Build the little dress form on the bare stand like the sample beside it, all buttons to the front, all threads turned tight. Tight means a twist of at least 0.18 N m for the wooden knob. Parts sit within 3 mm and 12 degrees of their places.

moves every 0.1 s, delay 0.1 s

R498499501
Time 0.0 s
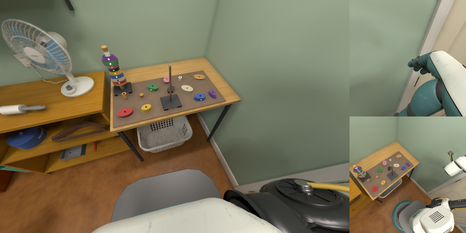C554 R599516300532588533592478469096t515488623i521606624m504606625r487607622l472604602e593488222 E489551

R498496500
R498491500e504495500
R499483499e504486499
R499476499e504478499
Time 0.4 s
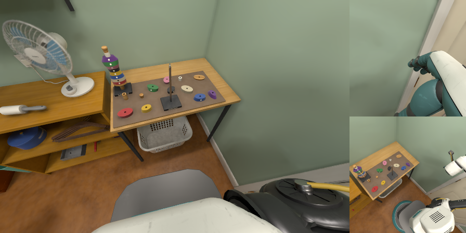C554 R599515300532589533592478469096t515488623i521606624m504606625r487607622l472604602e592488222 E489551

R499471499e502475499
R498472500e502475500
R498474501e503476500
R499477502e504478501
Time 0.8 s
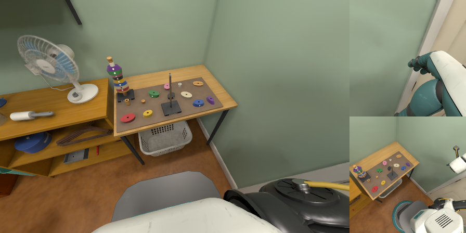C552 R599515303532589533592478469096t515488623i521606624m504606625r487607622l472604602e591489224 E489551

R499479502e505479501
R499477501e505479500
R498475500501500500500e504479499
R498475499e504480498
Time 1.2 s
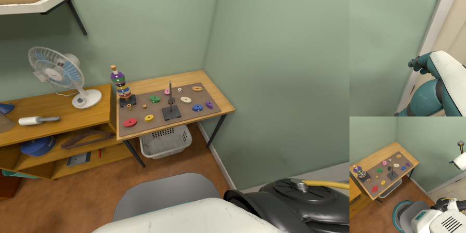C551 R598515305532588534592478469096t515488623i521606624m504606625r487607622l472604602e590487226 E489551

R498477498501500500500e505481498
R499477498e506481499
R499480499e508482500
R499486501e509486502
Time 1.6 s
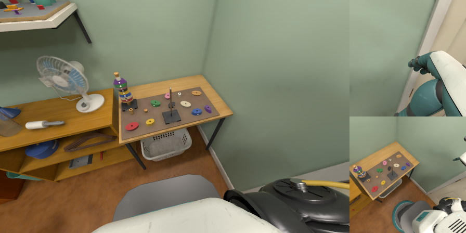C551 R598515305532588535592479468096t515488623i521606624m504606625r487607622l472604602e591488226 E489551

R498494502
hold
hold
hold
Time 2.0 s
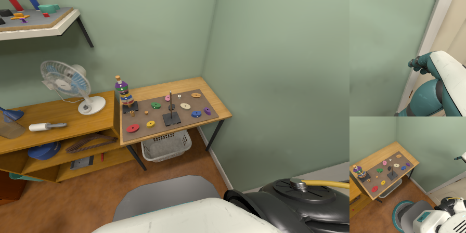C551 R598517306532588535592479468096t515488623i521606624m504606625r487607622l472604602e592488227 E489551

hold
hold
Rm500497500
R498498501i498500500m500480498r500487501l500497502
Ri496500500m501453483r500460494l502476507
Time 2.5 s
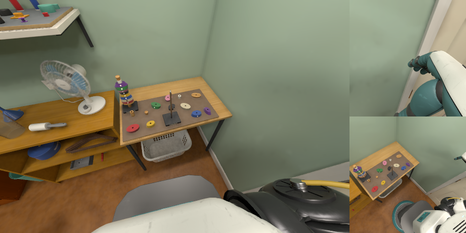C551 R598517306532588535592479468096t515488623i521606624m504604625r487606622l472604602e591488227 E489551

Ri495500500m502445459r502440468l506444494
Rm502463455r503451451l507440465
Ri498500500m501486469r503478455l504465454
Rl501493468
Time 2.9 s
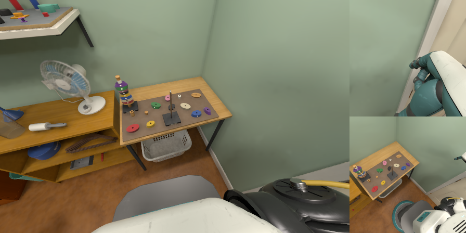C551 R598517306532588535592479468071t515488623i516604624m506544578r490540575l479537574e591488226 E489551

Rl500501487
Rr500500498
Rr500500499l501500497 E488499
E463498
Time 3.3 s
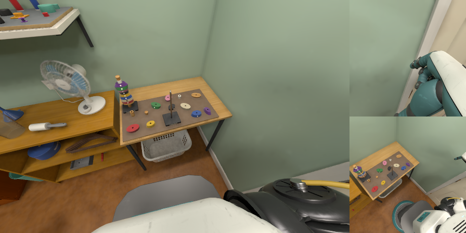C551 R598517306532588535593479469072t515488623i515606624m506543575r490540567l479539561e591488227 E488551

E428496
E397494
E378492
E376492
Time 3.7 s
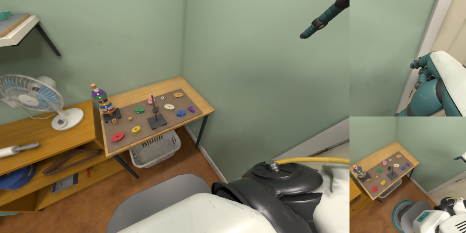C550 R572517331520588543598479498072t515488623i515606624m506543575r490540567l479539560e589489254 E471550

E392493
E423495
hold
hold
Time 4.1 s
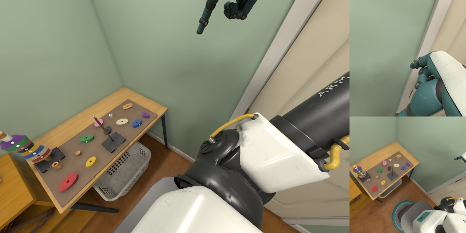C548 R523518352500588547590479539072t515488623i515606624m506543575r490540567l479539560e571489289 E446548

hold
hold
hold
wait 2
B500500503
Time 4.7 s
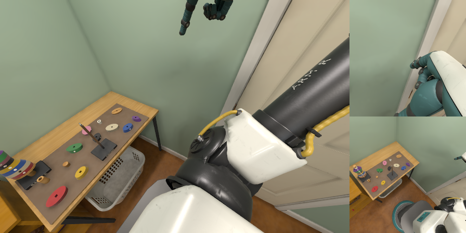C548 R519518353499588547588479542072t515488623i515606624m506543575r490540567l479539560e569489292 E444548

B501499510
B502498521
B504496533
B505495545
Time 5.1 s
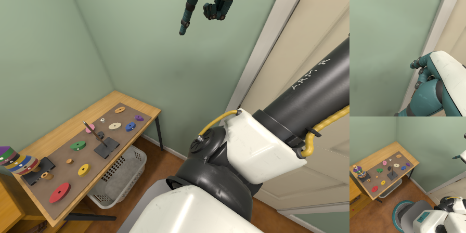C548 R518518353498588547588479542072t515488623i515606624m506543575r490540567l479539560e570489291 E444548

B506495554
B507494562
B508493568
B508493574
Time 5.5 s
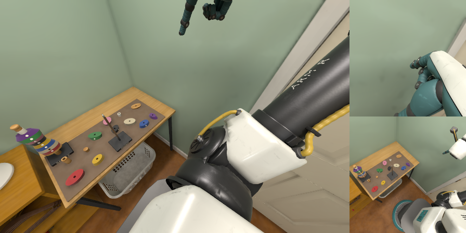C548 R518518353499588547588479542072t515488623i515606624m506543575r490540567l479539560e569489292 E444548

B509493579
B509492581
B509492580
B509493577
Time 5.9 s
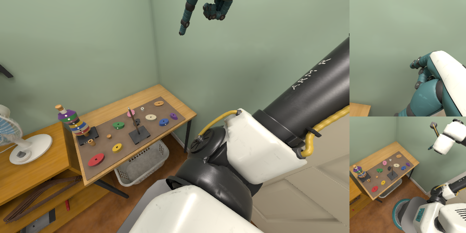C548 R518518353499588547588479542072t515488623i515606624m506543575r490540567l479539560e569489291 E444548

B509493575
B508493571
B507494563
B506495554
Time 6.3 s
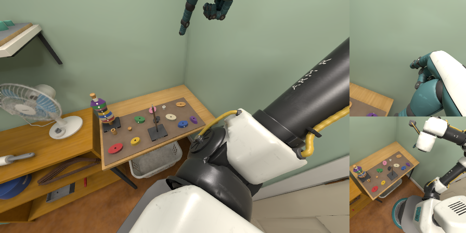C548 R519518353499588547588479542072t515488623i515606624m506543575r490540567l479539560e569489291 E444548

B505495545
B504496536
B502498525
B501499512
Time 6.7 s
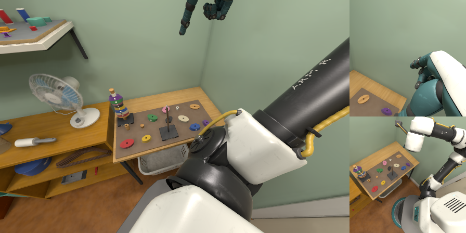C548 R519518353499588547588479542072t515488623i515606624m506543575r490540567l479539560e569489291 E444548

hold
hold
hold
hold
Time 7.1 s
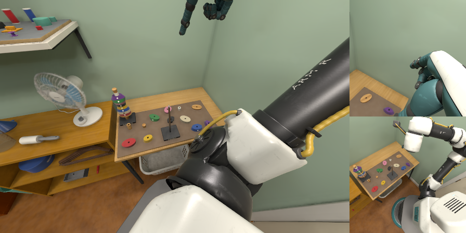C548 R519518353499588547588479542072t515488623i515606624m506543575r490540567l479539560e569489292 E444548

hold
hold
hold
hold
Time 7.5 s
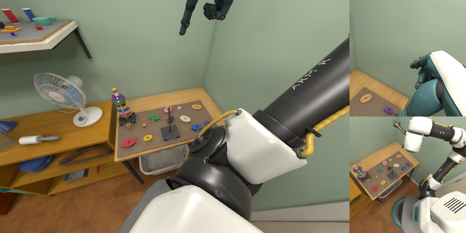C548 R519518353499588547588479542072t515488623i515606624m506543575r490540567l479539560e569489292 E444548

hold
R497499500
R495501501499499501500
R492504502498498502500
R489507502497498504500
R487510503496497505500
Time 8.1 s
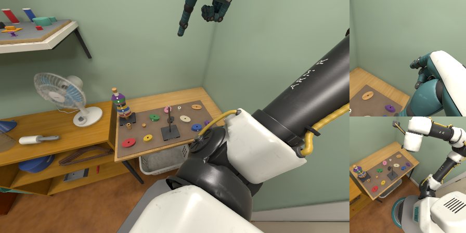C548 R516520354495589545588482545072t515488623i515606624m506543575r490540567l479539560e569490294 E444548

R484512504495496506500
R481515504494495507500
R478517504493495509500
R474520503492495510500
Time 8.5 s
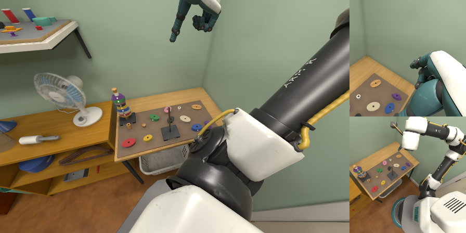C548 R508527355482592536586497551072t515488623i515606624m506543575r490540567l479539560e569492300 E444548

R472521502491495512500
R469523501489495513500
R467524499488495515500
R465525498486496516500
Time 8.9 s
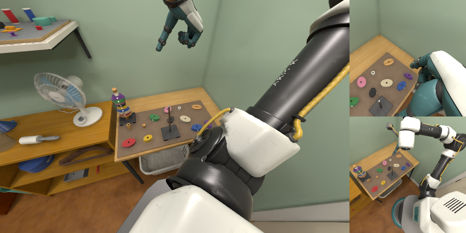C548 R498536355465591522581518555072t515488623i515606624m506543575r490540567l479539560e568496309 E444548

R464525495485496517500
R462525493483497518500
R460525491481498520500
R460523489479500520500
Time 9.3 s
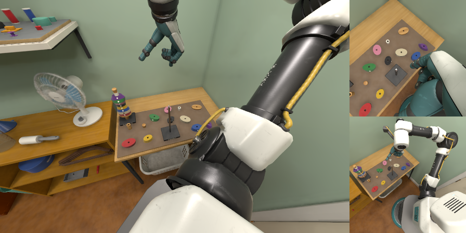C548 R482546352443582500571549551072t515488623i515606624m506543575r490540567l479539560e566504320 E444548

R460521487477502521500
R460518486476503521500
R460515486474505521500
R461512487471507521500
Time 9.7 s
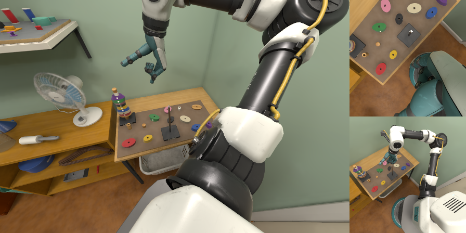C548 R464554345419555478551583521072t515488623i515606624m506543575r490540567l479539560e564517332 E444548

R463509489469509521500
R464507491467511520500
R466505495465512519500
R469504499463514518500
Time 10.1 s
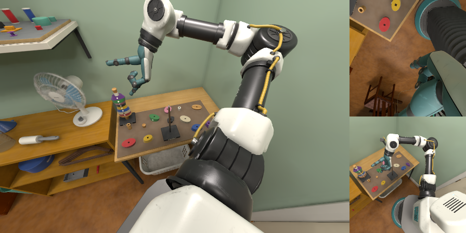C548 R450555342405519475526593472072t515488623i515606624m506543575r490540567l479539560e562535340 E444548

R472503505461516516500
R474500510457518515500
R475494515449520514500
R477492520441522514500
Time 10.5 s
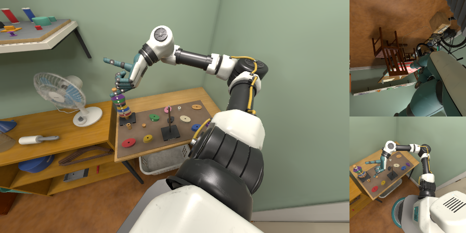C548 R441554346401492494499566425072t515488623i515606624m506543575r490540567l479539560e560557343 E444548

R482496529436522511500
R487506537434521509500
R492519543432519506500
R495534544429517504500
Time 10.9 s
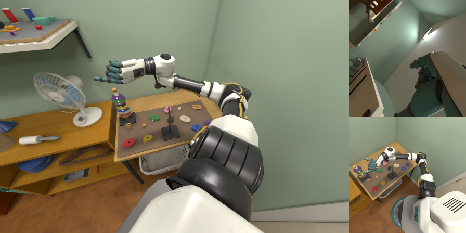C548 R436559365407497536467470411072t515488623i515606624m506543575r490540567l479539560e558581339 E444548

R498548541428514503500
R499562535426513502500
R500575527425511501500
R500585516428509501500
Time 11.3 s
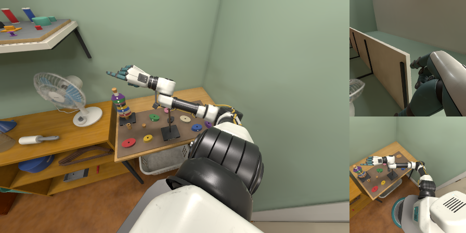C548 R437586378413534534459410485072t515488623i515606624m506543575r490540567l479539560e556601328 E444548

R499589507433509500500
R498591499436510498500
R496589489439510497500
R499499501500500500500
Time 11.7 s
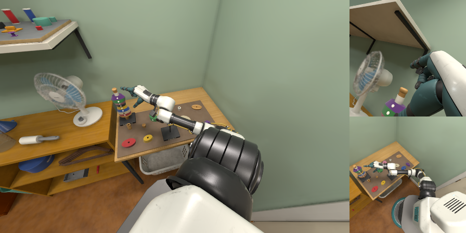C548 R437604379414547522459413527072t515488623i515606624m506543575r490540567l479539560e553613320 E444548

hold
hold
hold
hold
R498499499501500496500
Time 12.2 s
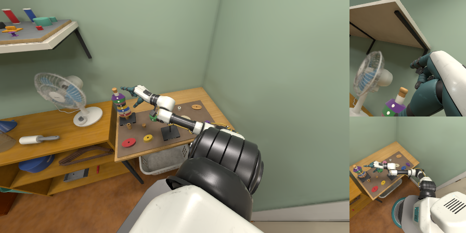C548 R437603379414546521460413527072t515488623i515606624m506543575r490540567l479539560e553612320 E444548

R497498497501500492500
R496495495501500489500
R497494493500501488500
R497492495500502488500
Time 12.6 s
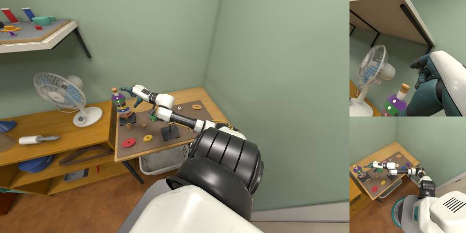C548 R436604377421557521449419528072t515488623i515606624m506543575r490540567l479539560e555609321 E444548

R498491499499504489500
R499493501499503493500
hold
hold
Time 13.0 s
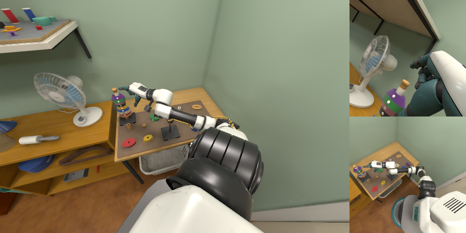C548 R437602377428565523442425531072t515488623i515606624m506543575r490540567l479539560e555606325 E444548

hold
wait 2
R497498498
R497497498
hold
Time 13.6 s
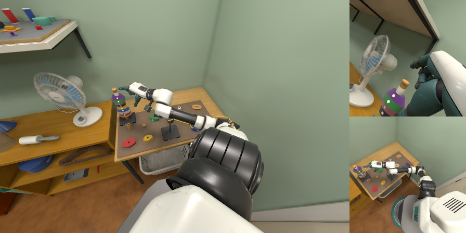C548 R436602377428565523442424530072t515488623i515606624m506543575r490540567l479539560e554607324 E444548

hold
hold
R499493504499504498500
R498487509496507496500t500505501i500495501
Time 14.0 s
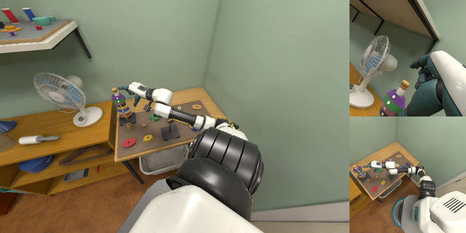C548 R436601378429566524442425532072t515488623i515606624m506543575r490540567l479539560e554607325 E444548

R496486511493511495500t500512502i500489502
R496490511490513495500t500514501i500487501
R496498508488514495500t500512500i500487500
R496504505487513495500t500510500i500489500
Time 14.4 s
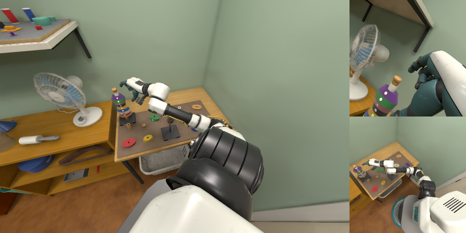C548 R436598382438574526444434550049t515503625i515590625m506543575r490540567l479539560e545611325 E444548

R496510503487513495500t500512500i500488500
R496513502487513495500t500506500i500495500m500500499r500500499
R496517501486513495500t501520498i501482498m501500497r500500497l500500498
R496519499486513496500t500502500i500498500m501500500r499500500l499500500
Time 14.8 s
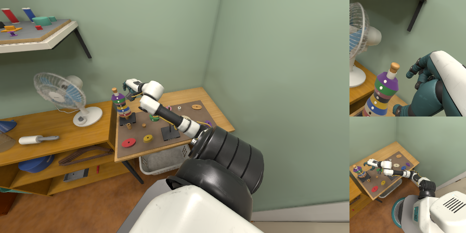C548 R435604383447582522451449571029t515516624i516577625m506543574r490540565l479539559e532619321 E444548

R495521499486513497500t500502500i500496500r500500501l500500501
R495521498487513498500t499494500i499506500l500500501
R495522498487514499500
R495523497486514499500i500503500
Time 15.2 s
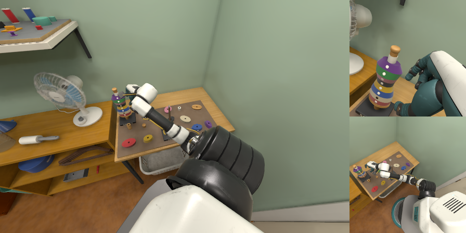C548 R433613383452587515464466587029t515516624i515577625m507543574r490540566l479539560e519624314 E444548

R494523497487514500500
R494524497487514501500
R494525496488515502500
R494526496489516502500
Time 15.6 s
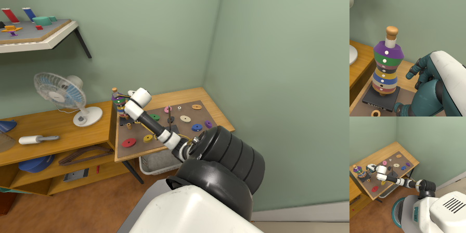C548 R431623382453588507483483597031t515515624i515578625m507543574r490540566l479539560e510627308 E444548

R493527495490516502500
R492529495491516502500
R491532494493517502500
R490533494494518502500
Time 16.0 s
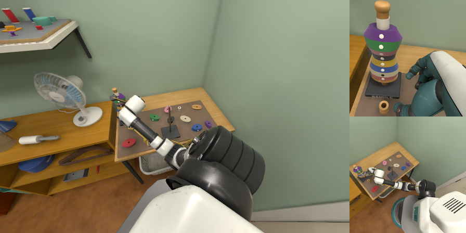C548 R427637380452588508509496600031t515515624i515578625m507543574r490540566l479539560e502628301 E444548

R490533495496519502500
R490531496498518501500
R491525497499514500500
R493516499500510500500
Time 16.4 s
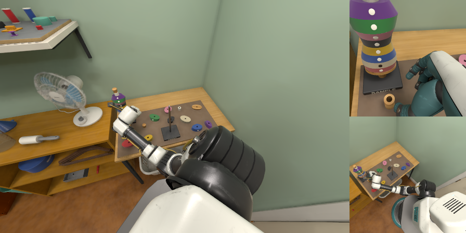C548 R424649380453587514529500596031t515515624i515578625m507543574r490540566l479539560e495628294 E444548

R496507500
R499502499
hold
hold
hold
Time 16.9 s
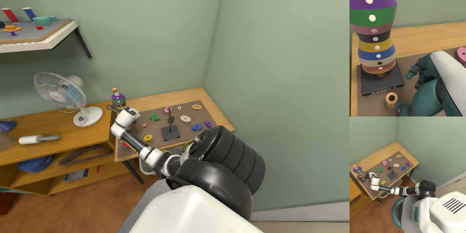C548 R423651380454587517533500594031t515515624i515578625m507543574r490540566l479539560e493628293 E444548

hold
R501497498
R502497498
hold
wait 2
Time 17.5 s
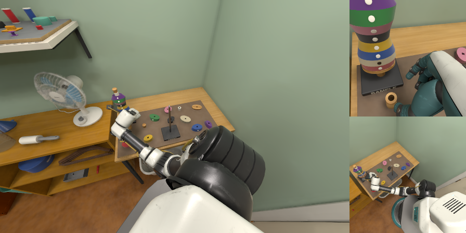C548 R423651380454587517533500594031t515515624i515578625m507543574r490540566l479539560e493628293 E444548

R500511500
R498523501
R496533502500501500500
R492533503500501501500t500501500
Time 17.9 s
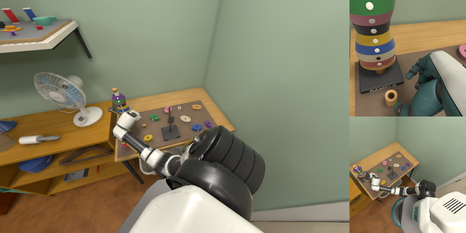C548 R423659381454587517534500594031t515515624i515578625m507543574r490540566l479539560e494628293 E444548

R489531503t500505500i500496500m500500498r500500499l500500499
R488525503m499500500r499500500l501500500
R490519502t500505500i500496500
R492514502t500504500i500496500
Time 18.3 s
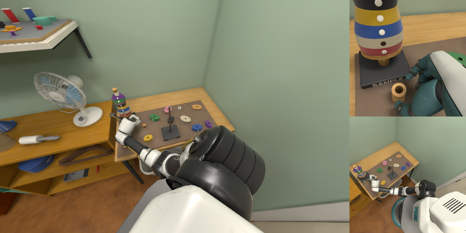C548 R419670382454587517534500594024t515520624i515574625m506543574r490540566l479539559e490627294 E444548

R496507501t500501500i500499500
Rt500503500i500496500m500501498r500501498l500500498
Rt500501500i500499500m500501500r501500500l500501500
Rt500503500i500496500m500500498r500500498l500500499
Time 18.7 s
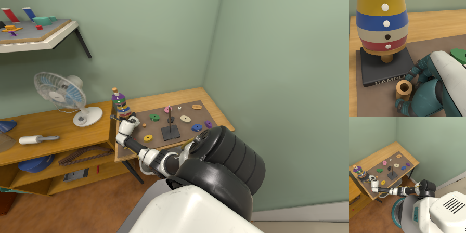C548 R417672383453587517534500594020t515523624i516571625m506544573r490540565l479539559e489626295 E444548

Rt500504500i499496500m500500501r500500501l500500501
hold
Rt500504500i500496500
Rt500504500i500495500
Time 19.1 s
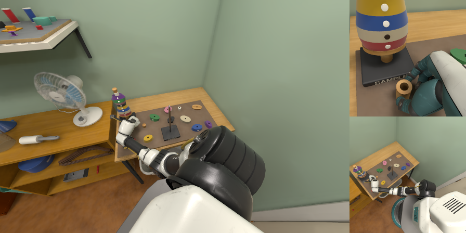C548 R417672383453587517534500594014t515526624i515567625m506543574r490540566l478539559e489626295 E444548

Rt500504500i500495500
Rt500501500i500498500
Rt500503499i500496499m500500499r500500498l501500498
Rm500500497r500500497
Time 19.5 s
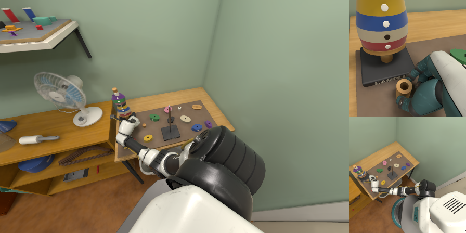C548 R417672383453587517534500594012t515527625i515566626m506543573r490540566l479539559e489626295 E444548

Rt500506499i500494499r500500497l500500497
Ri501495499m500500497r500500497
Rm500500497r500501498l500501498
Rr500501498
hold
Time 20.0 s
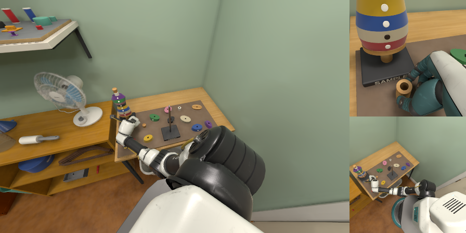C548 R417672383453587517534500594012t515528625i515565626m506544569r490541561l478540555e489626295 E444548

R500492499
R500481498
R503468496500497500500
R508458493500492500500
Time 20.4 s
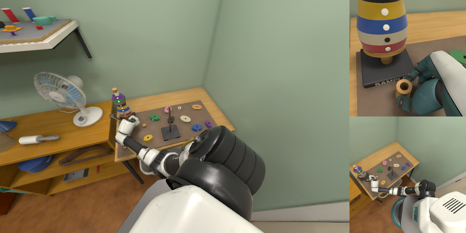C548 R418666382453587516533500594012t515528625i515565626m506544568r490541561l479540555e490626294 E444548

R515452490500488499500
R518449488500485500500
R519449486499484500500
R519448486500484500500
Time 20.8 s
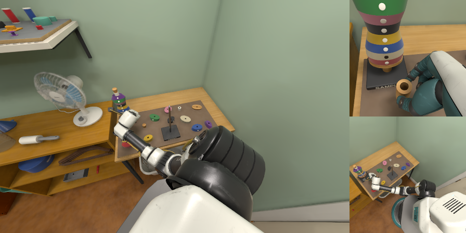C548 R424647378451587507515501599011t515528625i515565626m506544568r490541561l479540555e499629295 E444548

R520448485500484500500
R520448484500483500500
R519449484500483500500
R518448483500484500500
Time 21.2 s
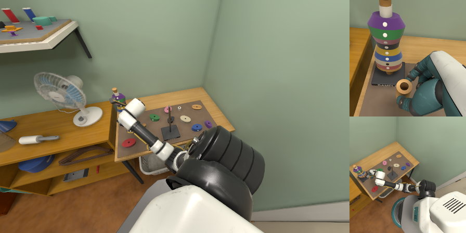C548 R431630372451587497495500600011t515528625i515565626m506544568r490541561l479540555e508629303 E444548

R518449483499484500500
R517447482499484501500
R516449482500486500500
R514450482500487500500
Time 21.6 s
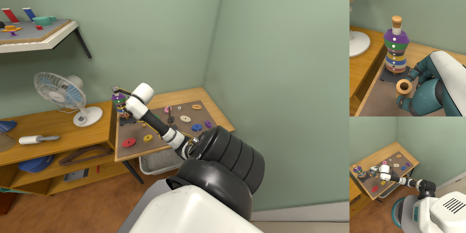C548 R439608364453587486471500596011t515528625i515565626m506544568r490541561l479540555e520622318 E444548

R511456483500489500500
R508466486499492500500t502505499
R504479491499496499500
hold
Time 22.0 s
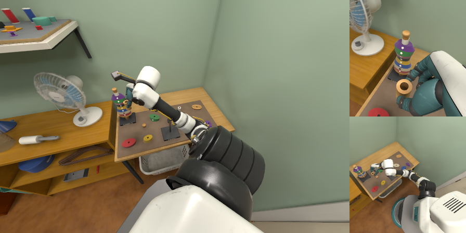C548 R443595359455587481461500592012t515528625i515565626m506544568r490541561l479540555e529611330 E444548

R498496498500499500500
hold
hold
hold
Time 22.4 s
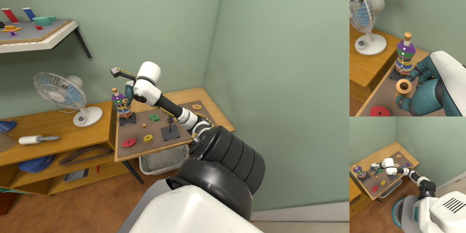C548 R443594359456587480459500591012t516528625i515565626m506544568r490541561l479540555e529610331 E444548

hold
R498498499
R497499499
hold
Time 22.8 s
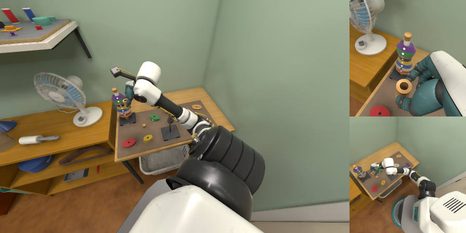C548 R443594359456587480459500591012t516528625i515565626m506544568r490541561l479540555e528611330 E444548

hold
R499498499
Rt499505499
hold
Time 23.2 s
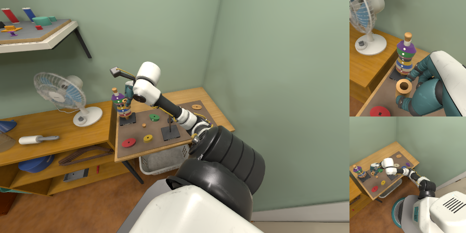C548 R442594359456587480459500591012t516528625i515565626m506544568r490541561l479540555e528611330 E444548

B497497498
B493492495
B488485491
B483480488
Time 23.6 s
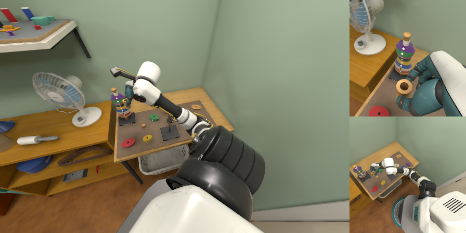C548 R443594359456587480459500591012t515528625i515565626m506544568r490541561l479540555e532610332 E444548

B478475485
B475472483
B474470482
B473469481
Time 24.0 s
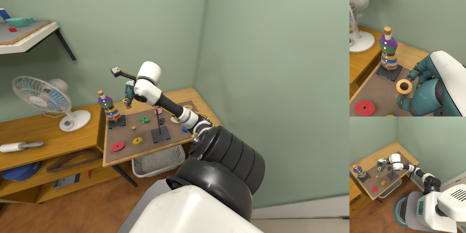C548 R443594359456587480459500591012t515528625i515565626m506544568r490541561l479540555e532610331 E444548

B473470481
B475471483
Rt501505499 B477474484
B480477486
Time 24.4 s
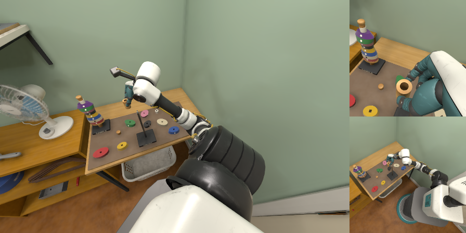C548 R442594359455587480459500591012t515528625i515565626m506544568r490541561l479540555e530611330 E444548

B484482489
B489487493
B495494496
hold
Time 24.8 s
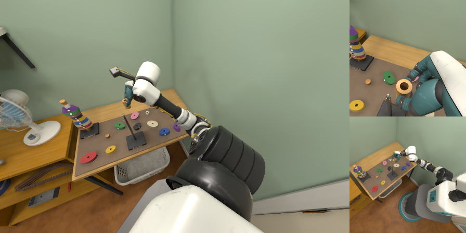C548 R442594358455587480459500591012t515528625i515565626m506544568r490541561l479540555e526611330 E444548

hold
hold
hold
hold
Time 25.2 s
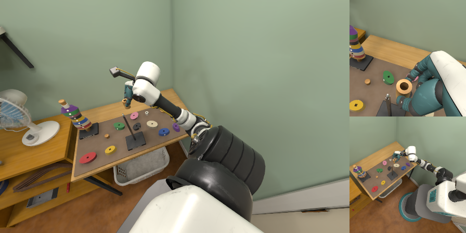C548 R443594359456587480459500591012t515528625i515565626m506544568r490541561l479540555e529611331 E444548

hold
hold
hold
hold
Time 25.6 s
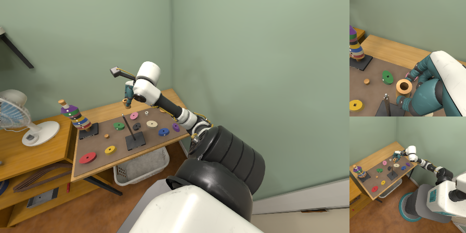C548 R442594359456587480459500591012t515528625i515565626m506544568r490541561l479540555e528611330 E444548

hold
R497499498
R490500495
R480503491501500501500
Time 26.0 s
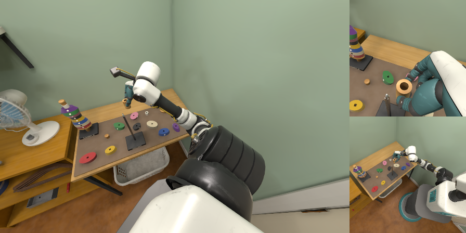C548 R441594358455587480459500591012t515528625i515565626m506544568r490541561l479540555e524613328 E444548

R475510488
R478517489502501500500
R488518493
R496516497
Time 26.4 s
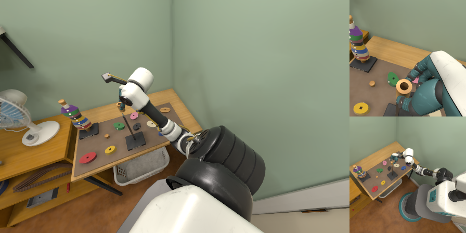C548 R434599355455587481460499592012t515528625i515565626m506544568r490541561l479540555e507623314 E444548

R501512499
R501510499
R500509499
R499509498
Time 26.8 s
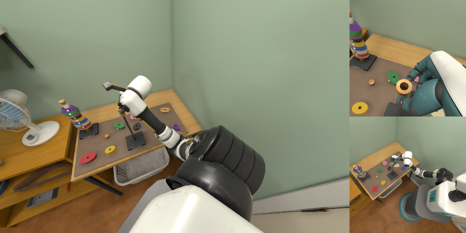C548 R433605355455587482460498592012t515528625i515565626m506544568r490541561l479540555e508625311 E444548

R499509498
R499511498
R500520498
R500528499
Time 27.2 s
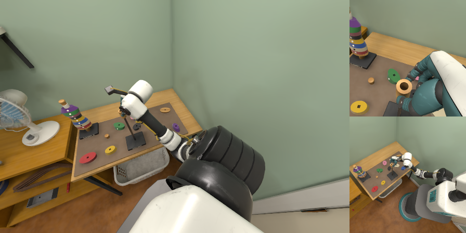C548 R433610355455587482460498592012t515528625i515565626m506544568r490541561l479540555e512627308 E444548

R500536499
R500539498
R500541498
R500541498
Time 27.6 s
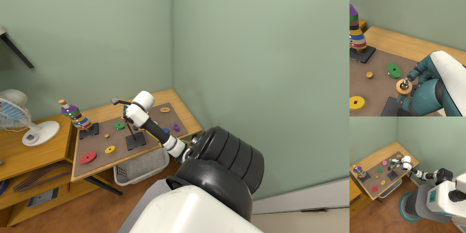C548 R434624355455587482460498592012t515528625i515565626m506544568r490541561l479540555e518631301 E444548

R499541499
R499541499t502506499
R500541499
R500541498
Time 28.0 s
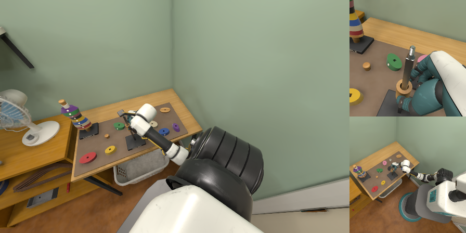C548 R433641355455587482460498592011t516528625i515565626m506544568r490541561l479540555e522633293 E444548

R500541499
R499541499
R499537499
R499532499
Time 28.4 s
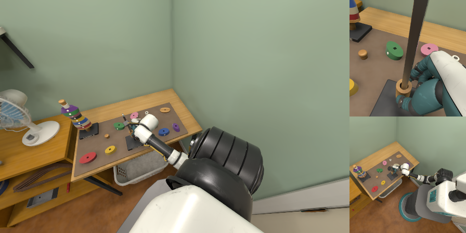C548 R433658355455587482460498592011t516528625i515565626m506544568r490541561l479540555e524634288 E444548

R500525499
R499517499t500504499i500496499
R499507499t500501500i500499500
R499501499t500499500i500501500
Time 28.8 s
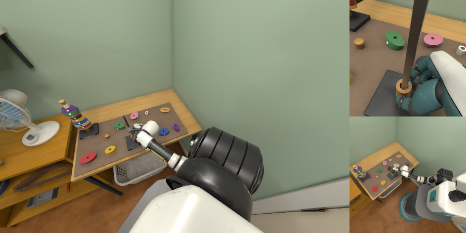C548 R433668355455587482460498592011t516528625i515566626m506544568r490541561l479540555e524635287 E444548

Rt500497500i500503500
Rt500495500i500505500
Rt500492500i500509500m500500502r500500502l500500502
Ri500506500
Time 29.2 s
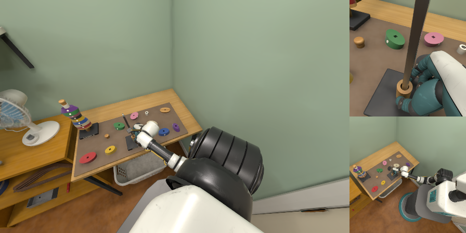C548 R433668355455587482460498592018t516524625i515570626m506544568r490541561l479540555e524635287 E444548

Rm500500502r500500502
R500499499m500500504r500500502l500500502
Rr500500502
Rr500500502
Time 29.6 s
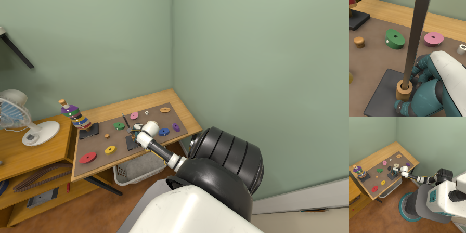C548 R433668355455587482460498592025t516519625i515575626m506543572r490541564l478540558e524635287 E444548

Rl501499501
Rr500499501
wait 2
R506488503500499500500t500497500i500503500
R515477507t500495500i500505500
R525471512500500501500t500484500i500516500
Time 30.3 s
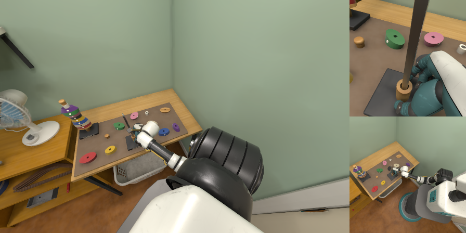C548 R435665356455587482460498591028t516517625i515577626m506543574r490540566l479539559e528634290 E444548

R532474517499502501500t500482500i500517500
R534480528499506500500
R532488539499509500500i500505499
R529495546500511500500
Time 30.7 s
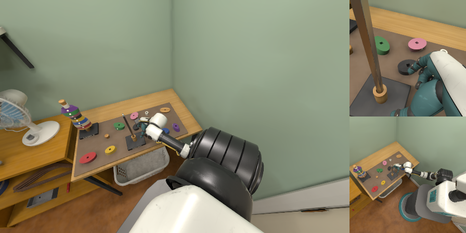C548 R447657365453587483464499593054t515499625i515594626m506544574r490540566l479539559e543627303 E444548

R527499549500511499500
R527501549500511499500
R528500549500511500500
R529500548500512500500
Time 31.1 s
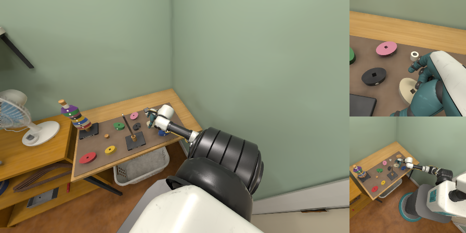C548 R459657385452587490479500598056t515498625i515595625m506544574r490540566l479539559e550617314 E444548

R529500547500513500500
R530499546499513500500
R532499545499513499500
R534498545500514498500
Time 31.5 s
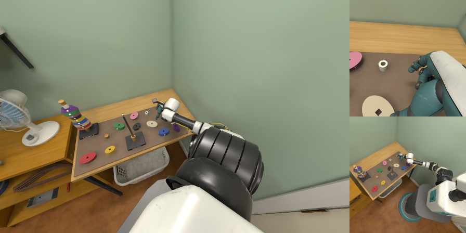C548 R471657404450587497495501600056t515498625i515595625m506544574r490540566l479539559e551611322 E444548

R535498543500514498500
R536499539500514498500
R536499535500513498500
R529502523501509501500
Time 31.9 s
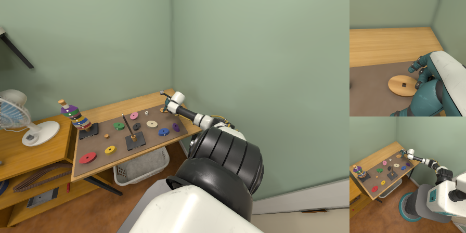C548 R485657421452588505514502599056t515498625i515595625m506544574r490540566l479539559e550607327 E444548

R520503512502504503500
R511504502502501503500
hold
R500498499
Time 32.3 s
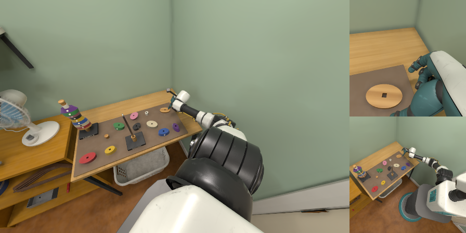C548 R492659427450586510520500598056t515498625i515595625m506544574r490540566l479539559e551605327 E444548

R499498499
hold
R496504500
R490513502
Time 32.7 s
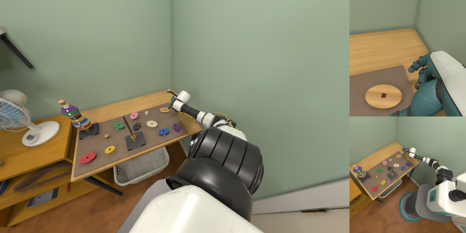C548 R492659427450586510520500598056t515498625i515595625m506544574r490540566l479539559e551606327 E444548

R483523503500501500500
R480529504
R480529503501501499500t500501500i500497500
R482526503t500506501i500492501m500500498r500501498l500500499
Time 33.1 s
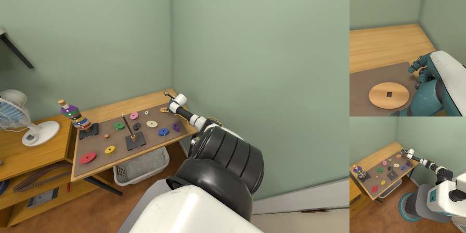C548 R485670429450586510521500598055t515498625i515594625m506544574r490540566l479539559e536613326 E444548

R486521501t500504500i500494500m500500501r500501500l500500501
R489516500500500500500i500496500m500500501r500500501l500500501
R493510499
R497503499t500502500
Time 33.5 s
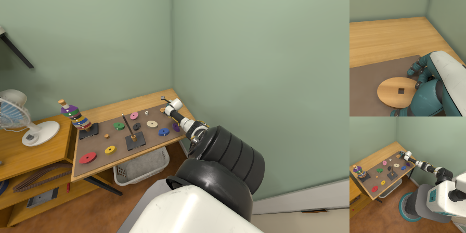C548 R481678430451586510521500598048t516503625i515588625m506543574r490540566l479539560e525615326 E444548

Rt500503500
R500500498
Rt500504500i500495500
hold
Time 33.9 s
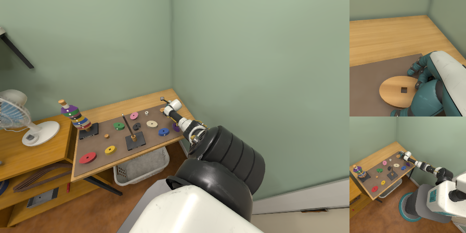C548 R480678430451586510521500598046t516503625i515586625m506544574r490540566l479539560e524615327 E444548

hold
Rt499504500i499495500
hold
Rt499504500i500495500
R500500498t499505500
Rt499500500i500495500
Ri500495500
hold
Ri500495500
hold
Ri500495500
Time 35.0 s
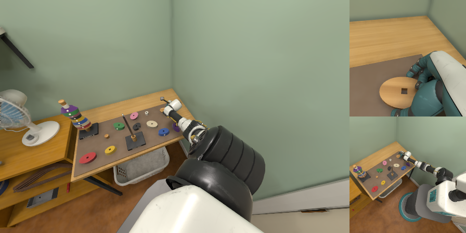C548 R480678430451586511521500598043t516504624i515580626m506544574r490540566l479539560e524615327 E444548

Ri500495500
Ri500495500
Ri500495500
Ri500495500
Ri500494500
hold
Ri500494499
Rt500503500l500500499
Rt500508500i501491498m500500497r500500497l500500497
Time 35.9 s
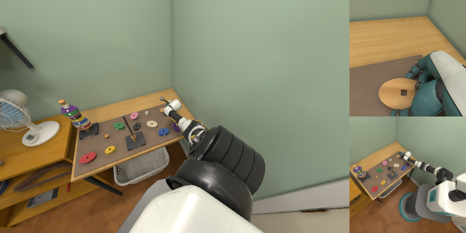C548 R480678430451586511521500598041t515504624i515577626m506544574r490540566l479539560e524615327 E444548

Rt500508500l501500497
Rm500500497r500500497
Rm500500497r500500497l501501498
hold
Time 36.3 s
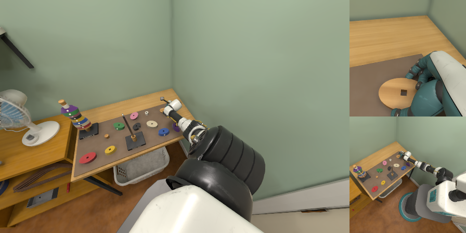C548 R480678430451586510521500598040t516505624i516576625m506544569r490540562l479540556e524615327 E444548

Rm500500497r500500497l500500498
R500498498m500500497r500500497l500500498
R500488498
R500475497m500500497r500501498l500501498
R496462490501499500500
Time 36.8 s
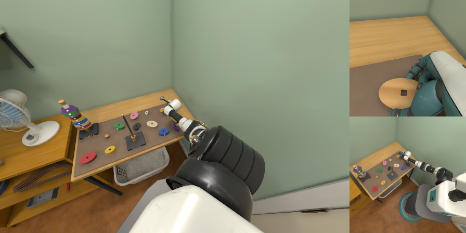C548 R480674430451586510521500598040t515505624i516576625m506544566r491540559l479540553e528615326 E444548

R492458480500498500500
R486459470500497500500t500508500m500501499r499501499
R483460465500497500500
R481463460500496500500
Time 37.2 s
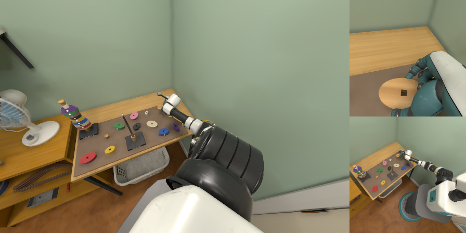C548 R475659420451587510518499598040t515505624i516576625m506544564r490541558l479541553e541614324 E444548

R480465458499496500500
R480467457499496499500
R480467457499496499500
R481467456500496500500
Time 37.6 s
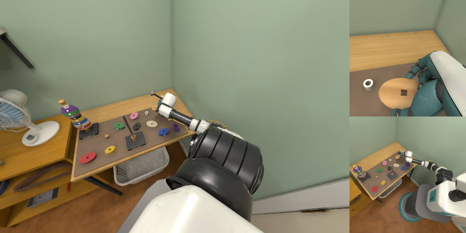C548 R468646403451587507513500599040t515505624i516576625m506545564r490541558l478541552e549613321 E444548

R482468456500496500500
R483468455499495500500
R484467455499495500500
R485467456500494500500
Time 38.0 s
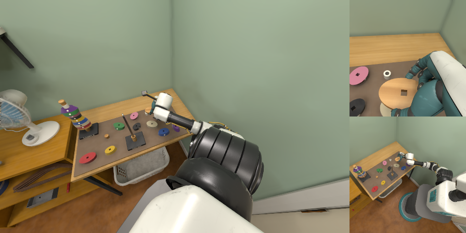C548 R461632384451587504507500600040t515505624i516576625m506545564r490541558l478541552e551613320 E444548

R485466456500493500500
R486465456499492499500
R486465457499491500500
R485464460500490500500
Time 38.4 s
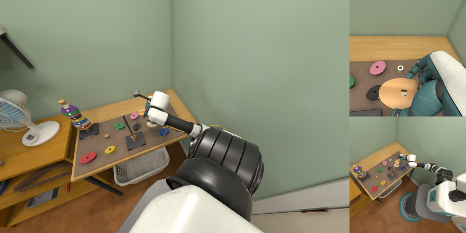C548 R457620369451587499498500600040t515505624i516576625m506545564r490541558l478541552e548616318 E444548

R484465465500490501500
R484470474500491501500
R486478484499493501500
R491488492499496500500
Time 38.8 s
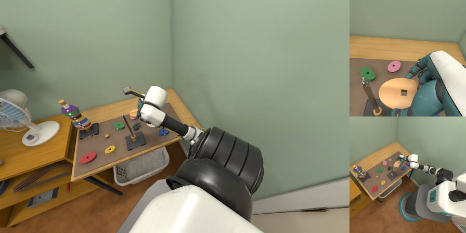C548 R452609358450586493486499599040t515505624i516576625m506545564r490541558l478541552e537621317 E444548

hold
hold
hold
hold
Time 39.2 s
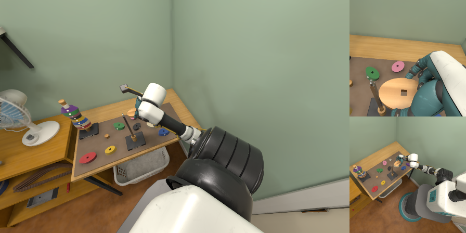C548 R451608358450586492485500599040t515505624i516576625m506545564r490541558l478541552e535621317 E444548

R498499498
hold
hold
hold
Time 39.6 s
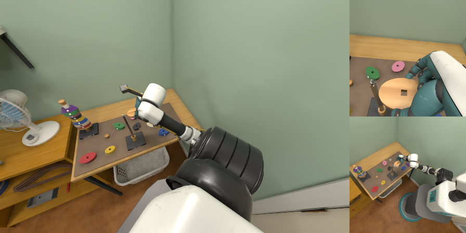C548 R451608358450586492485500599040t515505624i516576625m506545564r490541558l478541552e534621316 E444548

R488494499
R477490498
R466488496500499500500
R464492496500498500500
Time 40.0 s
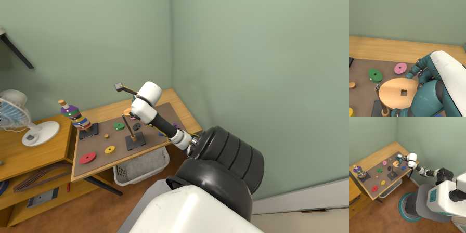C548 R443605357450586492484500599040t515505624i516576625m506545564r490541558l478541552e513626309 E444548

R467499497
R473505498500498500500
R484509498
R494511498
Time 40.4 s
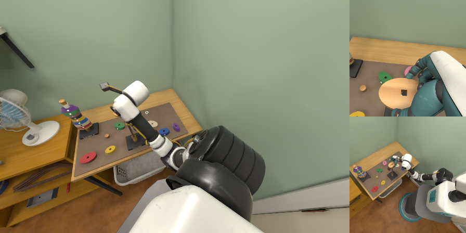C548 R433607357451586490482501598040t515505624i516576625m506545564r490541558l478541552e499627302 E444548

R500511498
R500510498
R500509498
R499510498
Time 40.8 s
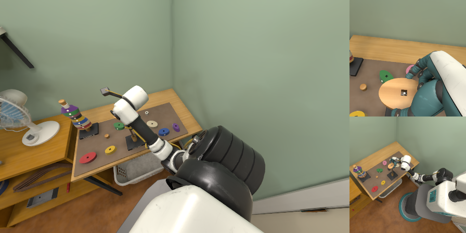C548 R433612357450586490482500598040t515505624i516576625m506545564r490541558l478541552e501629299 E444548

R500512499
R500516499
R500526499
R499536498
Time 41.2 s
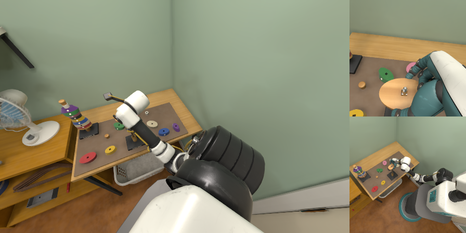C548 R433619357450586490482500598040t515505624i516576625m506545564r490541558l478541552e505631296 E444548

R500541498
R500543499
R500543499
R499544499
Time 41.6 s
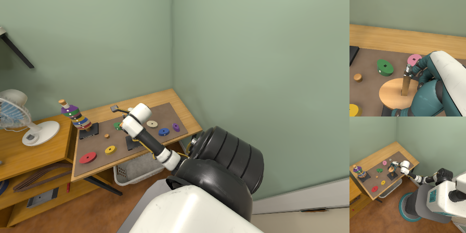C548 R433638357450586490482501598040t515505624i516576625m506545564r490541558l478541552e513634289 E444548

R499544498
R500543499t502507501i500493500r500501500
R500540499
R499536499
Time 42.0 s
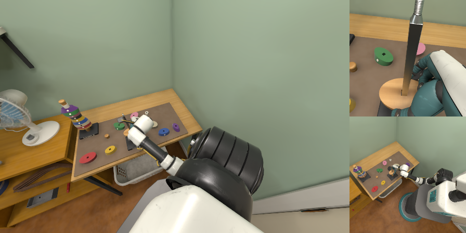C548 R433654357450586490482501598040t516505625i515576626m506545564r490542558l479541552e517635284 E444548

R499528498
R499518499t500506500i501494499
R499508499t500502500i500498500
Rt500499500i500501500
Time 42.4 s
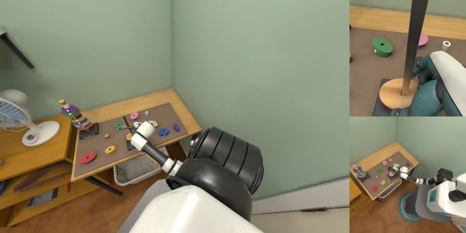C548 R432662357450586491482500598041t516505625i515576626m506545564r490542558l479541552e518636282 E444548

Rt500497500i500503500
R500499499t500495500i500505500
Rt500492500i500515500m500499505r500498503l500499502
Rt499497500i500512500m500499507r500498504l501498503
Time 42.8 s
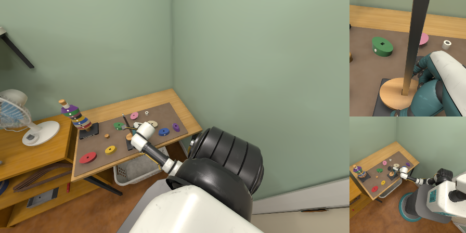C548 R433663357450586490482500598050t516499625i515584626m506544565r490542558l478541553e519636282 E444548

Rt499502500m500499507r500497504l500499505
Rt500506500m500500505r500499503
Rm500500503r500500502l500500503
Rm500500502r500500502
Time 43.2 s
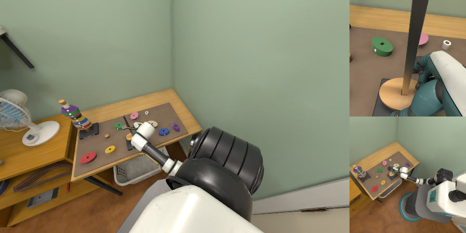C548 R433662357450586490482500598049t515503625i515591626m506543574r490539564l478539559e519636282 E444548

Rr500500502
Rl501500501
Rr500501501
Rr500501501
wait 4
R500498500
hold
hold
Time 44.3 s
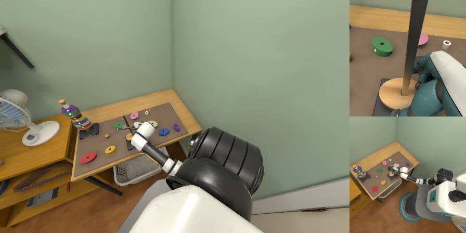C548 R433662357450586490482500598049t515503625i515591626m506543574r490540566l479539560e519635282 E444548

hold
R507488500t499496500i500504500
R516477502i500503500
R526472504500499500500
R531475503499497498500
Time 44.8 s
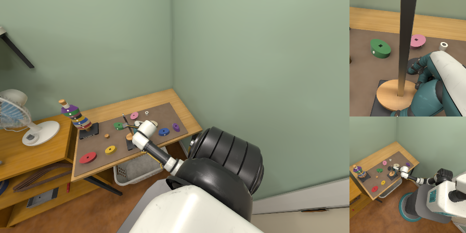C548 R437657358450586491482500598054t515499625i515594626m506543574r490540566l479539560e525635286 E444548

R530482498497493494500
R526489492495488489500
R522497486495485487500
R521501482495484487500
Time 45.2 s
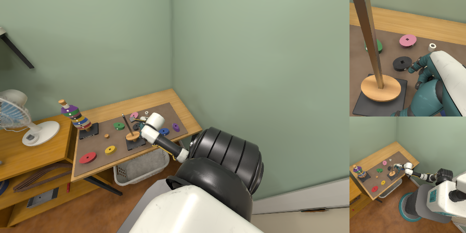C548 R448651356460590482471507596055t514499625i515594626m506543574r490540566l479539560e538631296 E444548

R520504479495484488500
R520504478495484488500
R520506477496483488500
R520506476496483489500
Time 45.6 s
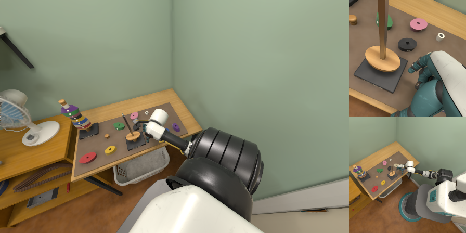C548 R458653347481593469453519586055t514499625i515594626m506543574r490540566l479539560e545627300 E444548

R519507475497483489500
R519507475498483489500
R519507475498482490500
R520507476499481490500
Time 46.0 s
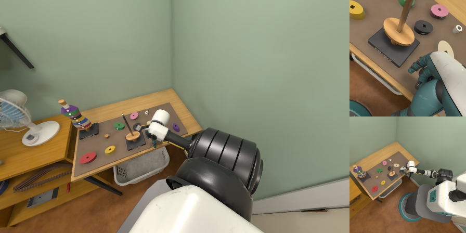C548 R468657336506593464436531570055t514499625i515594626m506543574r490540566l479539560e549626299 E444548

R520507476499481491500
R520508475499481492500
R520508474500481493500
R520507475500481494500
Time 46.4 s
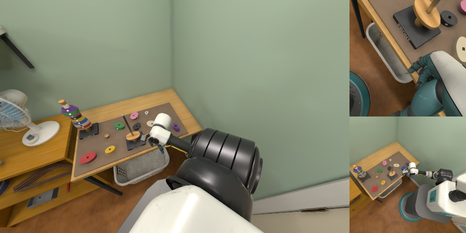C548 R477660327526591468424540551055t514499625i515594626m506543574r490540566l479539560e551627293 E444548

R521506475500480495500
R521506475500480496500
R521507474499480497500
R521507474499480497500
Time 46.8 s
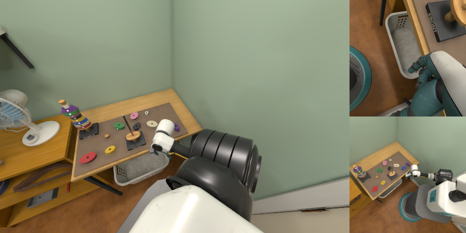C548 R487663317538589477415544529055t514499625i515594626m506543574r490540566l479539560e556627285 E444548

R520506475499480498500
R519506476500481498500
R515505480500485499500
R511503486499489499500
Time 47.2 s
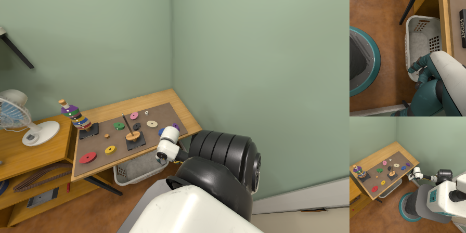C548 R494666310545588486412546508055t514499625i515594626m506543574r490540566l479539560e560626274 E444548

R505501493
hold
hold
hold
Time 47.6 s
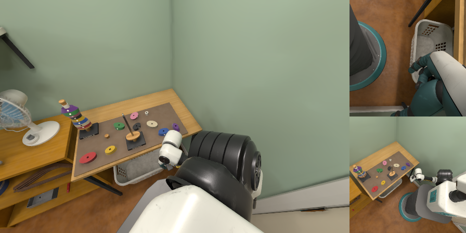C548 R497667307546588489411546502055t514499625i515594626m506543574r490540566l479539560e561626273 E444548

hold
hold
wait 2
R497500500
hold
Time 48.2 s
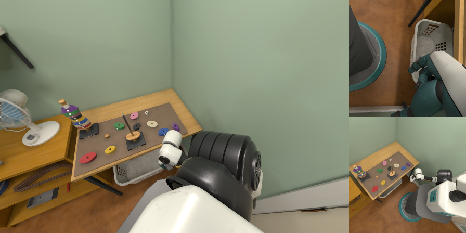C548 R496667307546588488411546502055t514499625i515594626m506543574r490540566l479539560e561626273 E444548

R498499499
hold
hold
B502501502
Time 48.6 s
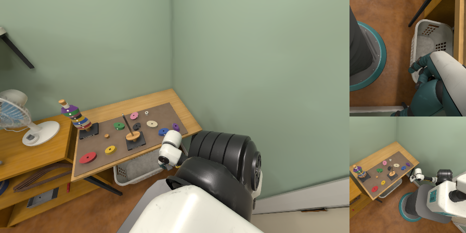C548 R497667307546588488411546502055t514499625i515594626m506543574r490540566l479539560e561626273 E444548

B507502510
B514505521
B521508532
B528511542
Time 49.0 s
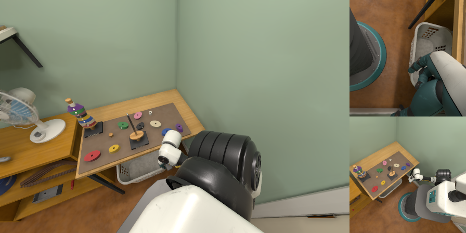C548 R495667308546588488411546502055t514499625i515594626m506543574r490540566l479539560e558626273 E444548

B535514551
B540517559
B545519567
B548521573
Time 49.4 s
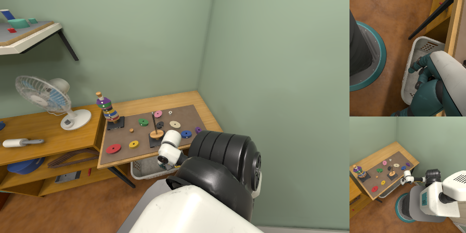C548 R496667307546588488411546502055t514499625i515594626m506543574r490540566l479539560e559626272 E444548

B551522577
B552523580
B552523579
B553523580
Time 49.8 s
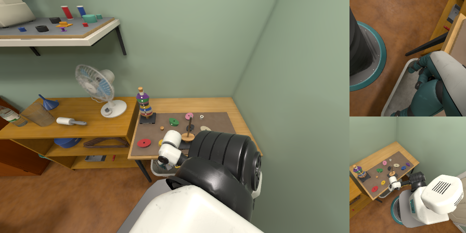C548 R496667307546588488412547502055t514499625i515594626m506543574r490540566l479539560e564626269 E444548

B550522576
B549521574
B544519567
B540517561
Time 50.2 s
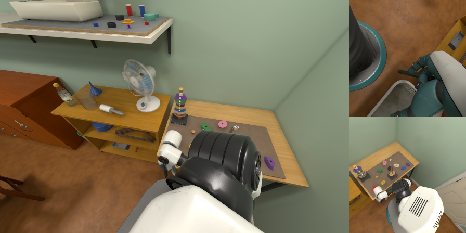C548 R497667307546588488412547502055t514499625i515594626m506543574r490540566l479539560e561626272 E444548

B535515553
B529512544
B523508534
B516505523
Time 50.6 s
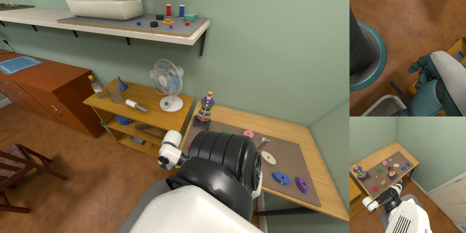C548 R497667307546588488412547502055t514499625i515594626m506543574r490540566l479539560e562626272 E444548

B508503511
hold
hold
hold
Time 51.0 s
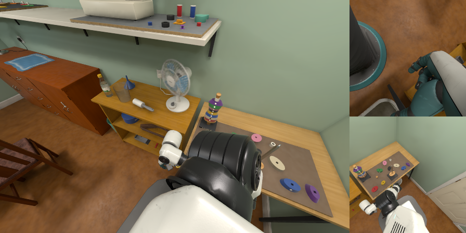C548 R497667307546588488412547502055t514499625i515594626m506543574r490540566l479539560e561626273 E444548

hold
hold
R497499500500499500500
R499499501499496500500
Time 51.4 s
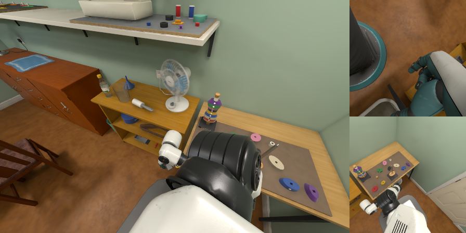C548 R497667307546588489411546502055t514499625i515594626m506543574r490540566l479539560e561626273 E444548

R501498501498492501500
R502497503496487502500
R502497504495483503500
R502497505495482503500
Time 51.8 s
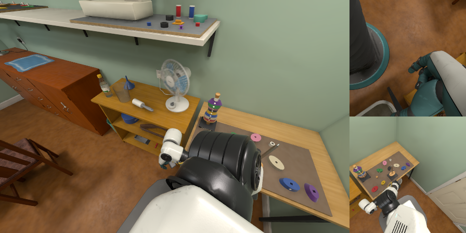C548 R497666309545589492411544485055t514499625i515594626m506543574r490540566l479539560e566621284 E444548

R502498505494482503500
R502497506494482502500
R503497506493482502500
R504497507493483502500
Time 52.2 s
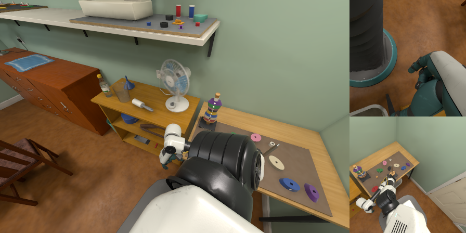C548 R499665312544590496418538457055t514499625i515594626m506543574r490540566l479539560e571613299 E444548

R505498507492483502500
R506497508492483502500
R507496509492483502500
R509495509491483501500
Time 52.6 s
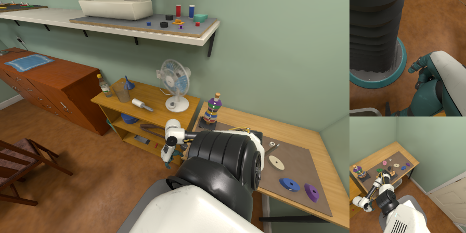C548 R502664314542591497429531437055t514499625i515594626m506543574r490540566l479539560e573602313 E444548

R510495510491483501500
R512494511490483501500
R514493512490483501500
R516492513490483500500
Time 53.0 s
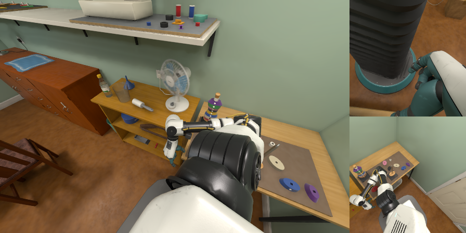C548 R508662319542591495448519417055t514499625i515594626m506543574r490540566l479539560e571593323 E444548

R518491515491483499500
R519490516491483499500
R522489517492483499500
R524489519493482498500
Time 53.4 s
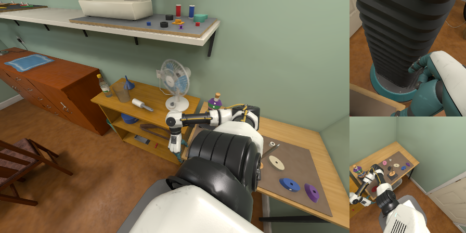C548 R515659325543590494467510406055t514499625i515594626m506543574r490540566l479539560e570587329 E444548

R526490521494482498500
R526492522495482498500
R526494523496483498500
R522499519497486498500
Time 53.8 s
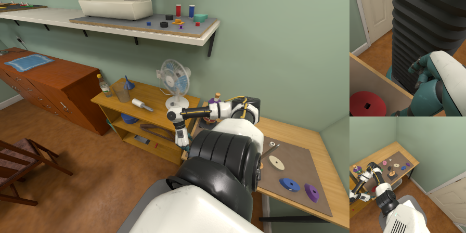C548 R526656334546589498491503400055t514499625i515594626m506543574r490540566l479539560e569582332 E444548

R517503514497491499500
R509503507498495500500
hold
hold
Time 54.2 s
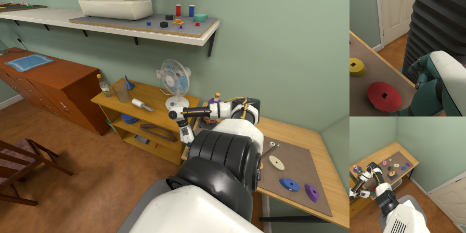C548 R531657338546589500500500400055t514499625i515594626m506543574r490540566l479539560e569583331 E444548

hold
hold
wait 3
R505509499
R511520499500501499500
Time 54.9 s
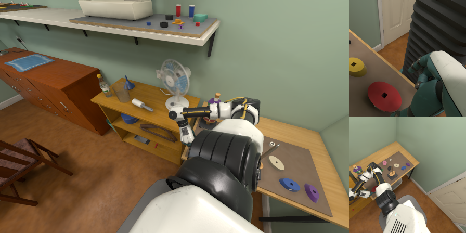C548 R532660338547588500500500400055t514499625i515594626m506543574r490540566l479539560e569584330 E444548

R516528498
R516530499t500503500i500497500
R515527499
R513524499i500497500
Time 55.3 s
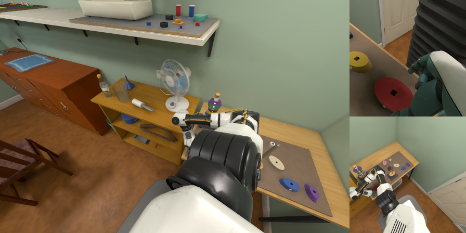C548 R538670338547588499498500400051t515501625i515592626m506543574r490540566l479539560e570596322 E444548

R510519499501500500500t500502500i500497500
R507515499t500503500i500497500
R504508499i500497500
R501502500t500502500
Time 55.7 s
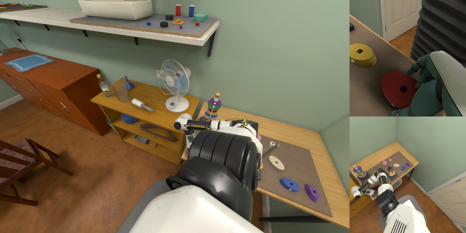C548 R542677338547588499498500400046t515504625i515588626m506543574r490540566l479539560e570601318 E444548

Rt500503500
Rt500501500i500498500
Rt501505500i501494500m500500497r500500497l500500498
Rt500502500i500497500m500500501r500500501l500499500
Rt500502500i500496500m500500501r500500501l500500501
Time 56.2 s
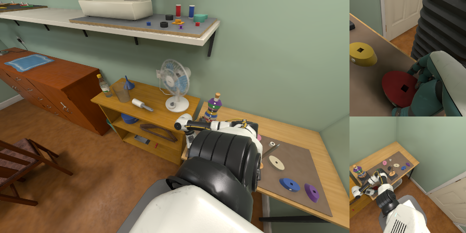C548 R542677338547588500498500400040t515508625i515583626m506543574r490540566l479539559e570601318 E444548

Rt500502500i500496500l500500501
Ri500496500
Rt500502500i500495500
Rt500501500i500497500
Rt500506499i500494499m500500497r500500498l500501498
Ri501494499r500500497l501500497
Rt501508499i501493499m500500497r500500497l501500497
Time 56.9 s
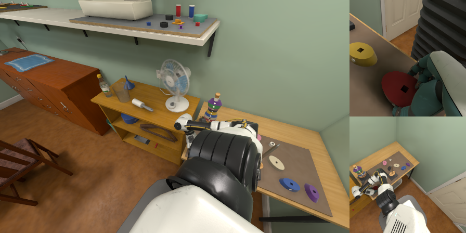C548 R542677338547588500498500400037t515509624i515579625m506543572r490540564l479539558e570601318 E444548

Rt501508500i501492499m500500497r500500497l501500498
Rm500500497r500500497l500500498
Rm500500497r500500497l500500498
hold
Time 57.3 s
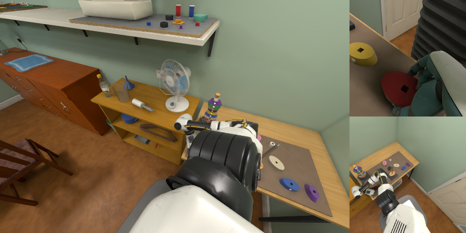C548 R542677338547588500498500400037t515509624i515578625m506543568r490540560l479539554e570601318 E444548

Rm500500497r500501498l500501498
R499492500
R499480500
R499471500m500501499r499501499l500501499
R499471499
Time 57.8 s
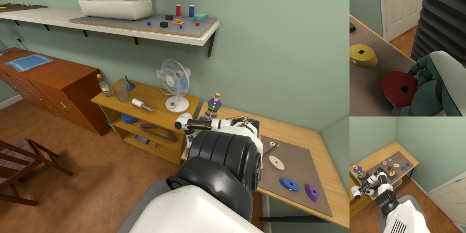C548 R542671338547588500499501400037t515509624i515578625m506544565r490541558l478541553e572591324 E444548

R499478499
R499488499
hold
hold
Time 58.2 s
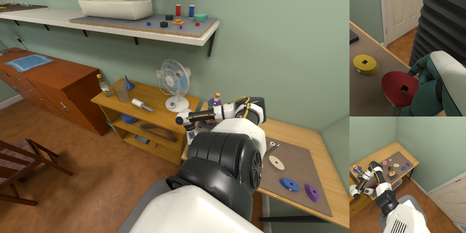C548 R542666338547588500499501400037t515509624i515578625m506544565r490541558l478541552e572580330 E444548

hold
B500500499
B500500491
B499500477
B499501461
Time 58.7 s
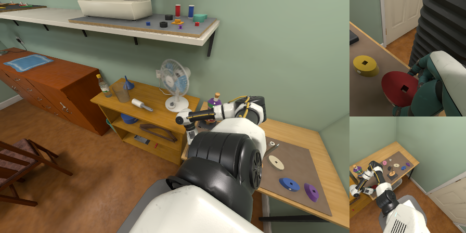C548 R542666338547588500498500400037t515509624i515578625m506544565r490541558l478541552e572580330 E444548

B499502447
B499502436
B498501431
B498501430
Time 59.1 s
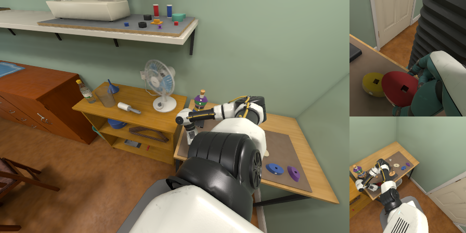C548 R542666338547588500498500400037t515509624i515578625m506544565r490541558l478541552e575580328 E444548

B498502432
B499502440
B499501452
B499500466
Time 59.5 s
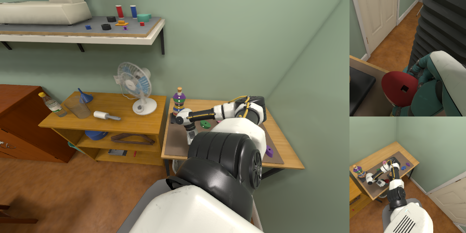C548 R541666338547588500498500400037t515509624i515578625m506544565r490541558l478541552e573580329 E444548

B500500484
hold
hold
hold
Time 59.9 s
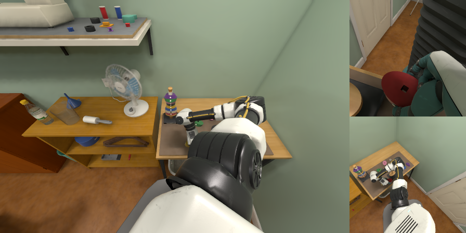C548 R542666338547588500498500400037t515509624i515578625m506544565r490541558l478541552e572580330 E444548

hold
hold
R489490502501501500500
R478481505502502499500
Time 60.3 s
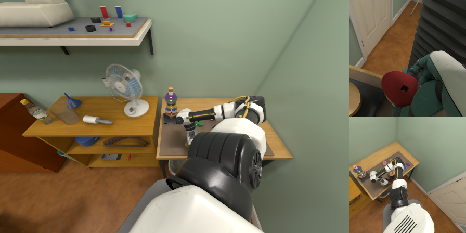C548 R542666338547588500498500400037t515509624i515578625m506544565r490541558l478541552e572580330 E444548

R466471509503503499500
R459465510504504499500
R456461510506506500500
R456460509506508501500
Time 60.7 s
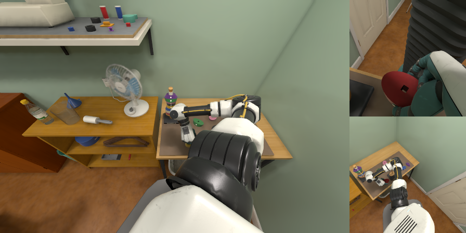C548 R526653342548588502492506401037t515509624i515578625m506544565r490541558l478541552e567581334 E444548

R458459510506510501500
R459460511506513502500
R463463513504516502500
R467466516502519503500
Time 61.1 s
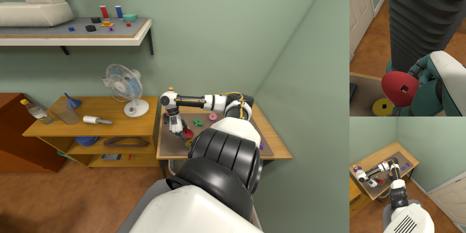C548 R512639346546589502478513403037t515509624i515578625m506544565r490541558l478541552e561582337 E444548

R474471518499520503500
R479474519498520502500
R483476520497520502500
R485477520497520501500
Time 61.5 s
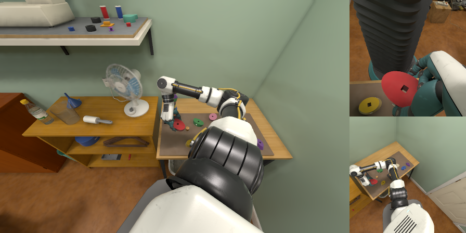C548 R502628353542590489453511413037t515509624i515578625m506544565r490541558l478541552e557581340 E444548

R486476521497520501500
R487476521496520501500
R488474522497520501500
R489473523497520501500
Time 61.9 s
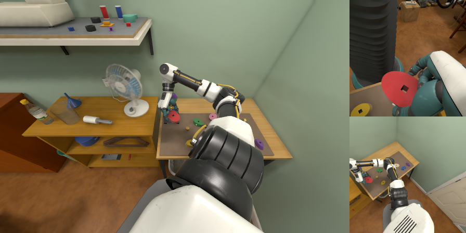C548 R496619361535590473430506429037t515509624i515578625m506544565r490541558l478541552e553579343 E444548

R490470524498520501500
R490469524498519501500
R491467524498520501500
R491466524498520501500
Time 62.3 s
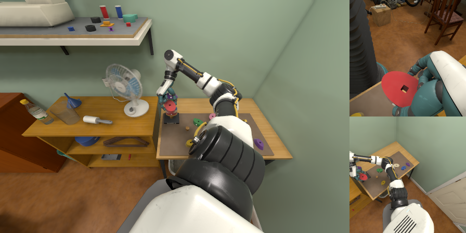C548 R491607371525589462413503450037t515509624i515578625m506544565r490541558l478541552e549576345 E444548

R492464524499520500500
R492463524500520500500
R492462524500521500500
R492463522500520501500
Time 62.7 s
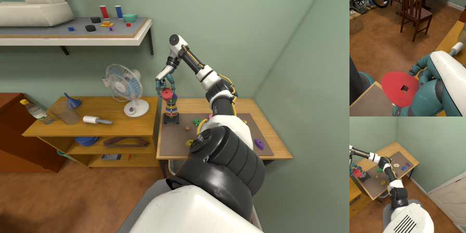C548 R488593381512588455403502477037t515509624i515578625m506544565r490541558l478541552e546573347 E444548

R492464521500519501500
R492467519500518501500
R493472515500515501500
R495480510500511501500
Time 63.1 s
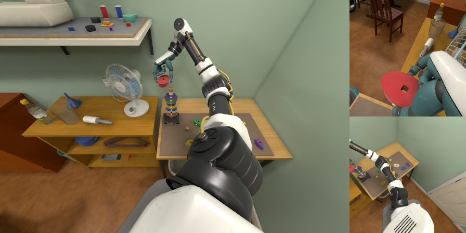C548 R484580390499588453400500503037t515509624i515578625m506544565r490541558l478541552e541570349 E444548

R498489504500506500500
R500495500
R500498498
hold
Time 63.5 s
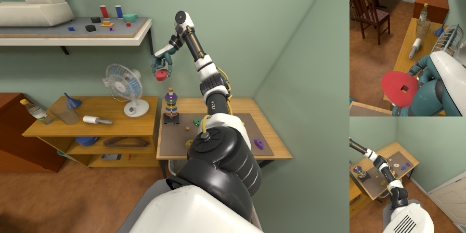C548 R483576392495588453401500510037t515509624i515578625m506544565r490541558l478541552e540570350 E444548

hold
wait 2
R501499497
hold
hold
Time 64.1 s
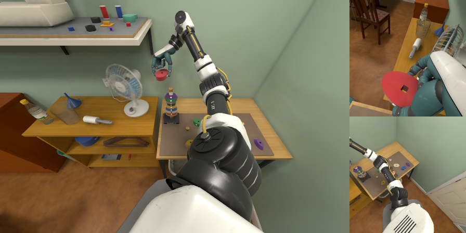C548 R483576392495588453401500510037t515509624i515578625m506544565r490541558l478541552e540570349 E444548

hold
hold
B497499498
B493496494
B487494490
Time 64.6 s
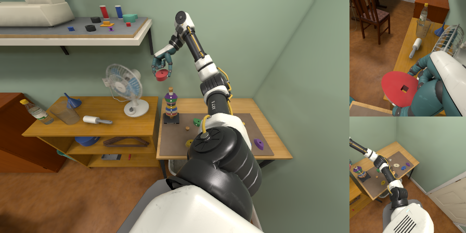C548 R484576392496588453401500510037t515509624i515578625m506544565r490541558l478541552e542570349 E444548

B481491485
B476489481
B471487478
B467485475
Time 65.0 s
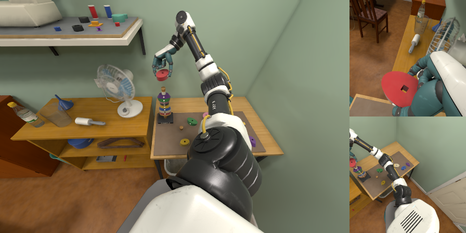C548 R484576392495588453400500510037t515509624i515578625m506544565r490541558l478541552e545569348 E444548

B463484472
B460483469
B458482467
B456480465
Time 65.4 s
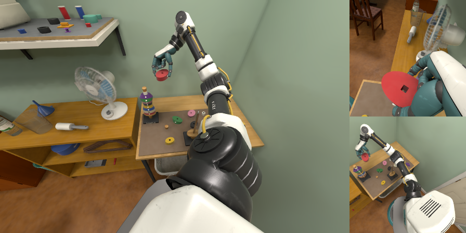C548 R484576392495588453401500510037t515509624i515578625m506544565r490541558l478541552e545569348 E444548

B455480465
B455480465
R499498497 B454480464
B456480465
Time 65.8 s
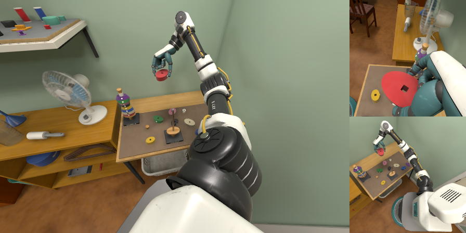C548 R483576392495588453401500510037t515509624i515578625m506544565r490541558l478541552e544570348 E444548

B456481466
B460482469
B463483471
B466485473
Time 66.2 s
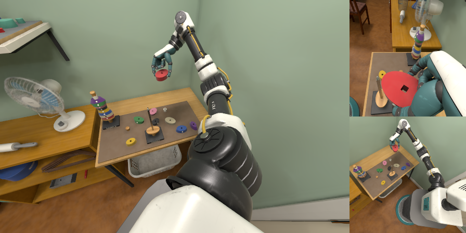C548 R483576391495588453401500510037t515509624i515578625m506544565r490541558l478541552e543569349 E444548

B469487476
B474489481
B479490484
B485493488
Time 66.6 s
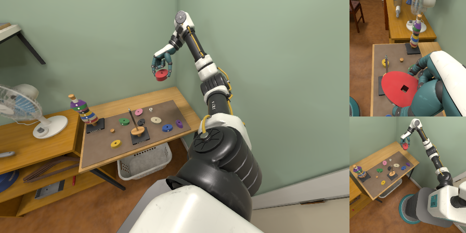C548 R483576391495588453401500510037t515509624i515578625m506544565r490541558l478541552e540570350 E444548

B491495492
hold
hold
hold
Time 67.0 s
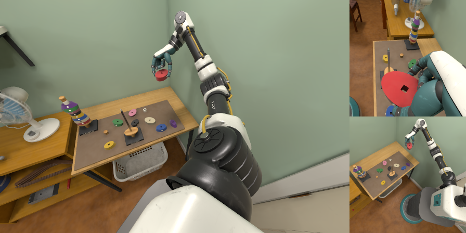C548 R483576392495588453401500510037t515509624i515578625m506544565r490541558l478541552e539570350 E444548

hold
hold
hold
R489505497500503500500
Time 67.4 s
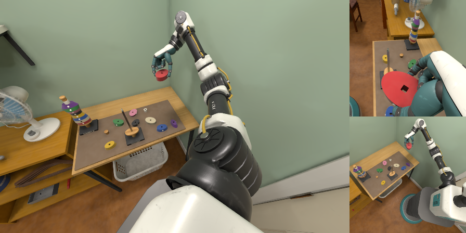C548 R483576392495588453401500510037t515509624i515578625m506544565r490541558l478541552e541570349 E444548

R475513496500506499500
R462522493500510499500
R456527491500514499500
R454531488501518499500
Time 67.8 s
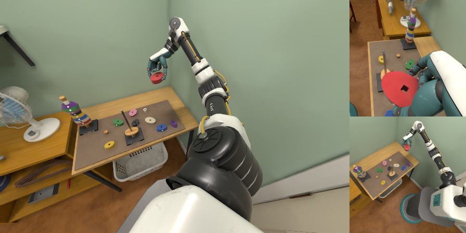C548 R473583390492588453402501520037t515509624i515578625m506544565r490541558l478541552e539576348 E444548

R456532485501520500500
R461532483501521500500
R466530482501521500500
R471527481501521499500
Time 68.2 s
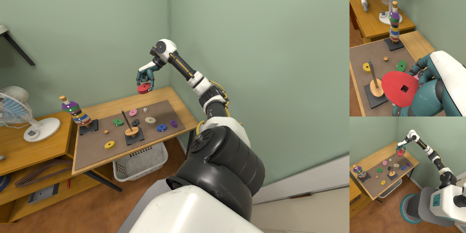C548 R456596385481588458411502545037t515509624i515578625m506544565r490541558l478541552e542585344 E444548

R475524480501520500500
R480519480501520501500
R484512480501519501500
R488504484501515502500
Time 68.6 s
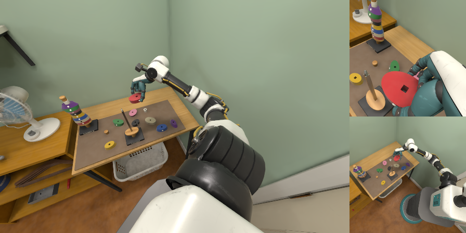C548 R446606378470589465427502568037t515509624i515578625m506544565r490541558l478541552e543595339 E444548

R491499488500511502500
R495497494500506501500
hold
hold
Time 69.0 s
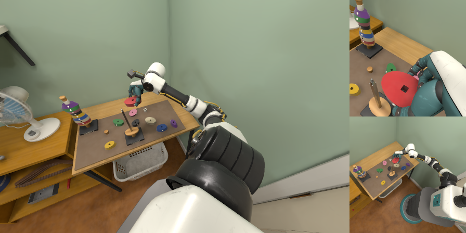C548 R443606375464588470436500577037t515509624i515578625m506544565r490541558l478541552e541599337 E444548

hold
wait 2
R499498499
hold
R499498499
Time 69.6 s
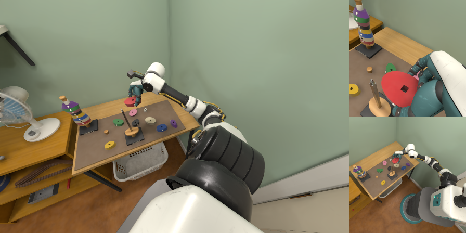C548 R443606375464588470436500577037t515509624i515578625m506544565r490541558l478541552e541600337 E444548

hold
hold
R491494492
R482490486500501500500
R474489480
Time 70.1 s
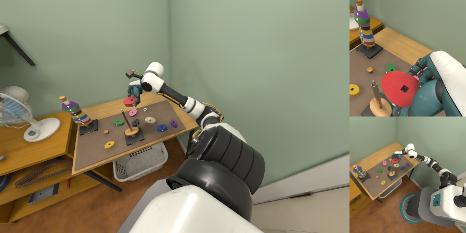C548 R440604373464588470437500577037t515509624i515578625m506544565r490541558l478541552e534604335 E444548

R472492479501501499500
R473499480501501499500
R477505483500501499500
R486510489500501499500
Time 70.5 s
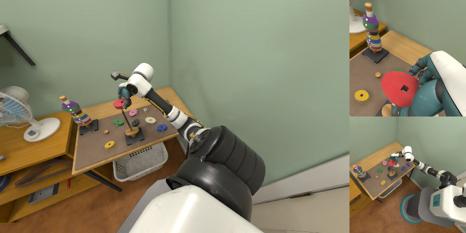C548 R430604366464589471438500578037t515509624i515578625m506544565r490541558l478541552e515614327 E444548

R495512495
R501512498
R501510499
R500509498
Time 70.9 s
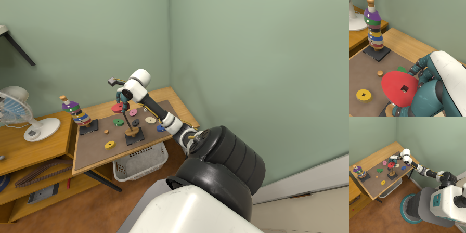C548 R429609365465589471438501579037t515509624i515578625m506544565r490541558l478541552e513617323 E444548

R499509498
R500511498
R500513499
R500523499
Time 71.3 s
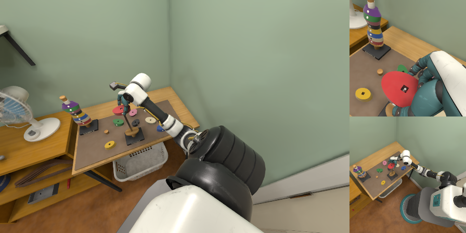C548 R429614365465589471438501579037t515509624i515578625m506544565r490541558l478541552e514619321 E444548

R500532499
R500539498
R500541498
R500542498
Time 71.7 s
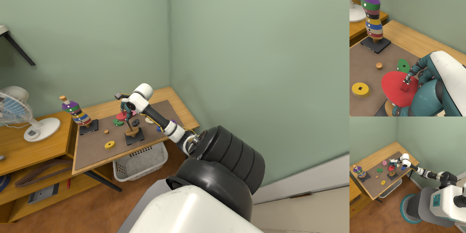C548 R428629365465589471438501578037t515509624i515578625m506544565r490541558l478541552e518623315 E444548

R500542499
R500542499
R500541499
R500539499
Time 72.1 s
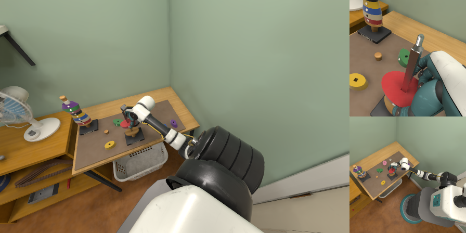C548 R429649365465589471438501578037t515509624i515578625m506544565r490541558l478541552e519627309 E444548

R500534498
R500525498
R500517499t500506500i500495500r500501499
R500508499t500502500i500498500r500501500
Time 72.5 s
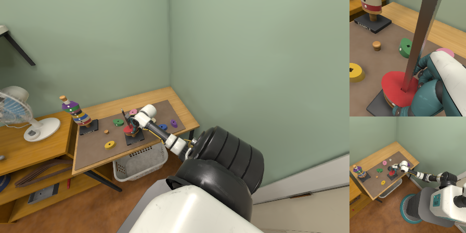C548 R429658365465589471438501578037t515509624i515579625m506544565r490542558l478541552e519629305 E444548

Rt500499500i500501500r500499500
Rt500496500i500503500r500499500
Rt500495500i500505500
Rt500492500i500510500m500499504r500500502l501498502
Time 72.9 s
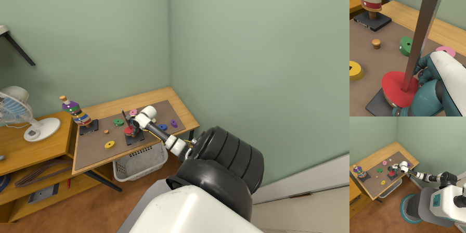C548 R429659365464589471438501579042t515506624i515582625m506544565r490541558l478541552e519629305 E444548

Rt500497500m500500506l501498503
Rm500499507r500499506l500499502
Ri500501500m500500505l500500502
Rt500501500m500500503r500500504
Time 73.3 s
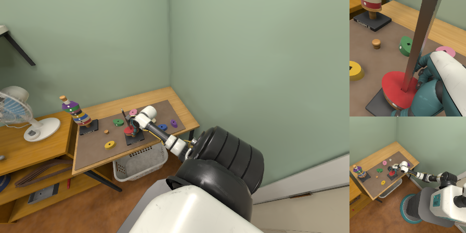C548 R429659365464589471438501579049t515503624i515590625m506543572r490540563l478539555e519629305 E444548

Rr500500502l500500502
Rm500500501r500500502
Rl500500502
hold
R502493501t500496500i500504500l501500502
R507484505
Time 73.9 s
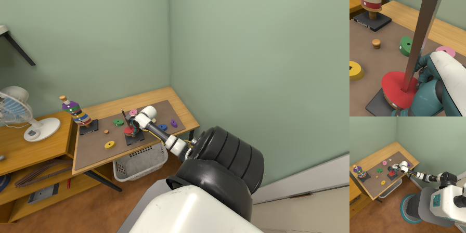C548 R429658365465589471438501579050t515502624i515591625m506543574r490540566l478539559e519629305 E444548

R514476511
R522473516
R527478524499499500500t500491499i500509499
R530488532499497501500
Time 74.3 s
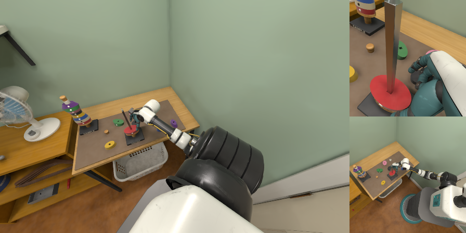C548 R437650372465589471438501578058t515497624i515597625m506543574r490540566l479539559e529623315 E444548

R530497539499497501500
R530502542499498502500t500498500
R529505543
R529507541500499501500
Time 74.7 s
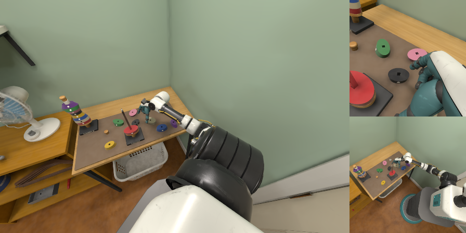C548 R450651390464588468435501576068t515490624i515603624m506543574r490540566l479539559e538613326 E444548

R529508540
R528509538
R524510531
R516512520500500501500
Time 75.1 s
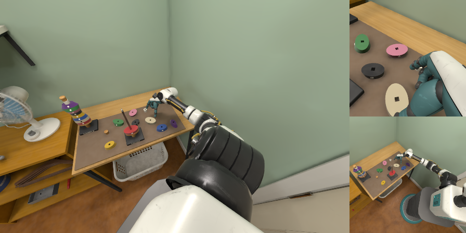C548 R460655404463587468435500576068t515490624i515603624m506543574r490540566l479539559e536606332 E444548

R507510509500499501500
R502505503
hold
hold
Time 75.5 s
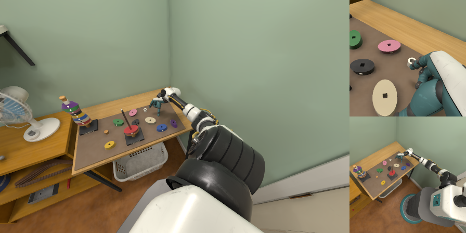C548 R461658406463587468434500575068t515490624i515603624m506543574r490540566l479539559e534606333 E444548

hold
R496508494
R491519490
R488528487500500499500
R487529487501501499500t500503501i500497501
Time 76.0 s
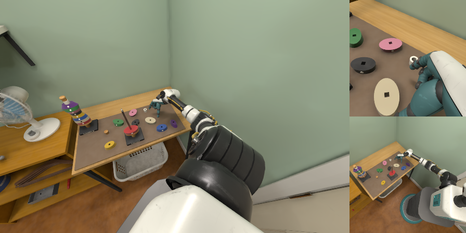C548 R459663404463587468434500575068t515490624i515603624m506543574r490540566l479539559e530609331 E444548

R487527487
R489524489t500506501i500493501
R492519491t500504500i500495500
R494514493t500503500
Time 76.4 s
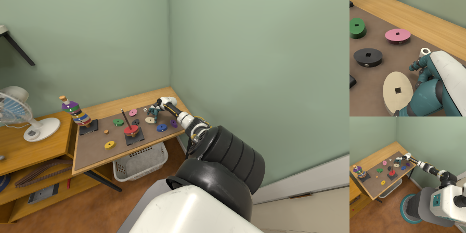C548 R455674400464588468435500576060t515495625i515597626m506543574r490540566l479539559e525613328 E444548

R496506496t500499500
R498501498t500505501i500494501m500500498r500500498l500500499
Rt500501500i500498500m500500501r500501500l500499500
Rt500505501i500494501m500500499r500500498l500500499
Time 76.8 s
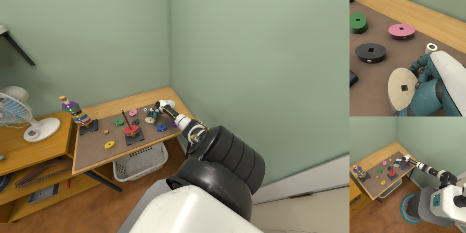C548 R453677399464588468435500576055t515498625i515593626m506543573r490540565l479539559e523614327 E444548

Rt500501499i500497500m500500501r500500501l500500501
hold
Rt500499500i500499500r500500501l501500500
Rt500503501i500496500m500500497r500500497l501500497
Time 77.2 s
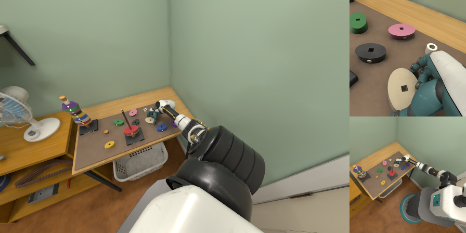C548 R453677399464588469435500576052t515499625i515590626m506543574r490540566l478539560e523614327 E444548

hold
Rt500506500i500494500m500500497r500500497
Rm500500497r500500497l500500498
Rm500500497l501501498
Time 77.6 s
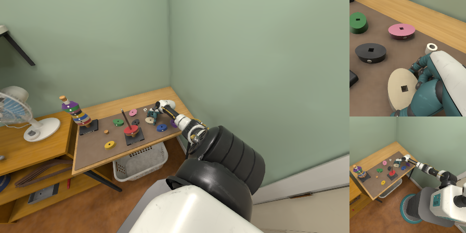C548 R453677399464588469435500576051t515500625i515589626m506543571r490540562l479539556e523614327 E444548

Rt501506500i501493500m500500497r500500497l501501498
Rm500500497l500501498
Rt500507500m500500497r500501498
R500492498i500493500m500501498l500501498
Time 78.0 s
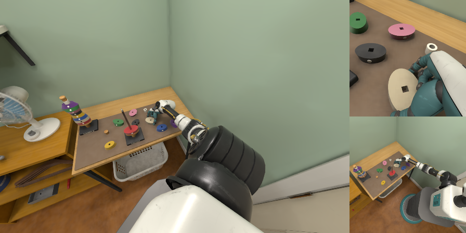C548 R453677399464588469435500576050t515501624i515588626m506544567r490540559l479540554e523614327 E444548

R500483498
R499474503m500501499r500501499
R495469511500499500500
R492465520
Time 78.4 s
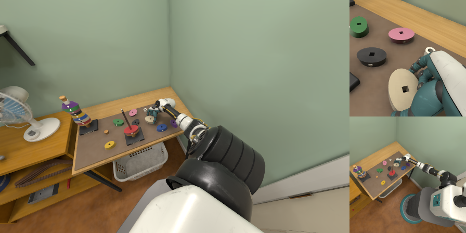C548 R453671400464588469435500576050t515501624i515588625m506545565r490541558l479541552e525612329 E444548

R490463525
R491463526
R493462525
R496466519
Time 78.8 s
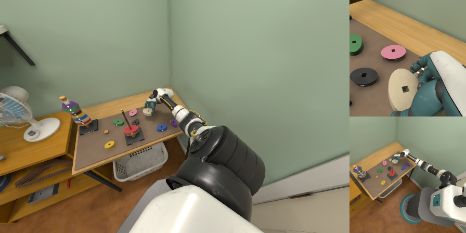C548 R449655411464588468434500575050t515501624i515588625m506545564r490542558l479541552e517604336 E444548

R498473513
R499483506
hold
R500496499
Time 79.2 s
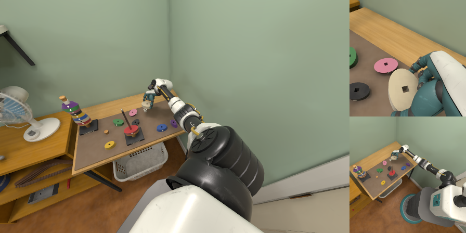C548 R448648415464588468434500575050t515501624i515588625m506545564r490542558l479541552e513600339 E444548

R500498498500501500500
hold
hold
hold
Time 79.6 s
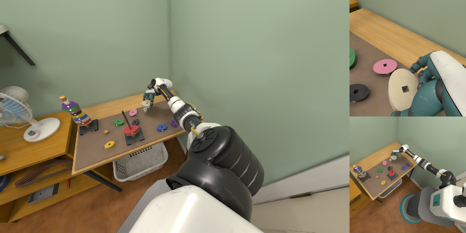C548 R448648416464588468435500576050t515501624i515588625m506545564r490542558l479541552e513600339 E444548

B502505495
B504514487
B507525478
B511535469
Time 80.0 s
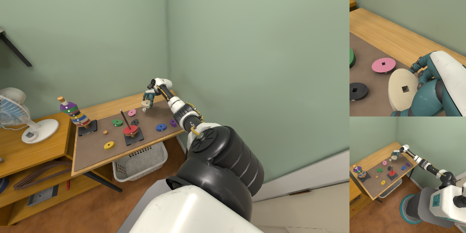C548 R447649414463587468435500576050t515501624i515588625m506545564r490542558l479541552e512600337 E444548

B514543462
B516551455
B518557449
B521561444
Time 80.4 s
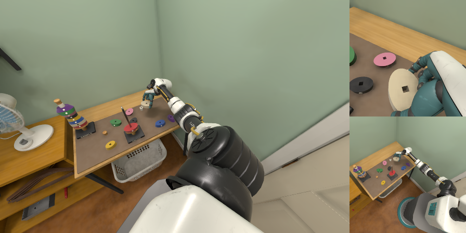C548 R448648415464588468435500576050t515501624i515588625m506545564r490542558l479541552e513600338 E444548

B522564442
B522566440
B522564441
B522563443
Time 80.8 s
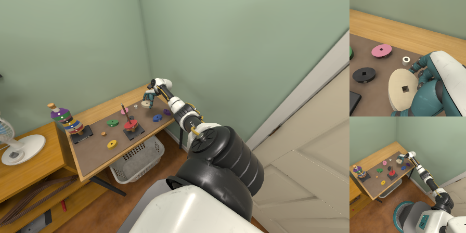C548 R448648416464588468435500576050t515501624i515588625m506545564r490542558l479541552e513600342 E444548

B520560446
B517554451
B516548456
B513539464
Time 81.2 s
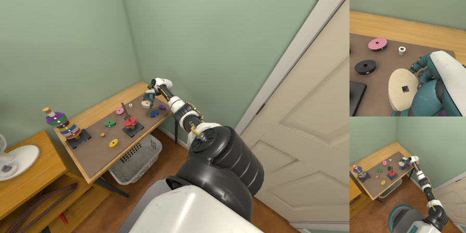C548 R449648416464588468435500576050t515501624i515588625m506545564r490542558l479541552e514600340 E444548

B510530472
B506521480
B503511490
hold
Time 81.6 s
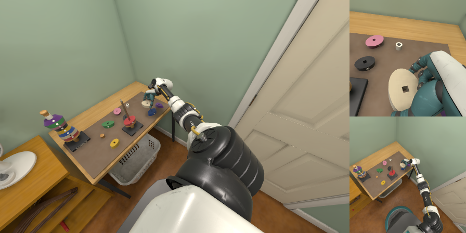C548 R449648416464588468435500576050t515501624i515588625m506545564r490542558l479541552e514600340 E444548

hold
Rt501507501r499501499
hold
hold
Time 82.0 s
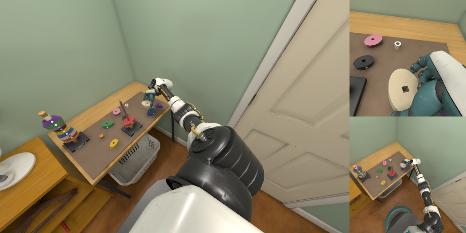C548 R448649415464588468435500576050t515501624i515588625m506545564r490542557l479541552e513600338 E444548

hold
hold
hold
hold
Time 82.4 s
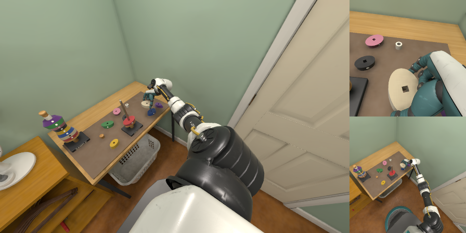C548 R448648416464588468435500576050t515501624i515588625m506545564r490542557l479541552e513600339 E444548

hold
R499496498
R492487499499503499500
R483477501498506498500
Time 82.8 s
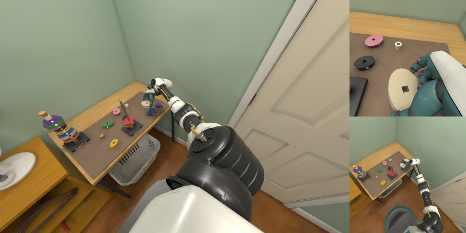C548 R447647416464588468436501577050t515501624i515588625m506545564r490542557l479541552e512600339 E444548

R474465502498509497500
R469458501498512497500
R469454498498515496500
R471454495498517496500
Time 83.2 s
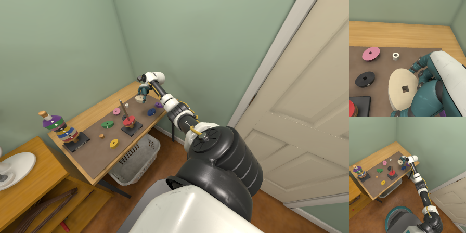C548 R435630417462588472451507587050t515501624i515588625m506545564r490542557l479541552e504598338 E444548

R475456491499519497500
R480460487500520497500
R485466484500520497500
R488470483500520498500
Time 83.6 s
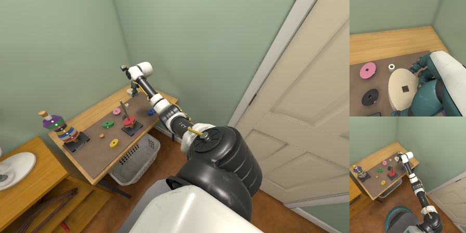C548 R428617413460590481473509596050t515501624i515588625m506545564r490542557l479541552e495599334 E444548

R491473482500520498500
R494475480500519498500
R496477478500519499500
R497479477501520499500
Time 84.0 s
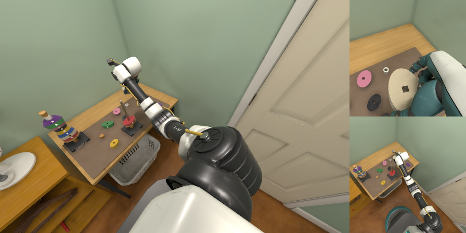C548 R425608407458590492501509600050t515501624i515588625m506545564r490542557l479541552e487602329 E444548

R498482476501520500500
R499483475501519500500
R501485474501519500500
R502487473501520500500
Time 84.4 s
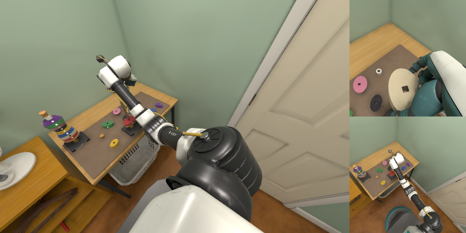C548 R424601397457590507531507595050t515501624i515588625m506545564r490542557l479541552e480604321 E444548

R502489473501520500500
R503491472501519500500
R504493470502519500500
R504495469502519500500
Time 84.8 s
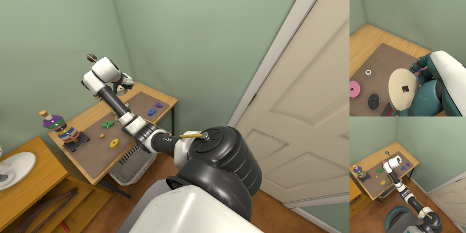C548 R426598387461590521556505583050t515501624i515588625m506545564r490542557l479541552e472606312 E444548

R504498469502520500500
R504500470503520500500
R504505470503519500500
R504508471503519500500
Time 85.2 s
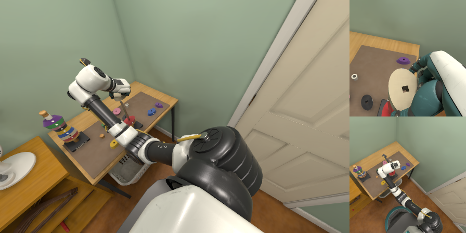C548 R428599377467588532574503568050t515501624i515588625m506545564r490542557l479541552e467608301 E444548

R502513474502519500500
R500516478502518499500
R499514486502514499500
R499509494502510499500
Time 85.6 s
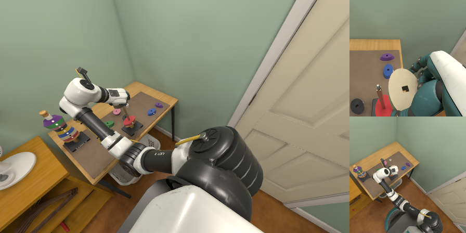C548 R428605369476588542588501548050t515501624i515588625m506545564r490542557l479541552e464609293 E444548

R499503498501505499500
R500500499
hold
hold
hold
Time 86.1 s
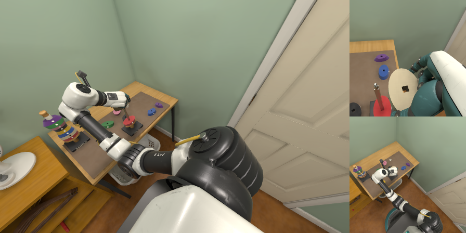C548 R428606369479587544590499544050t515501624i515588625m506545564r490542557l479541552e464609293 E444548

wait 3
R496494508499502500500
R491490518499503500500
R487488526499504501500
R486493527499504501500
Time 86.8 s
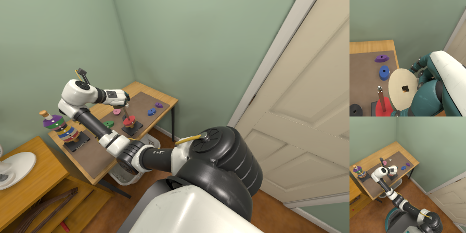C548 R425604376480588543591500541050t515501624i515588625m506545564r490542557l479541552e462603299 E444548

R488501522499504501500
R492509515499504500500
R496512507
R499510502
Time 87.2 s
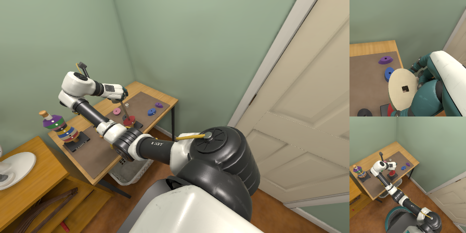C548 R422607383483589543593501536050t515501624i515588625m506545564r490542557l479541552e460598304 E444548

R500509499
R501509498
R500509498
R500510498
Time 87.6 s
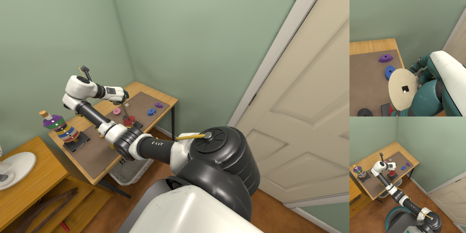C548 R422611383482589543593501536050t515501624i515588625m506545564r490542557l479541552e461599304 E444548

R500513498
R501519498
R500528498
R500536499
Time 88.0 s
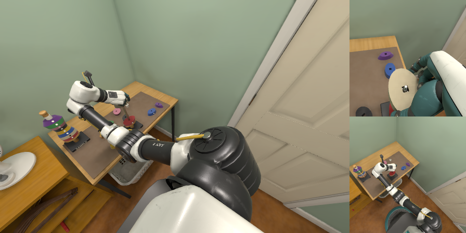C548 R421619383482589543593501536050t515501624i515588625m506545564r490542557l479541552e463602303 E444548

R501541498
R501542499
R501542498
R500541499
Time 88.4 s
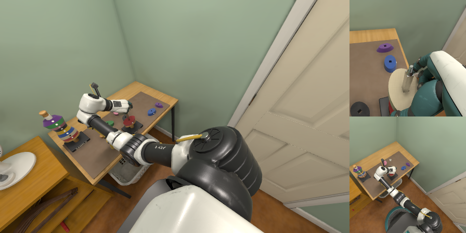C548 R421635383482589543593501536050t515501624i515588625m506545564r490542557l479541552e465606301 E444548

R500539498
R500534499
R501524498
R501516498t500505500i501495500
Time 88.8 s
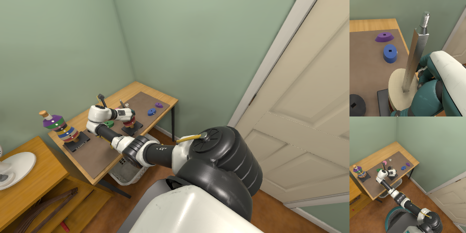C548 R421651383483589543593501536050t515501624i515588625m506545564r490542557l479541552e466608301 E444548

R500507498t500502500i500498500
Rt500499500i500501500
Rt500497500i500503500
Rt500495500i500505500
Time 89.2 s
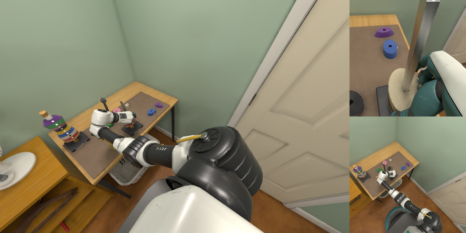C548 R421654383482589543593501536054t515499624i515591625m506545564r490542557l479541552e466608301 E444548

Rt500493500i500510500m500499504r500500503l500499503
Rt500497500i500507500m500500506r500500504
Rm500500506r500499503
Rm500500505r500500502l500500502
Rm500499504r500500502
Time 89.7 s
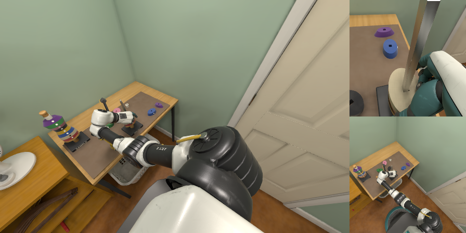C548 R421654383482589543593501536062t515495624i515599625m506544571r490542561l478540555e466608301 E444548

R501498499r500500502l500500502
Rr500500502
Rr500500502l500500502
hold
R501492495t500496499i500504499r500499501l501500501
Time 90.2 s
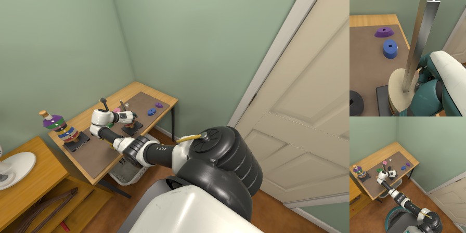C548 R421654383482589543593501536061t515495624i515599625m506543574r490542564l478540558e466608301 E444548

R503482490r500499501
R507474481501499500500l501499501
R511472474t500498500r500499501
R515477476499495500500t500506501i500495501
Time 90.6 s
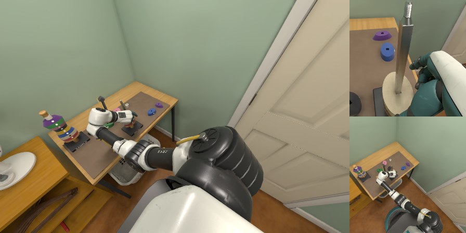C548 R424646377482588543593501537067t515491623i515603624m506543574r490541565l479539559e469613295 E444548

R519483489497489500500t500511502i500490502m500500499r500500499l500500499
R523490503496483500500t500505501i500495501m500500501r500500501l501500500
R526494515497481500500t500506501i500493501m500500499r500500499l500500499
R528497523499481500500t501500500i499500500m500500501r500500501l500500501
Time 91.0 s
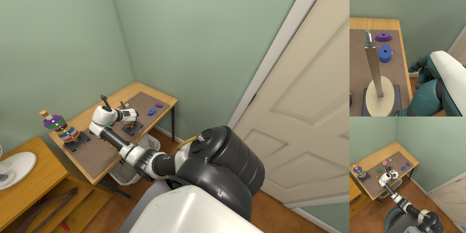C548 R433641378472590534582503558053t515500625i515593626m506543574r490540565l479539559e479621294 E444548

R527499528500481500500t500505501i500496501m500500498r500500498l500500499
R525501532501481500500t500496499i500504499m500500501r500500501l500500501
R524503536501481500500t500501500i501499500m500500499r501500500l501500500
R523505538502482500500t500503500i500496500m500500497r500500497l500500498
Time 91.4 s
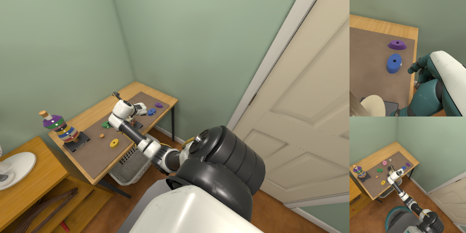C548 R443643391464590526564503577054t515500625i515593626m506543573r490540565l479539559e494625302 E444548

R522506540502481500500t500505501r500500497l501500497
R521508539502481500500t500497499i500503499m500500502r500500502l500500501
R522508538502481500500i500506499r500500502l500500502
R522509536502481501500r500500502
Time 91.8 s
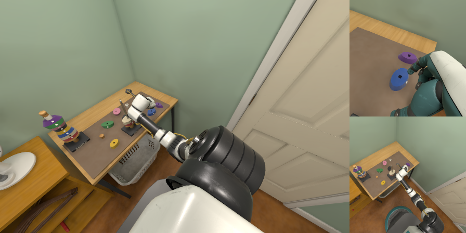C548 R450646405459589519544501590054t515500625i515594626m506543573r490540565l479539559e510623314 E444548

R523509534501481501500r500500501l500500501
R523510531501481501500
R523510529500481500500
R520512524500482500500
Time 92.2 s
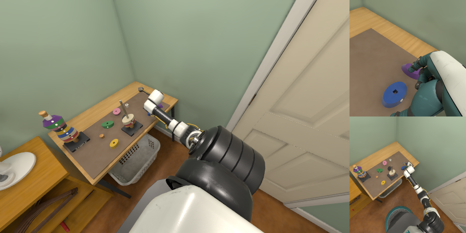C548 R459651419455589506516501599057t515498624i515596625m506543574r490540566l479539560e523617324 E444548

R516512521500482501500
R510513514501485501500
R504510508501489501500
R500507502501493501500
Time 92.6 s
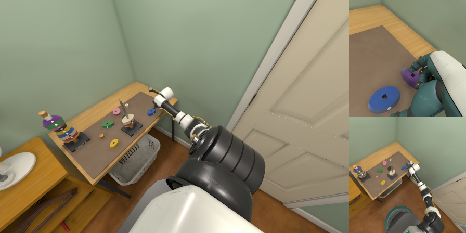C548 R463656424454589499498500600057t515498624i515596625m506543574r490540566l479539560e526612329 E444548

hold
hold
R500498498500500500500
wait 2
R495509498
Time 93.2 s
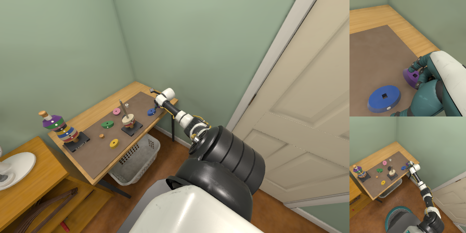C548 R463657424453588498495500600057t515498624i515596625m506543574r490540566l479539560e526612329 E444548

R489520498
R484529497
R483529498t500501500i500499500
R484528497t500506501i500495501m500500499r500500499l500500499
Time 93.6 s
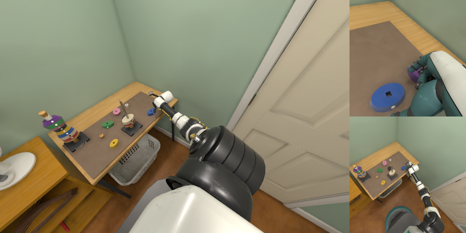C548 R457668424453588497495500600056t515498624i515595625m506543574r490540566l479539560e516613328 E444548

R487523497t500505500i500496500m500500501r499500500l501500500
R490518497t500505500i500497500m500500501
R492514497i500498499r500500501
R495507498t500501500i500499500m500500499
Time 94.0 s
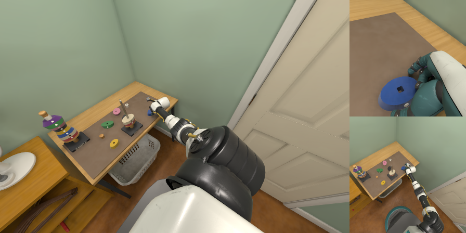C548 R453676424453588497495500600048t515504625i515591626m506543575r490540566l479539560e506612328 E444548

Rt500506500i500495500m500500498r500500498l500500499
Rt500502500i500497500m500500499r500500499l500500499
Rt500505500i500494500m500500498r500500498l500500498
Rt500506500i500493500m500500497r500500497l500500497
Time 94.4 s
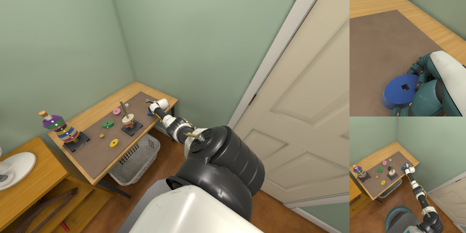C548 R452677424453588498495500600043t515507625i515587626m506543573r490540565l479539559e505611328 E444548

Rt500507500i500493500m500500497
Rt500507500i500493500m500500497r500500497l501501498
Rt500507500m500500497r500500497l501501498
Rm500500497l501501498
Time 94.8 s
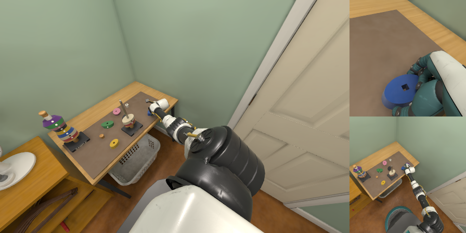C548 R452677424453588498495500600040t515509625i515584626m506544569r490540561l479540556e505611328 E444548

Rt500508500m500500497r500501498l500500498
Rm500500497r500501498l500501498
hold
hold
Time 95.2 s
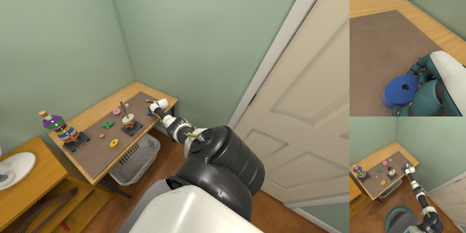C548 R452677424453588498495500600039t515510625i515584626m506544565r490541558l479541553e505611328 E444548

R501497498i501493500m500501499r499501499
hold
hold
hold
R501485499
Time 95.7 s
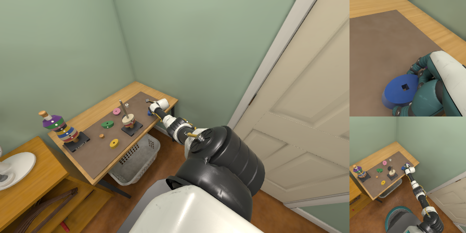C548 R452677424453588498495500600040t515510625i515584626m506545564r490542558l479541552e505611328 E444548

R499472498
R493460497500498500500
R484456494500497500500
R478451492500496500500
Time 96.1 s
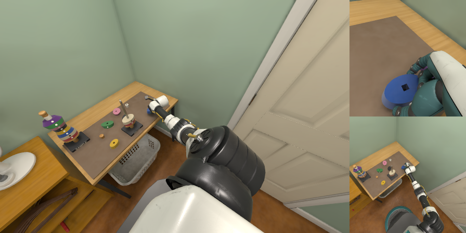C548 R451667423453588497494500600040t515510625i515584626m506545564r490542558l479541552e510613328 E444548

R475451488500496500500
R476450484500496500500
R479450480500497500500
R484450476500497500500
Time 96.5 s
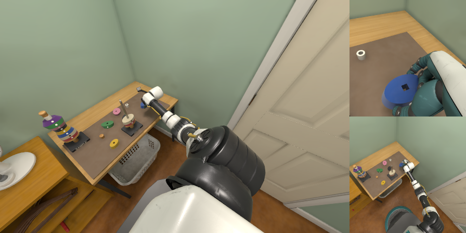C548 R441648418453588495489500599040t515510625i515584626m506545564r490542558l479541552e510613328 E444548

R488451472500496500500
R493452469500496500500
R497453466499497500500
R501456463499497499500
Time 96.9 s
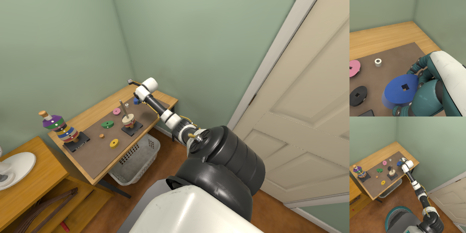C548 R437629408454588493485499599040t515510625i515584626m506545564r490542558l479541552e513613327 E444548

R504457461500497499500
R504460461500497499500
R502463462
R497470470499499501500
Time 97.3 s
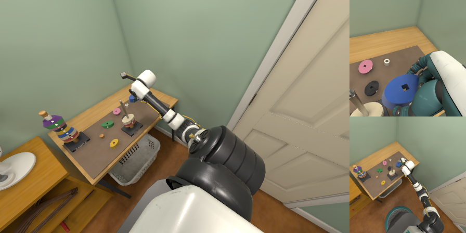C548 R438611391455589492481500598040t515510625i515584626m506545564r490542558l479541552e516614327 E444548

R493478480
R494488490
hold
hold
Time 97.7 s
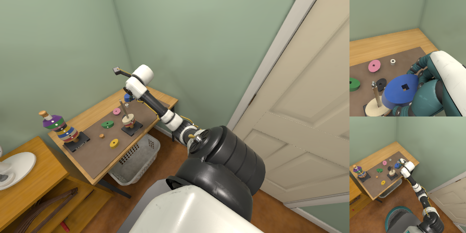C548 R437606386454589491481500598040t515510625i515584626m506545564r490542558l479541552e513614327 E444548

Rt501507500r500501499
hold
R495496497
R485492496500499501500
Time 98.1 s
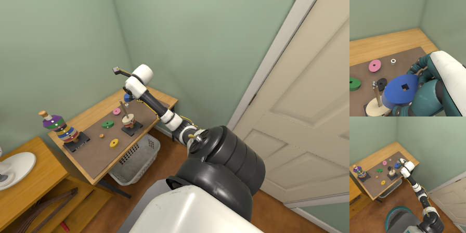C548 R436606386454589491481500598040t515510625i515584626m506545564r490542557l479541552e511614326 E444548

R475490494
R469491493
R470497492500499500500
R474504493
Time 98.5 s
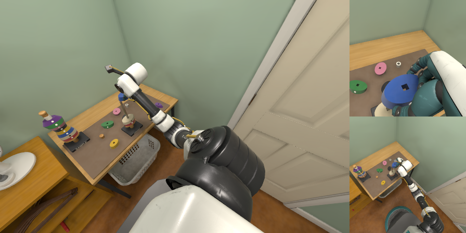C548 R427603384454588490480500598040t515510625i515584626m506545564r490542557l479541552e496614322 E444548

R484510495500499500500
R493511497
R499511498
R501509499
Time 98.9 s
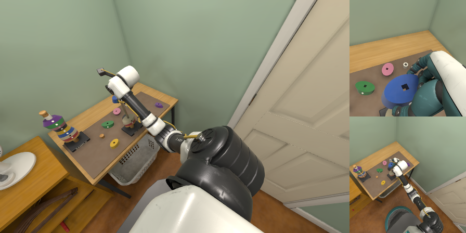C548 R421607383454588489479501598040t515510625i515584626m506545564r490542557l479541552e494615319 E444548

R500508499
R500508498
R500509498
R500511498
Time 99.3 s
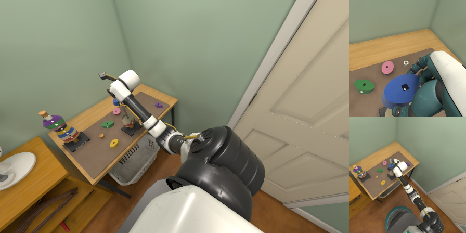C548 R421611383454588489479501598040t515510625i515584626m506545564r490542557l479541552e495617317 E444548

R500516499
R500525499
R501534498
R500538498
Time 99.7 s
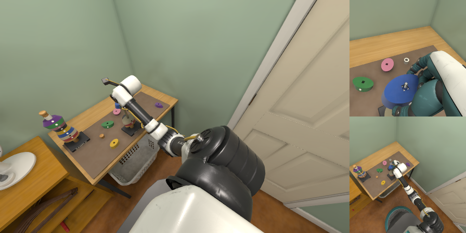C548 R421620383454588489479501598040t515510625i515584626m506545564r490542557l479541552e498620314 E444548

R500539498
R500540498
R501538499
R500534499
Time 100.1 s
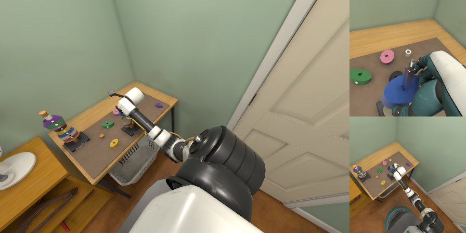C548 R421639383454588489479501598040t515510625i515584626m506545564r490542557l479541552e501624310 E444548

R500527498
R500519498
R501511498t500503500i500497500
Rt500499500i500499500
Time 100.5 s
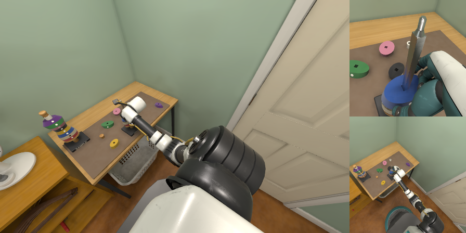C548 R421648383454588489479501598040t515509625i515584626m506545564r490542557l479541552e503626307 E444548

R500499499t500498500i500502500
Rt500496500i500504500
Rt500494500i500506500m500499502r500500502l500500502
Ri500505500m500499505l500500503
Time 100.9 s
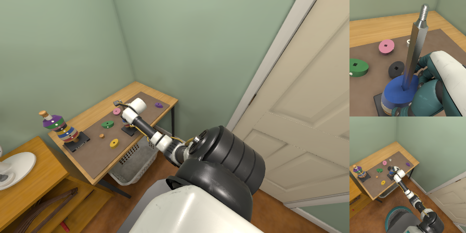C548 R421648383454588489479501598048t515504625i515590626m506544566r490542558l478541553e503626307 E444548

Rm500500506r500498506l500500503
Rm500500506l501498503
Rm500500505r500500503l501498503
Rr500500502l501499503
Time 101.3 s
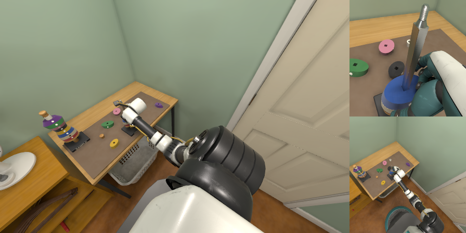C548 R421648383454588489479501598050t515502625i515591626m506544572r490540563l479540557e503626307 E444548

Rr500500502l500500502
hold
Rr500500501l500500501
R502496499t500496500i500504500r500500501
R508487500
R515478502t500502500i500497500
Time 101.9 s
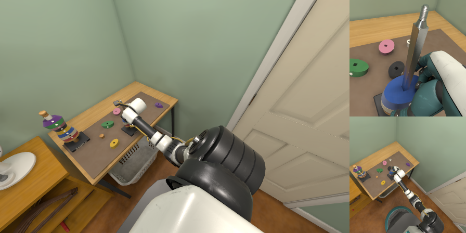C548 R421647383454588489479501598054t515500625i515594626m506544574r490540566l479539559e504626308 E444548

R524472503500502500500t500503500i500496500
R529475504500504499500
R526482501500510499500t500502500i500498500
R518490497500516500500t500500499i500501500
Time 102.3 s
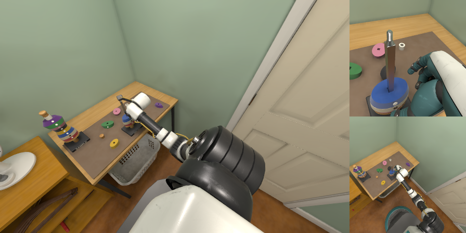C548 R432638385454588493485501599050t515502625i515590626m506544574r490540566l479539560e512625312 E444548

R512497492500519500500t500502500i500496500m500500499r500500499l500500499
R509500490501520499500i500499500m500500501r500499500l501500500
R509503490501520499500t500503500i500497500m500500501r500500499
R509505489500520500500t500499500i500501500r500500501
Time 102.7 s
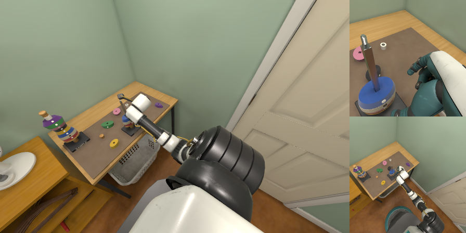C548 R436637383454589504509500600047t515504625i515588626m506544574r490540566l479539559e509628304 E444548

R508506489500520500500t500503500i500496500m500500499r500500499
R508506488500520500500t500499500i500501500m500500499r500500501
R506507487500520500500m500500501
R506508487500520500500m500500501
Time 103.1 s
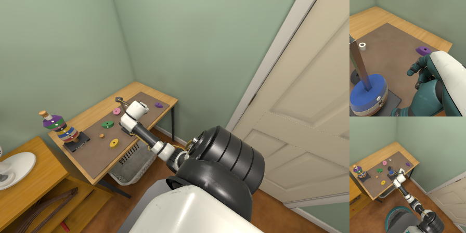C548 R440640380456588517536500593045t516505625i515587626m506544574r490540566l479539559e504631295 E444548

R504509488500520500500
R504509489500520500500
R503509489500520500500
R502508489500520499500
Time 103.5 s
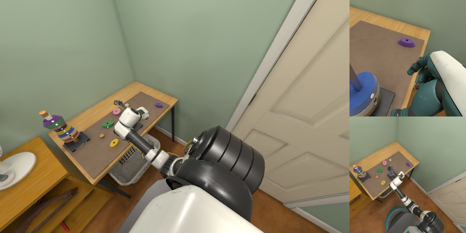C548 R442644376462588528560501580047t516504625i515589626m506544575r490540566l479539560e498631289 E444548

R501508489500520499500
R501508489500520499500
R501509490500520500500
R501509490500520500500
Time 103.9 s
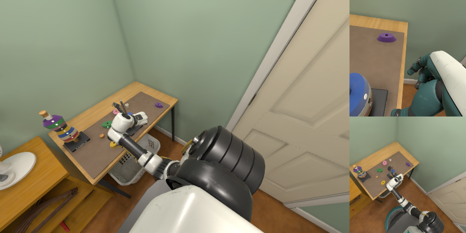C548 R443648372472589537580500560047t516504625i515589626m506544575r490540566l479539560e491629286 E444548

R501509490500520500500
R500508489500520500500
R500508489500520500500
R500509489500520500500
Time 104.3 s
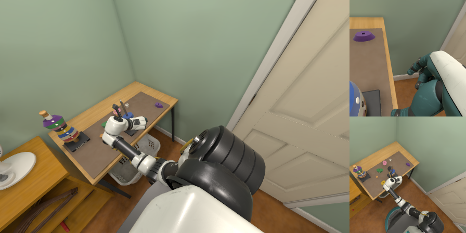C548 R443652369483588544593500536047t516504625i515589626m506544575r490540566l479539560e484626286 E444548

R501508490500520500500
R501508490500519499500
R501506492500515499500
R500504493500510500500
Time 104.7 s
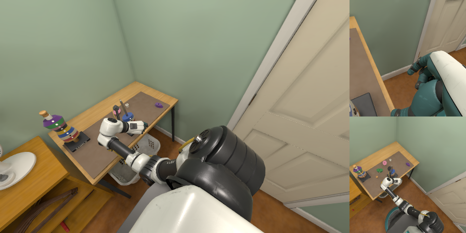C548 R444657365497588547600499508047t516504625i515589626m506544575r490540566l479539560e479622288 E444548

R500501496500506500500
hold
R501498499500500500500
hold
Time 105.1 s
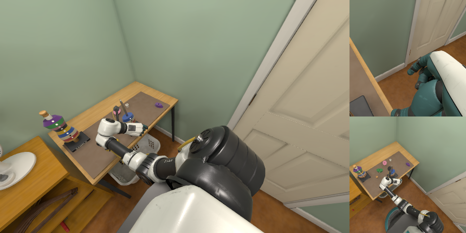C548 R444657365500588547600499502047t516504625i515589626m506544575r490540566l479539560e478622289 E444548

hold
B502504503
B507515510
B513529520
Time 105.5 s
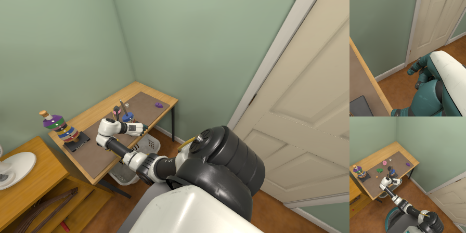C548 R444657364499588547600500503047t516504625i515589626m506544575r490540566l479539560e475622287 E444548

B518541528
B520548532
B520549533
R500499500 B517540528
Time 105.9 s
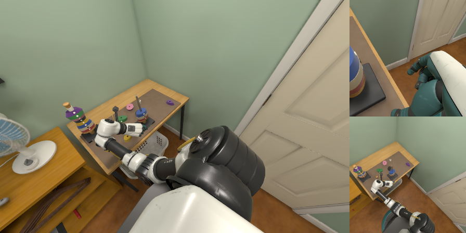C548 R444657363499588547600499503047t516504625i515589626m506544575r490540566l479539560e475622286 E444548

B512528519
B505512508
R507499503500500501500
hold
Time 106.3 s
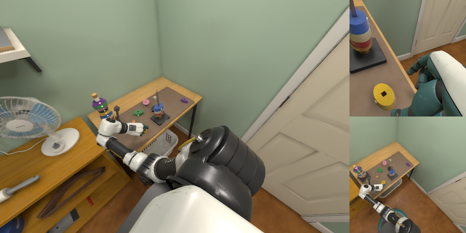C548 R446657365499588547600499503047t516504625i515589626m506544575r490540566l479539560e481622290 E444548

hold
hold
hold
hold
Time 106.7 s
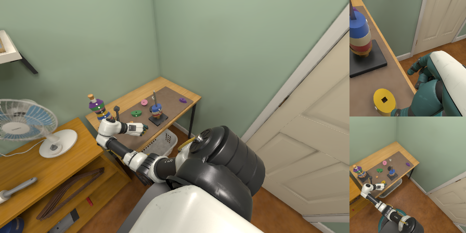C548 R444657364499588547600500503047t516504625i515589626m506544575r490540566l479539560e477622288 E444548

hold
hold
hold
hold
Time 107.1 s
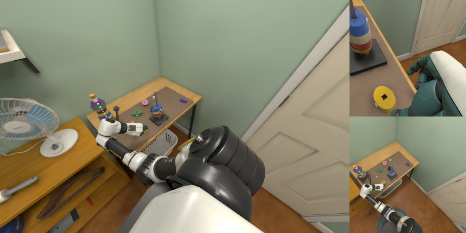C548 R444657365499588547600499503047t516504625i515589626m506544575r490540566l479539560e478622289 E444548

R499509504
R498520509
R498528514
R499529515t500503500i500498500
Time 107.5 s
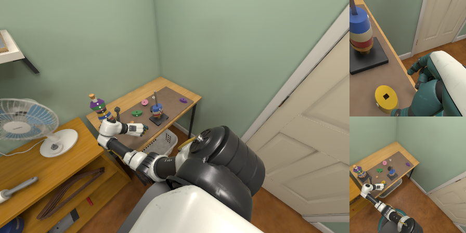C548 R444663367499588547600499503047t516504625i515589626m506544575r490540566l479539560e477620292 E444548

R499528514500500501500i500497500m500500499r500500499l500500499
R500523512l500499500
R500518509t500503500i500497500
R500513507t499503500i500497500
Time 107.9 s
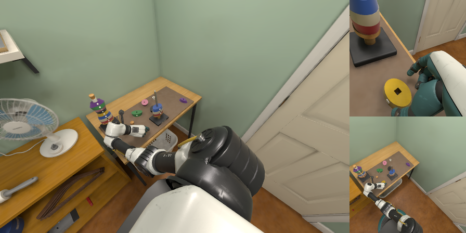C548 R444674373499588547600500503043t516507625i515586626m506544574r490540566l479539559e475617297 E444548

R500507503i500497500
Rt500503500i500497500m500500501l500501500
Rt500499500i500501500
Rt500504500i500496500m500500499r500500499l500501499
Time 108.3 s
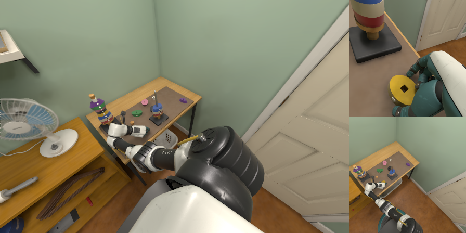C548 R443677375499588547600500503039t515510625i515583626m506544575r490540566l479539559e474616299 E444548

Rt500503500m500500499r500500501l501500500
Rm500500501r500500501l500499500
Rt500503500i500495500m500500501
Rt500503500i500495500
Rt500504500i500494500
Rt500502499i500497499
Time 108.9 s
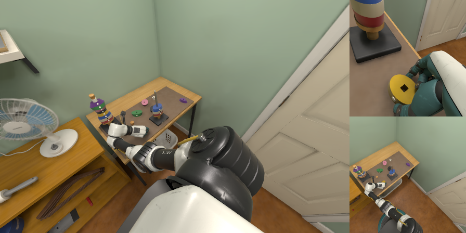C548 R443677375499588547600500503032t515513625i515576626m506544575r490540566l478539559e474616299 E444548

Rt501507499i501493499m500500497r500501498l501501498
Rr500500497
Rt501508499i501492499m500500497r500500497l501501497
Ri500492499m500500497r500500497
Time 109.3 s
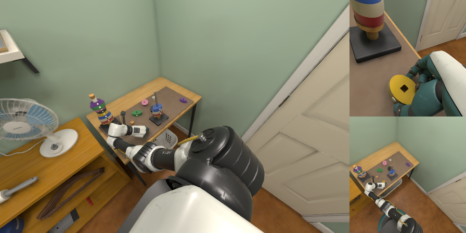C548 R443677375499588547600500503030t515514624i516575626m506544572r490540564l479540557e474616299 E444548

Rm500500497r500500497l500500498
Rm500500497r500500497l500500498
hold
Rm500500497r500501497l500501498
R500499499
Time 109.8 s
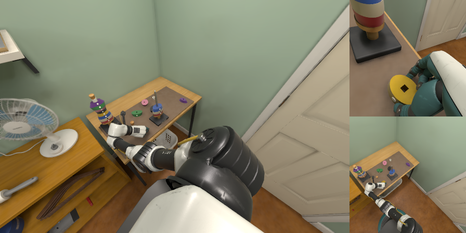C548 R443677375499588547600500503030t515514624i515575626m506544567r490540560l479540554e474616299 E444548

hold
R500499500m500501498r499501499l500501499
hold
hold
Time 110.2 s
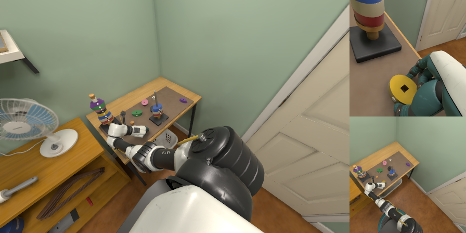C548 R443677375499588547600500503031t515514624i515575626m506545564r490542558l478542552e474615299 E444548

R500498499
hold
R500492499
R500480499
R499472499500496500500
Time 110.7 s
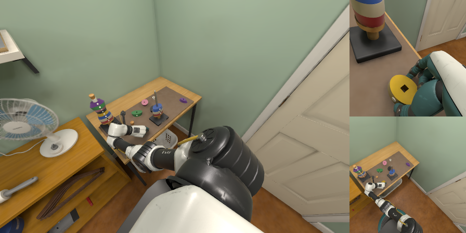C548 R443676375499588547600500503031t515514624i515575626m506545564r490542558l478542552e475616298 E444548

R498473500499489500500
R498476501499483500500
R497477502499480500500
R496476502499479500500
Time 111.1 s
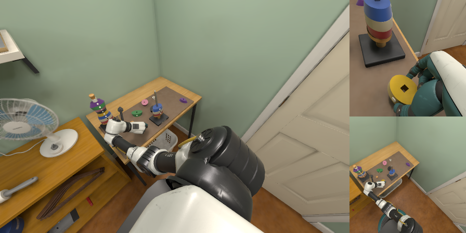C548 R442666375491589545598500519031t515514624i515575626m506545564r490542558l478542552e480622294 E444548

R495477502500479500500t499508500
R495477502500480500500
R495478501500479500500
R495477501500479501500
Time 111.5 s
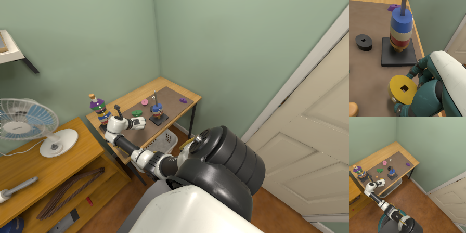C548 R440657377479589540589501546031t514514625i515575626m506545564r490542558l478542552e486626291 E444548

R496478500500480501500
R496477499500480500500
R496478498500480500500t502508499
R496479498500479501500
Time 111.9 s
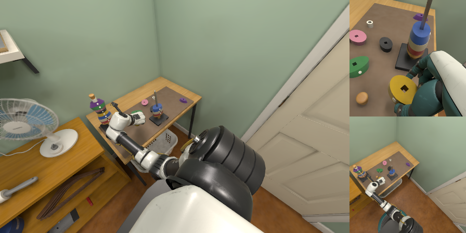C548 R437649377468589532572501569031t514514625i515575626m506545564r490542558l478542552e491628290 E444548

R497478498501479501500
R498478497501479501500
R498477496500479500500
R498478495500479500500
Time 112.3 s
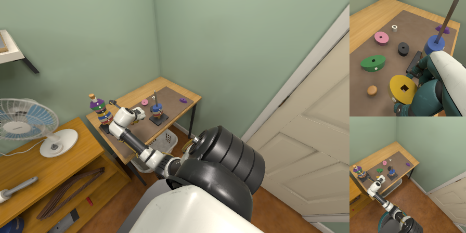C548 R436640375459589520546502589030t515514624i515575626m506545564r490542558l478542552e496630291 E444548

R498478495500479501500
R498478494500479501500
R498478493501480501500
R499478492501480500500
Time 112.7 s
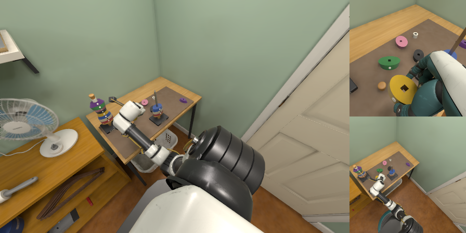C548 R435633373454589509522502597030t515514624i515575626m506545564r490542558l478542552e502630296 E444548

R500479492500480500500
R500478491500479500500
R500478490500479500500
R500478489501479500500
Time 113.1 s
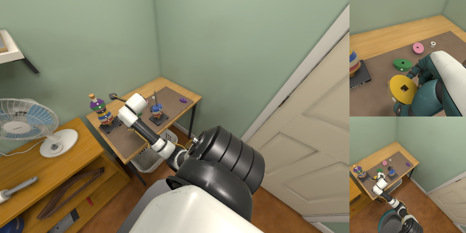C548 R434625370454589496494501600030t515514624i515575626m506545564r490542558l478542552e508628304 E444548

R500478489501479500500
R501478489500479500500
R501477488500479500500
R500476487500479500500
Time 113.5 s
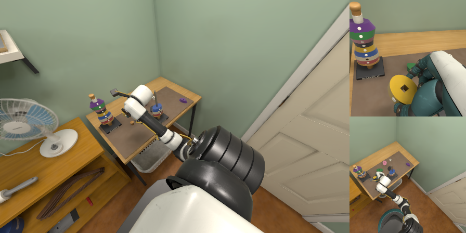C548 R435616365457589483463500593030t515514624i515575626m506545564r490542558l478542552e516624314 E444548

R500477487500479500500
R500477487500480500500
R501476486500480500500
R501476486500480500500
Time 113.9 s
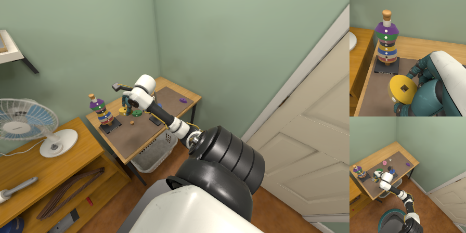C548 R435608360463589473441500581030t515514624i515575626m506545564r490542558l478542552e523616325 E444548

R501477486499480501500
R501480487499482501500
R501485490499486501500
R500490493499491501500
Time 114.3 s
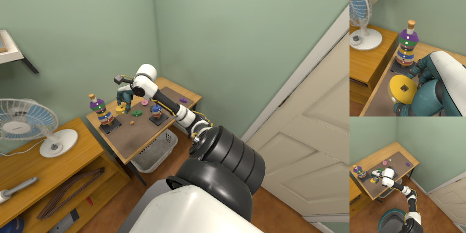C548 R436600354472589463421500561030t515514624i515575626m506545564r490542558l478542552e529607333 E444548

R500494496
Rt499508499
hold
hold
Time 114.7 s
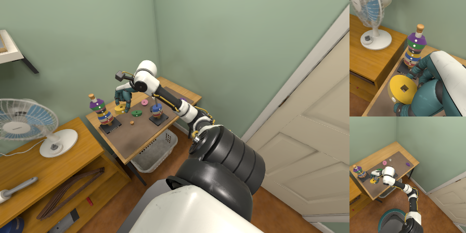C548 R437599354472588462419500559030t514515624i515575626m506545564r490542558l478542552e530606335 E444548

hold
hold
R498499499t502507500
hold
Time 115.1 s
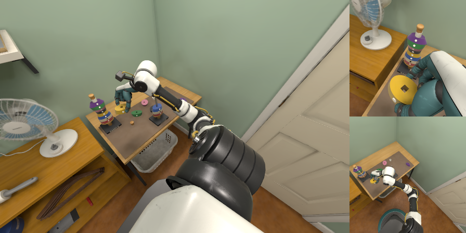C548 R436599354472588462419500559031t514514624i515575626m506545564r490542558l478542552e530606334 E444548

hold
hold
hold
B500498501
B499495502
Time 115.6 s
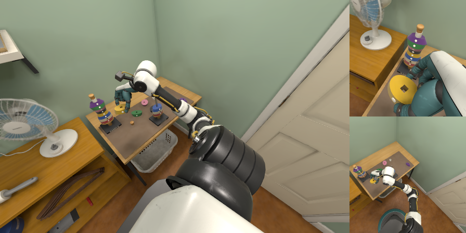C548 R436599354472588462419500559031t515514625i515575626m506545564r490542558l478542552e529606335 E444548

B497492504
B496488506
B496484508
B495480509
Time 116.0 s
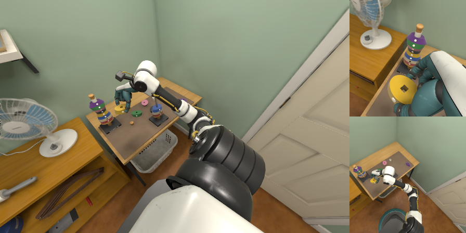C548 R436599354472588462419500559031t515514625i515575626m506545564r490542558l478542552e530606335 E444548

B494478510
B493474512
B493471514
B492469515
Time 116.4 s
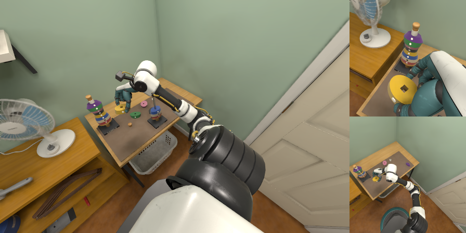C548 R436599354472588462419500559031t515514625i515575626m506545564r490542558l478542552e531606336 E444548

B491466516
B490464517
B490461519
B490459520
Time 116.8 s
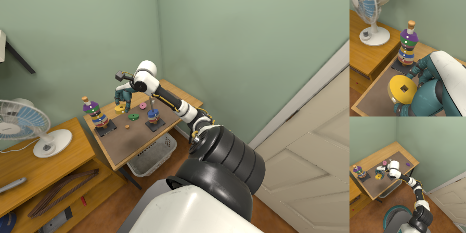C548 R436599354472588462419500559031t515514625i515575626m506545564r490542558l478542552e530606336 E444548

B489457520
B489456520
B489456521
B488454522
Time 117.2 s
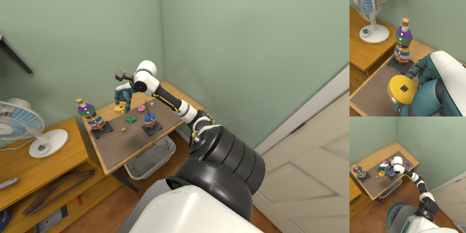C548 R436599354472588462419500559031t515514625i515575626m506545564r490542558l478542552e530606337 E444548

B488454522
B488453522
B488453522
B488454522
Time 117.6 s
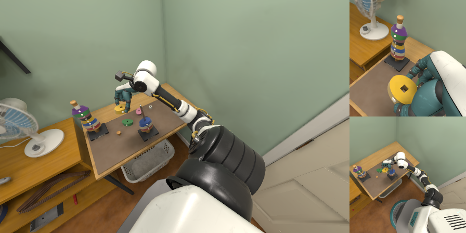C548 R436599354472588462419500559031t515514625i515575626m506545564r490542558l478542552e529606334 E444548

B489454523
B489455522
B489456521
B489457520
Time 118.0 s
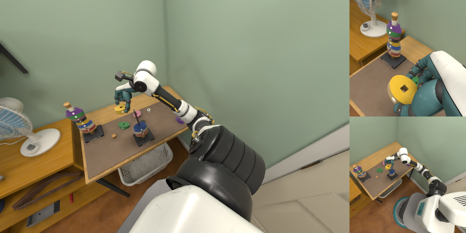C548 R436599354472588462419500559031t515514625i515575626m506545564r490542558l478542552e530606336 E444548

B489459519
B490460519
B490463518
B491466516
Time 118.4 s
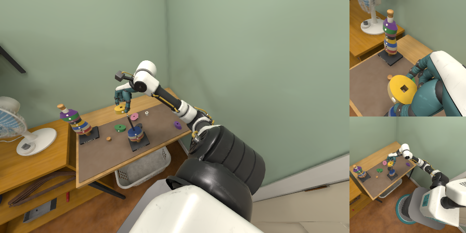C548 R436599354472588462419500559031t515514625i515575626m506545564r490542558l478542552e529606336 E444548

B492468515
B493470514
B493474513
B493477511
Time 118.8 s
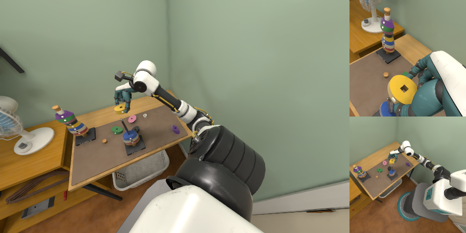C548 R436599354472588462419500559031t515514625i515575626m506545564r490542558l478542552e529606335 E444548

B495480509
B496483508
B496487507
B497491505
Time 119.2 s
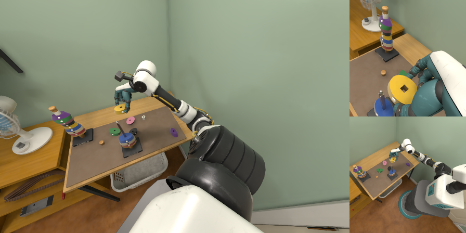C548 R436599353472588462419500559031t515514625i515575626m506545564r490542558l478542552e529606334 E444548

B499494503
hold
R498499499
hold
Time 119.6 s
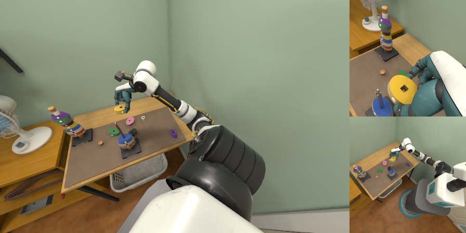C548 R436599353472588462419500559031t515514625i515575626m506545564r490542558l478542552e528606334 E444548

hold
hold
hold
R494499490t500508499
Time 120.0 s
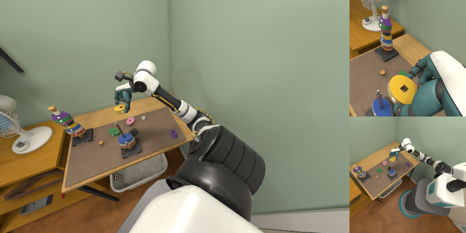C548 R436599354472588462419500559031t515514625i515575626m506545564r490542558l478542552e529606334 E444548

R487500480500501500500
R481503473
R482508474500501500500
R486514479
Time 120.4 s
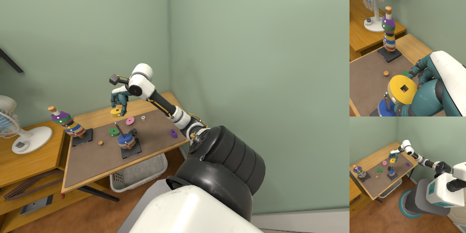C548 R431600347472588462420500560031t514514625i515575626m506545564r490542558l478542552e515616325 E444548

R492518486
R497516493
R500513497
R500510499
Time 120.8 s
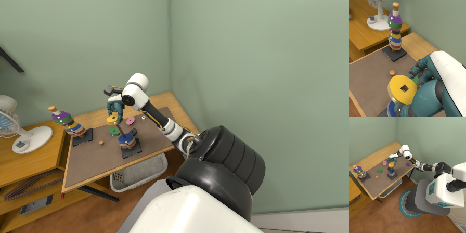C548 R428607342472588462420500560031t514514625i515575626m506545564r490542558l478542552e512621318 E444548

R499509499
R499509498500501500500
R499509498
R500512498
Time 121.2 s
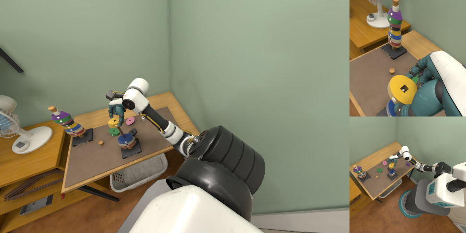C548 R428612342471588462420500561031t514514625i515575626m506545564r490542558l478542552e513623315 E444548

R500517499
R500526499
R500534499
R500540498
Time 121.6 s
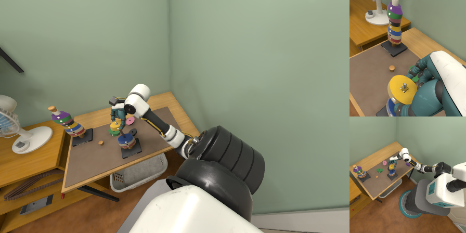C548 R428620342471588462420500560031t514514624i515575626m506545564r490542558l478542552e517626310 E444548

R500541498
R500537499
R500533499
R500525499
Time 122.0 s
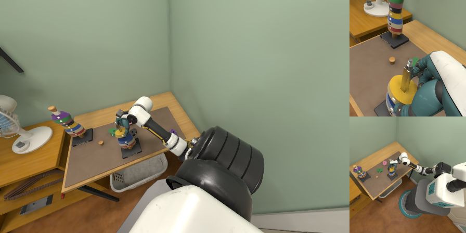C548 R428636342471588462420500560031t514514624i515575626m506545564r490542558l478542552e520630303 E444548

R500516499t501506499i501494499
R500507499t500502500i500498500
Rt500499500i500501500
Rt500497500i500503500
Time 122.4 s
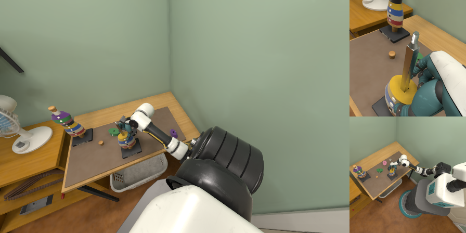C548 R428642342471588462420500561032t514513624i515576626m506545564r490542558l478542552e521631301 E444548

Rt500495500i500505500
Rt500492500i500510500m500499504r500500502l500499502
Rt500496500i500507500m500500506l501498505
Rt500499500m500500506r500499506
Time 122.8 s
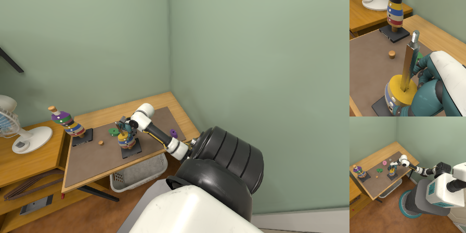C548 R428642342471588462420500561043t514507624i515585626m506544568r490542559l478540554e521631301 E444548

Rt501501500m500500505l500500503
Rm500499504r500499505l500500502
Rr500500502l500500502
Rt500501500r500500502
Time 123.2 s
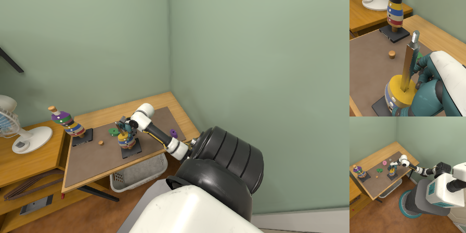C548 R428642342471588462420500561041t515508624i515585626m506543574r490541566l478540559e521631301 E444548

Rm500500501
Rl501499501
R501493502t500496500i500504500
R505482508
R511474517501499499500t500499500i500501500
R517473527501498499500
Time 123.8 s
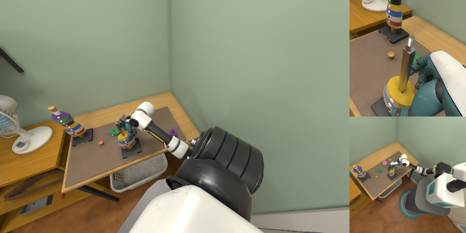C548 R430638345471588462420500561046t515505624i515589626m506543574r490540566l479539560e524628307 E444548

R513483537501497499500t500501500
R503502544501496499500
R493521546501497500500
R489533544500498501500
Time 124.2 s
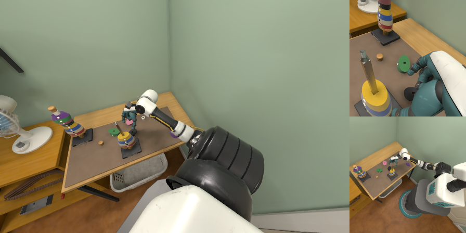C548 R433635360475589462418501557045t515506624i515588626m506543574r490540566l479539560e525620320 E444548

R491538540499499502500
R495540538499498501500
R498537531499498501500
R499530520499497501500
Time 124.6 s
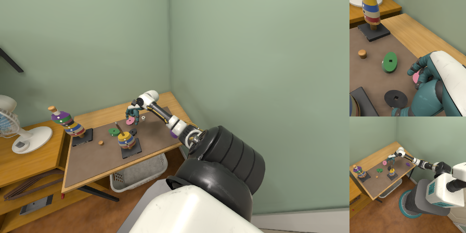C548 R431651377474588459416501554045t515506624i515588626m506543574r490540566l479539560e516616324 E444548

R499519509500498501500
hold
R500500498
hold
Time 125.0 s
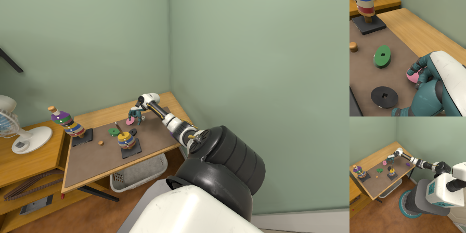C548 R430658380474587458415500552045t515506624i515588626m506543574r490540566l479539560e513615325 E444548

hold
R500499499
hold
R498504496
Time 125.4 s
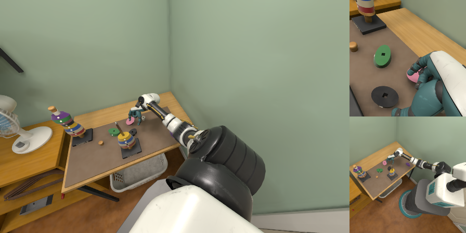C548 R430658380474587458415500552045t515506624i515588626m506543574r490540566l479539560e513616325 E444548

R496513492
R494524487
R492529484
R491528484t500502500i500499500
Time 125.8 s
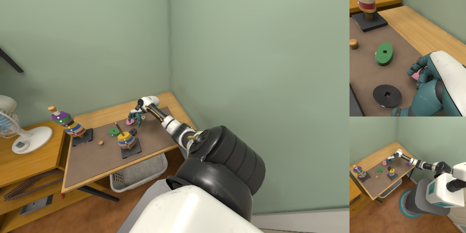C548 R428665377474587458415500552045t515506624i515588626m506543574r490540566l479539560e510618321 E444548

R492525486t500506500i500495500m500500498r500500498l500501498
R494521488t500504500i500497500m500501500r500499500l500501500
R495516490t500504500i500496500m500500501r500500501
R497510493t500503500i500496500m500500501r500500501l500500501
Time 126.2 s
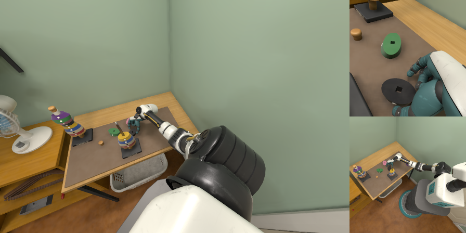C548 R425675372474587458415500552039t515510624i515584626m506544574r490540566l479540559e507620318 E444548

R498504496t500503500
Rt500503500i500497500m500500499r500500499l500499499
Rt500501500i500499500m500500499l500499500
Rt500503500i500495500l501500499
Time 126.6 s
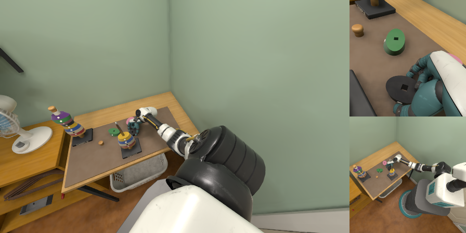C548 R425677371474587458415500552033t515514624i515580626m506544574r490540566l478539559e506620317 E444548

Rt500504500i500495500m500500501l501500500
Rt500504500i500494500
Rt500504500i500494500
Rt500502499i500496499
Rt501507499i501493499m500500497r500500498l500500499
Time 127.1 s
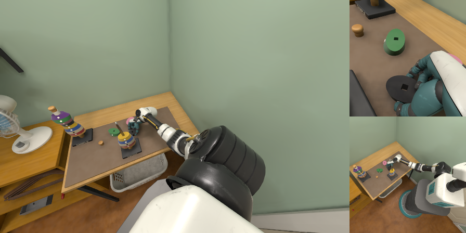C548 R425677371474587458415500552028t515516624i515574626m506543575r490540566l479539559e506620317 E444548

Rr500500497l500500497
Rt500509499i500493499m500500497r500500497
Ri500492499m500500497r500500497l501501497
Rt500508499m500500497r500500497
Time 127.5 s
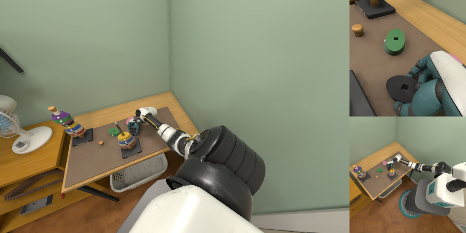C548 R425677371474587458415500552027t515517624i515574626m506544571r490540562l479539556e506620317 E444548

Rm500500497r500500497l500501498
hold
Rm500500497r500501498l500501498
R501498499
R502497499
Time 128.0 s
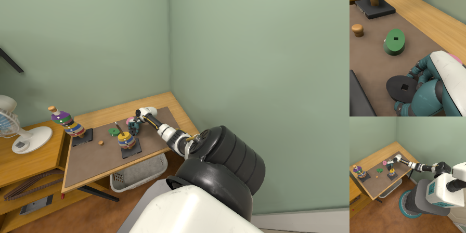C548 R425677371474587458415500552027t515517624i514574626m506544566r490541559l479541553e506620317 E444548

Rm500501498r500501499
hold
R500498498
hold
R500496498
R500485498
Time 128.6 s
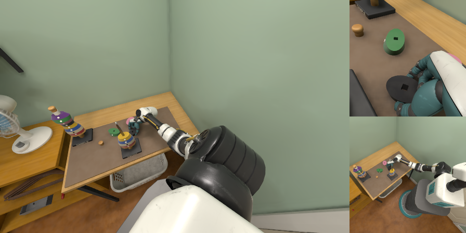C548 R425677371474587458415500552027t515517624i514574626m506545564r490541558l479541553e507621317 E444548

R501472499500501500500
R503458499500506500500
R506449498500511500500
R509443496500514499500
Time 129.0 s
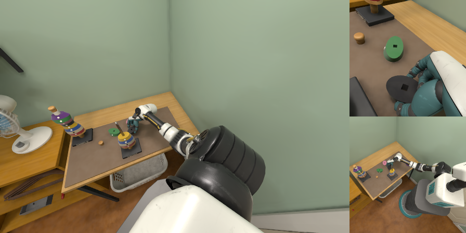C548 R426665371472587460418500557027t515517624i514574626m506545564r490541558l479541553e513622316 E444548

R511442493500515499500
R513441490500515499500
R514443485500514500500
R517446479499514500500
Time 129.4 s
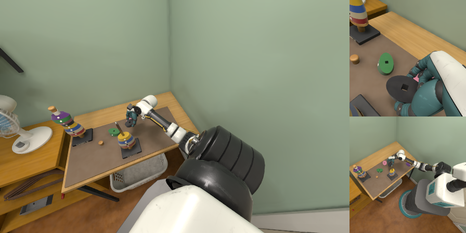C548 R430643369466588467431500572027t515517624i514574626m506545564r490541558l479541553e523623316 E444548

R519449472499514499500
R521453468500513499500
R522454466501512499500
R521455467500512499500
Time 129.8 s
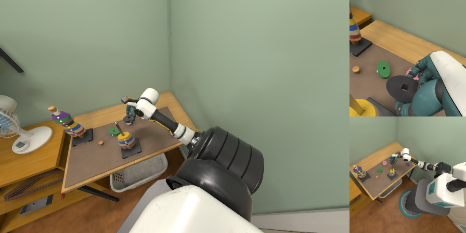C548 R438623359460588474446500584027t515517624i514574626m506545564r490541558l479541553e531623315 E444548

R517457470500511499500
R507465476499508501500
R497475482499505502500
R494486490499502502500
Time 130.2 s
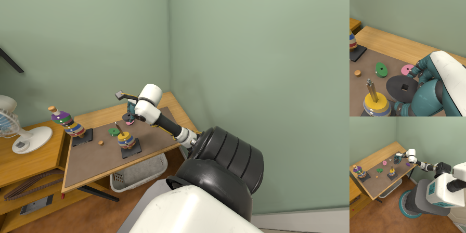C548 R443607348456587481459500591027t515517624i514574626m506545564r490541558l479541553e524625312 E444548

hold
hold
Rt499508499i502492498r499501499
hold
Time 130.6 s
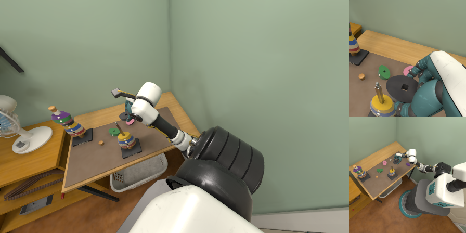C548 R442606347455587480460500592027t515517624i514574626m506545564r490542558l479541553e522625312 E444548

hold
hold
R497499497
hold
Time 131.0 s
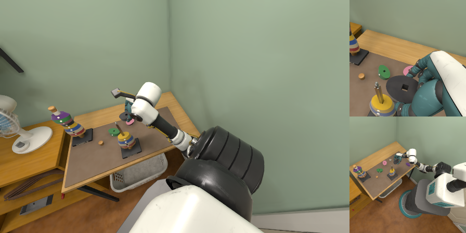C548 R442606347455587480460500591027t514517624i516574625m506545564r490542557l478541553e521626311 E444548

R497499498
Rt501507499i500492499
hold
hold
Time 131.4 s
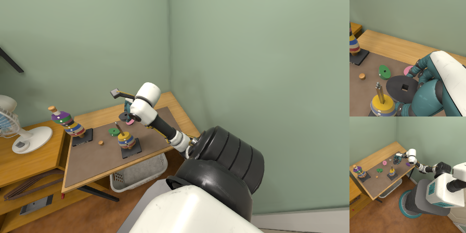C548 R442606347455587480460500591027t514517624i515574625m506545564r490542557l478541553e520626310 E444548

R490494495
R480489491499500500500t502508499
R470489487498501499500
R469494486
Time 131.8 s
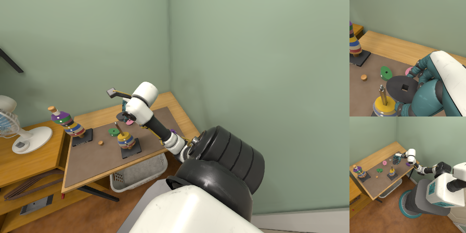C548 R435604345455587479460501592027t515517624i515574625m506545564r490542557l478541553e501628302 E444548

R476504488499501499500
R486512493
R495514497
R499512498
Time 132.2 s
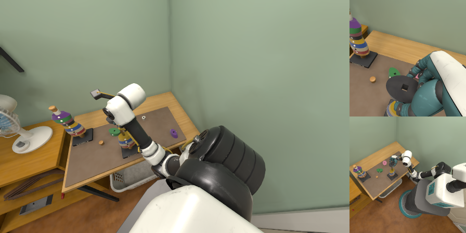C548 R429607342456587479461503592027t515517624i515574625m506545564r490542557l478541553e492628292 E444548

R500509499500500500500
R500509498
R499509498
R499510498
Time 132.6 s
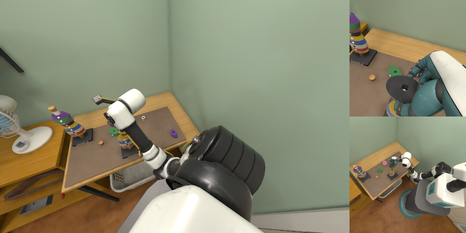C548 R429612342456587478461503592027t515517624i515574625m506545564r490542557l478541553e494629290 E444548

R500516499
R500523499t499508499
R500532498
R500537498
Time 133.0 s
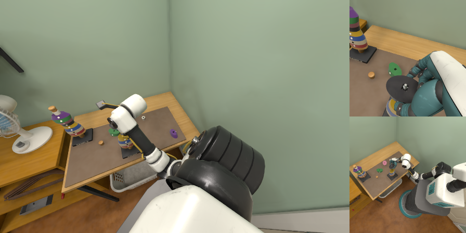C548 R429619342456587478461503592027t515517624i515574625m506545564r490542557l478541553e500632286 E444548

R500539498
R500534499
R500526499
R500517499t501506499i501494499
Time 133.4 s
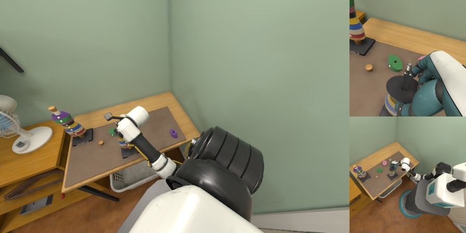C548 R429635342456587478461503592027t514517624i515574625m506545564r490542557l478541553e508635281 E444548

R499507499t500502500i500498500
Rt500499500i500501500
Rt500497500i500503500
Rt500495500i500505500
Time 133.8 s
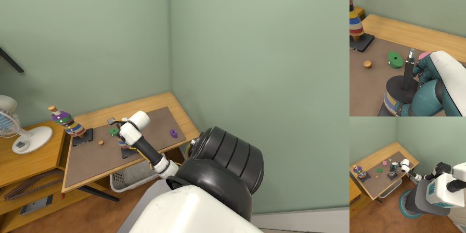C548 R429637342456587478461503592030t514515624i515576625m506545564r490542557l478541553e508635280 E444548

R500499499t500493500i500508500m500499504r500499504l500498502
Rt501496500m500500506l500499504
Rm500500506
Rm500500506r500500502l500500503
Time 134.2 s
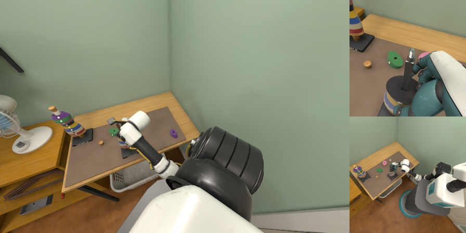C548 R429637342456587478461503592039t514510624i515583625m506544569r490541561l478540555e509635280 E444548

Rr500500502
Rr500500502
Rr500500502l501500502
Rr500500502
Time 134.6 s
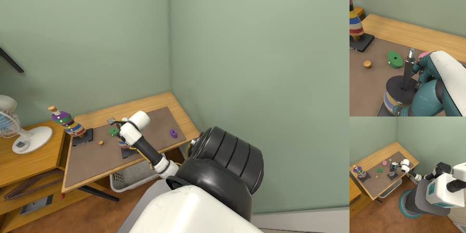C548 R429637342456587478461503592039t515510624i515584625m506544574r490541565l478540559e509635280 E444548

hold
Rm500500501r500499501l500499501
Rr500499501
R501498499
R501498500l501500500
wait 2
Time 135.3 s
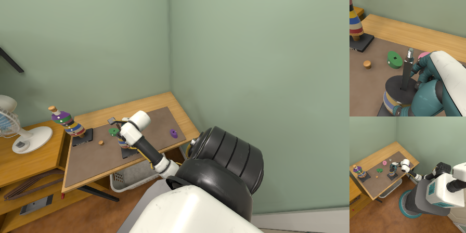C548 R429637342456587478461503592039t515510624i515584625m506544575r490540566l479539560e509635280 E444548

hold
R505489501t500496500i500504500
R512479504500500499500t500494500i500506500
R520472509501501499500t500486500i500514500
R524473516501502498500
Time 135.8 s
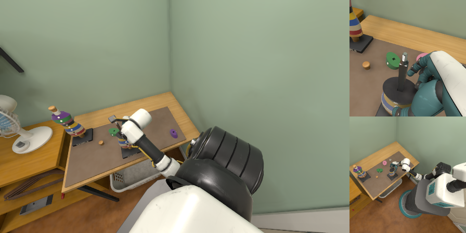C548 R433631344456587479461503592050t515503624i515592626m506544575r490540566l479539560e513634287 E444548

R512479529502503497500
R495487542502504497500
R482496549502504498500
R479503549
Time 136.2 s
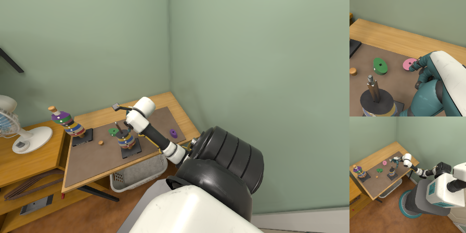C548 R435626357458589483465502594061t515495624i515599625m506544575r490540566l479539560e513629303 E444548

R481512548501501502500
R483519547501501503500
R488526545501501504500
R491530542501500504500
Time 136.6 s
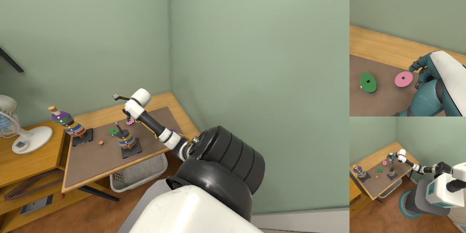C548 R427633378456588484467501594061t515495624i515599625m506544575r490540566l479539560e511624313 E444548

R495535541
R497536539500501502500
R500538536500501502500
R501538531
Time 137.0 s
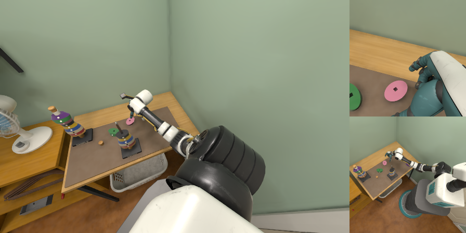C548 R426645393453587483467501594061t515495624i515599625m506544575r490540566l479539560e508620319 E444548

R499532520
R497524510
R497513502500500500500
hold
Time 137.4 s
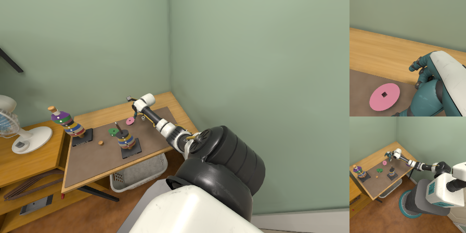C548 R425658401453586483467501594061t515495624i515599625m506544575r490540566l479539560e504618320 E444548

hold
hold
hold
R494509497
R488520495501500501500
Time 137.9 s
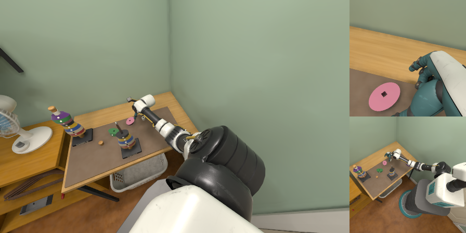C548 R424659401453586483467501594061t515495624i515599625m506544575r490540566l479539560e503618320 E444548

R484528493
R484528493t500502500i500498500
R484526492500501500500t500506501i500495501m500500499r500500499l500500499
R486522493t500506500i500496500m500499500r500500501l500501500
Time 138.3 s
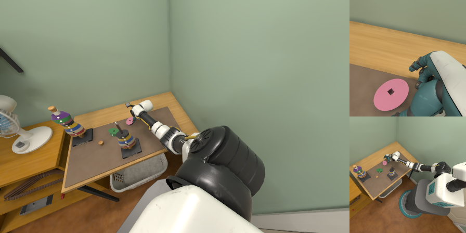C548 R418671399452586483467500594058t515497624i515596626m506544574r490540566l479539560e495616318 E444548

R489518495t500505500i500496500r500500501l500501500
R492513496501500500500t500503500
R496507497
Rt500506500i500495500m500501498r500500498l500500499
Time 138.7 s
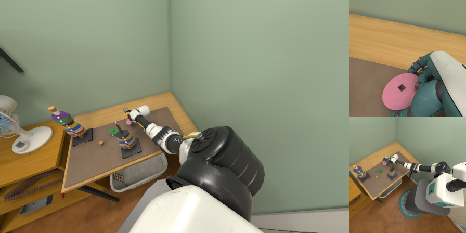C548 R415677397452586484467500594050t515502624i515592626m506543575r490540566l478540560e490614318 E444548

Rt500502500i500499500m500501500r500500499l500499500
Rt500506500i500495500m500500498r500500498l501500498
Rt500504500m500500501r500500501l501500500
hold
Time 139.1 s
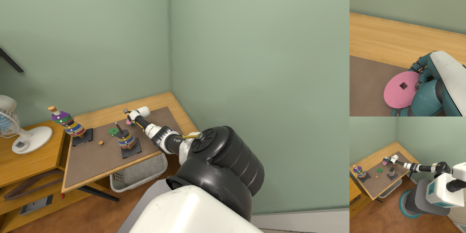C548 R415677397452586484467499595044t515507625i515588626m506544573r490540565l479539558e489614318 E444548

Rt500501500i500499500m500500501
Rt500505500i500495500m500500498r500500498l500500499
Rt500506500m500500497r500500497l500500497
Rt501507500i501494500m500500497r500500497
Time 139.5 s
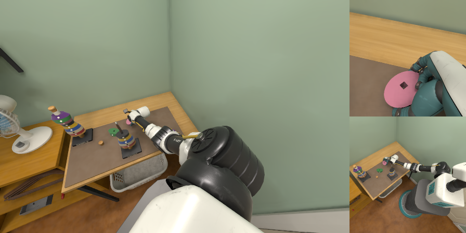C548 R415677397452586484467499595041t515509625i515586625m506544572r490540564l479539558e489614318 E444548

Rt501508500i501494500m500500497r500500497l501500498
Rm500500497r500500497l501501498
Rt500507500i500493500m500500497l500501498
Rm500500497r500501497l500500498
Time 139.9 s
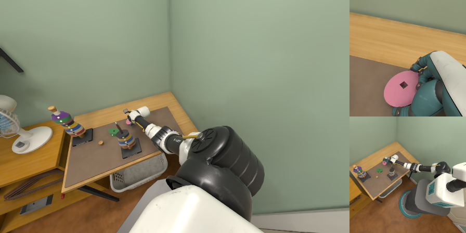C548 R415678397452586484467499595040t515509625i515586625m506544568r490540560l479540555e489614318 E444548

Rm500500497l500500498
hold
Rm500501498r500501499l500501499
R501497498
hold
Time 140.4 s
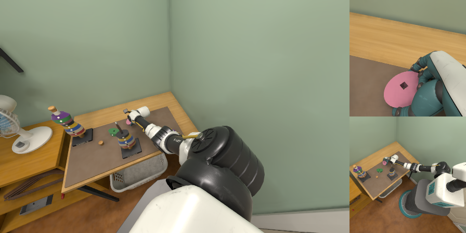C548 R415677397452586484467499595041t515509625i515586625m506545565r490541558l478541553e490614317 E444548

Rr500501499
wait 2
R500486499
R500473498
R501459497501501497500
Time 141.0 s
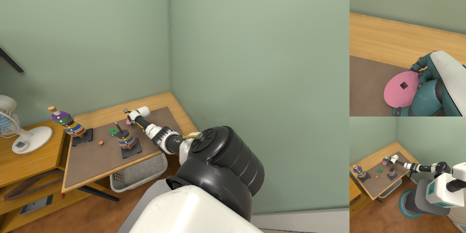C548 R415674397452586484467499595041t515509625i515586625m506545565r490542557l478541553e492616317 E444548

R503453494502501494500
R503447492503502493500
R503445490503503493500
R503444487503505493500
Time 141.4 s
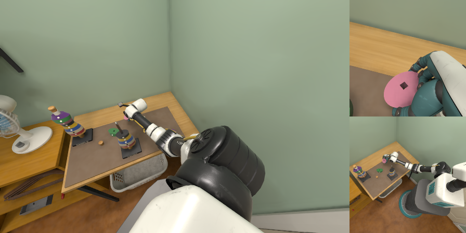C548 R416654395459590488470499595041t515509625i515586625m506545565r490542557l478541553e494618315 E444548

R504445485503507493500
R504445482502508495500
R504446481502509496500
R505448480501510497500
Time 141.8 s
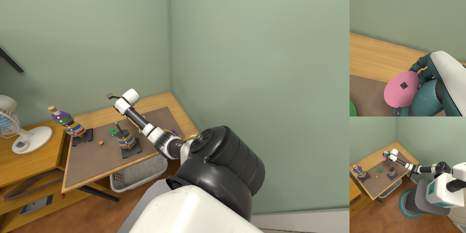C548 R418635390464593495479497598041t515509625i515586625m506545565r490542557l478541553e491619312 E444548

R504452480501511498500
R503460483500509500500
R502472487500506500500
R501485493
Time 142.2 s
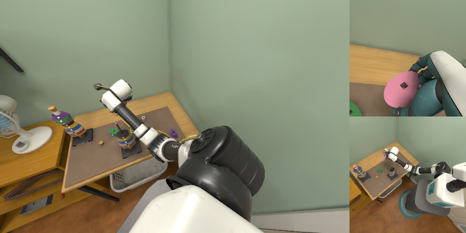C548 R420617384465594501493496600041t515509625i515586625m506545565r490542557l478541553e485617309 E444548

R500493497
hold
R500498498500500500500
hold
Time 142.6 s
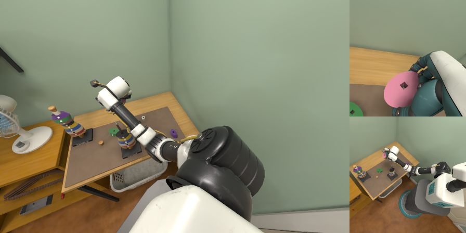C548 R420616383466594501494496600041t515509625i515586625m506545565r490542557l478541553e484617309 E444548

B498503503
B493512512
B487523523
B482532532
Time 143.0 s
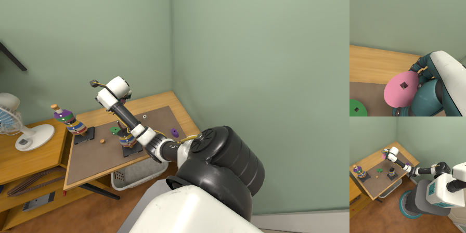C548 R419617381465594501494497600041t515509625i515586625m506545565r490542557l478541553e484617308 E444548

B479536535
B480535533
B484528527
B491515515
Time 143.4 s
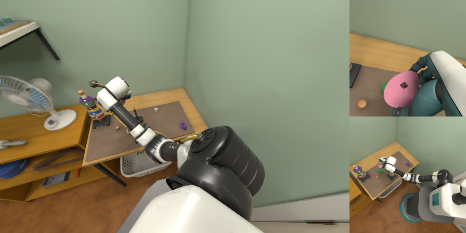C548 R420615384466594502494496600041t515509625i515586625m506545565r490542557l478541553e485617312 E444548

hold
hold
hold
hold
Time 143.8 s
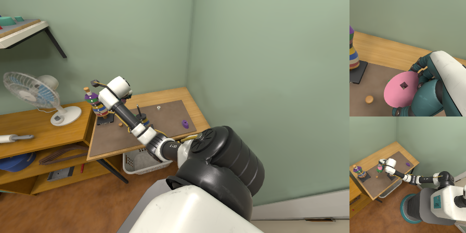C548 R420617383466594501494497600041t515509625i515586625m506545565r490542557l478541553e484617308 E444548

hold
hold
hold
hold
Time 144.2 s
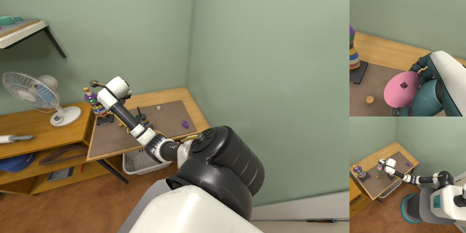C548 R420616383466594501494496600041t515509625i515586625m506545565r490542557l478541553e484617309 E444548

hold
hold
hold
R507491494500505501500t499508499i501493500
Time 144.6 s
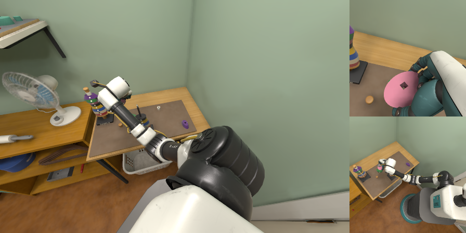C548 R420616383466594501494497600041t515509625i515586625m506545565r490542557l478541553e484617309 E444548

R514484491500510503500
R522476487500515504500
R527472486500518505500
R531471485500519506500
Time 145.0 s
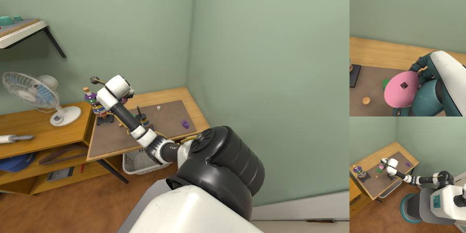C548 R427608379462592508512497599041t514509624i515586625m506545565r490542557l478541553e484618307 E444548

R533473484501520506500
R536478482501520506500
R539482479501520506500
R543489475502520506500t501508500
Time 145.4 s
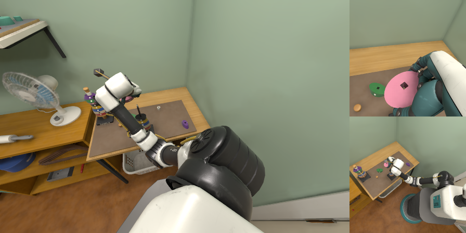C548 R441600373457588520539498592041t514509624i515586625m506545565r490542557l478541553e485621303 E444548

R545497472503519505500
R541508471502519503500
R534517472500519502500
R519518480498516500500
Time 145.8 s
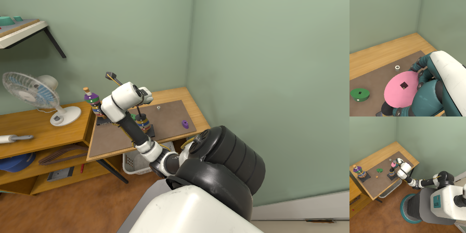C548 R458603363460585535564499577041t514509624i515586625m506545565r490542557l478541553e490627292 E444548

R506514490497511499500
R499507497
R498502499499502499500
R500499499
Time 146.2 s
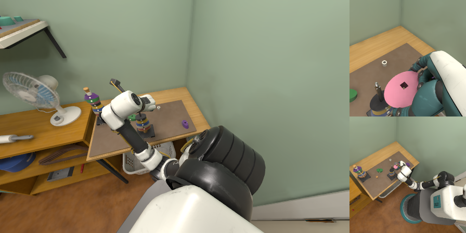C548 R459606361463586535569500572041t515509624i515586625m506545565r490542557l478541553e490628288 E444548

hold
Rt502508500
hold
hold
R499499499
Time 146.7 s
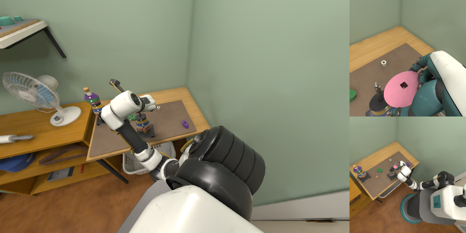C548 R459606361463586535569500572041t516509624i515586625m506545565r490542557l478541553e489628288 E444548

hold
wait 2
R492494505500499500500
R485490512500498500500
R479490517501498500500
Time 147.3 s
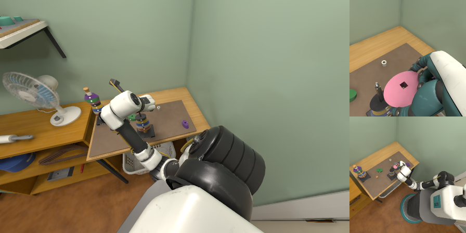C548 R456605364463586535568500573041t516509624i515586625m506545565r490542557l478541553e487626291 E444548

R478494518501497500500
R481502516501497500500
R487509511500497500500
R494512505
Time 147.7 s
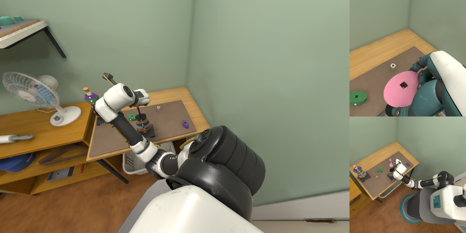C548 R449606371462586534566499575041t516509624i515586625m506545565r490542557l478541553e486624295 E444548

R498510501t499508500
R500509499
R500509498501500500500
R500509498
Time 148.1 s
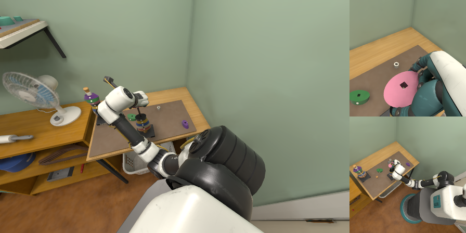C548 R448610371462586534565499576041t515509625i515586625m506545565r490542557l478541553e488626294 E444548

R500508498
R500510498
R500513498
R500522499
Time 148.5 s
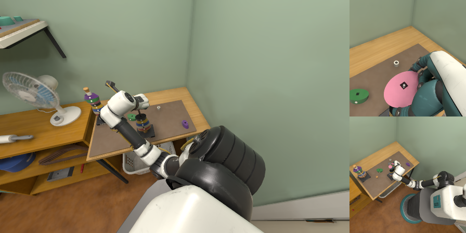C548 R448614371462586534565499576041t515509625i515586625m506545565r490542557l478541553e491628292 E444548

R500530499
R500533498
R500530498
R500523498
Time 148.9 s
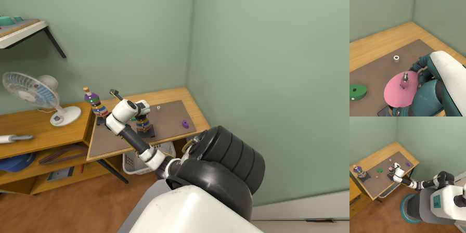C548 R448628371462586534565499576041t515509625i515586625m506545565r490542557l478541553e497631287 E444548

R500515499t500506500i500494500
R500506499t500502500i500498500
Rt500499500i500501500
Rt500497500i500503500
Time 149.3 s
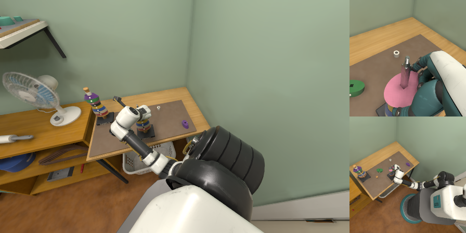C548 R448632371462586534565499576042t515509625i515587625m506545565r490542557l478541553e499632286 E444548

Rt500495500i500505500
Rt500492500i500507500m500499504r500498503l500498502
Ri500505500m500499507r500497504l500499504
Ri500502500m500499507r500499506
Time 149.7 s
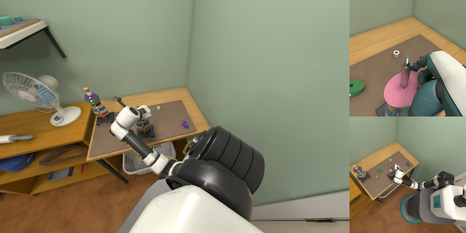C548 R448632371462586534565499576051t515502625i515593625m506544567r490541559l478540554e499632286 E444548

Rm500500505l500500503
Rr500501503
Rm500500502r500500502l500500502
Rr500500502
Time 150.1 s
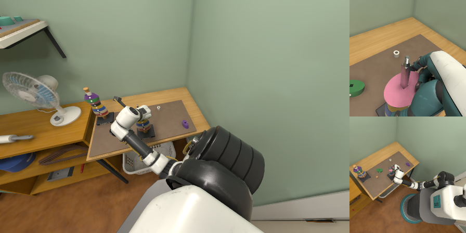C548 R448632371462586534565499576054t515500625i515594625m506543574r490540565l478540558e499632286 E444548

Rl501500501
Rl501499501
R503493496t500495500i500504500
R508483492
R515475486500499500500t500489498i500510498
R520472481499497500500
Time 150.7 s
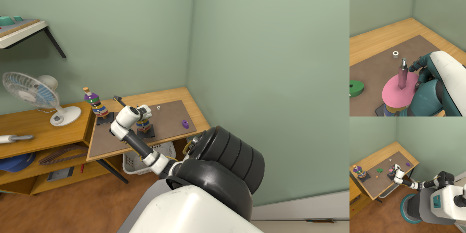C548 R450628369462586534565499576061t515495625i515598625m506543574r490540566l479539559e499632286 E444548

R518474483499493499500
R509476492499487498500
R498478502500482497500
R490479509500480497500
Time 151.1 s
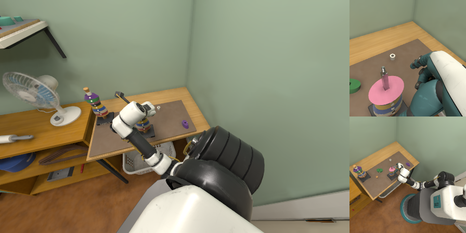C548 R455619365459587528555499583071t515488623i515605623m506543574r490540566l479539559e502632290 E444548

R485480513500480498500
R482480515500480498500
R480482516500480498500
R479485516500480498500
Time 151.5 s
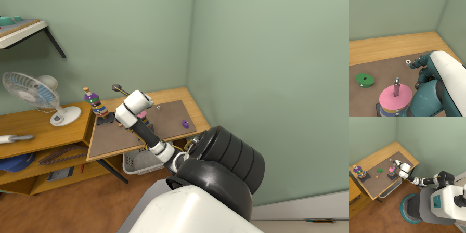C548 R449611370456588516530498595072t515488623i515605623m506543574r490540566l479539559e503628303 E444548

R477488517499480499500
R477492517499480499500
R477496517499480500500
R477500517499480500500
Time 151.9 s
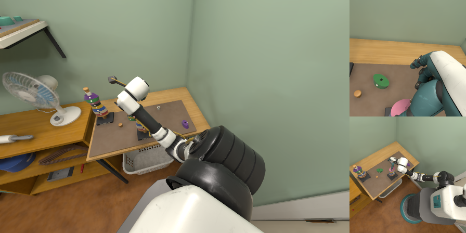C548 R440608376456590502502499600072t515488623i515605623m506543574r490540566l479539559e506622315 E444548

R478502517499480501500
R479505516499480501500
R480507516499480501500
R482509516498481501500
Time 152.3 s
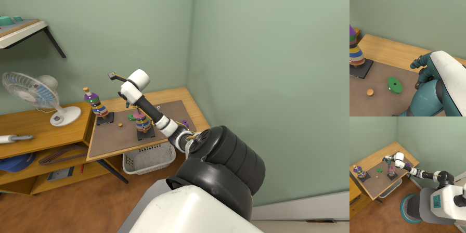C548 R432610383457589488474501597072t515488623i515605623m506543574r490540566l479539559e507616324 E444548

R484511515498481502500
R486512514499480502500
R487514513499480501500
R489515513499481501500
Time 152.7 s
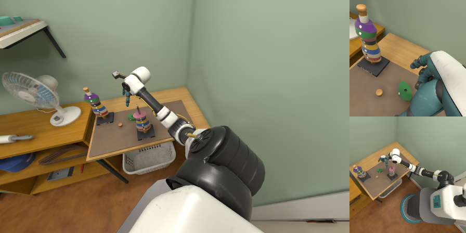C548 R426614389461588474449502586072t515488623i515605623m506543574r490540566l479539559e506610330 E444548

R491517512499480501500
R493518511499480501500
R494519510500480501500
R496520509500481502500
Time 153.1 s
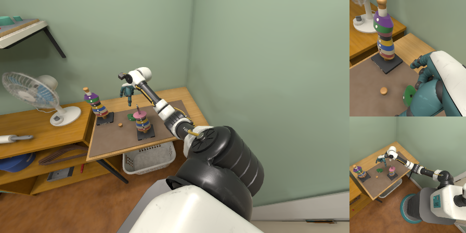C548 R422622393469587462427503568072t515488623i515605623m506543574r490540566l479539559e500603334 E444548

R498522507500481502500
R500522505500481502500
R501520502501483501500
R501516499501487501500
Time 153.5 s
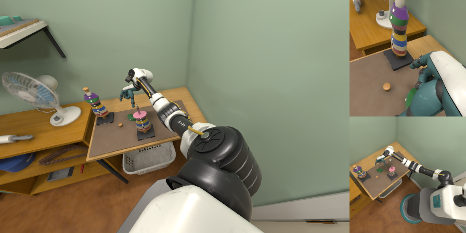C548 R422631396477586454412502547072t515488623i515605623m506543574r490540566l479539559e492592338 E444548

R502510497501492501500
R502503497501496500500
R502499497
R501498497501500500500
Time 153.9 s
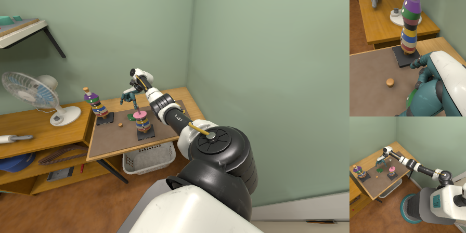C548 R422635396482586453407501538072t515488623i515605623m506543574r490540566l479539559e488586339 E444548

hold
hold
R501497498
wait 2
R502496497
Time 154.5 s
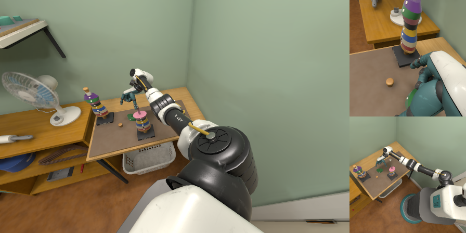C548 R422636396481587454407500538072t515488623i515605623m506543574r490540566l479539559e489587339 E444548

hold
hold
hold
hold
hold
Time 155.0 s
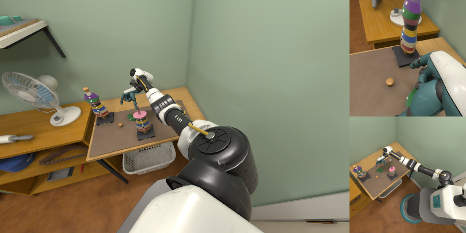C548 R423635396481587454407500538072t515488623i515605623m506543574r490540566l479539559e489587339 E444548

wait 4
B502498500
B509492500
B519484500
B529477500
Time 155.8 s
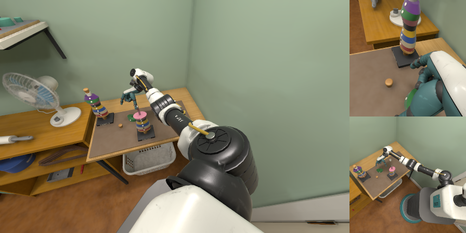C548 R422634397481587454407500538072t515488623i515605623m506543574r490540566l479539559e488587342 E444548

B536471500
B539467500
B540467500
B537470500
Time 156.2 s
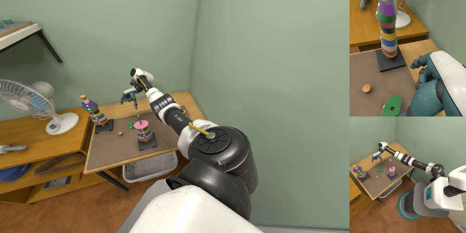C548 R423636396481586453407501538072t515488623i515605623m506543574r490540566l479539559e490587336 E444548

B532474499
B524480500
B514488500
hold
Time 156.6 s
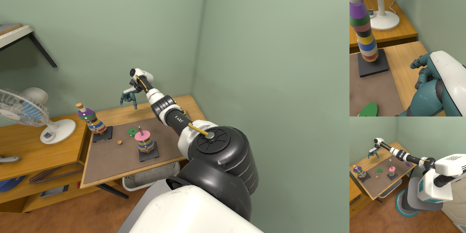C548 R423636395481586453407500538072t515488623i515605623m506543574r490540566l479539559e491588337 E444548

hold
hold
hold
hold
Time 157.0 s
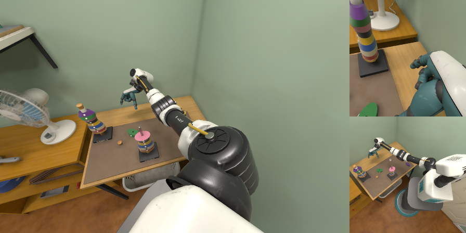C548 R422635396481587454407500538072t515488623i515605623m506543574r490540566l479539559e489588340 E444548

hold
hold
hold
hold
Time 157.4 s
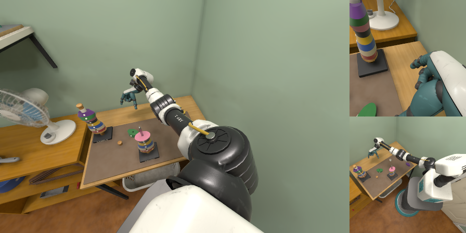C548 R423635396481587454407500538072t515488623i515605623m506543574r490540566l479539559e490587339 E444548

hold
hold
hold
hold
hold
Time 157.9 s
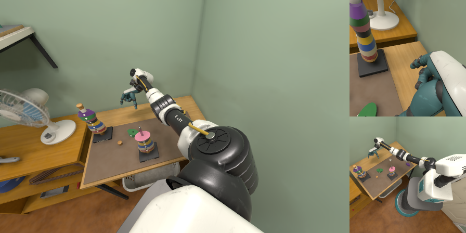C548 R423635396481587454407500538072t515488623i515605623m506543574r490540566l479539559e489587339 E444548

hold
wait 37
R503507492
R505517485
R507528478
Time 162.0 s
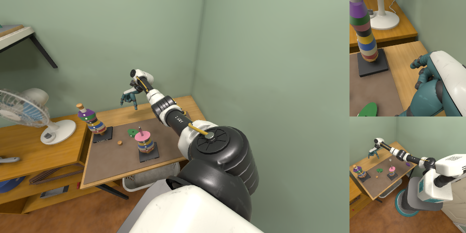C548 R424640393482587454407500538072t515488623i515605623m506543574r490540566l479539559e492592338 E444548

R507532476
R507536473
R506537473
R505537474
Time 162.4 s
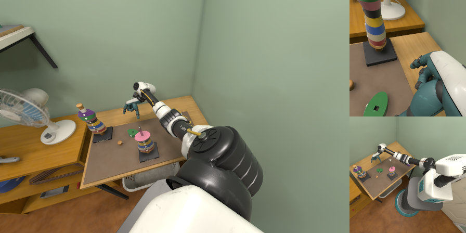C548 R426653385481587454407500538072t515488623i515605623m506543574r490540566l479539559e500606331 E444548

R504537475
R502536475
R501535476t500502501i500499501
R500529481
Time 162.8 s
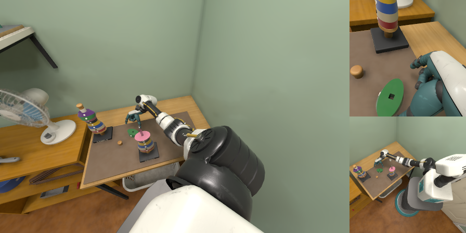C548 R427668375481587454407500538071t515488623i515605624m506543574r490540566l479539559e503614325 E444548

R498522485t500506502i500494502
R498516489t500505501
R498511491
R499505495
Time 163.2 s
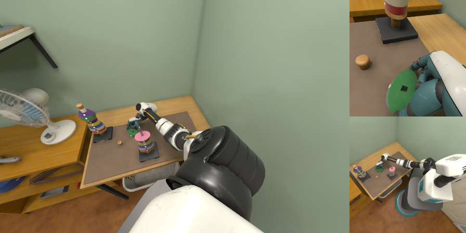C548 R426676371481587454407500538063t515494625i515600625m506543574r490540566l479539559e502616322 E444548

R500501497
hold
Rt500505500
hold
Rt500501500
Rt500502501i500494501m500500499r500500499
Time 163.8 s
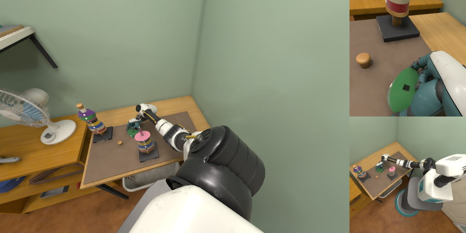C548 R426677371481587454407500538060t515497624i515600625m506543574r490540566l479539559e502616322 E444548

Rt500506501i500491502m500500497r500500497l500500497
Rl501500497
Rt500508501m500500497r500500497
Ri500495501m500500497r500500497l501501498
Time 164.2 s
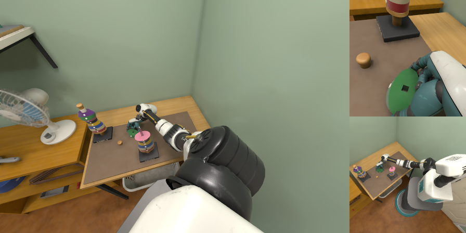C548 R426677371481587454407500538057t515498625i515596626m506543571r490540563l479539557e502616322 E444548

Rm500500497l500500498
Rm500500497r500500497l500500498
Rm500500497l500500498
hold
R499499499m500501498r499501498l500501499
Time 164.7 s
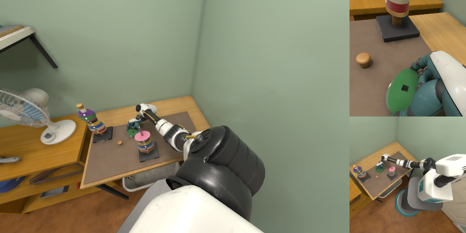C548 R426677371481587454407500538058t515497625i515597626m506544566r491540559l479539553e502616322 E444548

R499499500
hold
R500499499m500500499r500501499l500501499
hold
hold
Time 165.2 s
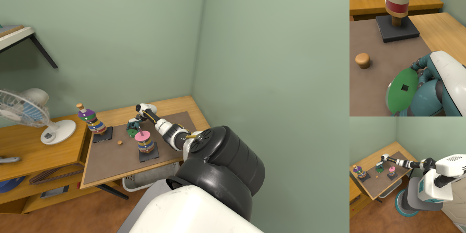C548 R425677371481587454407500538058t515497625i515597626m506544565r490542557l478541552e501615322 E444548

R500486498
R501472498500499500500
R506457496500494501500
R513450492500489501500
R519446488500485501500
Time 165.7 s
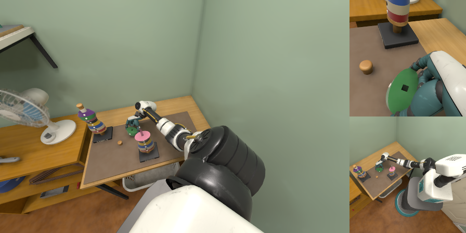C548 R427666370483587453406499533058t515497625i515597626m506544564r490542557l478541552e508616323 E444548

R523446486500484500500
R524446485500484500500
R525446483499485500500
R525446481499485500500
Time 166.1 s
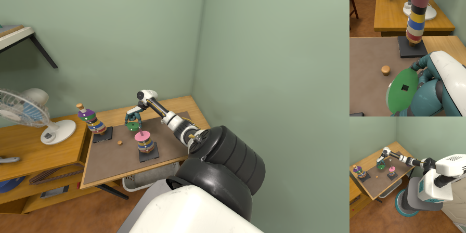C548 R436645365493587451401499513058t515497625i515597626m506544564r490542557l478541552e518613329 E444548

R525446480499485500500
R524447479499485500500
R523448477499485499500
R522449475500485499500
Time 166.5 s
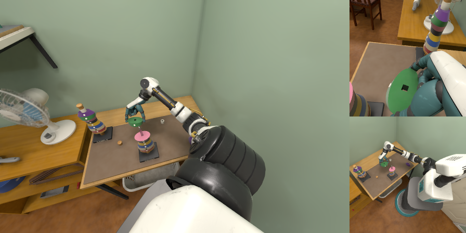C548 R446625357503587451400499493058t515497625i515597626m506544564r490542557l478541552e527605335 E444548

R520453475500485500500
R515462478499488500500
R509472483499491500500
R504484489
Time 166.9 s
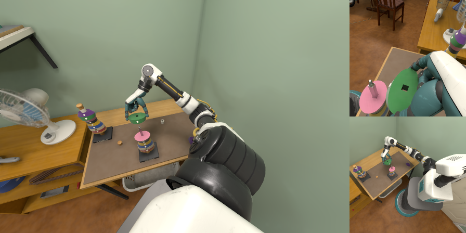C548 R453609349512587452403500475058t515497625i515597626m506544564r490542557l478541552e532598340 E444548

R501493495
hold
hold
R502493490499499500500
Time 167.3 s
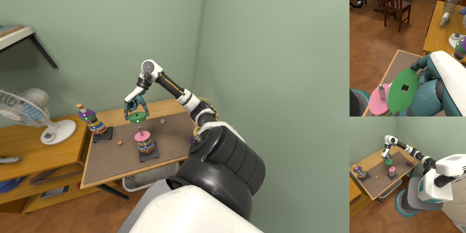C548 R454606347513587452404500473058t515497625i515597626m506544564r490542557l478541552e532597340 E444548

R505488480
R508489473499499500500
R508494471499498501500
R506503477
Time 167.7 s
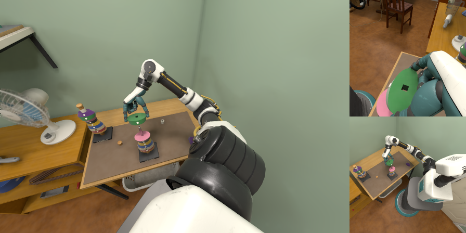C548 R457603338514586451404499471058t515497625i515597626m506544564r490542557l478541552e540594341 E444548

R503510486
R501513495
R500511498
R499510499
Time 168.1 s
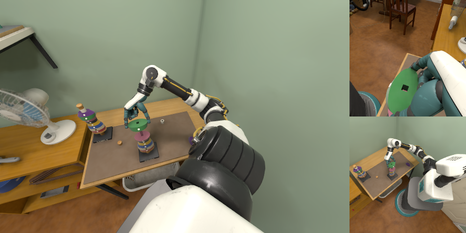C548 R458607335514586451405499470058t515497625i515597626m506544564r490542557l478541552e543594340 E444548

R499509499
R499509499
R500509499
R500513499
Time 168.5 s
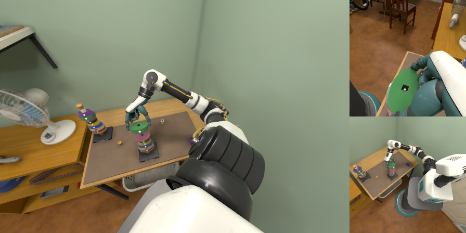C548 R458612335514586451405499470058t515497625i515597626m506544564r490542557l478541552e543596338 E444548

R499518499
R499524499
R499526499
R500523499
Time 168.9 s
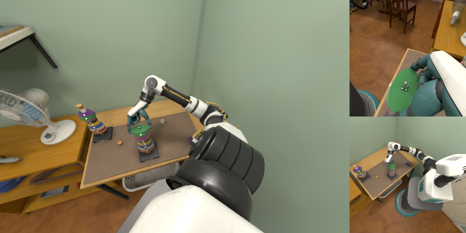C548 R458620335514586451405498470058t515497625i515597626m506544564r490542557l478541552e543601335 E444548

R500515499t500505501i500495501r500501500
R500507498t500502500i500498500r500501500
Rt500499500i500501500r500499500
Rt500496500i500503499r500499500
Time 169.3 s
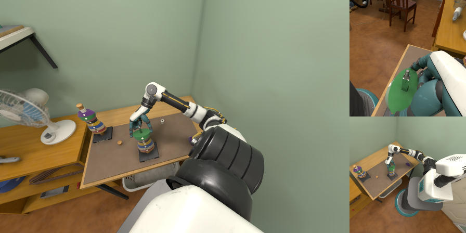C548 R458626335514586451405499470059t515497624i515597626m506544564r490542557l478541552e543604333 E444548

Rt500496500i500503499
hold
hold
Ri500502499
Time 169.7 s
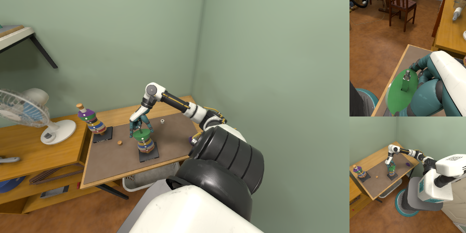C548 R458626335514586451405499470065t515492624i515600625m506544564r490541558l478541552e543604333 E444548

Ri500503499
hold
Ri500503499
hold
R498493503t500496499i500506498m500499504r500500502l500499502
R496482510i501507498m500500506r500500504l500499504
R494474521500499501500t500513500i500502499m500500509r500499508l501498507
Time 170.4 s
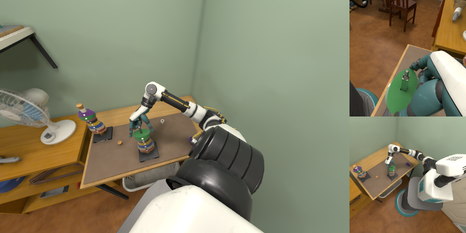C548 R457623337514586451405498470069t515490624i515604624m506544568r490541560l478540554e541603334 E444548

R493472531t500514501
R502481537500499500500t500512500i500501500
R518494540499497499500t500502500i500497501m500500501l500500501
R534508538499495499500t500502500i500487502m500500499r500500499l500500499
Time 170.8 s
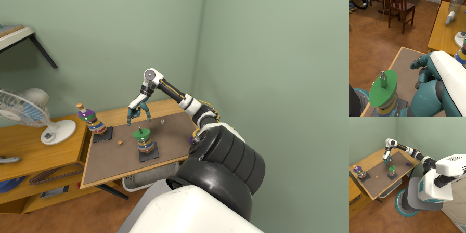C548 R461617353515586451405498467054t515504625i515602625m506544574r490540566l479539559e536598339 E444548

R543518530499494499500t500505500i500491501m500499500r500500501l500501500
R547525521499493498500t500504500i500488500l500500501
R547528514499492498500t500501500i500501500r500500501l500500501
R547529511499492499500t500505500i500495501m500500499r500500498l500500499
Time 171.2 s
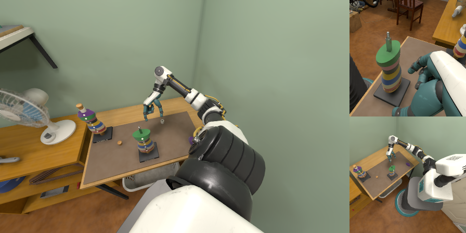C548 R479627362521584451409499458045t515507625i515592626m506543574r490540566l479539560e542594340 E444548

R548529509500492499500t500501500i500496500m500501500r500500499l501500500
R549530507500492499500i500498500
R549530505500492499500i500499499r500500501
R549530503500492499500i500498500
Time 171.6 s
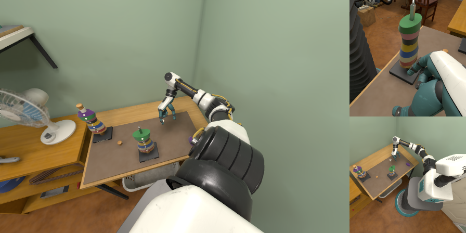C548 R496638365527584453413499450042t515509625i515588626m506544574r490540566l479539560e550591339 E444548

R548530502500493499500
R546530500500493499500t500503500i500498500
R545531497500493499500t500507500i500494500m500500497r500500497l500500498
R538529495501493500500t500501500i500499500m500499500r499500500l499500500
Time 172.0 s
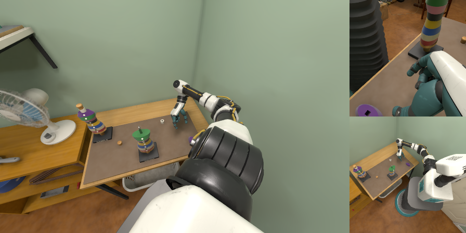C548 R515651365532584455419500442037t515512625i515584626m506544573r490540565l479539559e554591336 E444548

R527524494501494500500t500497500m500500501r500500501
R515514494l500500501
R506506496
hold
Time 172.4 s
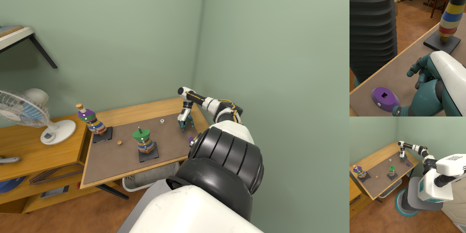C548 R523658364534584457422500438040t515509625i515584626m506544574r490540566l479539560e556592335 E444548

hold
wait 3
R498498498
hold
hold
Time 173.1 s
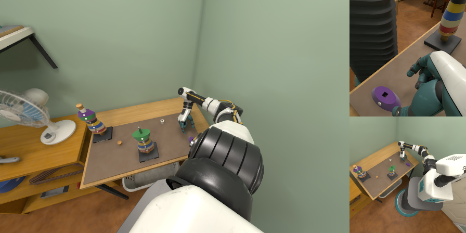C548 R523659364534584457422500438041t515509625i515584626m506544574r490540566l479539560e556593335 E444548

hold
R504508494
R508518488
R511526484
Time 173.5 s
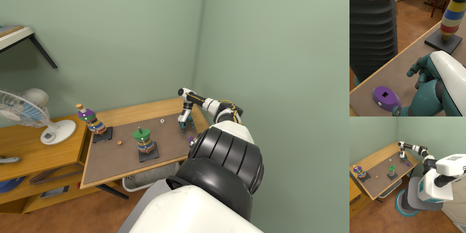C548 R525664361534584457422500438041t515509625i515584626m506544574r490540566l479539560e557594333 E444548

R511527484t500503500i500497500
R511526484500500500500t500504500m500500499r500500499l500500499
R509522486m500499500r499500500l501500500
R508517489t500504500i500496500
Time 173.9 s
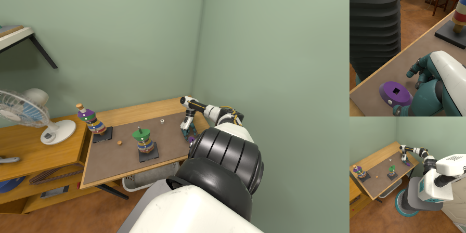C548 R529673356534584457422500438036t515512625i515582626m506544574r490540566l479539559e558598330 E444548

R505513491i500496500
R503507495t500503500i500496500
Ri500497499m500501499
Rt501507499i501492499m500500497r500500497l500500498
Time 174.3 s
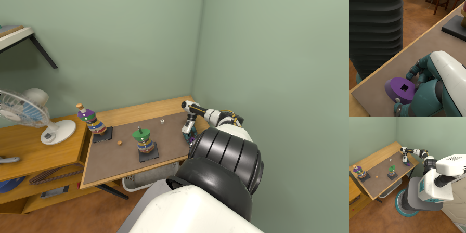C548 R530677354534584457422500438030t515515625i515577626m506543574r490540566l479539560e557600328 E444548

Rt500502500i500497500m500501500r501500500l500500499
Rt500506499i500494499m500500499r500500498l500500498
Rt500506499i500494499m500500497r500500497l501500497
Rt500507499i500493499
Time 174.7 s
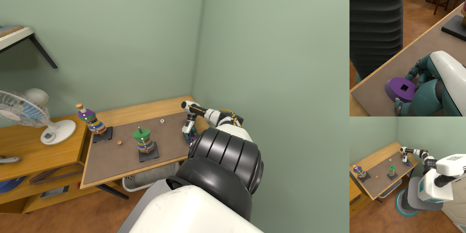C548 R530677354534584457422500438024t515519624i515572625m506544572r490540564l479539557e558600328 E444548

Rm500500497r500500497l501501498
Ri501493499m500500497r500500497l500501498
Rt501507499m500500497l500500498
Rm500500497r500501498l500501498
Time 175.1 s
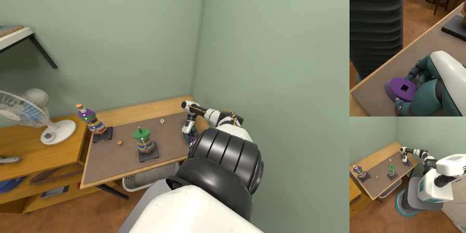C548 R530677354534584457422500438023t515519624i515572625m506544568r490540560l479540554e558600328 E444548

hold
Rm500501498r500501498l500501499
R499492499
R499480499
R492468502498502499500r500502499
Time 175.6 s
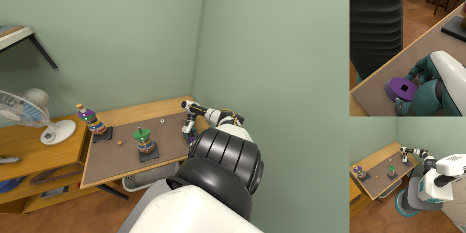C548 R530674354534584457422500438023t515520624i515572625m506545565r490541558l478541553e560598329 E444548

R479463507496506498500
R465463511495510498500
R456465513498513499500
R452468512500514500500
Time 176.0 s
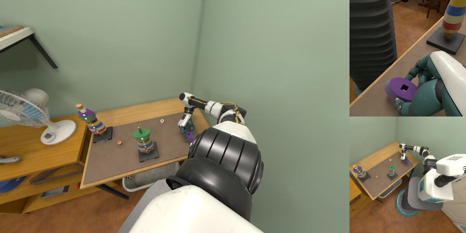C548 R518660358530581450415499447023t515520624i515572625m506545565r490543557l478541553e558593333 E444548

R451470511502515500500
R449471510503516500500
R449472509503517500500
R449472508502518500500
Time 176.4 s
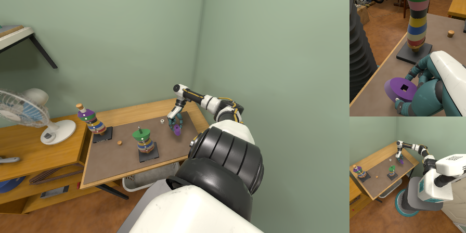C548 R495648363518583447405501469023t515520624i515572625m506545565r490543557l478541553e555590336 E444548

R449471507502518499500
R449471505502519499500
R449471503502519499500
R450470501502520499500
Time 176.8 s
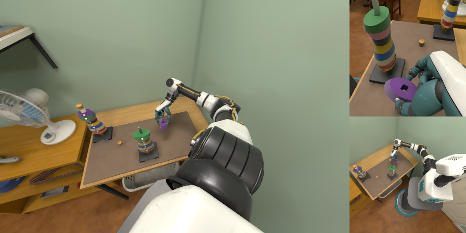C548 R478638365507584446400503491023t515520624i515572625m506545565r490543557l478541553e552591338 E444548

R451469499501520499500
R454467495501521499500
R455466491501521500500
R458465486501521500500
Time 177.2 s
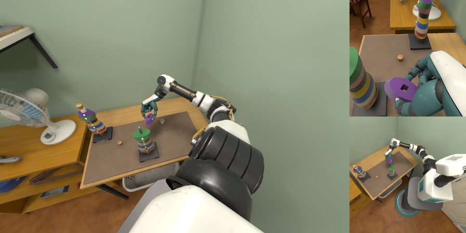C548 R456624363491585448403504523023t515520624i515572625m506545565r490543557l478541553e549592338 E444548

R460464483501521500500
R464463480501521500500
R468463478501521501500
R471464476500520502500
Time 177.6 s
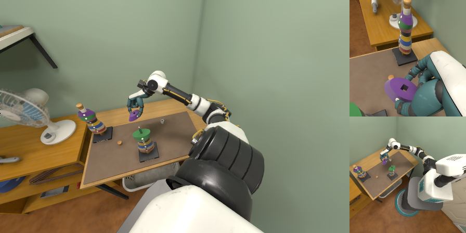C548 R443612357479586453411503546023t515520624i515572625m506545565r490543557l478541553e544598337 E444548

R475466477500520502500
R481470480499517503500
R487477484499514503500
R492486490500508502500
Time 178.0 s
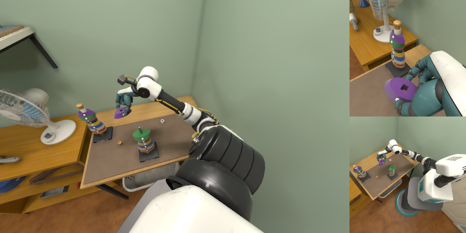C548 R435600350465584459425501566023t515520624i515572625m506545565r490543557l478541553e533608332 E444548

R496493495500504501500
hold
hold
hold
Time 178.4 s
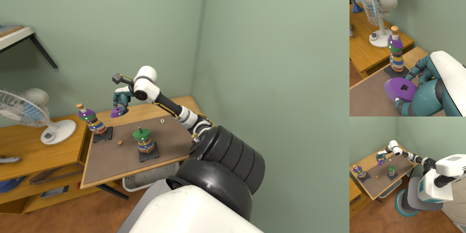C548 R434599349462584460427500569023t515520624i515572625m506545565r490543557l478541553e530610331 E444548

hold
R499500498
hold
hold
hold
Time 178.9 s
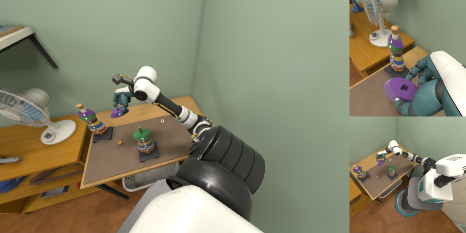C548 R434599349462584460427500568023t515520624i515572625m506545565r490543557l478541553e530610331 E444548

B500500499
B496503490
B489507474
B482512456
R503496493 B477515444
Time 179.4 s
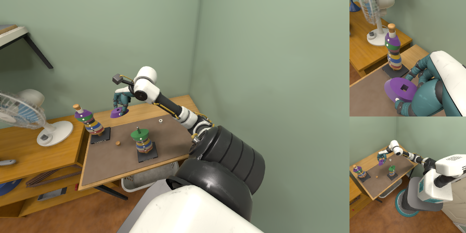C548 R435600348463584460427500568023t515520624i515572625m506545565r490543557l478541553e534610327 E444548

B474518437
B475517438
B479515446
B485510462
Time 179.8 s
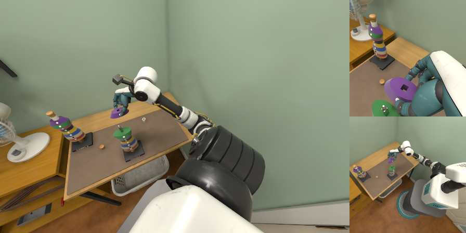C548 R434599349462584460427499568023t515520624i515572625m506545565r490543557l478541553e531610330 E444548

B492506480
hold
hold
hold
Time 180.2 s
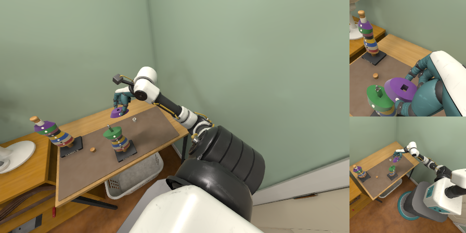C548 R434599350462584460427500569023t515520624i515572625m506545565r490543557l478541553e530610331 E444548

hold
hold
hold
hold
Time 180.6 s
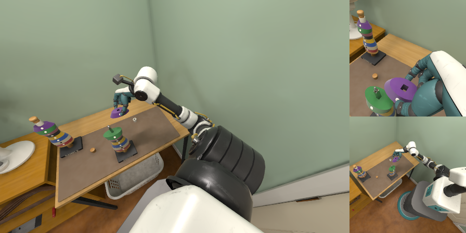C548 R434599349462584460427500568023t515520624i515572625m506545565r490543557l478541553e530610331 E444548

hold
hold
R491499492
R483499483
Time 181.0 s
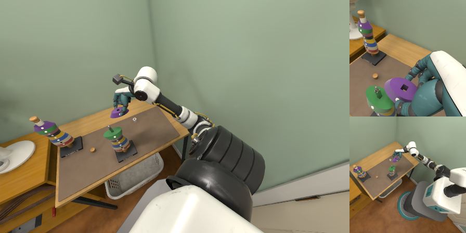C548 R434599349463584460427500569023t515520624i515572625m506545565r490543557l478541553e528612329 E444548

R476500477
R475504477501501500500
R477509478
R481513481
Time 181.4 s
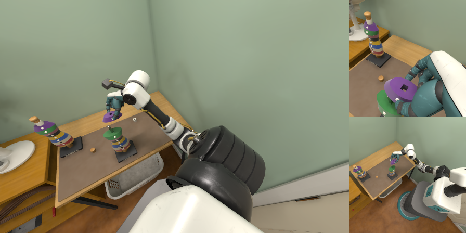C548 R425601341462584461428499569023t515520624i515572625m506545565r490543557l478541553e505623314 E444548

R488515487501500500500
R495515494
R500513498
R501510499
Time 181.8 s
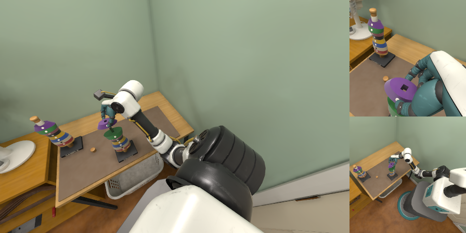C548 R421607337462584461428499569023t515520624i515572625m506545565r490543557l478541553e501626305 E444548

R500509498
R499509498
R499509498
R500510498
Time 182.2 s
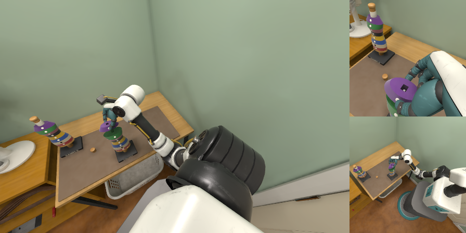C548 R421611337462584461428499569024t516519624i515571625m506545565r490543557l478541553e502628303 E444548

R500514499
R500517499
R500517499
R500513498t500505499i500495499
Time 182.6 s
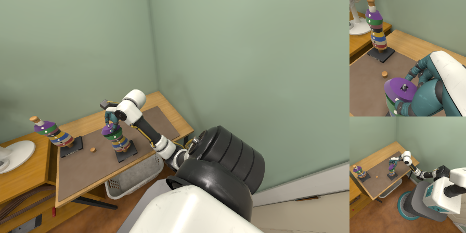C548 R421617337462584461428499569024t515519624i515571625m506545565r490543557l478541553e506630300 E444548

R499507499t500502500i500498500
Rt500499500i500501500
R500499499t500497500i500503500
Rt500495500i500505500
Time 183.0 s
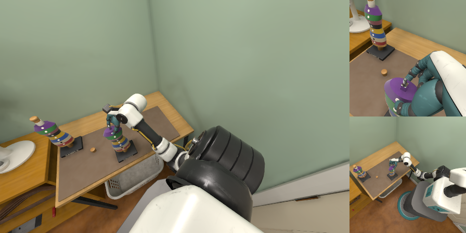C548 R421620337462584461428499569026t515518624i515572625m506545565r490543557l478541553e506630299 E444548

Rt500493500i500508500m500499504r500499502l500499502
Rt500496500m500500506r500497504l500499504
Rt500499500m500500506r500497504
Rm500500505r500498504l500500503
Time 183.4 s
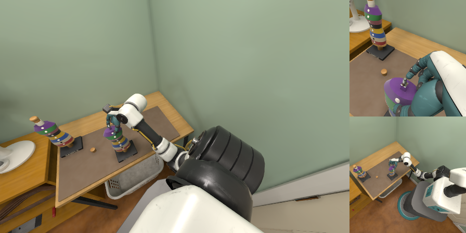C548 R421621337462584461428499569035t515512624i515580625m506544569r490540560l478540555e507630299 E444548

Rr500500502
Rm500500502r500500502l500500502
Rm500500501r500500502
hold
Rr500501502l501499501
Rl501499501
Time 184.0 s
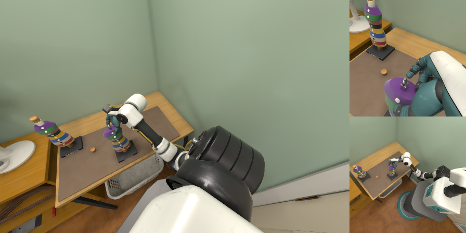C548 R421620337462584461428499569035t515513624i515581625m506544574r490540566l479539559e507630299 E444548

hold
R500498499
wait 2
R505488503t500496500i500504500
R510478508t500501500i500499500
R517471517500501500500t500506500i500494500m500500499r500500499l500500499
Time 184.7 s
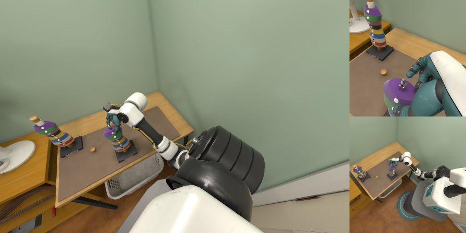C548 R423617339462584462428499569037t515511624i515582625m506544574r490540566l479539560e509629304 E444548

R521475524500502500500t500505500i500495500m500500501r499500500l500500501
R521487534501505499500t500504500i500497500m500499500l500500499
R517502541501509498500t499500500i500501500m500500501r500500501l500500501
R511515543500511498500t500499500
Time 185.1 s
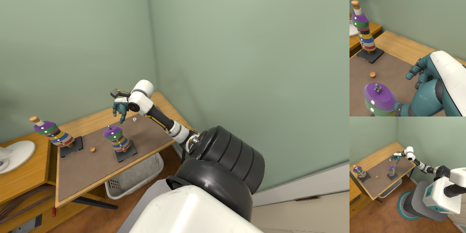C548 R431612352461585465432499574029t515517624i515577625m506543574r490540566l479539559e523620320 E444548

R506524543500511499500t500499500
R504530543501510499500
R503531542501510499500
R503531541501510499500l500500499
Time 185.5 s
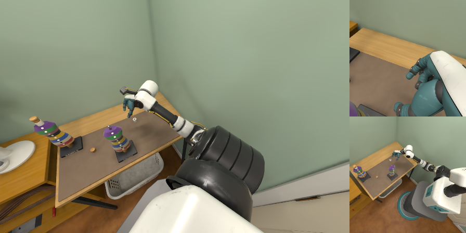C548 R433623370458586470443501582030t515516624i515578625m506544574r490540566l479539560e528618322 E444548

R503532540501510500500
R503534540501509500500
R503535539501509499500
R502535539501510499500
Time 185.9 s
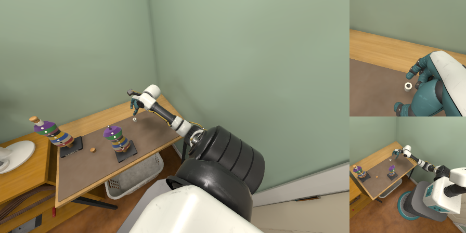C548 R435638388455586477456501590030t515516624i515578625m506544574r490540566l478539559e524618322 E444548

R501535538501510499500
R500536534501510500500
R498535529501510500500
R495530519501508500500
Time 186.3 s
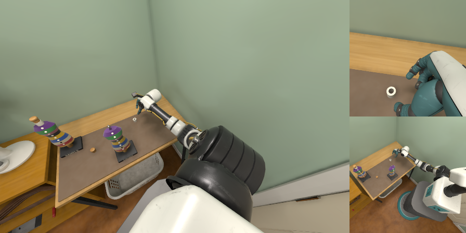C548 R435653402452586483468501595030t515516624i515578625m506544574r490540566l478539559e516618322 E444548

R494522510501506500500
R495511502
R498503499
hold
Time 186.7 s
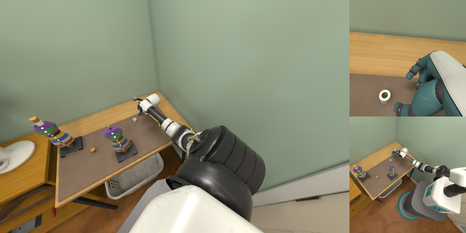C548 R433658404451586485471500596030t515516624i515578625m506544574r490540566l478539559e511618321 E444548

hold
hold
R494508497
R488519495500501500500
R484528493
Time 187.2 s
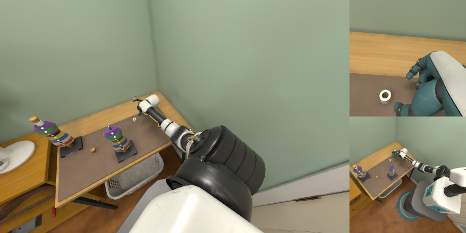C548 R430663403451586486472500596030t515516624i515578625m506544574r490540566l478539559e508618320 E444548

R483529494
R484527494t500503500i500497500m500500499r500500499l501500499
R486523494t500505500i500496500m499500500r500500499l501500500
R489518495i500496500r499500500
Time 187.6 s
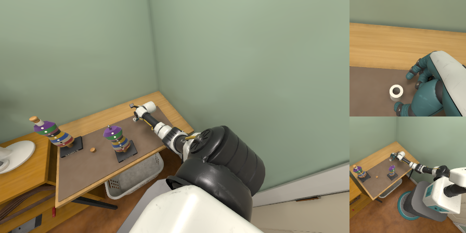C548 R425673402451586486472500596027t515518624i515576625m506544574r490540566l479539559e499617319 E444548

R492514496t500504500i500496500r500500501l500500501
R495506498t500504500i500496500
Rt500501500i500499500m501500500r500500499
Rt500502500i500498500m501500498r500500498l500500499
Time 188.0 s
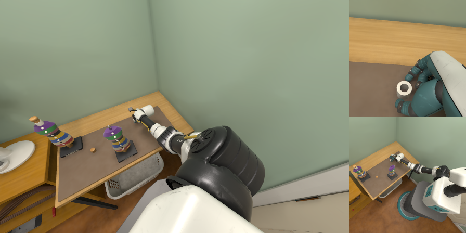C548 R422677401451586486472500596021t515522624i515572625m506544574r490540566l479539560e495616318 E444548

Rm501500500r500500499l500500499
Rt500502500i500498500m500500499r500500499l500500499
Rt500504500i500496500m500500501r500500501l500500501
Rt500504500
Rt500504500i500496500
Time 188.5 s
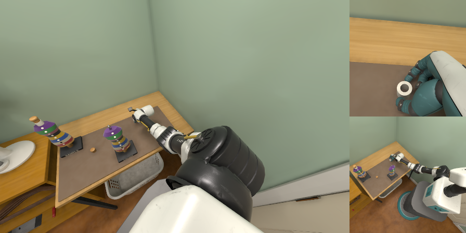C548 R422677401451586486472500596015t515526624i515569625m507543574r490540566l478539560e495616318 E444548

Rt500504500i500496500
Rt500504500i500496500
Rt499500500i499500500
Rt500502499i500498499m500500499r500500499l501500499
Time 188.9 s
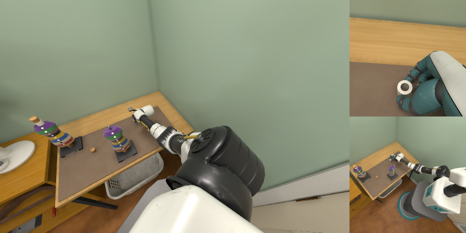C548 R422677401451586486472500596012t515528625i515566626m507544574r490540566l478539560e495616318 E444548

R501498498m500500498r500500498l501500498
Rt500504499i500496499m500500497
Ri500497500r500501498l500501498
Rr500501498
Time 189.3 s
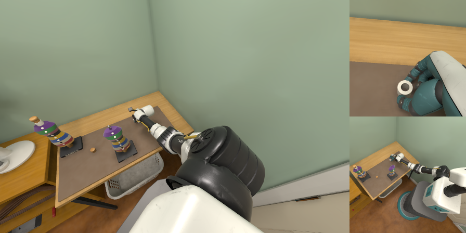C548 R422677401451586486472500596011t515529624i515566625m507544571r490540564l479539558e495616318 E444548

hold
hold
R500486499
R500473498
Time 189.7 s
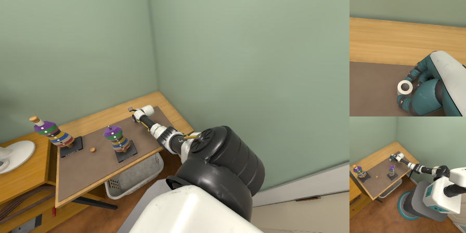C548 R422676401451586486472500596011t515529624i515566626m507544571r490541563l479540557e496616318 E444548

R502460492500499500500
R504455484500497500500
R506451476500496501500
R508451471500496501500
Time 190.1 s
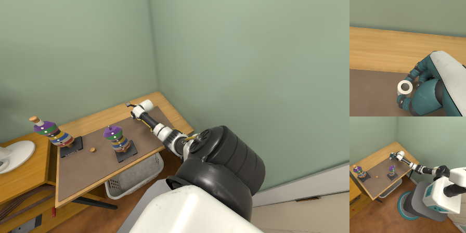C548 R424660396452586485470500595011t515529624i515566626m507544571r490541563l479540557e504621316 E444548

R508452468500496500500
R509453466500496500500
R509454465499496500500
R509455464499497500500
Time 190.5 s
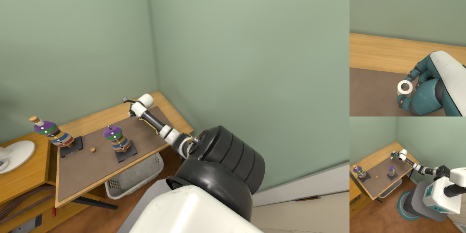C548 R427642384452586483465499594011t515529624i515566626m507544571r490541563l479540557e514624314 E444548

R508455464500497500500
R508456463500496500500
R508457462500495499500
R508458461500495499500
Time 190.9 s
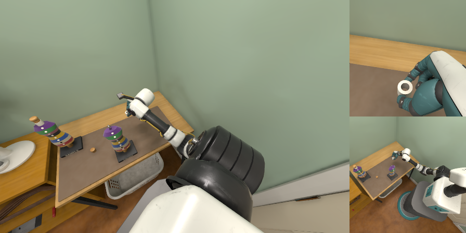C548 R431625370453586481462499592011t515529624i515566626m507544571r490541563l479540557e518625313 E444548

R506459459500495499500
R504463457500494500500
R499469454499492500500
R495476454499491500500
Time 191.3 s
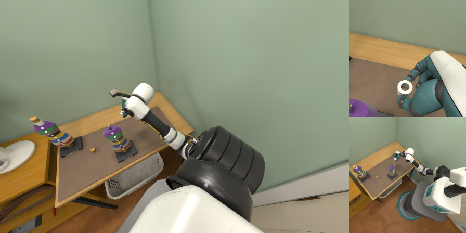C548 R433609351456587477453499588011t515529624i515566626m507544571r490541563l479540557e513626310 E444548

R490483462499492500500
R489489474499493501500
R492494486
hold
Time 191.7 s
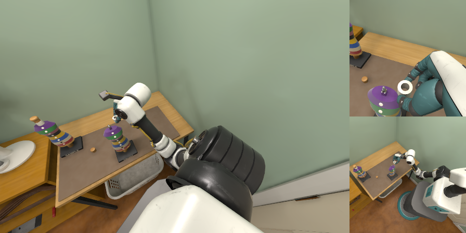C548 R430606342457586473447499585011t515529624i515566626m507544571r490541563l479540557e503628302 E444548

hold
hold
hold
R492493494
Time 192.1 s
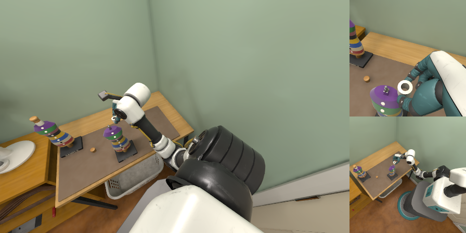C548 R430606342457586473447500585011t515529624i515566626m507544571r490541563l479540557e502628302 E444548

R485489489
R479491485501499500500
R479499485
R486507489501500500500
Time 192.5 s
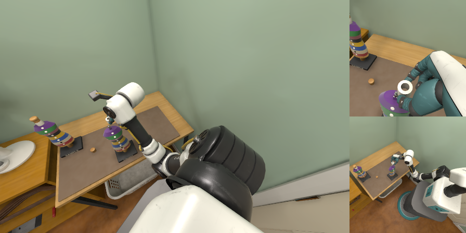C548 R423604338457586473446499584011t515529624i515566626m507544571r490541563l479540557e488626292 E444548

R494510494
R500511498
R501509499
R501509499
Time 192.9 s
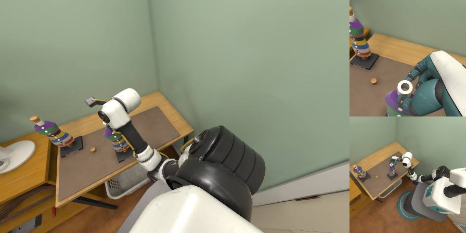C548 R422608337456586474446499584011t515529624i515566626m507544571r490541563l479540557e488628287 E444548

R500508498
R499508498
R499508498
R500509499
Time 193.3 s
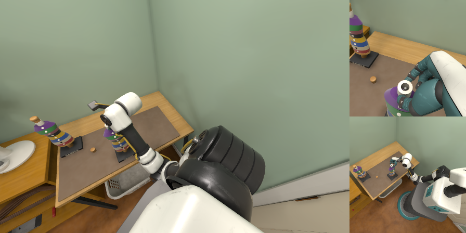C548 R422612337456586474446499584011t515529624i515566626m507544571r490541563l479540557e491629286 E444548

R500508499t500502500
R500505499t500501500i500499500
Rt500499500i500501500
Rt500497500i500504500
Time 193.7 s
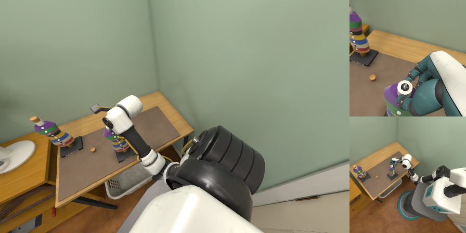C548 R422615337456586474446499584013t515528624i515567626m507544571r490541563l479540557e493630285 E444548

Rt500495500i500505500
Rt500493500i500507500m500500502r500500502l500500501
hold
Ri500502500m500500502r500500502l500500502
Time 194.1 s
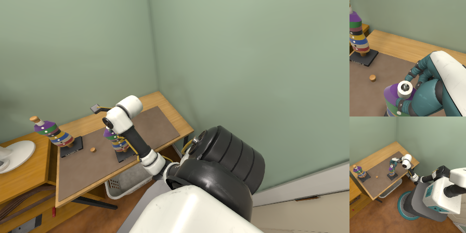C548 R422615337456586474446499584022t515522624i515574626m507543572r490541564l478540558e493630285 E444548

Rt500498500m499500502r500500502
hold
Rl500499501
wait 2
R506489502t500496500i500504500l501500500
R513479506501500500500
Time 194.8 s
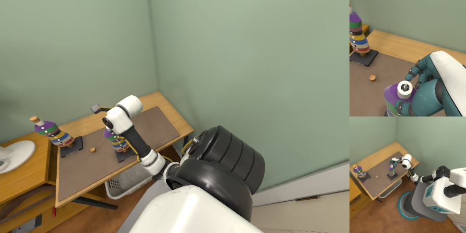C548 R422614337456586474447499584025t515519624i515575626m506543574r490541566l478539560e493630286 E444548

R521473512
R523474518502500498500t501498500i500502500
R512479527505499494500
R496486534509498489500t500499500
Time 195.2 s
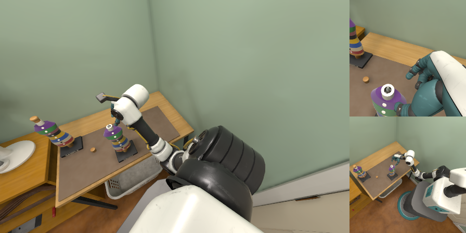C548 R430605345459588477446497584031t515516624i515579626m506543574r490541566l479539560e499627303 E444548

R479496537511496487500
R468504537511494486500
R462513531511493486500
R460520523511492487500
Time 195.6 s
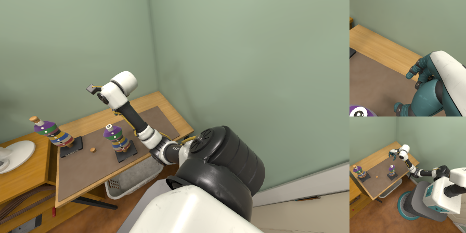C548 R420606360478597488440496580031t515515624i515579626m506543574r490541566l479539560e484618307 E444548

R460526512510490488500
R459529503509488489500
R457531496508487490500
R456531492507487492500
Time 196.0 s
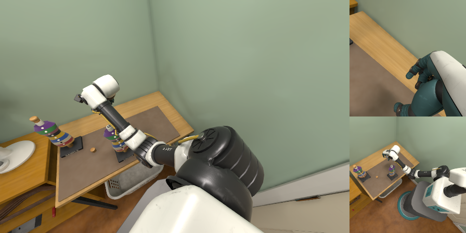C548 R403619363496600498426499567031t515515624i515579626m506543574r490541566l479539560e472612302 E444548

R456529489504488495500
R459527487502489498500
R467521489501492499500
R477514491501494500500
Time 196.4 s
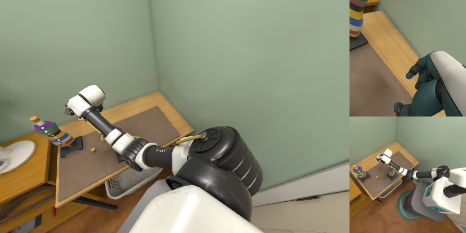C548 R389628360501600500418501558031t515515624i515579626m506543574r490541566l479539560e465607298 E444548

R488507494
hold
hold
hold
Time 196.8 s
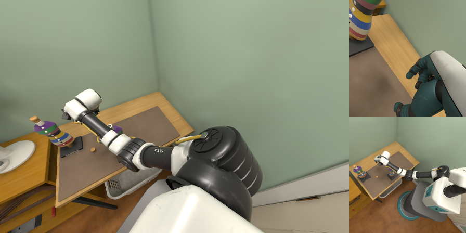C548 R386631359500600500417500555031t515515624i515579626m506543574r490541566l479539560e464607297 E444548

hold
B500502499
B501507495
B502514490
B504522484
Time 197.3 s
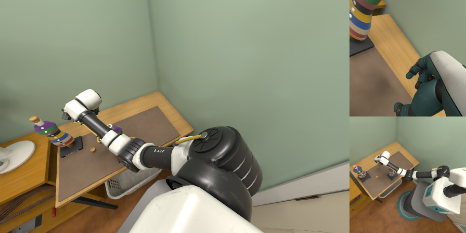C548 R386631359500600500417500555031t515515624i515579626m506543574r490541566l479539560e462607296 E444548

B505530479
B506538474
B507544469
B509550465
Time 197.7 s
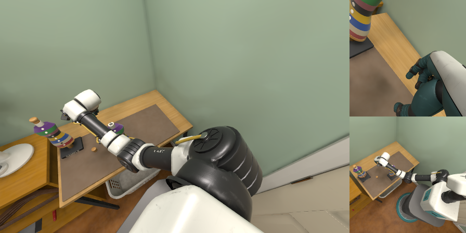C548 R385631358500600500417500555031t515515624i515579626m506543574r490541566l479539560e462606295 E444548

B510554461
B511559458
B512564455
B513567452
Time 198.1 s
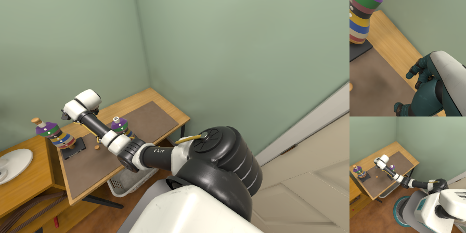C548 R386631359500600500417500555031t515515624i515579626m506543574r490541566l479539560e462607295 E444548

B513570450
B513572449
B514572449
B514572449
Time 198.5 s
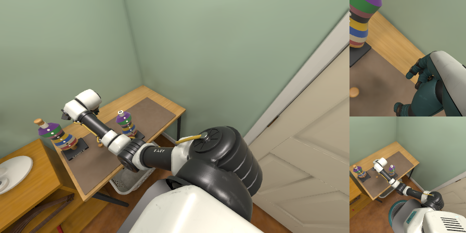C548 R386631359500600500417500555031t515515624i515579626m506543574r490541566l479539560e462607296 E444548

B514571449
B513568451
B513566453
B511563456
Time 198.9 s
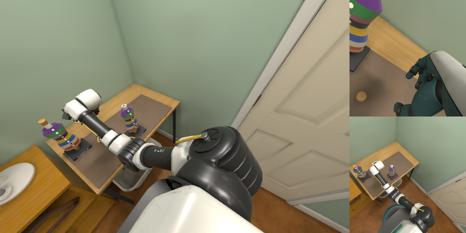C548 R386631360500600500417500555031t515515624i515579626m506543574r490541566l479539560e464607298 E444548

B510560458
B510554461
B509549465
B507542470
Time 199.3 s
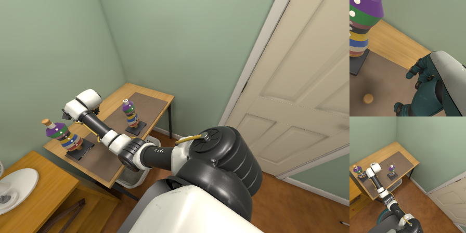C548 R386631360500600500417500555031t515515624i515579626m506543574r490541566l479539560e463607297 E444548

B506537474
B505529480
B503521485
B502513490
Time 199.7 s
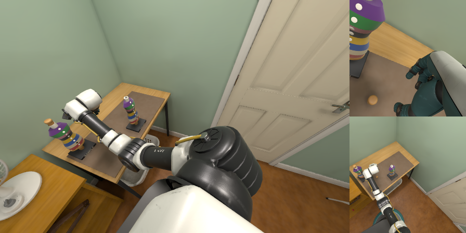C548 R387631360500600500417500555031t515515624i515579626m506543574r490541566l479539560e464607298 E444548

B501506495
hold
hold
hold
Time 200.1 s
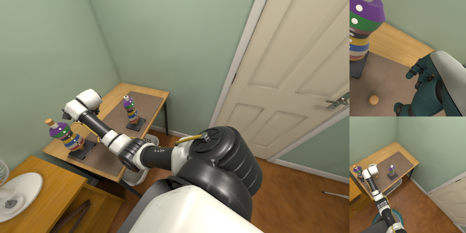C548 R386631359500600500417500555031t515515624i515579626m506543574r490541566l479539560e464607298 E444548

hold
hold
R499511497
R500525498
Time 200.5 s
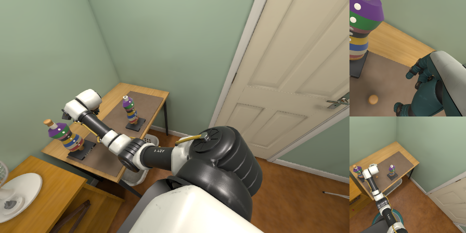C548 R386631359500600500417500555031t515515624i515579626m506543574r490541566l479539560e464607297 E444548

R501539498
R500543499
R499547498
R498547498
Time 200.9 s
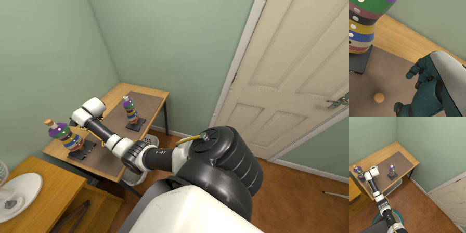C548 R386649359500600500417500555031t515515624i515579626m506543574r490541566l479539560e467610296 E444548

R499547497
R499545498t500501500i500499500
R500539498t500505499i500495499m500500499r500500499l500500499
R500530499t500505500i500495500m501500500r500499500l500499500
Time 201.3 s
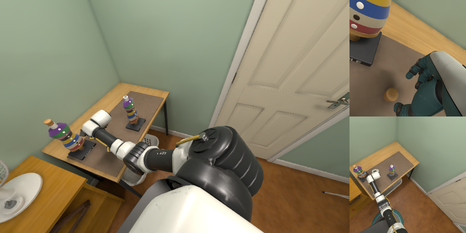C548 R385666359500600500417500555030t515516624i515578626m506543574r490541566l479539560e467611296 E444548

R501521499t500504500i500495500l500499500
R501515499t500503500i500496500l500500501
R501508498t500503500i500496499l500501500
Rt500502500i500499500m499500500
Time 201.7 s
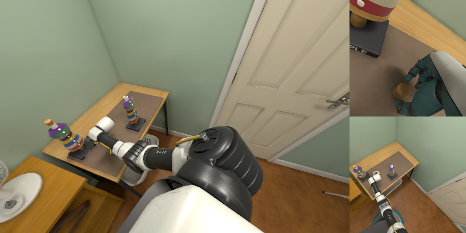C548 R385675359500600500417500555022t515521624i515572625m507543574r490540566l479539560e467610297 E444548

Rt500502500i500496500
Rt500503500
Rt500504500i500496500
Rt500504500i500496500
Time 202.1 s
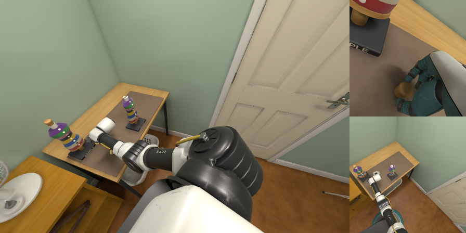C548 R385675359500600500417500555017t515524624i515568625m506543574r490540566l479539560e467610297 E444548

Rt500504500i500496500
Rt500504500i500495500
Rt500502499i500497499
R500499499t501507498i501493498m500500498r500501498l500500498
Rt500511497i501489497m500500497r500500497
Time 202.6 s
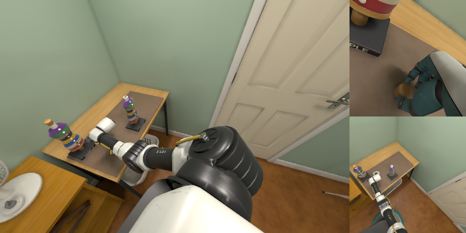C548 R385675359500600500417500555013t515526624i516565625m506543574r490540565l479539559e467610297 E444548

Ri501490497m500500497r500500497l501500497
Ri501490497m500500497r500500497
Rt501511497m500500497r500500497l501501498
Rm500500497r500500497l500500498
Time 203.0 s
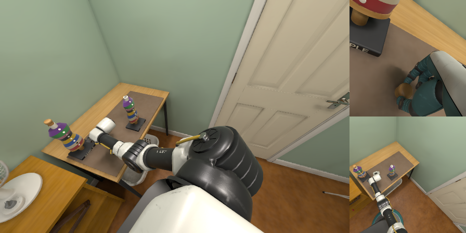C548 R385675359500600500417500555012t515527624i515565625m506544570r490540562l479540556e467610297 E444548

hold
Rt501511498m500500497r500500497l500500498
hold
R501496499m500500497r500501498l500501498
R500486499
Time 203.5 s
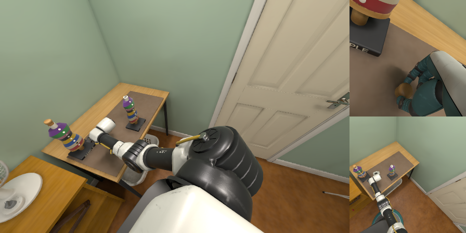C548 R385675359500600500417500555012t515527624i515565625m506544566r491540558l479540553e467610297 E444548

R500473500500499500500m500501498r499501499l500501498
R500460507500495500500
R501454517499491499500
R502450527499489499500m500501499r500501499l500501499
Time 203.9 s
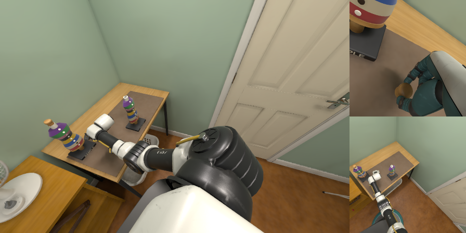C548 R385662362500600500414500550012t515527624i515565625m506545563r490541557l478541551e467609300 E444548

R503451530499489499500
R505451533500489499500
R506452533500489500500r500502499
R509452534500490500500
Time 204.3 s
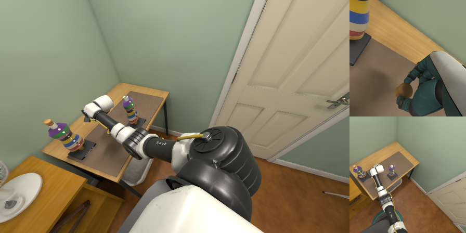C548 R387646373502600500408502538013t515527624i515565625m506545563r490542556l478542551e465599312 E444548

R511453534500490500500
R514453534501490501500
R517453533501490502500
R521454532501490502500
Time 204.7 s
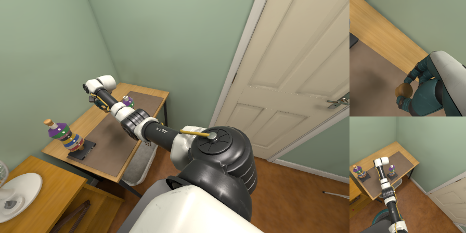C548 R392626389500600501403500523013t515527624i515565625m506545563r490543555l478542550e466584324 E444548

R524455530501489502500
R529457527502488502500
R534460523502487502500
R541467517502484501500
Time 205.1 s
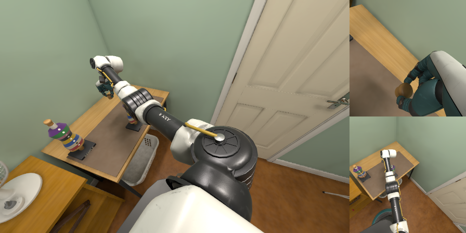C548 R403609401498600502400497507013t515527624i515565625m506545563r490543555l478542550e470570334 E444548

R545474510501482500500
R543487501499481498500
R537496494498482497500
R526501490497485498500
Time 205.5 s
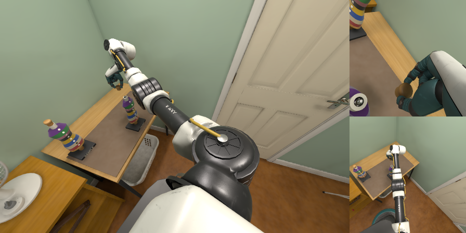C548 R417603404498600502401498484013t515527624i515565625m506545563r490543555l478542550e477567340 E444548

R515502489498490498500
R507500492499495499500
hold
hold
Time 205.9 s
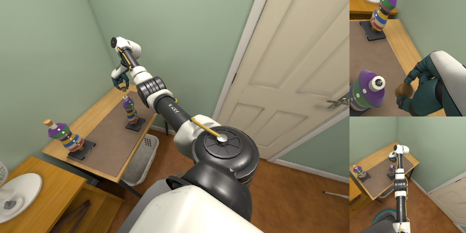C548 R423604401500600500404500472013t515527624i515565625m506545563r490543555l478542550e479568341 E444548

hold
hold
R501498497
R502498496
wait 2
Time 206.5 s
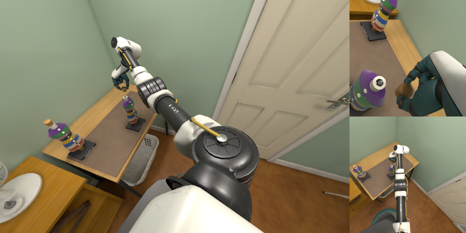C548 R423604401500600500404500472013t515527624i515565625m506545563r490543555l478542550e480569341 E444548

hold
R503495489
R505491480
R506494474501499500500
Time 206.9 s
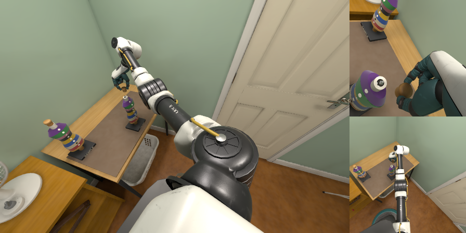C548 R424603399500600500404500472013t515527624i515565625m506545563r490543555l478542550e482576340 E444548

R506499473
R505506479
R503508489
R501508497
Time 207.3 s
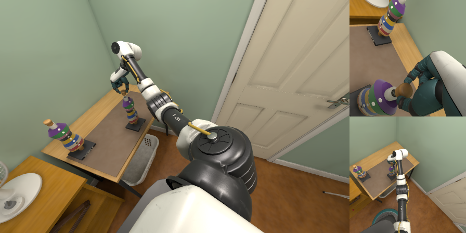C548 R425604391500600501404500472013t515527624i515565625m506545563r490543555l478542550e487587339 E444548

R500506499500501500500
R500505499500506500500
R499504499500513500500
R499501500500524500500t499509498i501491498
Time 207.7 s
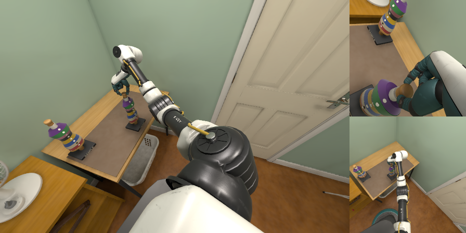C548 R425606391499600501403500477011t516529624i515564625m506545563r490543555l478542550e488590338 E444548

R499501500500534499500t500510497
R500501500500540499500
R500501500500542500500
R500501500500542500500i501490498
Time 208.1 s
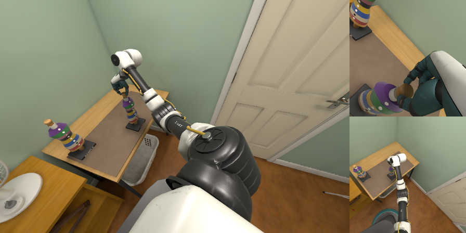C548 R425606391500600501402500522011t515529624i515564625m506545563r490543555l478542550e490599333 E444548

R500501501500542500500
R500501501500543499500
R501502501500543499500
R502502500500542499500
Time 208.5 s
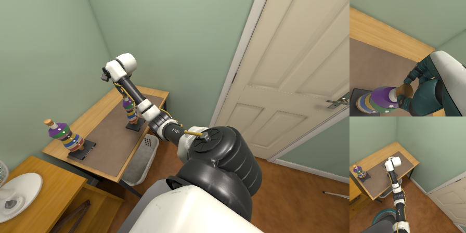C548 R424606392500600500430500571011t515529624i515564625m506545562r490543555l478542550e483604325 E444548

R502502500500542499500
R502501500500542498500
R502501500500543498500
R503502499500542498500
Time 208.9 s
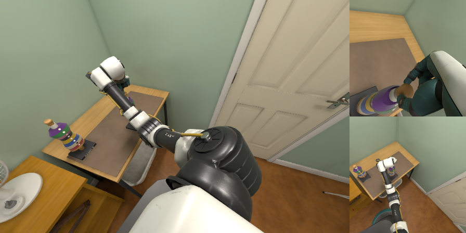C548 R425606392500600500479500598011t516529624i515564625m506545562r490543555l478542550e473601318 E444548

R503502499500542499500
R503502499500542499500
R502501499500543499500
R502502498499542498500
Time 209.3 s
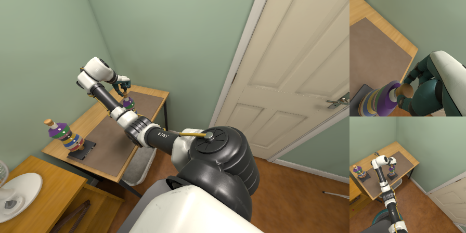C548 R425606393500600500542500591011t516529624i515564625m506545562r490543555l478542550e464592317 E444548

R503502498499541499500
R503501497499535499500
R503501497500526499500
R502501496500515499500
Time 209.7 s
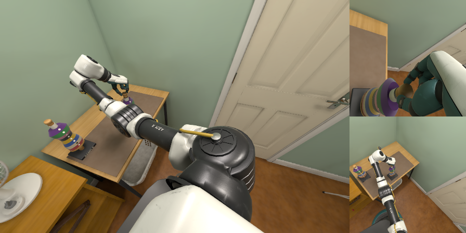C548 R425606393500600500579500562011t516528624i515564625m506545562r490543555l478542550e459576319 E444548

hold
R502501496499502500500
hold
Rt499510498i502490497
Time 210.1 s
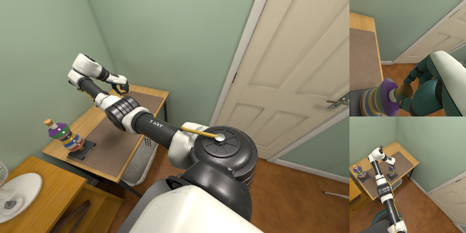C548 R426606393500600500582500557011t516528624i515564625m506545562r490543555l478542550e458574320 E444548

hold
Rt499506499i501494499
R501501495500499500500t499501500i499499500
R501501494500494500500t500499500i499502500
R502501494500485500500t499497500i499504500
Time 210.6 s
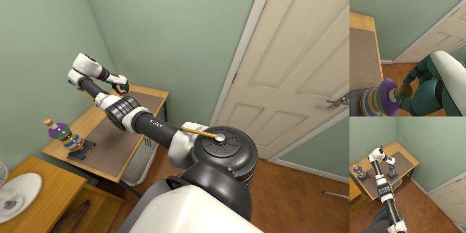C548 R426607392500600500581500559014t517527624i515566626m506545562r490543555l478542550e458576319 E444548

R501500496500475500500t499495500i500506500m500500502r500499501l500499501
R501499497500464500500t499494500i500506500m500499505r500499502l501497503
R500498498500456500500t499497500m500500506r500498506l500499504
R501498499500450500500i500501500m500500506r500499504l501498504
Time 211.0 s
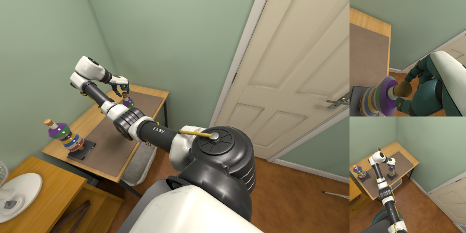C548 R426607392500600499554501584022t516521624i515572626m506545566r490542557l478540552e464592316 E444548

R501498499500445500500m500500505r500499506l501499505
R501498499501444500500m500499504r500499505
R500498498501442500500m500499504r500499504l500500503
R500497498500443500500m500500502
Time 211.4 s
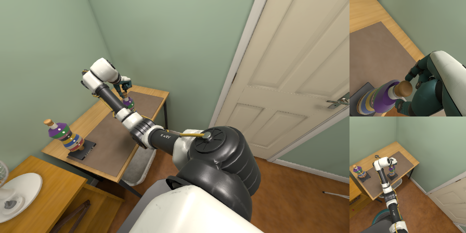C548 R426607392500600500483500599022t515521624i515573626m506544572r490540564l479539558e476603319 E444548

R500497499500443500500m500500501r500500501l500500501
R500497499500443501500
R500498498499442501500
R501498498499442500500
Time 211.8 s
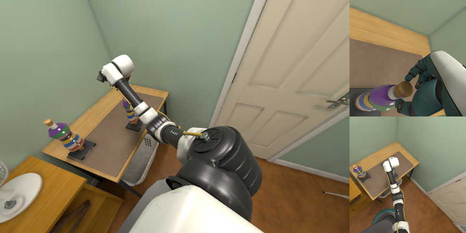C548 R425607392501600500418500557022t515521624i515573626m506544574r490540566l479539559e489602330 E444548

R501498499499443500500
R500497499499448501500
R500497498499454501500
R501497498500460501500t500505500i500494500
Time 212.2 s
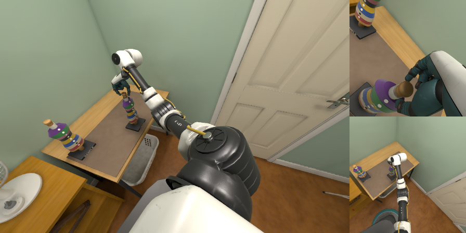C548 R425607391501600500402501480022t515521624i515573626m506544574r490540566l479539559e487589338 E444548

R501498498500465500500
R501498498500474500500i500494500
R500498497500486500500t500504500
Rt500501500i500499499
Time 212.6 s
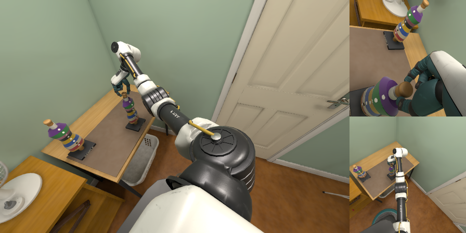C548 R425607392500600500416500445015t515526624i515567626m506544574r490540566l479539559e480575340 E444548

R501498498500501500500t500503499i500495498
R501498498500505500500t500508498i501490498m500500497r500500497l500501498
R501498498501513500500l501500497
R501498499501522500500m500500497r500500497l501501497
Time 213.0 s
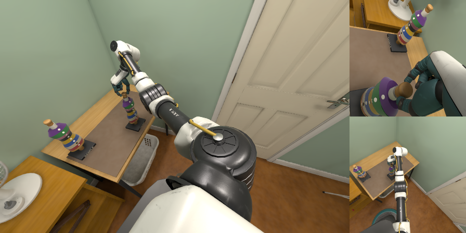C548 R425607391500600500414500449013t515526624i515566625m506544572r490540564l478539558e482578339 E444548

R502498499500533500500t501508498m500500497r500500497l501501498
R502498498500541500500m500500497r500500497l500500498
R501499498500548500500m500500497r500500497l500500498
R501499498500553500500
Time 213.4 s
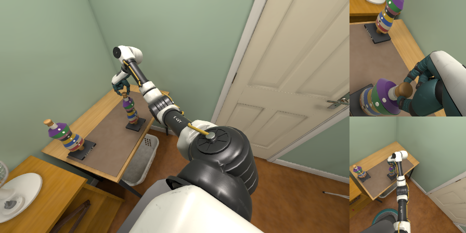C548 R425607392500600500400500493012t514528624i515566626m506544568r490540561l479540555e490594336 E444548

R501499498500556500500t502506499m500500497r500501497l500501498
R501499498500557500500
R500499499500557500500m500500497l500501498
R501499498500557499500r499501498
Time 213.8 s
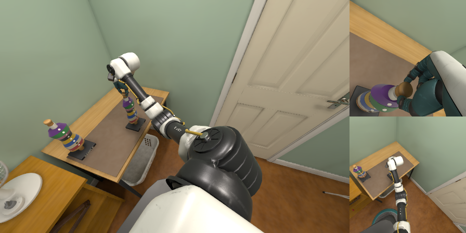C548 R425607392499600500429500571012t515528624i515566626m506544565r491541557l479541552e486604326 E444548

R501499498500558499500
R501499498500557499500m500501499r499501499l500501499
R501499498500557498500
R501499498500557498500
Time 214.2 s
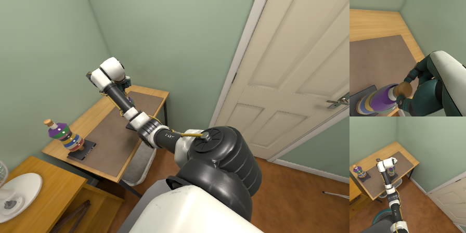C548 R426607392499600500491500600013t516528624i515566626m506545563r490542556l478542551e472601317 E444548

R500499497500555499500
R500498497500552499500
R501498497500546499500
R501498497500538500500
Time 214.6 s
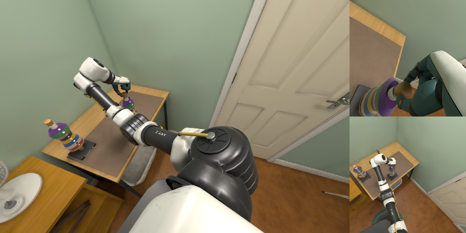C548 R426607392500600500560500580013t516527624i515566626m507545563r490542556l478542551e461586317 E444548

R501498498500527500500t499504499i500494498r500501500
Rt500501500i500499500r500501500
R501499497500500500500t500499500i500502500r500499500
R501499497500488501500t500497500i500504500r500499500
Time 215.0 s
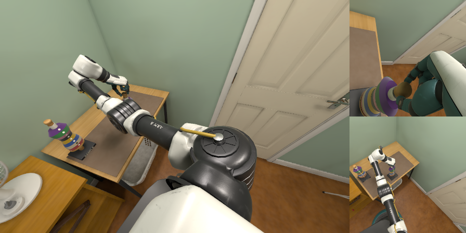C548 R426607392500600500581500559015t516526624i515567626m507545563r490542556l478542551e458577319 E444548

R500499498500477500500t500494500i500507500m500500501r500499501l500500501
R500498499500465500500t499495500m500499505r500499504l500498504
R500498499500456500500t499498500i500503500m500498507l500499503
R501498499500450500500i500500499m500499507r500499507l501498505
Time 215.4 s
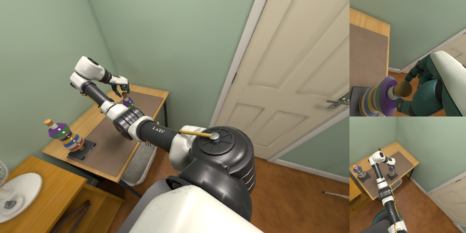C548 R426607392500600499549501587022t515521624i515574626m507544568r490541559l478541554e464591316 E444548

R501498499500445500500m500500506l500500503
R501498498500443500500i500499500r500500504l500500503
R500498498500443501500r500500502
R500498498500443501500l501500501
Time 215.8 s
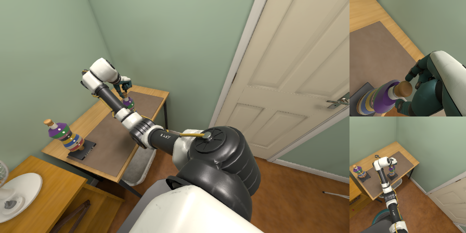C548 R426607392500600499475501597022t515521624i515573625m507543573r490540565l478540558e476603319 E444548

R500498499500443500500m500500501r500500501l501500501
R500497499500443500500
R500498498500443501500l500499501
R501498498500443501500
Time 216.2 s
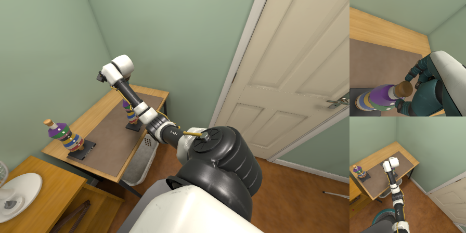C548 R425607392501600500419501559022t515521624i515572626m507543574r490540566l479540558e488602329 E444548

R501498498499443501500
R500497499499447501500l501500501
R500497499499453501500
R500497499500459500500t500505500i500495500
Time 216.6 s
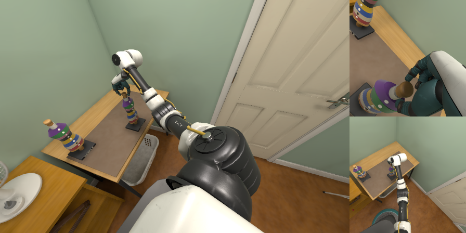C548 R425607392500600500402500481022t515521624i515572626m507543574r490540566l479539560e488589338 E444548

R501497498500465500500
R501497497500472500500i500494500
R501498497500483500500t500504500i500494500
Rt500501500i500499500
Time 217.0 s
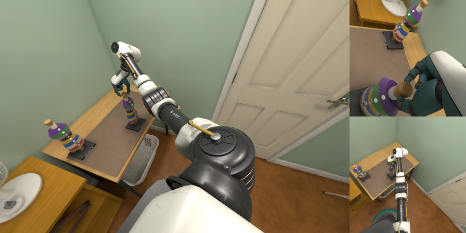C548 R425607391500600500417500445014t515526624i515567626m507543574r490540566l479539560e480574340 E444548

Rt500504499i500496499m500500499l500500499
Rt500508498i501492498m500500497r500500497l500500497
hold
R501498498500501500500t500509498i501490497m500500497r500500497l501500497
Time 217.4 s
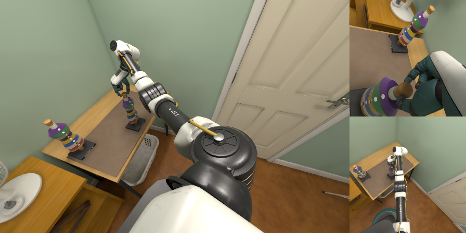C548 R425607392500600500417500444013t515527624i515566626m507544572r490540564l479539558e480573340 E444548

R501498498500502500500m500500497r500500497l501501498
Rm500500497l501501498
R501498498501502500500m500500497r500500497l500500498
R501498498501508500500
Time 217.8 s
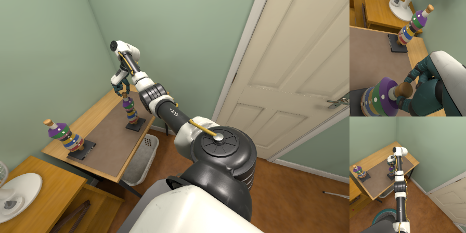C548 R425607392500600500416500446013t515527624i515566625m507544568r490540561l479540555e480575340 E444548

R501498498500516500500m500500497r500501497l500500498
R501498499500527500500
R501498499500537500500m500500497r500501498l500501498
R501498498500544500500
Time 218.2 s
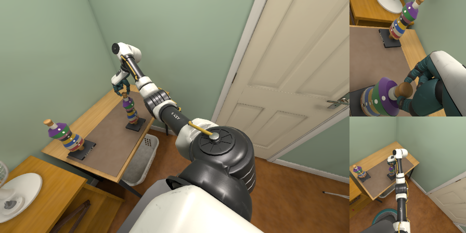C548 R425607392501600500403501477013t515527624i515566625m507544565r490541558l479540552e487588338 E444548

R501498498500549500500t501508498m500501498r500501498
R500498498500554500500
R501498498500556500500
R501498498500557500500r499502499l500501499
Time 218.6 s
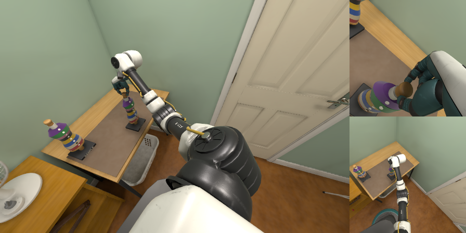C548 R425607391500600499411501546013t515528624i515567625m507545563r490542556l478541551e490601330 E444548

R501498499500557500500
R501498499501558499500
R501498498501558499500
R501498498500558499500
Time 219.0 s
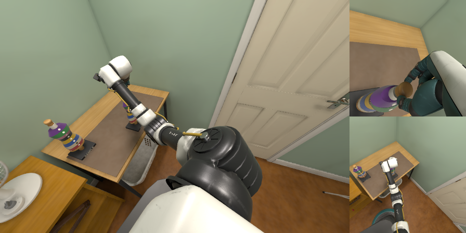C548 R425607392499600499469500595013t515528624i515567625m507545563r490543555l478542551e477604319 E444548

R501498498500557499500
R501498498500556499500
R501498498500554499500
R502498498500551499500
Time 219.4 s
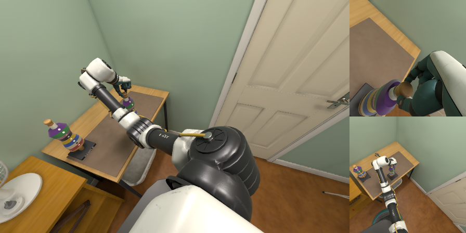C548 R425607392499600500536501593013t515528624i515567625m507545563r490543555l478542551e465593316 E444548

R502498497500543499500
R501498497500534499500
R501498497500522500500t500504499i501496499
R501498497499509500500t499500500i500501500
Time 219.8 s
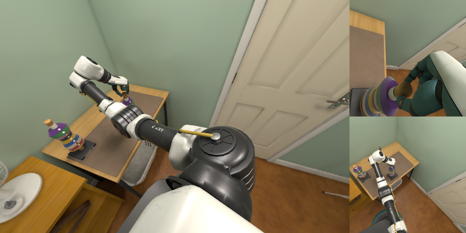C548 R426607392500600500579500561013t516528624i515566625m507545563r490543555l478542551e459578318 E444548

R501498497499495500500t500498500i500502500
R501498498500483500500t500495500i500504500
R501499498500471500500i500503500
R501499499500461500500m500500501
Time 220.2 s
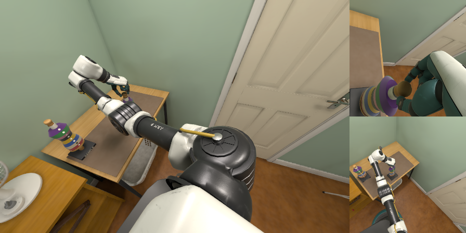C548 R426607392500600500568500573019t515523624i515571625m507545563r490543555l478542551e461585317 E444548

R501499499500454500500i500501500m500499505r500499502l500499501
R501498499500448500500t500499500i500501500m500498507r500498506l501498505
R501498498500444500500m499499507r500498504l500498504
R501498499500443500500m499500506r500498506l501499506
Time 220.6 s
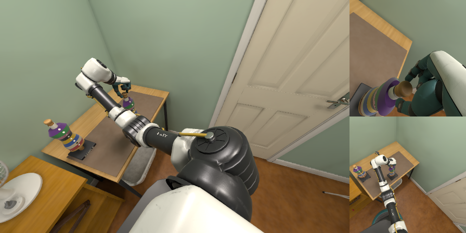C548 R426607392500600499516501599020t515522624i515572625m507543569r490542559l478540554e470600317 E444548

R500498498500443500500r500499505l501499504
R500498499500443500500r500500505l501499504
R500498498500442501500r500500502l500500502
R500497498500443501500r500500501l500500501
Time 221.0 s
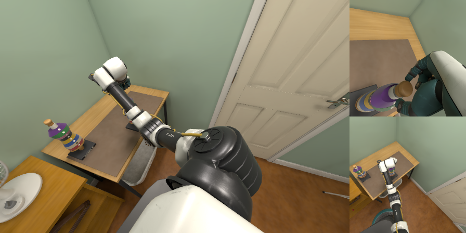C548 R425607392501600500442501581021t515522624i515573625m506543573r490540565l479539559e484604325 E444548

R501497498500443501500
R501497499499442500500
R500498499499444500500
R500497499499450501500
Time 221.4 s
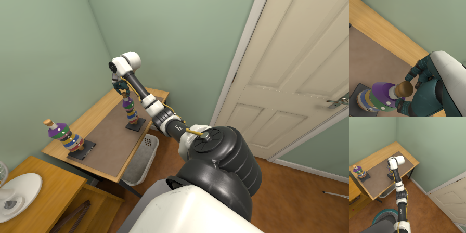C548 R425607392501600501400501506021t515522624i515573625m506543573r490540566l478539560e490595335 E444548

R500498498499456501500
R501497498500461501500t500504500i500495500
R500497498500467500500
R501497498500477500500i500495500
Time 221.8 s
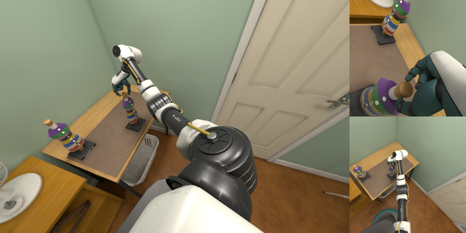C548 R425607392500600500409500458018t515524624i515570626m506543573r490540566l478539560e483579339 E444548

Rt500503501i500495500
Ri500495500
R501498498500502500500t500499500i500499500
R501499498500507500500t500504499i501495499l501500499
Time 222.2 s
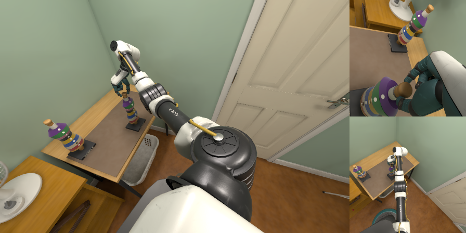C548 R425607392500600500416500445014t515526625i515567626m506543573r490540566l478539560e480574340 E444548

R501499498501516500500t500508497i501491497m500500497r500500497l501500497
R501499498501526500500t500508498
R501499498500536500500t501508498i501490497m500500497r500500497l501500497
R501498498500542500500m500500497r500500497l501501497
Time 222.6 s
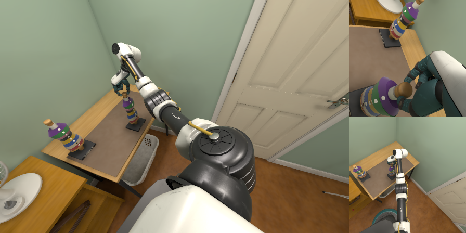C548 R425607392500600500405500468013t514527624i515566625m506543571r490540563l479539557e487588338 E444548

R501498498500549500500i501491498m500500497
R501498498500554500500t503508499m500500497r500500497l500500498
R501498498500557500500m500500497r500501497l500500498
R501499498500557500500
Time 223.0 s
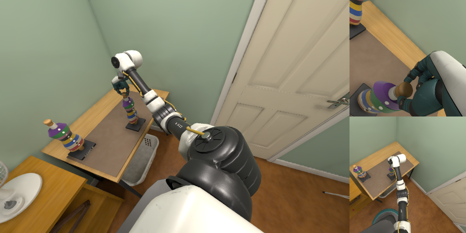C548 R425607392500600500410500545012t515528624i515567626m506543567r490540559l479540554e490601331 E444548

R500499498500557500500t502506499m500500497r500501498l500501498
R500499498500557499500
R501499498500557499500
R501499498500557499500m500501499r500501499l500501499
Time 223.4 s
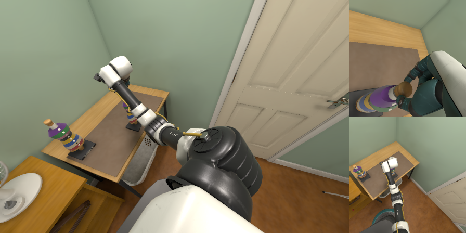C548 R425607392499600499458500591012t516528624i515567626m506543564r490541557l478541552e478604320 E444548

R500499498500558499500
R500499497500557499500
R500499497500554499500t500507498m500501499r499501499
R500499498500550499500
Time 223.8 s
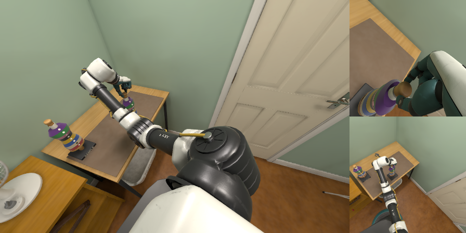C548 R426607392499600500535500594013t516528624i515566625m506544563r490542556l478541551e465594316 E444548

R500498498500543499500
R500498497500535500500t500506498i501492498
R501498497500524500500t500504499i500494499m500500502r500500501l501500501
Rt500503500i500495499m500499503r500499502l501499502
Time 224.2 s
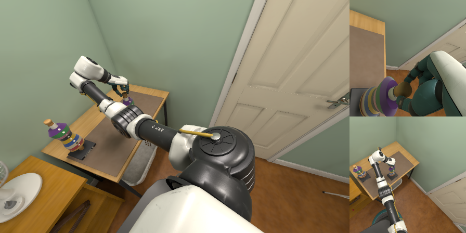C548 R426607392500600500579500561013t516527624i515566625m506545562r490543556l478541551e458578319 E444548

R501498498500503500500t500504500i500494499m500499504r500499503
Rt500504499i500495499l500499502
hold
Ri501495499
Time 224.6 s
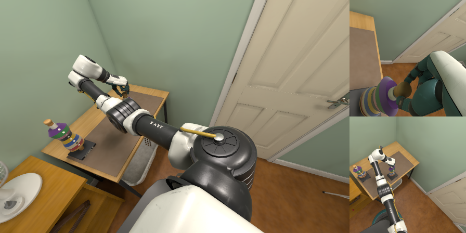C548 R426607392500600500582500557013t515527624i515566626m506544566r490542559l478540554e458576319 E444548

R500499498500499500500t500501500i500498500
R500499498500497500500t500499500i500501500m500500499r500500499l500500499
R500499497500489500500t500497500i500503500
R501499498500479500500t500495500i500505499
R501498498500467500500t500495500i500506499m500500502r500499503l501499502
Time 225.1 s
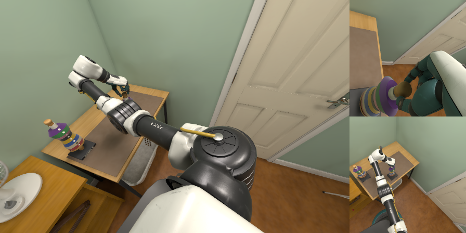C548 R426607392500600500576500565017t515525624i515569626m506544565r490541558l478540553e460582318 E444548

R501498499500458500500t500497500i500504500m500500506r500499504l501498503
R501498498500451500500t500499500i500501500m500500506r500500504l501498503
R501498499500447500500m500500506r500501503l501500502
R501498499500444501500i500499500m500500502r500500502l501500502
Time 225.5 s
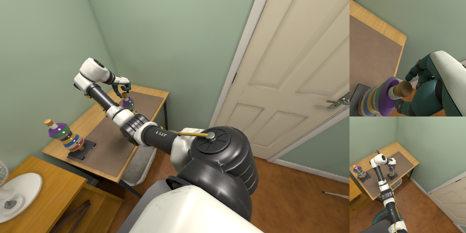C548 R426608392500600499528501596022t515521624i515573625m506544571r490541562l479538556e468598316 E444548

R500498499500442501500m500500502r500500502
R500497498500442500500r500500502l500500502
R500497498501443500500r500500502
R500498498500442500500
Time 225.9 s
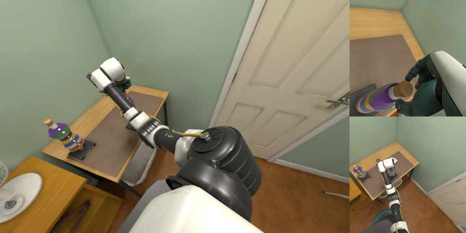C548 R425607392501600500451501587022t515521624i515573625m506543574r490541565l479538559e482604323 E444548

R500498498500443501500r500499501l500501501
R500497499499442501500
R501497499499443500500
R501497499499446500500
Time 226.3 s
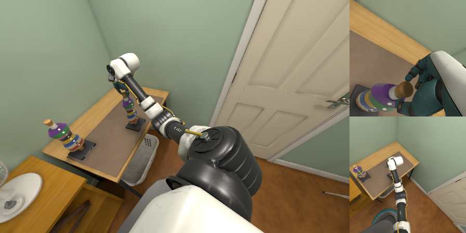C548 R425608392501600500404501527022t515521624i515573625m506543574r490540566l478539560e490597334 E444548

R500497498499453501500
R500498498499458501500t500503500i500497500
R501498498500464501500t500504500i500495500
R501497498500470500500t500504500
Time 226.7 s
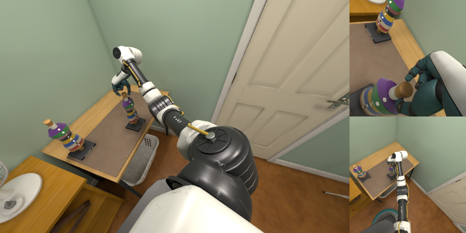C548 R425608392500600500407500464020t515523624i515571625m506543574r490540566l478539560e484582339 E444548

R501497498500482500500t500504500i500495500
Rt500503500i500495500
R501498498501501500500t500501500i500495500
R501498498501503500500t500501499i500498499
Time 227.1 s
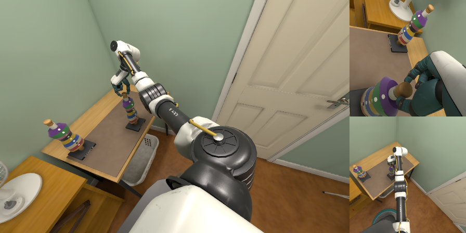C548 R425607392500600500417500445014t515526624i515567626m506543574r490540566l478539560e481575340 E444548

R501499498500510500500t500506498i501494498m500500498r500501498l500500498
R501499498500519500500t500509498i501492498m500500497r500500497l501500497
R501499498500531500500m500500497r500500497
R501498498500539500500m500500497r500500497l501501497
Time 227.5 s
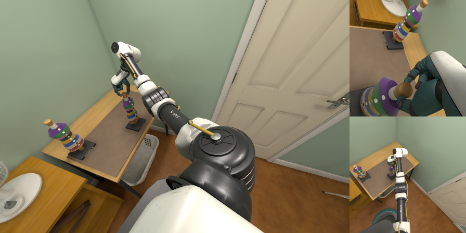C548 R425607392500600500408500461013t514527624i515566625m506544571r490540564l479539558e486585339 E444548

R501499498500545500500t502507499m500500497r500500497
R501499498500551500500m500500497r500500497l500500498
R500499498500556500500t502506499m500500497r500500497l500500498
R500499498500557500500
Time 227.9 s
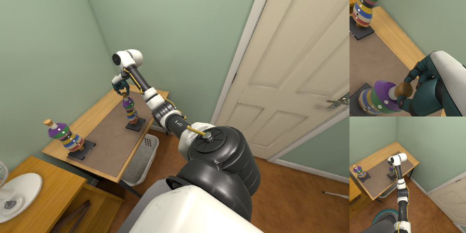C548 R425607392500600500403500524012t515528624i515567626m506544568r490540561l479540555e491600332 E444548

R500499498500557499500m500500497r500501497l500501498
R501499499500558499500
R501499498500558499500
R501499498501557499500t501505499m500501498r500501499l500501498
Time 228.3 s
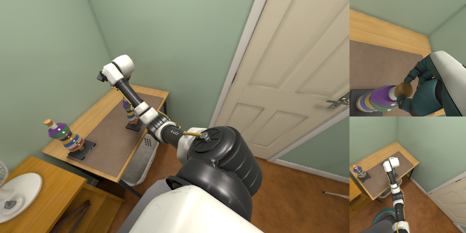C548 R425607392499600499448501585012t516528624i515567626m507544565r490541558l478541552e480604321 E444548

R501499498500557499500
R501499498500557499500
R501499498500556499500r499501499
R501499497500553498500
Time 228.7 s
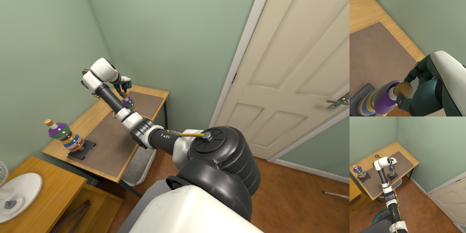C548 R426607392499600499533501594013t516528624i515566625m507545563r490542557l478542551e467596316 E444548

R501498497500548499500
R501498497500540499500
R501499497500531500500t500505499i501493498
R501499497500518500500t500502500i500498500
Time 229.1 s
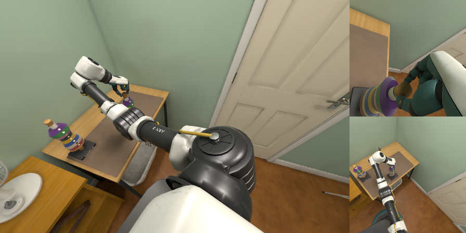C548 R426607392500600500578500562013t516527624i515566625m507545563r490542556l478542551e459579318 E444548

R501499498500505500500t500499500i500501500
R500499498500491500500t501497500i500503500
R500499499500480500500t500495500i500505500
R500499499500468500500
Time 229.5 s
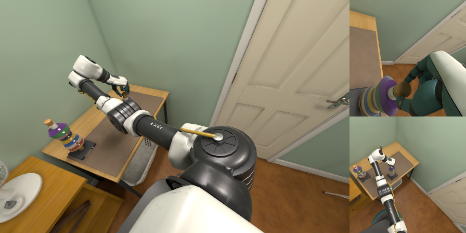C548 R426608392500600500577500564017t516525624i515569625m507545563r490542556l478542551e460582318 E444548

R501498499500458501500t500498500i500503500m500500502r500499501l500499501
R501498498500451501500t500499500m500499506r501497503
R501497498500447500500t499499500r500499506l500499504
R501498498501444500500m500500506r500499505l501497505
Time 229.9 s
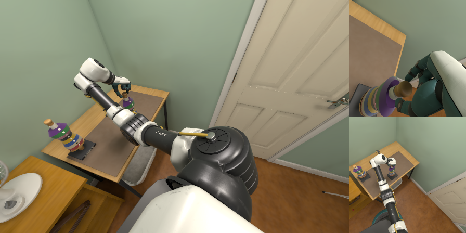C548 R426608392500600499520501598021t516522624i515573626m507544568r490540559l478541552e468598316 E444548

R501498499501442500500m500500506l501499506
R500498499500443500500r500500502
R500497499500443500500r500500502l500501503
R500498498500443500500r500500502l500500502
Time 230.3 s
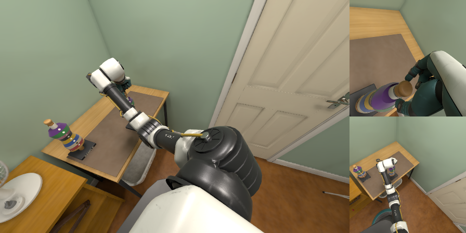C548 R425608392501600500453501588022t515522624i515573626m507544573r490540563l478539558e482604323 E444548

R500498498500442501500r500500502
R500498498499443501500r500500502
R501497499499443500500
R501497499499446500500
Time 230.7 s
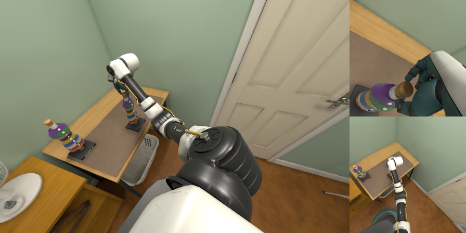C548 R425608391501600500404501529022t515522624i515573626m507544574r490540566l478539560e490598334 E444548

R500497499499452501500
R500497498499458501500t500502500i500497500
R501497498500463501500t500505500i500495500
R501497498500469500500i500495500
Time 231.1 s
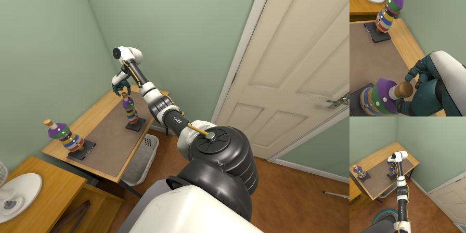C548 R425608392500600500406500465020t515523624i515571626m507544574r490540566l478539560e484582339 E444548

R501498498500480500500t500504500i500494500
Rt500504500i500494500
R501498497t500499500i500499500
Rt500504499i501495498r500500499l501500499
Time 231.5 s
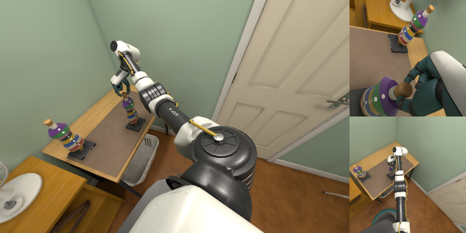C548 R425607392500600500417500444014t516526625i515567626m507544574r490540566l478539560e480574340 E444548

Rt500508498i501491497m500500497r500500497l501500497
hold
R501498498500501500500t501508498m500500497r500500497l501500497
R501498498500502500500m500500497r500500497
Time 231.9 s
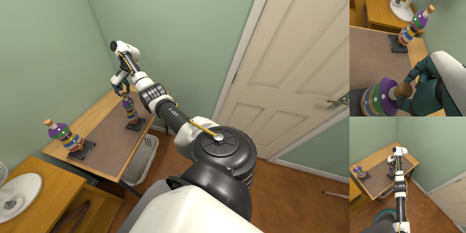C548 R425607391500600500417500444013t515527624i515566625m507544571r490540563l479539557e480574340 E444548

R501498498501503500500t500508498m500500497l500500498
R501498498501505500500m500500497r500500497l500500498
R501498498500513500500
R501498499500523500500m500500497r500501497l500501498
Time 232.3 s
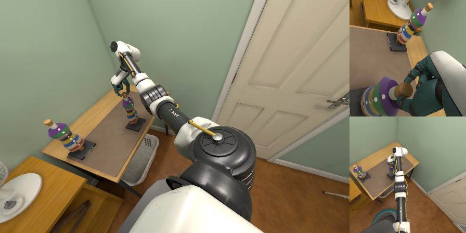C548 R425607392500600500414500449013t515527624i515566625m507544567r490540560l479539554e482579339 E444548

R501498499500534500500
R501498498500542500500t502507498m500500497r500501498l500501498
R501498498500548500500
R501499498500553500500
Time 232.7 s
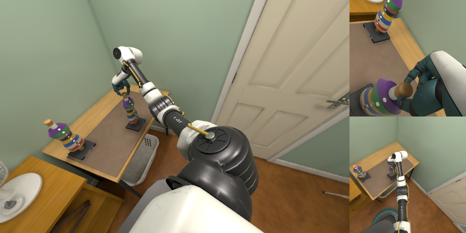C548 R425607392501600500400501495012t515528624i515566625m507544564r490541557l478541552e490594336 E444548

R500499498500556500500t501506499i501491498m500501499r500501499l500501499
R500498498500557500500
R500498498500558500500
R501499498500557499500r499502499
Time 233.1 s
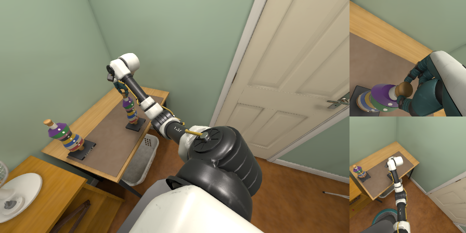C548 R425607392500600499424500565013t515528624i515567625m507545563r490541556l478542551e485604326 E444548

R501499498500558499500
R501498498500558499500
R501498498500557499500
R501499498500557498500
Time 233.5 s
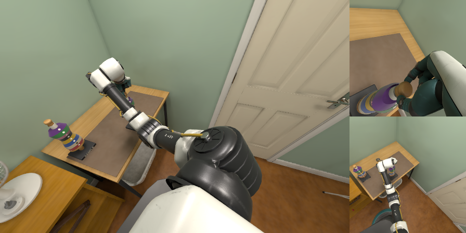C548 R426607392499600499493500600013t516528624i515567625m507545563r490543556l478542551e472601317 E444548

R501499498500554498500
R500498497500551499500
R501498497500545500500
R501498498500536500500
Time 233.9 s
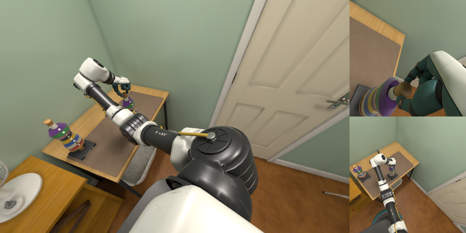C548 R426607392500600500561500579013t516528624i515566625m507545563r490543556l478542551e461586317 E444548

R501498498500526500500t500504499i501495499
Rt500501500i500499500
R501499497500499500500t500499500i500502500
R501499497500487500500t500497500i500504500
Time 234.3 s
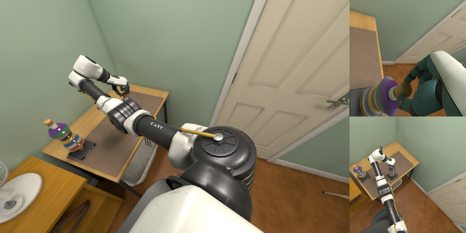C548 R426607392500600500582500558014t516527624i515567625m507545563r490543556l478542551e459578319 E444548

R500499498500475500500t500496500i500504500
R500498499500464500500
R501498499500456500500t500498500i500502500m500499505r500498504l500498504
R501498499500450500500m500498507l500499503
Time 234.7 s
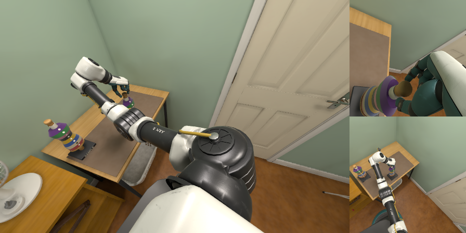C548 R426608392500600499554501584020t516523624i515571625m507545563r490543556l478542551e464592316 E444548

R501498498500445500500t500499500m500498507r500498507l501498505
R501498499500443500500m499500506l501500503
R500498498501443500500r500500504l500500503
R500498499501443501500m500501503r500500502l500500502
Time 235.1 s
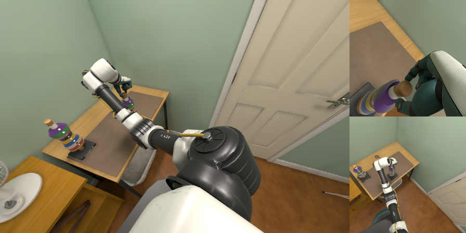C548 R426608392500600499483501598020t516522624i515572625m506543572r490540563l478540556e476604319 E444548

R500498498500443501500r500500502
R500497499499443500500r500500502l501500501
R500498498499442500500l501500501
R500497498499443501500
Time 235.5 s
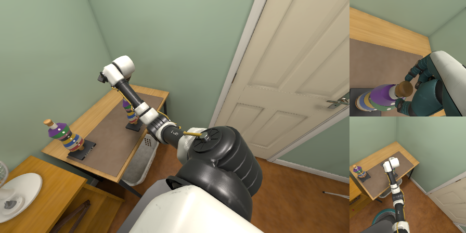C548 R425608392501600500418501557021t516522624i515572625m507544574r490540566l478540558e489602330 E444548

R501498498499443501500l500499501
R501497499500449501500
R500497499500454501500
R500497499500459500500t500504500i500495500
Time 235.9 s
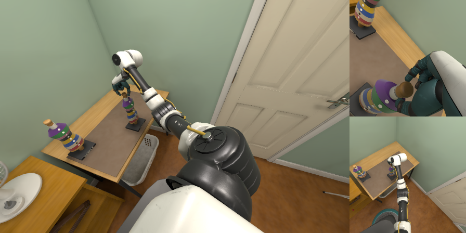C548 R425608391501600500401501487021t516522624i515572625m507544574r490540566l478539559e488589338 E444548

R500497498500465500500
R501498497500473500500i500495500
R501498497500486500500t500503500i500495500
Rt499499500i500495500
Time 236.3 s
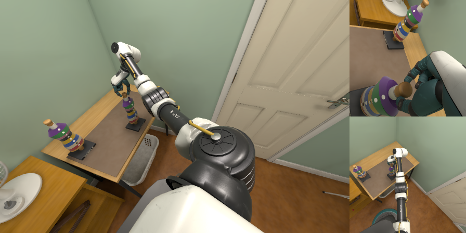C548 R425608391500600500416500446015t516525624i515567626m507544574r490540566l478539560e481575339 E444548

R501498498500501500500t499500500i500498499
R501498498500505500500t500505499i501494498m500500499r500500499l501500499
R502498499500513500500t500509498i501491497m500500497r500500497l501500497
R502498499501523500500i501492498
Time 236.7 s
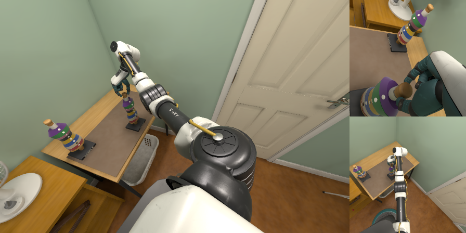C548 R425608392500600500414500449014t515526624i516565625m507544574r490540566l479539559e482578339 E444548

R501498498501533500500i501492498m500500497r500500497l501501497
R501498498500541500500t501507499m500500497r500500497l501501497
R501499499500547500500m500500497
R501499499500553500500t502506499m500500497r500500497l500500498
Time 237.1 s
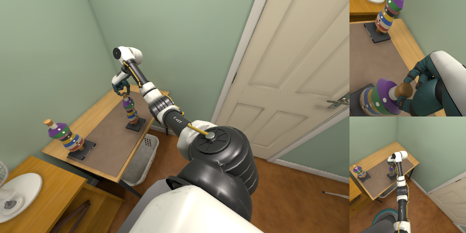C548 R425607392500600500400500493013t514527624i516566625m507544569r490540561l479540555e490594336 E444548

R501499498500556500500
R501499498500557500500m500500497r500501497l500500498
R501499498500557500500
R501499498500557499500m500500497r500501498l500501498
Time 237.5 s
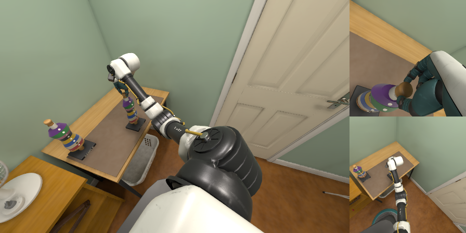C548 R425608392499600499430500571013t515528624i516566625m507544566r490541558l479540552e486604326 E444548

R501499498500557499500
R501499498500558499500
R501499498500557499500m500501499r500501499l500501499
R501499498500557499500
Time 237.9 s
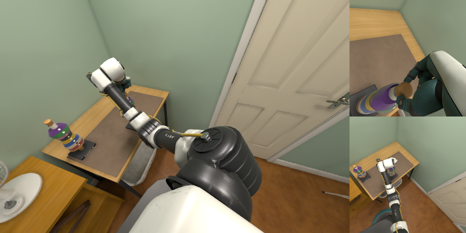C548 R426608392499600499491501600013t516527624i516566625m507544564r490541557l478541551e472601317 E444548

R501498497500555498500
R501498497500552499500
R501498497500546499500
R501498497500538499500
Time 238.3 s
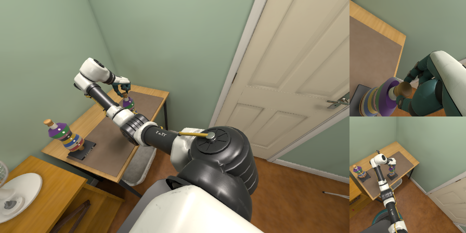C548 R426608392499600500566500575013t516527624i516566625m507545563r490542556l478542550e461586317 E444548

R501498497500527500500
R501498497500514500500
R500498498499505500500
R500498498
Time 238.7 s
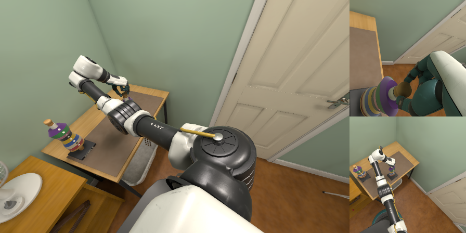C548 R426607392500600500582500557013t516527624i516565625m507545563r490542556l478542550e458576319 E444548

hold
Rr499501500
Rt500503499i500497499
R500499498500498500500t500499500i500501500r500499500
R500499498500491500500t500497500i500503500r501499500
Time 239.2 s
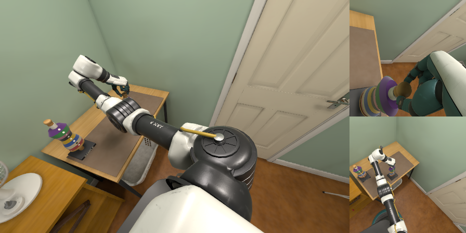C548 R426607392500600499582500557014t516527624i516566625m507545563r490543556l478542550e458576319 E444548

R501499498501482500500t500495500i500504500
R501499498501471501500t500496500
R501498498500460501500m500500501l500500501
R501498498500453500500i500502500m500499505r500498503l500499503
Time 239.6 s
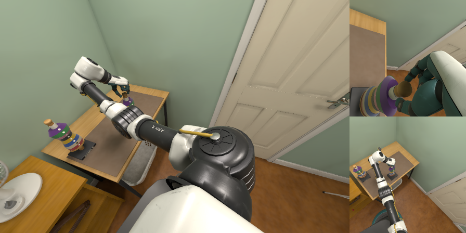C548 R426608392500600500562501578020t515522624i515570625m507545563r491542556l478542550e463590317 E444548

R501498499500447500500m500500506r499499506l501497504
R501498499500445500500m500500506l500499504
R501497499501443500500m499500506r500500503l500499503
R500498498501443500500r500500502
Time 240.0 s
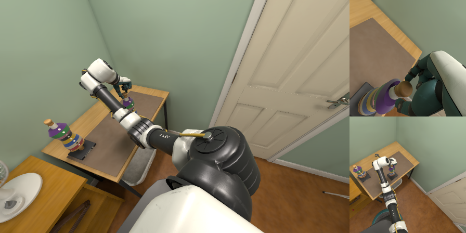C548 R426608392500600499495501600021t515522624i515572625m507544570r490541562l478540555e474603318 E444548

R500498498500442500500m500499503r500500502l501500502
R500498498500443500500r500500502
R500498499500443501500m500500501r500500502l501500502
R500498499499442501500r500500502l500500502
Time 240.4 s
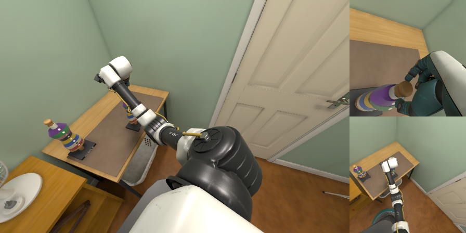C548 R425608392501600500426500567021t515522624i516572625m506543574r490540564l479539557e487603328 E444548

R501497499499442500500
R501497498499446500500l500500501
R501497498499451501500
R500497498499457501500
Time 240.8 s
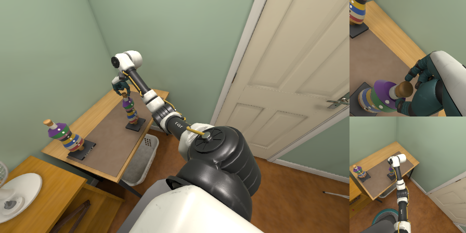C548 R425608391501600500401501488021t515522624i516572625m506543574r490540566l479539559e489591337 E444548

R501498499500462501500t499504500i499496500
R500498498500468500500
R501498498500478500500t500504500i500496500
Rt500503500i500495500
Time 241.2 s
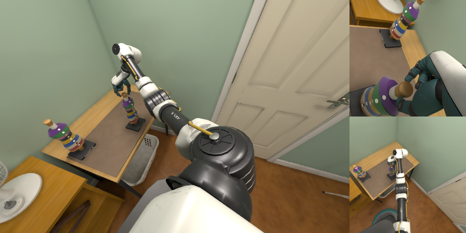C548 R425608392500600499414500449016t515525624i515569625m506543574r490540566l479539559e481575339 E444548

R501498497501499500500t500499500i500495500
R501498497501502500500t500498500i500495500
R501498498500507500500t500504499i500497499
R501498499500516500500t501509499i501493498m500500497r500500497l500500498
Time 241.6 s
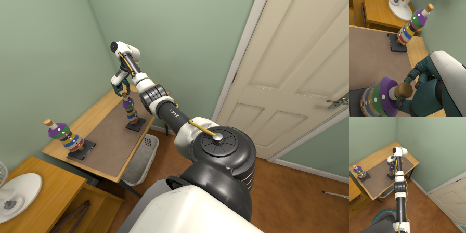C548 R425608391500600500415500448015t515525624i515566626m506543574r490540566l479539559e481577339 E444548

R502499499500527500500i501493498l501500497
R501498498500537500500t501508499i501491498m500500497r500500497
R501498498500544500500m500500497r500500497l501501497
R501499498500550500500m500500497r500500497
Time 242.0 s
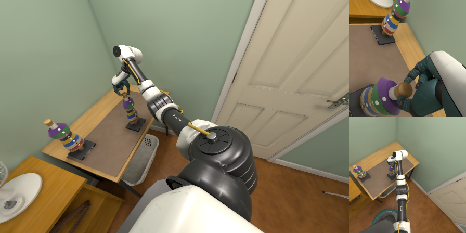C548 R425608392500600500401500483013t514527624i515566625m506544571r490540563l479539556e489592337 E444548

R501499498500554500500i501491498m500500497r500500497l500500498
R500499498500556500500m500500497r500500497l500500498
R500499498500557500500
R500499498500558499500m500500497r500501498l500501498
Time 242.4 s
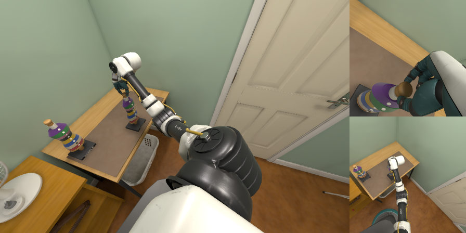C548 R425608392499600499422500562012t514528624i515566626m506544567r490540559l479540553e487604327 E444548

R501499498500557499500
R501499498500557499500
R501499498500557499500i501491498m500501498r499501499l500501499
R501498498500557498500
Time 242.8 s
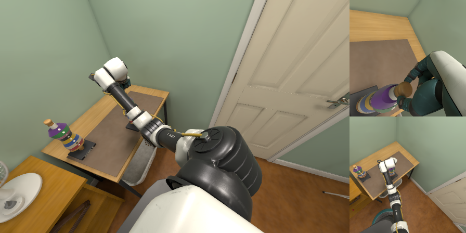C548 R426608392499600499479500598012t515528624i515566626m506544564r490541557l478541552e474603318 E444548

R500499497500557498500
R500498497500553499500r500501499
R501498497500550500500
R501498498500543500500
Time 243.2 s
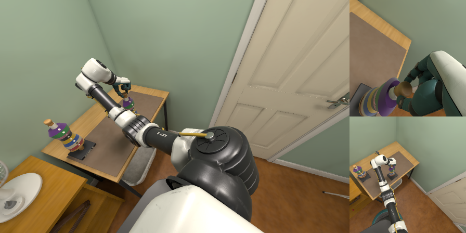C548 R426608392499600500558501581013t515528624i515566626m506545563r490542556l478542551e463589317 E444548

R501498498500534499500i501492498
R501498497500521500500t500503499i500496499
Rt500499500i500501500
R501499498500495500500t500498500i500503500
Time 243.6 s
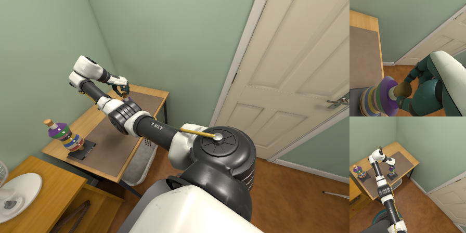C548 R426608392500600500581500558014t515527624i515567626m506545563r490542556l478542551e459577319 E444548

R501499498500484500500t500496500i500504500
R500499498500471500500t500494500i500505500m500499503r500499502l500499502
R500498498500461500500t500496500m500499507r500499504l500499503
R501498499500454500500m500498507r500497505l501497504
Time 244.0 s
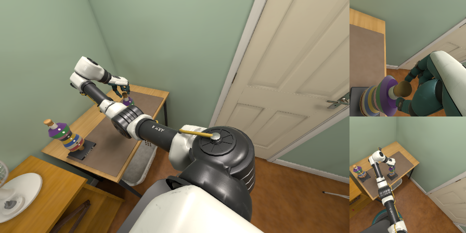C548 R426608392500600499563501578021t515522624i515572626m506544565r490542557l478541552e463589317 E444548

R501498499500448500500m500500506r500499506l501499505
R501498499500444500500m500500505
R501498499501443500500i500499500m500500502r500501503l500500503
R500498498501443501500m500500502r500500502
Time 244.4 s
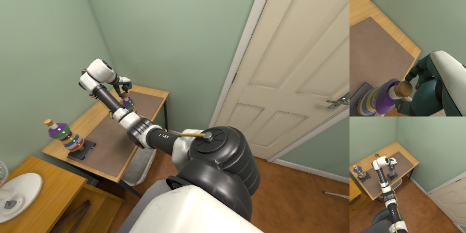C548 R426608392500600499497501600022t515521624i515573626m506543573r490540564l479540557e474602318 E444548

R500498498500443501500l500500502
R500498498500443500500m500501501r500500501
R500498499500442500500
R500498498499442500500
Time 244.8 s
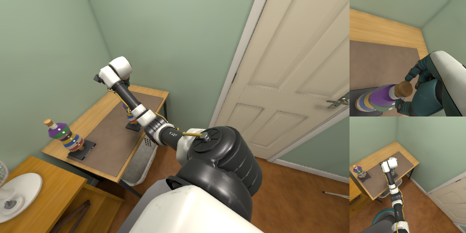C548 R425608392501600501420501561022t515521624i515572626m506543574r490540566l478539560e487604327 E444548

R501497499499442500500
R501497498499445501500
R500497499499450501500
R500498498499456501500
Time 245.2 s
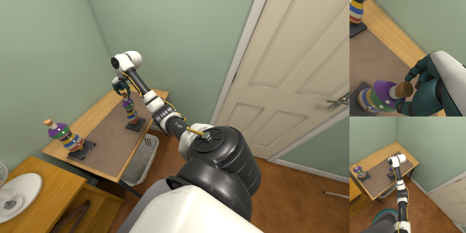C548 R425608391501600500400501498022t515521624i515572626m506544574r490541566l478539560e489592337 E444548

R500498498500461500500t500505500i500494500
R501497498500467500500
R501497498500477500500t500505500i500493500
R501497497500488500500t500504500i500493500
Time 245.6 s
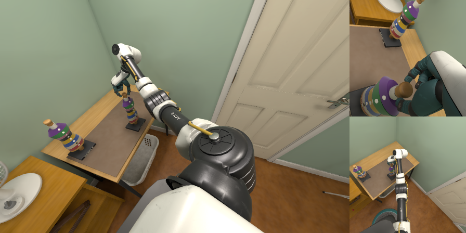C548 R425608392500600500414500450016t515525624i515568626m506544574r490541566l478539560e481576339 E444548

Rt500501500i500497499
Rt500505499i501494498m500500499r500500499l501500499
R502499498500500500500t500509498i501490497m500500497r500500497l501500497
hold
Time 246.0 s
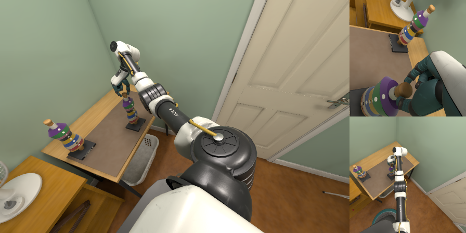C548 R425608391500600500417500444013t515526624i515566626m507544572r490540564l479539558e480574340 E444548

R501498498t501509498m500500497r500500497l501500497
Rm500500497r500500497
Rm500500497l500500498
R501498498500501500500m500500497r500500497l500500498
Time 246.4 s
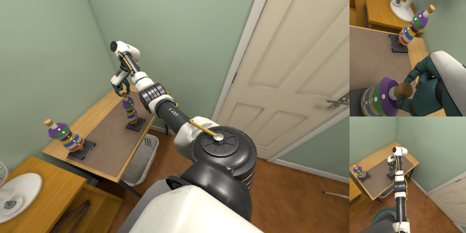C548 R425608392500600500417500444013t515527624i515566626m507544569r490540561l479540555e480574340 E444548

R501498498500502500500
R501498498500503500500m500500497r500501497l500501498
R501498498501504500500
R501498498501510500500m500500497r500501498l500501498
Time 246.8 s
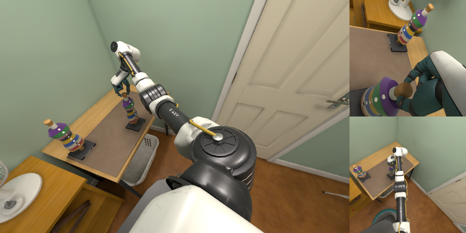C548 R425608392500600500415500447013t515527624i515566626m507544566r490541558l479540553e481576340 E444548

R501498499500519500500
R501498499500531500500
R501499498500540500500i502490497m500501499r499501499l500501499
R501499498500547500500
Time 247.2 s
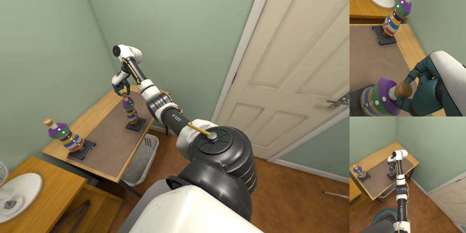C548 R425608392501600500402501482013t515527624i515566626m507544564r490542557l478541551e488590338 E444548

R501498498500552500500
R501498498500555500500
R501498498500557500500
R501499498500557500500
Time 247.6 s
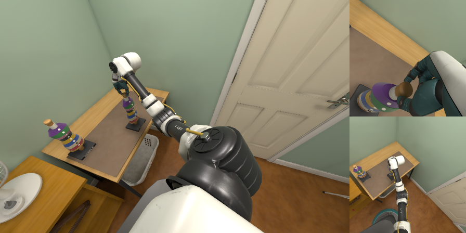C548 R425608392500600499415500552013t515528624i516566625m507545563r490542556l478542551e489602329 E444548

R501499498501558499500
R501498498500557499500
R501498498500557499500
R501499499500558499500
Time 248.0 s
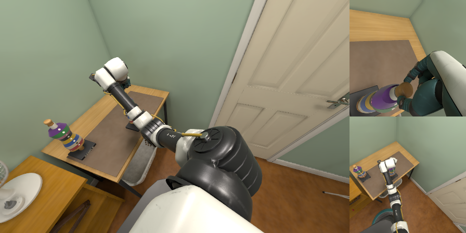C548 R426608392499600499477500597013t514528624i516566625m507545563r490542556l478542551e476604319 E444548

R500499498500558498500
R500499497500556499500
R499499497500552499500t505508498r500501500
R499499498500547499500
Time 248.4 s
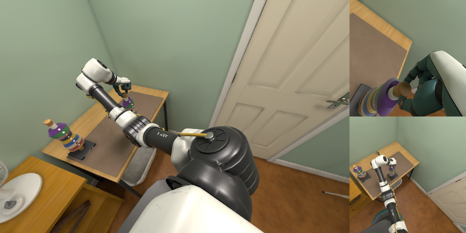C548 R426608392499600500550500586013t513528624i516565625m507545563r490542556l478542551e464592316 E444548

R500499498499539499500
R500499497499530500500t503506499i500493499
R501499497500517500500t501502500i500498500
R501499497500507500500t498499500i500501500
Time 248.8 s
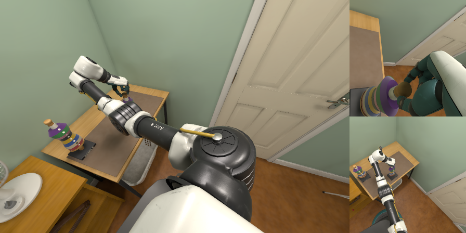C548 R426608392500600500582500558013t514527624i515566626m507545563r490543556l478542551e458577319 E444548

Rt498497500i500503500
R500499498t499495500i501504500
Rt501495500i500505500m500499505r500498503l500498504
Rm500500506r500497504l500499503
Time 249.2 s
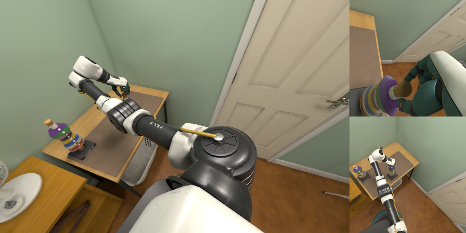C548 R426608392500600500582500557020t513523624i516571626m507545564r490542557l478541552e458577319 E444548

Ri499502500m500500506r500498506l501498505
Rt501499500m499500506l501500503
Rl500500503
Rr500500502l500500502
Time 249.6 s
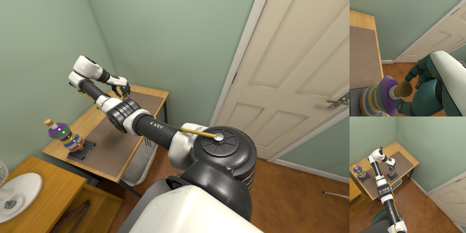C548 R426608392500600500582500557023t515521624i515573626m506544572r490540563l478540557e458577319 E444548

Rm500500502r500500502
Rr500500502l501500501
Rr500500502l501500501
hold
Rl500499501
R501498499
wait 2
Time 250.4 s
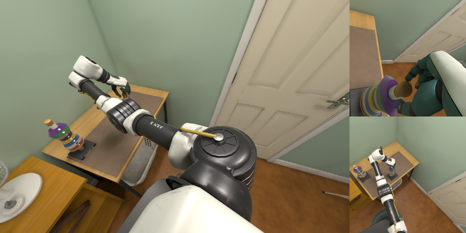C548 R426608392500600500582500557023t515521624i515573626m506544574r490540566l478539559e458576319 E444548

hold
R500497498
R500496498500498500500
R500497498500487500500
R501498498500475500500
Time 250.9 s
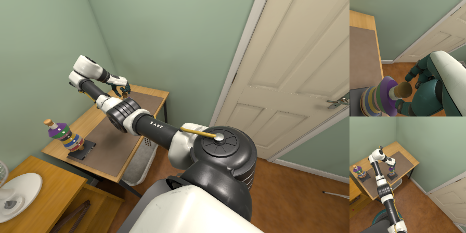C548 R425607392500600499578501562023t515521624i515573626m506544574r490540566l478539560e459579319 E444548

R501498498500466500500
R501497498501463500500
R501498498501462500500
R501499498500463500500
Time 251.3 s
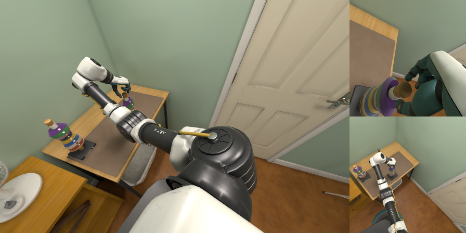C548 R426607392500600500546500589023t515521624i515573626m506544574r490540566l478539560e465594316 E444548

R500498499500474500500
R500498499
hold
R500498498500500500500t500503500i500495499
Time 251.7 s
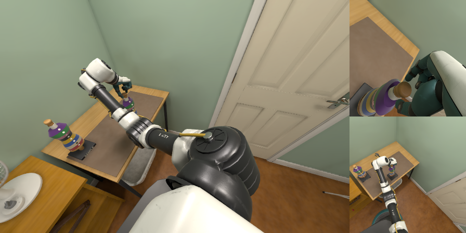C548 R425607392500600500518500598023t515521624i515573626m506544574r490540566l478539560e468598316 E444548

Rt500504500i500494499
Rt500504500i500495500
Rt500504500i500497500
Rt500503500i500496500
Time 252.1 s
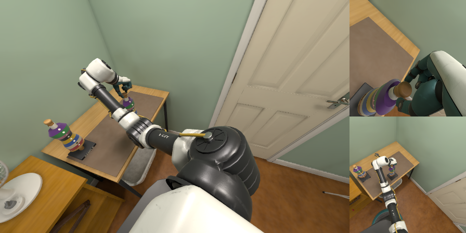C548 R426607392500600500518500598016t515525624i515568625m506544574r490540566l478539560e468598316 E444548

Rt500503500i500495500
Rt500504500i500501500
Rt500503499i500496499
Rt501516496i502483495m500500498r500501498l501501498
Rt503527490i505471489m500500497r500500497
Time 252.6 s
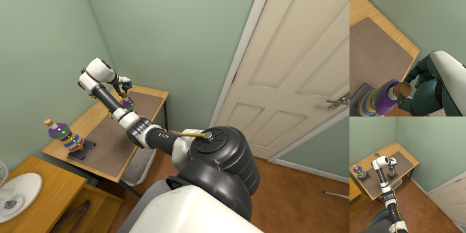C548 R426607392500600500518500598012t515528624i515566625m506544574r490540566l479539559e468598316 E444548

Rt504532487i506467485m500500497r500500497l501500497
R499500498500506500500m500500497r500500497l500500498
R498501498500514500500t508532487i497469485m500500497r500500497l500500498
R500502498500522500500t511532486m500500497r500500497l501501498
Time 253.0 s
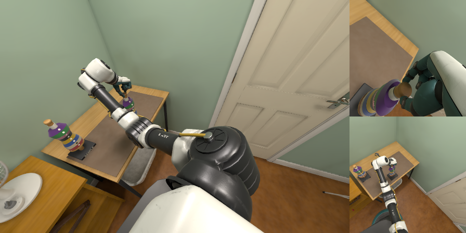C548 R425607392500600500526500596010t510530624i517564625m506544570r490540562l479540556e467597316 E444548

R502501497500528500500t512532486i504469485m500500497r500500497l501501498
R502501498500531500500
R501501498500532499500t512532486m500500497r500501497l500500498
R501501497499532499500
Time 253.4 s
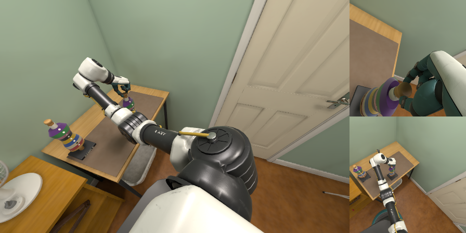C548 R425607392499600500561500579010t511529623i517564625m506544566r490540559l479541553e462588317 E444548

R501501497499531500500t512533486i504469486m500500497l500500498
R501501497500522500500
R501501497500511500500t511528489i503473488m500501499r500501499l500501499
Rt505512497i500488497
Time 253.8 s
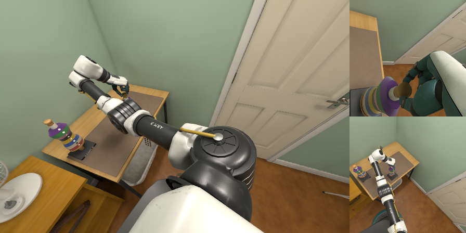C548 R425607392499600500582500557010t511529623i519564625m506545563r490541557l478541551e458577319 E444548

Rt500499500i499501500m500500501r500500501l500500501
Rt500497500i499503500r500499501
Rt501496500i499504500
Rt503492500i499507500m500499504r500500502l500500502
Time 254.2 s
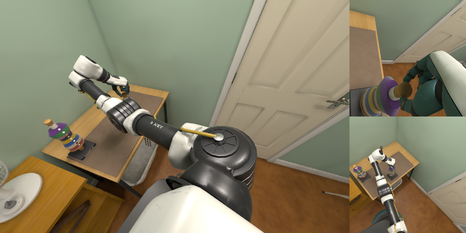C548 R426608392499600500582501557015t511526623i518568626m506544564r490541558l478541552e458577319 E444548

Rt504493501i498507500m500499507r500499504
Rt503496501i498503500m500499507l501498505
Rt502500501m500500505
Rt501501500m500500503r500500502l500499504
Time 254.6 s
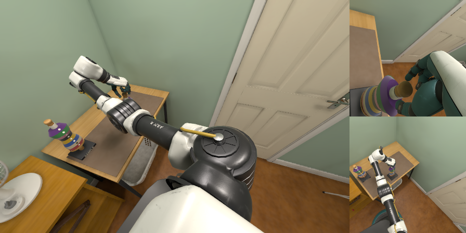C548 R426608392499600500582501557023t515520625i515573626m506543572r491540562l479539557e458577319 E444548

Rr500500502l500500502
Rm500500501r500500502
Rr500500502l500500501
hold
Rr500500502
R501496498
R500496499500496500500
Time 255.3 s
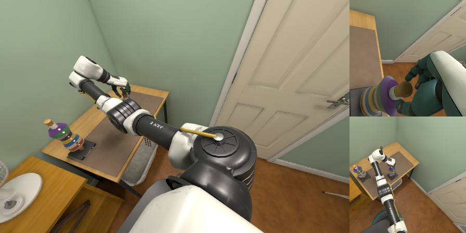C548 R426608392500600500582501557022t515521624i515573626m506543574r491540566l478539559e458577319 E444548

R500496499500483500500
R501498498500472500500
R502498498501465500500
R501498498501464500500
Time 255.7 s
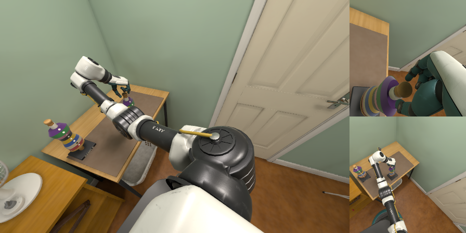C548 R426607392500600500555501584022t515521624i515573626m506543574r491540566l478539559e462588317 E444548

R500498498500464500500
R500498498500468500500
R500498499501480500500
hold
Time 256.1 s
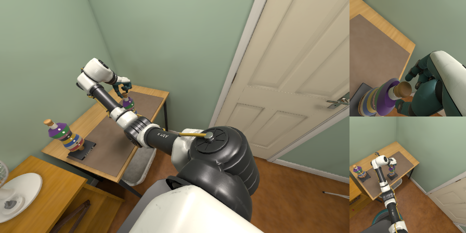C548 R426607392500600500522500597022t515521624i515573626m506543574r491540566l478539559e468598316 E444548

R500498498500499500500
Rt500505500i500494500
hold
Ri500494500
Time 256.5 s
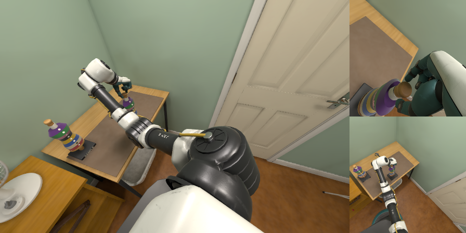C548 R426607392500600500521500598016t515525624i515568626m506543574r491540566l478539559e468598316 E444548

Rt500504500i500494500
Rt500504500i500494500
Rt500504500i500499499
Rt500508498i501489497r499501499
Rt502521493i504476491m500500498r500500498l501501498
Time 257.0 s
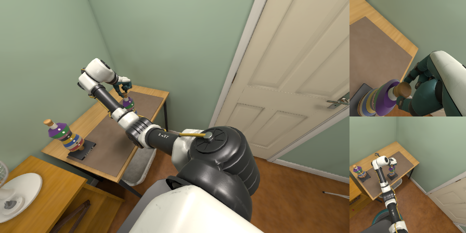C548 R426607392500600500521500598012t515528624i515566626m506543574r490540565l478539559e468598316 E444548

Rt504532487i506466485m500500497r500500497
Rt504532486i506465484m500500497r500500497l501500497
R500499498500502500500t504533486m500500497r500500497l500500498
R500500498500509500500m500500497r500500497l500500498
R500501498500517500500m500500497r500500497l500500498
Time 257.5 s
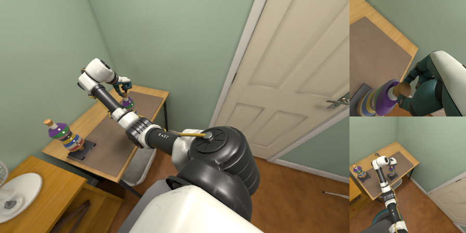C548 R426607392500600500524500597010t515529624i516565625m506543570r490540562l479540556e467597316 E444548

R500502498500524500500m500500497r500500497l501501498
R500502498500528500500
R501501498499530499500t508532486m500500497r500501498l500501498
R501501498499530499500
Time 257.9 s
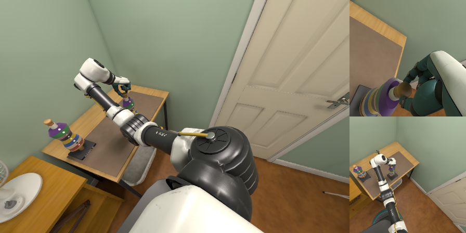C548 R425607392499600501554500584009t509530623i517564625m506543566r491540559l479541554e462589317 E444548

R501501497499530500500t513532486m500501498r499501498l500500498
R502501496500527500500t511522493i502478491r500500499l500500499
R502501496499517500500t504505500i500495499m500500501r500500501l500500501
Rt502499500i500502500
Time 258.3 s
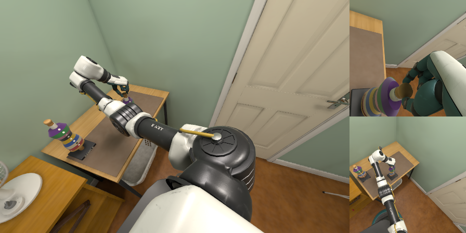C548 R425608392500600501580500559009t506529623i519563625m506544564r490541557l478541552e458577319 E444548

Rt502497500i499504500r500500501
Rt503493500i499506500m500500501r500500501
Rt506491501i498508500m500499505r500500502l501498503
Rt506494501i498507500m500500506
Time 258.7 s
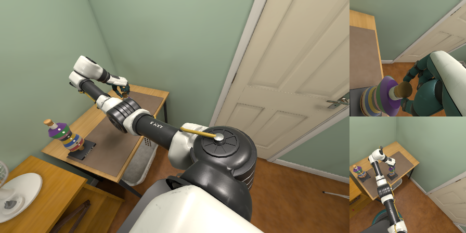C548 R426608392500600499582501557017t508524623i517569626m506544566r490541559l478541553e458576319 E444548

Rt505498501i499502500m500500506r500501504l500499502
Ri499499500m500500504r500500504l500500502
Rm500500503
Rr499500502l500500502
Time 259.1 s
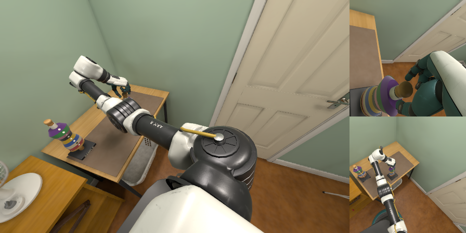C548 R426608392500600499582501557023t514520624i515573626m506543574r490541564l479539557e458576319 E444548

Rt501500500r499500502l500500502
Rr500500502
hold
R500497498
R500496498
R500495498501491500500
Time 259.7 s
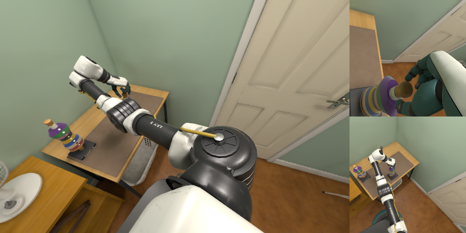C548 R426608392500600499582501557023t515520624i515573626m506543574r490541566l478539559e458576319 E444548

R501496498501478500500
R501498498500468500500l500500501
R501498498500464500500
R501498498500464500500
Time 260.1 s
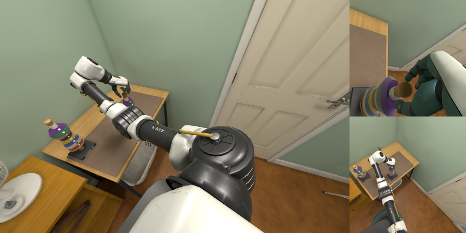C548 R426607392500600499561501579023t515520624i515573626m506543574r490541566l478539559e463589317 E444548

R501499498501464500500
R501498498501472500500
hold
R500498499
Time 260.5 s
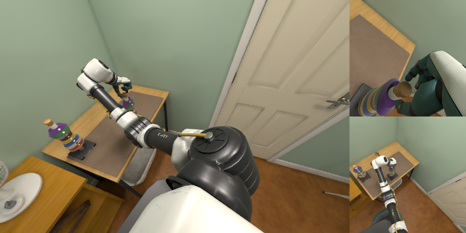C548 R426607392500600500522500597023t515520624i515573626m506543574r490541566l478539560e468598316 E444548

R499499499500500500500t500501500i500498500
Rt500505500i500494500
hold
Rt500505500i500494500
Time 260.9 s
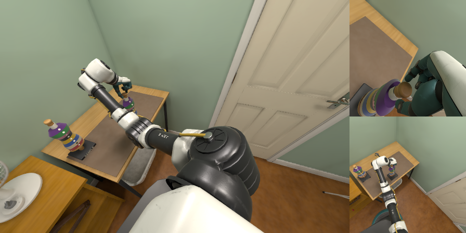C548 R425608392500600500521500598018t515523624i515569626m506543574r490541566l478539560e468598316 E444548

Rt500504500i500494500
Rt500504500i500498500
Rt500501500i500497499
Rt501514496i502483495m500500499r500500498l501500498
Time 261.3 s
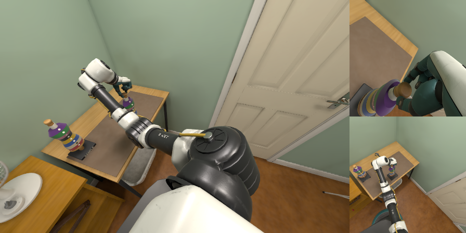C548 R426608392500600500522500598011t515528624i515565626m506543573r490541565l479539559e468598316 E444548

Rt503527490i505471488m500500497r500500497
Rt504534486i507465484l501500497
Ri507466484m500500497r500500497
R500499498500505500500i507466484m500500497r500500497l501500497
R500500498500512500500m500500497r500500497
R500501498500520500500t504533486m500500497r500500497l500500498
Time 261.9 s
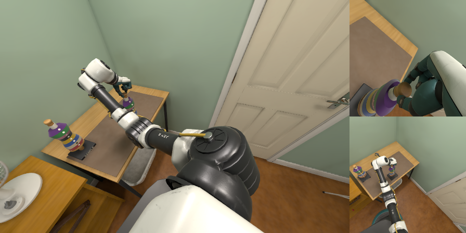C548 R425607392500600500526500597010t514529624i515564625m507543569r490540561l479539555e467597316 E444548

R501501498499526500500m500500497r500500497l500500498
R501501498499529499500
R502501497499531499500t509533486m500500497r499501498l500501498
R502501496500531499500t512533486
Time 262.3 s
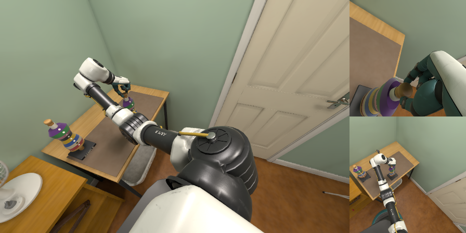C548 R425608392500600500561500579009t507529623i516564625m507544566r490540558l479540553e462587317 E444548

R502501496500530500500t514532487i506468485
R501501496500523500500t508516496i502484495
R501501496499513500500t500499500i501500500m500500501r501499501l500499501
R500501496t501497500i501502500
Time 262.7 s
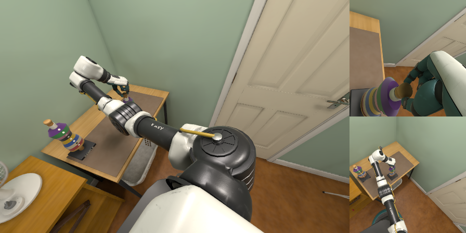C548 R425608392500600501581500558010t506529623i516564625m507544564r490541557l479540552e458576319 E444548

Rt501495500i499504500
Rt503490501i499507500m500500503r500500502l501500502
Rt505493501i499507500m500500506l500500503
Rt506497501m500500506r499501504
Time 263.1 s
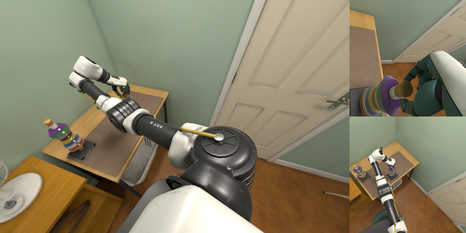C548 R425608392500600500582500557021t508522624i516572626m507543567r491540559l479539554e458576319 E444548

Rt505500500i500500499m499500505r499500504
Ri500498500m499500503r500500504l500500502
Rm500500502r500500502
Rt501500500r500500502l501500502
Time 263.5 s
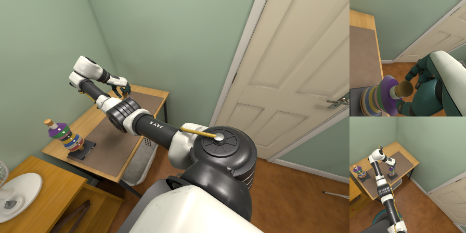C548 R426608392500600500582500557023t514520624i515573626m506543573r490540564l478539557e458576319 E444548

Rr500500502l501500502
Rm500500501
Rl500500501
R501496498l500500501
R501495498500497500500
R500495498500485500500
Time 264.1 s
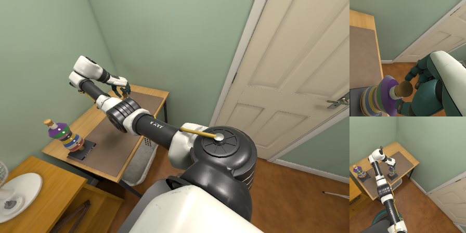C548 R426607392500600499581500559023t515520624i515573626m506543574r490540566l479539560e458576319 E444548

R501498498500473500500
R501499498501466500500
R501498498501465500500
R500498498500464500500
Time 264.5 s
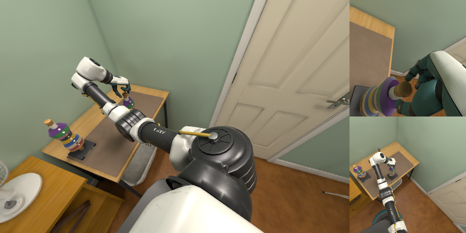C548 R426608392500600500552500586023t515520624i515573626m506543574r490540566l479539560e463591316 E444548

R500498499500466500500
R500498499500477500500
hold
R500498498
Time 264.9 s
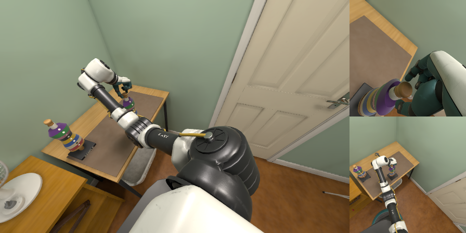C548 R425607392500600500521500598023t515520624i515573626m506543574r490540566l479539560e468598316 E444548

Rt500504500i499494499
hold
Rt500504500i500494500
Rt500504500i500496500
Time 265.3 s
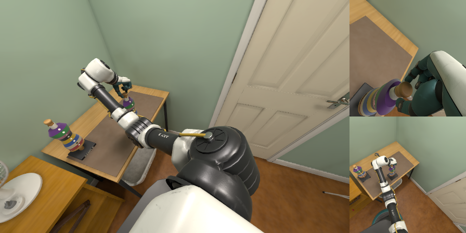C548 R425607392500600500521500598017t515524624i515568625m506543574r490540566l479539560e468598316 E444548

Rt500504500i500501500
Rt500504500
Rt500504500
Rt500505499i501493499
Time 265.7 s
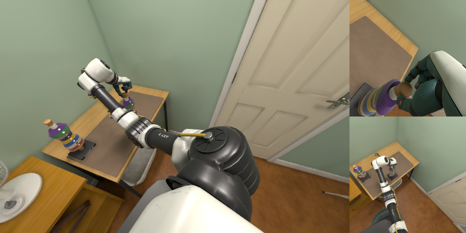C548 R425607392500600499521500598013t515528624i515569625m506543574r490540566l479539560e468598316 E444548

Rt502517495i503480495m500500497r500500498l500500498
Rt503529488i505469488r500500497l501500497
R501498499500501500500t504532486i506467486m500500497r500500497
R500500498500508500500t504533485i505467485m500500497r500500497l501501497
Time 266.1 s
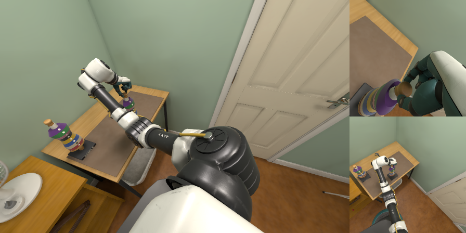C548 R425607392500600500523500597009t515530624i515566625m507543571r490540563l479539557e468598316 E444548

R500501498500516500500m500500497r500500497
R501501498500523500500m500500497r500500497l500500498
R501501498500527500500t506532486m500500497r500500497l500500498
R502501498500529500500
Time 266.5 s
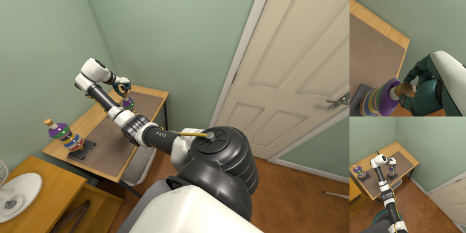C548 R425608392499600500552500586009t510531623i517565625m507543567r490540559l479540554e464592316 E444548

R502501498500530499500t510532486m500500497r500501497l500501498
R502501497499530499500
R502501497499529500500t511525491i502476491
R502501496499520500500t506508498i500492498m500500501r500499501
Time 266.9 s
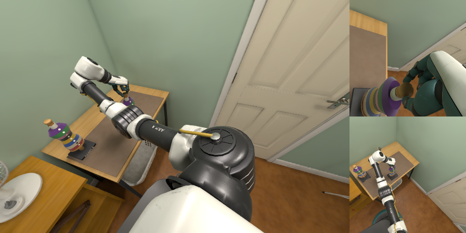C548 R425608393500600500577500563008t505531623i517564625m507543565r491541557l479541552e459579319 E444548

Rt503498500i500502500m500500502l500499501
Rt504497500i500504500
Rt502495501i500504500
Rt505489501i499507500m500500504r500500503l501499502
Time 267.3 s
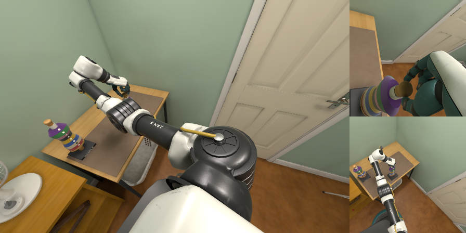C548 R425608392500600500582500557015t508527623i517570625m507543567r491540559l478540553e458576319 E444548

Rt505492501i498507500m500500505l501498503
Rt505496501i498504500m500500506r500499503l500500505
Rt503500501i499498500r500500502
Rr500500502
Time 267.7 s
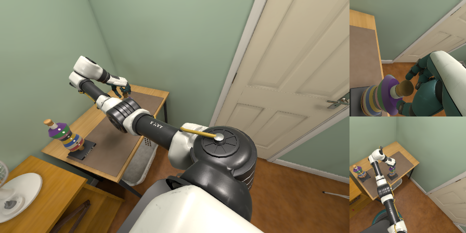C548 R426608392500600499582500557024t513520624i515575625m507543573r491539562l479539558e458576319 E444548

Rt502500500m500500501r500500502l500500502
Rt501500500
Rr499500502
hold
R501492498t500496500i499504500r500501501
R501482498r500501501
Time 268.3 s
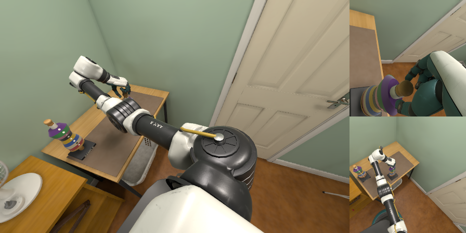C548 R426607392500600499582500557025t515519624i515575625m507543574r490540565l478539560e458576319 E444548

R497474499503500501500i500503500
R491473500506500503500
R483476498510500506500
R477478493513501509500
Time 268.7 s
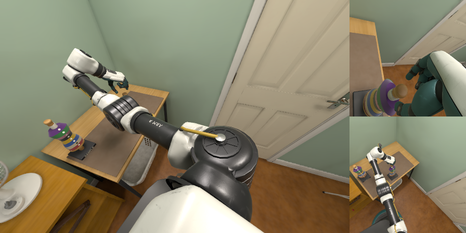C548 R422599393496600507582500557028t515517624i515576625m507543574r490540566l478539560e456573318 E444548

R471480487515502510500
R467482483515501510500
R466484478514500510500
R466486472512499509500
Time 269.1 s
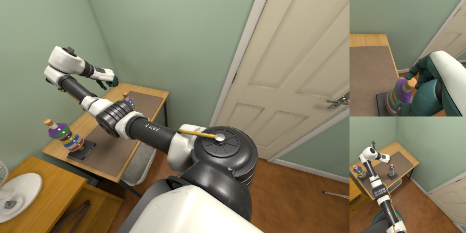C548 R409592388483595526583500556028t515517624i515576625m507543574r490540566l478539560e452575311 E444548

R470488472509499507500
R478491476506499504500
R488495484
R496498492501500501500
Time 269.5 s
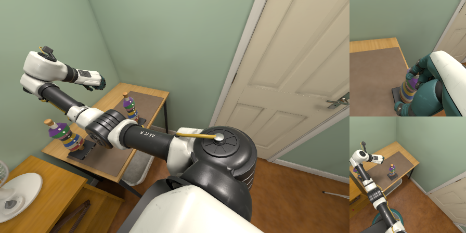C548 R399588379476591535582500557028t515517624i515576625m507543574r490540566l478539560e449576304 E444548

hold
hold
R500498498
hold
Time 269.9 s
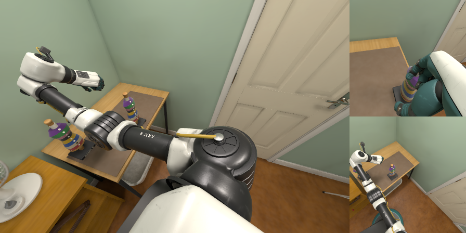C548 R399588379476591535583500556028t515517624i515576625m507543574r490540566l478539560e449576303 E444548

hold
hold
hold
hold
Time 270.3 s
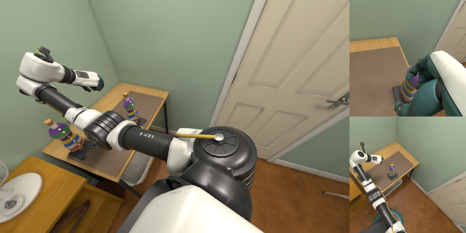C548 R399588379476591535583500556028t515517624i515576625m507543574r490540566l478539560e449576304 E444548

hold
hold
hold
hold
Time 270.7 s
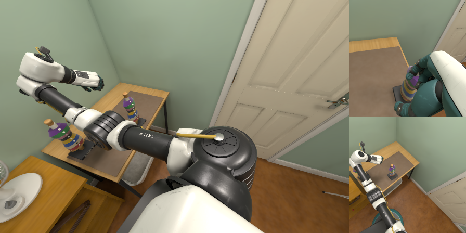C548 R399588379476591535583500556028t515517624i515576625m507543574r490540566l478539560e449576303 E444548

hold
hold
hold
hold
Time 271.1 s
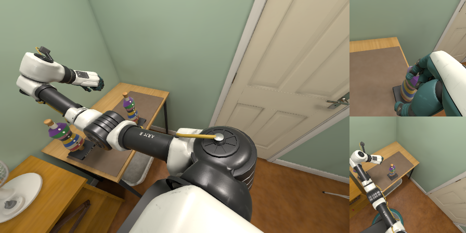C548 R399588379476591535583500556028t515517624i515576625m507543574r490540566l478539560e449576304 E444548

done
